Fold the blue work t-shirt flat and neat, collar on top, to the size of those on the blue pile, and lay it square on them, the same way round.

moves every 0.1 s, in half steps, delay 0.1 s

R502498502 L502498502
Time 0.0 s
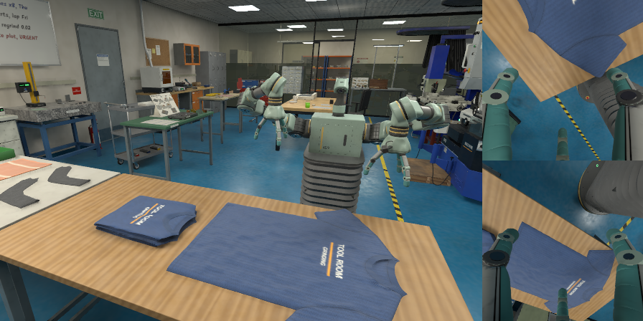C519 R538576555500600500594500467142t500418647i571541647m429541647e509543614 L640594490500600500406500533142t500582647i571459647m429459647e697546530

B503498500
B511492500
R498498500 B523484500
B533477500
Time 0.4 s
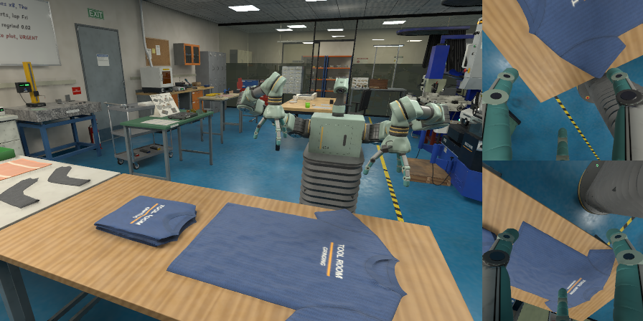C519 R536576554500600500594500467142t500418647i571541647m429541647e507543613 L638593488499600500406500533142t500582647i571459647m429459647e695546529

B541471500
L492500500 B545468500
B547467501
B545468501
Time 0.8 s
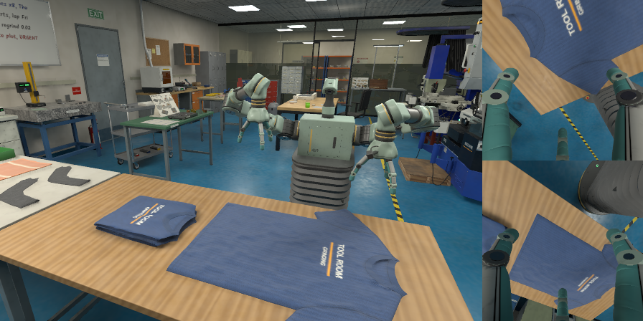C519 R516577540500600501594500466142t500418647i571541647m429541647e491543601 L618594474500600500406500533142t500582647i571459647m429459647e677546517

B540471500
B532477500
B523484500
B512492500
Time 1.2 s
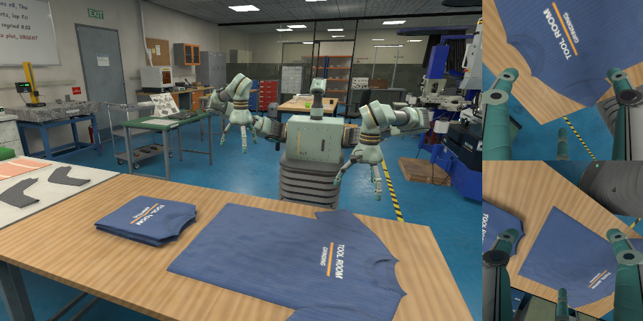C519 R500577529501600500594500467142t500418647i571541647m429541647e473543589 L602594463501600500406500533142t500582647i571459647m429459647e661546505

hold
hold
hold
hold
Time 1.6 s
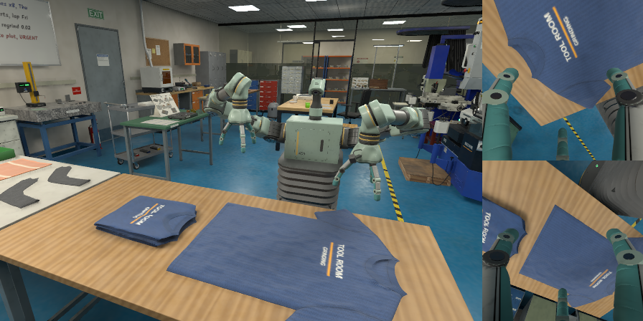C519 R500576528500600500594500467142t500418647i571541647m429541647e470543587 L602593463500600500406500533142t500582647i571459647m429459647e659546503

hold
hold
hold
hold
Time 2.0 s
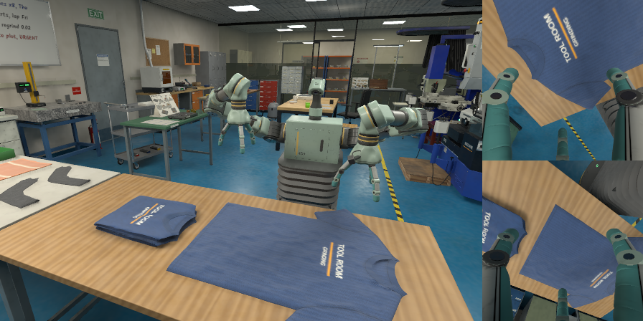C519 R499577527500600500594500467142t500418647i571541647m429541647e470543587 L601594462500600500406500533142t500582647i571459647m429459647e658546503

hold
hold
hold
Rt500501500i499500500m501500500 Lt500499500i499500500m501500500
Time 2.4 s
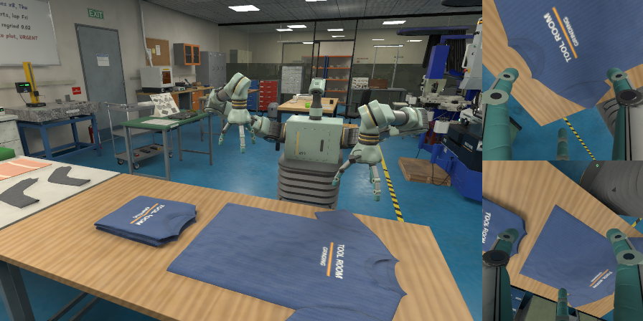C519 R499576528500600500594500467142t500418647i571541647m429541647e470543587 L601593463500600500406500533142t500582647i571459647m429459647e658546503

R494498499500506500500t500509500i492496500m508496500 L505500503500494500500t500491500i492505500m508505500
R485496499500512500500t500512500i490494500m510494500 L512502506500486500500t500488500i490506500m510506500
R477496497500518500500t500511500i491494500m509494500 L516504507500480500500t500489500i490506500m510506500
R472496494500522500500t500508499i491495499m509495499 L520506506500476500500t500492500i491505500m509505500
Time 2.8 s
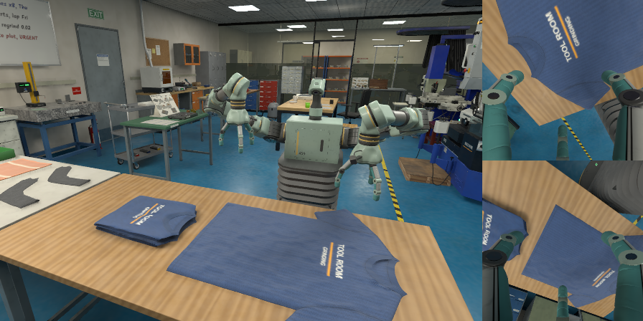C519 R497576527500600500593500463128t500428647i562536647m438536647e470543587 L602594463500600500404500529129t500572647i563464647m437464647e659546503

R468496493500526500500t500506500i491495500m509495500 L522508505500472500500t500494500i490506500m510506500
R465496491500528500500t500505500i491495500m509495500 L522510505500470500500t500495500i490506500m510506500
R461496490500530500500t500506500i490494500m510494500 L524512507500468500500t500495500i491505500m509505500
R459496489500532500500t500507500i490494500m510494500 L526512506500466500500t500493500i490505500m510505500
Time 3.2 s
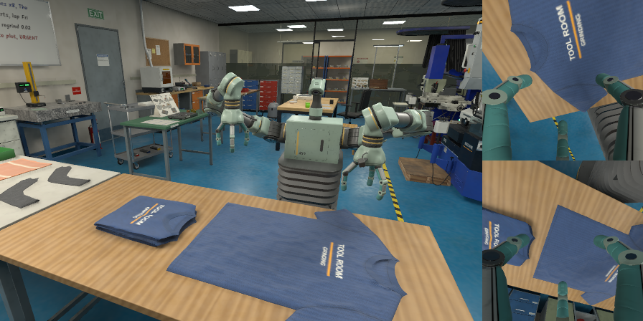C519 R491576526501600500586500449108t500435647i552530647m448530647e470543587 L605596463500600500401500513106t500564647i552470647m448470647e662548503

R457496489498534502500t500508500i490494500m510494500 L526512508500462500500t500492500i490506500m510506500
R455496490498536502500t500508500i490494500m510494500 L528512508500460500500t500492500i490506500m510506500
R455496490500536502500t500508500i490494500m510494500 L528512508500460500500t500492500i490506500m510506500
R452496488500536500500t500508500i490494500m510494500 L528512508500460500500t500492500i490506500m510506500
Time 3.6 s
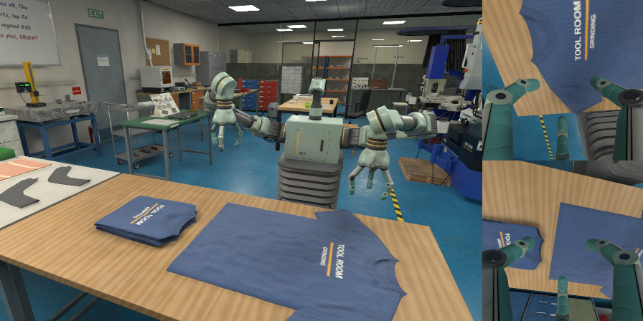C519 R484576524500600500574500433084t500445647i541524647m459524647e470543588 L610598464500600500400500490084t500556647i541477647m459477647e667550503

R452496488500536500500t500508500i495497500m505497500 L528512508500460500500t500491500i495503500m505503500
R452496488500536500500t500511500i495497500m505497500 L528512508500460500500t500490500i495503500m505503500
R454496488500536500500t500512500i496498500m504498500 L528512506500462500500t500488500i496502500m504502500
R457496489498534500500t500501500i498499500m502499500 L526512506500464500500t500499499i498501499m502501499
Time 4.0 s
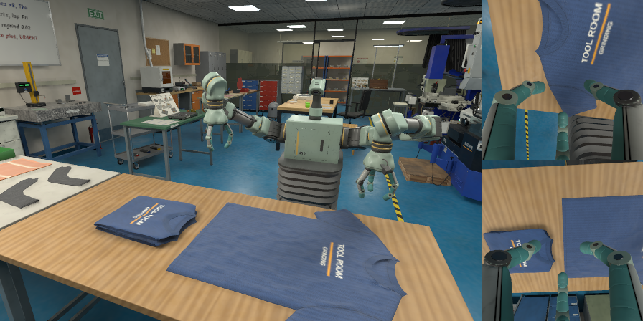C519 R475575521501600500558500418065t500456647i533519647m467519647e470543587 L614601465500600500406500467065t500545647i533481647m467481647e672552504

R459496489498534502500t500507499i488493497m512493497 L526512506500466500500t500493498i488507497m512507497
R461496490498530502500t500504500i499499500m501499500 L524512507500466500500t500496500i499501500m501501500
R465496491500528502500t500508499i493496498m507496498 L522510507500468500500t500492499i493504498m507504498
R468496493500526500500t500502500i504503501m496503501 L520508506500472500500t500486497i487508495m513508495
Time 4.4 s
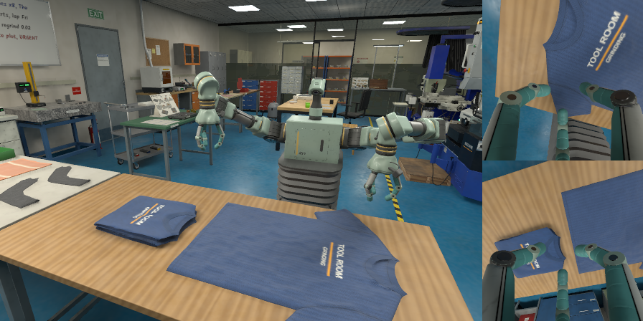C519 R468575519500600500541500409050t500463646i527515646m473515646e471543585 L619603466500600500415500448050t500537646i527485646m473485646e677555504

R470496494500522500500 L518506506500476500500t500499501i504498501m496498501
R476496495500518500500 L515506505500480500500t500502501i507496502m493496502
R485496499500512500500
L505500503500494500500
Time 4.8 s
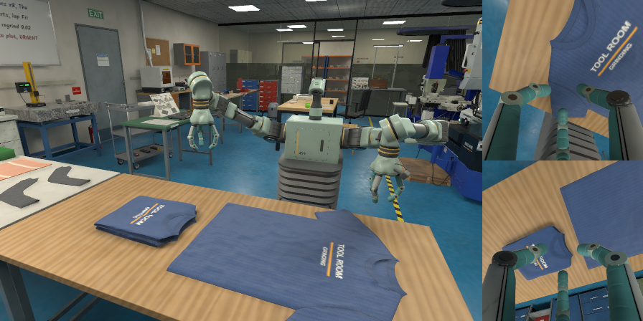C519 R463575517500600500529500404054t500464646i530518647m470518647e473543582 L621605466500600500423500436049t500534646i528484646m472484646e680556505

R498498502i501500500m499500500
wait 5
R503496503 L503496503
R505494505
hold
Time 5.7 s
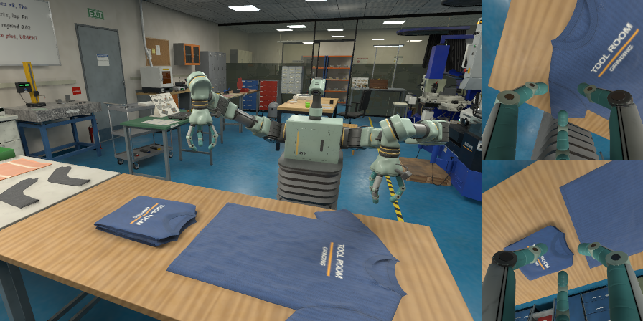C519 R462575517500600500527500404055t500464646i531518647m469518647e473543582 L622605466500600500424500435054t500535646i531483646m469483646e680557505

R503496503
hold
hold
R507512505500494500500 L500506502
R515528505500486500500 L503514503
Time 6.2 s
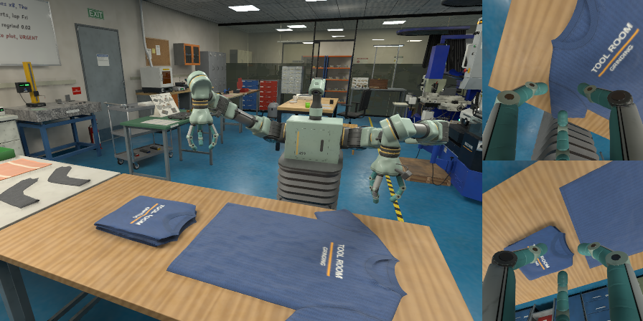C519 R462575518500600500527500404055t500464646i531518647m469518647e473543582 L622605467500600500424500435054t500535646i531483646m469483646e680557505

R522542505500478500500 L503522503
R526550505498474500500 L503526503
R528558506500470500500 L502532502
R530564506500468500500 L502536502
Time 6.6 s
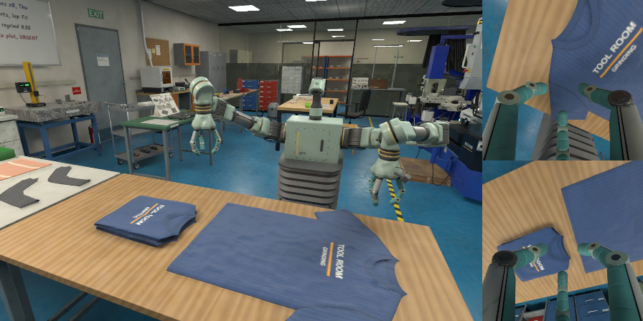C519 R465581518500600500537500407055t500464646i531518647m469518647e470547584 L622608467500600500424500435054t500535646i531483646m469483646e681559505

R534570507500464500500 L502538502500502500500
R536574506500462500500 L503540503
R539578508500458500500 L503544503
R538582506500458500500 L503546503
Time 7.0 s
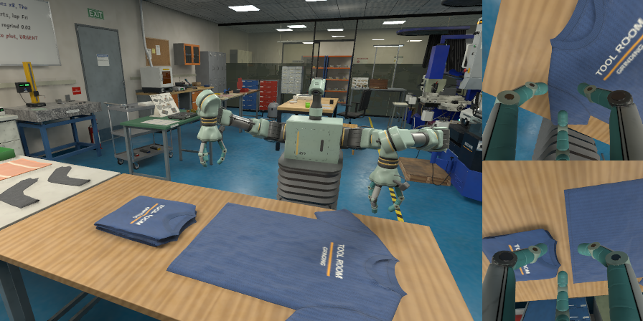C519 R470593518500600500555500417055t500464646i531518647m469518647e465555586 L622615467500600500423500436054t500535646i531483646m469483646e682563504

R541584507500456498500 L502548502
R541586507500456498500 L504548501498502500500
R541586507500456498500 L504548501
R540584505500458500500 L503546503
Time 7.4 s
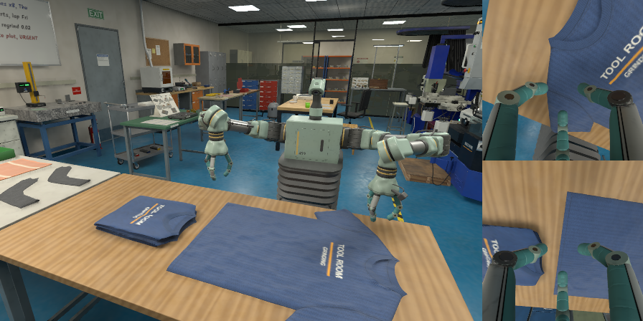C519 R477608519500600500575500434055t500464646i531518647m469518647e462564587 L623624467500600500423500436054t500535646i531483646m469483646e683568503

R536582506500464500500 L503544503500502500500
R530582506498470500500 L503544503
R524580505498478500500 L504542501
R517576504500484500500 L502540502
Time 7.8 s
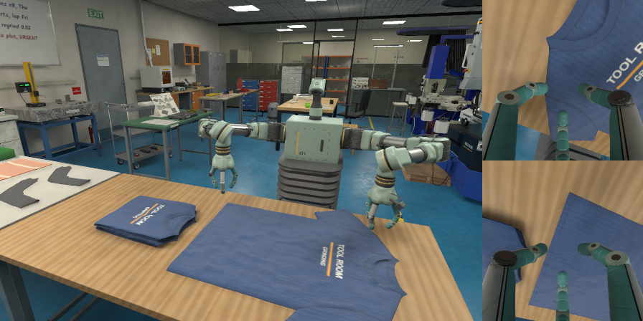C519 R483623520500600500588500452055t500464646i531518647m469518647e461572586 L623632467500600500422500437054t500535646i531483646m469483646e684572503

R513568503500488500500 L503534503
R511562502500490498500 L503532503500502500500
R511556502500490498500 L503528503
R509546502500492500500 L502524502
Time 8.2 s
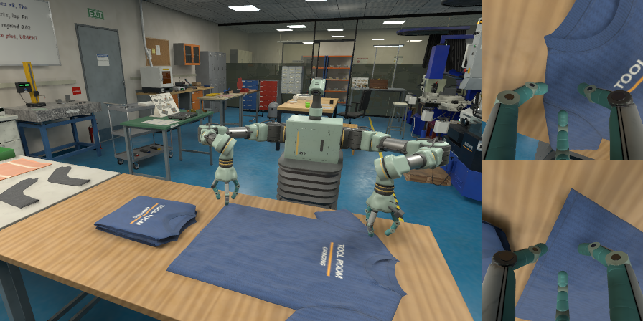C519 R486636520500600500592500460055t500464646i531518647m469518647e460580586 L623639467500600500422500437054t500535646i531483646m469483646e684576503

R507530503 L500514502
hold
hold
hold
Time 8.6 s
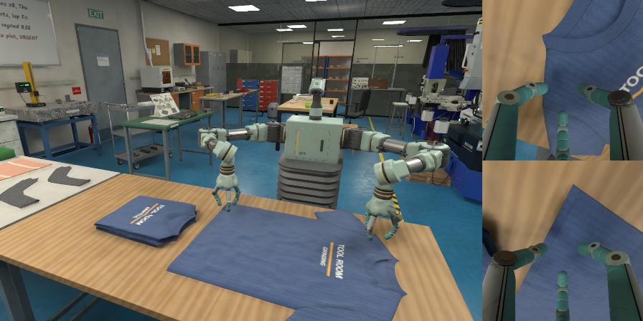C519 R487642520500600500593500463055t500464646i531518647m469518647e460583586 L624642467500600500422500438054t500535646i531483646m469483646e684578502

R500502502 L500502502
R500508500 L500508502
R500514500 L500514500
R500516500 L500518500
R500520500 L500520500
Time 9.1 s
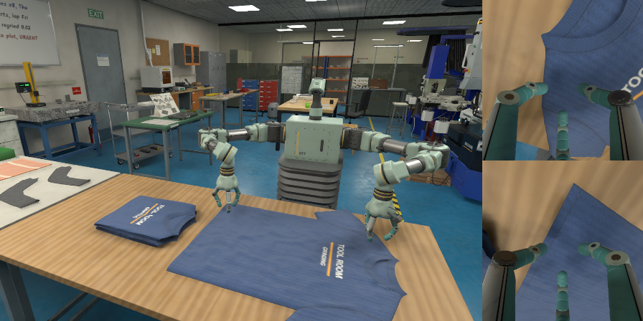C519 R487644520500600500593500463055t500464646i531518647m469518647e460584585 L624644467500600500422500438054t500535646i531483646m469483646e684579502

R500520500 L500520500
R500520498 L500520502
R500520500 L500520502
R500518500 L502518502
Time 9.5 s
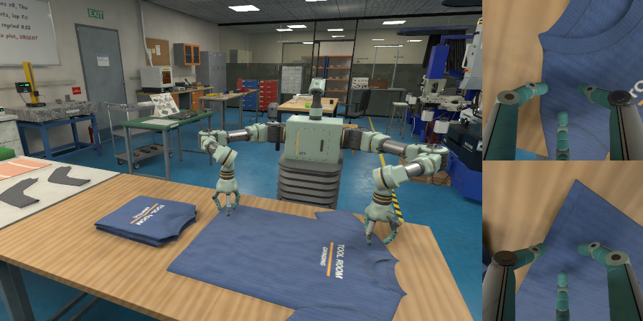C519 R487647520500600500593500463055t500464646i531518647m469518647e461586585 L623647467500600500422500438054t500535646i531483646m469483646e684581502

R500514500 L502514500
hold
L500502502
hold
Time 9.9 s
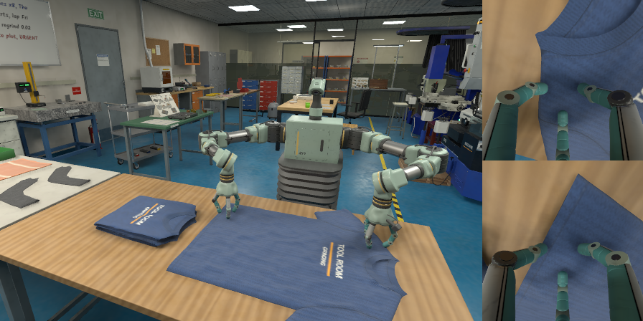C519 R486650519500600500593500463055t500464646i531518647m469518647e461588585 L624650466500600500422500438054t500535646i531483646m469483646e684583502

hold
R502502502 L500500502
R502504502 L500504502
R500506502 L500506502
R500506502 L500506502
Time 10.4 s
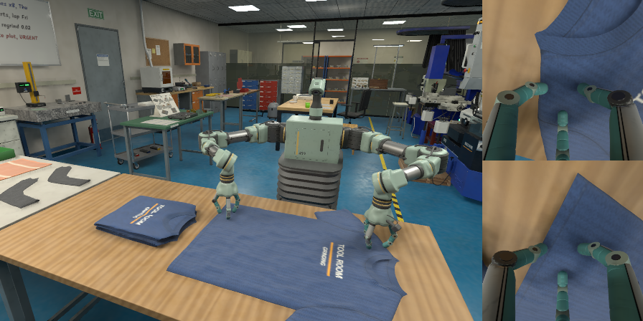C519 R487651519500600500593500463055t500464646i531517646m470517646e461588585 L623651466500600500422500438054t500535646i531483646m470483646e684583502

Rt500501500
hold
R500506502 Lt500501501m499499501
Rt500501501
Ri500501501m499501501
Li500499500
Rt500506500i496498501m504498501 Lt500495500i496502500m503502500
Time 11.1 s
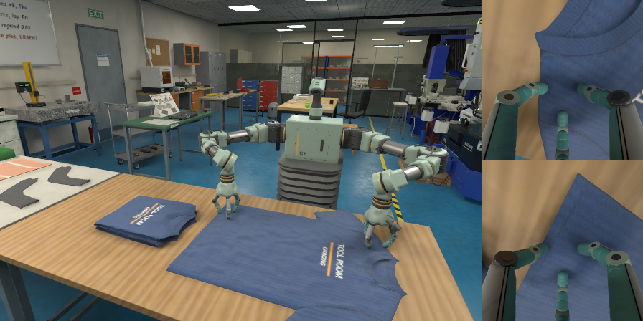C519 R487651519500600500593500463055t500465647i531517646m469517646e461588585 L623651466500600500422500438054t500535647i531482646m470482646e684583502

R500504502i496498500m504498500 L500504502
Rt500506500i495498500m505497500 L502502502t500495500m504502500
R500504502t500506500i495497500m505497500 Lt500494500i496502500m504502500
Rt500506500i495497500m505497500 Li496502500m503502500
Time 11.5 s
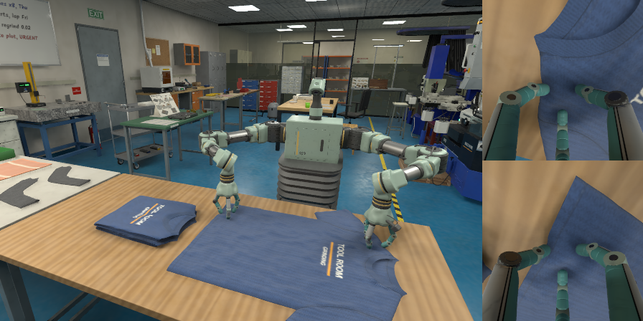C519 R487651519500600500593500463046t500470647i528516647m472516647e461588585 L623651466500600500422500438047t500531647i527484646m472484646e684583502

Rt500506500i495497500m505497500 Lt500494499i496502500m503502500
Rt500506500i495497500m505497500 Lt500494499i496502500m504502500
Rt500506500i495497500m505497500 Li496502500m504502500
Rt500506500i495497500m505497500 Lt500495500i496502500
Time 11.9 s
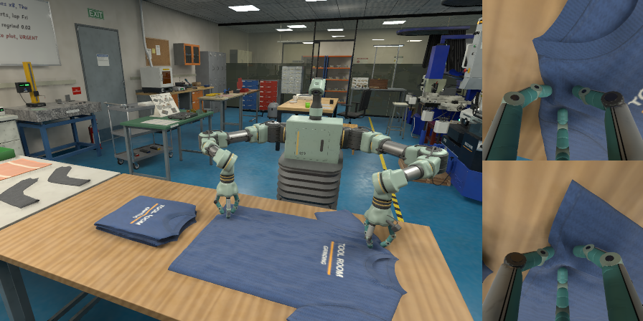C519 R487651519500600500593500463035t500477647i523514647m477513647e461588585 L623651466500600500422500438038t500525646i523486646m475485646e684583502

Rt500505500i495497500m505497500 Lt500496500i496502500m504502500
Rt500505500i495497500m506497500 Lt500496500i496502500
R499504504t500505500i495496500m506497500 Lt500495500i496502500m504502500
Rt500505500i495496499m506496499 Lt500495500i496502500m504502500
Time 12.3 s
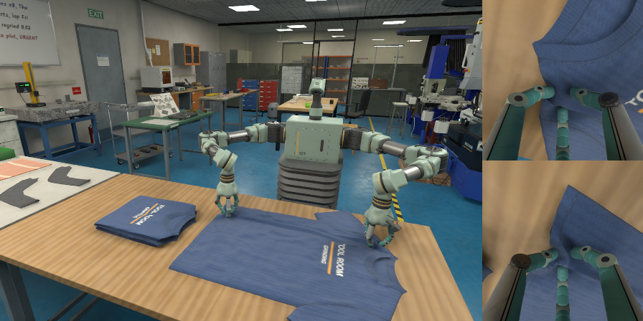C519 R487651519500600500593500463024t500484647i518512647m481511647e461588585 L623651466500600500422500438031t500522647i519489646m477487646e684583502

Rt500505500i495496499m506496499 Lt500495500i496503500m504502500
Rt500505500i495496499m506496499 Lt500495500i496503500m504502500
Rt500505500i495496500 Lt500494500i496503500m504502500
Rt500505500m505496500 Lt500494500i496502500m505502500
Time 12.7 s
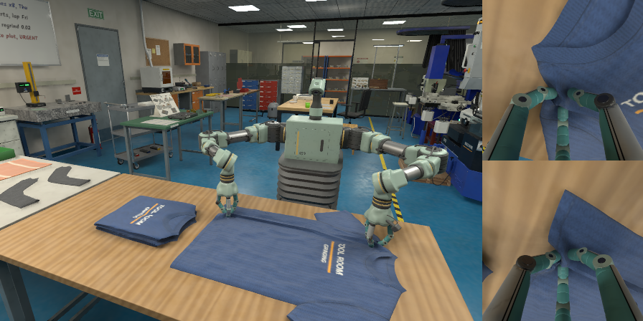C519 R487651519500600500593500463013t500490647i514509647m486509647e461588585 L623651466500600500422500438022t500517647i515491647m480489647e684583502

Rt500505500i495496500m505496500 Lt500494500i495502500m505502500
Rt500506499i495496499m505496499 L502504502t500493499i495503500m505502500
Rt500506499i494495499m501498499 Lt500493499i495503500m506502500
Rt500507496i492494495m509493495 Lt500499499i495503499m506503499
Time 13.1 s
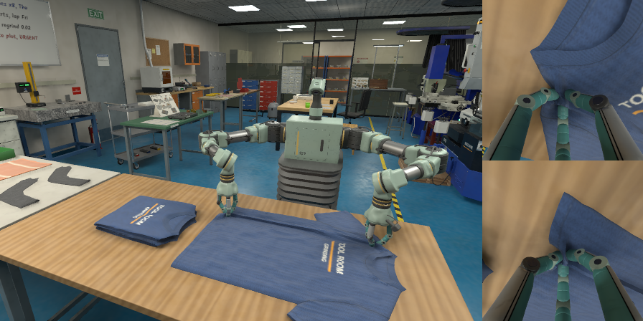C519 R487650519500600500593500463008t500493648i512508648m488508648e461588585 L623651466500600500422500438013t500511647i512493647m483491647e684583502

Rt500516490i480487486m521486486 Li494503499m506503499
Rt500525483i470480475m532480475 Li494504499m506503499
Rt500527481i467479471m534479471 Li494504499m506502499
Li499501499m506502499
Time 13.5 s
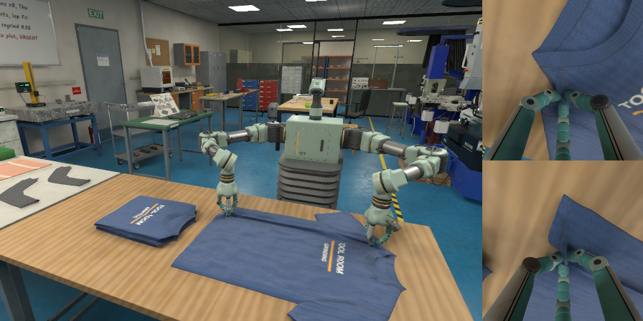C519 R487651519500600500593500464005t500494647i510508647m490508647e461588585 L623651466500600500422500438009t500512647i508495648m486494647e684583502

Ri468479472 Lm507502499
Lt500494497i492505495m508502496
Lt500485492i479512487m519509488
Lt500476485i469518475m529514477
Lt500474483i468519472m532516474
Lm531515474
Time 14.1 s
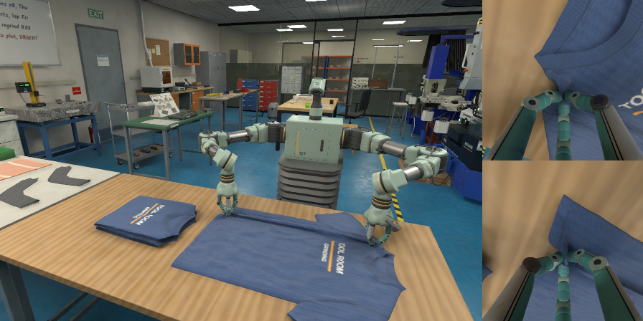C519 R487651519500600500593500464004t500495646i510508647m490508647e461588585 L623651466500600500422500438003t500511646i506496646m489497646e683583502

Li469518472
R501498504 L502496502
R501488504 L500486502
R502476502 L498474502
R504464501 L497464505
R506456501498500500500 L497456505
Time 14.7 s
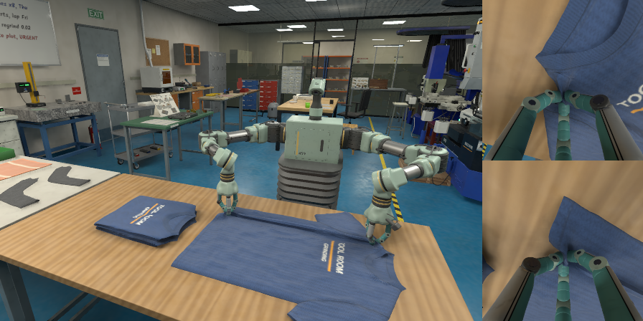C519 R487649519500600500593500463004t500495646i510508647m490508647e461587585 L623649466500600500422500438003t500511646i506496646m489497646e683582502

R506450501 L497450503498500500500
R502446502496500501500 L498446502496500501500
R500442500496500501500 L498442502495500503500
R500440500496500501500 L500440502
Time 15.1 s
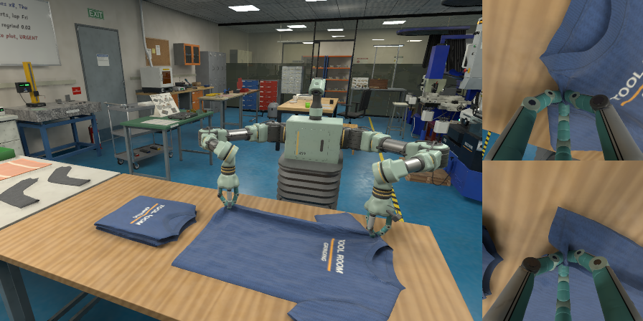C519 R488641519500600499593500463004t500495646i510508647m490508647e461583585 L622641467500600499422499438003t500511646i506496646m489497646e684578502

R502436500494500501500 L500438500496500501500
R502436502 L500436500496500501500
R500436500495500503500 L500436500494500501500
R500436500 L500436500494500501500
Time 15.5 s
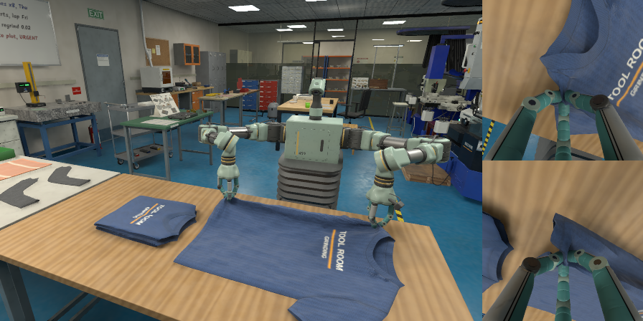C519 R488630518499600496593499463004t500495646i510508647m490508647e461578585 L622630466499600496422497438003t500511646i506496646m489497646e684573503

R500438500495500503500 L500438502494500501500
R500440502 L500440500
R500444502496500501500 L500442502496500501500
R500446502496500501500 L500448500496500501500
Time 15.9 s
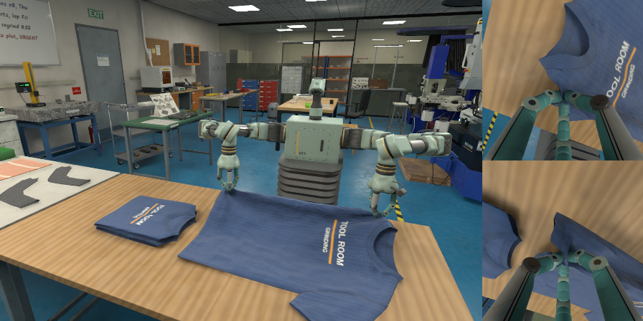C519 R488620518498600493593500463004t500495646i510508647m490508647e461573586 L622620466498600493422494438003t500511646i506496646m489497646e685567504

R500452500496500501500 L500452502497500503500
R500456500496500501500 L500456500497500503500
R502462500496500501500 L500460502496500501500
R502470502 L500470502
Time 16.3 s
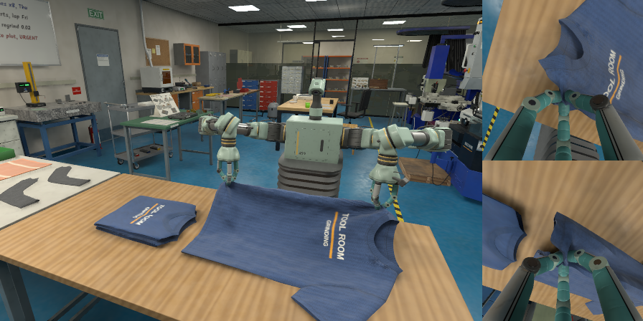C519 R487612518497600491593499464004t500495646i510508647m490508647e461568586 L622612466497600491422492438003t500511646i506496646m489497646e685563505

hold
hold
hold
hold
hold
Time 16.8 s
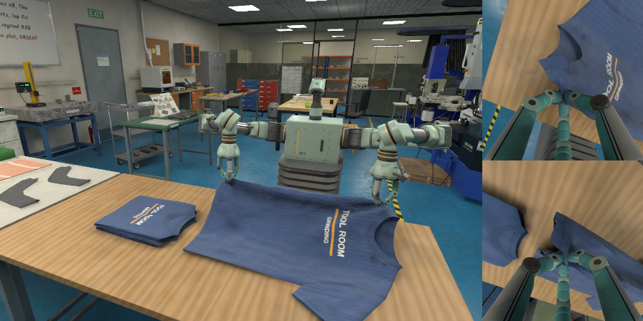C519 R488610517497599490593499464004t500495646i510508647m490508647e462567586 L622610466497599490422492438003t500511646i506496646m489497646e685561506

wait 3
R502486502 L505486503498500500500
R503474503498500502500 L507476503
R507464503497500503500 L509464504497500503500
R507458505 L510458506497498503500
R509454502494498501500 L510454508495498503500
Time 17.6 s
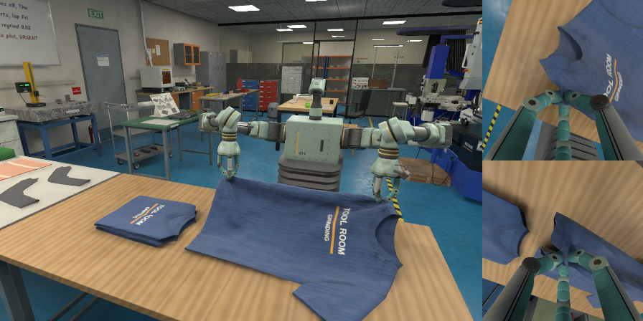C519 R488607517496599489593500464004t500495646i510508647m490508647e462565586 L622607466496599489422491438003t500511646i506496646m489497646e685559506

R509450502494498501500 L510450506
R509448502494498501500 L512448506494500501500
R509444502495500503500 L512444508494498501500
R509440502495500503500 L514440507494498501500
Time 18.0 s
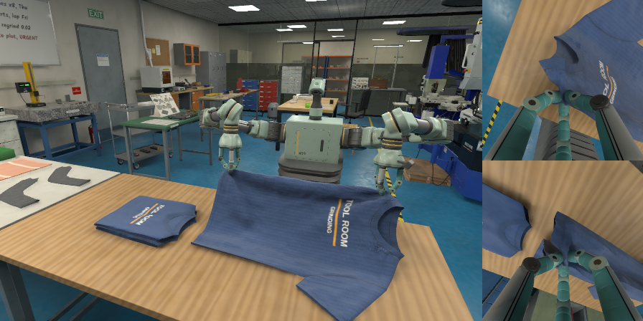C519 R489599517496599486593499464004t500495646i510508647m490508647e463561587 L624599466495599487423488438003t500511646i506496646m489497646e687556508

R511438502495498503500 L514438507494498501500
R511434502494498501500 L514434507494498501500
R511432504492498502500 L514432509493498504500
R511430504493498504500 L514430509
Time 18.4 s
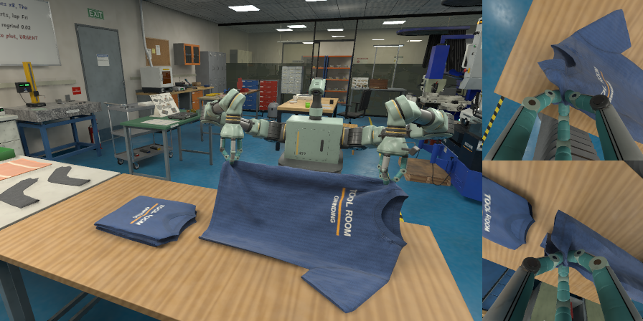C519 R491589517494598483594500465004t500495646i510508647m490508647e465555587 L626589467494598483423485438003t500511646i506496646m489497646e688551511

R511428504493498504500 L516428509493498504500
R513426501493500504500 L516426509492498502500
R513424501493500504500 L516426509492498502500
R513424503493500504500 L516426509492500502500
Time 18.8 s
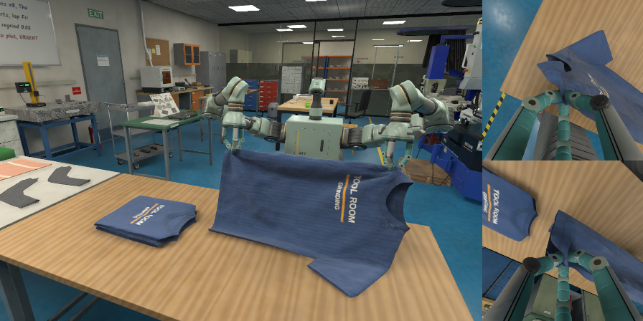C519 R493577517493597479594500466004t500495646i510508647m490508647e468548587 L628577468492597479424481437003t500511646i506496646m489497646e689545515

R512424508495498503500 L517424511492500502500
R515424511494498501500 L517422513
R515424513494500501500 L517422513494498501500
R515424513494500501500 L517424513494498501500
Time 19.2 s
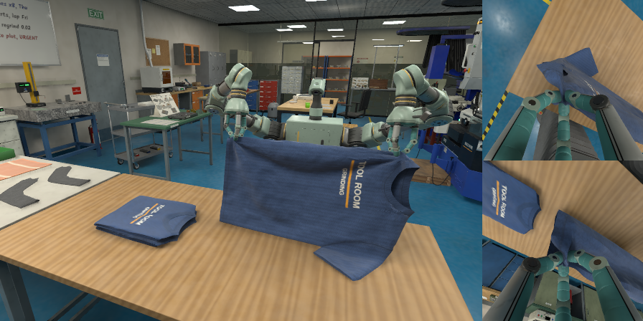C519 R495564517491596475594500467004t500495646i510508647m490508647e472540588 L631564469491596475425477438003t500511646i506496646m489497646e689538519

R515424513495500503500 L518426515494500501500
R516426515495500503500 L518426515494500501500
R518428515494500501500 L517426513494500501500
R516430515494500501500 L515428513494500501500
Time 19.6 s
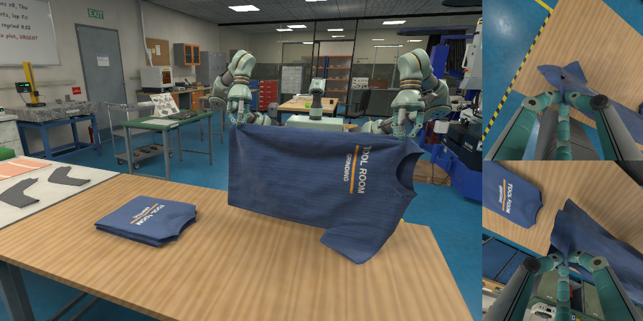C519 R497551519490596472594500467004t500495646i510508647m490508647e476532589 L634552471490596472425475439003t500511646i506496646m489497646e688532523

R515432513 L515430513494500501500
R513434511497500503500 L513432513
R515436511494500501500 L515436513496500501500
R513438511 L513438511496500501500
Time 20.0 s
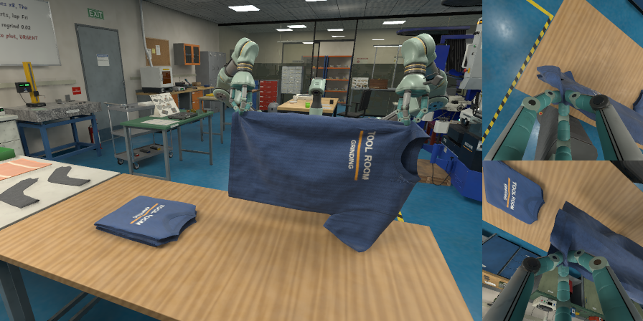C519 R500540521489595470594500467004t500495646i510508647m490508647e482524591 L637540473489595469425472439003t500511646i506496646m489497646e686525528

R513442513494500501500 L513442511494500501500
R511444512 L511444512
R511448512497500503500 L512448510496500501500
R510452510 L510450510496500501500
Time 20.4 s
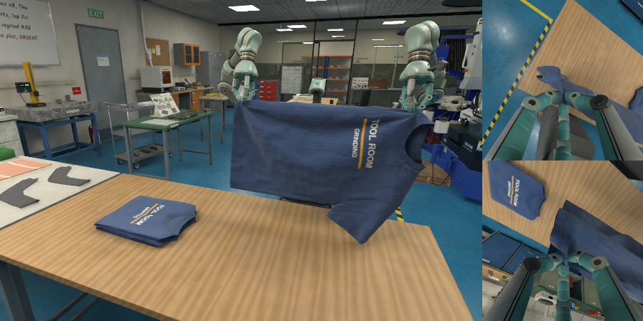C519 R502530522489594467594500467004t500495646i510508647m490508647e487518593 L639530474489594467426470440003t500511646i506496646m489497646e684519532

R510456508497500503500 L510454508496500501500
R508458508 L508458508496500501500
R506464509496500501500 L508464508
R504474507 L506474509
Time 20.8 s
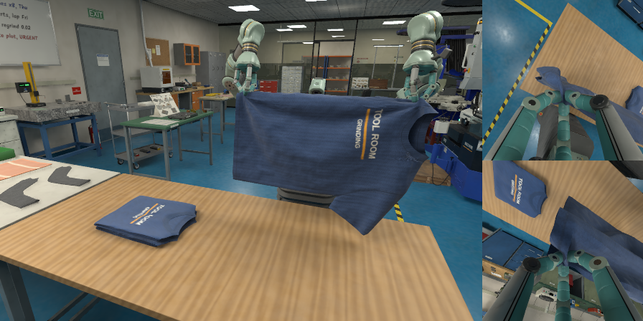C519 R504522523488593466594500467004t500495646i510508647m490508647e493514594 L640523475488593466426469441003t500511646i506496646m489497646e680515536

L503486505498500500500
hold
R500498502
hold
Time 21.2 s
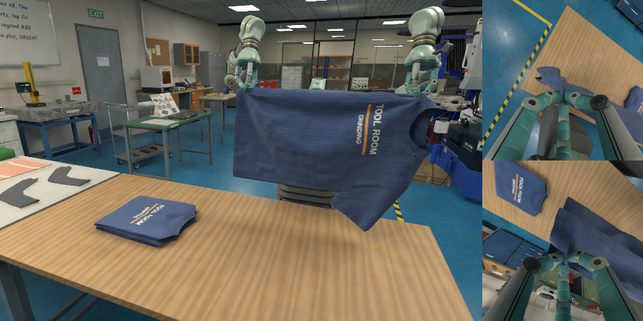C519 R504519524488593465594500467004t500495646i510508647m490508647e495512594 L641520476488593465426468441003t500511646i506496646m489497646e679513537

hold
hold
hold
R497498505
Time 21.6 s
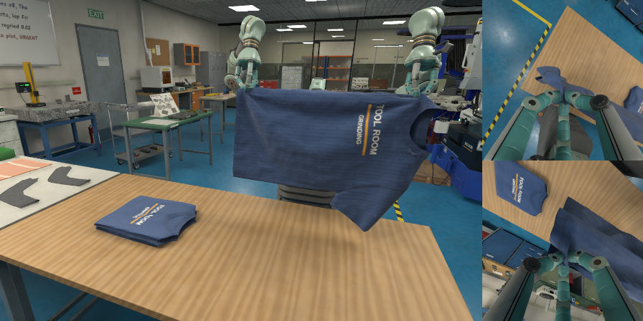C519 R505520524488593465594500467004t500495646i510508647m490508647e495512594 L641520476487593465426468441003t500511646i506496646m489497646e679513537

hold
hold
hold
hold
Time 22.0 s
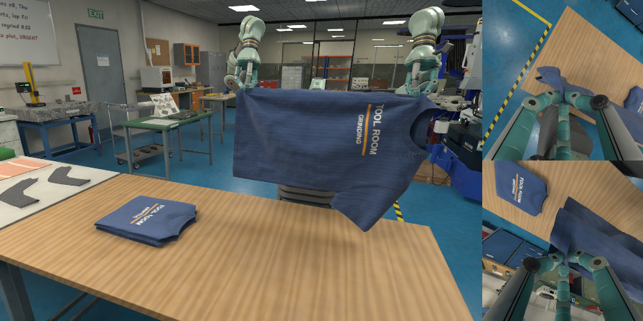C519 R504520524488593465594500467004t500495646i510508647m490508647e495512594 L641520476487593465426468441003t500511646i506496646m489497646e679513537

hold
hold
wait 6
R498506500 L500504498
R497514495 L497514495
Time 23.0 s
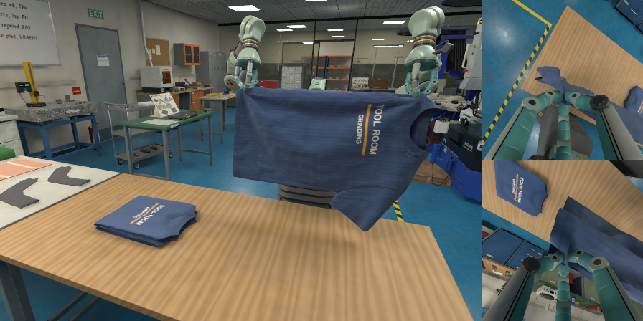C519 R504520524488593465594500467004t500495646i510508647m490508647e495512594 L641520476487593465426468441003t500511646i506496646m489497646e679513537

R494522491 L495522489
R493526487 L495526487
R493528485 L495528487
R495530485 L495528487
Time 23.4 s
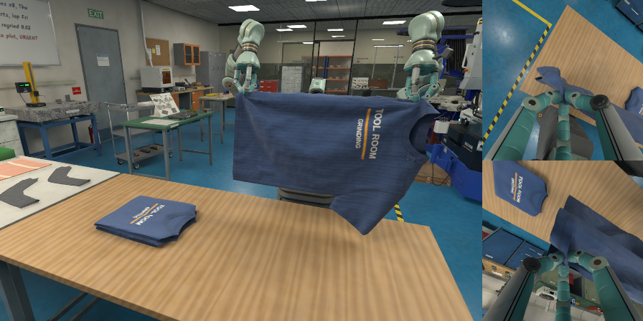C519 R503524522488593465594500467004t500495646i510508647m490508647e492514593 L640524473488593465426468441003t500511646i506496646m489497646e681516535

R494530483 L494530483e506528470
R492530481 L491530479
R488530476498500500500 L488530476498500500500
R488530472 L488530472
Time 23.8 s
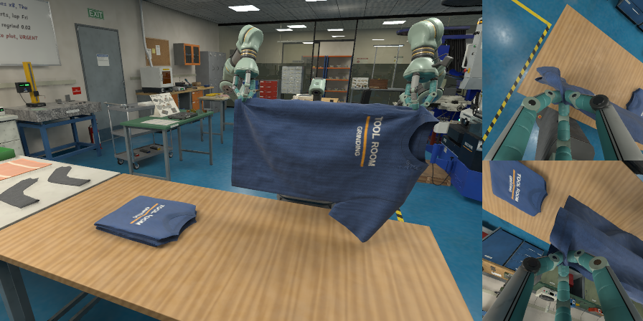C519 R502529518488593465594500467004t500495646i510508647m490508647e489518591 L639529470488593465426468441003t500511646i506496646m489497646e682520531

R487532470 L487530470
R487532468496500501500 L487532468498500500500
R486534466 L486534466496500501500
R484536467 L486536466
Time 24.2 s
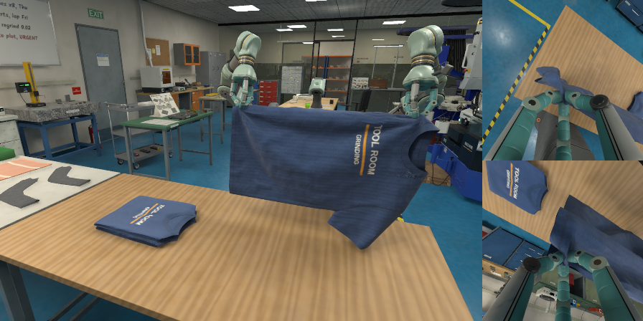C519 R500535512487592463594500467004t500495646i510508647m490508647e487522587 L637535464487592464426467442003t500511646i506496646m489497646e682524527

R484536465498500500500 L486536464496500501500
R484538465496500501500 L486536464
R483538463 L485538462497500503500
R483538463497500503500 L483538461
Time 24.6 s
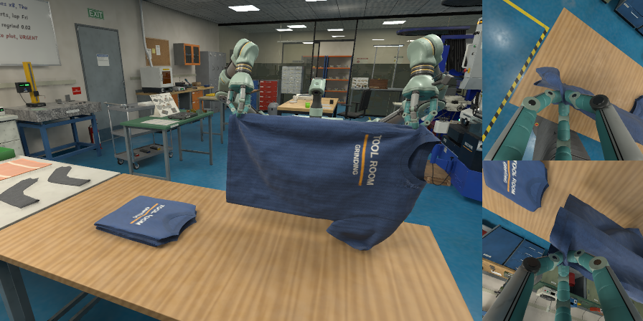C519 R497542506487592462594500467004t500495646i510508647m490508647e484527583 L634542457487592462426466442003t500511646i506496646m489497646e681528522

R483538461 L483540461496500501500
R483540461496500501500 L483540461496498501500
R483540459 L485540460
R483542461496502501500 L485540460496500501500
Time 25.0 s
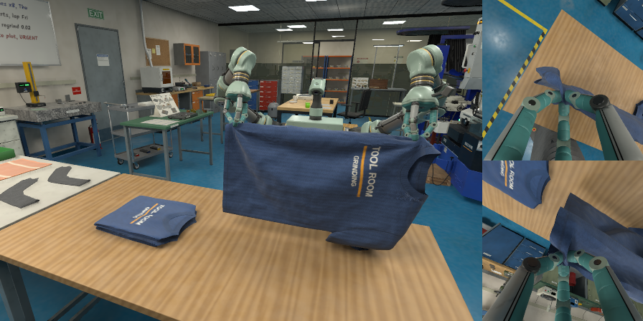C519 R494549498486591461594500467004t500495646i510508647m490508647e483532579 L631549450486591461427464442003t500511646i506496646m489497646e680533517

R483542459 L483540459496500501500
R483540459497500503500 L483540459496500501500
R483538459496500501500 L483540459496500501500
R483538459494500501500 L485538458496500501500
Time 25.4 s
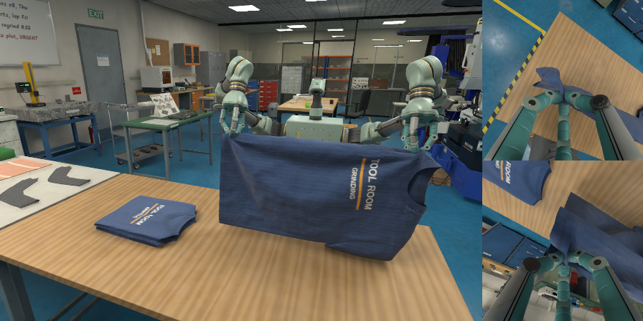C519 R491557491485590459594500467004t500495646i510508647m490508647e482537574 L628557442486590459427463443003t500511646i506496646m489497646e677537513

R483538459 L483536459494500501500
R483536459495500503500 L483534459494500501500
R483534459 L483534459494500501500
R483534461494500501500 L485534458495500503500
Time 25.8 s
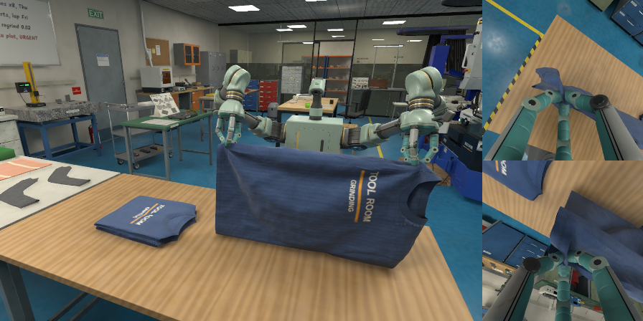C519 R488564483485589457594500467004t500495646i510508647m490508647e481542570 L625564434485589457427461444003t500511646i506496646m489497646e674542509

R483532461494500501500 L485532460
R483532461 L485532460494500501500
R483530463497500503500 L483530463
R484532465497500503500 L486530464494500501500
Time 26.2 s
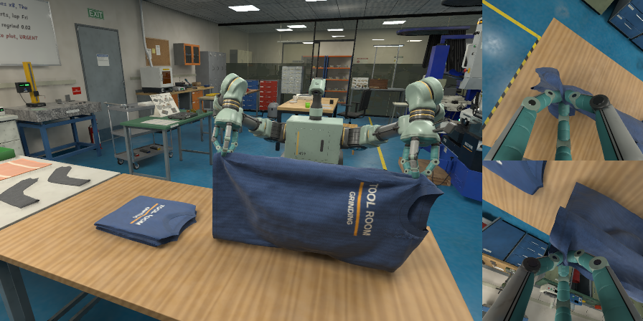C519 R485570475484588455594500467004t500495646i510508647m490508647e482547566 L622570427484588455427459445003t500511646i506496646m489497646e671546506

R486530466494500501500 L486530466
R486528466 L487528468496500501500
R487524468496500501500 L487526470496500501500
R487524470496500501500 L487524470
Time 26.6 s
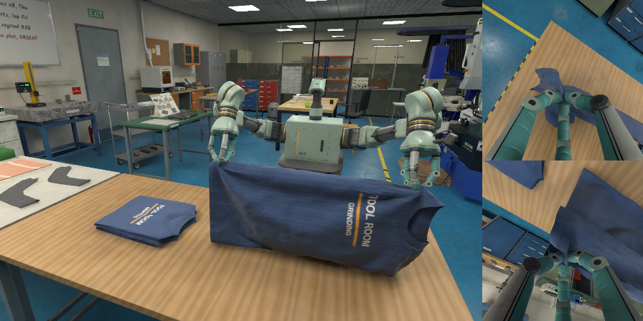C519 R482575469484587453594500467004t500495646i510508647m490508647e484551562 L619575420484587453428457446003t500511646i506496646m489497646e666550503

R488522474 L488522472496500501500
R488522476496500501500 L490520474496500501500
R489520478497500503500 L491520477
R491520477497500503500 L491518479496500501500
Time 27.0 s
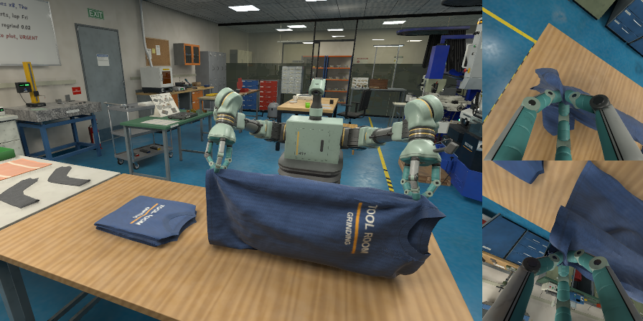C519 R480580463483586452594500467004t500495646i510508647m490508647e485554558 L617580415483586452428456447003t500510646i506496646m489497646e662553501

R491518479 L492518481
R492514483 L494516483496498501500
R496508491498500500500 L494508491
L497502497
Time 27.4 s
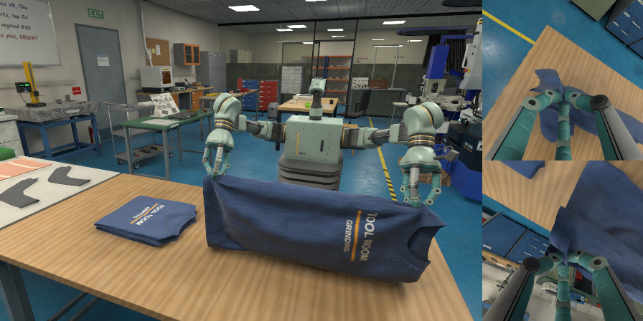C519 R479583459483585451594500467004t500495646i510508647m490508647e487556556 L616583411483585450428455447003t500510646i506496646m489497646e658555500

hold
hold
hold
hold
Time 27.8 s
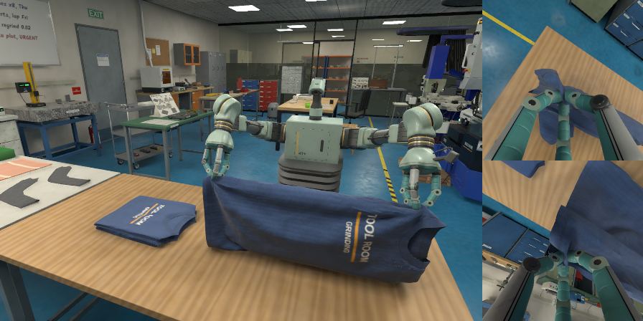C519 R479583459483585450594500467004t500495646i510508647m490508647e488557555 L615583410483585450428454447003t500510646i506496646m489497646e658556499

hold
hold
L501496506
hold
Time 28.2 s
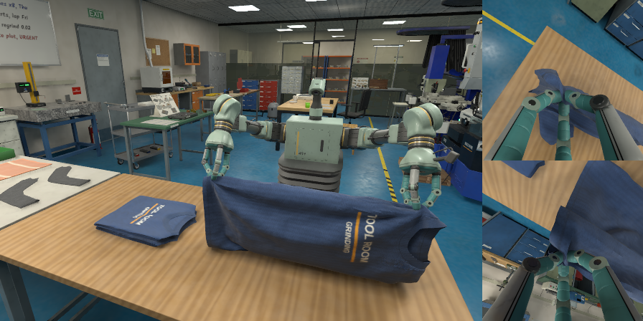C519 R479583459483585450594500467004t500495646i510508647m490508647e488557555 L615584410483585450428454447003t500510646i506496646m489497646e658556499

hold
L501496506
hold
hold
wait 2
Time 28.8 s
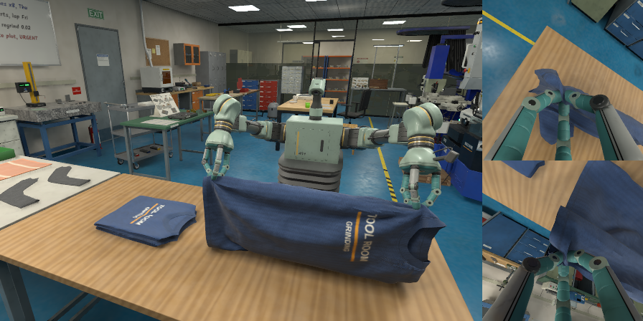C519 R479583459483585450594500467004t500495646i510508647m490508647e488557555 L615583411483585450428454447003t500510646i506496646m489497646e658555499

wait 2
R501506506 L502506508
R502514510 L503514512
R503524514 L503524514
R503528516 L503528514
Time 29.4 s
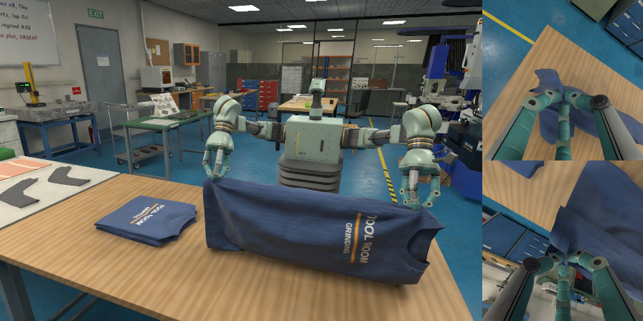C519 R479585459482585450594500467004t500495646i510508647m490508647e487558556 L615585411483585450428454447003t500510646i506496646m489497646e659556499

R503532516 L505532515
R504536518 L506534519
R507536523 L507536523
R508536529e474536514 L508536529
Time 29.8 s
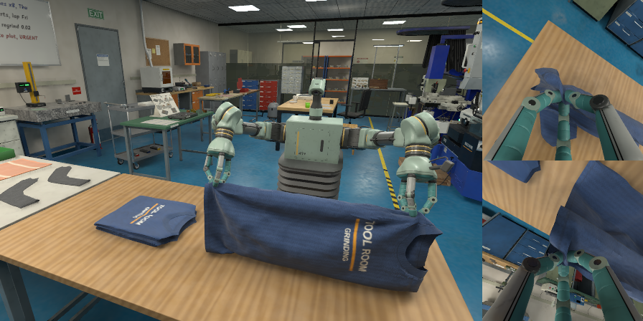C519 R479591462482585450594500467004t500495646i510508647m490508647e483561558 L616591413483585450428454447003t500510646i506496646m489497646e665560499

R512534534 L512534534
R513534538 L513534538
R514534542 L514534542
R514534544 L516534544
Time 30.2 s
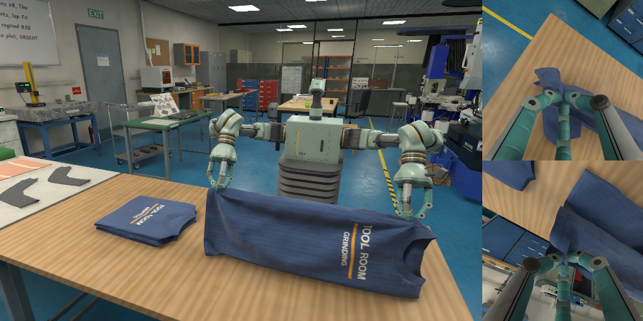C519 R481598467482585450594500467004t500495646i510508647m490508647e477567562 L618598419483585450428454447003t500510646i506496646m489497646e673563500

R514536544 L516536544
R514538542 L515538542
R513538540 L514538542
R513540540 L513538540
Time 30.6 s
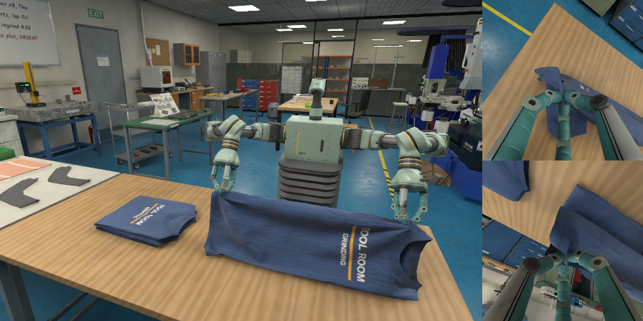C519 R484604474482585450594500467004t500495646i510508647m490508647e472571568 L621604426483585450428454447003t500510646i506496646m489497646e681567502

R511538541 L513538540
R513538538 L513538538
R512536536 L512536536
R512534534 L512534534
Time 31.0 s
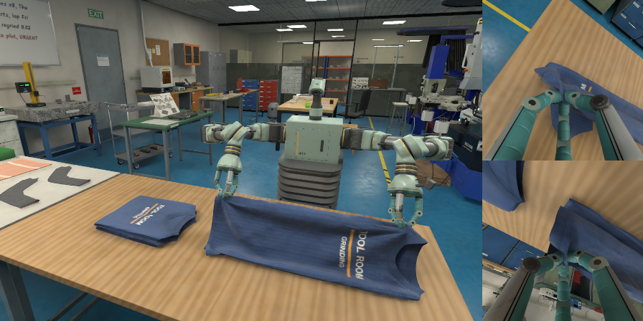C519 R486611480482585450594500467004t500495646i510508647m490508647e468575572 L623611432483585450428454447003t500510646i506496646m489497646e687571505

R510534535 L512532534
R509530533 L511530532
R509528531 L511526530
R508524527 L510526526
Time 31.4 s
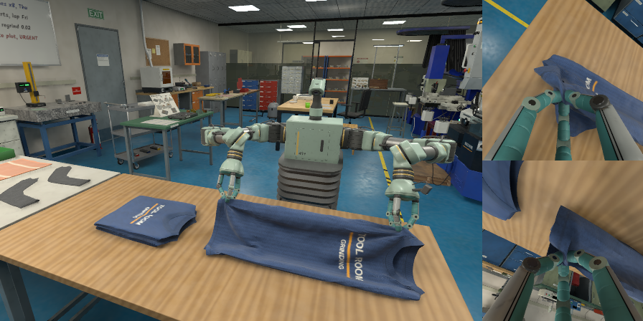C519 R488617486482585450594500467004t500495646i510508647m490508647e465579576 L625617437483585450428454447003t500510646i506496646m489497646e692574507

R507522523 L507522523
R507518521 L506518519
R505512515 L503510516
hold
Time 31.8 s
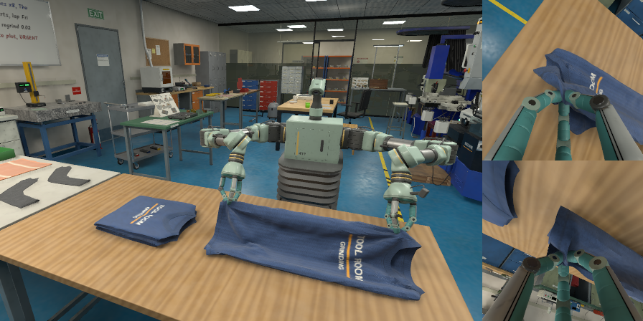C519 R489622489482585450594500467004t500495646i510508647m490508647e464581578 L626622441483585450428454447003t500510646i506496646m489497646e695577508

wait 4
L500496500
R500496500
hold
hold
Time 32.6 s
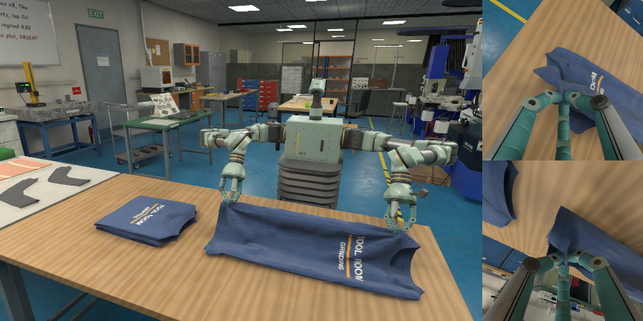C519 R489622490483585450594500467004t500495646i510508647m490508647e464582579 L626622441483585450428454447003t500510646i506496646m489497646e696577509

hold
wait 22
R501504504 L500504502
R501510506 L503510503
R501518506 L503518505
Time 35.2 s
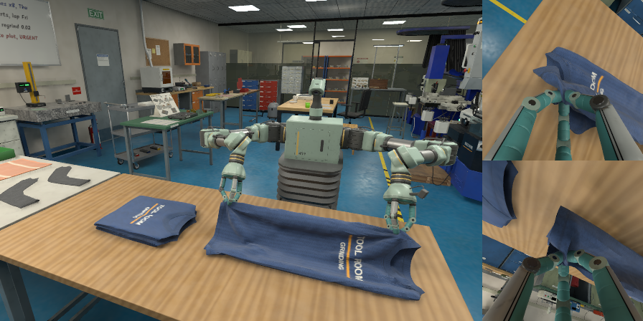C519 R490623489483585450594500467004t500495646i510508647m490508647e464582579 L626623441483585450428454447003t500510646i506496646m489497646e696577509

R501520506 L504520507
R502524508 L502524508
R502526508 L502526508
R500528508 L502528508
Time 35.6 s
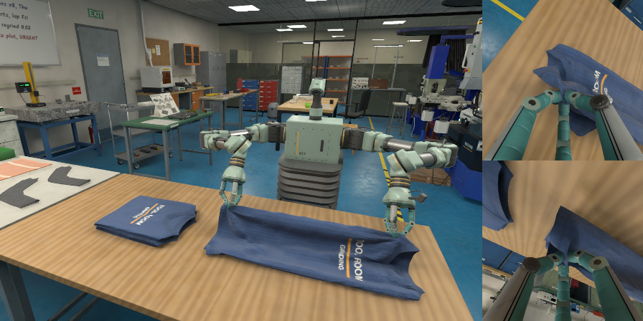C519 R490627490483585450594500467004t500495646i510508647m490508647e463584579 L626627442483585450428454447003t500510646i506496646m489497646e696579509

R500530510 L504528509
R503530516 L505530515
R507528521 L507526521
R510522528 L508522529
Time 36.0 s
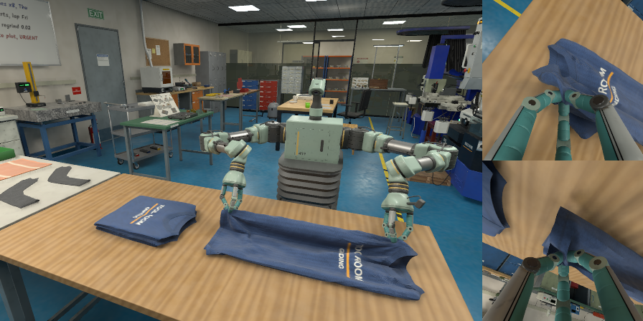C519 R490632492483585450594500467004t500495646i510508647m490508647e463587580 L627632444483585450428454447003t500510646i506496646m489497646e697582509

R512516534 L512516534
R513510538 L515512538502500500500
R513508540502500500500 L513508540
R513506540 L513506540
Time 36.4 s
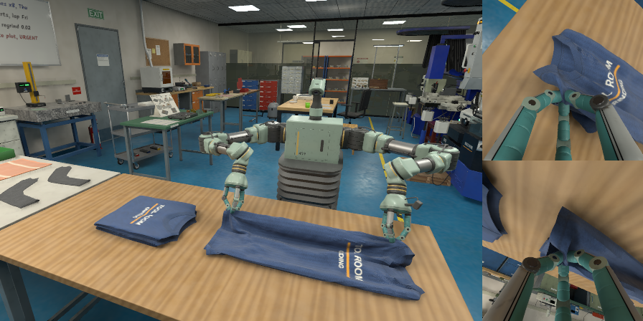C519 R492635497482585450594500467004t500495646i510508647m490508647e462589583 L629635449483585450428455447003t500510646i506496646m489497646e701583512

R513506540e493500516 L513506540502500500500
R511508541502500500500e493498516 L513506538
R513508538 L513508538502500500500
R512512536 L512512536
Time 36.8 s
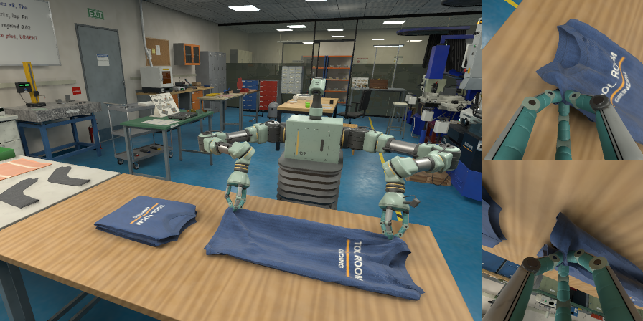C519 R495637504483586451594500467004t500495646i510508647m490508647e460589587 L631637456483585451428455447003t500510646i506496646m489497646e704584514

R511510532502500500500 L512512534502500500500
R509512531 L511512530
R508512529 L510510528
R508512527 L508510527502500500500
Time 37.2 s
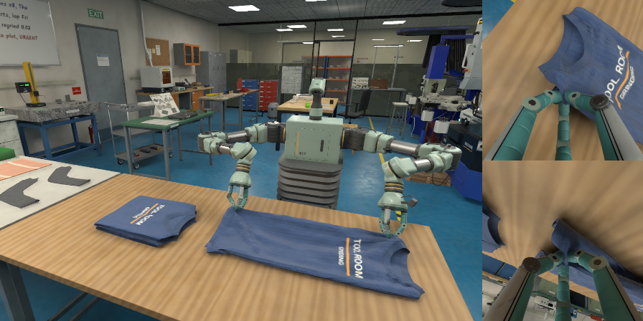C519 R496639509483586452594500467004t500495646i510508647m490508647e459590589 L633639461483586452428456446003t500510646i506496646m489497646e707585517

R508510525 L510510525
R507508523502500500500 L507508523
R507506521 L506506519
L503502514
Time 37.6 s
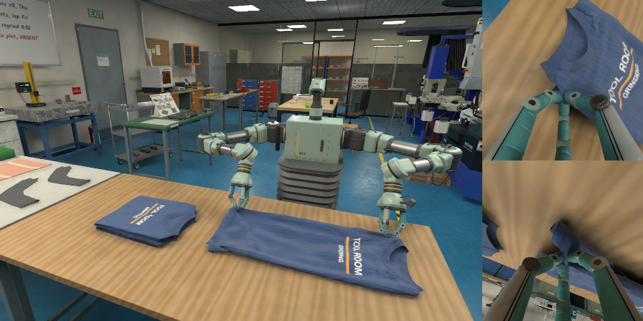C519 R498641513483586452594500467004t500495646i510508647m490508647e458591591 L634642465483586452428456446003t500510646i506496646m489497646e709586519

R502500508 L502500508
hold
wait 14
R501500504498500500500 L501498504
R501500506496500501500 L501500506
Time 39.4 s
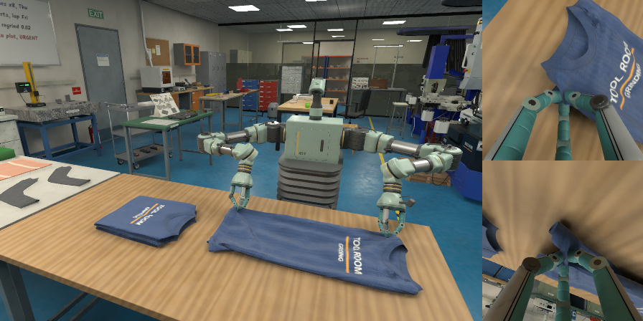C519 R498642514483587453594500467004t500495646i510508647m490508647e458591592 L635642466483586453428456446003t500510646i506496646m489497646e710586520

R502500508495498503500 L504502507
R502500508493498504500 L504504509
R502500510491496506500 L505504511
R502502510491496506500 L503506512
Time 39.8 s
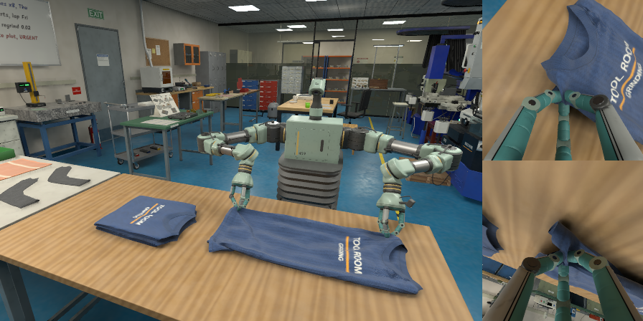C519 R499642515482585450595501468004t500495646i510508647m490508647e458592593 L635643467483586453428456446003t500510646i506496646m489497646e710586520

R502502510491496506500 L503506512
R504502509491496506500 L503506512
R505504511493496506500e495494507 L503506512
R505506513495496505500e495484505 L503506512
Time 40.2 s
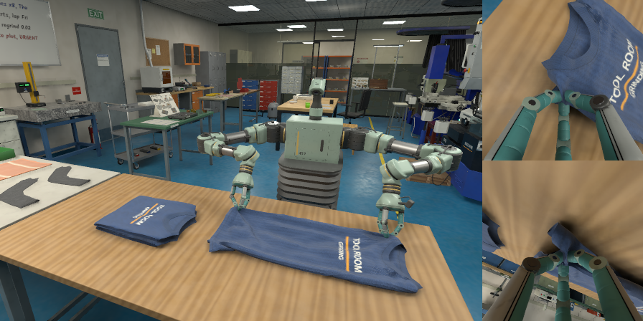C519 R499643516481582446595502470004t500495646i510508647m490508647e458593594 L636644468483586452428456446003t500510646i506496646m489497646e711587521

R505508513497496505500e498472498 L503504512
R505510515e501468494 L502504510
R505510513500496502500e501466494 L502504510
R505508511e501468494
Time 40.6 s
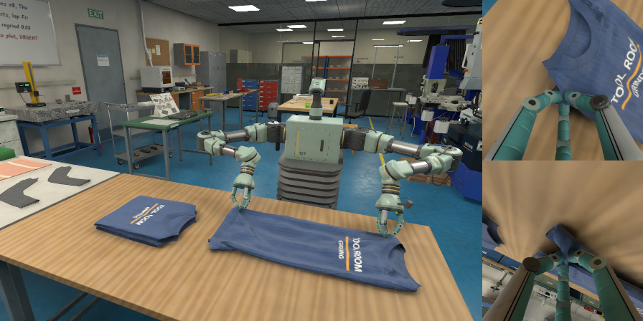C519 R500645518480580443596504472004t500495646i509508647m490508647e457589595 L636645470483586452428456446003t500510646i506496646m489497646e712587521

Re503478493 L501500506
R501502506
hold
hold
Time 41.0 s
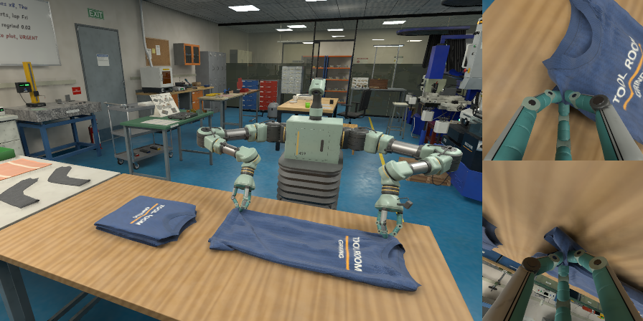C519 R500646519480580443596505473004t500495646i509508647m490508647e457585594 L636646471483586452428456446003t500510646i506496646m489497646e712588522

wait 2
R498496502t500525482i469479474m532480473 L500496502502500500500t500476485i470518473m530515476
R498494502502500500500t500513490i480485484m521486483 Lt500486491i481511484m520509485
Rt500492498i500497496m500498496 L500494502t500505498i503499496m500498496
R500494500502500500500t500481500i514505500m487506499 L500494502t500516500i517490500m488490500
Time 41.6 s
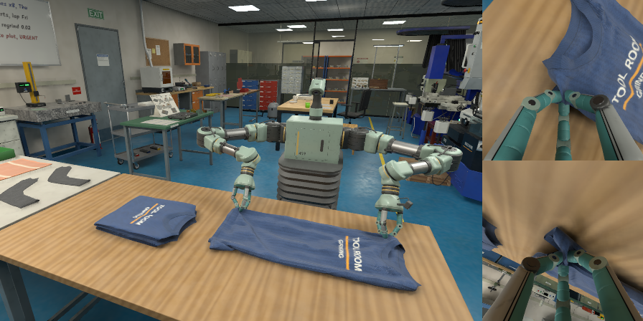C519 R500646519481580444596505473004t500493646i509508646m490507647e457585594 L636646471484587453428457445003t500511646i506496646m489496646e712588522

R500492500502500500500t500478500i517508501m484509500 L500492502502500500500t500518501i520489501m485489501
R500492502502500500500t500481501i518509502m483510502 Lt500516502i519489502m485489503
R500492502504500499500t500492500i508504501m492504501 L500492500t500506501i509495501m493495501
R500494502t500499500i502501500m498501500 L500494500502500500500t500501501i502499501m498499501
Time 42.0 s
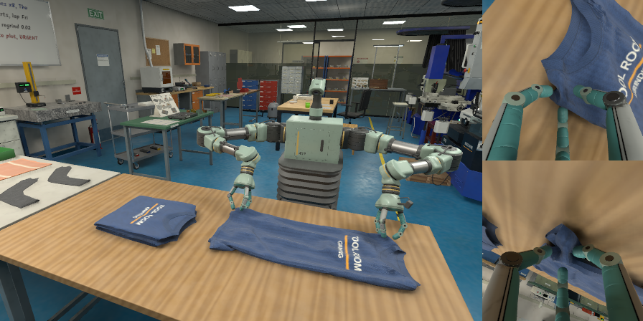C519 R500645519481581445596505473041t500471646i525514646m476514646e457584594 L636646471484587454428458445041t500529646i525486646m476486646e712587521

R500492500i498499500m501499500 L500494502t500498500
R500494502502500500500 L498494502502500498500i498501500m501501500
R500492500502500500500t500501500 L498492502t500499500
R500492500504500499500 L500492502502500500500
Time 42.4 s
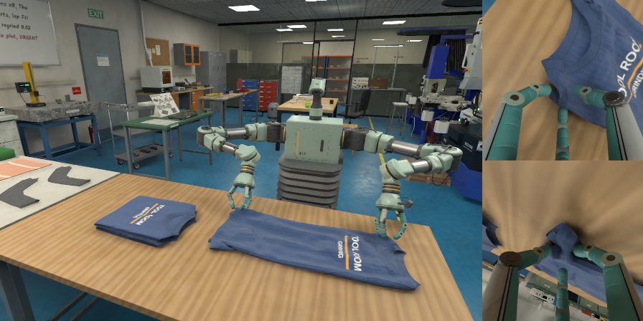C519 R500644519481582446596505474041t500471646i525514647m475514646e457584594 L636645471484588455428459445041t500528646i525486647m475486647e712587521

R498486500506500499500 L500486502504500499500
R498478502509500496500 L502478502506500499500
R499468504513500495500 L502468502509502496500
R499462504517500494500 L502460502511500495500
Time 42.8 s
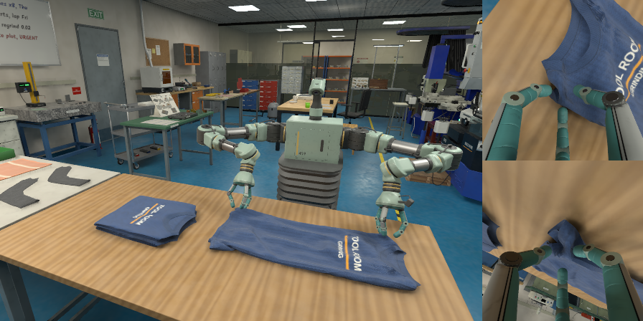C519 R500642519482585450596505474040t500472646i524514646m476514646e457582593 L636643471485589457427461444040t500528647i524486646m476486646e711586521

R497456505519500494500e505460493 L503454503513500495500
R497454505521500493500 L503450503513500495500
R495450505521500493500 L505450503515500495500
R497450505521500491500 L505450503515500495500
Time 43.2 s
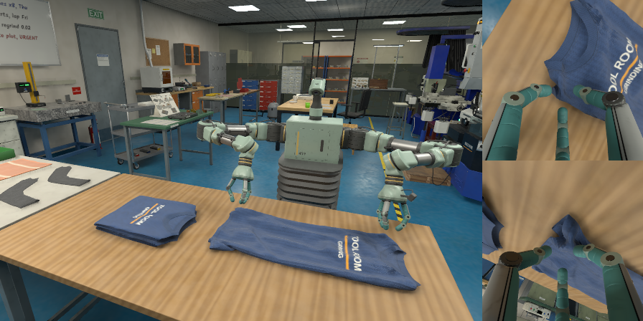C519 R500635520486590460597504474040t500472646i524514646m476514646e458576593 L637635471488593464426467441040t500528647i524486646m476486646e710582519

R497452505521500491500 L504450501513500495500
R498456502519500494500 L504454501513500495500
R498462502517500494500 L504460501512500497500
R498468502513500495500 L503466503510500498500
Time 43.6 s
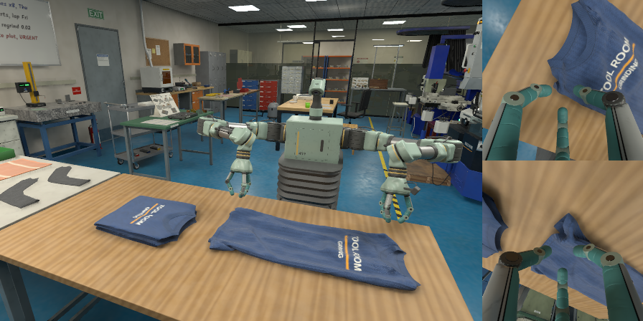C519 R499628520490595471597503475040t500472646i524514646m476514646e459570591 L638628471490596472425475439040t500528647i524486646m476486646e707578518

R498478502
R499488504504500499500
L500494502
hold
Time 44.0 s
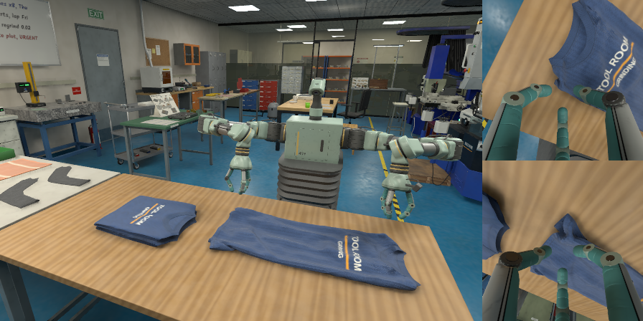C519 R499625521492597475597502475040t500472646i524514646m476514646e460568590 L638625472491597475425477438040t500528647i524486646m476486646e706576517

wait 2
R500494502 L500494502
R500482502e501484496 L500482502e495482497
R500466502e501466496 L500466502e495464497
R500448502e501450496 L498448502e495448497
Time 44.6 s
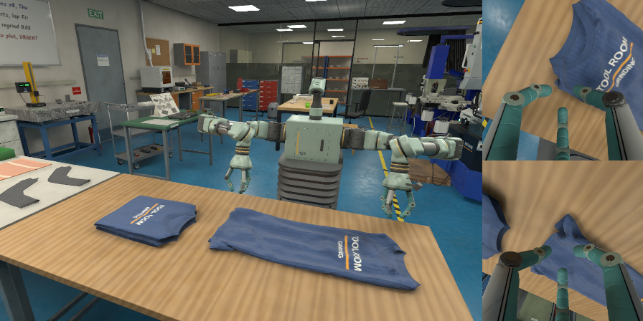C519 R499623521491597476597502475040t500472646i524514646m476514646e460567590 L638623471491597476425477438040t500528647i524486646m476486646e706575517

R500436502e501442496 L498436502e495442495
R500432502e503440495 L500432502e495440495
R500434502e503440495 L500432502e495440497
R500442502e501446496 L500442502e495444497
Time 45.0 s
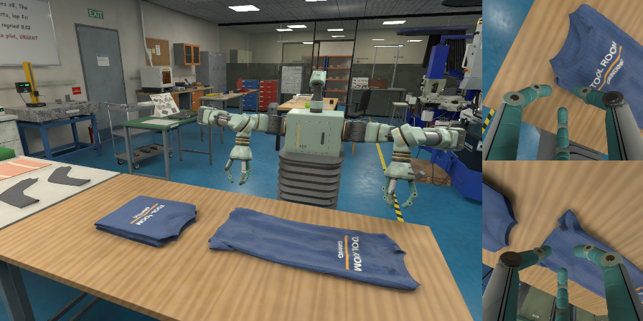C519 R499612520491597475597502475040t500472646i524514646m476514646e460557590 L638613471491597475425477438040t500528647i524486646m476486646e706565517

R500444502e501446496 L500444502e495446497
R500444502e501448496 L500444502e495446497
R500450502e501450496 L500448502e495450497
R501464504e499460496 L501462504e497458497
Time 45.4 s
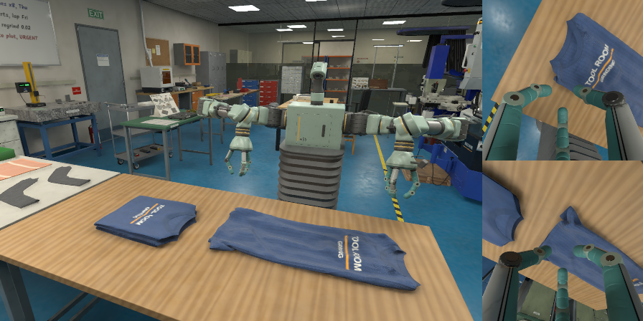C519 R499603520491597476597502475040t500472646i524514646m476514646e460548590 L638603471491597475425477438040t500528647i524486646m476486646e706556517

hold
hold
hold
hold
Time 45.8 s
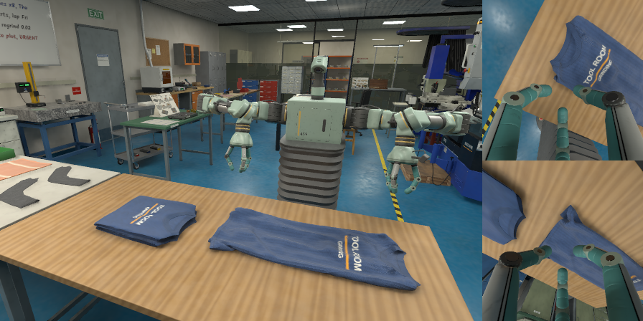C519 R499600521491597476597502475040t500472646i524514646m476514646e460542590 L638600472491597476425477438040t500528647i524486646m476486646e706550517

L500494502500500500500
hold
L500496502
B500500506
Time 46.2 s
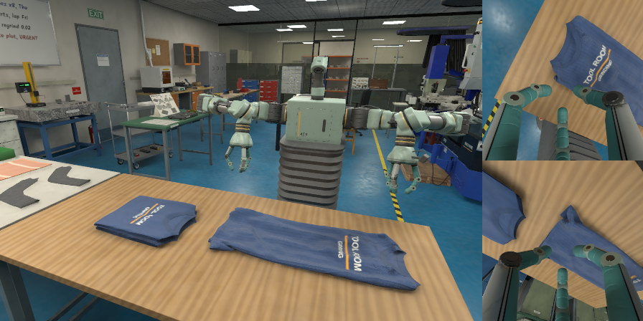C519 R499600521491597476597502475040t500472646i524514646m476514646e460542590 L638600472491597476425477438040t500528647i524486646m476486646e706550517

B500500519
L500498502 B500500535
B500500549
R502496502 B500500560
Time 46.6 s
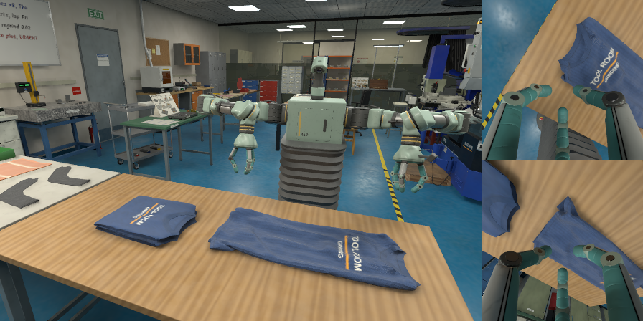C519 R506600514493597475598502482040t500472646i524514646m476514646e461542583 L648600475493597475430478433040t500528647i524486646m476486646e711550523

B500500567
B500500570
B500500570
B500500566
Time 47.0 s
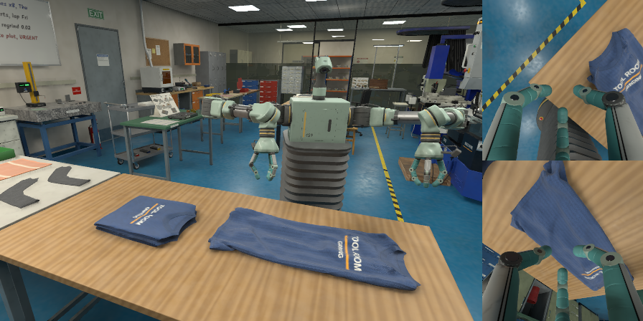C519 R528600497498597474600502502040t500472646i524514646m476514646e470542557 L675600487498597474445477420040t500528647i524486646m476486646e727550546

B500500558
B500500547
B500500533
B500500517
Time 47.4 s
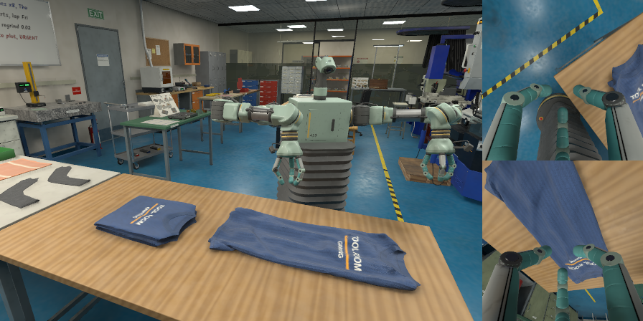C519 R548600487502597474598502518040t500472646i524514646m476514646e482542535 L695600502502597474458477412040t500528647i524486646m476486646e737550570

hold
hold
hold
hold
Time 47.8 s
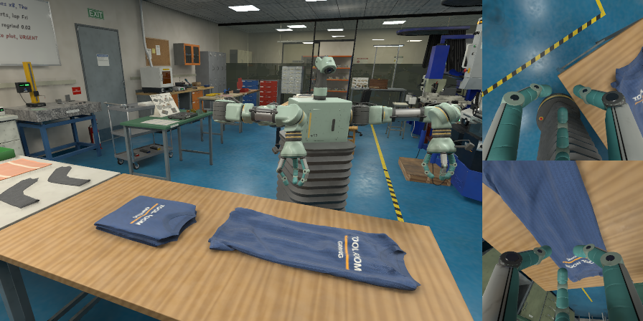C519 R550600486503597474598502520040t500472646i524514646m476514646e484542531 L696600503503597474460477411040t500528647i524486646m476486646e738550574

hold
R501500494500494502500t500494500i505503500m495503500 L480500502500496502500t500505500i504498500m496498500
R500504484501490504500t500489500i510506500m491506500 L459504501502490502500t500511500i510495500m491495500
R500508473501484506500 L438506499505484503500i509495500m491495500
R499510467500482508500i506504500 L428508498505482503500
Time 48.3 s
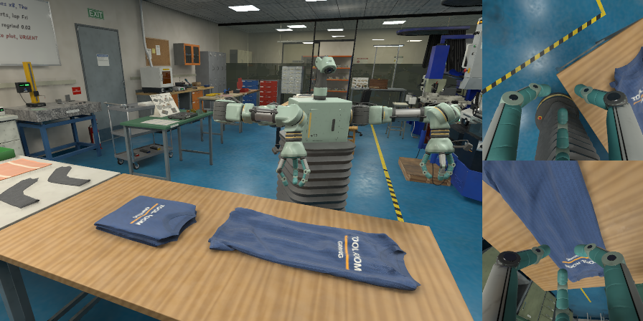C519 R550600485503597475597503522049t500467646i528516647m472516646e485542531 L694600503503597475462478410047t500532647i527484647m473484646e737550572

R500512463500480508500 L420510498505480503500m497498500
R501512461500478508500 L412512501505478503500
R501512459500476510500 L406512501505476505500
R501514457500474510500 L400512500505474505500
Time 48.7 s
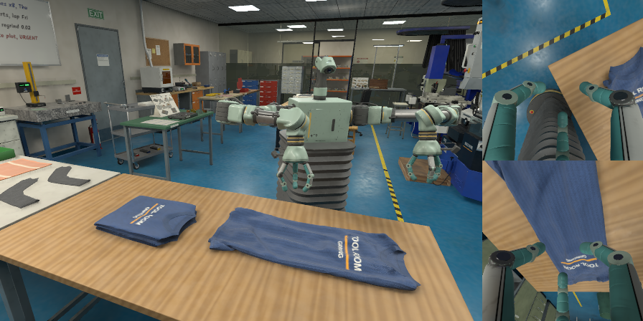C519 R550603478501597475594507534062t500461646i534519647m467520646e488543528 L681602503504598478473480406061t500539647i533481647m467481646e731550562

R502514452500472510500 L393512499506474507500
R501516451501470512500 L389514498508472506500
R503516448501470512500 L383516498508472506500
R502516446501468512500 L379516498508470506500
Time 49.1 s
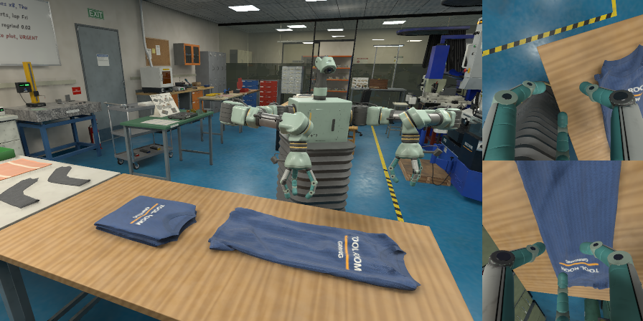C519 R550605470499597476587513548062t500461646i534520647m467520646e493543524 L663605502504598482489483402061t500539647i534481647m467481646e721552548

R502518444501468512500 L377516499506468507500
R501518442499466515500 L375516499508468506500
R503518442499466515500 L372518498508468506500
R503516442499466513500 L370518498508468506500
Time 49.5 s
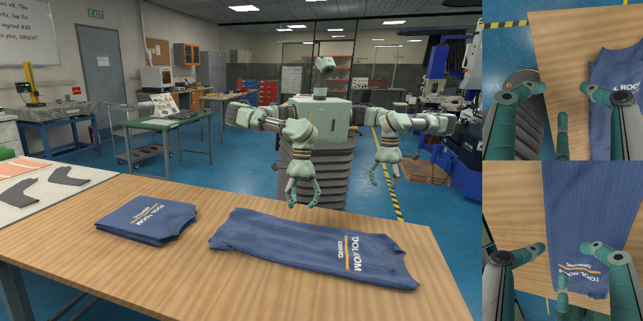C519 R550609460496597477574518564062t500461646i534520647m467520646e499543520 L642608502503599487508487401061t500539647i534481647m467481646e706555534

R504518444501466512500 L370518498508468506500
R504520444501466512500 L373518500508468506500
R502522446501470512500 L375516499508468506500
R504528452501472512500 L379518498506468507500
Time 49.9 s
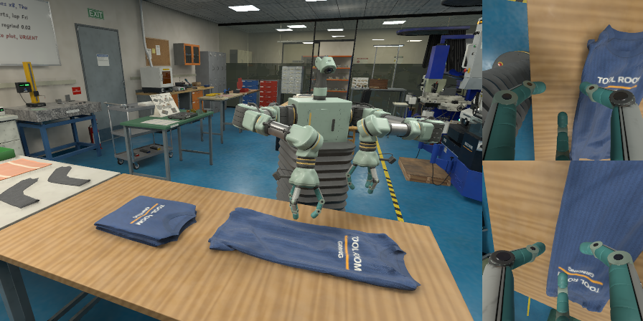C519 R551613450494597476558523578062t500461646i534520647m467520646e507545515 L619612501502600493527493404061t500539647i534481647m467481646e686559524

R504538462500478508500 L387528497505470505500
R504548470499482506500 L397540496503472503500
R503552477499486504500 L408552494503474503500
R504552481499488504500 L416558492502476502500
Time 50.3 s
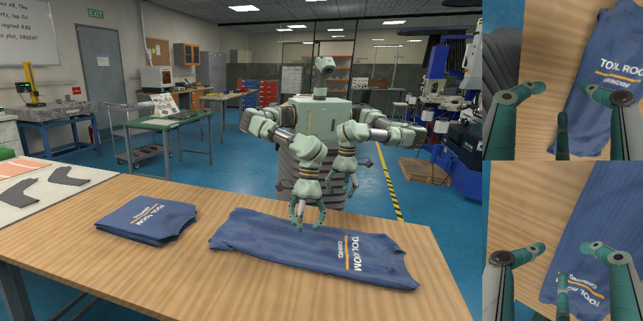C519 R551619442492597476545525586062t500461646i534520647m467520646e513549512 L599617500500600497544497410061t500539647i534481647m467481646e667565519

R504548483501488504500 L424560492502478502500
R506544482500488502500 L431558493502480500500
R505542485500490502500 L437554494502482500500
R503538487498492502500 L441550495500484500500
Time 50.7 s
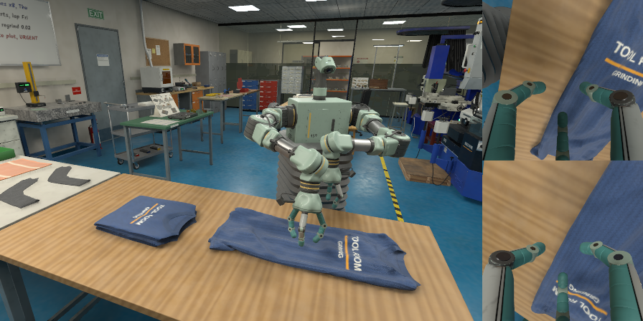C519 R551629438492597476538525589062t500461646i534520647m467520646e518555510 L585627499500600499556499417061t500539647i534481647m467481646e653572519

R504534489498492502500 L448544495500484502500
R502528491500492502500 L454538498500486502500
R503516495 L471522498
R502506500 L486510501500496500500
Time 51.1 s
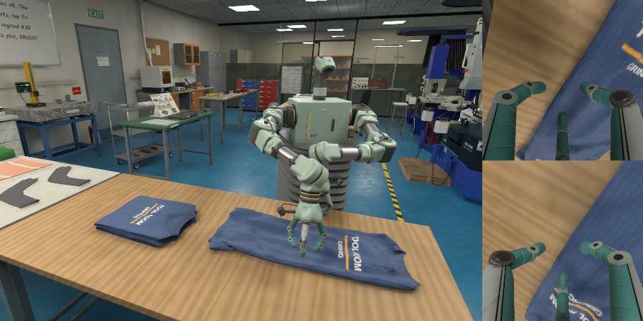C519 R551635435492597476533526591062t500461646i534520647m467520646e521560509 L575636498500600500564500423061t500539647i534481647m467481646e642578521

L498500500
hold
hold
hold
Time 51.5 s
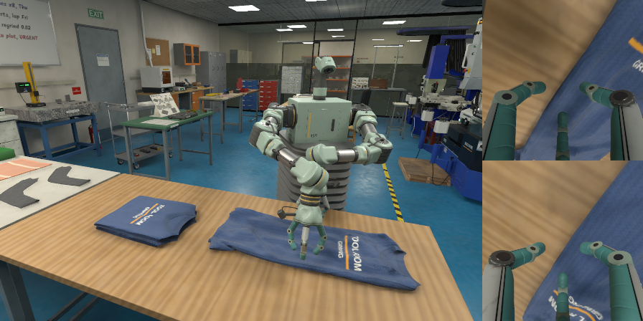C519 R551637435492597476532526591062t500461646i534520647m467520646e522561509 L573637497500600500565500424061t500539647i534481647m467481646e640579521

hold
hold
R503496503 L505496503
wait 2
R503494503
hold
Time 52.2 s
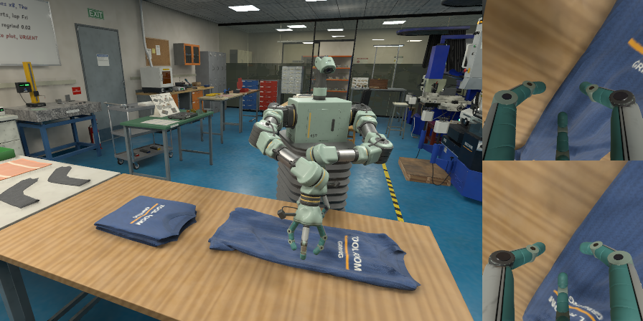C519 R552637435492597476532526591062t500461646i534520647m467520646e522561509 L574637497500600500565500424061t500539647i534481647m467481646e640579521

R503496503
hold
R503500505 L500500502
R501502506 L500504502
R501506506 L500508500
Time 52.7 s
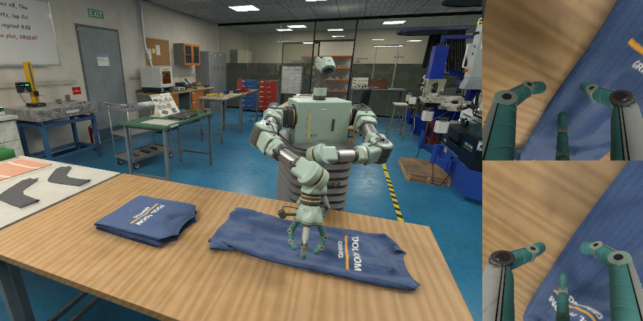C519 R552637435492597476532526591062t500461646i534520647m467520646e522561509 L574637497500600500565500424061t500539647i534481647m467481646e640579521

R501510506 L500512500
R501514506 L500514498
R504516507 L500518498
R504516507 L500520498
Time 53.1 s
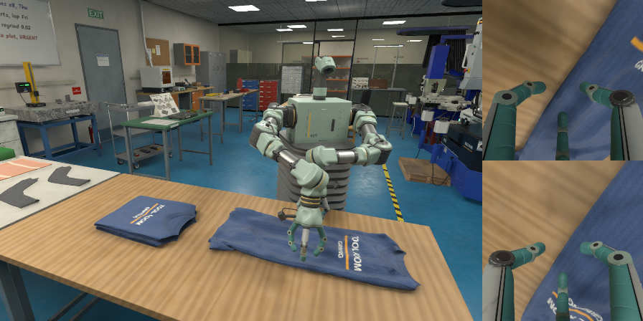C519 R552639435492597476532525591062t500461646i534520647m467520646e522562509 L573640497500600500565500424061t500539647i534481647m467481646e639580521

R504518507 L500520500
R501520506 L500520502
R501520504 L502522502
R501520504 L502522502
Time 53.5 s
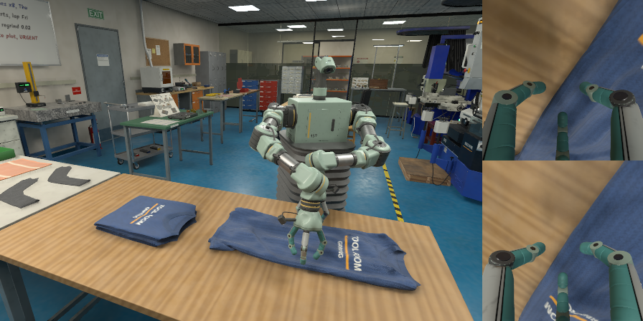C519 R552643436492597476532525591062t500461646i534520647m467520646e522565509 L573643496500600500565500424061t500539647i534481647m467481646e638582522

R503518503 L502520502
R501518504 L502518502e495508503
R501516504 L503518503e496502501
R501514504 L503516503e496500501
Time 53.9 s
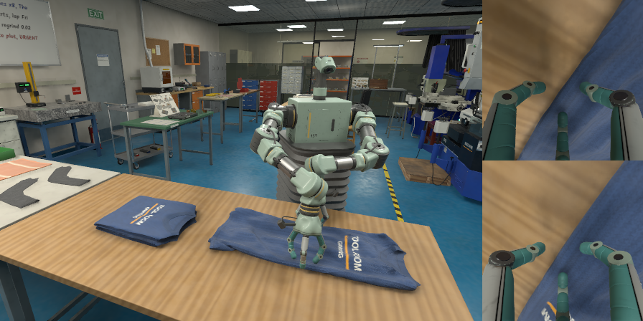C519 R552646436492597476532525591062t500461646i534520647m467520646e523567509 L573648496500600500565500424061t500539647i534481647m467481646e638584523

R503512503 L501512504
R503508503 L502508502
hold
hold
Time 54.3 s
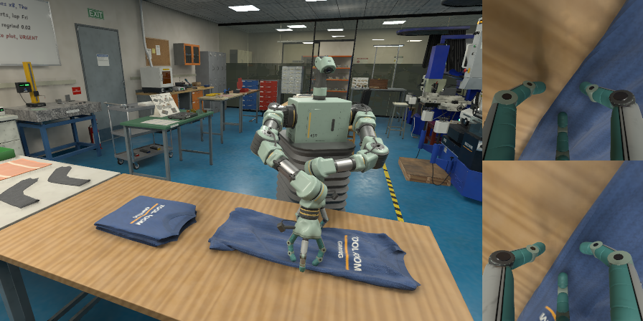C519 R552649436492597476532526591061t500461646i534519646m467520646e524569509 L573650496500600500565500424061t500539647i534481647m467481646e638585523

Rm499500501
hold
Lt500501500
hold
Rm498500501
Lm499500501
Ri500502501
Ri499501500m500499500 Lt500500501i499500500m500500501
Rt500504500i496498500m504497500 Lt500495500i496502500m504502500
R501504504i495498500m505497500 L500504500
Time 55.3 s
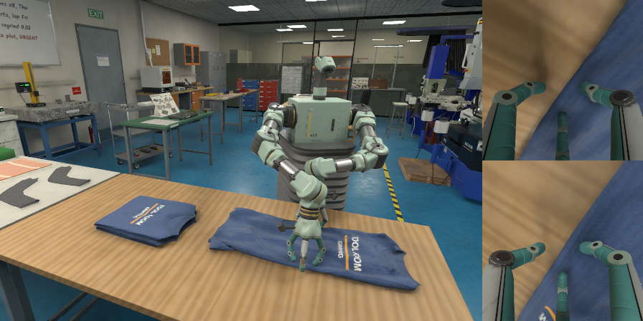C519 R552649436492597476532526591061t500461646i534519647m467519647e524569509 L573650496500600500565500424061t500539647i533481647m467481647e638585523

R501504506t500504500 Lt500494500i496502500m505503500
R501504506t500504500i496498500m505498500 L500504500t500495500i496502500m504503500
R502504508t500504500i496498500m505498500 Lt500495500i496502500m504503500
Rt500504500i495499500m505498500 L502504500t500494500i496502500m504503500
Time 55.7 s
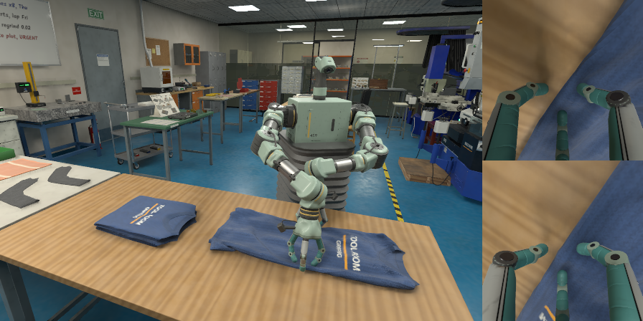C519 R552649436492597476532526591051t500466646i530516646m471516647e524569509 L573650496500600500565500424051t500533647i529483646m471482646e637585523

Rt500504500i495499500m505498500 L502504500i496502500m504503500
R501502506t500504500i495499500m505498500 L502504500t500495500i496502500
R502502508t500504500m505498500 L500504500t500495500i496503500m503503500
R502502508t500504500i496499500m505498500 L500504500t500495500i496503500m503503500
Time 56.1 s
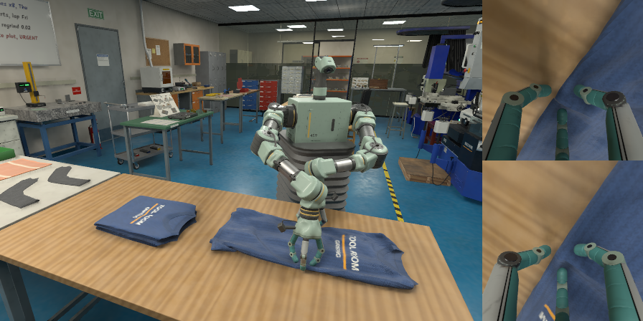C519 R553650437492597476532526591041t500471646i526513646m476513647e524569509 L573650495500600499565500424041t500528647i524486646m474484646e637585523

R502502508t500504500i496499500m505498500 L500502500t500495500i496503500m503503500
Rt500504500i496500500m505499500 Lt500495500i496502500m503503500
R501502506t500504500i496500500m505499500 L500504500t500495500i496502500m503503500
R501502506t500504501i496500501m505499500 Lt500495500i496502500m503503500
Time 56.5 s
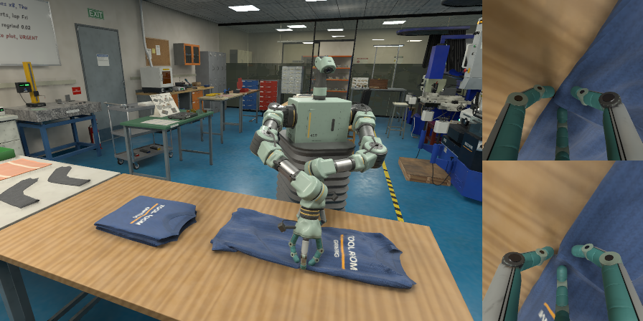C519 R553650437492597476532526591032t500476646i523511646m480510646e523569509 L572650494500600500565500424032t500523647i520489646m478486646e636584523

R502502508t500504501i496500501m505498500 L500502500t500495500i496502500m503503501
R500504508t500504500i496500500 Lt500495500i496502500m503502501
R500504508t500506500i495499500m505498500 L500504500t500495500i496502500m503503500
Rt500506500i495499500m505498500 L502504500t500495500i496503500m504503500
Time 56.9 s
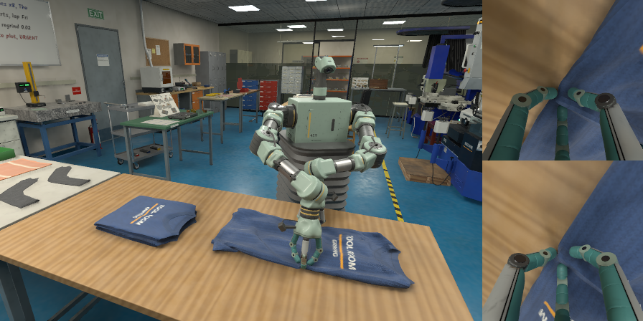C519 R553650438492597476532526591023t500481647i520509646m484508646e523569509 L572650494500600500565500424023t500518647i516491647m481488647e636584523

R501502506t500505500 L502504500t500495500i496503500m504504500
R501502506t500506500i496500501m505498500 Lt500495500i495503500
Rt500506500i495499501m505498500 Lt500494500i495503500m504504500
Rt500506499i495499500m506498499 L502504502t500494500i495503500m505504500
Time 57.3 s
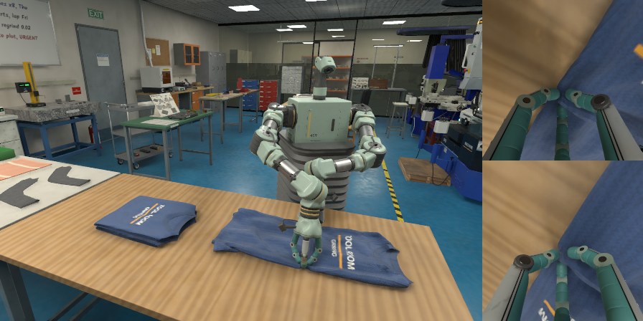C519 R553650438492597475532526591015t500487647i517507647m487506647e522569509 L572650493500600500565500424015t500513647i512493647m484489647e635584523

R499504504t500507499i493499499m507498499 Lt500499499i494503499
Rt500507499i497501499m507498499 Li493504499m505504499
Rt500507499m503500499 Li493504499m501502499
Rt500508496i489496496m511495495 Li493504498
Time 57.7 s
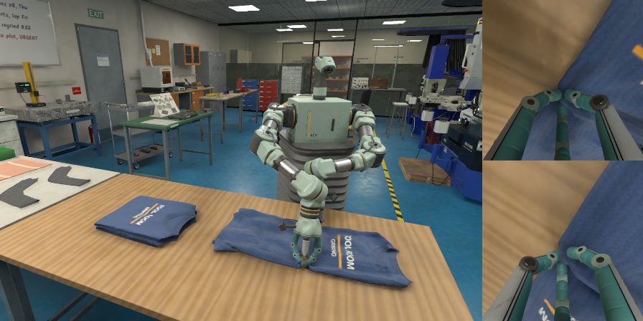C519 R553650438492597475532526591010t500491648i516507647m489505648e522569509 L572650493500600500565500424010t500513647i508495648m486491648e635584523

Rt500518489i476488486m523488484 Li492505498
Rt500526482i466482476m533481473 Lt500493497i489507493m510506495
Rt500527481i467482474m534480471 Lt500483491i478513483m522513487
Lt500475484i469518470m532518476
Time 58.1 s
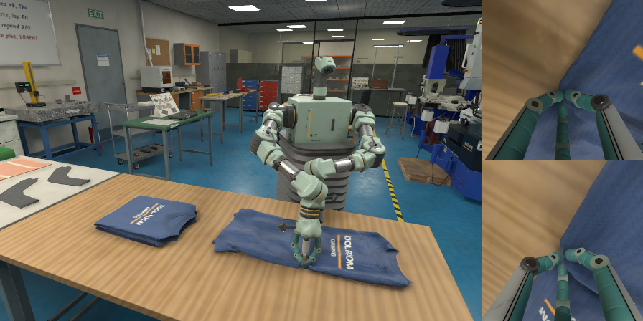C519 R553650438492597475532526591004t500493647i511506646m491506647e522569509 L572650493500600500565500424006t500512647i505497648m487492646e635584523

Lt500474483i468519469m531518475
Lm530517476
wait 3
R499496504 L502496502
R499488504 L502488502
R499480504 L502480502
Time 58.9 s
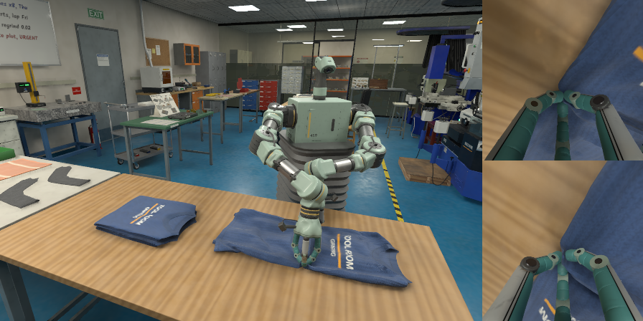C519 R553650438492597476532526591004t500493647i511506646m491506647e522569509 L572650493500600500565500424003t500511646i505497647m489494645e635584523

R499472504 L503472503
R501466506 L503466503
R501460506 L503462503
R503458503 L501460504498500500500
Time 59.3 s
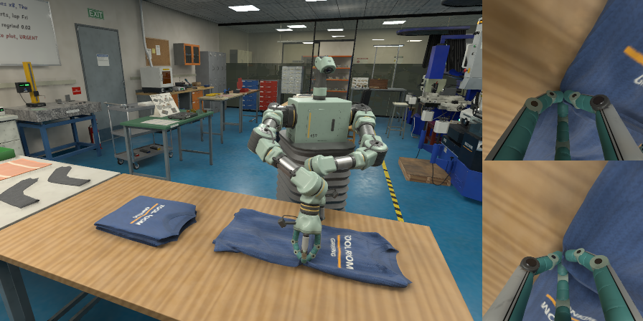C519 R553646438492597476532526591004t500493647i511507646m491506647e521566509 L572646493500600500565500424003t500511646i505497647m489494645e636582523

R501458504 L501458504
R500456502498500500500 L501456504
R501456504 L502456502498500500500
R501454504 L502454502
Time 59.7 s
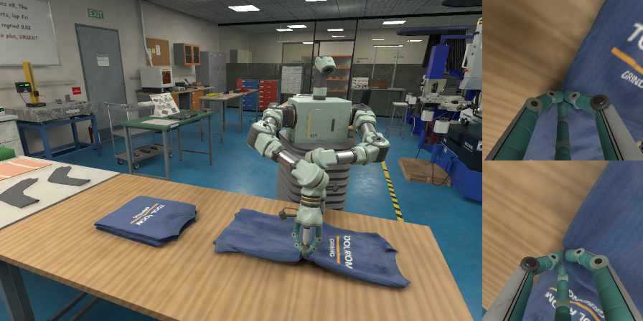C519 R553639439492597475532526591004t500493647i511507646m491506647e520562509 L572639493500600499565499424003t500510646i505497647m489494645e637577521

R503454503 L503456503498500500500t500476484
R503454503 L501454504
R503454503498500502500 L503458503498500502500
R501458504 L503458503
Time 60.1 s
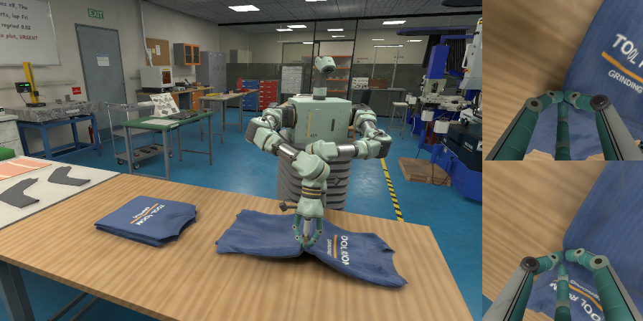C519 R553632439492596475532526591004t500493647i511507646m491506647e518557510 L572632493500600498565499424003t500511646i505497647m489494645e638573520

R501460504 L503462503498500500500
R501464504 L500464502498500500500
R502464502 L500466502
R500468502 L501470504
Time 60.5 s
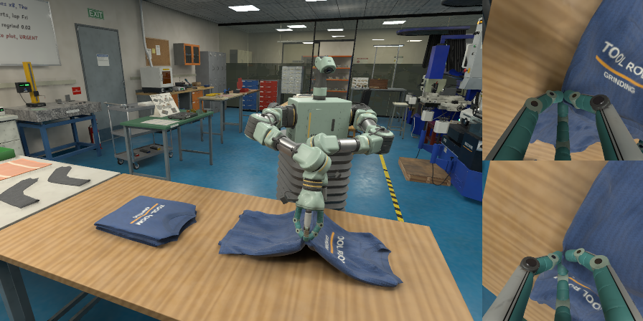C519 R553625439491596474531527591004t500493647i511507646m491506647e518553510 L572626493499600497565498424003t500511646i505497647m489494645e638568520

R501474504 L503474503
R503482503
hold
hold
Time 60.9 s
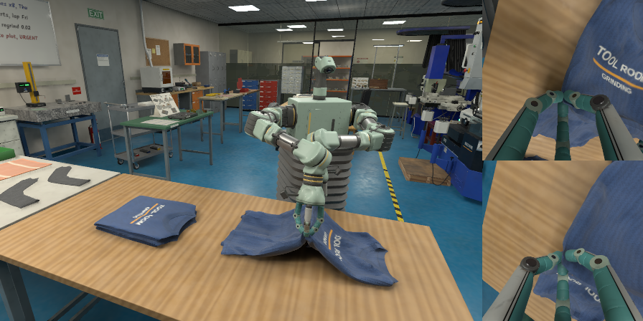C519 R553622439491596474531527591004t500493647i511507646m491506647e518551510 L572622493499600497565498424003t500511646i505497647m489494645e639566519

hold
L503496503498500500500
R501496504
R501492504498500500500 L503494503
R501484504 L500486502
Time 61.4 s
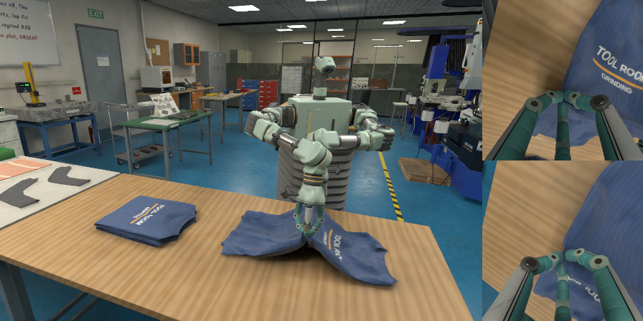C519 R553622439491596474531527591004t500493647i511507646m491506647e518551510 L572622493499600496565498424003t500511646i505497647m489494645e639566519

R500476502 L500478502
R500470502498502498500 L500470502498500500500
R501468504 L503466503
R503464503 L503462503496500501500
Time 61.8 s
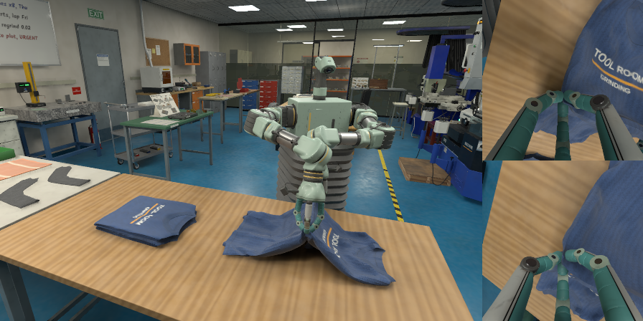C519 R553618438491596473532528591004t500493647i511507646m491506647e517549511 L572619493499600496565498424003t500511646i505497647m489494645e639564519

R503460503498500500500 L503460503
R502456502 L502458502
R501454504496500501500 L500456502498500498500
R501452504 L501454504496500499500
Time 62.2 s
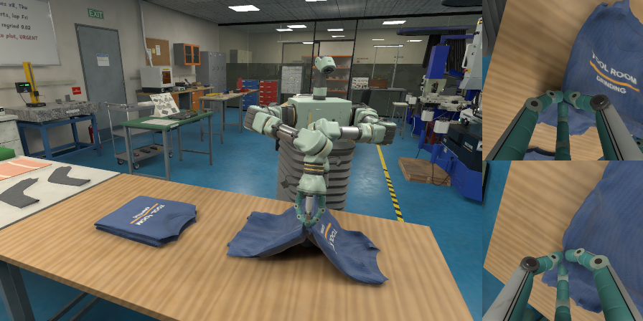C519 R553612438491596472532529590004t500493647i511507646m491506647e517546511 L572613493499600495565497424003t500510646i505497647m489494645e639559519

R501450504496500499500 L501450504
R500448502 L503448503496500501500
R503446503 L502446502496500501500
R503444503498500500500 L502446502e495470503
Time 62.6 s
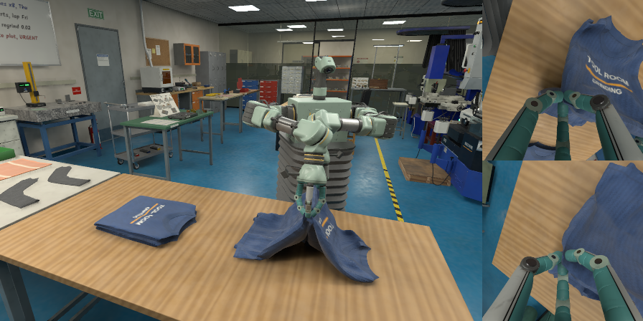C519 R553604438492595471532531590004t500493647i511506646m491506647e516541512 L572605493499600492565495424003t500510646i505497647m489494645e639554519

R503444503496500501500e509470504 L502444502496500499500e493470504
R500442502 L501442504496500499500
R500440502496500499500 L501440504
R501440504496500499500 L501440504496500501500
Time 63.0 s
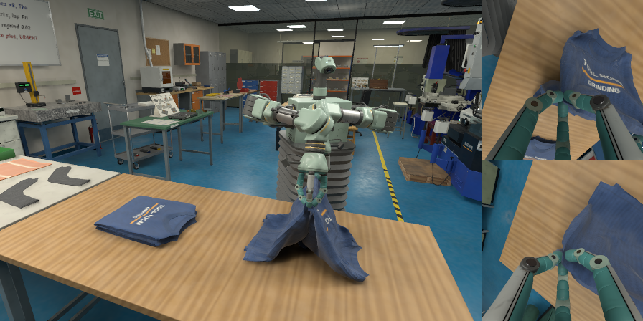C519 R553595438491595469532532589004t500493647i511506646m491506647e516536514 L572595493499599490565493425003t500510646i505497647m489494645e639548520

R501440504496500499500 L502442502496500501500
R502440502496500499500 L502440502494500499500
R502440498494500499500 L502440498494500499500
R501440496494500499500 L501440496494500499500
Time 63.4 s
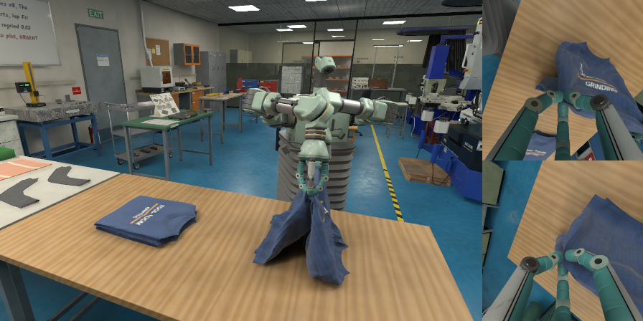C519 R553585438492594467532534588004t500493647i511506646m491506647e516531515 L572586493499599487565491425002t500510645i505497647m489495645e638541521

R501442494492500500500 L503442493494500499500
R503442493492502500500 L503444493492500500500
R502444491492502500500 L503444493492500500500
R502444491491500498500 L503446493492500500500
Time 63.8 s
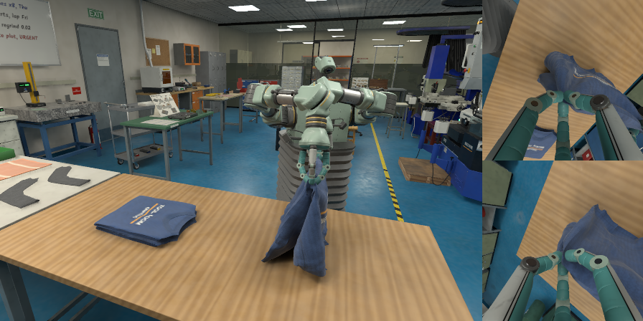C519 R553576436492592463533538587004t500493647i511506646m491506647e517526516 L572576491500599483565487425002t500510645i505497647m489495645e637533523

R503446493493500497500 L503448493494500499500
R503448493493500497500 L503450493494502499500
R502452491494500499500 L502452491494502499500
R501458487492500500500 L503458485492500500500
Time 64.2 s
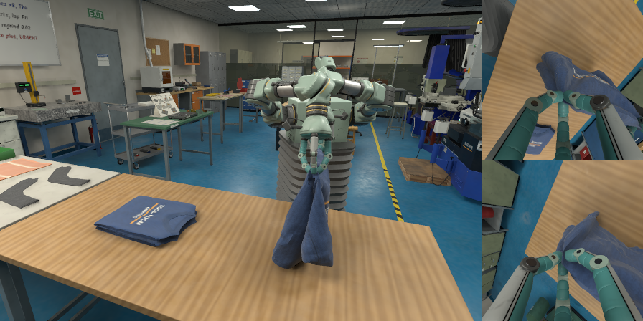C519 R553567434494591459533541585004t500493647i511506646m491506647e518523517 L572568489500598480565484425002t500510645i505497647m489495645e636527525

R502464481491502498500 L501464479492500500500
R501468477491502498500 L501470477492500500500
R501472477491500498500 L501472477492500500500
R501474479491500498500 L501474479492500500500
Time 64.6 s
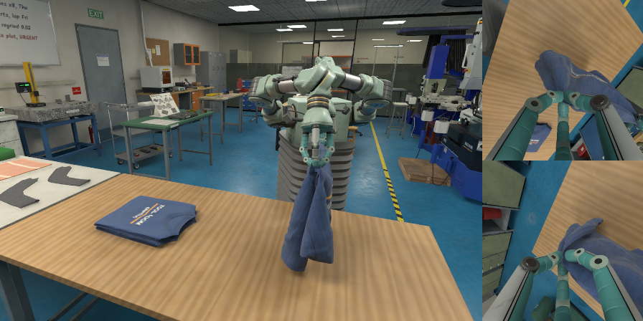C519 R553561430494589455534544583004t500493647i511506646m491506647e521521517 L571562485500597475565481426002t500510645i505498647m489495645e634523527

R500476482491500498500 L502476481492500500500
R500478484493502497500 L502478483
R501480487494502499500 L503480487494500499500
R503486493 L503486493
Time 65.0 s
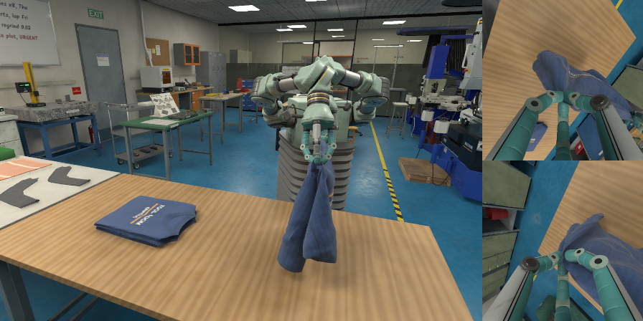C519 R552558426495587451535547581004t500493647i511506646m491506647e523521517 L571558481501596471565478427002t500510645i505498647m489495645e632521529

R504492499498500500500
L502496502
hold
hold
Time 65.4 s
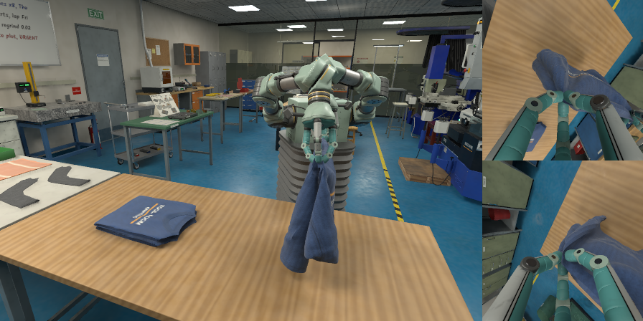C519 R553557425495587450535548580004t500493647i511506646m491506647e524521517 L571557480501595470564477427002t500510645i505498647m489495645e631520530

hold
hold
L503498505
hold
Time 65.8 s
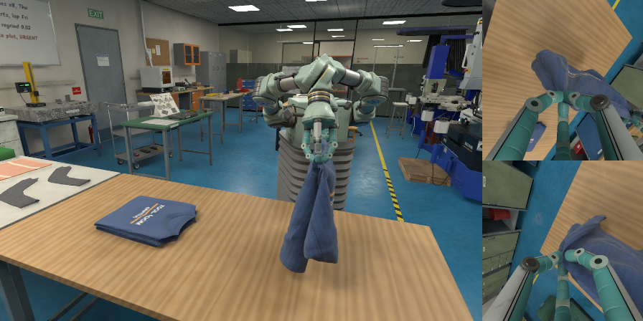C519 R553557425495587450535548580004t500493647i511506646m491506647e524521517 L571557480501595470564477427002t500510645i505498647m489495645e631520530

hold
R503496505
hold
hold
hold
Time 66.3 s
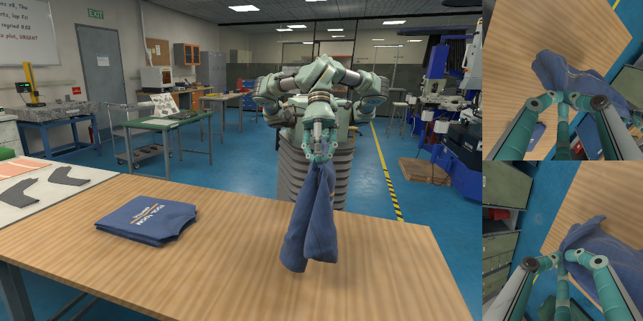C519 R553557425495587450535548580004t500493647i511506646m491506647e524521517 L571557480501595470564477427002t500510645i505498647m489495645e631520529

hold
R501496504500496502500 L503498505502500500500
R501496504503492503500 L503498505504500501500
R501498504505486505500
R501498504506484507500 L501496504504500501500
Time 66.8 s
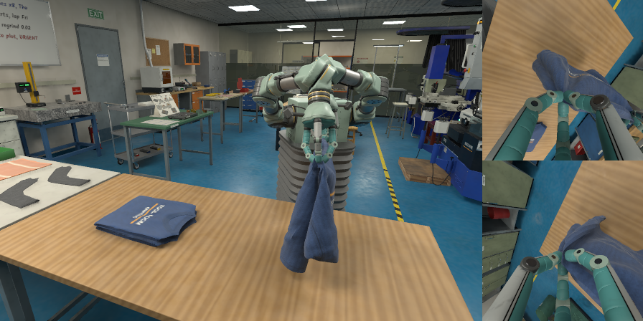C519 R553557425496587451533548581004t500493647i511506646m491506647e524521517 L571558480501596471564477427002t500510645i505498647m489495645e631520530

R499498504506482509500 L501496506506500499500
R499496504508480508500 L499496506506500499500
R499496504508478508500 L501496506506500499500
R499496504508476510500 L501496504506500501500
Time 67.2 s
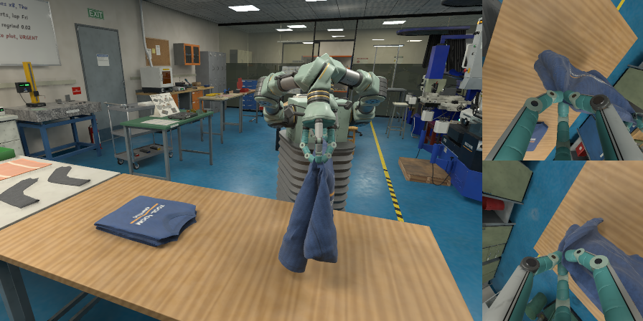C519 R552557425497589454523546586004t500493647i511507646m491506647e527521516 L571557480501597474564480426002t500510645i505498647m489495645e629520530

R499498504508476510500 L501496504508500500500
R499498504508476510500 L501498506508500500500
R499498504508476510500 L501498506508498498500
R499496504508478510500 L501498506506498499500
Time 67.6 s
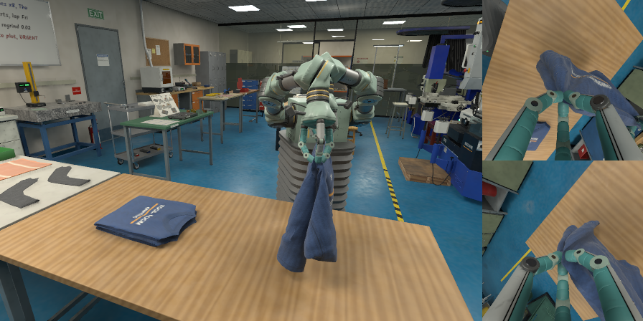C519 R552557425498591458507542591004t500493647i510507646m491506647e531521515 L571557481501598479564483425002t500510645i505498647m489495645e626520531

R501496504506478509500 L501496506506500501500
R499496506506482509500 L501498506506500501500
R499498506506484507500
R502498508505486505500 L501498506504500499500
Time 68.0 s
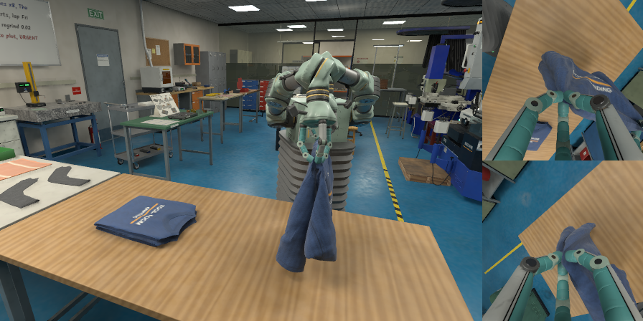C519 R551557425498593462493537592004t500493647i510507646m491506647e537522514 L571557481502598483565486425002t500510645i505498647m489495645e624520532

R502498508503490503500
hold
hold
hold
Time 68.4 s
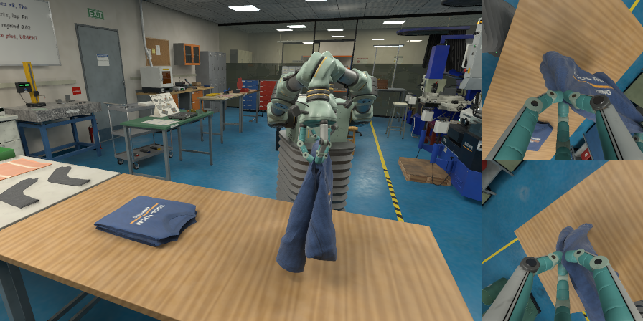C519 R551557424498593465486535593004t500493647i510507646m491506647e542523513 L570557481502599485565487425002t500510645i505498647m489495645e622520533

hold
hold
L505498505
hold
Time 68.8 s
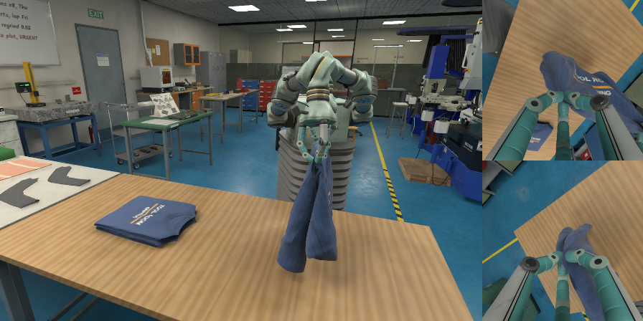C519 R551557424498593464486535593004t500493647i510507646m491506647e542523513 L570557481502599485565487425002t500510645i505498647m489495645e622520533

hold
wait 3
R503498512500502500500 L505498503
R503500514500502498500 L504498501498500502500
R504498518502504498500 L502498498497500503500
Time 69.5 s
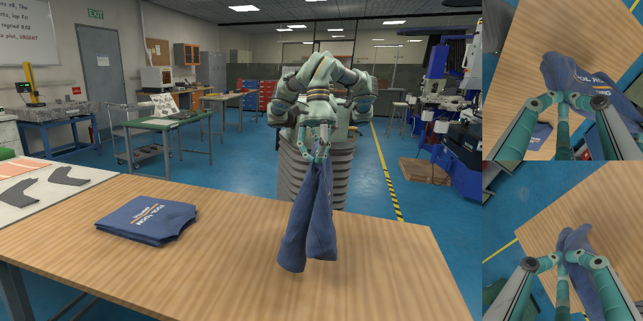C519 R551557425498593465486535593004t500493647i510507646m491506647e542523513 L570557481502599485565487425002t500510645i505498647m489495645e622520533

R504498520501504496500 L501498496495500503500
R508498519501504496500 L501498496
R506498519501504496500 L501498494495500503500
R508498519503506495500 L501498494495500503500
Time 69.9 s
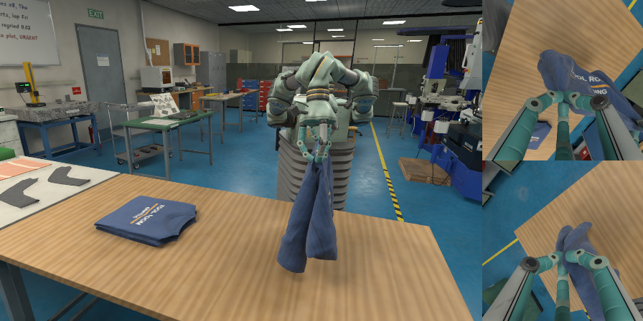C519 R552557426499594465489535593004t500493647i510507646m491506647e538522514 L570557479501598482565486425002t500510645i505498647m489495645e623520532

R509498521503506495500 L500498492493500504500
R509498521503506495500 L500498492493500504500
R507498523503506495500 L500498492493500504500
R507498523503508493500 L500496490493500504500
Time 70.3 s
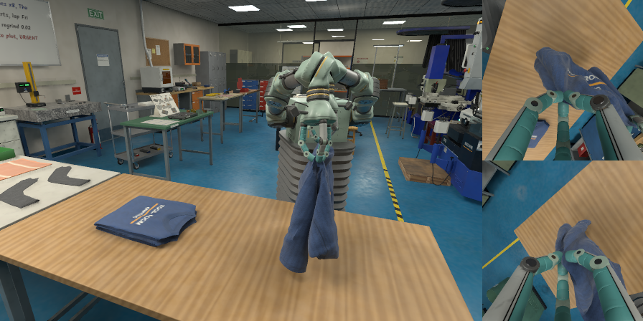C519 R553557428501594467493533594004t500493647i510507646m491506647e535521514 L570558477499598479565485426002t500510645i505498647m489495645e623521532

R507498523503508493500 L500496490493500504500
R509498521503508493500 L501498487493500504500
R509496521503506493500 L502498489493500504500
R509496521503506495500 L502498489495500503500
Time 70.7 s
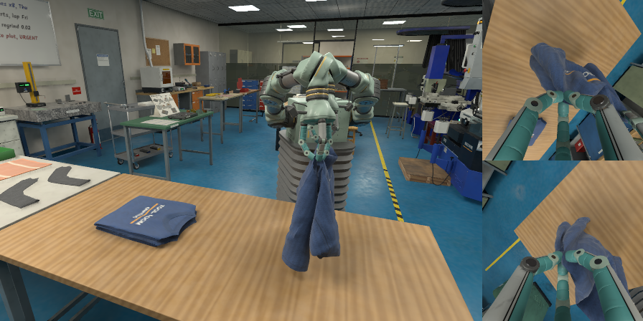C519 R554557431503595468499532595004t500493647i510507646m491506647e531520515 L569557475497597475565483426002t500510645i504498647m489495645e624521531

R509496521503506495500 L500498490495500503500
R509498521503506495500 L498498490495500503500
R508498519503506493500 L498498492493500504500
R508498519503506493500 L500498492493502504500
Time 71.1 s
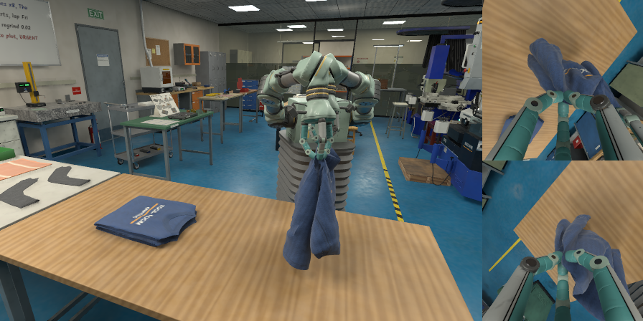C519 R555557434505595470503530595004t500493647i510507646m491506647e529519516 L568558472495596472566482427002t500510645i504498647m489495645e624522531

R506496517503506495500 L503498493495502503500
R506496517503506495500 L503496493495500503500
R505496515 L501496494495500503500
R505498513501504496500 L499496496
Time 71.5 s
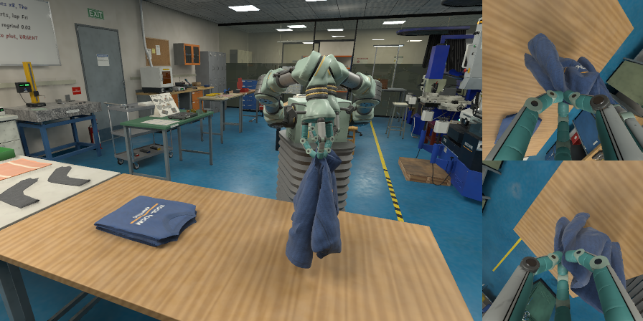C519 R556557436507595471508528596004t500493647i510507646m491506647e526519517 L568558470493595469565481427002t500510645i504498647m489495645e625523530

R507498513502504498500 L500498498497500503500
hold
hold
L505498503
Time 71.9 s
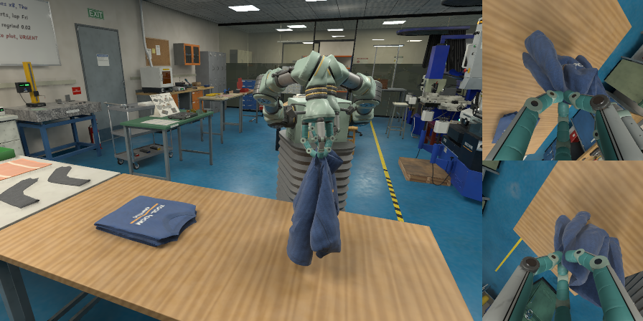C519 R557557437508596472511527596004t500493647i510507646m491506647e525519517 L567557468492594467566480427002t500510645i504498647m489495645e625523530

hold
hold
hold
hold
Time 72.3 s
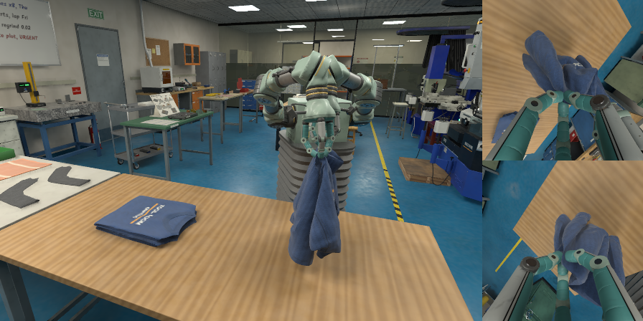C519 R557557437508596472511527596004t500493647i510507646m491506647e525519517 L568558468492594467566480428002t500510645i504498647m489495645e625524530

hold
hold
hold
hold
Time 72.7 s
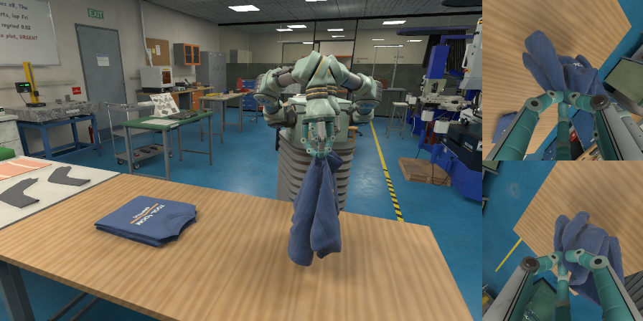C519 R557557437508596472511527596004t500493647i510507646m491506647e525519517 L567558468492594467566480427002t500510645i504498647m489495645e625524530

hold
hold
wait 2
R511496504 L512496510500500498500
R521496501500502498500 L524496515503500497500
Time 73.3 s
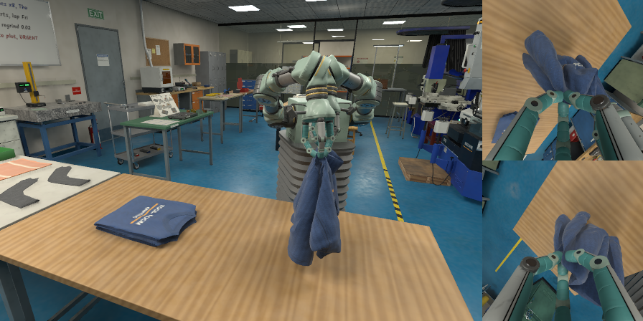C519 R557557437508596472511527596004t500493647i510507646m491506647e525519517 L567558468492594467566480427002t500510645i504498647m489495645e625524530

R531498499 L535496519505500495500
R537498500498504498500 L541498519505500495500
R541498499 L544498523505500495500e532502489
R543496499498504498500 L546498524507498494500
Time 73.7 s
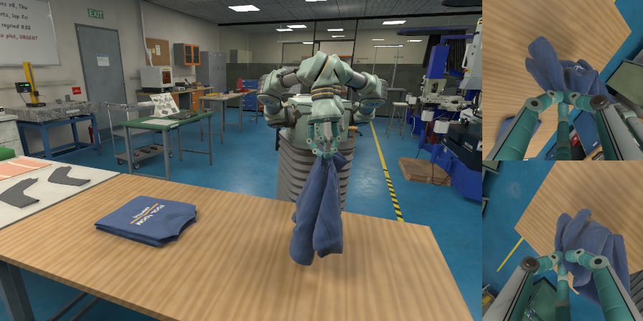C519 R562557436508595471512528595004t500493647i510507646m491506647e528519516 L573558471495595469565480427002t500510645i504498647m489495645e630522529

R545496498500504498500 L547496526509498494500
R546496496500506498500 L551496527509498494500
R551496497 L556496529508500492500
R554498496498504498500 L558498530510500492500
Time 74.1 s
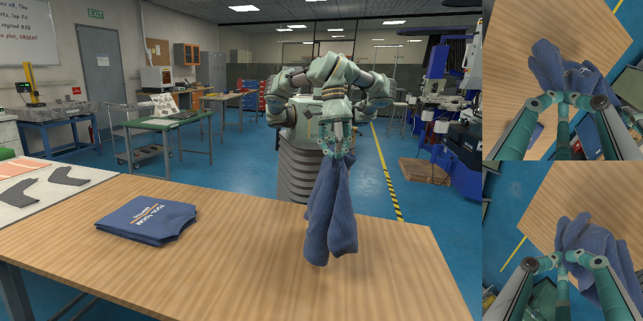C519 R569557435508595471515528595004t500493647i510507646m491506647e535519515 L581557475498596473565481427002t500510645i504498647m489495645e637522527

R556498496498504498500 L560498532510500492500
R556498496498506498500 L562496531510498492500
R559498497500506498500 L565496533510498490500
R561498499499506496500 L567498532510498490500
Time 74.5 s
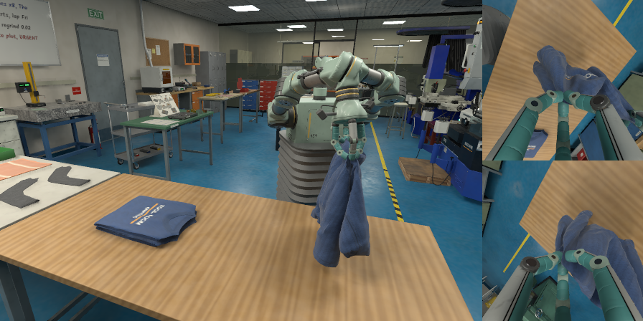C519 R578557433509595470518528594004t500493647i510507646m491506647e545520514 L591557479504598479565482426002t500510645i505498647m489495645e646519527

R561502505 L567498534510500490500
R560506513497502495500 L569500532508500490500
R559510517496500493500 L570504529504500491500
R560510519496500493500 L569508526502500491500
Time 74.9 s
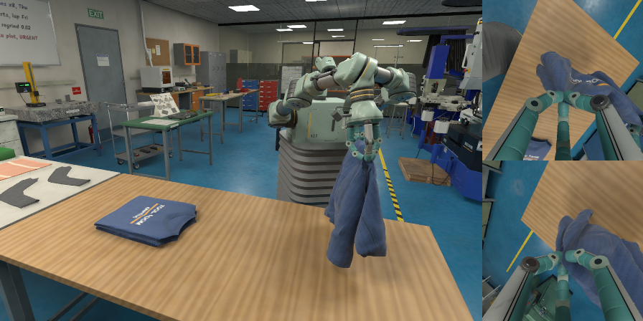C519 R589558433510595469520529594004t500493647i510507646m491506647e555522514 L603558484510598484564482425002t500510645i505498647m489495645e655517528

R560510519496500493500 L569510524500500492500
R560510519498500492500 L568510522498500492500e560510503
R559510517498500492500 L568510522498498492500
R557508518498500492500 L566510522499498494500
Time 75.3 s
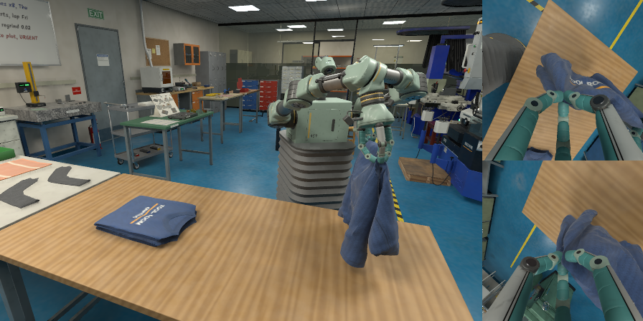C519 R599560435514593467522529593004t500493647i510507646m491506647e555522513 L615560488514598483563478425002t500510645i505498647m489495645e666517529

R555508516497500495500 L564510521499500494500
R551508517497500495500 L562510521499500494500
R549508516497500495500 L558508520498500492500
R546508514499500494500 L555506518498500492500
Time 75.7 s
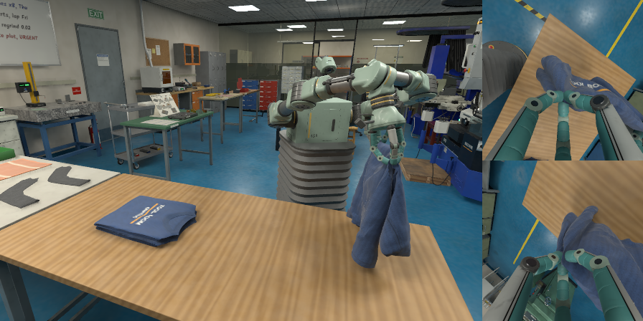C519 R609562437517592466523530593004t500493647i510507646m491506647e559523513 L626562491518597483562475426002t500510645i505498647m489496645e677518531

R544508513499500494500 L551506517499500494500
R540506514499500494500 L549508516499500494500
R538506514499500494500 L546508514499500494500
R534504513 L542506515497500495500
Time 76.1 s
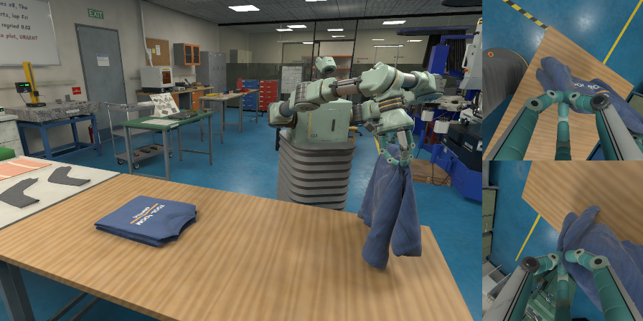C519 R617563438520592465524530593004t500493647i510507646m491506647e562525513 L635564493521596482561472426002t500510645i505498647m489496645e685518533

R529504512499500496500 L536504514
R525502511497500497500 L531502511499500496500
R516502509 L520500508
hold
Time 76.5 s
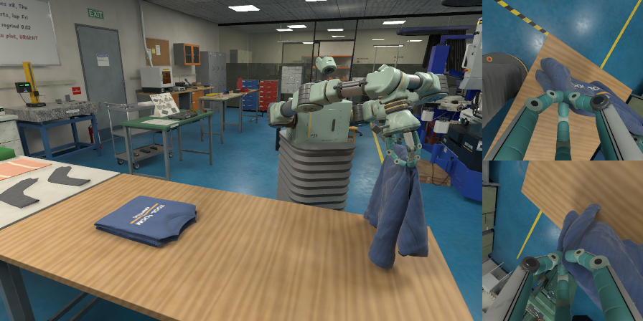C519 R623564439522591465524530592004t500493647i510507646m491506647e565526514 L642565495523595480561470426002t500510645i505498647m489496645e690518536

hold
hold
hold
hold
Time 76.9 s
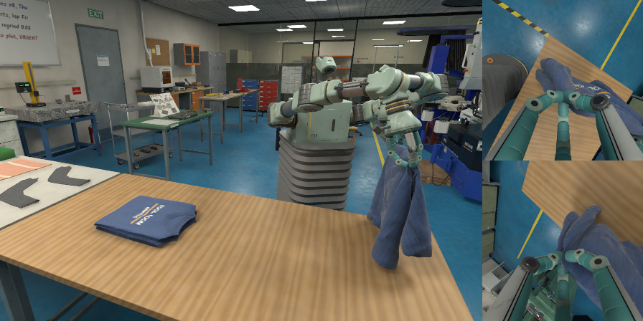C519 R624565439522591464524530592004t500493647i510507646m491506647e565526514 L643565495524595481560470426002t500510645i505498647m489496645e691518536

R495498505 L497496503
R491498506 L494496501
L492496502
hold
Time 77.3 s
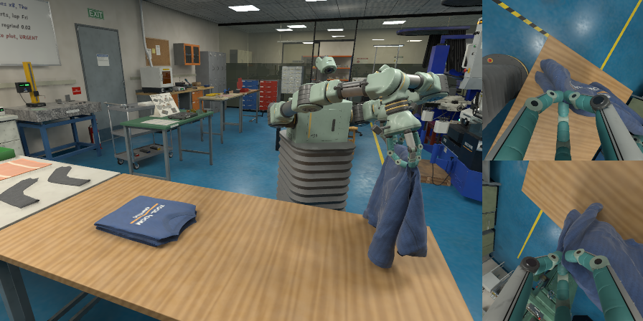C519 R623565439522591464524530592004t500493647i510507646m491506647e565526513 L642565495524595481560470426002t500510645i505498647m489496645e691518536

hold
hold
hold
hold
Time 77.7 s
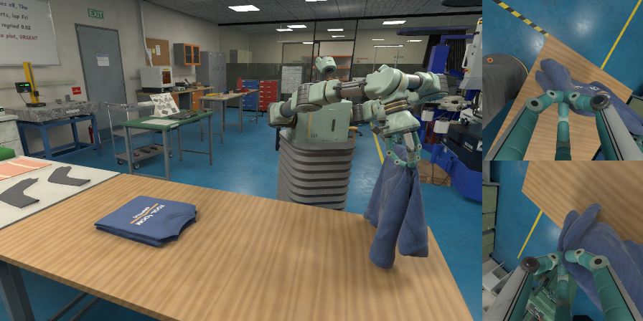C519 R623565439523591464524530592004t500493647i510507646m491506647e564526513 L642565495524595481560470426002t500510645i505498647m489496645e691518536

hold
hold
hold
hold
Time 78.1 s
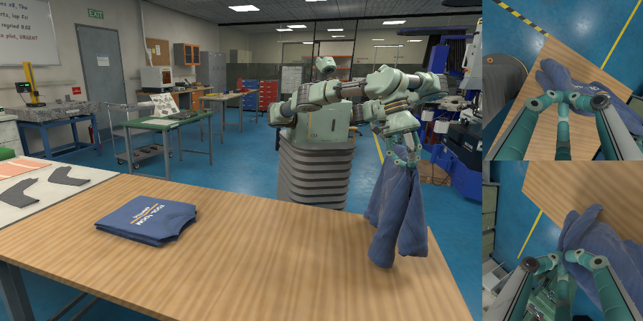C519 R623565439522591464524530592004t500493647i510507646m491506647e564526513 L642565495524595481560470426002t500510645i505498647m489496645e691518536

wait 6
R495506505 L497506503
R493516506 L495516505
R489526507 L493524506
R489528507 L491528506
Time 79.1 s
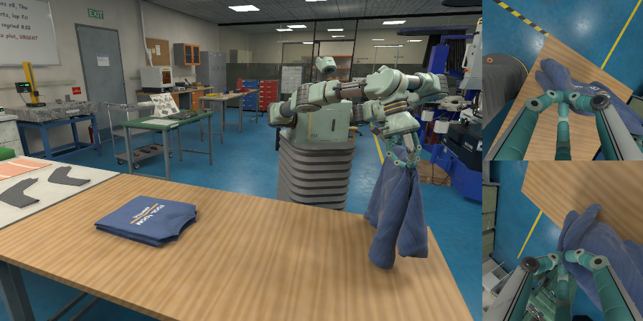C519 R623566440522591464524530592004t500493647i510507646m491506647e563526513 L642566495524595481560470426002t500510645i505498647m489496645e691519536

R487530505 L491530506
R487530507 L489532507
R481530508 L483530508
R474526512 L474526512
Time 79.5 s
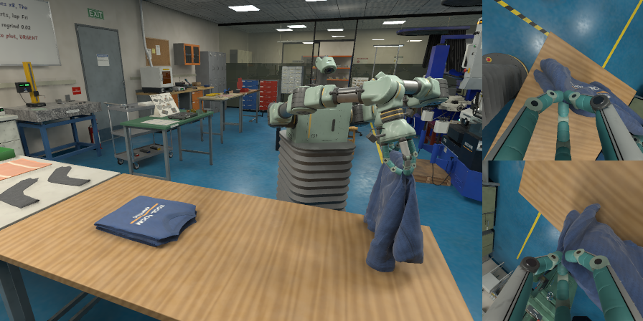C519 R621571440523591464524530592004t500493647i510507646m491506647e558529511 L641572496524595481560470426002t500510645i505498647m489496645e691522534

R466522514 L466520514
R461518517 L460518515
R457516518 L457516518
R455516518 L455518518
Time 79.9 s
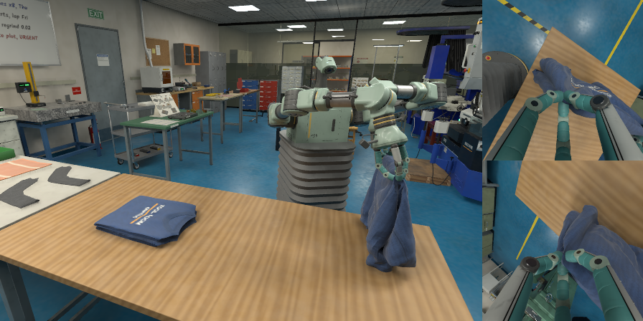C519 R616576442522591464524530592004t500493647i510507646m491506647e550530510 L636576497524595481560470426002t500510645i505498647m489496645e688525531

R453518519 L453518519
R453520519 L453520519
R451522519 L453520519e462526478
R451524519 L453524519
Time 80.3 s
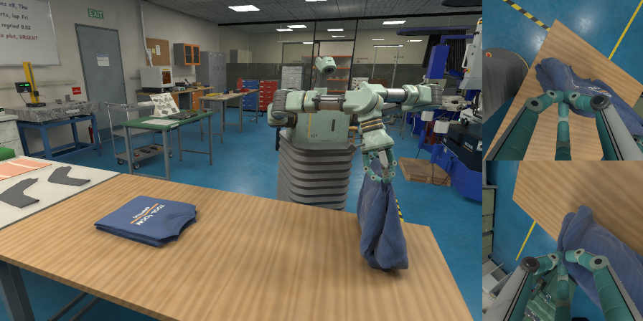C519 R608580444523591464524530592004t500493647i510507646m491506647e540531510 L628580500524595481560470426002t500510645i505498647m489496645e682527528

R453528519 L455528518
R455532518502500500500 L455534518
R457536518 L457538518
R457538518 L457540518
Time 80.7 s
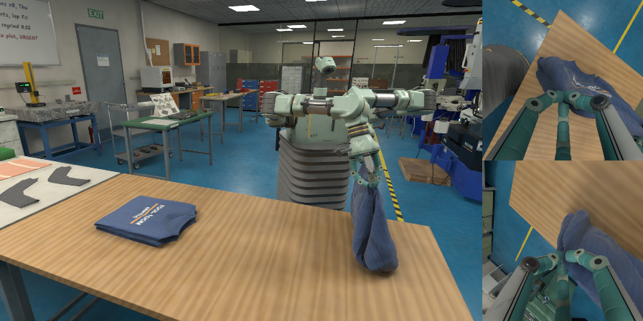C519 R600585447523591464524530592004t500493647i510507646m491506647e530533510 L620585503524595481560470426002t500510645i505498647m489496645e675532525

R455540518500500498500 L455540518500500498500
R455540520 L455540518
R455540520 L455540518
R455540520 L455540520
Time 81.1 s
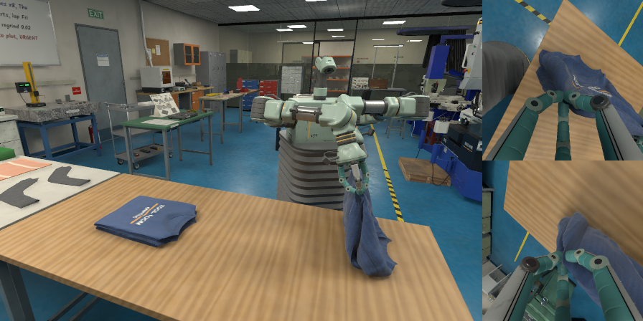C519 R593592450523590464525530592004t500493647i510507646m491506647e521538512 L612592505525595481560469426002t500510645i505498647m489496645e667537522

R455542518 L455542520
R455542518 L455542518498500500500
R455542518 L455542518
R455542518500500498500 L455542518
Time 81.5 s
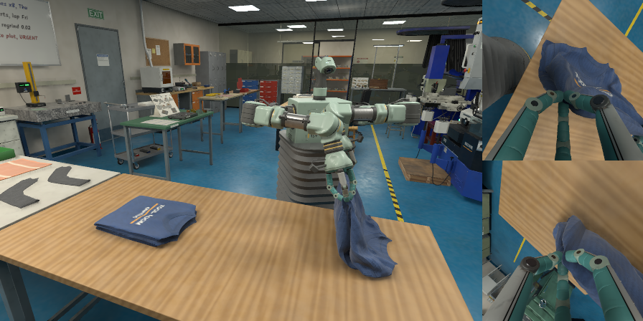C519 R585600452524590464525530592004t500493647i510507646m491506647e512542513 L604600508525595480560469426002t500510645i505498647m489496645e659542520

R455542518 L457542518500500498500
R457542518 L457544518
R457544520 L457544518
R459544517 L459544517
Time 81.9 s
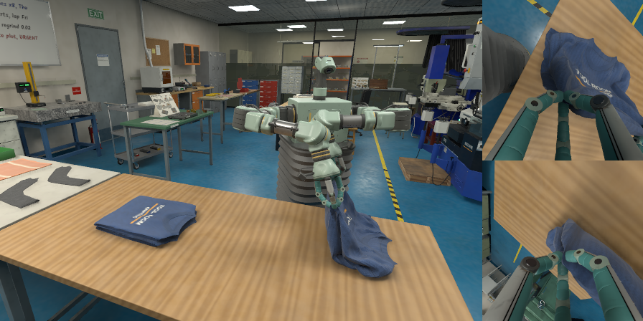C519 R576607455525590464525530592004t500493647i510507646m491506647e504547516 L596607511526594480560468427002t500510645i505498647m489496645e650548519

R459542517 L461542519
R459540517 L461542517e458522503
R461540517498500498500 L459540517498500500500e452524505
R461542517 L461540517e456524506
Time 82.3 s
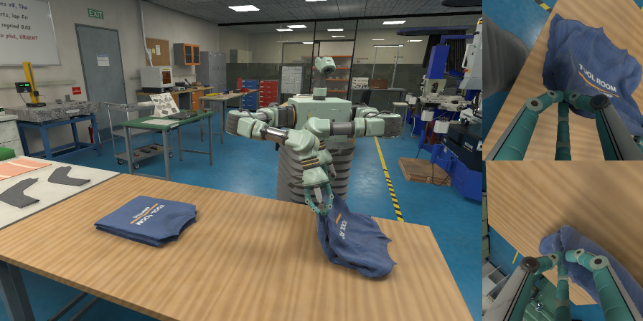C519 R569615458525590464525530592004t500493647i510507646m491506647e498552520 L589615514526594480560468427002t500510645i505498647m489496645e643553519

R461538517 L461538517e456532506
R463540517 L463540517
R465536516 L464538514500500500500
R467538516 L466538514
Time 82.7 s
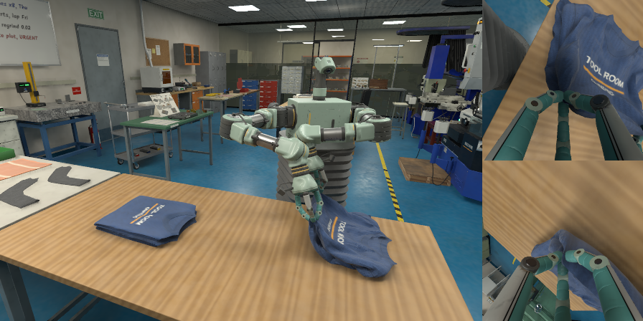C519 R562623460525590463525530592004t500493647i510507645m491506647e492556523 L582623516527594480560467427002t500510645i505498647m489496645e635558520

R469538515 L469538515
R470538513 L470538513
R474536512 L474538512
R476536512 L476536512
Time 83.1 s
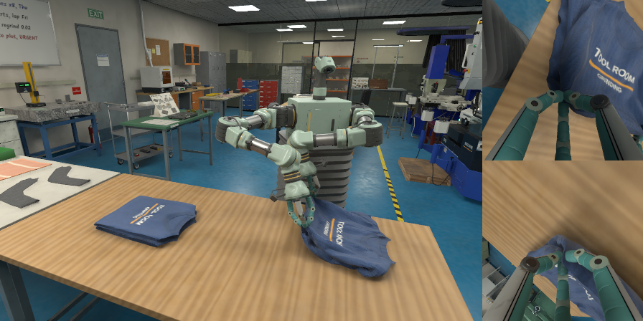C519 R556630462525590463525530592004t500493647i510507645m491506647e488560526 L576630518527594480560467427002t500510645i505498647m489496645e629563521

R476534512 L478534511
R478532511 L478532511
R480530511 L480530511
R479528509 L479530509
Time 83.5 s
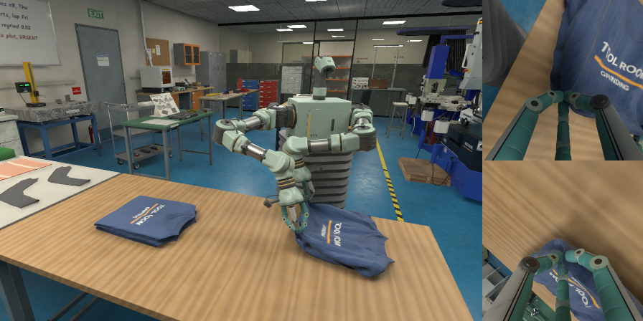C519 R552636464525590464525530592004t500493647i510507645m491506647e485563529 L571636520527594480560467427002t500510645i505498647m489496645e624568523

R482526510 L479528509e481544515
R483524508 L481526508e483558516
R484522510e495508505 L486522509e490572519
R485522507 L490520508e494572520
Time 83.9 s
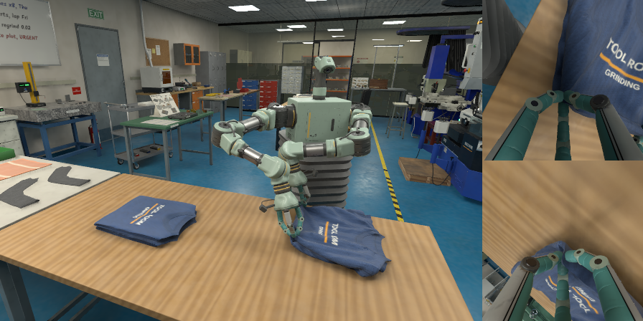C519 R548641465525590463525530592004t500493647i510507645m491506647e483566531 L568642521527594480560467427002t500510645i505498647m489496645e621574525

R491512506 L494512508e493552516
L499506504
hold
hold
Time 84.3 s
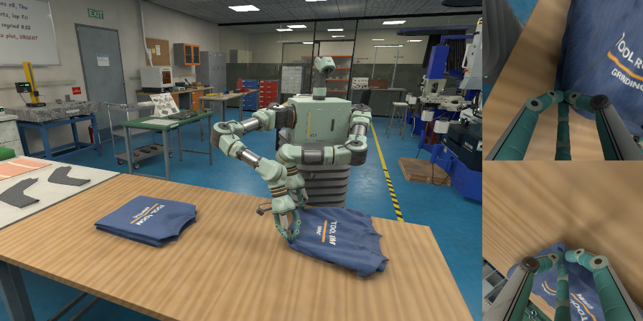C519 R546645466525590463525530592004t500493647i510507645m491506647e482567532 L566645522527594480560467427002t500510645i505498647m489496645e620584528

R500496502
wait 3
R504496501
R506496499
hold
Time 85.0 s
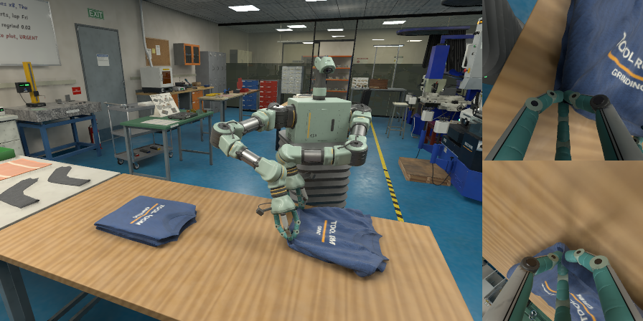C519 R546645466525590463525530592004t500493647i510507645m491506647e482567532 L566645522527594480560467427002t500510645i505498647m489496645e620584528

R504496501
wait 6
Lt500478486i470517472m527514478
L500496502t500492494i486508486m514506490
L498494502t500515500i513492498m491493500
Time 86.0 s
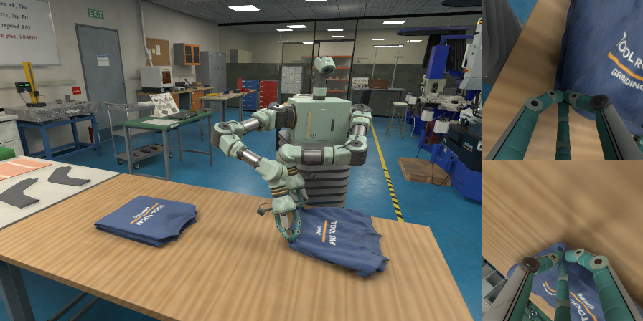C519 R547645465525590463525530592004t500493647i510507645m491506647e483567531 L566645522527594480560467427002t500510645i505498647m489496645e620584528

L498494502500500502500t500523502i526485500m478486502e498490498
L499494504t500529503i531482501m474484503e497484497
L501494504500500502500t500521501i524486501m480488502e501486496
L500492502500500502500t500510500i511494500m492495500e499486496
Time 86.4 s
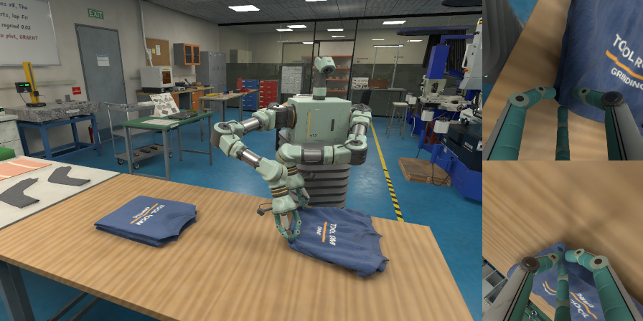C519 R547644465525590463525530592004t500493647i510507645m491506647e483567531 L566644522526594480560468427042t500530646i524487646m474485646e620582528

L500494502501500504500t500502500i502498500m498499500e501488496
L500494502
L502492502501500504500i499500500
L506482499503504505500e514482491
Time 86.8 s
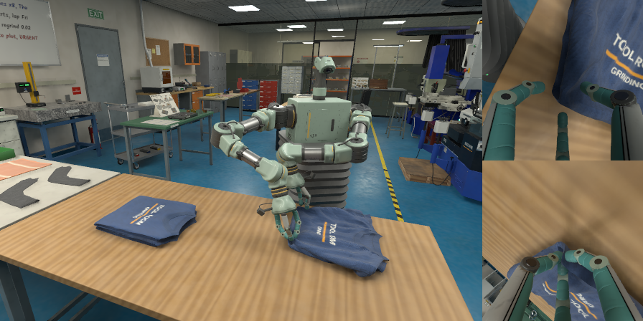C519 R547645465525590463525530592004t500493647i510507645m491506647e483567531 L565644522525595480560469427063t500539647i534480646m466480646e620580527

L511468493506508507500e523468485
L514456489508510510500e530454479
L517448486509512512500e540450477
L519442485511514514500e548450477
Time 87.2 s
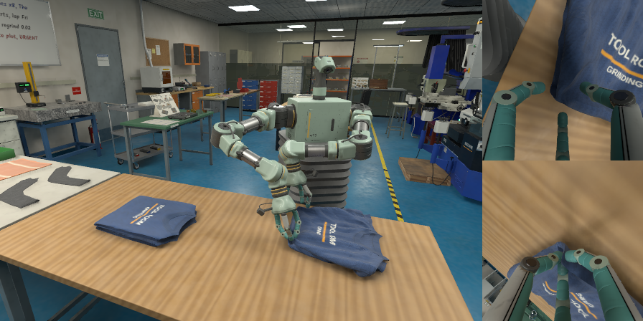C519 R547644465525590463525530592004t500493647i510507645m491506647e483567531 L566640521521596482559473424062t500539647i534480646m466480647e624575525

L523436485512516516500e557458479
L527434482512518516500
L532436478511520514500
L547448471510526510500
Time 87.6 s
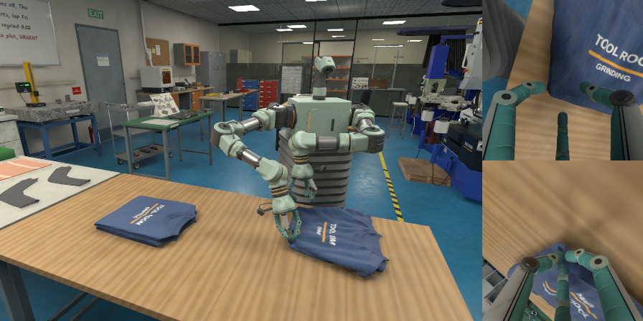C519 R547644465525590463525530592004t500493647i510507645m491506647e483567531 L569630518511599487553484417062t500539647i534480646m466480647e633568521

L560460464508532506500
L569470460505536503500
L572472457504538501500
L572474457504538501500
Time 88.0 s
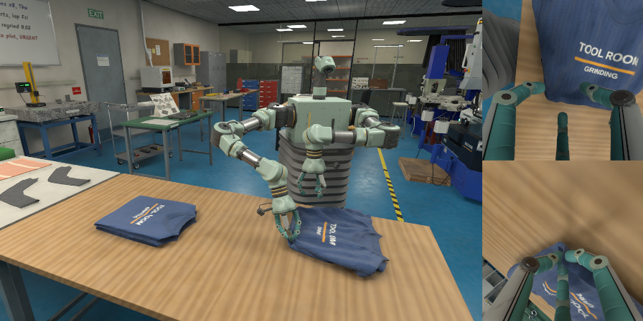C519 R547645465525590463525530592004t500493647i510507645m491506647e483567531 L578622512504600491539490408062t500539647i534480646m466480647e646563518

L572472457504538501500
L571474460504538501500
L569474460504536501500
L565476463504534501500
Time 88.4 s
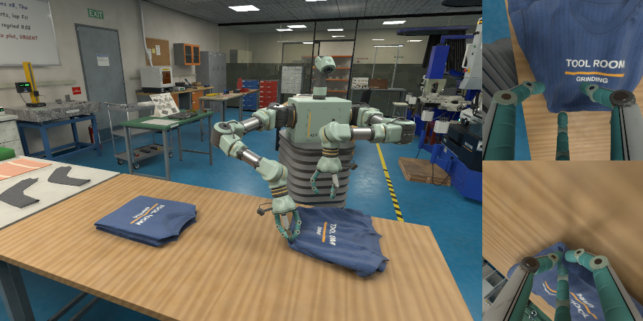C519 R547645465525590463525530592004t500493647i510507645m491506647e483567531 L590618504502600493517493402062t500539647i534480646m466480647e659558518

L562478464502532502500
L557480469502530502500
L551482472502526502500
L546482475502524500500
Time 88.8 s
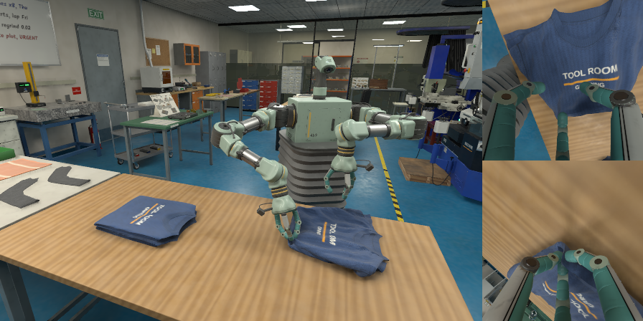C519 R547645465525590463525530592004t500493647i510507645m491506647e483567531 L601615497500600495497495400062t500539647i534480646m466480647e669554519

L538484479502520500500
L526488488
L513494495500506500500
hold
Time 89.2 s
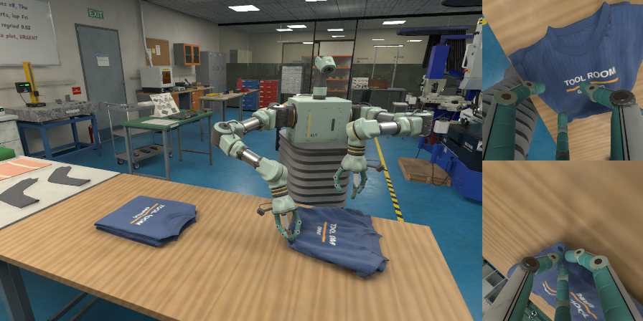C519 R547645465525590463525530592004t500493647i510507645m491506647e483567531 L607613493499600497485497401062t500539647i534480646m466480647e674551520

hold
hold
hold
R504496501 B500501498
R508496500500498498500 B501502496
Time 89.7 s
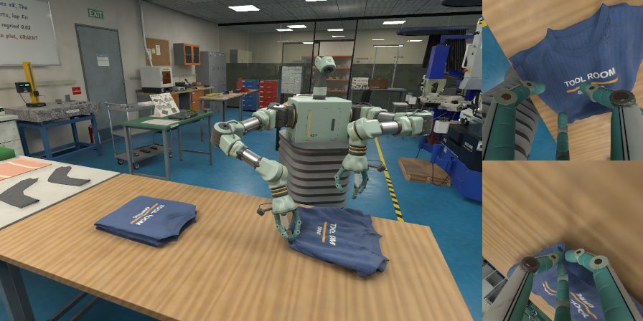C519 R547645465525590463525530592004t500493647i510507645m491506647e483567531 L607612493499600497484496401062t500539647i534480646m466480647e674551520

R510496500 B501503494
R514498497500496500500 B502503493
R516498497500496500500 B502504491
R518498496500494500500 B502505488
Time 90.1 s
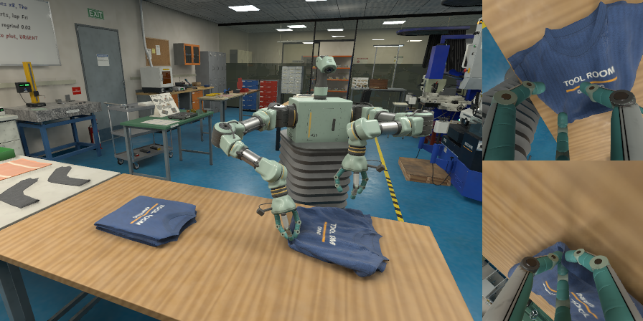C519 R547644465526589463525530592004t500493647i510507645m491506647e483567532 L607612492499600497482496402062t500539647i534480646m466480647e673551519

R521496495500494500500 B502506486
R524496497500492500500 B503506485
R527496494500492500500 B503507484
R527498492500492500500 B504508482
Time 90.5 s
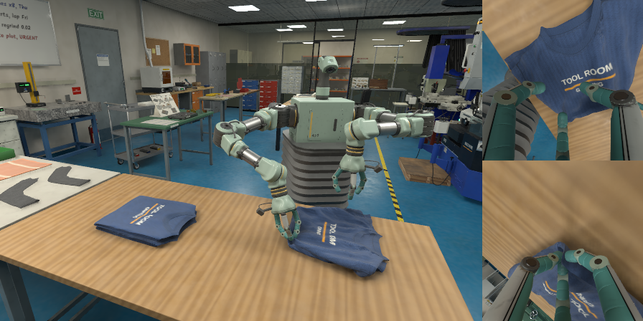C519 R546644466526589463526530592004t500493647i510507645m491506647e485567534 L604612491499600497478496403062t500539647i534480646m466480647e672551515

R531498491500490500500 B504508481
R533496491500490500500 B504508480
R533496491500488500500 B504509479
R535496492500488500500 B504510478
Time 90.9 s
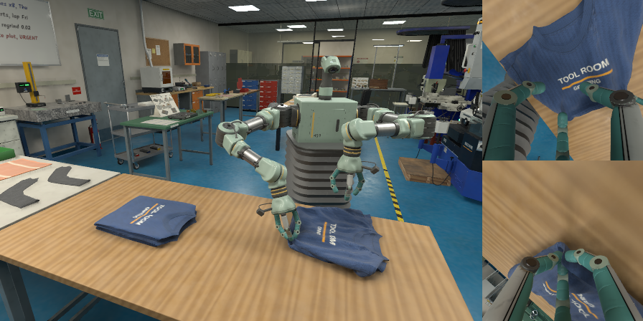C519 R547645465526590464526530592004t500493647i510507645m491506647e487567536 L601612490499600497472497404062t500539647i534480646m466480647e670551510

R537496490498488500500 B504510477
R539496489498488500500 B505510476
R539498489500488500500 B505510476
R538498487500488500500 B505511476
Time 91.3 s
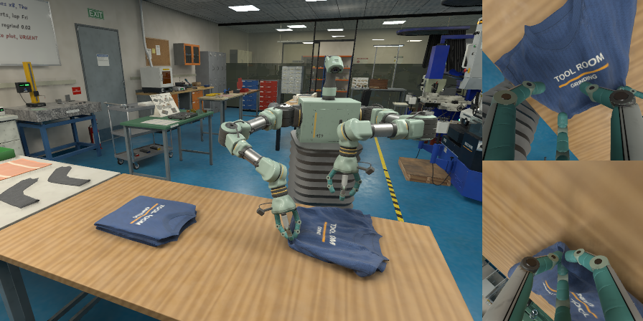C519 R547644466526589463526530592004t500493647i510507645m491506647e490568539 L597612489498600497466496406062t500539647i534480646m466480647e667551504

R539498489500488500500 B505511476
R541496489500488500500 B505510475
R541496489500488500500 B504510476
R537496490500488500500 B504510477
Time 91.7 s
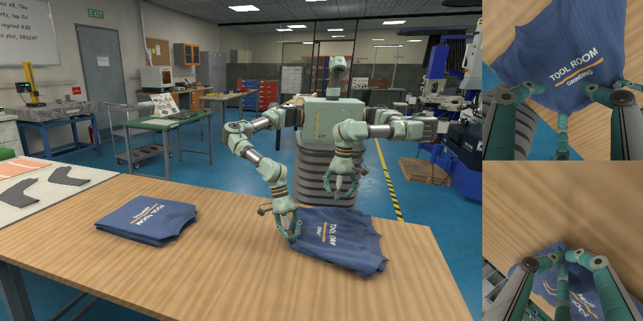C519 R547645465526589464526530592004t500493647i510507645m491506647e493568542 L592612487498600497459496409062t500539647i534480646m466480647e664551497

R537496490500488500500 B505510477
R537496490500488500500 B505510478
R537498490500490500500 B504509479
R535498490500490500500 B504508480
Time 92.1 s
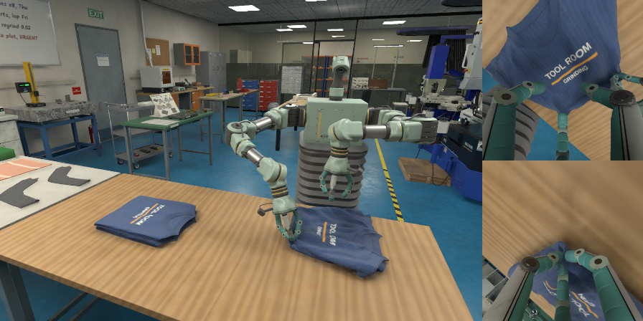C519 R548645465526589464525530592004t500493647i510507645m491506647e496569543 L588612487498600497453496412062t500539647i534480646m466480647e660551492

R531496493498490500500 B504508480
R527496494500492500500 B503508482
R527496494500492500500 B503507484
R527496494500492502500 B503507485
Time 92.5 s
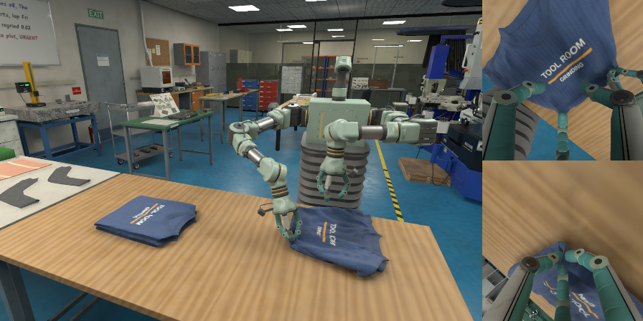C519 R548645465526589464525530592004t500493647i510507645m491506647e499569545 L584612486498600497448497415062t500539647i534480646m466480647e656551487

R523498493500492502500 B503506486
R521498493500494500500 B502505489
R518498496500496500500 B502504491
R514496499500496500500 B501503492
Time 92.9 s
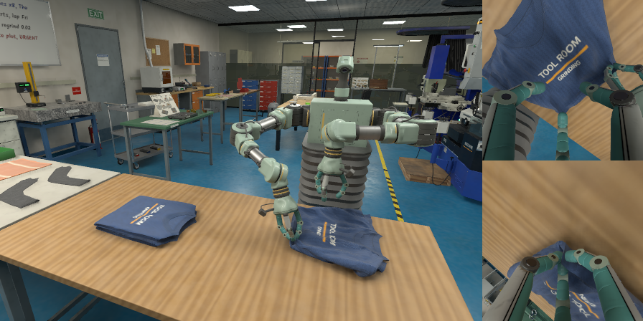C519 R548645465526590464525530592004t500493647i510507645m491506647e501570546 L582612486498600497445497417062t500539647i534480646m466480647e654551484

R512496499 B501502494
B501502496
hold
hold
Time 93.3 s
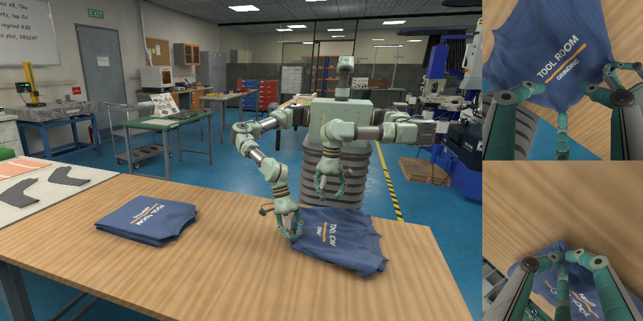C519 R548644465526590464525530592004t500493647i510507645m491506647e502570546 L581612486498600497443496418062t500539647i534480646m466480647e653551483

R504498501
hold
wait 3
L512502489500502500500
L521506477500504500500
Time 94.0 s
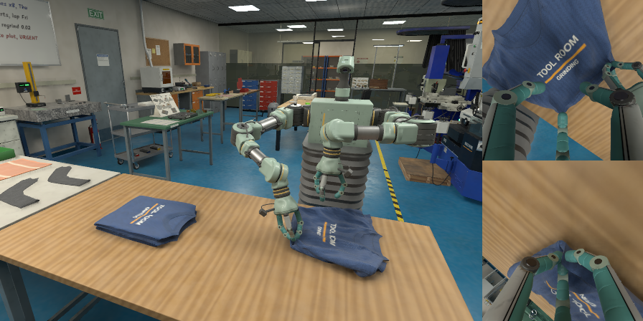C519 R549645465526590464525530592004t500493647i510507645m491506647e503570546 L581612486498600497443496418062t500539647i534480646m466480647e653551482

L533510464500508500500
L539510456500508500500
L546512451500510500500
L549514446500510498500
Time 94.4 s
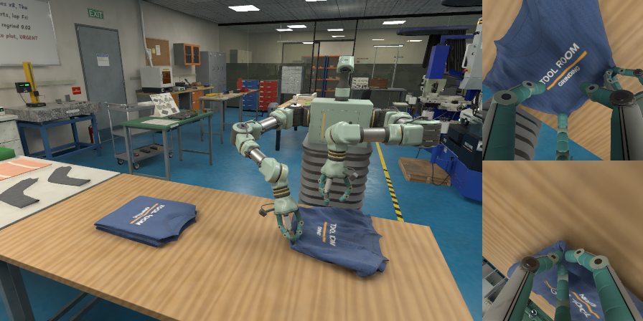C519 R549645465526590464525530592004t500493647i510507645m491506647e503570546 L585614481498600497440497420062t500539647i534480646m466480647e657552481

L552516441498512498500
L553518437498514498500
L557518434498514500500
L560520431500514500500
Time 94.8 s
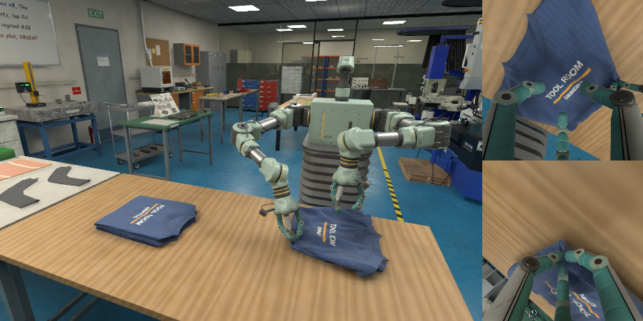C519 R549645465526590464525530592004t500493647i510507645m491506647e502570546 L593617471498600497435497424062t500539647i534480646m466480647e664552480

L562520429500514500500
L560522429500514498500
L557524432498512498500
L553528435498510498500
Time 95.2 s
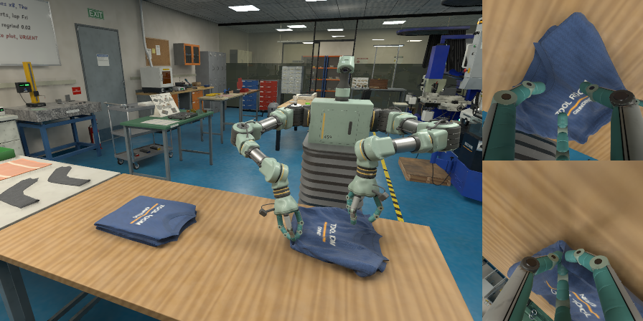C519 R549645465526590464525530592004t500493647i510507645m491506647e502570546 L603621458498600497429497430062t500539647i534480646m466480647e672554480

L550530440498510500500
L547532442500508500500
L542530448500506500500
L537528455500506500500
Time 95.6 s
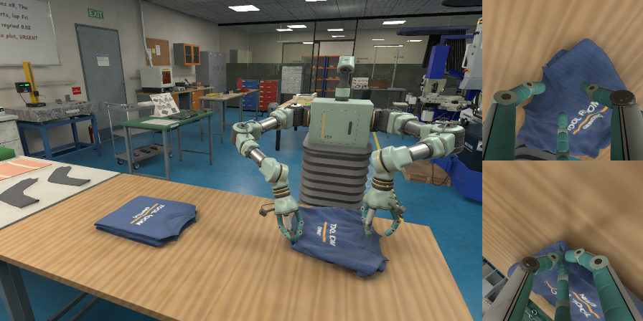C519 R549645465526590464525530592004t500493647i510507645m491506647e502570546 L612627447499600497425497434062t500539647i534480646m466480647e676557480

L532524460498506500500
L528520467
L520512479
hold
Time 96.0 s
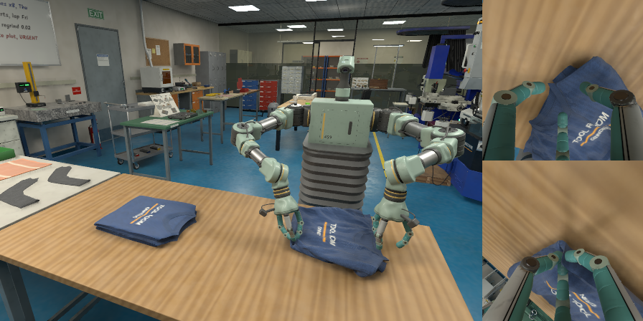C519 R549645465526590464525530592004t500493647i510507645m491506647e502570546 L618631439498600497422497437062t500539647i534480646m466480647e677560480

hold
L500498502
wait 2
L497502505t500506500i505497500m495497500
L495506507502500500500
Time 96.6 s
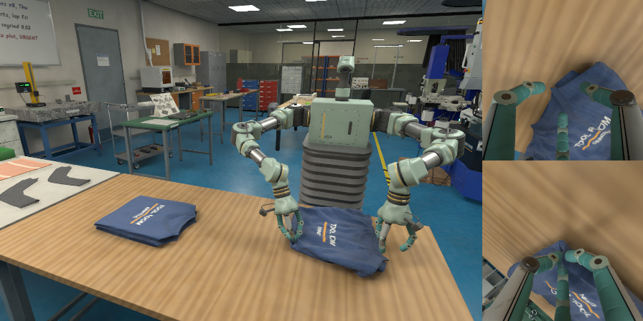C519 R549645465526590464525530592004t500493647i510507645m491506647e502570546 L619632437498600497422497437062t500539647i534480646m466480647e677560480

L494510510
L492512510502498500500
L490516512502498498500
L489518513502496498500
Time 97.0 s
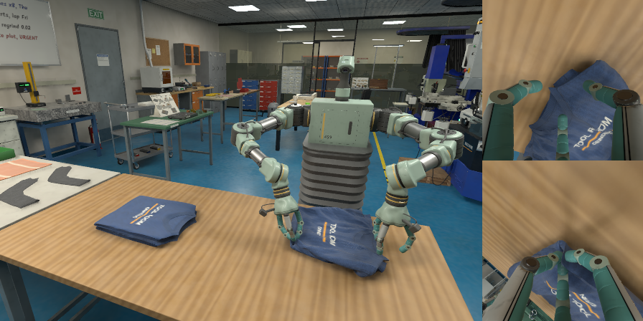C519 R549645465526590464525530592004t500493647i510507645m491506647e502570546 L618634438499600498422497437073t500545647i538478646m461478647e676561480

L489520513
L489520513502496500500
L490522510
L492524510502498500500
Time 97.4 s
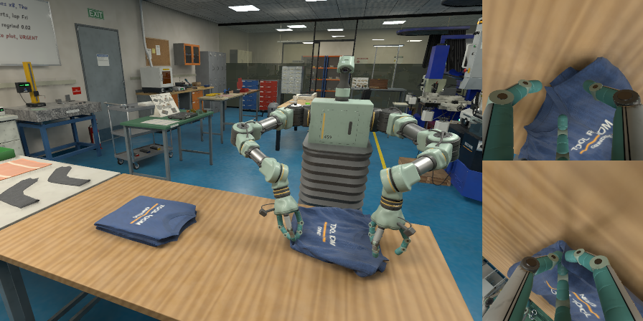C519 R549645465526590464525530592004t500493647i510507645m491506647e502570546 L616638440500600499424499435073t500545647i538477646m461478647e673564480

L495526507
L499528504
L502526502
L502524502
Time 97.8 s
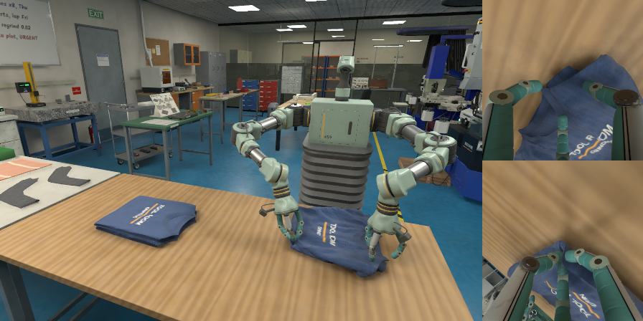C519 R549645465526590464525530592004t500493647i510507645m491506647e502570546 L614643441500600500424500435073t500545647i538477646m461478647e671567480

L503522503
L501520504
L501518504
L500514502
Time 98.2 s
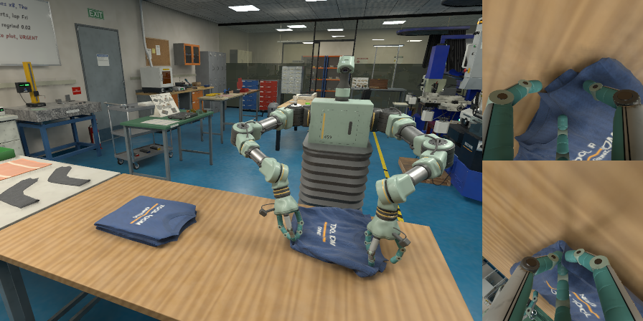C519 R549645465526590464525530592004t500493647i510507645m491506647e502570546 L614647441500600500424500435073t500545647i538477646m461478647e671569481

L500508502
hold
hold
hold
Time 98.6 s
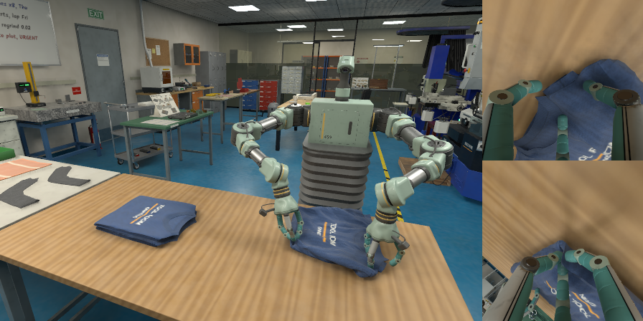C519 R549645465526590464525530592004t500493647i510507645m491506647e502570546 L614649441500600500424500435073t500545647i538477646m461478647e670571481

hold
hold
Lt500501500
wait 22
Lm500500501
hold
hold
hold
hold
hold
L503502503m499499499
L503504503
L503506503
L502504502
hold
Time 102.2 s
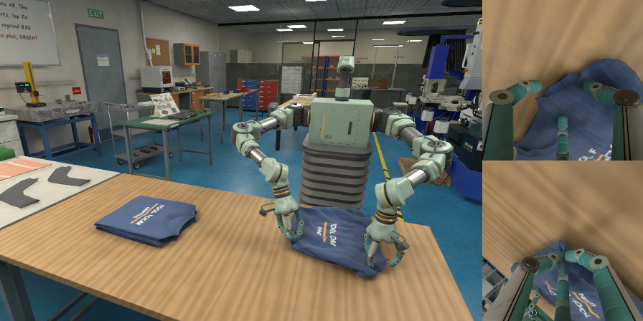C519 R549645465526590464525530592004t500493647i510507645m491506647e502570546 L614650441500600500424500435074t500545647i538477646m461478646e670571481

L500502502500500500500
hold
hold
Lm500500501
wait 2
Lt500495500i496503500m504503500
L501504504
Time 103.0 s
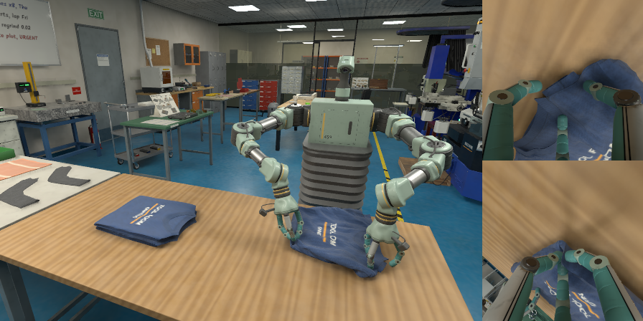C519 R549645465526590464525530592004t500493647i510507645m491506647e503570546 L614650441500600500424500435073t500545647i538477646m461477646e670571481

L499504504t500495500
Lt500495500i496502500m504503500
L498504502t500495500i496502500
Lt500495500i496502500
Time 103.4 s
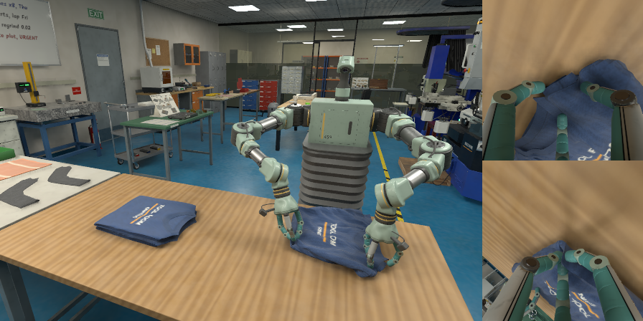C519 R549645465526590464525530592004t500493647i510507645m491506647e503570546 L614650441500600500424500435064t500539647i534480646m464478646e670572481

L498504502t500495500i496502500m503503500
Lt500495500i496502500
L499504504t500495500i496502500m503503500
Lt500495500i496502500m499501501
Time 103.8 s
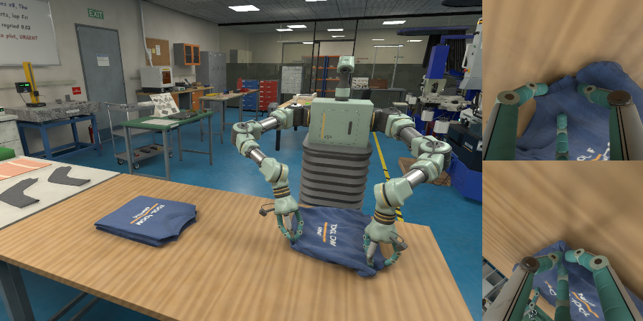C519 R549645465526590464525530592004t500493647i510507645m491506647e503570546 L613650441499600500424500435056t500534647i529483646m466479646e669572481

L499502504t500495500i496502500
Lt500495500i496502500
L499504504t500495500i496502500
L499504504t500495500i496503500
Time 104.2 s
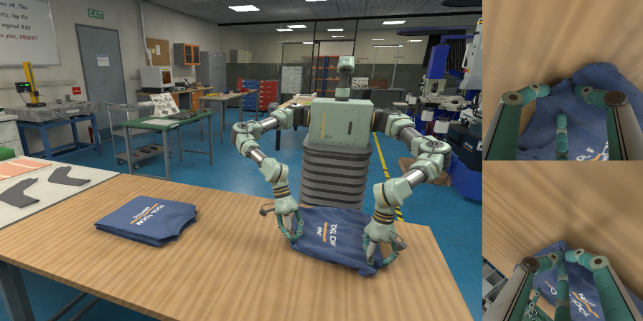C519 R549645465526590464525530592004t500493647i510507645m491506647e503570546 L613650442500600500424500435050t500529647i525485646m466479646e669572481

L499504504t500495500i496503500
L499504504t500495500i496503500
L499504504t500495500i496502500
L499504504t500495500i496502500
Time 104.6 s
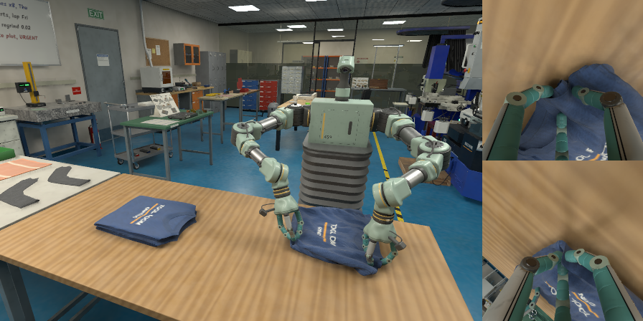C519 R549645465526590464525530592004t500493647i510507645m491506647e503570546 L612650442500600500424500435043t500525647i521488647m467479646e668572481

L499504504t500494500i496502500
L497504505t500494500i496503500
Lt500494500i495503500
Lt500494500i495503500
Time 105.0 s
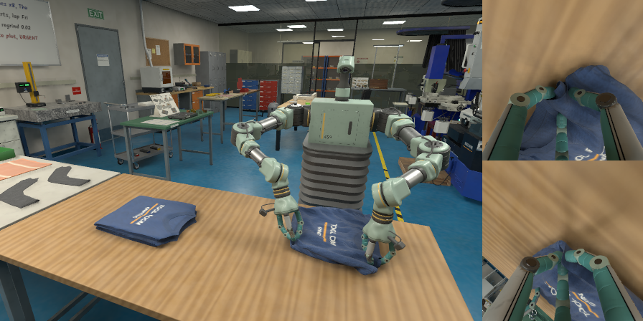C519 R549645465526590464525530592004t500493647i510507645m491506647e503570546 L612650442500600500424500435037t500519647i518490647m466478646e668572481

L499504506t500494499i495503499
Lt500494499i495503499m498501500
Lt500499499i494503499
hold
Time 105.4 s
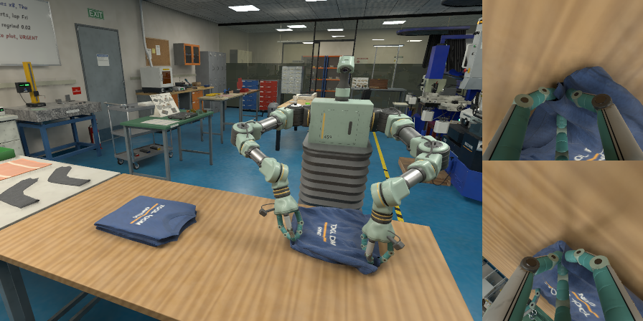C519 R549645465526590464525530592004t500493647i510507645m491506647e503570546 L611650442500600500424500435031t500514647i514492647m466478646e668572481

Li495504499
Li495504499
Li494504499
Li494504499
Li493504499
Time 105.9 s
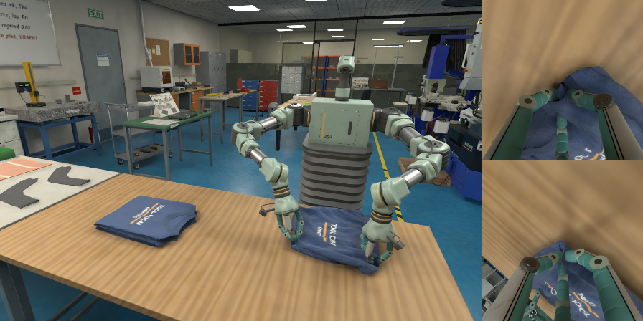C519 R549644465526590464525530592004t500493647i510507645m491506647e503570546 L611650442500600500424500435029t500516647i511493648m466479646e668572481

Lt500495498i491505495m506505499
L501502504t500485492i479512485m519513494
L501500504t500476486i470518474m531519487
L502498502t500475485i470519472m530519485
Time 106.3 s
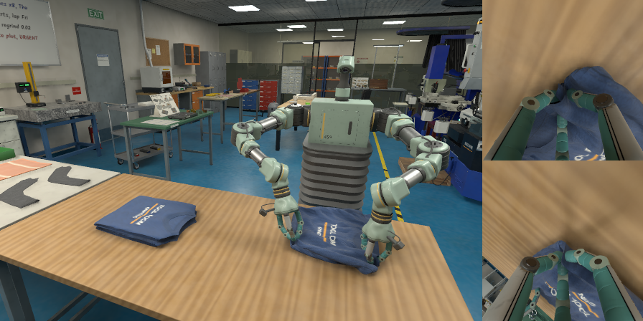C519 R549645465526590464525530592004t500493647i510507645m491506647e503570546 L611650442500600500424500435023t500514646i506494647m470482645e668572481

L502496502t500477486i472521473m523514488
Lt500477487m519511490
Li473522474m519511490
Lt500477486
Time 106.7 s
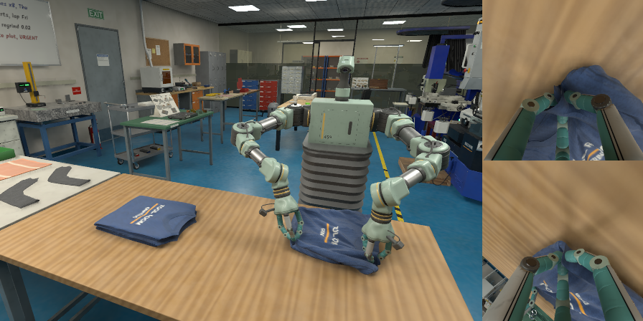C519 R549645465526590464525530592004t500493647i510507645m491506647e503570546 L611650442500600500424500435011t500510645i502492645m481488642e668571481

Lt500477486i472523473m520512489
hold
hold
Lt500476485
hold
hold
Lm521513488
hold
hold
Li471524472
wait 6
R503486503500500502500 L503486503
R503472505499502506500 L503474505498500500500
R504460507498502509500 L503460505
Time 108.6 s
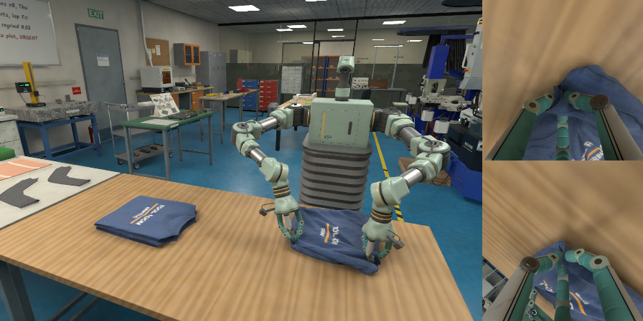C519 R549644465525590464525530592004t500493647i510507645m491506647e503570546 L611649442500600500424500435011t500510645i501492646m481489643e668571481

R504454509498502511500 L504454507t500475484
R505452511501502512500 L504448507497500503500
R507448511501502512500 L504444509
R507446515500502510500 L505442511496500501500
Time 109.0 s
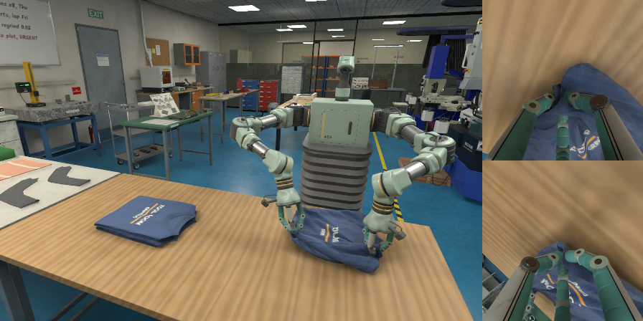C519 R549637466519591463524532592004t500493647i510507646m491506647e502564546 L612642443499600498424498435010t500509645i501492646m481489643e671567480

R508442517500500508500 L505438513496498501500m522512487
R507440521500500508500 L508436519496498501500
R509436523500500508500 L509432523496500501500
R510434526500500508500 L510430526496500501500
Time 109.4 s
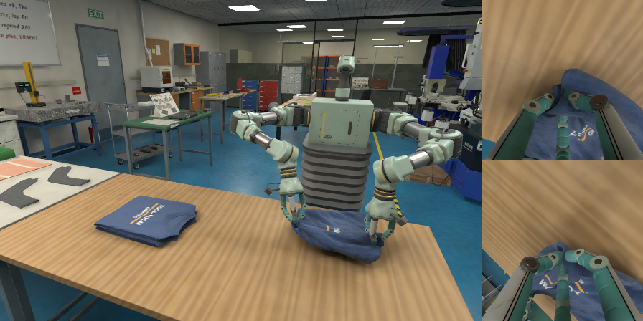C519 R550627469514592463523533592004t500493647i510507646m491506647e502557546 L612632445499600496424496435010t500509645i501492646m481489643e675560480

R510430526502500508500 L510428526495500503500
R510430526502500508500 L510424528495500503500
R510428526502502508500 L512422528495500503500
R510426526500502508500 L513422530496500501500
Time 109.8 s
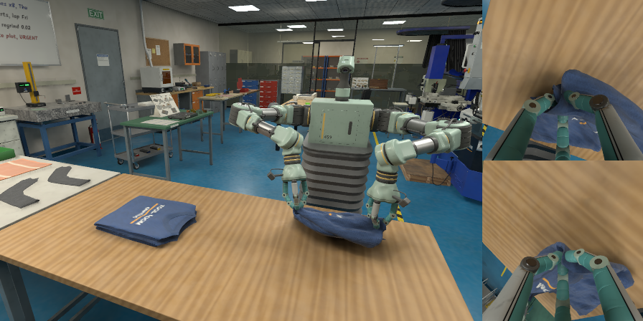C519 R552616473510593463521534592004t500493647i510507646m491506647e501548547 L614619449497600492424493435010t500509645i501492646m481490643e680553480

R510424528500502510500 L513420530496500501500
R510424528500500510500e512440506 L511420530494500501500e520462508
R513422530500500510500e512438508 L511418530
R513422530500500508500e512442510 L511418530494500501500
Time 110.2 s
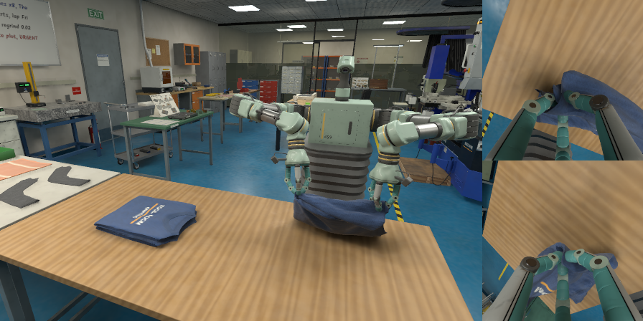C519 R553603477504593463520535591004t500493647i510507646m491506647e502539549 L616606454496599489424490435010t500509645i501492646m481490643e685545482

R513424532502500508500 L513418530494500501500
R511426532501500506500 L514420534495500503500
R512426534501500506500 L512422536
R512426534 L513424538496500501500
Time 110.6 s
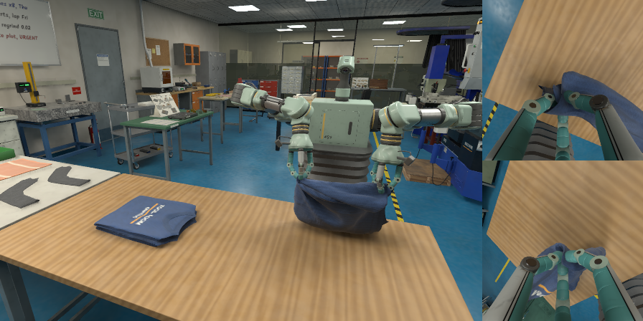C519 R555591482500593463518536592004t500493647i510507646m491506647e504529551 L618593459495599486424487436010t500510645i501492646m481490643e689537484

R512428534499500504500 L512424536494498501500
R512432534499500504500 L512426536
R512434534499500506500 L512428536494500501500
R511436532 L512432534
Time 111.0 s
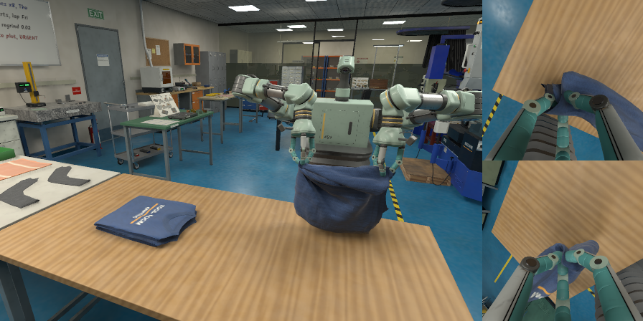C519 R557579488498593463517537591004t500493647i510507646m491506647e505521555 L620580465494598483425484436010t500510645i501492646m481490643e692529487

R511438532501500504500 L512434534496500501500
R511440530501500504500 L511436530497500503500
R510442528501500504500 L511440530497500503500
R510446526501502504500 L510444528496500501500
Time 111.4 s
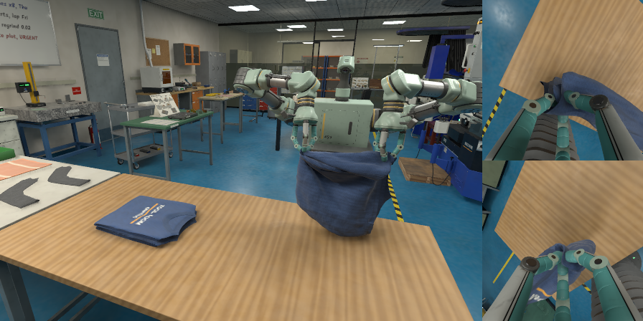C519 R559568493495593463516537591004t500493647i510507646m491506647e506514558 L622569470493598481425482437010t500510645i501492646m481490643e694523490

R510448525501502504500 L510446526496500501500
R507452523 L508450525
R507456523499500504500 L508452525496500501500
R507460521 L507458523
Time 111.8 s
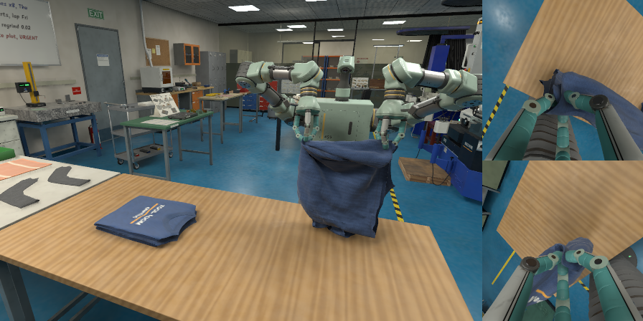C519 R560560496493593463516537591004t500493647i510507646m491506647e509508561 L623561474492597479425480437010t500510645i501492646m481490643e696517493

R506466519 L506462519
R505476513 L505474513
hold
hold
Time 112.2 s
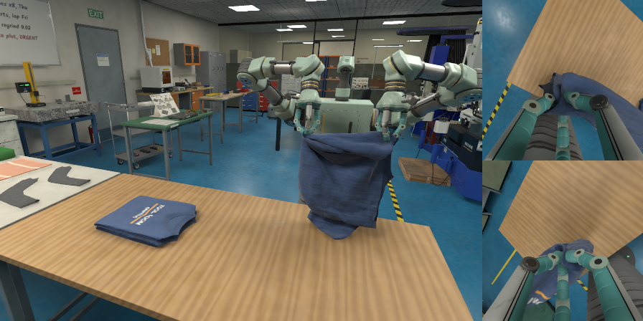C519 R561555499492593463516538591004t500493647i510507646m491506647e510505564 L624555477492597478425480437010t500510645i501492646m481490643e697513495

hold
hold
hold
R499498504 L501496504498500502500
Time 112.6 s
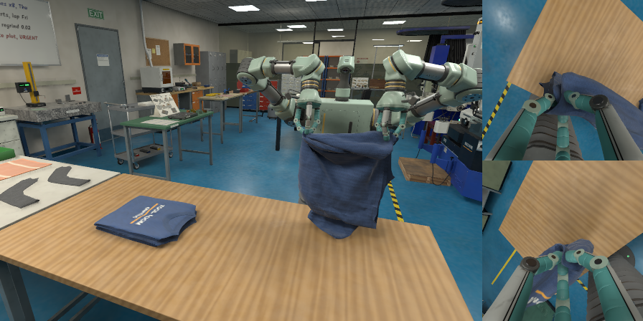C519 R561555499492593463516538591004t500493647i510507646m491506647e510504564 L624555477492597478425480437010t500510645i501492646m481490643e697513495

hold
hold
hold
hold
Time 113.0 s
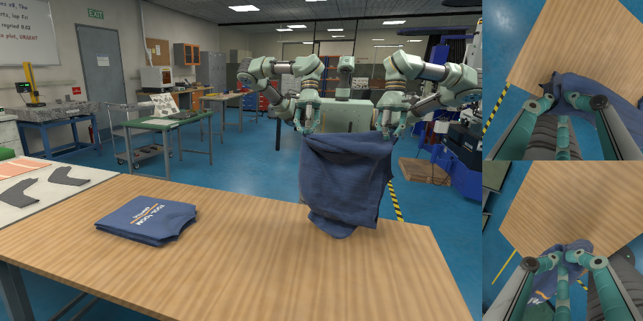C519 R561555499492593463516538591004t500493647i510507646m491506647e510504564 L624555477492597477425479437010t500510645i501492646m481490643e697513495

hold
hold
R499496504
hold
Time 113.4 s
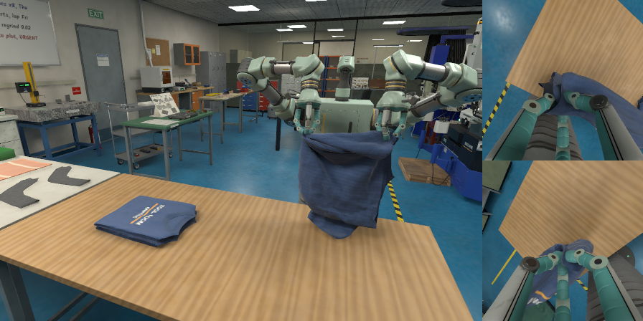C519 R561555499492593463516538591004t500493647i510507646m491506647e510504564 L624555477492597477425479437010t500510645i501492646m481490643e697513495

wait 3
R500498502
hold
hold
R501492506 L501492506
R505482511 L502482510
R505470515 L505470515
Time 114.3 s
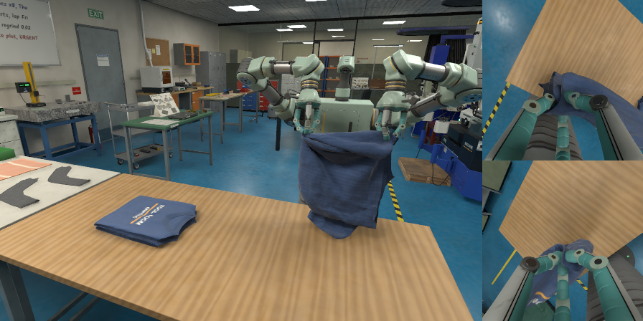C519 R561555499492593463516538591004t500493647i510507646m491506647e510504564 L624555477492597477425479437010t500510645i501492646m481490643e697513496

R506464519 L506462519
R507458523 L509456523498498500500
R508452525 L508452525
R508448527 L508448527
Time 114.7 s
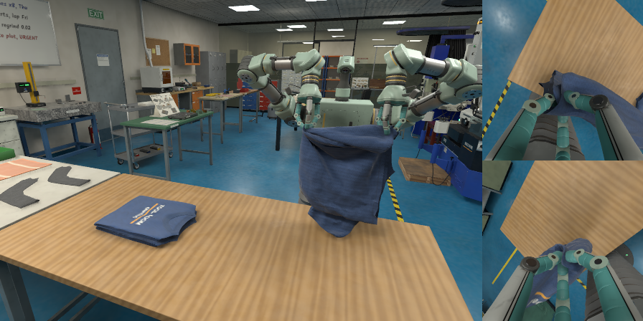C519 R561550502492593463516538591004t500493647i510507646m491506647e511502566 L625550479492597477425479437010t500510645i501492646m481490643e698510498

R508444529e515468523 L510446528498500500500
R510442528 L510444528
R510440528 L510440528
R511442530 L510440528498500500500
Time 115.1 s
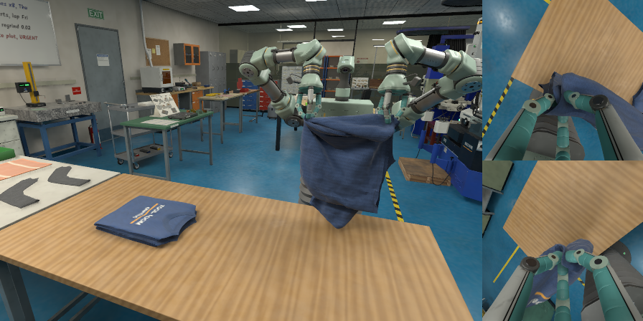C519 R563541506492593463516538591004t500493647i510507646m491506647e513497571 L626541484491597476425478437010t500510645i501492646m481490643e698505502

R510442528 L511442530
R508444529 L508444529
R508444527 L508446527498500500500
R508448527 L508448525
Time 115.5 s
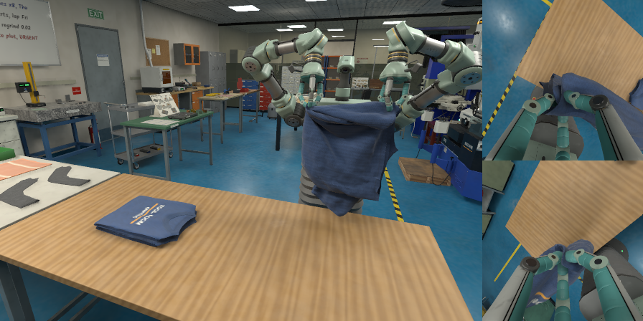C519 R565531510492593463516538591004t500493647i510507646m491506647e515492575 L628531488491596475425477438010t500510645i501492646m481490643e699499506

R507452523 L508452525
R507458523 L507458523
R506464519 L506464519
R505474515 L505472513
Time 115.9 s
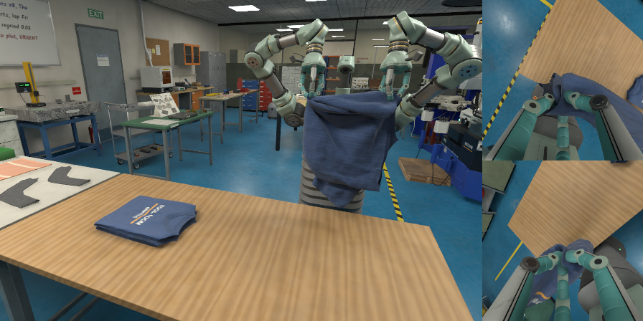C519 R566523514492593463516538591004t500493647i510507646m491506647e518488578 L629523492491596474425476438010t500510645i501492646m481490643e699494511

hold
hold
hold
hold
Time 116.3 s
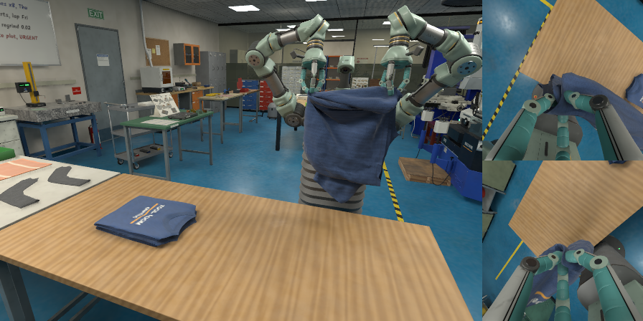C519 R567520516492593463516538591004t500493647i510507646m491506647e519487580 L630520493491596474425477438010t500510645i501492646m481490643e699492513

L501498504
hold
hold
hold
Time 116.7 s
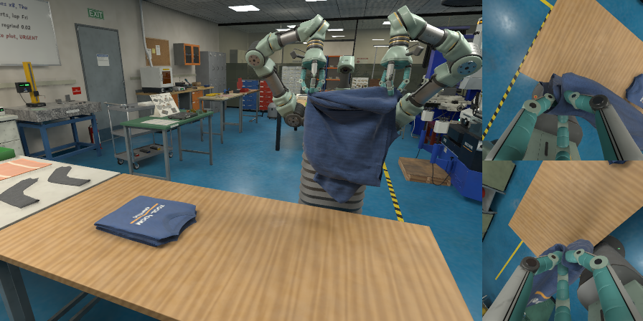C519 R566520516492593463516538591004t500493647i510507646m491506647e519487580 L630520493491596474425477438010t500510645i501492646m481490643e699492513

hold
hold
hold
hold
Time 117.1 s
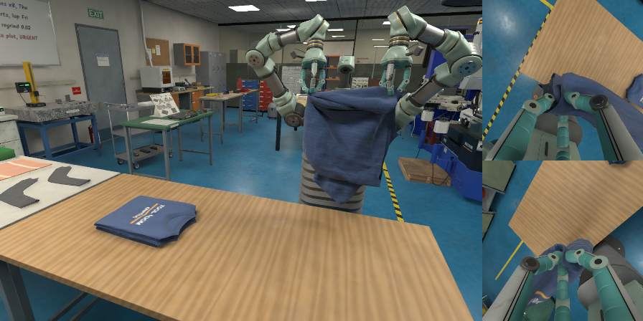C519 R566520516492593463516538591004t500493647i510507646m491506647e519487580 L630520493491596474425477438010t500510645i501492646m481490643e699492513

hold
hold
hold
hold
hold
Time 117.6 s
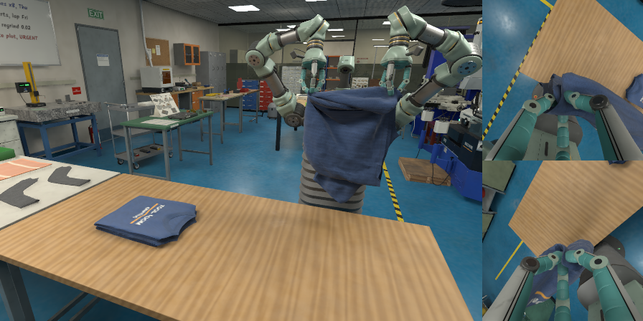C519 R566520516492593463516538591004t500493647i510507646m491506647e519487580 L630520493491596474425477438010t500510645i501492646m481490643e699492513

hold
hold
hold
hold
R497506497 L499506496498500500500
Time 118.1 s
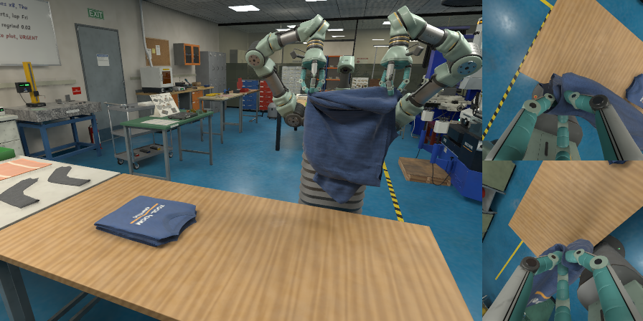C519 R566520516492593463516538591004t500493647i510507646m491506647e519487580 L630520493491596474425477438010t500510645i501492646m481490643e699492513

R496514491 L498514490
R494524483 L495524485497500503500
R493528479 L494528481
R493532477 L493530479497500503500
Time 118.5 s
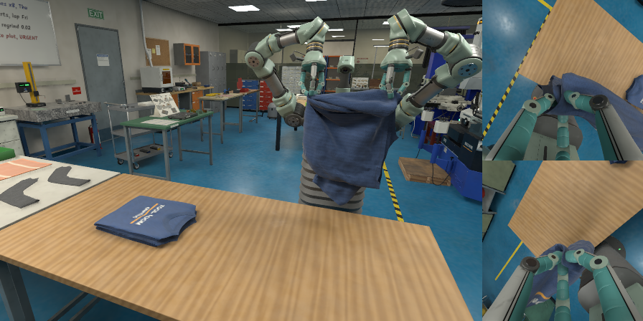C519 R566523513492593463516538591004t500493647i510507646m491506647e518488578 L629523491490596473425475438010t500510645i501492646m481490643e699494511

R491532477 L493532477496500501500
R490534475 L490534475496500501500
R488534474 L490536472496500501500
R487536468 L489536468496500501500
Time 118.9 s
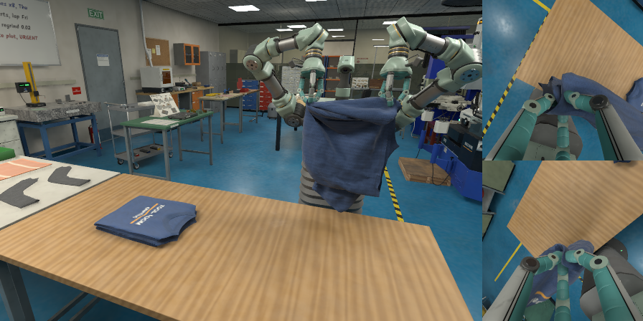C519 R564529509492593463516538591004t500493647i510507646m491506647e517491575 L628529487490595471425474439010t500510645i501492646m481490643e699498508

R486536464 L487536462i472524471
R486538458 L487536460496498501500
R486538458 L485538458
R484540456 L484540456497500503500
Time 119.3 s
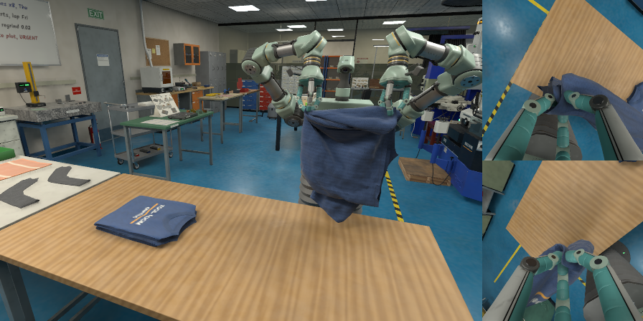C519 R562536502492593463516538591004t500493647i510507646m491506647e515495570 L625536480490595470426472439010t500510645i501492646m481490643e698502504

R484540454 L484540456497500503500
R484542454 L486542454
R483542453 L485542452496500501500
R483544453 L483544451496500501500
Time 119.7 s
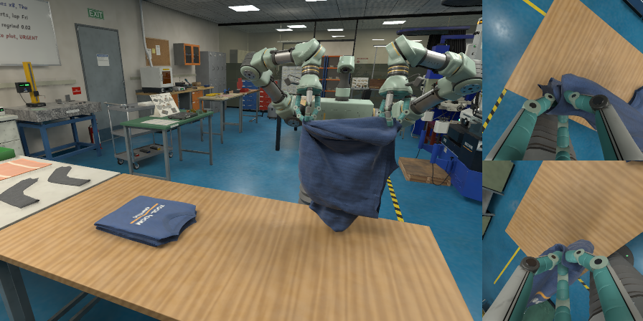C519 R559543494492593463516538591004t500493647i510507646m491506647e514499565 L622543471489594468426471439010t500510645i501492646m481490643e696507499

R483544451 L483544451496500501500
R483546451 L483544451496500501500
R481546451 L483546451497500503500
R480546449 L482546449497500503500
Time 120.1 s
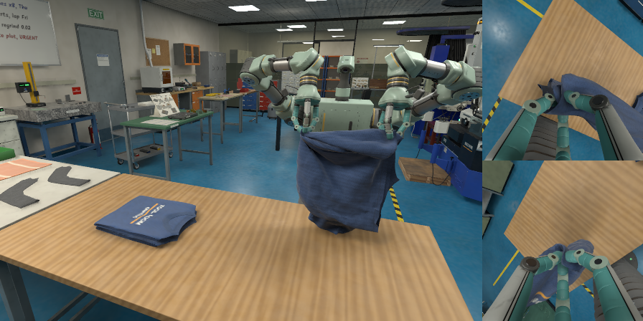C519 R556552485492593463516538591004t500493647i510507646m491506647e513504559 L619552462489594467426470440010t500510645i501492646m481490643e693512495

R480546449 L482546449497500503500
R483546451 L483546451494500501500
R483548453497500503500 L483546453494500501500
R484548454 L484548454494500501500
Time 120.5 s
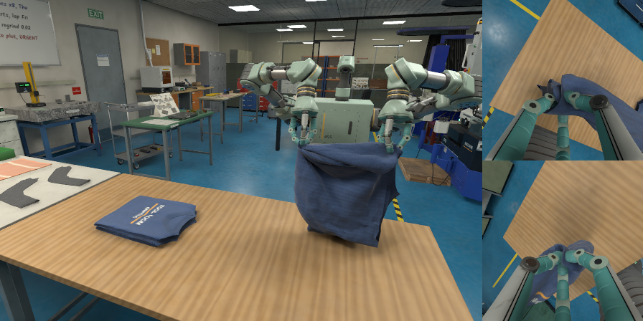C519 R552560475492593463516538591004t500493647i510507646m491506647e513510553 L616560453488593465426468441010t500510645i501492646m481490643e691518491

R484548456494500501500 L486548456495500503500
R484546456494500501500 L486546456495500503500
R484546456494500501500 L486546458494498501500
R485544458495500503500 L485544458494500501500
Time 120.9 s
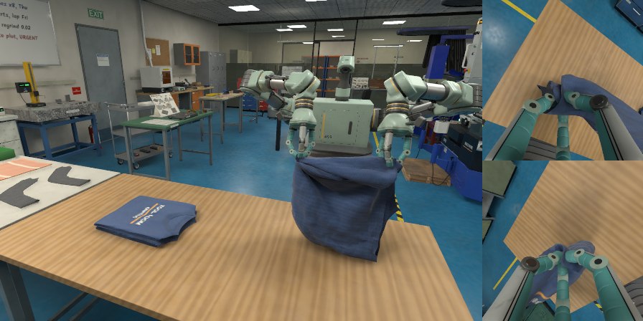C519 R549569467491591461515540590004t500493647i510507646m491506647e513516549 L613569445486592462427465442010t500510645i501492646m481490643e688524488

R487544460 L485544460494500501500
R487540462494500501500 L487542462495500503500
R488540464 L488540464
R486538466494502501500 L488536464494500501500
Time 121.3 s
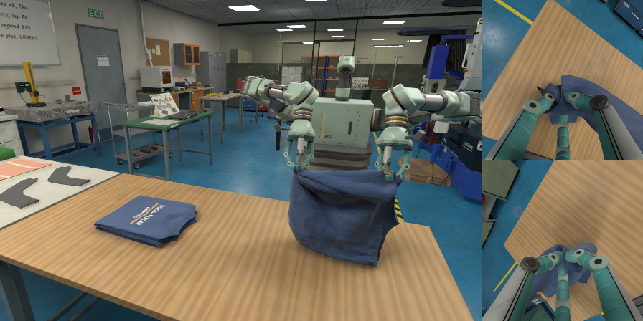C519 R547577459490590458515543589004t500493647i510507646m491506647e514521544 L610577437486590460427463443010t500510645i501492646m481490643e685530485

R486536466 L489534468
R489534470496500501500 L489532470496500501500
R490532472496500501500 L490532472497500503500
R490528474497500503500 L490528474497500503500
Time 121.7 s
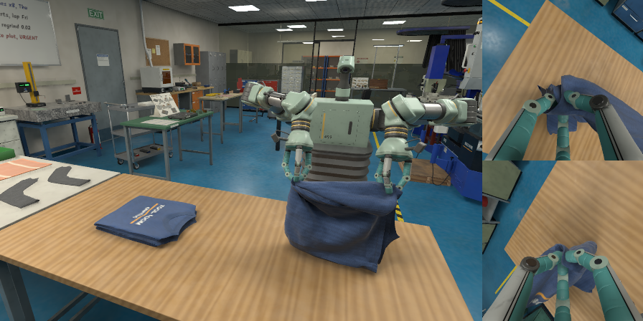C519 R545584453490589456515545588003t500493647i510507646m491506647e515527541 L608583431485590458427462443010t500510645i501492646m481490643e682534483

R490526475 L492526475
R493524477496500501500 L493522477496500501500
R494520481 L494520481496500501500
R495514489 L495512489
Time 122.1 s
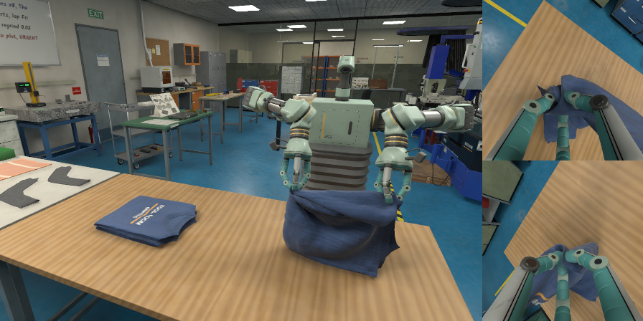C519 R543588448489589455514546587003t500493647i510507645m491506647e516531538 L606588426485589457427460444010t500510645i501492646m481490643e680538482

hold
hold
hold
hold
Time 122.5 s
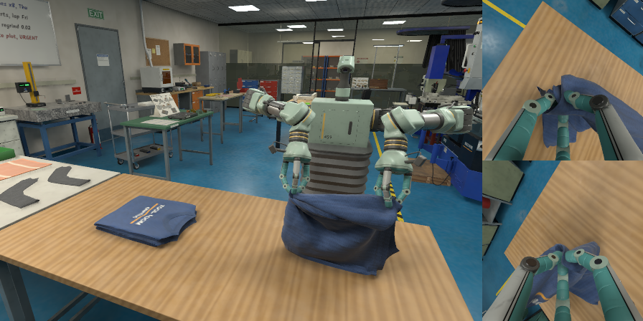C519 R542590447489588454515547587003t500493647i510507645m491506647e516532537 L606590425484588456427459444010t500510645i501492646m481490643e679540482

hold
L500498502
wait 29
R499504496498500502500 L500504498498500500500
R496512491497500503500 L498512490496500501500
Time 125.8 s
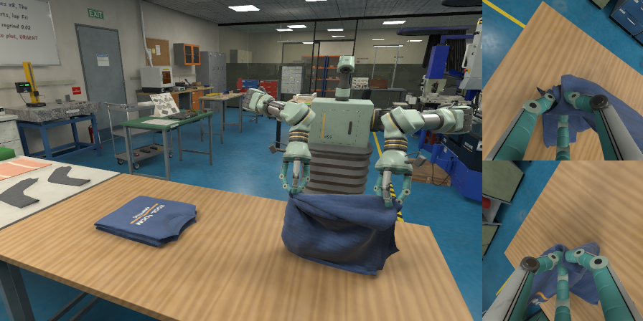C519 R542590447489588454515547587003t500493647i510507645m491506647e516532537 L606590425484588456427459444010t500510645i501492646m481490643e679540482

R495520485 L495520485
R492524481496502501500 L494524481495498503500
R491528479494502501500 L493526477495498503500
R491530477492500502500 L492530475495500503500
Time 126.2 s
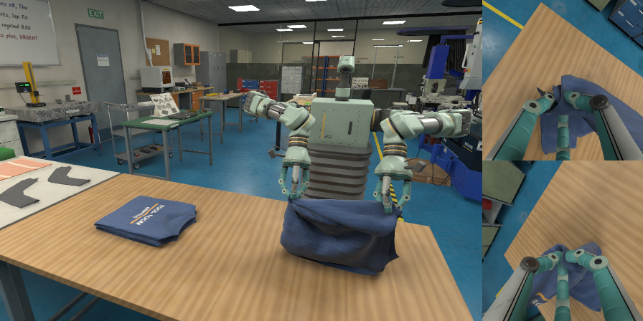C519 R541594444488587453514549586003t500493647i510507645m491506647e517535536 L605594422484587454428458445010t500510645i501492646m481490643e678542481

R492532475492500502500 L490532474492500502500
R492534471492500502500 L490536474492500502500
R489538470495500503500 L490538472492500502500
R489540468493500504500 L491538467493500504500
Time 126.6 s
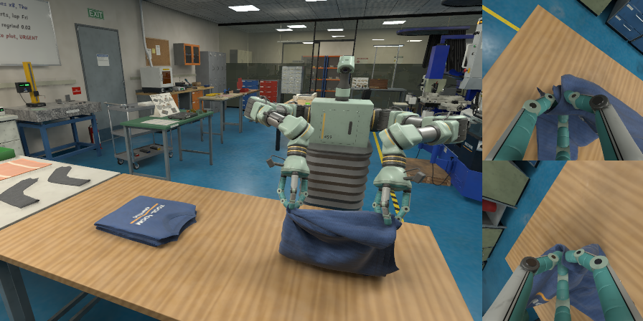C519 R540600439487585449514552584003t500493647i510507645m491506647e518540534 L603600416483585451428455447010t500510645i501492646m481490643e675547481

R489542468493500504500 L489540468493500504500
R489544468492502502500 L488544466493500504500
R489546468492502502500 L489546468490500502500
R487548470490502502500 L491548469490500502500
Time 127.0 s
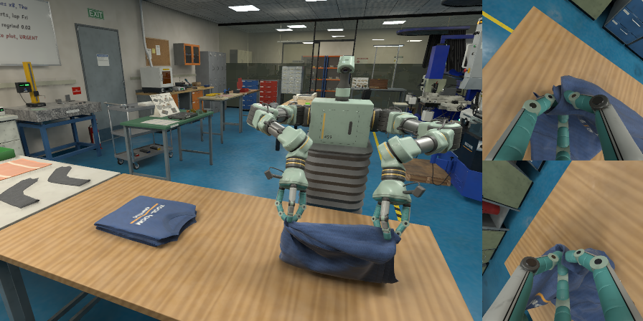C519 R537608432486583446513556582003t500493647i510507645m491506647e520546531 L601608410481583447429452449010t500510646i500492646m481490643e672553480

R490550472491500504500 L490550472491500504500
R490550474491500504500 L490550474491500504500
R490552475493500504500 L492552475493500504500
R490550475493500504500 L492550475492500502500
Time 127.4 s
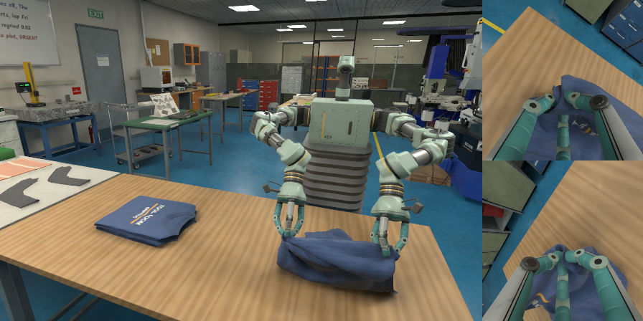C519 R535617427484580442512560579003t500493647i510507645m491506647e523554528 L599617404480580443430448451010t500510646i500492646m481490643e668561480

R492550475492500502500 L490550475492500502500
R491550477492500502500 L491548477492500502500
R493548485 L495548485
R497546495 L498548492497500503500
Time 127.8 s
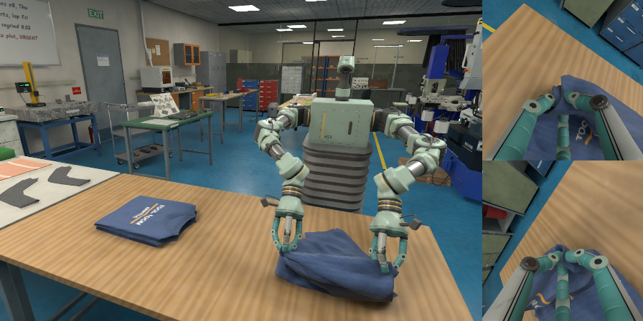C519 R534626422483577439512563577003t500493647i510507645m491506647e527562526 L597626400479578440430445453010t500510646i500492646m481490643e663568481

R500544500 L500546500
R501544504498502500500 L501542504
R501540504 L501540506498498500500
R501538506 L503536503
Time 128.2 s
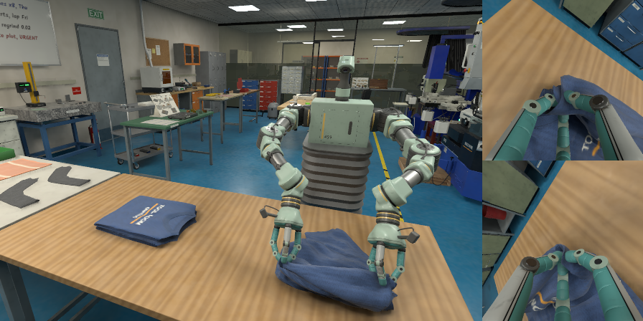C519 R533634421483577438512564576003t500493647i510507645m491506647e530569525 L597634399478577440431444454010t500510646i500492646m481490643e660574482

R501532506 L501534504
R501528506 L501526504
R501516506 L501516506
hold
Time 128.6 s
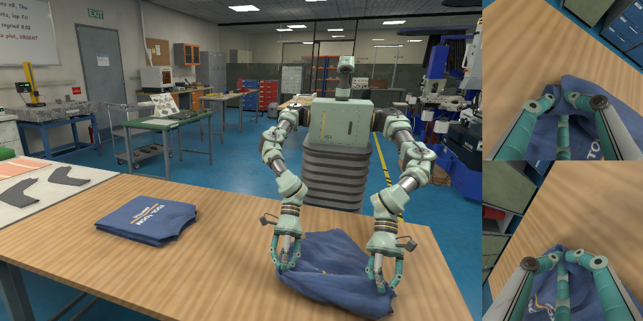C519 R533640421483577438512564576003t500493647i510507645m491506647e532573525 L597640398479577439431444454010t500510646i500492646m481490643e658578483

R501500506
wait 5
L501494506
R502494508
hold
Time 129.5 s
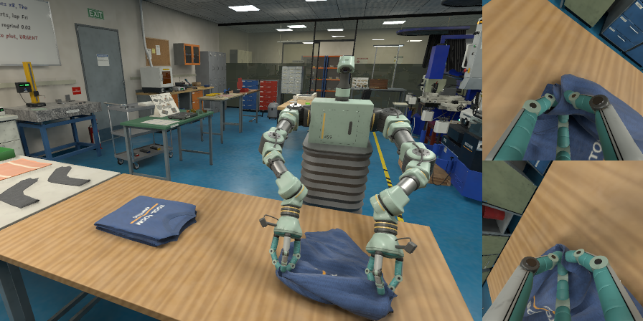C519 R533641421483577438512564576003t500493647i510507645m491506647e532574525 L597641399479577439431444454010t500510646i500492646m481490643e658579483

hold
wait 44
R501494504t500526482i472482476m532481472 L501494506502500500500t500475484i473523472m521511488
R501492504502498500500t500513490i482488486m521488483 L503492505t500487491i485516484m514506493
R501490506504498499500t500488498i505502498m496502496 L503488503504500499500t500510499i511501498m498497501
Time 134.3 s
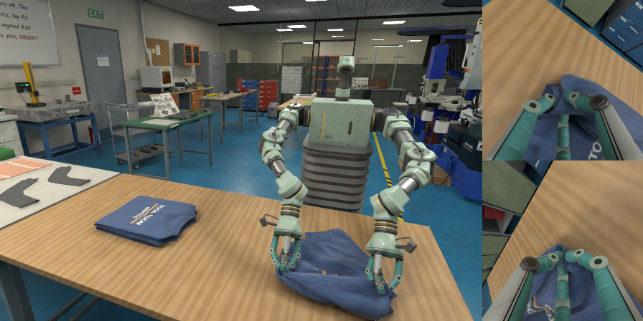C519 R533641421483577438512564576003t500493647i510507645m491505647e532574525 L597641399479577439431444453010t500510646i500492646m481490643e658578483

R501488506t500473500i522512501m477513499 L503488503t500525501i530490501m487491504
R501488506504500499500t500473500i526515502m474516500 L501488504504500499500t500526501i534487501m484490504
R501488506t500475501i524513502m475515502 L501490506t500525501i531486501m485491503
R501488506504500499500t500489500i511506501m488507501 L501488506503500497500t500511500i514493500m493496501
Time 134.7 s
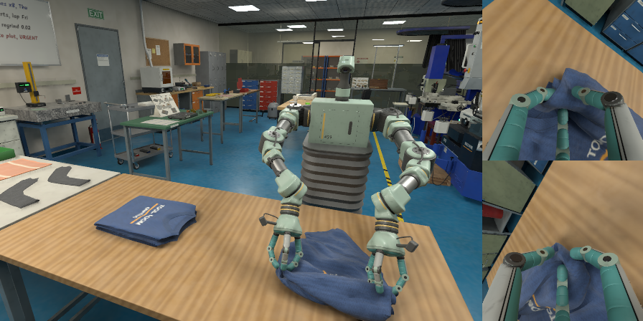C519 R533640421483578440512562577039t500471646i524514646m477513646e532573524 L597640399479578441431446452042t500530646i521487646m472484646e658577483

R501488506504500499500i503501500 L503488505t500503500i504498500m498499500
R501488504m499501500 L503488503504500499500t500498500m501500500
R499488504504500499500t500501500i499499500m499501500 L503488503504500499500i498501500
R499488506m501500500 L501488504504500499500
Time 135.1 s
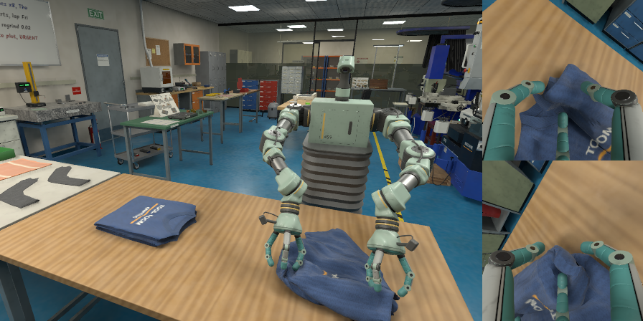C519 R533639421484579441512561579064t500460646i535520647m465520646e533572524 L597639399480579443430447451064t500540646i535480646m465480647e657576483

R499486506503500497500i499500500 L501488506
R498480511503504495500 L504484507504500499500
R498470517505508493500 L506480509
R495460522506512490500 L509474512503500497500
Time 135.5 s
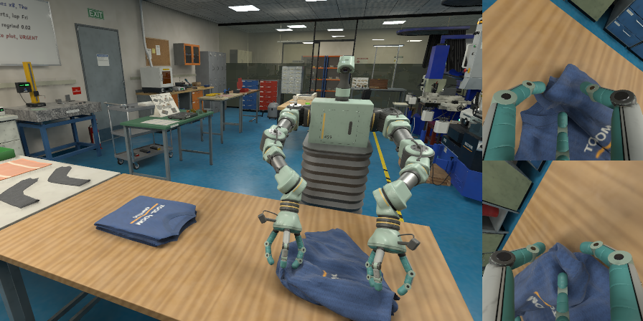C519 R533637421485581443513559580062t500461646i534520647m466520646e533571524 L597637399481581444430449450062t500539646i534481646m466480647e656575483

R495452524506512490500 L509470514505502497500
R494446526506514488500 L509466514
R494444528507516486500 L511464514506500499500
R492438530509518484500 L513464513508500498500
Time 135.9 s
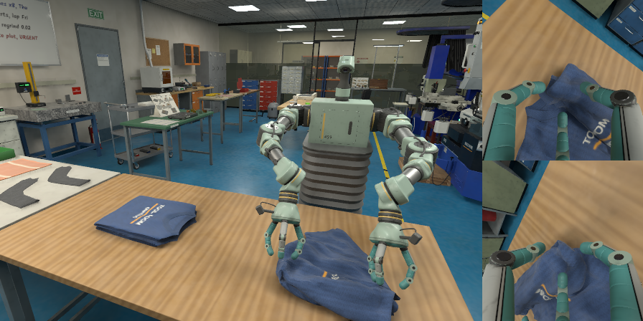C519 R532630424486583447522555580062t500461646i534520647m466520646e529565525 L598633400481582447429451449062t500539646i534481646m466480647e658572482

R493438532509520484500 L511460514508500498500
R491444535509522484500 L514458515508500498500
R494454536509526484500 L514456515507500496500
R492468539507530486500 L516452515507500496500
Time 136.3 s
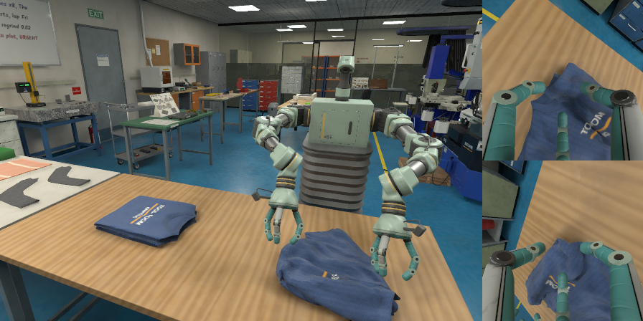C519 R530620429488587452537548579062t500461646i534520647m466520646e525558527 L600627402482585450429454447062t500539646i534481646m466480647e661567481

R495480540507534486500 L514454517507500496500
R495488540507538486500e494480508 L517456521510500498500
R495488540507540484500e495484503 L520462524512500497500
R495490542507540484500 L525470529513500495500
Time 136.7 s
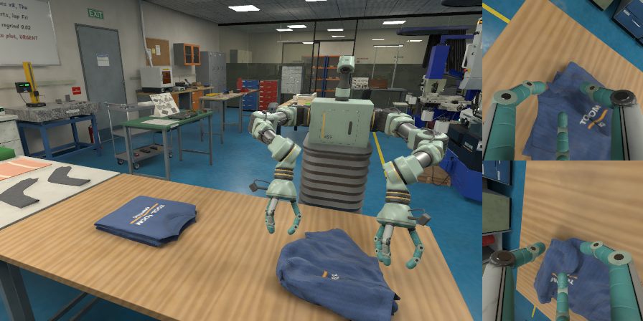C519 R529617436487590459556541572062t500461646i534520647m466520646e521553529 L603620404484587454428458445062t500539646i534481646m466480647e663561480

R494490544507540484500 L529480537513500495500
R494490544509540484500 L532486540513500495500
R493490543509540484500 L532488542515500495500
R495490542507540486500 L532488540515500495500
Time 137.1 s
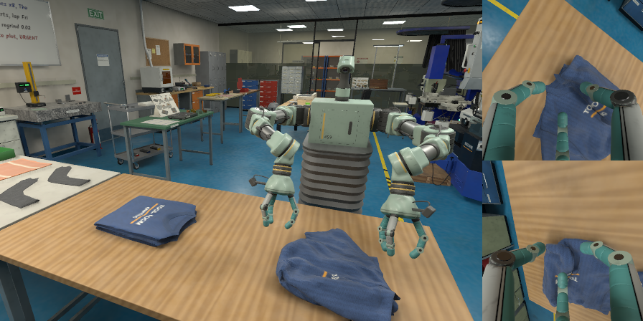C519 R528615443487593465575532558062t500461646i534520647m466520646e518550531 L607616409486591461427464442062t500539646i534481646m466480647e668557480

R495490540507540486500 L532488540515500495500
R495490540507538486500 L529490539513500495500
R494492538507536486500 L529490539513500495500
R494492538507534486500 L526488535514500497500
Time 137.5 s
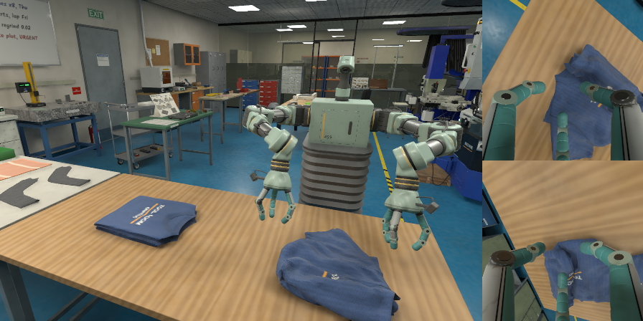C519 R527614449488595473589523539062t500461646i534520647m466520646e515549534 L613615416489594469426472439062t500539646i534481646m466480647e673554480

R494492536505532487500 L528488533512500497500
R495492534506532488500 L525490531511500495500
R495492532506530488500 L523492532511500495500
R496492530506526490500 L521492528509500496500
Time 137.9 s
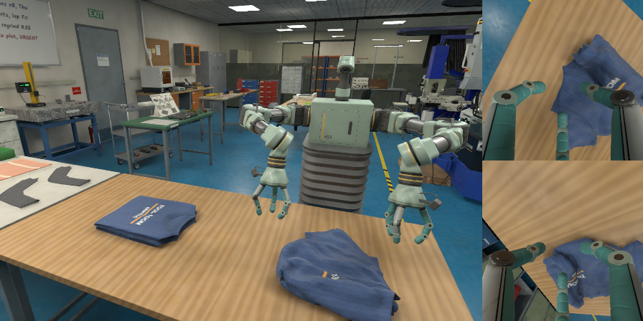C519 R526613455490597478597514521062t500461646i534520647m466520646e512548536 L617613422491597476425478438062t500539646i534481646m466480647e678552480

R496492528504524491500 L520492526510500498500
R497492523504522491500 L517492523508500498500
R497494521503520493500 L517494521508500498500
R499496515 L512494516
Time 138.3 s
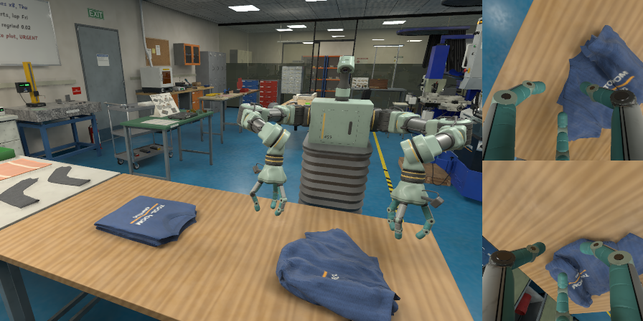C519 R525613460493598482599508506062t500461646i534520647m466520646e510547539 L621613426493598481425483436062t500539646i534481646m466480647e681550481

R500496510502506498500 L506496509
hold
hold
R498498502
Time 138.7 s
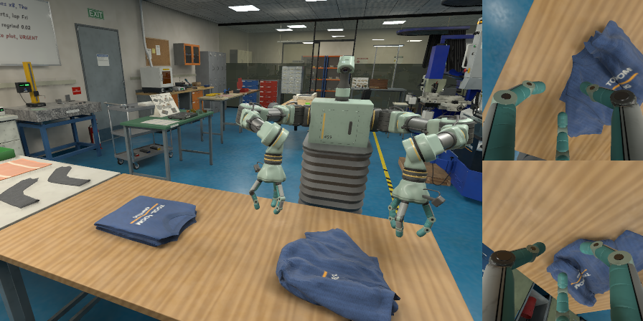C519 R525612462494598484600506501062t500461646i534520647m466520646e509547539 L622612427494598483425484436062t500539646i534481646m466480647e682550481

hold
hold
hold
R500500502 L500498502
hold
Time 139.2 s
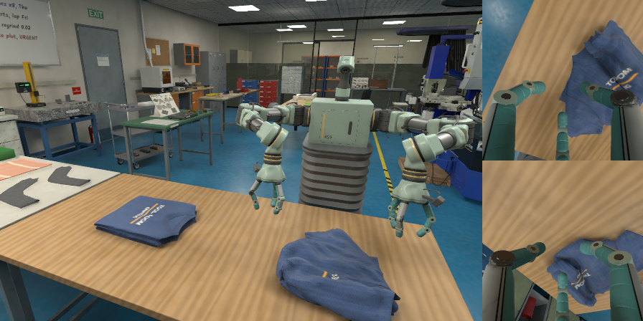C519 R525612461494599484600506501062t500461646i534520647m466520646e509547539 L622612427494598483425484436062t500539646i534481646m466480647e682550481

hold
hold
hold
R502502502 L501502504e489516496
R502514502e507520494 L501514504e487528499
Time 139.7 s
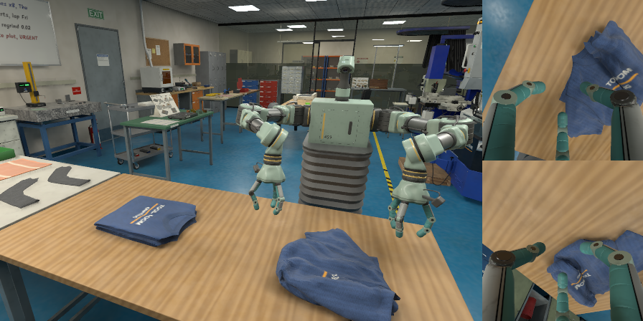C519 R525613461494599484600506501062t500461646i534520647m466520646e509548539 L622612427494598483425484436062t500539646i534481646m466480647e682550481

R500532502e507540494 L500534502e487544499
R501550504e505556495 L500552502e487558499
R500558502e505562495 L500558502e489564498
R500556502e505560495 L500556502e489560498
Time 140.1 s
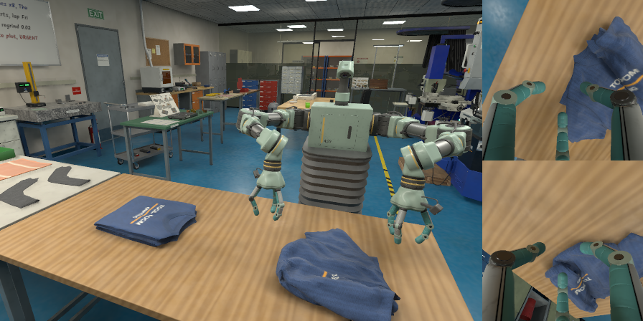C519 R525619461494599484600506501062t500461646i534520647m466520646e509553539 L622619427494598484425485436062t500539646i534481646m466480647e681556481

R500548502e505556495 L501546504e489554498
R501530504e505542495 L501530504e489540498
L501512504500500500500e489526498
Le489512498
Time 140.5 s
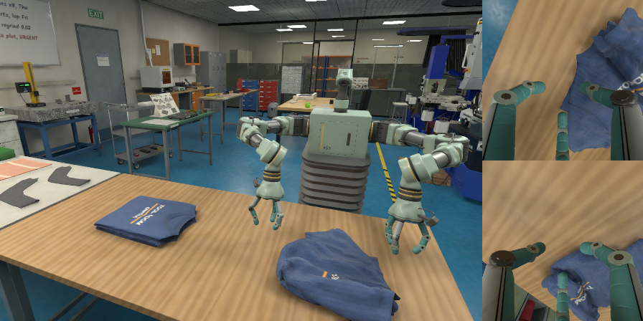C519 R525627461494599484600506501062t500461646i534520647m466520646e509562539 L622627427494598484425485436062t500539646i534481646m466480647e682565481

hold
hold
hold
hold
B502500500
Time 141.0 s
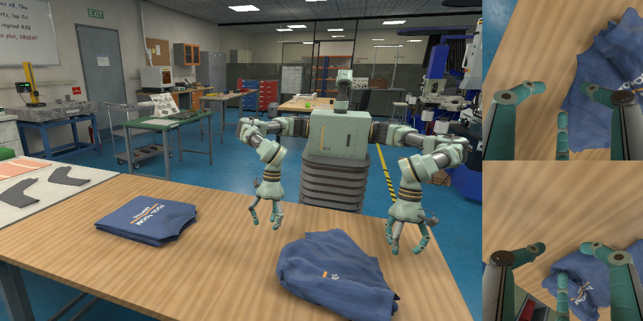C519 R525627461494599484600506501062t500461646i534520647m466520646e509562539 L622627427494598484425485436062t500539646i534481646m466480647e681566481

B508500500
L500498502 B513500500
B511500500
hold
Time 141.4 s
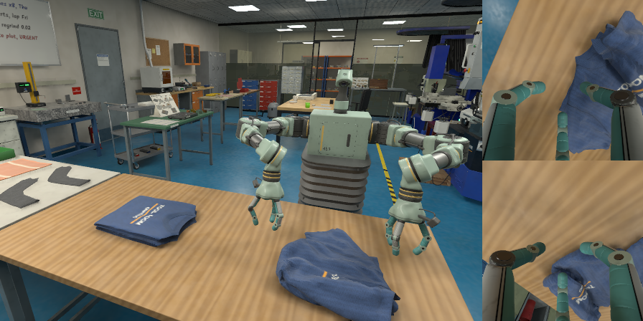C519 R524627459494598483600506501062t500461646i534520647m466520646e508562536 L621627425494598483425484436062t500539646i534481646m466480647e680566478

hold
hold
hold
hold
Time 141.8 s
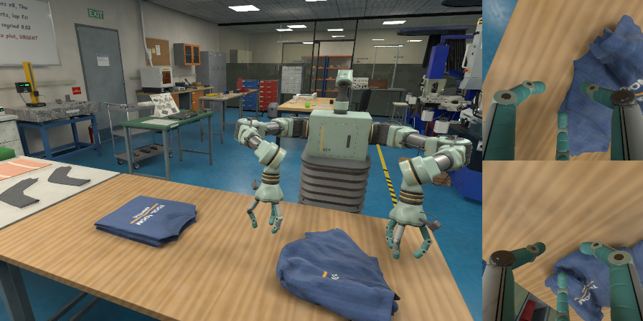C519 R523627458494598484600506501062t500461646i534520647m466520646e507562536 L620627424494598484425485436062t500539646i534481646m466480647e681566477

hold
hold
hold
hold
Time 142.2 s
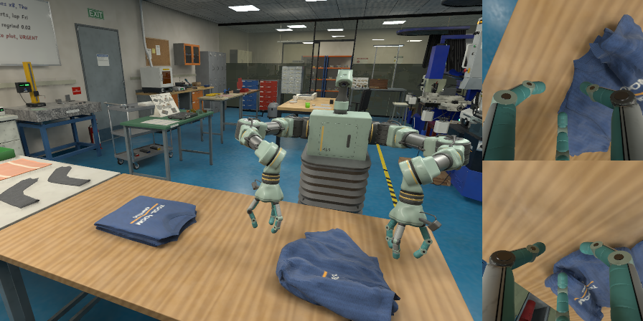C519 R523628457494599484600506501062t500461646i534520647m466520646e508562535 L620628423494599484425485436062t500539646i534481646m466480647e680566477

hold
hold
hold
R506502501502504500500 L497502503502500500500
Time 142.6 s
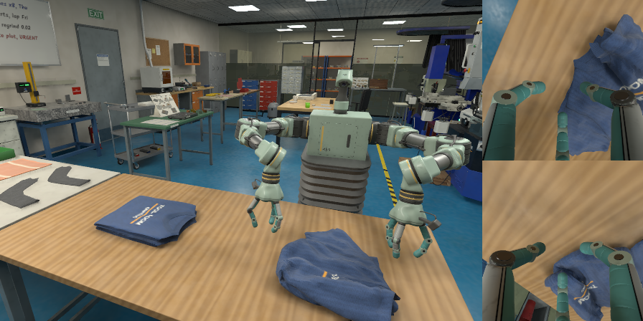C519 R523627458494598484600506501062t500461646i534520647m466520646e508562535 L621627424494598484425485436062t500539646i534481646m466480647e680566477

R514508499503508497500 L493508504504502499500
R520512498505514497500 L487512505505502497500
R524516497505518497500 L484516503505502497500
R528518496507520496500 L480518504507502496500
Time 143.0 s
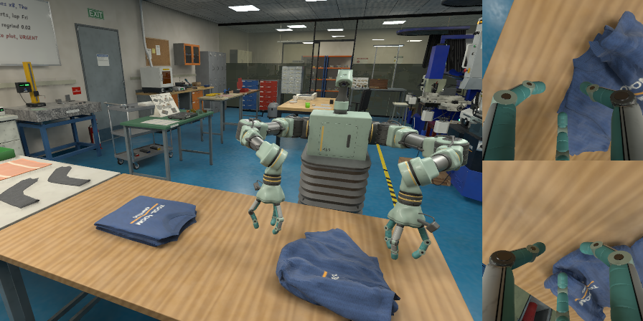C519 R525629457495599486600505497062t500461646i534520647m466520646e509563534 L619629424494599486424486436062t500539646i534481646m466480647e678567476

R530522495507522496500 L479522505508502498500
R533522493509522494500 L477522505509504496500
R533522493509524494500 L477524505509504496500
R535522492509524494500 L477522505509504496500
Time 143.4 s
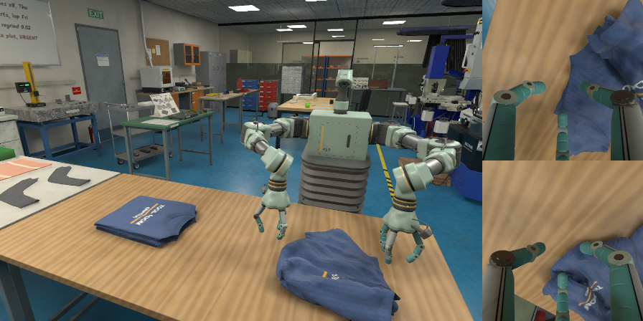C519 R530633456496599491599503485062t500461646i534520647m466520646e514566530 L616633424496599490423491437062t500539646i534481646m466480647e672569476

R532524495507522496500 L479522505509502496500
R530522495507522496500 L479520505507502496500
R528520496507520496500 L480520504508502498500
R524516497505518497500 L483516506508502498500
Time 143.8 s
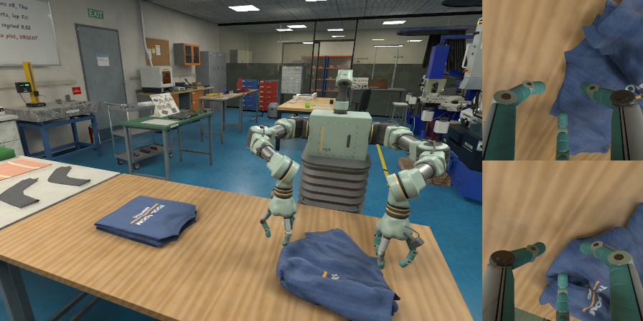C519 R535637454498600496596501471062t500461646i534520647m466520646e520569525 L612637424499600496422497438062t500539646i534481646m466480647e663571476

R520512498505514497500 L487512505
R514506499 L491506504
L497502505
hold
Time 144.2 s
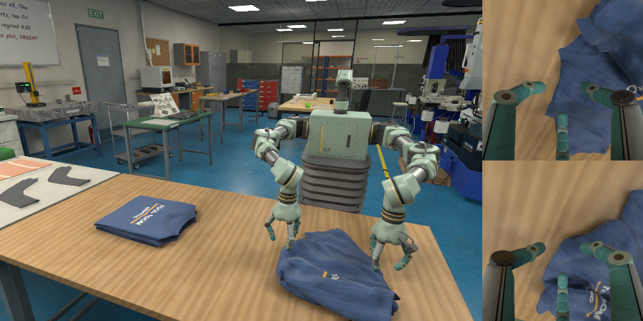C519 R539640453500600500593500463062t500461646i534520647m466520646e525571522 L609640425500600500421500438062t500539646i534481646m466480647e657573477

hold
hold
R503502503 L503502503
R502506502502500500500 L503506503
R504510501 L501510504
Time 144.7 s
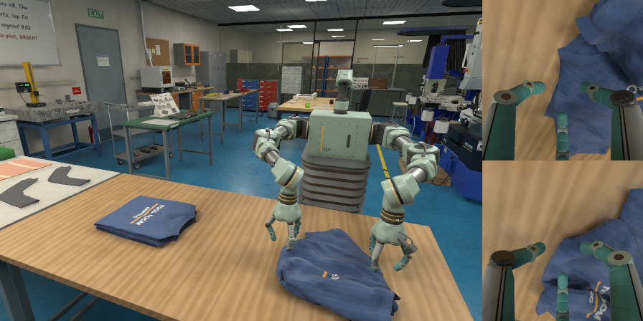C519 R539640453500600500593500463062t500461646i534520647m466520646e525571522 L609640425500600500421499439062t500539646i534481646m466480647e657573477

R504512499503500497500 L501512504
R504514499 L501516504
R504516499504500499500 L501518506
R504518501 L501520506
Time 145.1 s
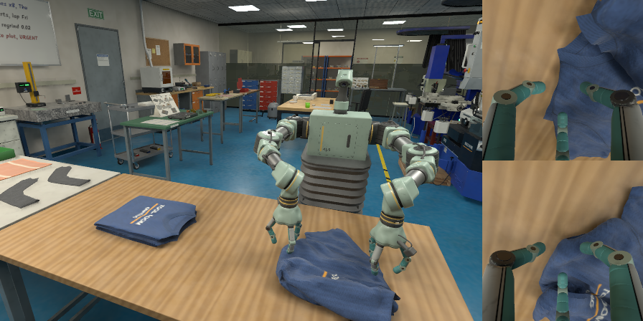C519 R540643452501600502593500463062t500461646i534520647m466520646e527573521 L609643425500600500421499439062t500539646i534481646m466480647e657575477

R503518503 L503520505
R501520504 L503520503
R501518504 L501518504
R501518504 L501516504
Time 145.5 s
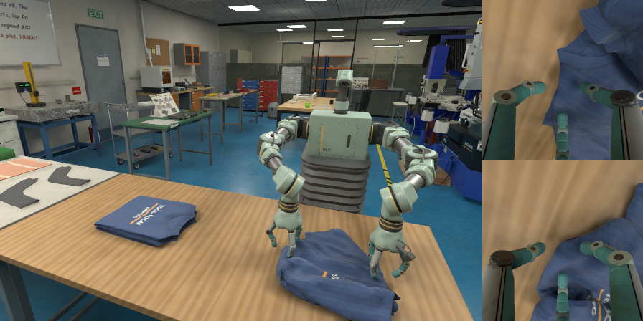C519 R540646452501600503593500463062t500461646i534520647m466520646e530575520 L609647425500600500421499439062t500539646i534481646m466480647e656577477

R501516504 L501516504
R501514504 L503514505
R501510504 L501510506
R501506506 L501506506
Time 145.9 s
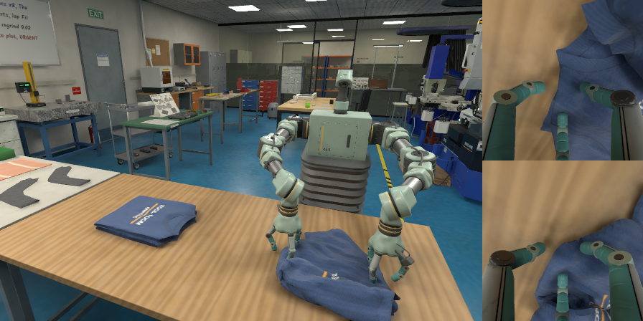C519 R540649452501600503593500463062t500461646i534520646m466520646e530578520 L609650425500600500421499439062t500539646i534481646m466480647e656579478

hold
hold
L503502503502500498500
hold
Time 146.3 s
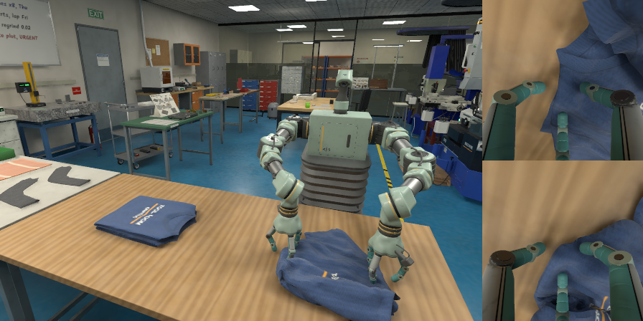C519 R540650452501600503593500463062t500461646i533520646m466519646e530578520 L609650425499600500421499438062t500539646i534481646m467481646e656580478

hold
L501502504m499499501
Ri501500501
Lt500499501
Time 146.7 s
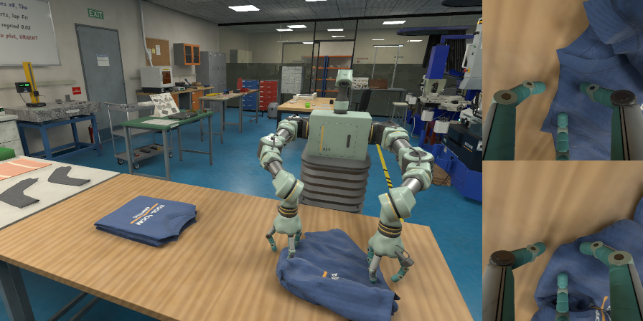C519 R540650452501600503593500463062t500461646i533520646m466519646e530578520 L609650425500600500421500438062t500539646i534481646m466481646e654580478

R501502504t500505500i496498500m504498500 Lt500496500i496502500m504502500
Lt500495500
R503502503i496498500 L499504506t500495500m504503500
R502502502t500505500i496498500m504498500 Lt500495500i496502500m504503500
R504502501t500505500i496498500m504498500 L497502507t500495500i496502500m504503500
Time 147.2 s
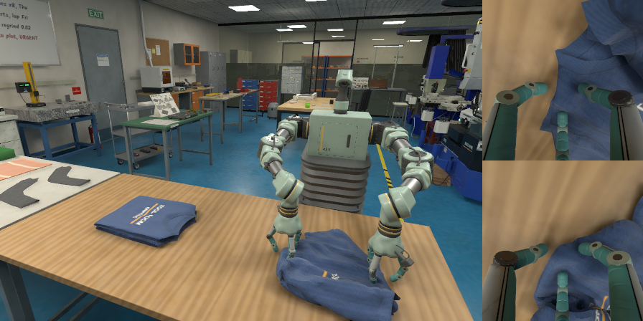C519 R540650452501600503593500463055t500466646i532518646m469518646e531578520 L609650425500600500421500438056t500536647i531482646m469482647e654580478

Ri496498500m504498500 Lt500495500m504503500
R505502503t500505500m504498500 Lt500495500i496502500m504503500
Rt500504500i496498500m504498500 L499502506t500495500i496502500m504503500
R503502503t500504500m504498500 L499504506t500495500m504503500
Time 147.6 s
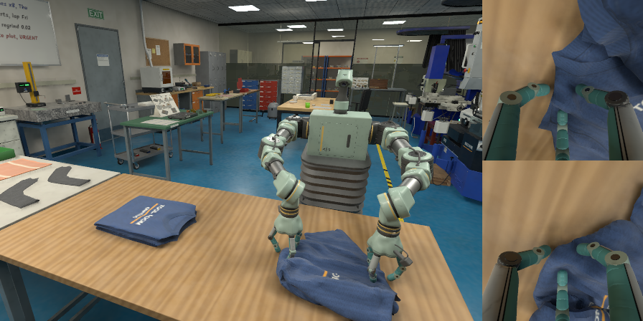C519 R541650452501600503593500463047t500471646i530516646m472516646e531578519 L608650425500600500421500438047t500531647i527484646m473484646e654580478

R503502503t500504500i500501500m504498500 L497504507t500494500i496502500m504503500
R505502503t500504500m504498500 Lt500494500i497502500m504503500
Rt500504500m504498500 L499504506i497502500m504503500
R505502503t500504500i501502501m504498500 L499504506t500494499i497502500m504503500
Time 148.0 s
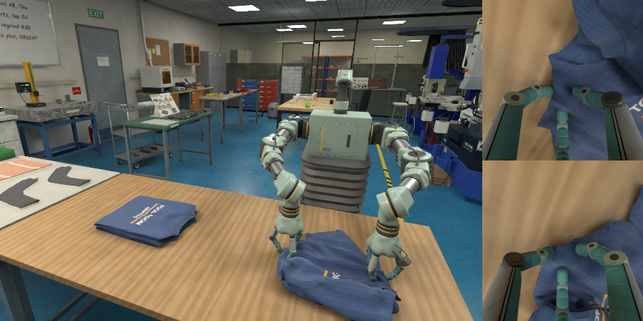C519 R541650452501600503593500463040t500476646i529515646m475514646e532578519 L607650425500600500421500438037t500526647i523487646m477486646e653580478

R505502503t500504500m504498500 L499504506t500494499i497502500m504503500
R505502503t500504500m504498500 L499504506t500495500i496502500m504503500
R505502503t500504500m504498500 L499502506t500496500m504503500
R505502503t500504500m505498500 L499502506t500496500i496502500
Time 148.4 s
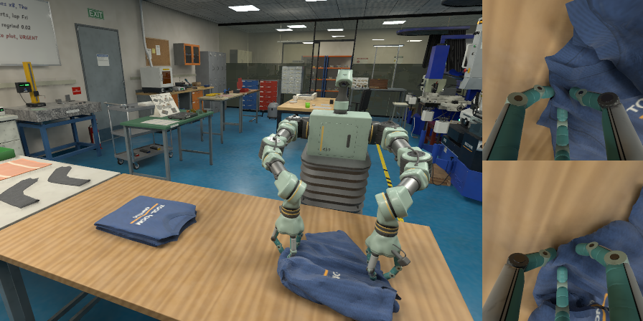C519 R542650451501600503593500463035t500481646i529515646m479512647e532578519 L607650425500600500421500438028t500521646i520489646m481488646e653580478

R505502503t500504500m505498500 Lt500495500i496502500m504503500
R505502503t500504500m505498500 L499504506t500495500i496502500m504503500
R505502503t500505500m505498500 Lt500495500i496503500m504503500
Rt500505500m505498500 L499504506t500494500i496503500m504503500
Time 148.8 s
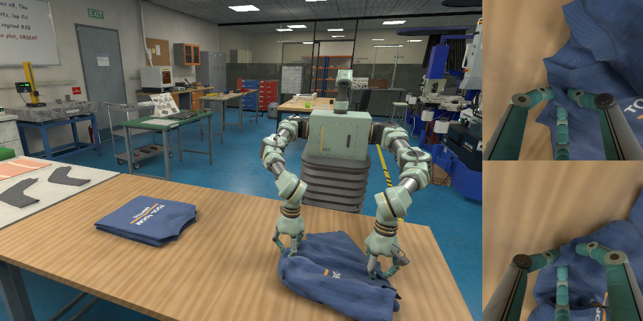C519 R542650451501600503593500463029t500485646i529515646m482510647e533578519 L606650426500600500421500438020t500517647i516490647m484490647e653580478

Rt500505500m505497500 Lt500499500i496503500m505503500
Rt500505500m505497500 L501502506i495503499m505504499
R503500505t500505500m506497500 Lt500500499i494504499m506505499
Rt500505500m506497499 Lm501502499
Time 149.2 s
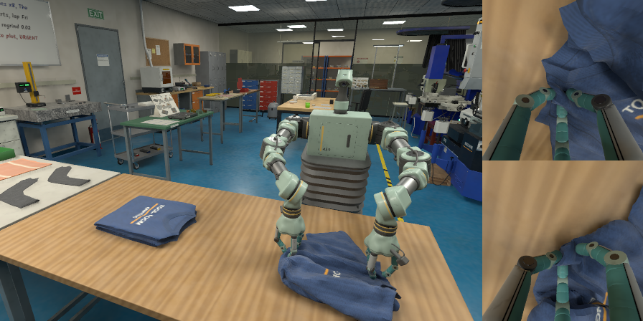C519 R543650451501600503593500463023t500491647i529515646m486508647e533578518 L606650426500600500421500438015t500515647i513492647m487491648e652580478

Rt500506500m506496499 Li494504499
Rt500507499 Li494504499
Rt500507497i494498499m508494496 Li493504499
Rt500517490i480490493m521486486 Li493504499
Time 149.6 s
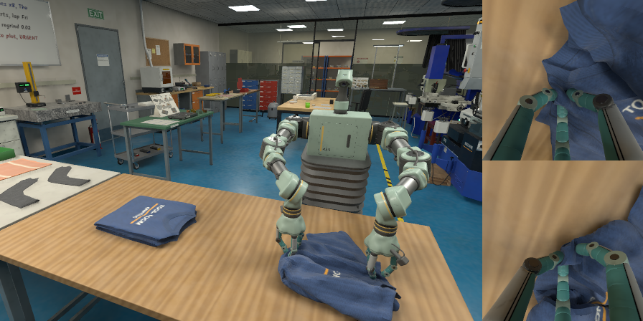C519 R543650451501600503593500463019t500494648i529515646m489508649e533578519 L606650426500600500421500438013t500516647i510494648m487492647e652580478

Rt500526482i469484485m532480474 Li492504498
Rt500528479i470484482m534477469 Li492505498
Rt500527480i480489488m534477470 Lt500493497i489506493m508505496
Ri483490489 Lt500483491i478513483m520512487
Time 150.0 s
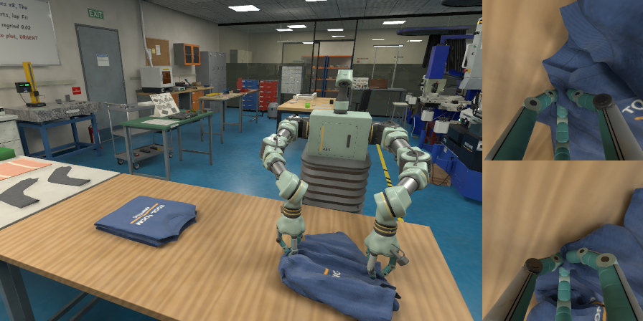C519 R543650451501600503593500463004t500497647i512507641m491509647e533578519 L606650426500600500421500438011t500516647i507496649m486492647e652580478

Lt500475485i469518471m531518477
Lt500474484i468519469m532519474
Lm531518475
hold
R501494504 L503496505
R501486506498500500500 L503486505
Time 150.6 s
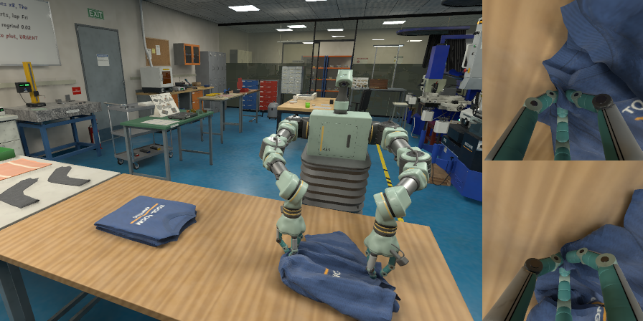C519 R543650451501600503593500463004t500497646i512507641m491509647e533578519 L606650426500600500421500438006t500514646i505497647m489493646e652580478

R501476506 L503476505
R499466506496500501500 L501464506
R499458506496500501500 L502458508498500500500
R501452506494500501500 L502452508
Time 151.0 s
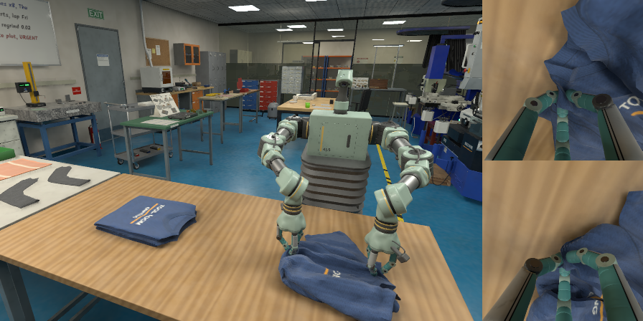C519 R543647451501600502593500463004t500497646i512507641m491509647e531576519 L606647426500600500421501439006t500514646i505497647m489493646e653578478

R504448507492500502500 L504448509496500501500
R502446510492500502500 L505446511495500503500
R502442510492500502500 L505442513493498504500
R502440510493498504500 L505440513493498504500
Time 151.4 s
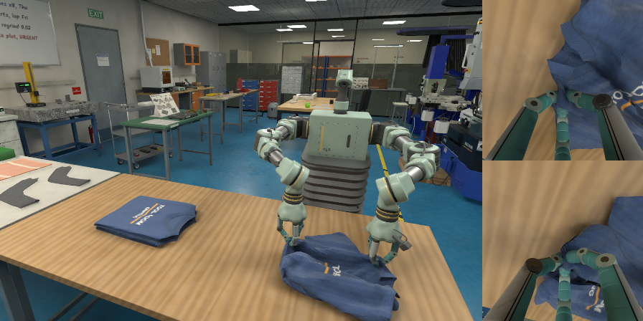C519 R543638452499600498593500463004t500497646i512507641m491509647e527571521 L607638427499600498421498439006t500514646i505497647m489493646e657572477

R502438510491498504500 L505436513491498504500
R503438512491498504500 L505436513491498504500
R503436512490500502500 L507436513491498504500
R505436511490498502500 L505436513492498502500
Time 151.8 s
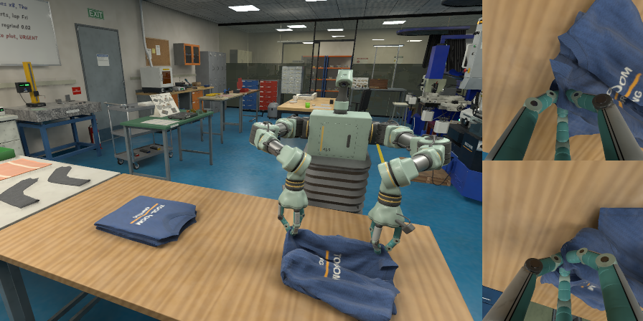C519 R543628453497600492593500464004t500497646i512507641m492509647e523564524 L607628428497600492422493438006t500514646i505497647m489493646e664566477

R502438510492498502500 L505438513492498502500
R502440510493498504500 L503440514492500502500
R502442510493500504500 L505442513491498504500
R502444510493500504500 L505444511493498504500
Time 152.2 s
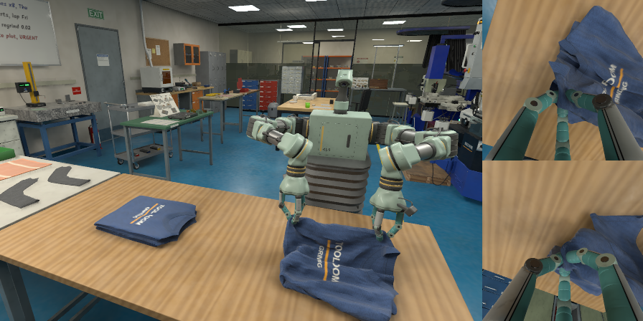C519 R544618454496599487593500464004t500497646i512507641m492509647e520558527 L608618430496599487423489438006t500514646i505497647m489493646e669559477

R502448510492498502500 L505448511493498504500
R502452508492498502500 L504452509492500502500
R502458508492498502500 L504456509494500501500
R501462506 L502462510494500501500
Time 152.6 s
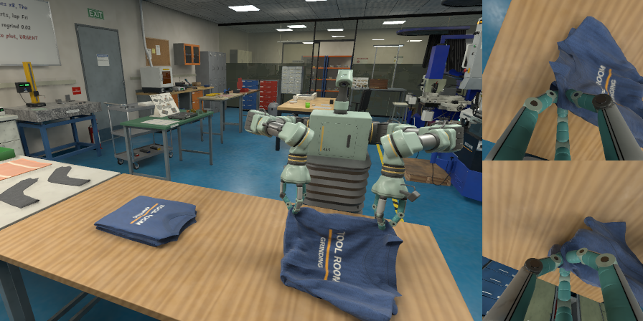C519 R544609455494598483594499465004t500497646i512507641m492509647e518552529 L608609431494598483423484438006t500514646i505497647m489494646e672554478

R501470506497500503500 L502468508
hold
R501490504
hold
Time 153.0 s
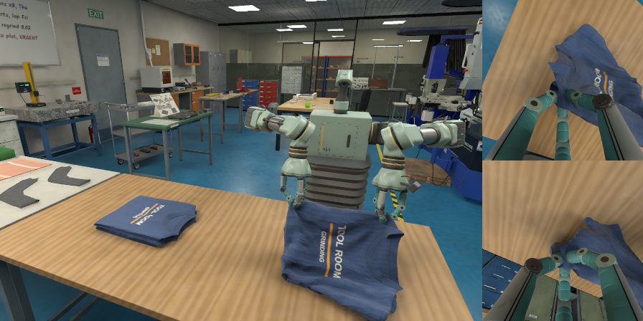C519 R544605455493598481594500465004t500497646i512507641m492509647e518549530 L609605432494598481424483438006t500514646i505497647m489494646e674551479

hold
hold
L501496504498500500500
hold
hold
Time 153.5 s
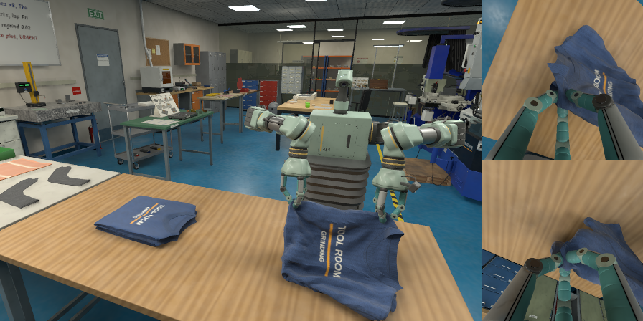C519 R544605455493598481594500465004t500497646i512507641m492509647e518549530 L608605432494598481424483438006t500514646i505497647m489494646e674551479

hold
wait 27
R502484508498500500500 L502484508
R503472512496500501500 L505472511498498502500
R506458517494500501500 L506458517497498503500
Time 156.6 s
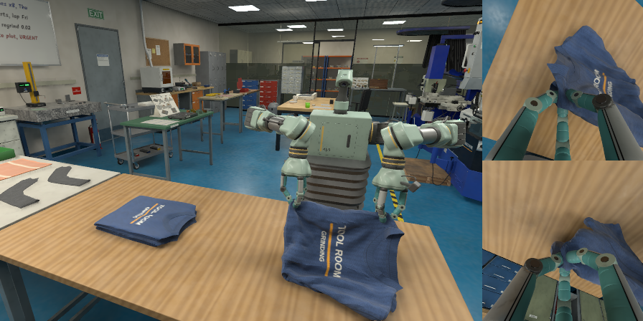C519 R544605455493598481594500465004t500497646i512507641m492509647e518549531 L609605432494598480424482438006t500514646i505497647m489494646e674551479

R507450521494498501500 L507452521495500503500
R507444521494498501500 L507446523494500501500
R507442523 L509442523494500501500
R507438523494500501500 L510436525494498501500
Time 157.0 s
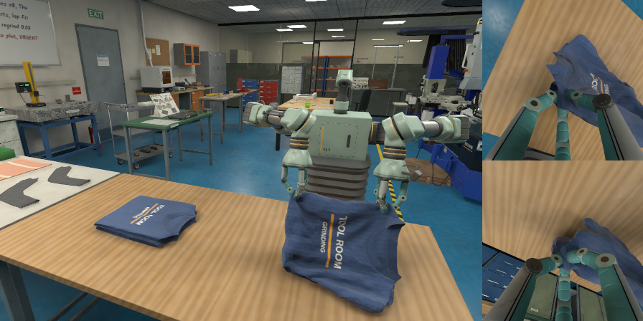C519 R545597458492597478594500466004t500497646i512507641m492509647e516544533 L609597435492597478424480438006t500514646i505497647m489494646e677547480

R508434525495500503500 L510432526495500503500
R508428527493500504500 L510428528495500503500e511470512
R508424529493498504500t500526481 L508426529495500503500
R508422529 L511422530492498502500
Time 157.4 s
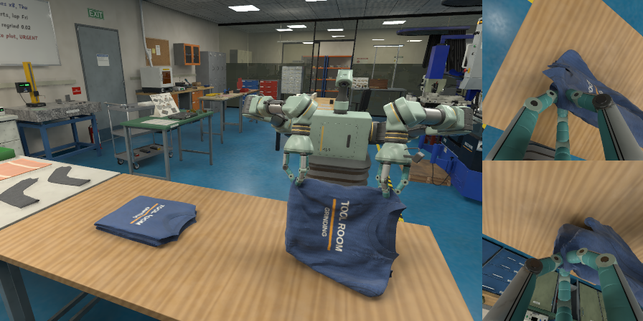C519 R546587461491596474594500466004t500497646i512507641m492509647e515538537 L611586438491596475425477439006t500514646i505497647m489494646e680540482

R508420529494498501500 L511420530492498502500
R509418531492500502500 L511418530492498502500
R509416533493500504500 L511418532493500504500
R513418538493500504500 L513418538493500504500
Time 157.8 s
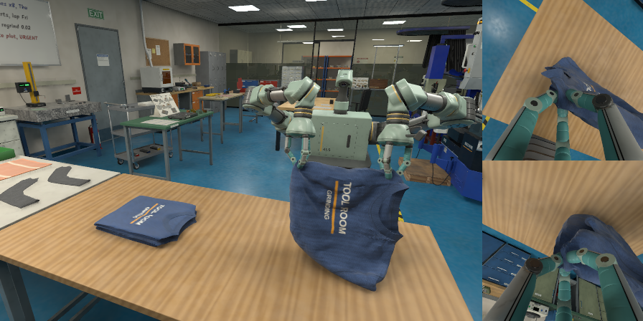C519 R547573466490595470594500467004t500497646i512507641m492509647e516530542 L613573443490595470426473439006t500514646i505497647m489494646e683533486

R515422542 L514420542
R516426546494500501500 L514424546496500501500
R514428546 L515428548496500501500
R514430546496500501500 L515430548496500501500
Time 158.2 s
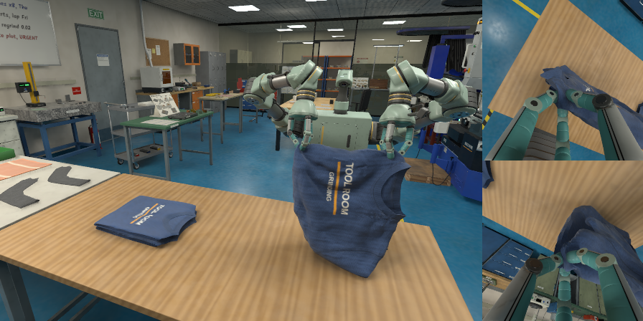C519 R550560472488594467594500467004t500497646i512507640m492509647e517522547 L615560449488594467426470440006t500514646i505497647m489494646e685526491

R514432546496500501500 L514432546496500501500
R516434546497500503500 L516434544496500501500i468518470
R514436544497500503500 L515436542496500501500
R513440540 L515440540496500501500
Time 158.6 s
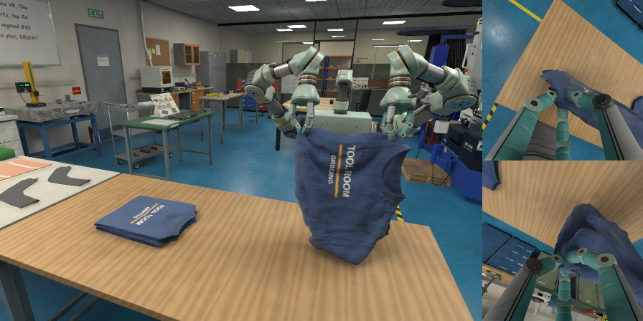C519 R552548479488593465594500467004t500497646i512507640m492509647e518516553 L617549457488593465426468441006t500514646i505497647m489494646e688519496

R513444538496500501500 L513444538496500501500
R512450534 L510448537
R511454532 L509452533496500501500
R508458529498500500500 L508458529
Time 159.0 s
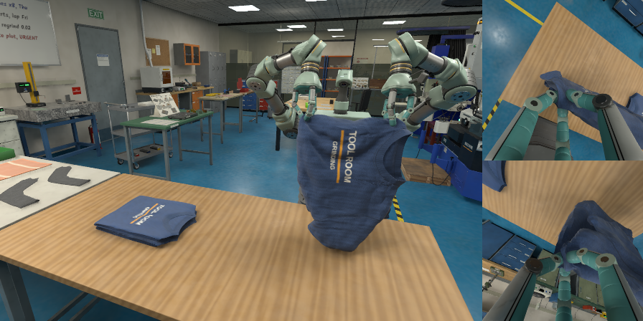C519 R554539486487592463594500467004t500497646i512507640m492509647e520510558 L620539463487592463426466441006t500514646i505497647m489494646e689513501

R508462525 L508464525
R506474517498500500500 L506474517
hold
hold
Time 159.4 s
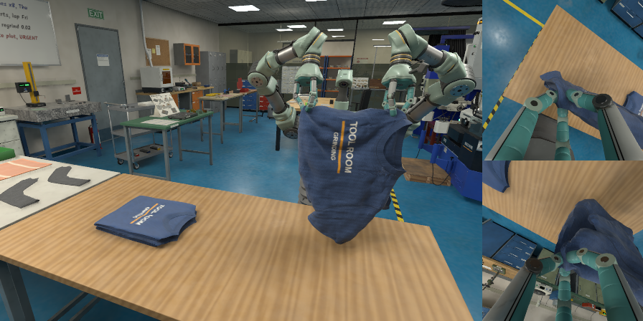C519 R556533490487592462594500467004t500497646i512507640m492509647e521507561 L621533467487592462426465442006t500514646i505497647m489494646e690509504

hold
hold
hold
hold
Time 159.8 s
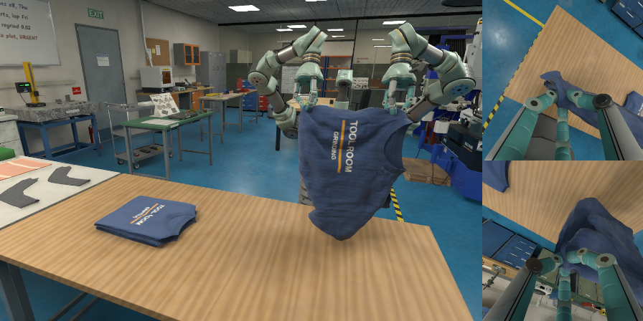C519 R556533490487592462594500467004t500497646i512507640m492509647e521507561 L621533467487592462426465442006t500514646i505497647m489494646e690509505

R501492504e499496496 L501492504e498500492
R501480504e499484496 L501480504e498488492
R500462502e499468496 L501462504e499470494
R501446504e503454497 L501446504e498454498
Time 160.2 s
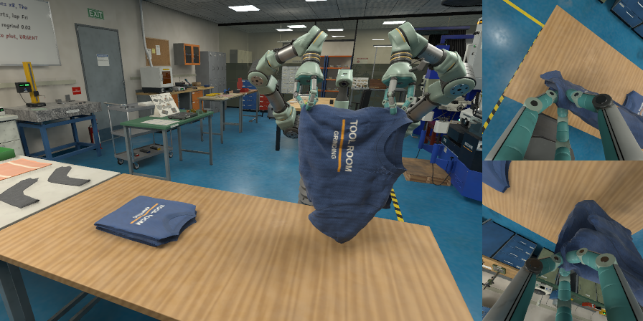C519 R556531490487592462594500467004t500497646i512507640m492509647e521506561 L621531467487592462426465442006t500514646i505497647m489494646e690509504

R501432504e508444498 L501432504e495444503
R501436504e505446497 L501436504e494446501
R501442504e503448495 L500440502e496448499
R498446502e499450496 L500446502e497450497
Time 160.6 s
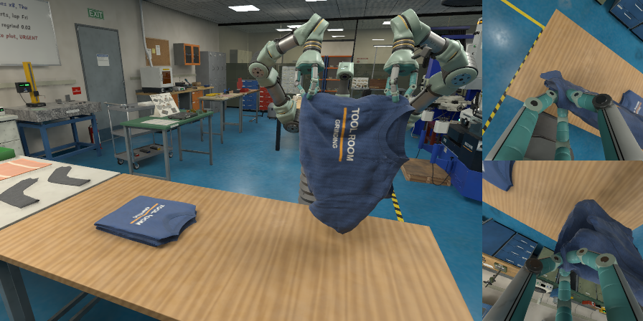C519 R556521490487592462594500467004t500497646i512507640m492509647e522496562 L621521467487592462426465442006t500514646i505497647m489494646e689499505

R498446502e499450496 L500446500e497450497
R498450502e497452497 L500450502e499452494
R501460504e492458494 L501460504e504460491
hold
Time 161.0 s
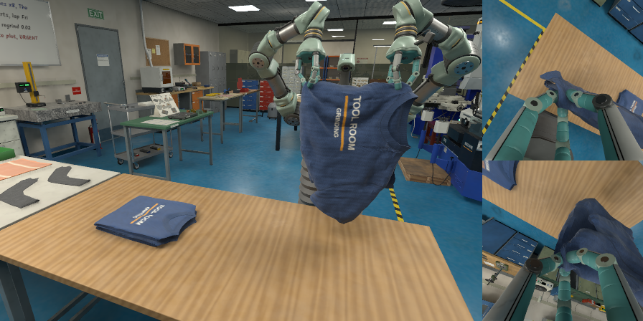C519 R556513490487592462594500467004t500497646i512507640m492509647e522487562 L621513467487592462426465442006t500514646i505497647m489494646e689490505

hold
hold
L500496502
hold
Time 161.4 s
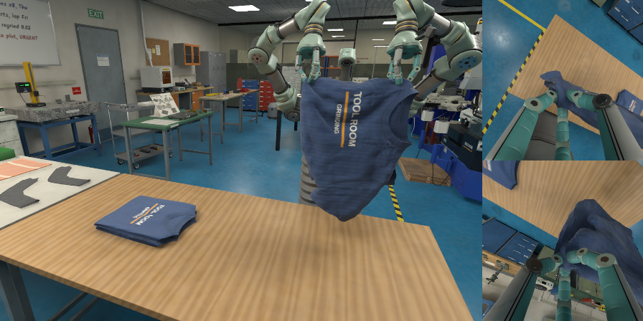C519 R556510490487592462594500467004t500497646i512507640m492509647e521484561 L621510467487592462426465442006t500514646i505497647m489494646e690487504

hold
hold
hold
hold
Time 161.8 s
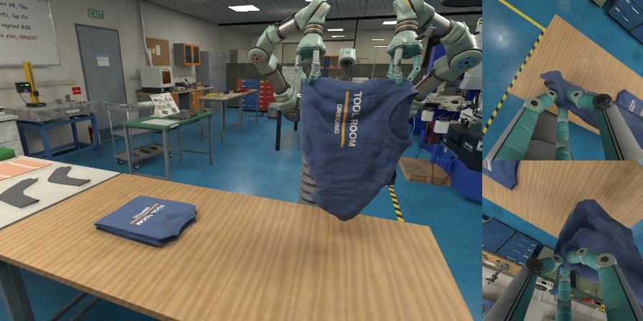C519 R556510490487592462594500467004t500497646i512507640m492509647e521484561 L621510467487592462426465442006t500514646i505497647m489494646e690487504

hold
hold
hold
hold
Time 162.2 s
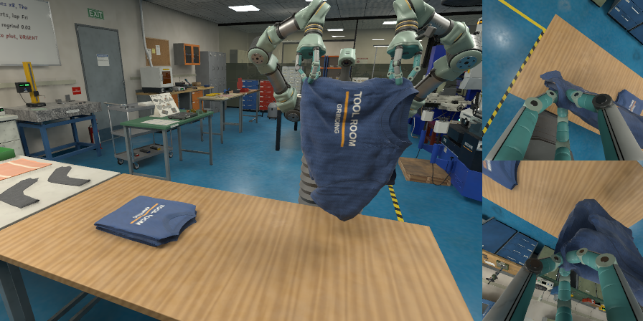C519 R556510490487592462594500467004t500497646i512507640m492509647e521484561 L621510467487592462426465442006t500514646i505497647m489494646e690487504

hold
hold
hold
hold
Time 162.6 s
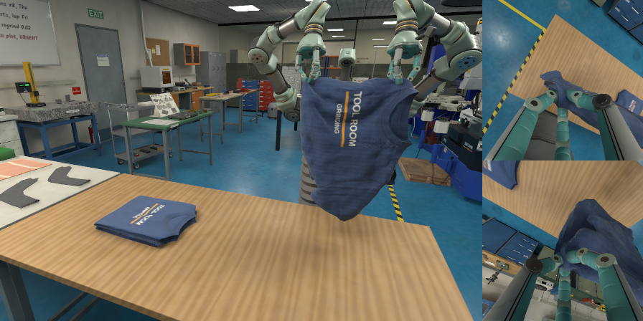C519 R556510490487592462594500467004t500497646i512507640m492509647e521484561 L621510467487592462426465442006t500514646i505497647m489494646e690487504

hold
B500498500
B500493500
B500487500
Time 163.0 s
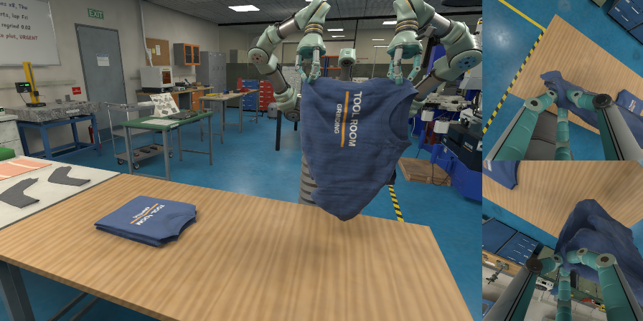C519 R556510490487592462594500467004t500497646i512507640m492509647e521484561 L621510467487592462426465442006t500514646i505497647m489494646e690487504

L493496506498500500500 B499481499
B499476499
B499470499
B499465499
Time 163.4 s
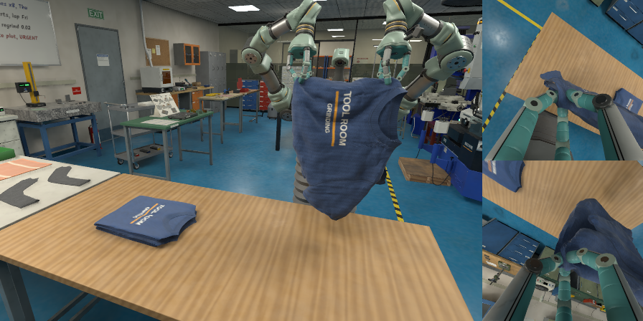C519 R547510493487592462594500467004t500497646i512507640m492509647e514484564 L612510470486591462426465442006t500514646i505497647m489494646e682487507

B499460499
B499456499
B499451498
B499447498
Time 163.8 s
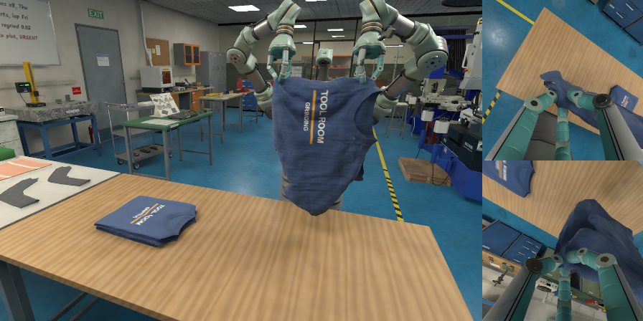C519 R530510500486592462594500467004t500497646i512507640m492509647e498484570 L595510476486591462426465442006t500514646i505497647m489494646e667487512

B499443498
B498440498
B498437498
R499496504498500500500 B498435498
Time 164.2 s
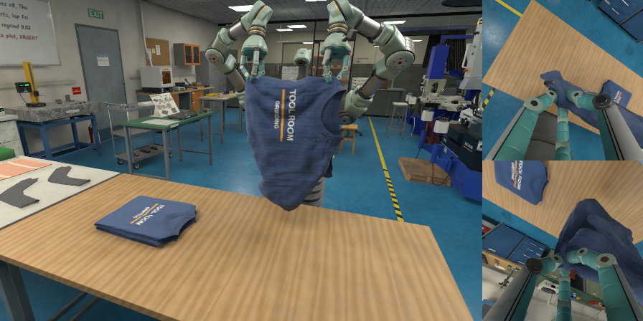C519 R506510509486592462594500466004t500497646i512507640m492509647e475484580 L571510485486591462426465443006t500514646i505497647m489494646e643487520

B499433498
B498432498
B498431498
B498430498
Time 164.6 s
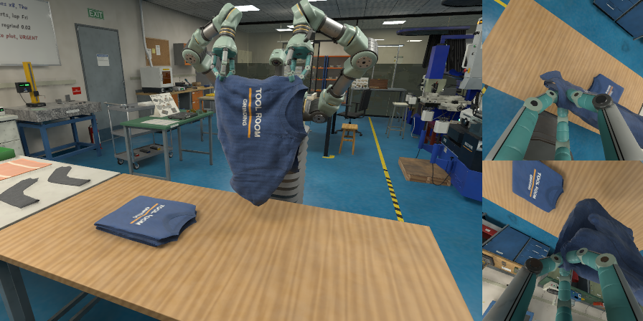C519 R478510520486591462594500466004t500497646i512507640m492509647e448484590 L543510496486591462426465443006t500514646i505497647m489494646e616487530

B498430498
B498430498
B498431497
B499433498
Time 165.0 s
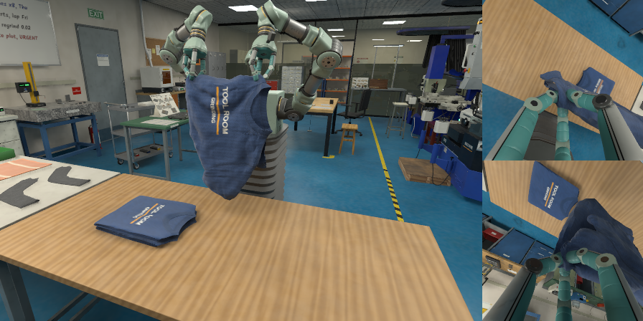C519 R449510532486591462594500465004t500497646i512507640m492509647e419484602 L513510507486591462425465444006t500514646i505497647m489494646e587487541

B499435498
B498437498
R504498501 B498440498
B499444498
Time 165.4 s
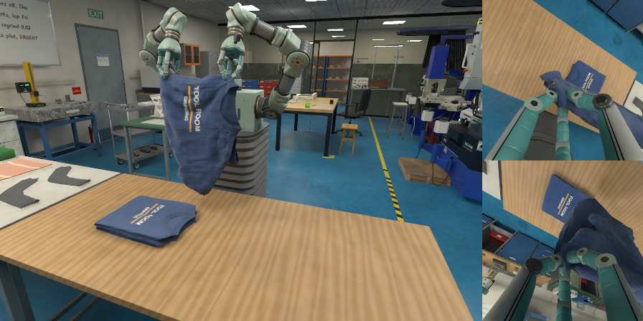C519 R422510542486591462593500464004t500497646i512507640m492509647e393484613 L486510517486591462425465444006t500514646i505497647m489494646e560487551

B499447498
B498451498
B499455499
B499460499
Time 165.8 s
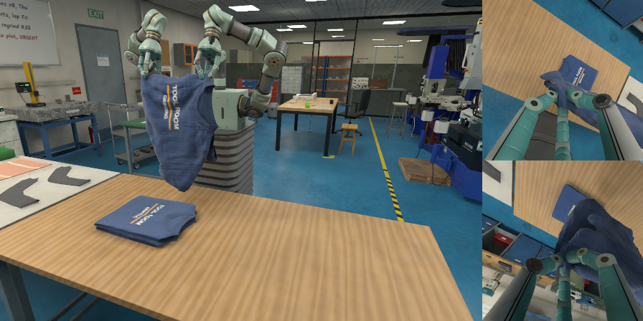C519 R400510551485591462593500464004t500497646i512507640m492509647e371484623 L464510526485591462424465445006t500514646i505497647m489494646e538487559

B499465499
B499471499
B500476499
B500482500
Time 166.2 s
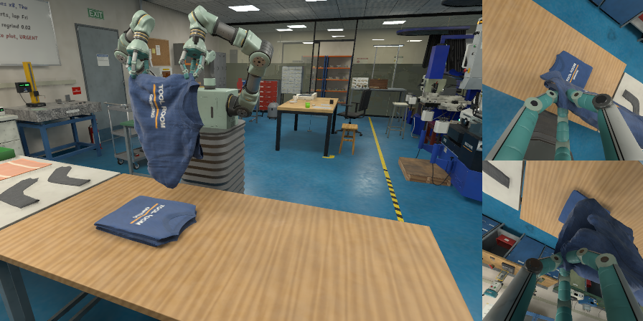C519 R386510557485591462593500464004t500497646i512507640m492509647e357484629 L451510532485591462424465445006t500514646i505497647m489494646e523487565

B499487500
B499493500
hold
hold
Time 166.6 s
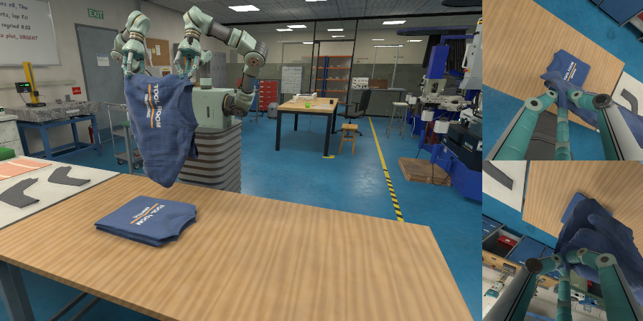C519 R382510559485591462593500463004t500497646i512507640m492509647e351484631 L446510534485591462424465445006t500514646i505497647m489494646e518487567

hold
hold
hold
hold
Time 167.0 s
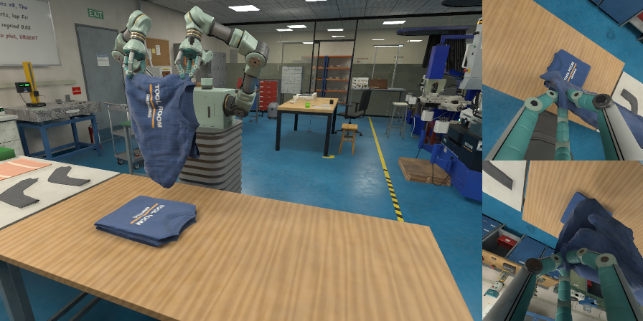C519 R383510558485591462593500464004t500497646i512507640m492509647e351484631 L447510533485591462424465445006t500514646i505497647m489494646e518487567

hold
hold
hold
hold
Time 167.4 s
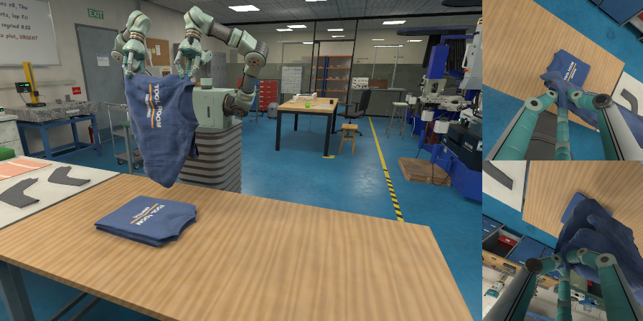C519 R383510559485591462593500463004t500497646i512507640m492509647e351484631 L447510533485591462424465445006t500514646i505497647m489494646e518487567

hold
hold
hold
hold
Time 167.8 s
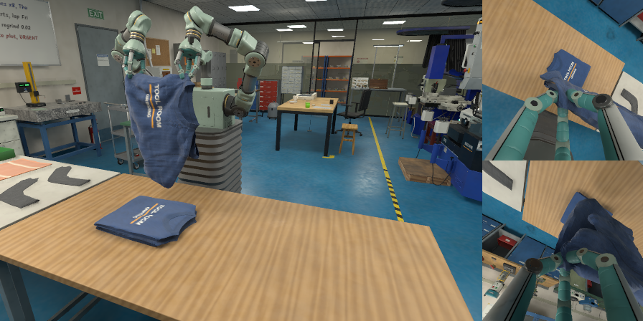C519 R383510559485591462593500463004t500497646i512507640m492509647e351484631 L447510533485591462424465445006t500514646i505497647m489494646e518487567

hold
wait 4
R501502496 L501502496
R501504487 L504506489500498500500
R502508481500498500500 L506510482
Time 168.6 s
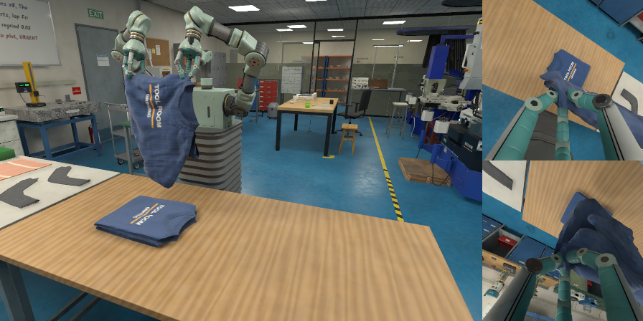C519 R383510558485591462593500464004t500497646i512507640m492509647e351484631 L447510533485591462424465445006t500514646i505497647m489494646e518487567

R503510477 L507510478
R503510475 L507512476500498498500
R505510474500498498500 L507512476498496498500
R501514475498498498500 L503518479
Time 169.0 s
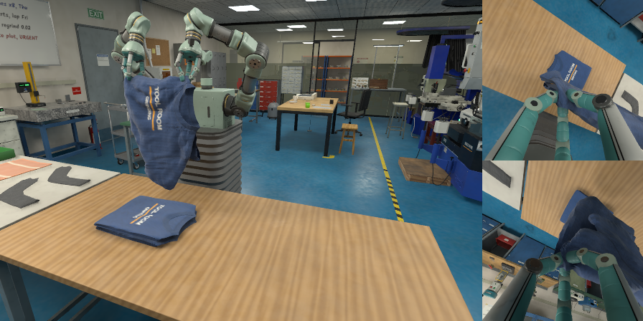C519 R383512554486591462593500464004t500497646i512507640m492509647e352485628 L448512529486592462425465444006t500514646i505497647m489494646e518489566

R499518478 L498522482
R496524480 L494526483498500500500
R496528480498498500500 L492528481
R494532481 L494530481497500503500
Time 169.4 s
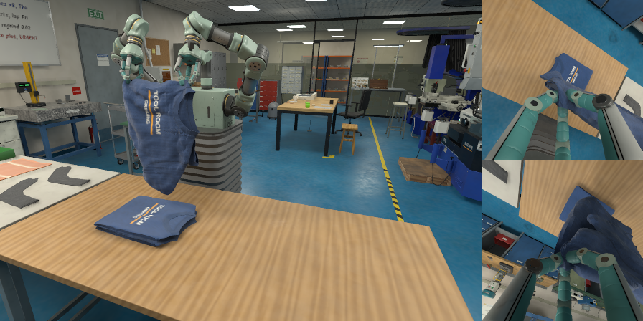C519 R383515550486591461594499465004t500497646i512507640m492509647e352488625 L448516525487591461426465443006t500514646i505497647m489494646e518491564

R493532479496500501500 L493532479
R491532477 L491532477
R490530474497500503500 L490530474496500501500
R490532472 L490530472
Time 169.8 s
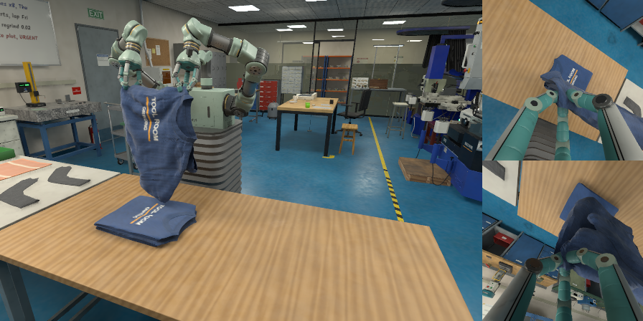C519 R382521545486591460594499466004t500497646i512507640m492509647e350491622 L446522521486591460426464444006t500514646i505497647m489494645e518495561

R489532470496500501500 L489530470496500501500
R489532468496500501500 L489532468
R486532466496500501500 L489532468496500501500
R486534466496500501500 L488534466
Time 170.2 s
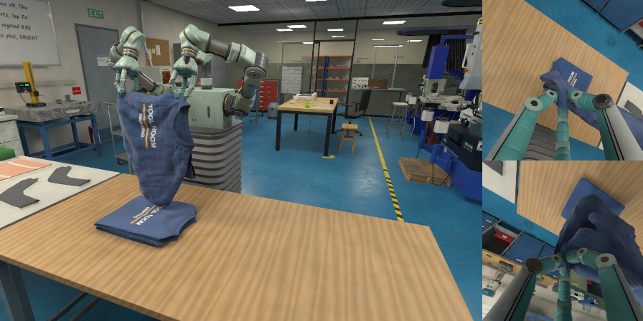C519 R380527540485590459594499466004t500497646i512507640m492509647e349495619 L444528515486590459426462444006t500514646i505497647m489494645e517499558

R486534466496500501500 L488534466496500501500
R488534466496500501500 L486534466496500501500
R488534466496500501500 L486534466
R488536464496500501500 L486534466497500503500
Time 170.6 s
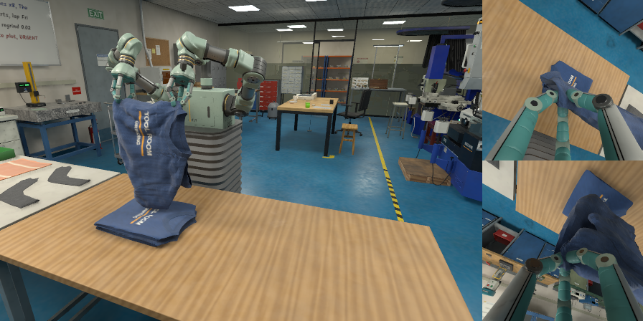C519 R377534533485589457594499466004t500497646i512507640m492509647e348500615 L442534509485589457426461445006t500514646i505497647m489494645e515503554

R486536464496500501500 L488536464497500503500
R486538464496500501500 L488536464495500503500
R486536464496500501500 L487536462
R485536462496500501500 L488534464494500501500
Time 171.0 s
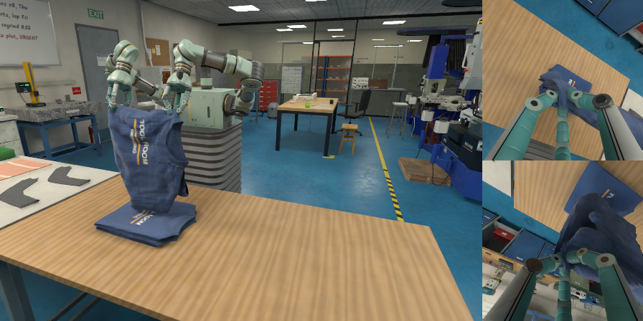C519 R375540526485588455594499466004t500497646i512507640m492509647e348505611 L440541502484588456427459446006t500514646i505497647m489494645e513508551

R486536464497500503500 L488536464
R488538464497500503500 L488536464496500501500
R488536464494500501500 L488536464496500501500
R487534462494500501500 L486534464496500501500
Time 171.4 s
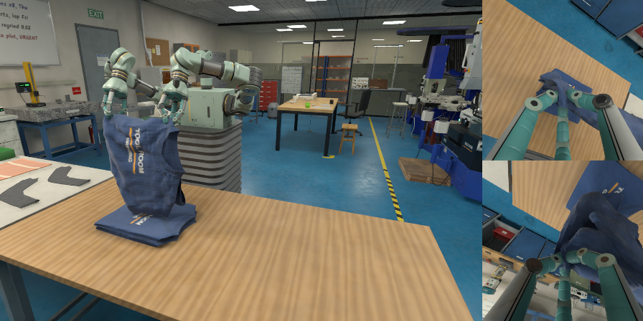C519 R372547519484587454594499466004t500497646i512507640m492509647e348510607 L437548495484587454427458446006t500514646i505497647m489494645e510513549

R485534462 L486532464494500501500
R486532464496500501500 L486532464
R486532464496500501500 L488530464495500503500
R488530464494500501500 L488530464m530517476
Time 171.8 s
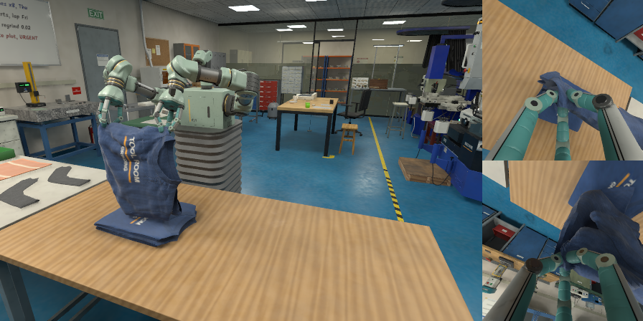C519 R370554512483586452594499466004t500497646i512507640m492510647e349515603 L435554488484586452427456447006t500514646i505497647m489494645e507518547

R488532464 L488530464495500503500
R488530466494500501500 L486530466
R486530466 L486528466494500501500
R489528468495500503500 L489528468
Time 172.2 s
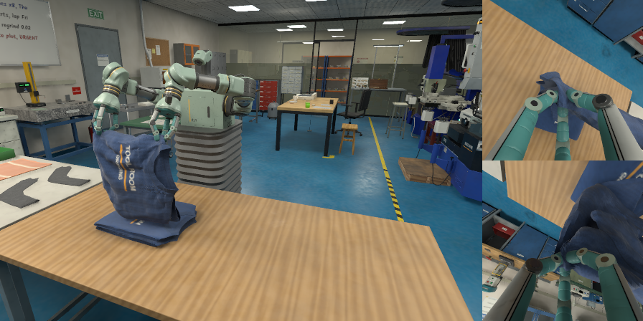C519 R368560505483585450594499466004t500497646i512507640m492510647e351520600 L433560481482585450428454448006t500514646i505498647m489494645e504522545

R487528468 L489526468496500501500
R489526470 L489526470496500501500
R490526472496500501500 L490524472
R490524474 L490524474496500501500
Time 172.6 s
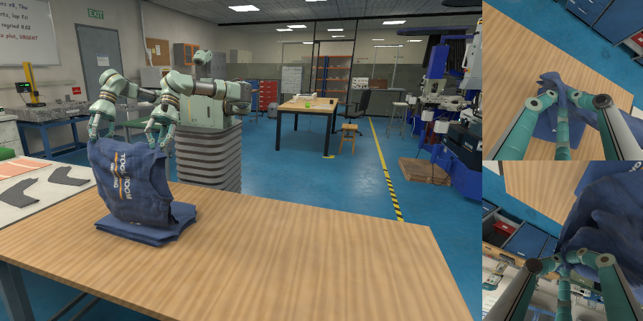C519 R365565499482584448594499466004t500497646i512507640m492509647e354524596 L430565475482584448428453449006t500514646i505498647m489494645e500526543

R490522474496500501500 L490522474496500501500
R490522475496500501500 L490522475494500501500
R490520475 L493522477
R491520477496500501500 L493520477
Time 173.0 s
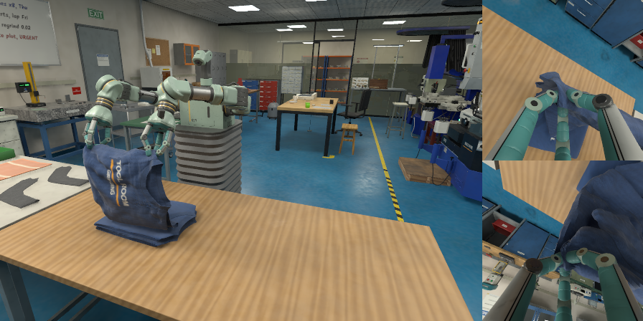C519 R364569494482583447594499466004t500497646i512507640m492510647e356528593 L428570470482583447428452450006t500514646i505498647m489494645e496530543

R493518479496500501500 L493518479496500501500
R492518481 L494516481
R492516483496502501500 L494514483
R495514485 L493514485498500502500
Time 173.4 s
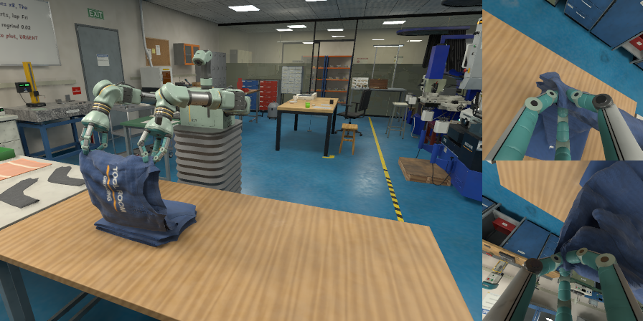C519 R362573489481582446594499466004t500497646i512507640m492510647e359532591 L427573465481582445428451451006t500514646i505498647m489494645e493533542

R495512487 L493512487498500502500
R497508495498500502500 L496508493
hold
hold
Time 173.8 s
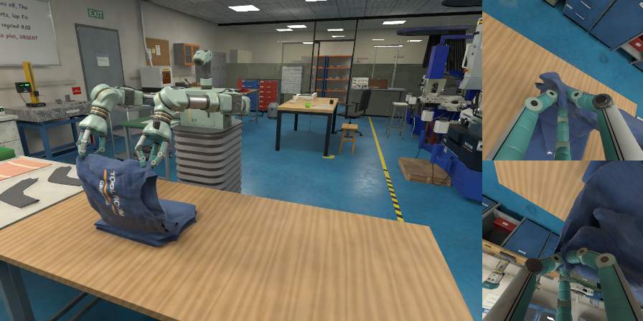C519 R361576486481581445594499465004t500497646i512507640m492510647e362535589 L426576462481581445429450451005t500514646i505498647m489494645e490536542

R499496506
hold
hold
hold
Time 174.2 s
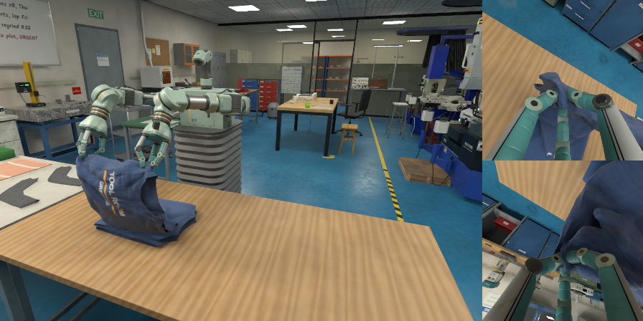C519 R361576486480581445594500465004t500497646i512507640m492510647e362535589 L426576462480581445429450451005t500514646i505498647m489494645e490536542

hold
R501496506
hold
hold
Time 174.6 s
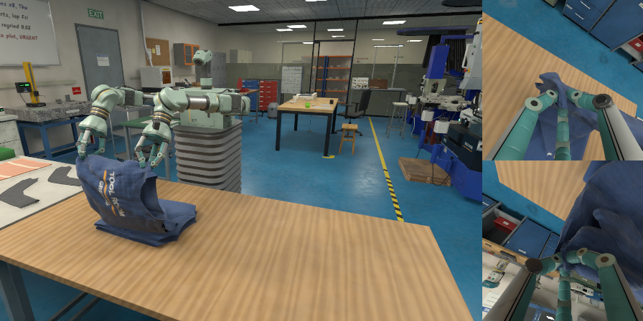C519 R361576486480581445594500465004t500497646i512507640m492510647e362535589 L426576462480581445429450451005t500514646i505498647m489494645e490536542

R501496506
hold
hold
R502506510 L502504508
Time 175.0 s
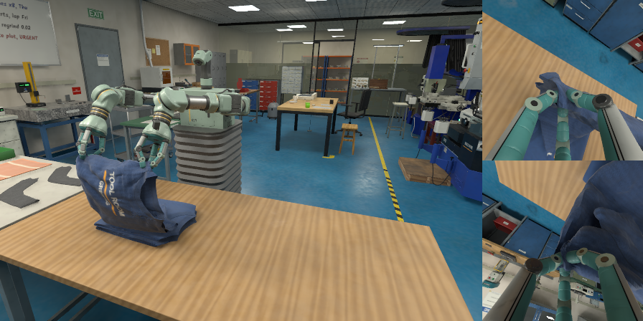C519 R361576486480581445594500465004t500497646i512507640m492510647e362535589 L426576462480581445429450451005t500514646i505498647m489494645e490536542

R503514512500500498500 L502514510
R503524516 L505522513
R503528516 L505528515
R504532518 L505532515
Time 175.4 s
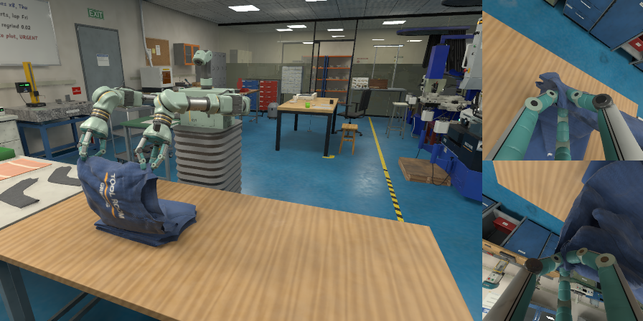C519 R361578487481581445594499465004t500497646i512507640m492510647e361536590 L426579463480581445429450451005t500514646i505498647m489494645e491537542

R506536519 L506534517
R510536525 L507534523
R509534531 L511534530
R510532537 L512534536
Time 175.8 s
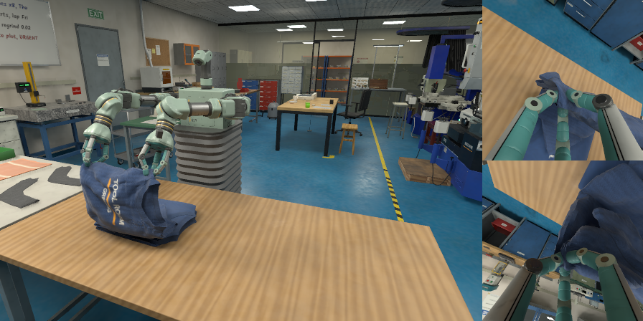C519 R362585489481581445594499465004t500497646i512507640m492510647e357539591 L427585465480581445429450451005t500514646i505498647m489494645e495540541

R511534541 L514532542
R514534544 L514534542
R514534544 L514534544
R516536544 L514536544
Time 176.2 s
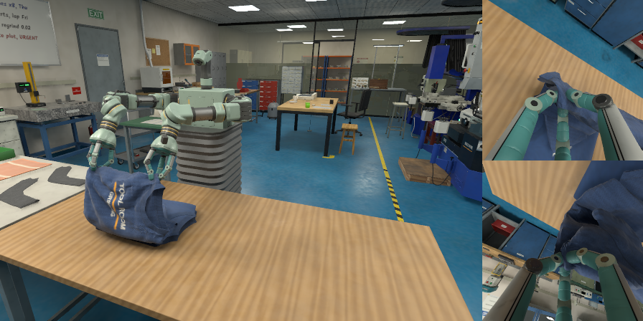C519 R364591495481581444594499465004t500497646i512507640m492509647e350541595 L429591471481581444429449451005t500514646i505498647m489494645e501543541

R514538542 L515536542
R514540542 L514538542
R513540540 L513540540
R513538540 L513540540
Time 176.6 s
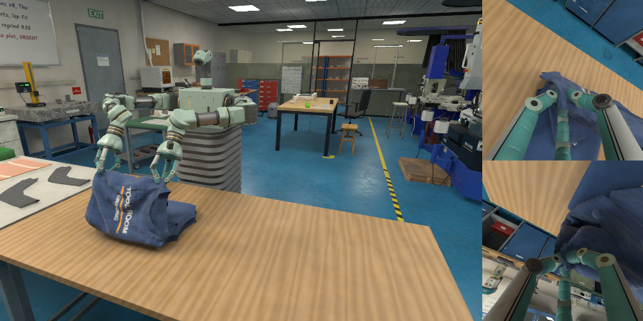C519 R366598502481581444594499465004t500497646i512507640m492509647e345544598 L431598478480581444429449451005t500514646i505498647m489494645e507546541

R513536538 L513538538
R513536538 L512536536
R510536537 L512534536
R510534535 L512532534
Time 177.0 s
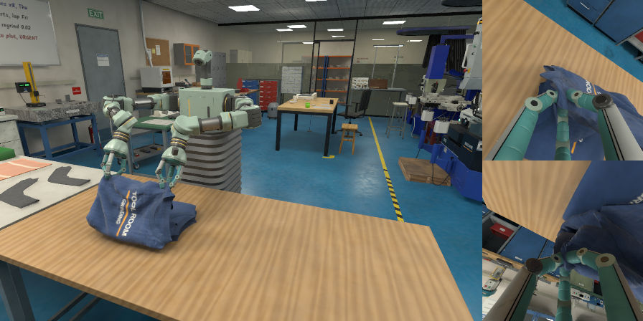C519 R369605508481581444594499465004t500497646i512507640m492509647e342547600 L433605484480581444429449452005t500514646i505498647m489494645e511549541

R509530531 L511530532
R510528528 L508528529
R508524527 L510524526
R508520525e497506503 L507520523
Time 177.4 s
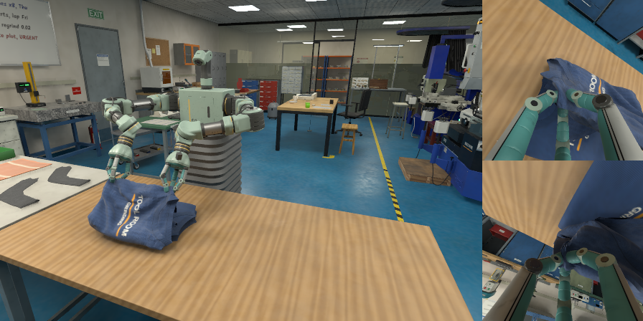C519 R370611513481581444594499465004t500497646i512507640m492509647e340550602 L435611489480581445429449451005t500514646i505498647m489494645e514552541

R507518521e500504500 L507518521
R505510515e500504500 L503512516
Re503510497
hold
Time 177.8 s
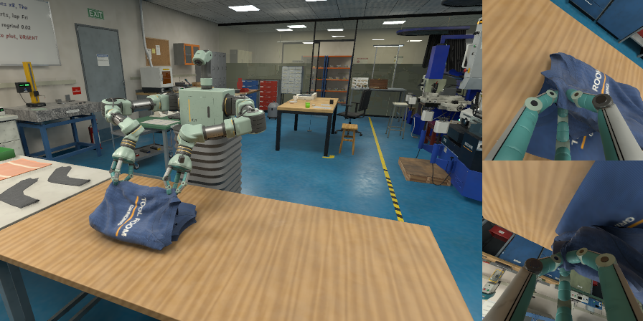C519 R372614516481581444594499465004t500497646i512507640m492509647e339551603 L436615492480581445429449451005t500514646i505498647m489494645e516554541

hold
hold
hold
hold
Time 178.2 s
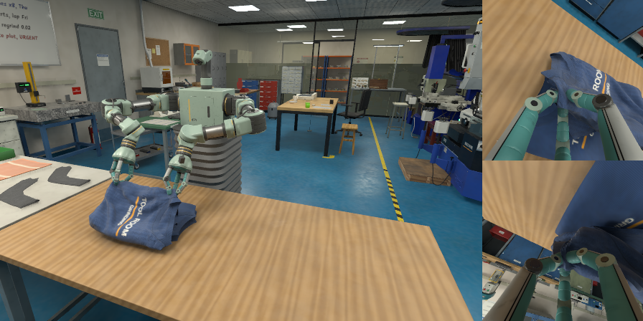C519 R371615517481581445594499465004t500497646i512507640m492509647e339551603 L436615493480581445429450451005t500514646i505498647m489494645e516554541

hold
R500498502
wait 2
R501502506 L501502506
R502508510 L504508509
R503516514 L505516513
R503520516 L505520515
R504522518 L506522517
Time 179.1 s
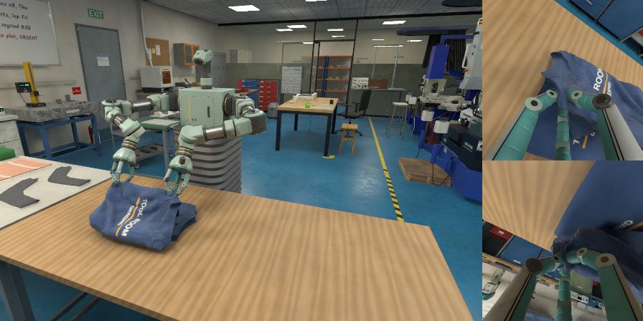C519 R372616517481581445594499465004t500497646i512507640m492509647e339553603 L437616493480581445429450451005t500514646i505498647m489494645e516555542

R504524518 L506524519
R507524523 L507524523
R510524526502500500500 L508522527
R511520532 L511522532502500500500
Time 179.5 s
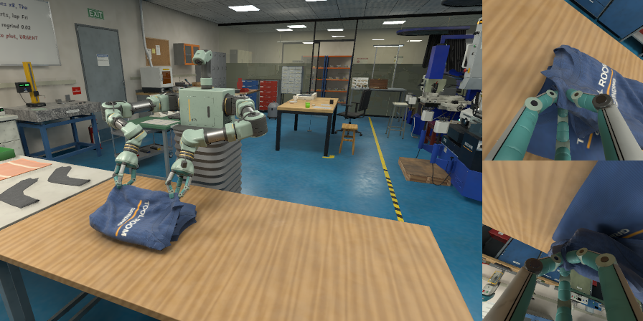C519 R373621520481581445594499465004t500497646i512507640m492509647e338555604 L438621496480581445429450451005t500514646i505498647m489494645e517558542

R512520534502500500500 L512520534
R512520536502500500500 L512518536503500497500
R512520536504500499500e495506505 L512518536
R510518537504500499500 L512518536503500497500
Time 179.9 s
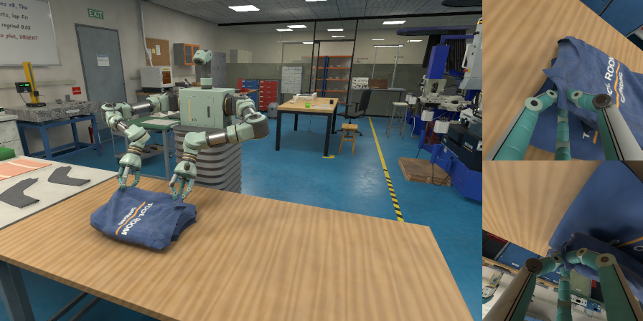C519 R375625525481582446594499466004t500497646i512507640m492509647e337558605 L440625502481582446428450451005t500514646i505498647m489494645e519560542

R510518537504500499500 L513520538504500499500
R512518536504500499500 L512518536504500499500
R512516536504500499500 L512516536504500499500
R512514534504500499500 L511514532504500499500
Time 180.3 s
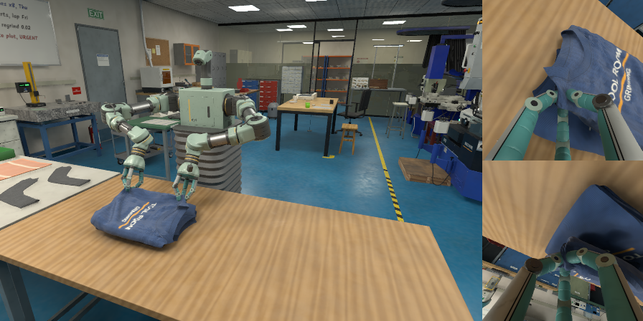C519 R376629531481583447594499465004t500497646i512507640m492509647e336559606 L442629508482583447428452450005t500514646i505498647m489494645e521562543

R509514533505500497500 L509512531506500499500
R510512528 L508512529
R508510527504500499500 L508510527504500499500
R507510523504500499500 L508510525504500499500
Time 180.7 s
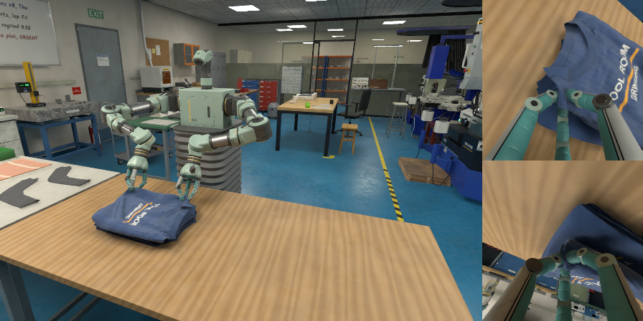C519 R378631537482585450594499466004t500497646i512507640m492509647e335560607 L444632513482585450428454448005t500514646i505498647m489494645e522563543

R507508521 L507508521
L505504515
hold
R501498504
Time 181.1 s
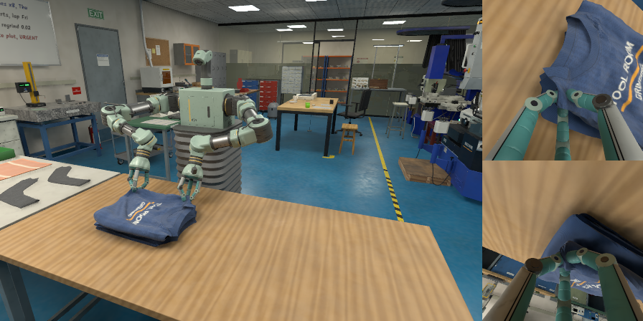C519 R380633540483586451594499465004t500497646i512507640m492509647e335561607 L445634516483586451427455448005t500514646i505498647m489494645e523564544

hold
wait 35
R501500506502500500500 L501500504
R502502508 L501502506502500498500
R502504510 L502504510
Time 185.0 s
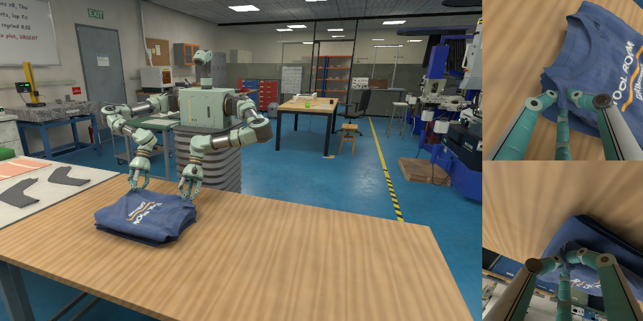C519 R380634540483586452594499466004t500497646i512507640m492509647e335561607 L445634516483586451427456448005t500514646i505498647m489494645e523564544

R502504510502500500500 L503504512
R503504512 L503504512502500500500
R505506513504500499500 L505506513504500499500
R505508513504500499500 L505506513504500499500
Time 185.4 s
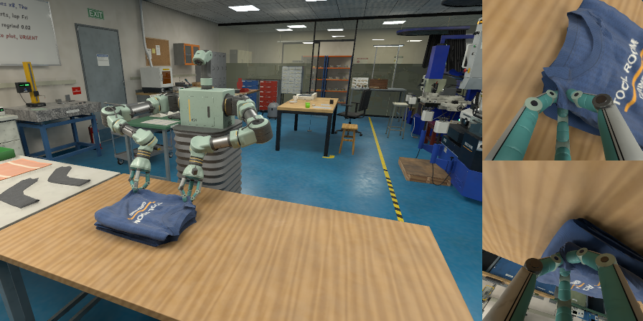C519 R380635542483586453594499466004t500497646i512507640m492509647e335562608 L445635518484586452427457447005t500514646i505498647m489494645e522564544

R505508513504500499500e502500498 L505506513504500499500
R503508514503500497500 L503508514504500499500
R503506514503500497500 L503508512504500499500
R503506512504500499500 L503506512504500499500
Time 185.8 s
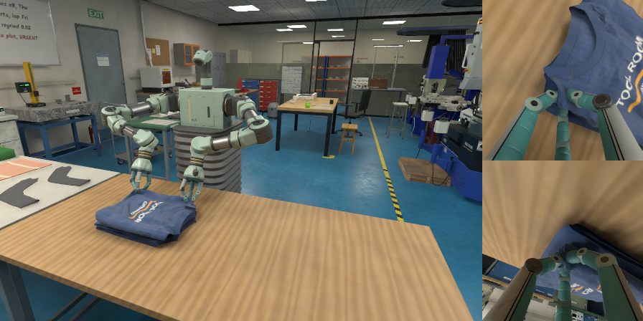C519 R381637544484588455594499466004t500497646i512507640m492510647e335562607 L446637520484588455427459446005t500514646i505498647m489494645e523565544

R503506512504500499500 L503506512504500499500
R504506509504500499500 L505504511
R502504510 L504504509502500498500
R501502506502500500500 L503502505502500498500
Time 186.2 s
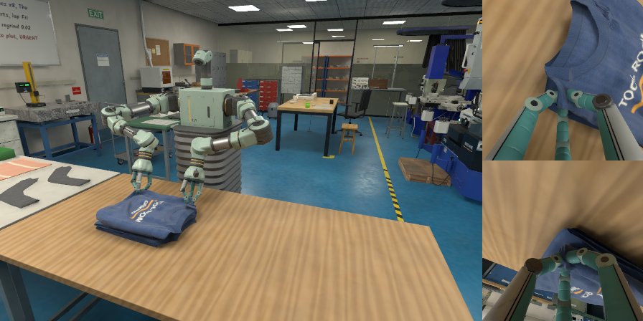C519 R381638545485589457594499465004t500497646i512507640m492510647e335563608 L446638521484589457426460445005t500514646i505498647m489494645e523566544

L501500504
R501498504
hold
hold
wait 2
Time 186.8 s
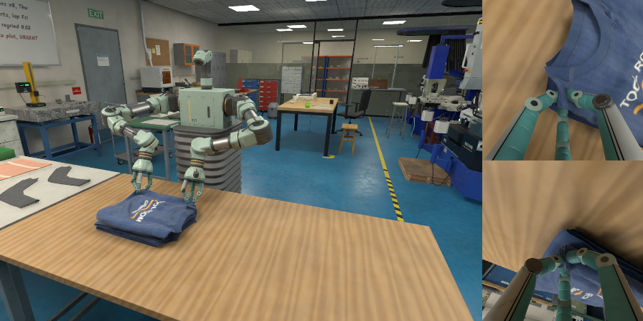C519 R382638546485589457594499465004t500497646i512507640m492510647e335563608 L447639522485589457426461445005t500514646i505498647m489494645e523566544

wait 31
R501498504 L501498504
R501500506502500500500 L501500506502500500500
R502502508 L502502508
R502504508504500499500 L502502510504500499500
R502504510 L502502510
R502504510504500499500 L504502509
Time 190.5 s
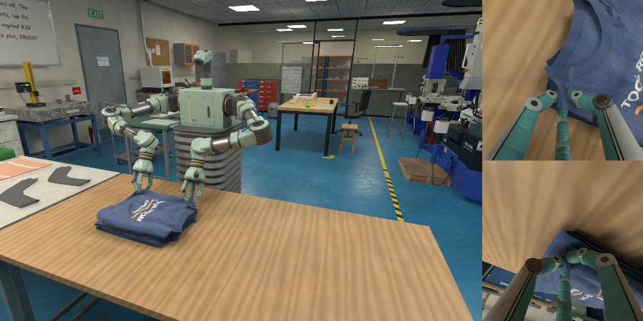C519 R382639546485590458594500466004t500497646i512507640m492510647e335563608 L447639523486590459426462444005t500514646i505497647m489494645e523566544

R504502509 L504502509502500500500
R502502508504500499500 L504502507
L501500506502500500500
hold
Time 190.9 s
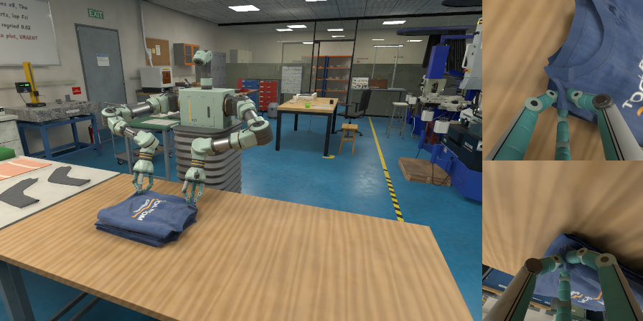C519 R382640548486591460594500466004t500497646i512507640m492510647e335564608 L447640524486590460426463444005t500514646i505497647m489494645e523567544

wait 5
Rt500523484i485491491m530478474 Lt500476486i471516474m527516479
Rt500506493i494496498m515486487 Lt500489493i487507487m514508490
R501496504t500484499i506503504m494499497 L500496502t500506499i509494498m495497499
Rt500478500i512507506m485505499 Lt500514500i519489499m487492501
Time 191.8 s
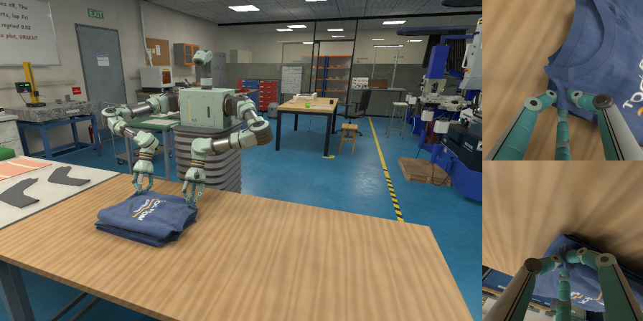C519 R382640548486591461594500466005t500495646i512506641m491508647e335564608 L447640524486591460426464444006t500514646i506497646m489494645e523567544

Rt500476500i513509506m483507500 Lt500515501i521488501m485491502
Rt500483501m485508502 Lt500512501m487493502
Rt500494500i504502501m494503501 Lt500504501i506496501m495497501
Rt500500501 Lt500499500m499500500
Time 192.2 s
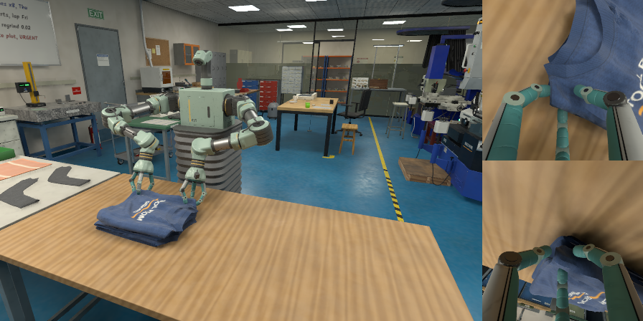C519 R382640548486591461594500466042t500470646i525514647m475514646e335563608 L447640524486591460426464444042t500530646i525486646m475485647e523567544

Ri499500499 Lm501501500
R500496502i499500500m501500500 L500496502i499501500
R500494502
Rm501500500 L500494502
R500494502 L500492502
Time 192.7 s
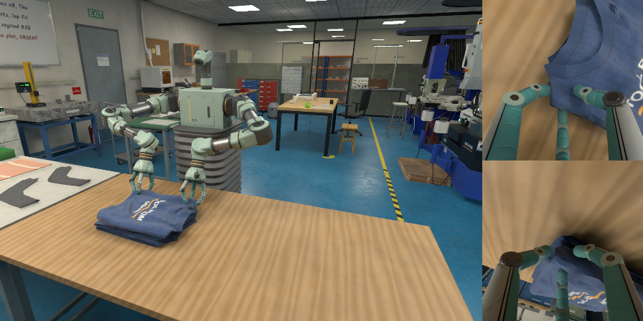C519 R382640548486591461594500466041t500472647i524514647m475514647e335563608 L447640524486591460426464444040t500528646i524486646m475486647e523567544

R500494502
R500492502 L500492502
hold
R500494502 L500494502
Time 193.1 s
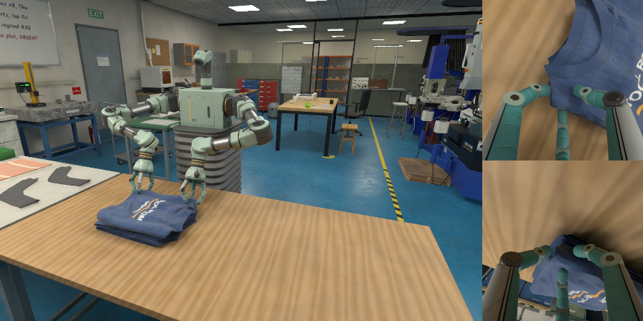C519 R382639548486591461594500466040t500472647i524514647m476514647e335563608 L447639524486591460426464444040t500528646i524486646m475486647e523566544

R500494502 L501494504
R500494502
R500494502 L498494502
hold
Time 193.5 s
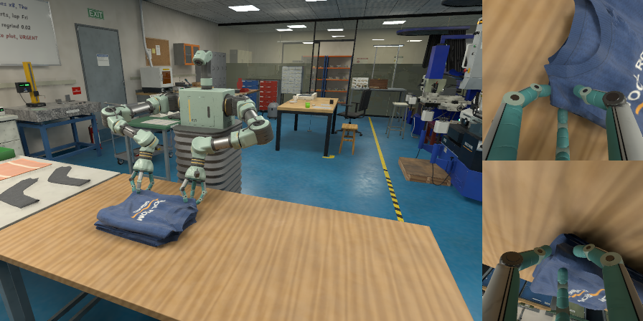C519 R382639548486591461594500466040t500472647i524514647m476514647e335563608 L448639524486591460426464444040t500528646i524486646m475486647e523566544

hold
hold
R499488506t500497500i503501500m497501500 L506490507t500504500i503498500m497498500
R498480511502500498500t500489500i510506500m490505500 L511484512502500500500t500512500i511494500m490494500
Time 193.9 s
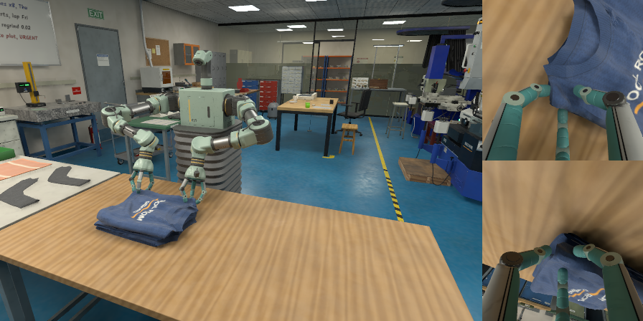C519 R382638548486591461594500466040t500472647i524514647m476514647e335562608 L447638524486591460426464444040t500528646i524486646m475486647e523566544

R499470513t500481500i517510500m483510500 L516478515t500520500i518490500m483490500
R500466510503500497500t500475500i522513500m478513500 L518474516t500525500i522487500m478487500
R499462506506500499500t500480500i519511500m482511500 L515466513t500520500i518489500m482490500
R501458504508500498500m488507500 L512460510i511493500
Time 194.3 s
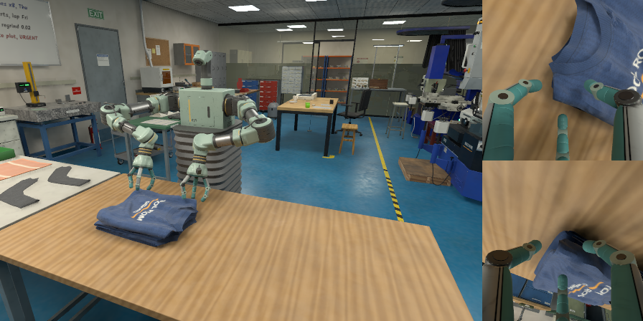C519 R382634549487592462594499465082t500450647i542524647m458524647e334560609 L450635526486591461426464444083t500550647i542476647m458476647e525564544

R500452500510500498500e503460493 L512454506502500500500
R501450496511500495500 L509450504
R500448490513500495500 L506448499503500497500m499499500
R501446485515500495500 L503444493
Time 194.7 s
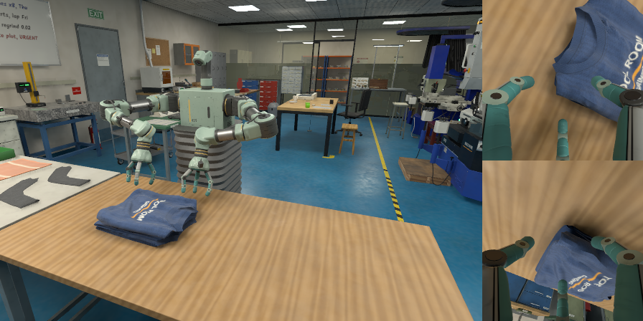C519 R382626549489594467594499466099t500442647i550529647m450529647e334554608 L452628527486591462426465443099t500558647i550471647m450472647e528560545

R500446482515500495500 L502444489
R500444482515500495500 L501442487504500499500
R500444482515500495500 L501442487
R500444482515500495500 L501442487504500499500
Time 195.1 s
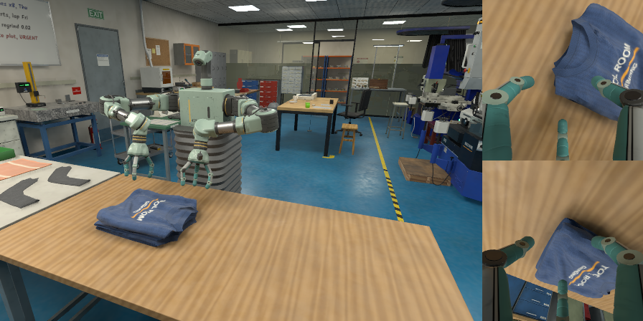C519 R382617546492597476594500465100t500442647i550529647m450529647e335548606 L452618524487592463425467443100t500558647i550471647m450471647e529554544

R502444481515500495500 L501442487
R500446482515500495500 L499444488504500499500
R500446484515500495500 L499446488
R500448484515500495500 L499448488
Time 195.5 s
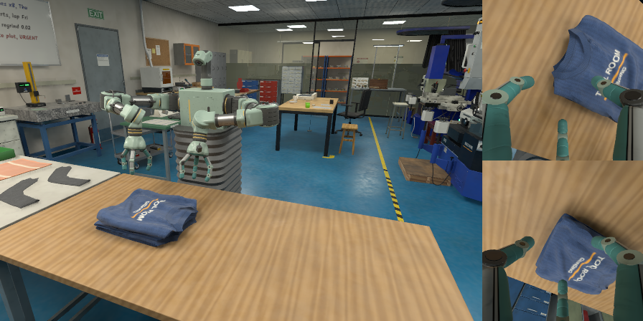C519 R382608542495599485594500465100t500442647i550529647m450529647e338542604 L452609522487593465425468442100t500558647i550471647m450471647e529548545

R499452486515500495500 L500450490502500498500
R501456485513500495500 L500452492
R499460488512500497500 L500456492502500500500
R499462488510500498500 L501460494502500500500
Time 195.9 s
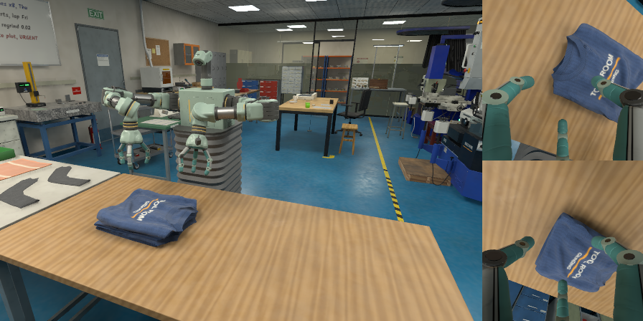C519 R382601540498600494594500465100t500442647i550529647m450529647e342537601 L452601520488593466425469442100t500558647i550471647m450471647e529543545

R500466492510500498500 L501464494502500500500
R500470492507500496500 L501468496502500500500
L500480498
R500488500
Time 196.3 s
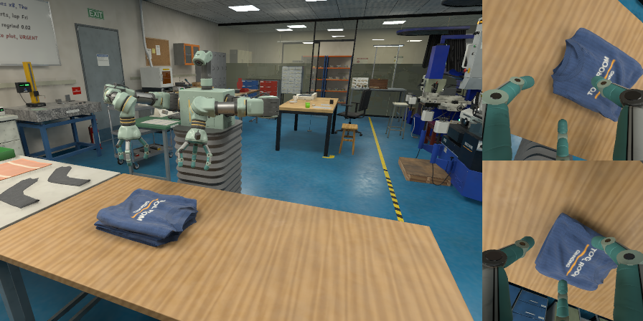C519 R382595538500600499594500465100t500442647i550529647m450529647e346533599 L452595518488594468425470441100t500558647i550471647m450471647e529539545

hold
hold
hold
R497504495498500500500t500505500i497498500m503498500 L500496502
R493510485495500503500t500513500i491494500m510494500
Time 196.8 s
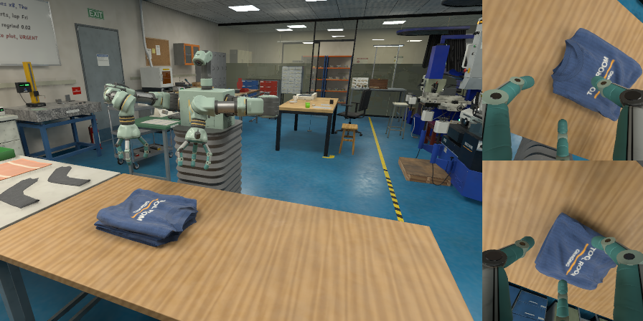C519 R382595537500600500594500465100t500442647i550529647m450529647e347532599 L452595518488594468425470441100t500558647i550471647m450471647e529539545

R491516477493500504500
R490518474491500504500i490495500m510494500
R489520470488500503500t500507500i490494500m510494500
R489522468488500503500t500511500i490494500m510494500
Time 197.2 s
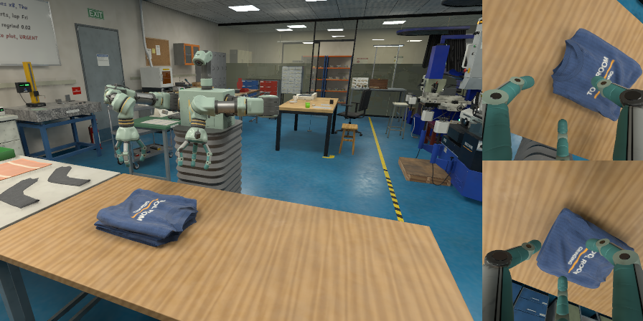C519 R381597534498600496594500465078t500454647i542524647m459524647e348534598 L452595518488594468425470441100t500558647i550471647m450471647e529539545

R485524462487500505500t500512500i489494500m511494500
R485526460485500505500t500513499i489494499m511494499
R486528458485500505500t500514499i488494499m511494499
R486530456483500506500t500513500i489493500m511494500
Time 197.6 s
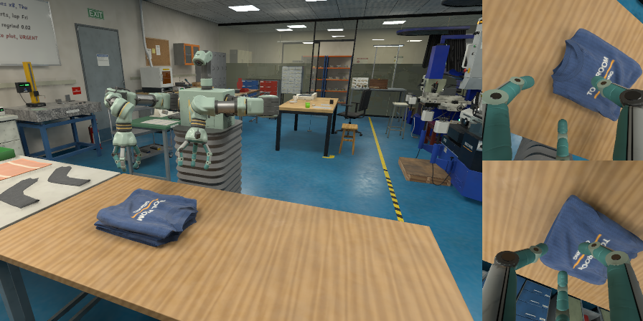C519 R379602527496599489594500465052t500467647i530517647m471517647e349538596 L452595518488594468425470441100t500558647i550471647m450471647e529539545

R486532454483500506500t500502499i497498499m503498499
R483530451483500506500t500510496i486492494m514492494
R483532451483500506500t500501499i497499499m502499499
R483532451483500506500t500511496i488493495m512493495
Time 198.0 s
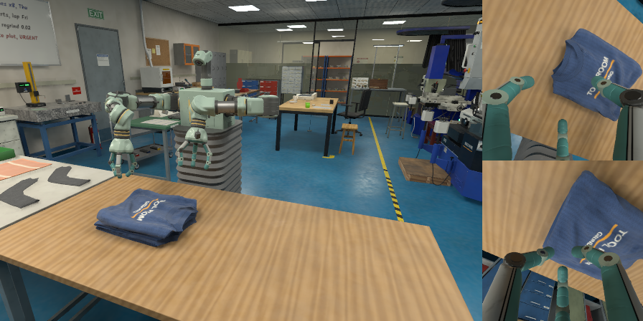C519 R376607518493598480594500465030t500477646i521512645m480512645e351543594 L452595518488594468425470441100t500558647i550471647m450471647e529539545

R483534453483500506500t500516493i482489490m518490490
R483532453483500506500t500498501i501500501m499501501
R486536456485500505500t500503500i495497499m505497499
R488538457484500503500t500489506i511507507m489507507
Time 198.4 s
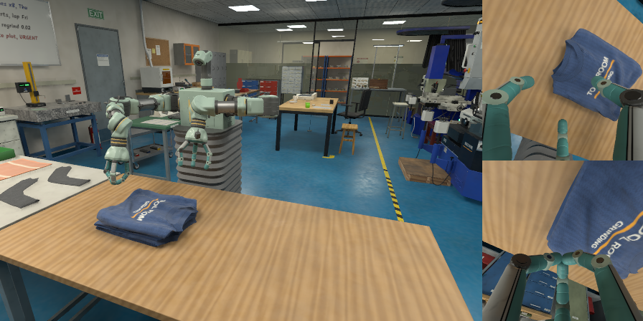C519 R373613509489595471594500465000t500490641i507503640m494504640e354548592 L452595518488594468425470441100t500558647i550471647m450471647e529539545

R487540462486500503500
R488538466488500503500
R491536469489500505500
R492534471491500504500
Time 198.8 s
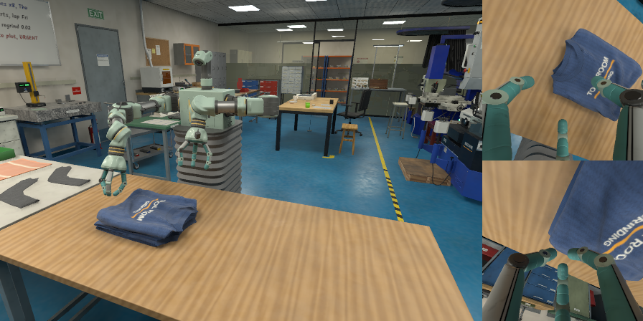C519 R371620501487592463594499466022t500480647i516509646m484510646e358555590 L452595518488594468425470441100t500558647i550471647m450471647e529539545

R493534477493500504500
R494532483494500501500
R495530489
R497528495
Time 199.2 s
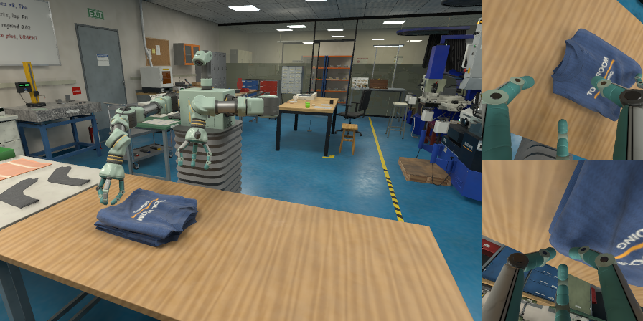C519 R370627496486590460594500466025t500479647i518510647m483510646e362560588 L453595518488594468425470441100t500558647i550471647m450471647e529539545

R496522499
R498514502
R499512504
R501512504
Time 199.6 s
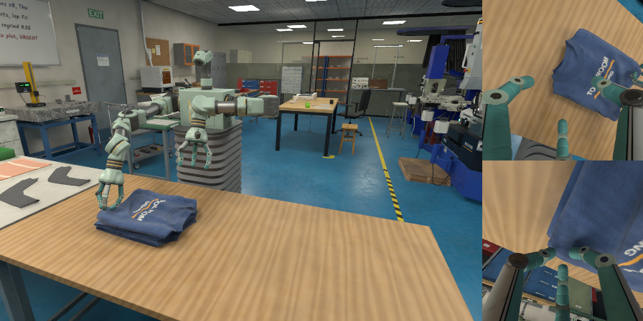C519 R369631494486590459594499466025t500479647i518510647m483510646e365564587 L452595518488594468425470441100t500558647i550471647m450471647e529539545

R499514504
R499516504
R499516506
R501516506
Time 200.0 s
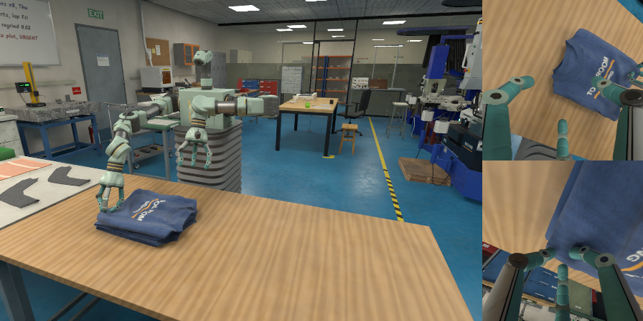C519 R369634494486590459594499466025t500479647i518510647m483510646e366566587 L453595518488594468425470441100t500558647i550471647m450471647e529539545

R499512506
R499510506
hold
hold
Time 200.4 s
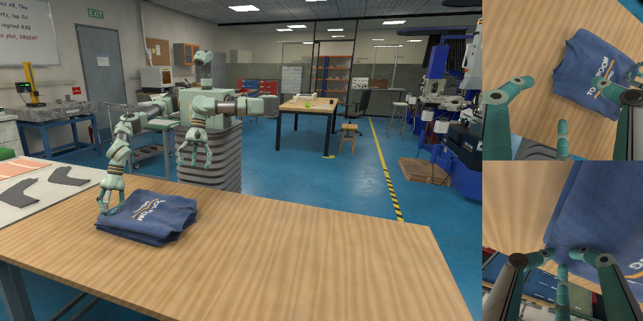C519 R369637494486590459594499466025t500479647i518510646m483510646e366567587 L453595518488594468425470441100t500558647i550471647m450471647e529539545

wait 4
R499496506
hold
hold
hold
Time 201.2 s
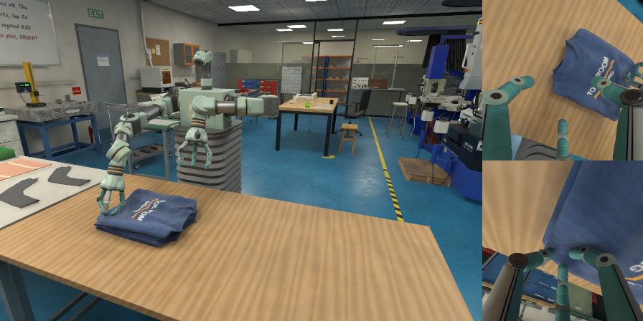C519 R369637494486590459594499466025t500479647i518510647m483510646e366568587 L453595518488594468425470441100t500558647i550471647m450471647e529539545

R499498506
R499502506
R499504506
R499506504
R499504504
R501504504
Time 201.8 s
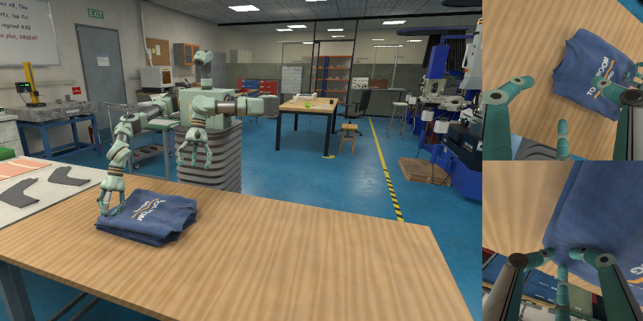C519 R369638495486590459594499466025t500479647i517510646m483510646e366568587 L453595518488594468425470441100t500558647i550471647m450471647e529539545

Ri501500500
R501500506
hold
Ri502500501
hold
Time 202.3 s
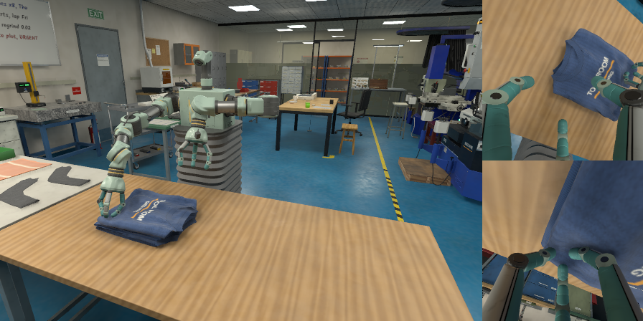C519 R369639495486590459594499466024t500479647i517510646m483510646e367569587 L453595518488594468425470441100t500558647i550471647m450471647e529539545

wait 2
R499490506
R499484506
R499476506
R499472506
R499466504i500501500
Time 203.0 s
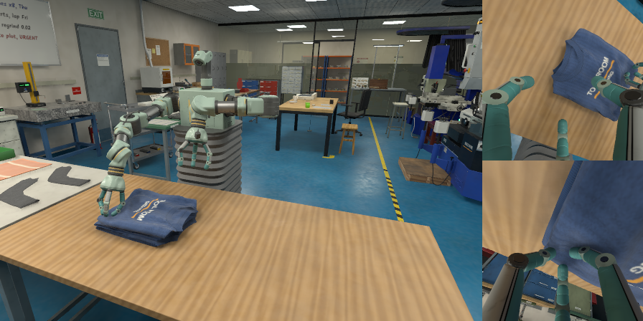C519 R369638495486590459594499466025t500479647i518510647m483510646e366568587 L453595518488594468425470441100t500558647i550471647m450471647e529539545

R499464504i499500500
R499466504
R499468506
R501472506
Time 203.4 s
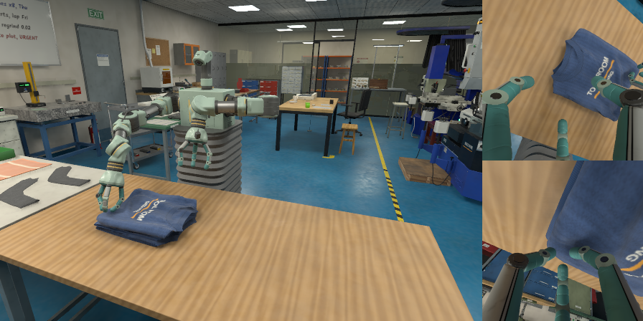C519 R369633495486590459594499466025t500479647i518510647m483510646e364564588 L453595518488594468425470441100t500558647i550471647m450471647e529539545

R501476506
R501484506
R499490504
hold
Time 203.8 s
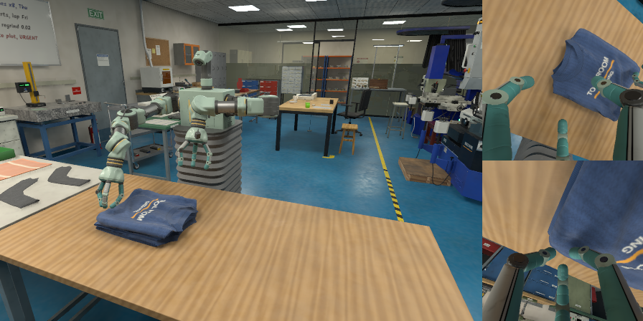C519 R369629495486590459594499466025t500479647i518510647m483510646e363562588 L453595518488594468425470441100t500558647i550471647m450471647e529539545

hold
hold
R503488512502500500500t500496500i503502500m496502500
R504478518t500488500i511506500m489506500
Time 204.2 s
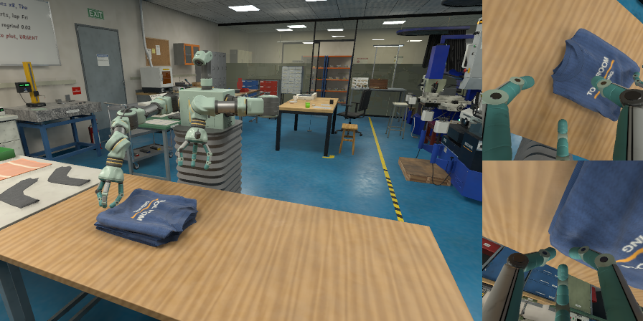C519 R369629495486590459594499466025t500479647i518510647m483510646e363562588 L453595518488594468425470441100t500558647i550471647m450471647e529539545

R503468524504500499500t500480500i518510500m482510500
R504464528506500499500t500475500i523513500m477513501
R507460531507500496500t500473499i524514499m475514500
R507454533507500496500t500473500i525515500m475514500
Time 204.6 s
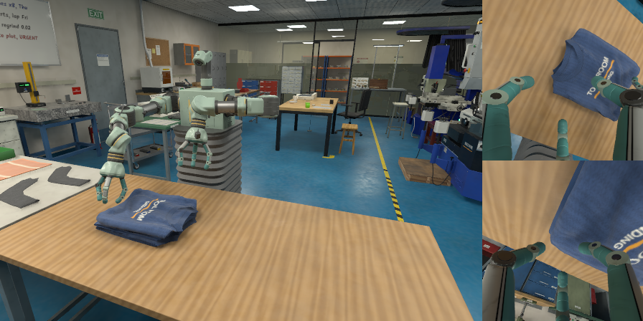C519 R370624498486591461594500466068t500457647i536520647m464521647e360559589 L452595518488594468425470441100t500558647i550471647m450471647e529539545

R508452535507500496500t500473499i525515499m475514499
R511448539508500498500t500475500i523514499m476514499
R510450543510500498500t500485500i516509499
R512450546511500495500
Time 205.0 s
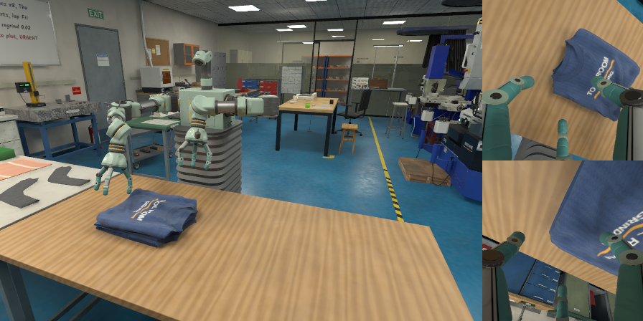C519 R372616504488593465594500466136t500424647i565538647m434538647e356552591 L452595518488594468425470441100t500558647i550471647m450471647e529539545

R514456552515500495500t500495499
R517460556517500494500t500496499
R517462560519500494500t500498499
R515464560519500494500
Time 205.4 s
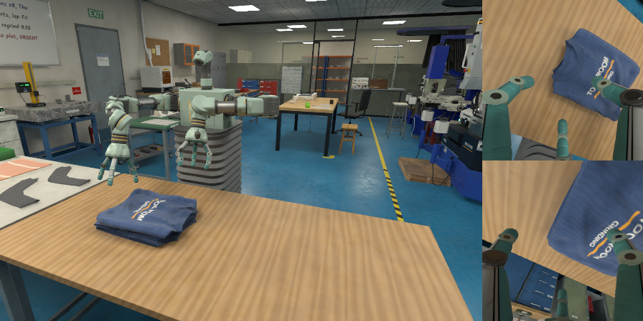C519 R374609512490596473594500465142t500417646i571541646m429541646e352546593 L452595518488594468425470441100t500558647i550471647m450471647e529539545

R515464560519500494500
R517466560519500494500
R517466558517500494500
R517466556517500494500
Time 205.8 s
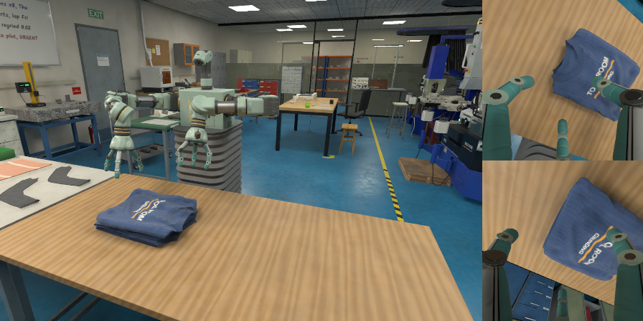C519 R377603523494599484594500465142t500418646i571541646m429541646e350540595 L452595518488594468425470441100t500558647i550471647m450471647e529539545

R514468552515500495500
R513470548515500495500
R512474544513500495500
R511474541513500495500
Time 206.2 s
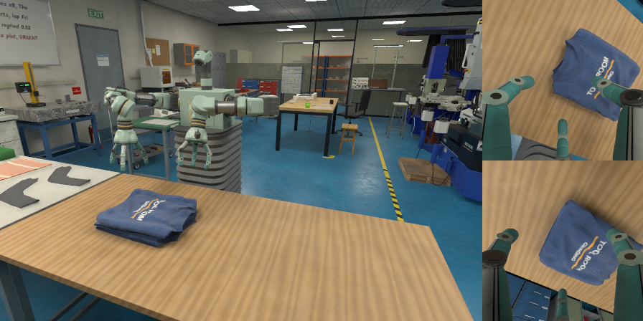C519 R380598531497600493594500465142t500418646i571541646m429541646e348536597 L452595518488594468425470441100t500558647i550471647m450471647e529539545

R510478537511500495500
R509480533509500496500
hold
R503492514504500499500
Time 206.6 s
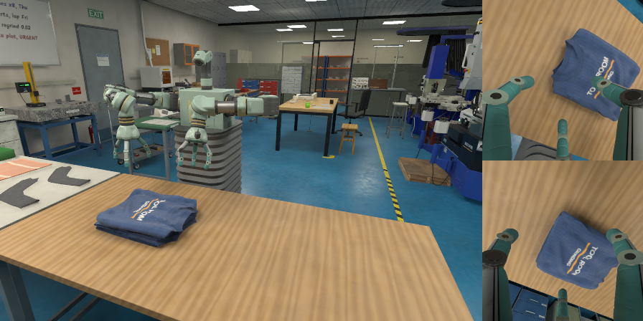C519 R382595537500600499594500465142t500418646i571541646m429541646e347533599 L452595518488594468425470441100t500558647i550471647m450471647e529539545

hold
hold
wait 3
R500500500
hold
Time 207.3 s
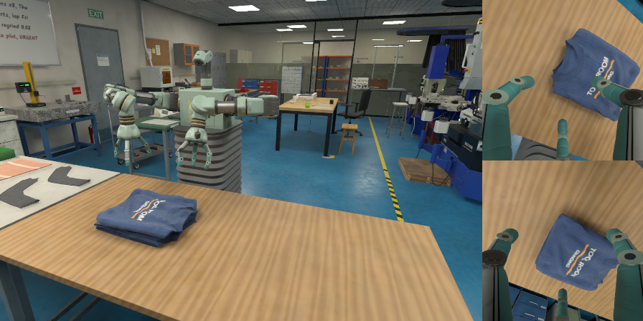C519 R382595538500600500594500465142t500418646i571541646m429541646e346533599 L452595518488594468425470441100t500558647i550471647m450471647e529539545

hold
hold
hold
hold
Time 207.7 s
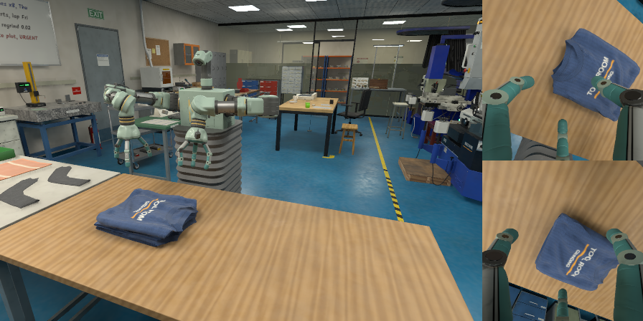C519 R382595537500600500594500465142t500418646i571541646m429541646e347533599 L452595518488594468425470441100t500558647i550471647m450471647e529539545

hold
hold
hold
hold
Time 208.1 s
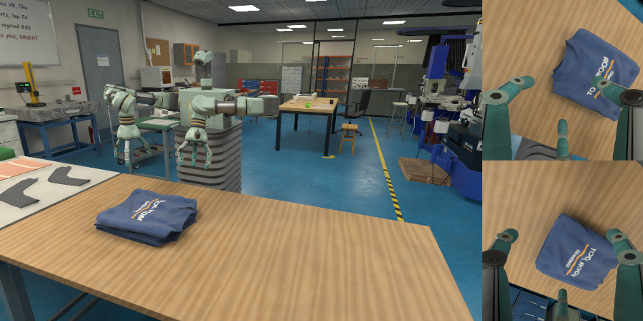C519 R382595537500600500594500465142t500418646i571541646m429541646e347533599 L452595518488594468425470441100t500558647i550471647m450471647e529539545

hold
hold
hold
hold
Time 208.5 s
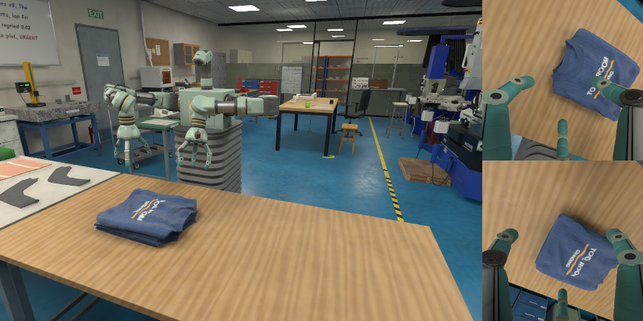C519 R382595537500600500594500465142t500418646i571541646m429541646e347533599 L452595518488594468425470441100t500558647i550471647m450471647e529539545

done
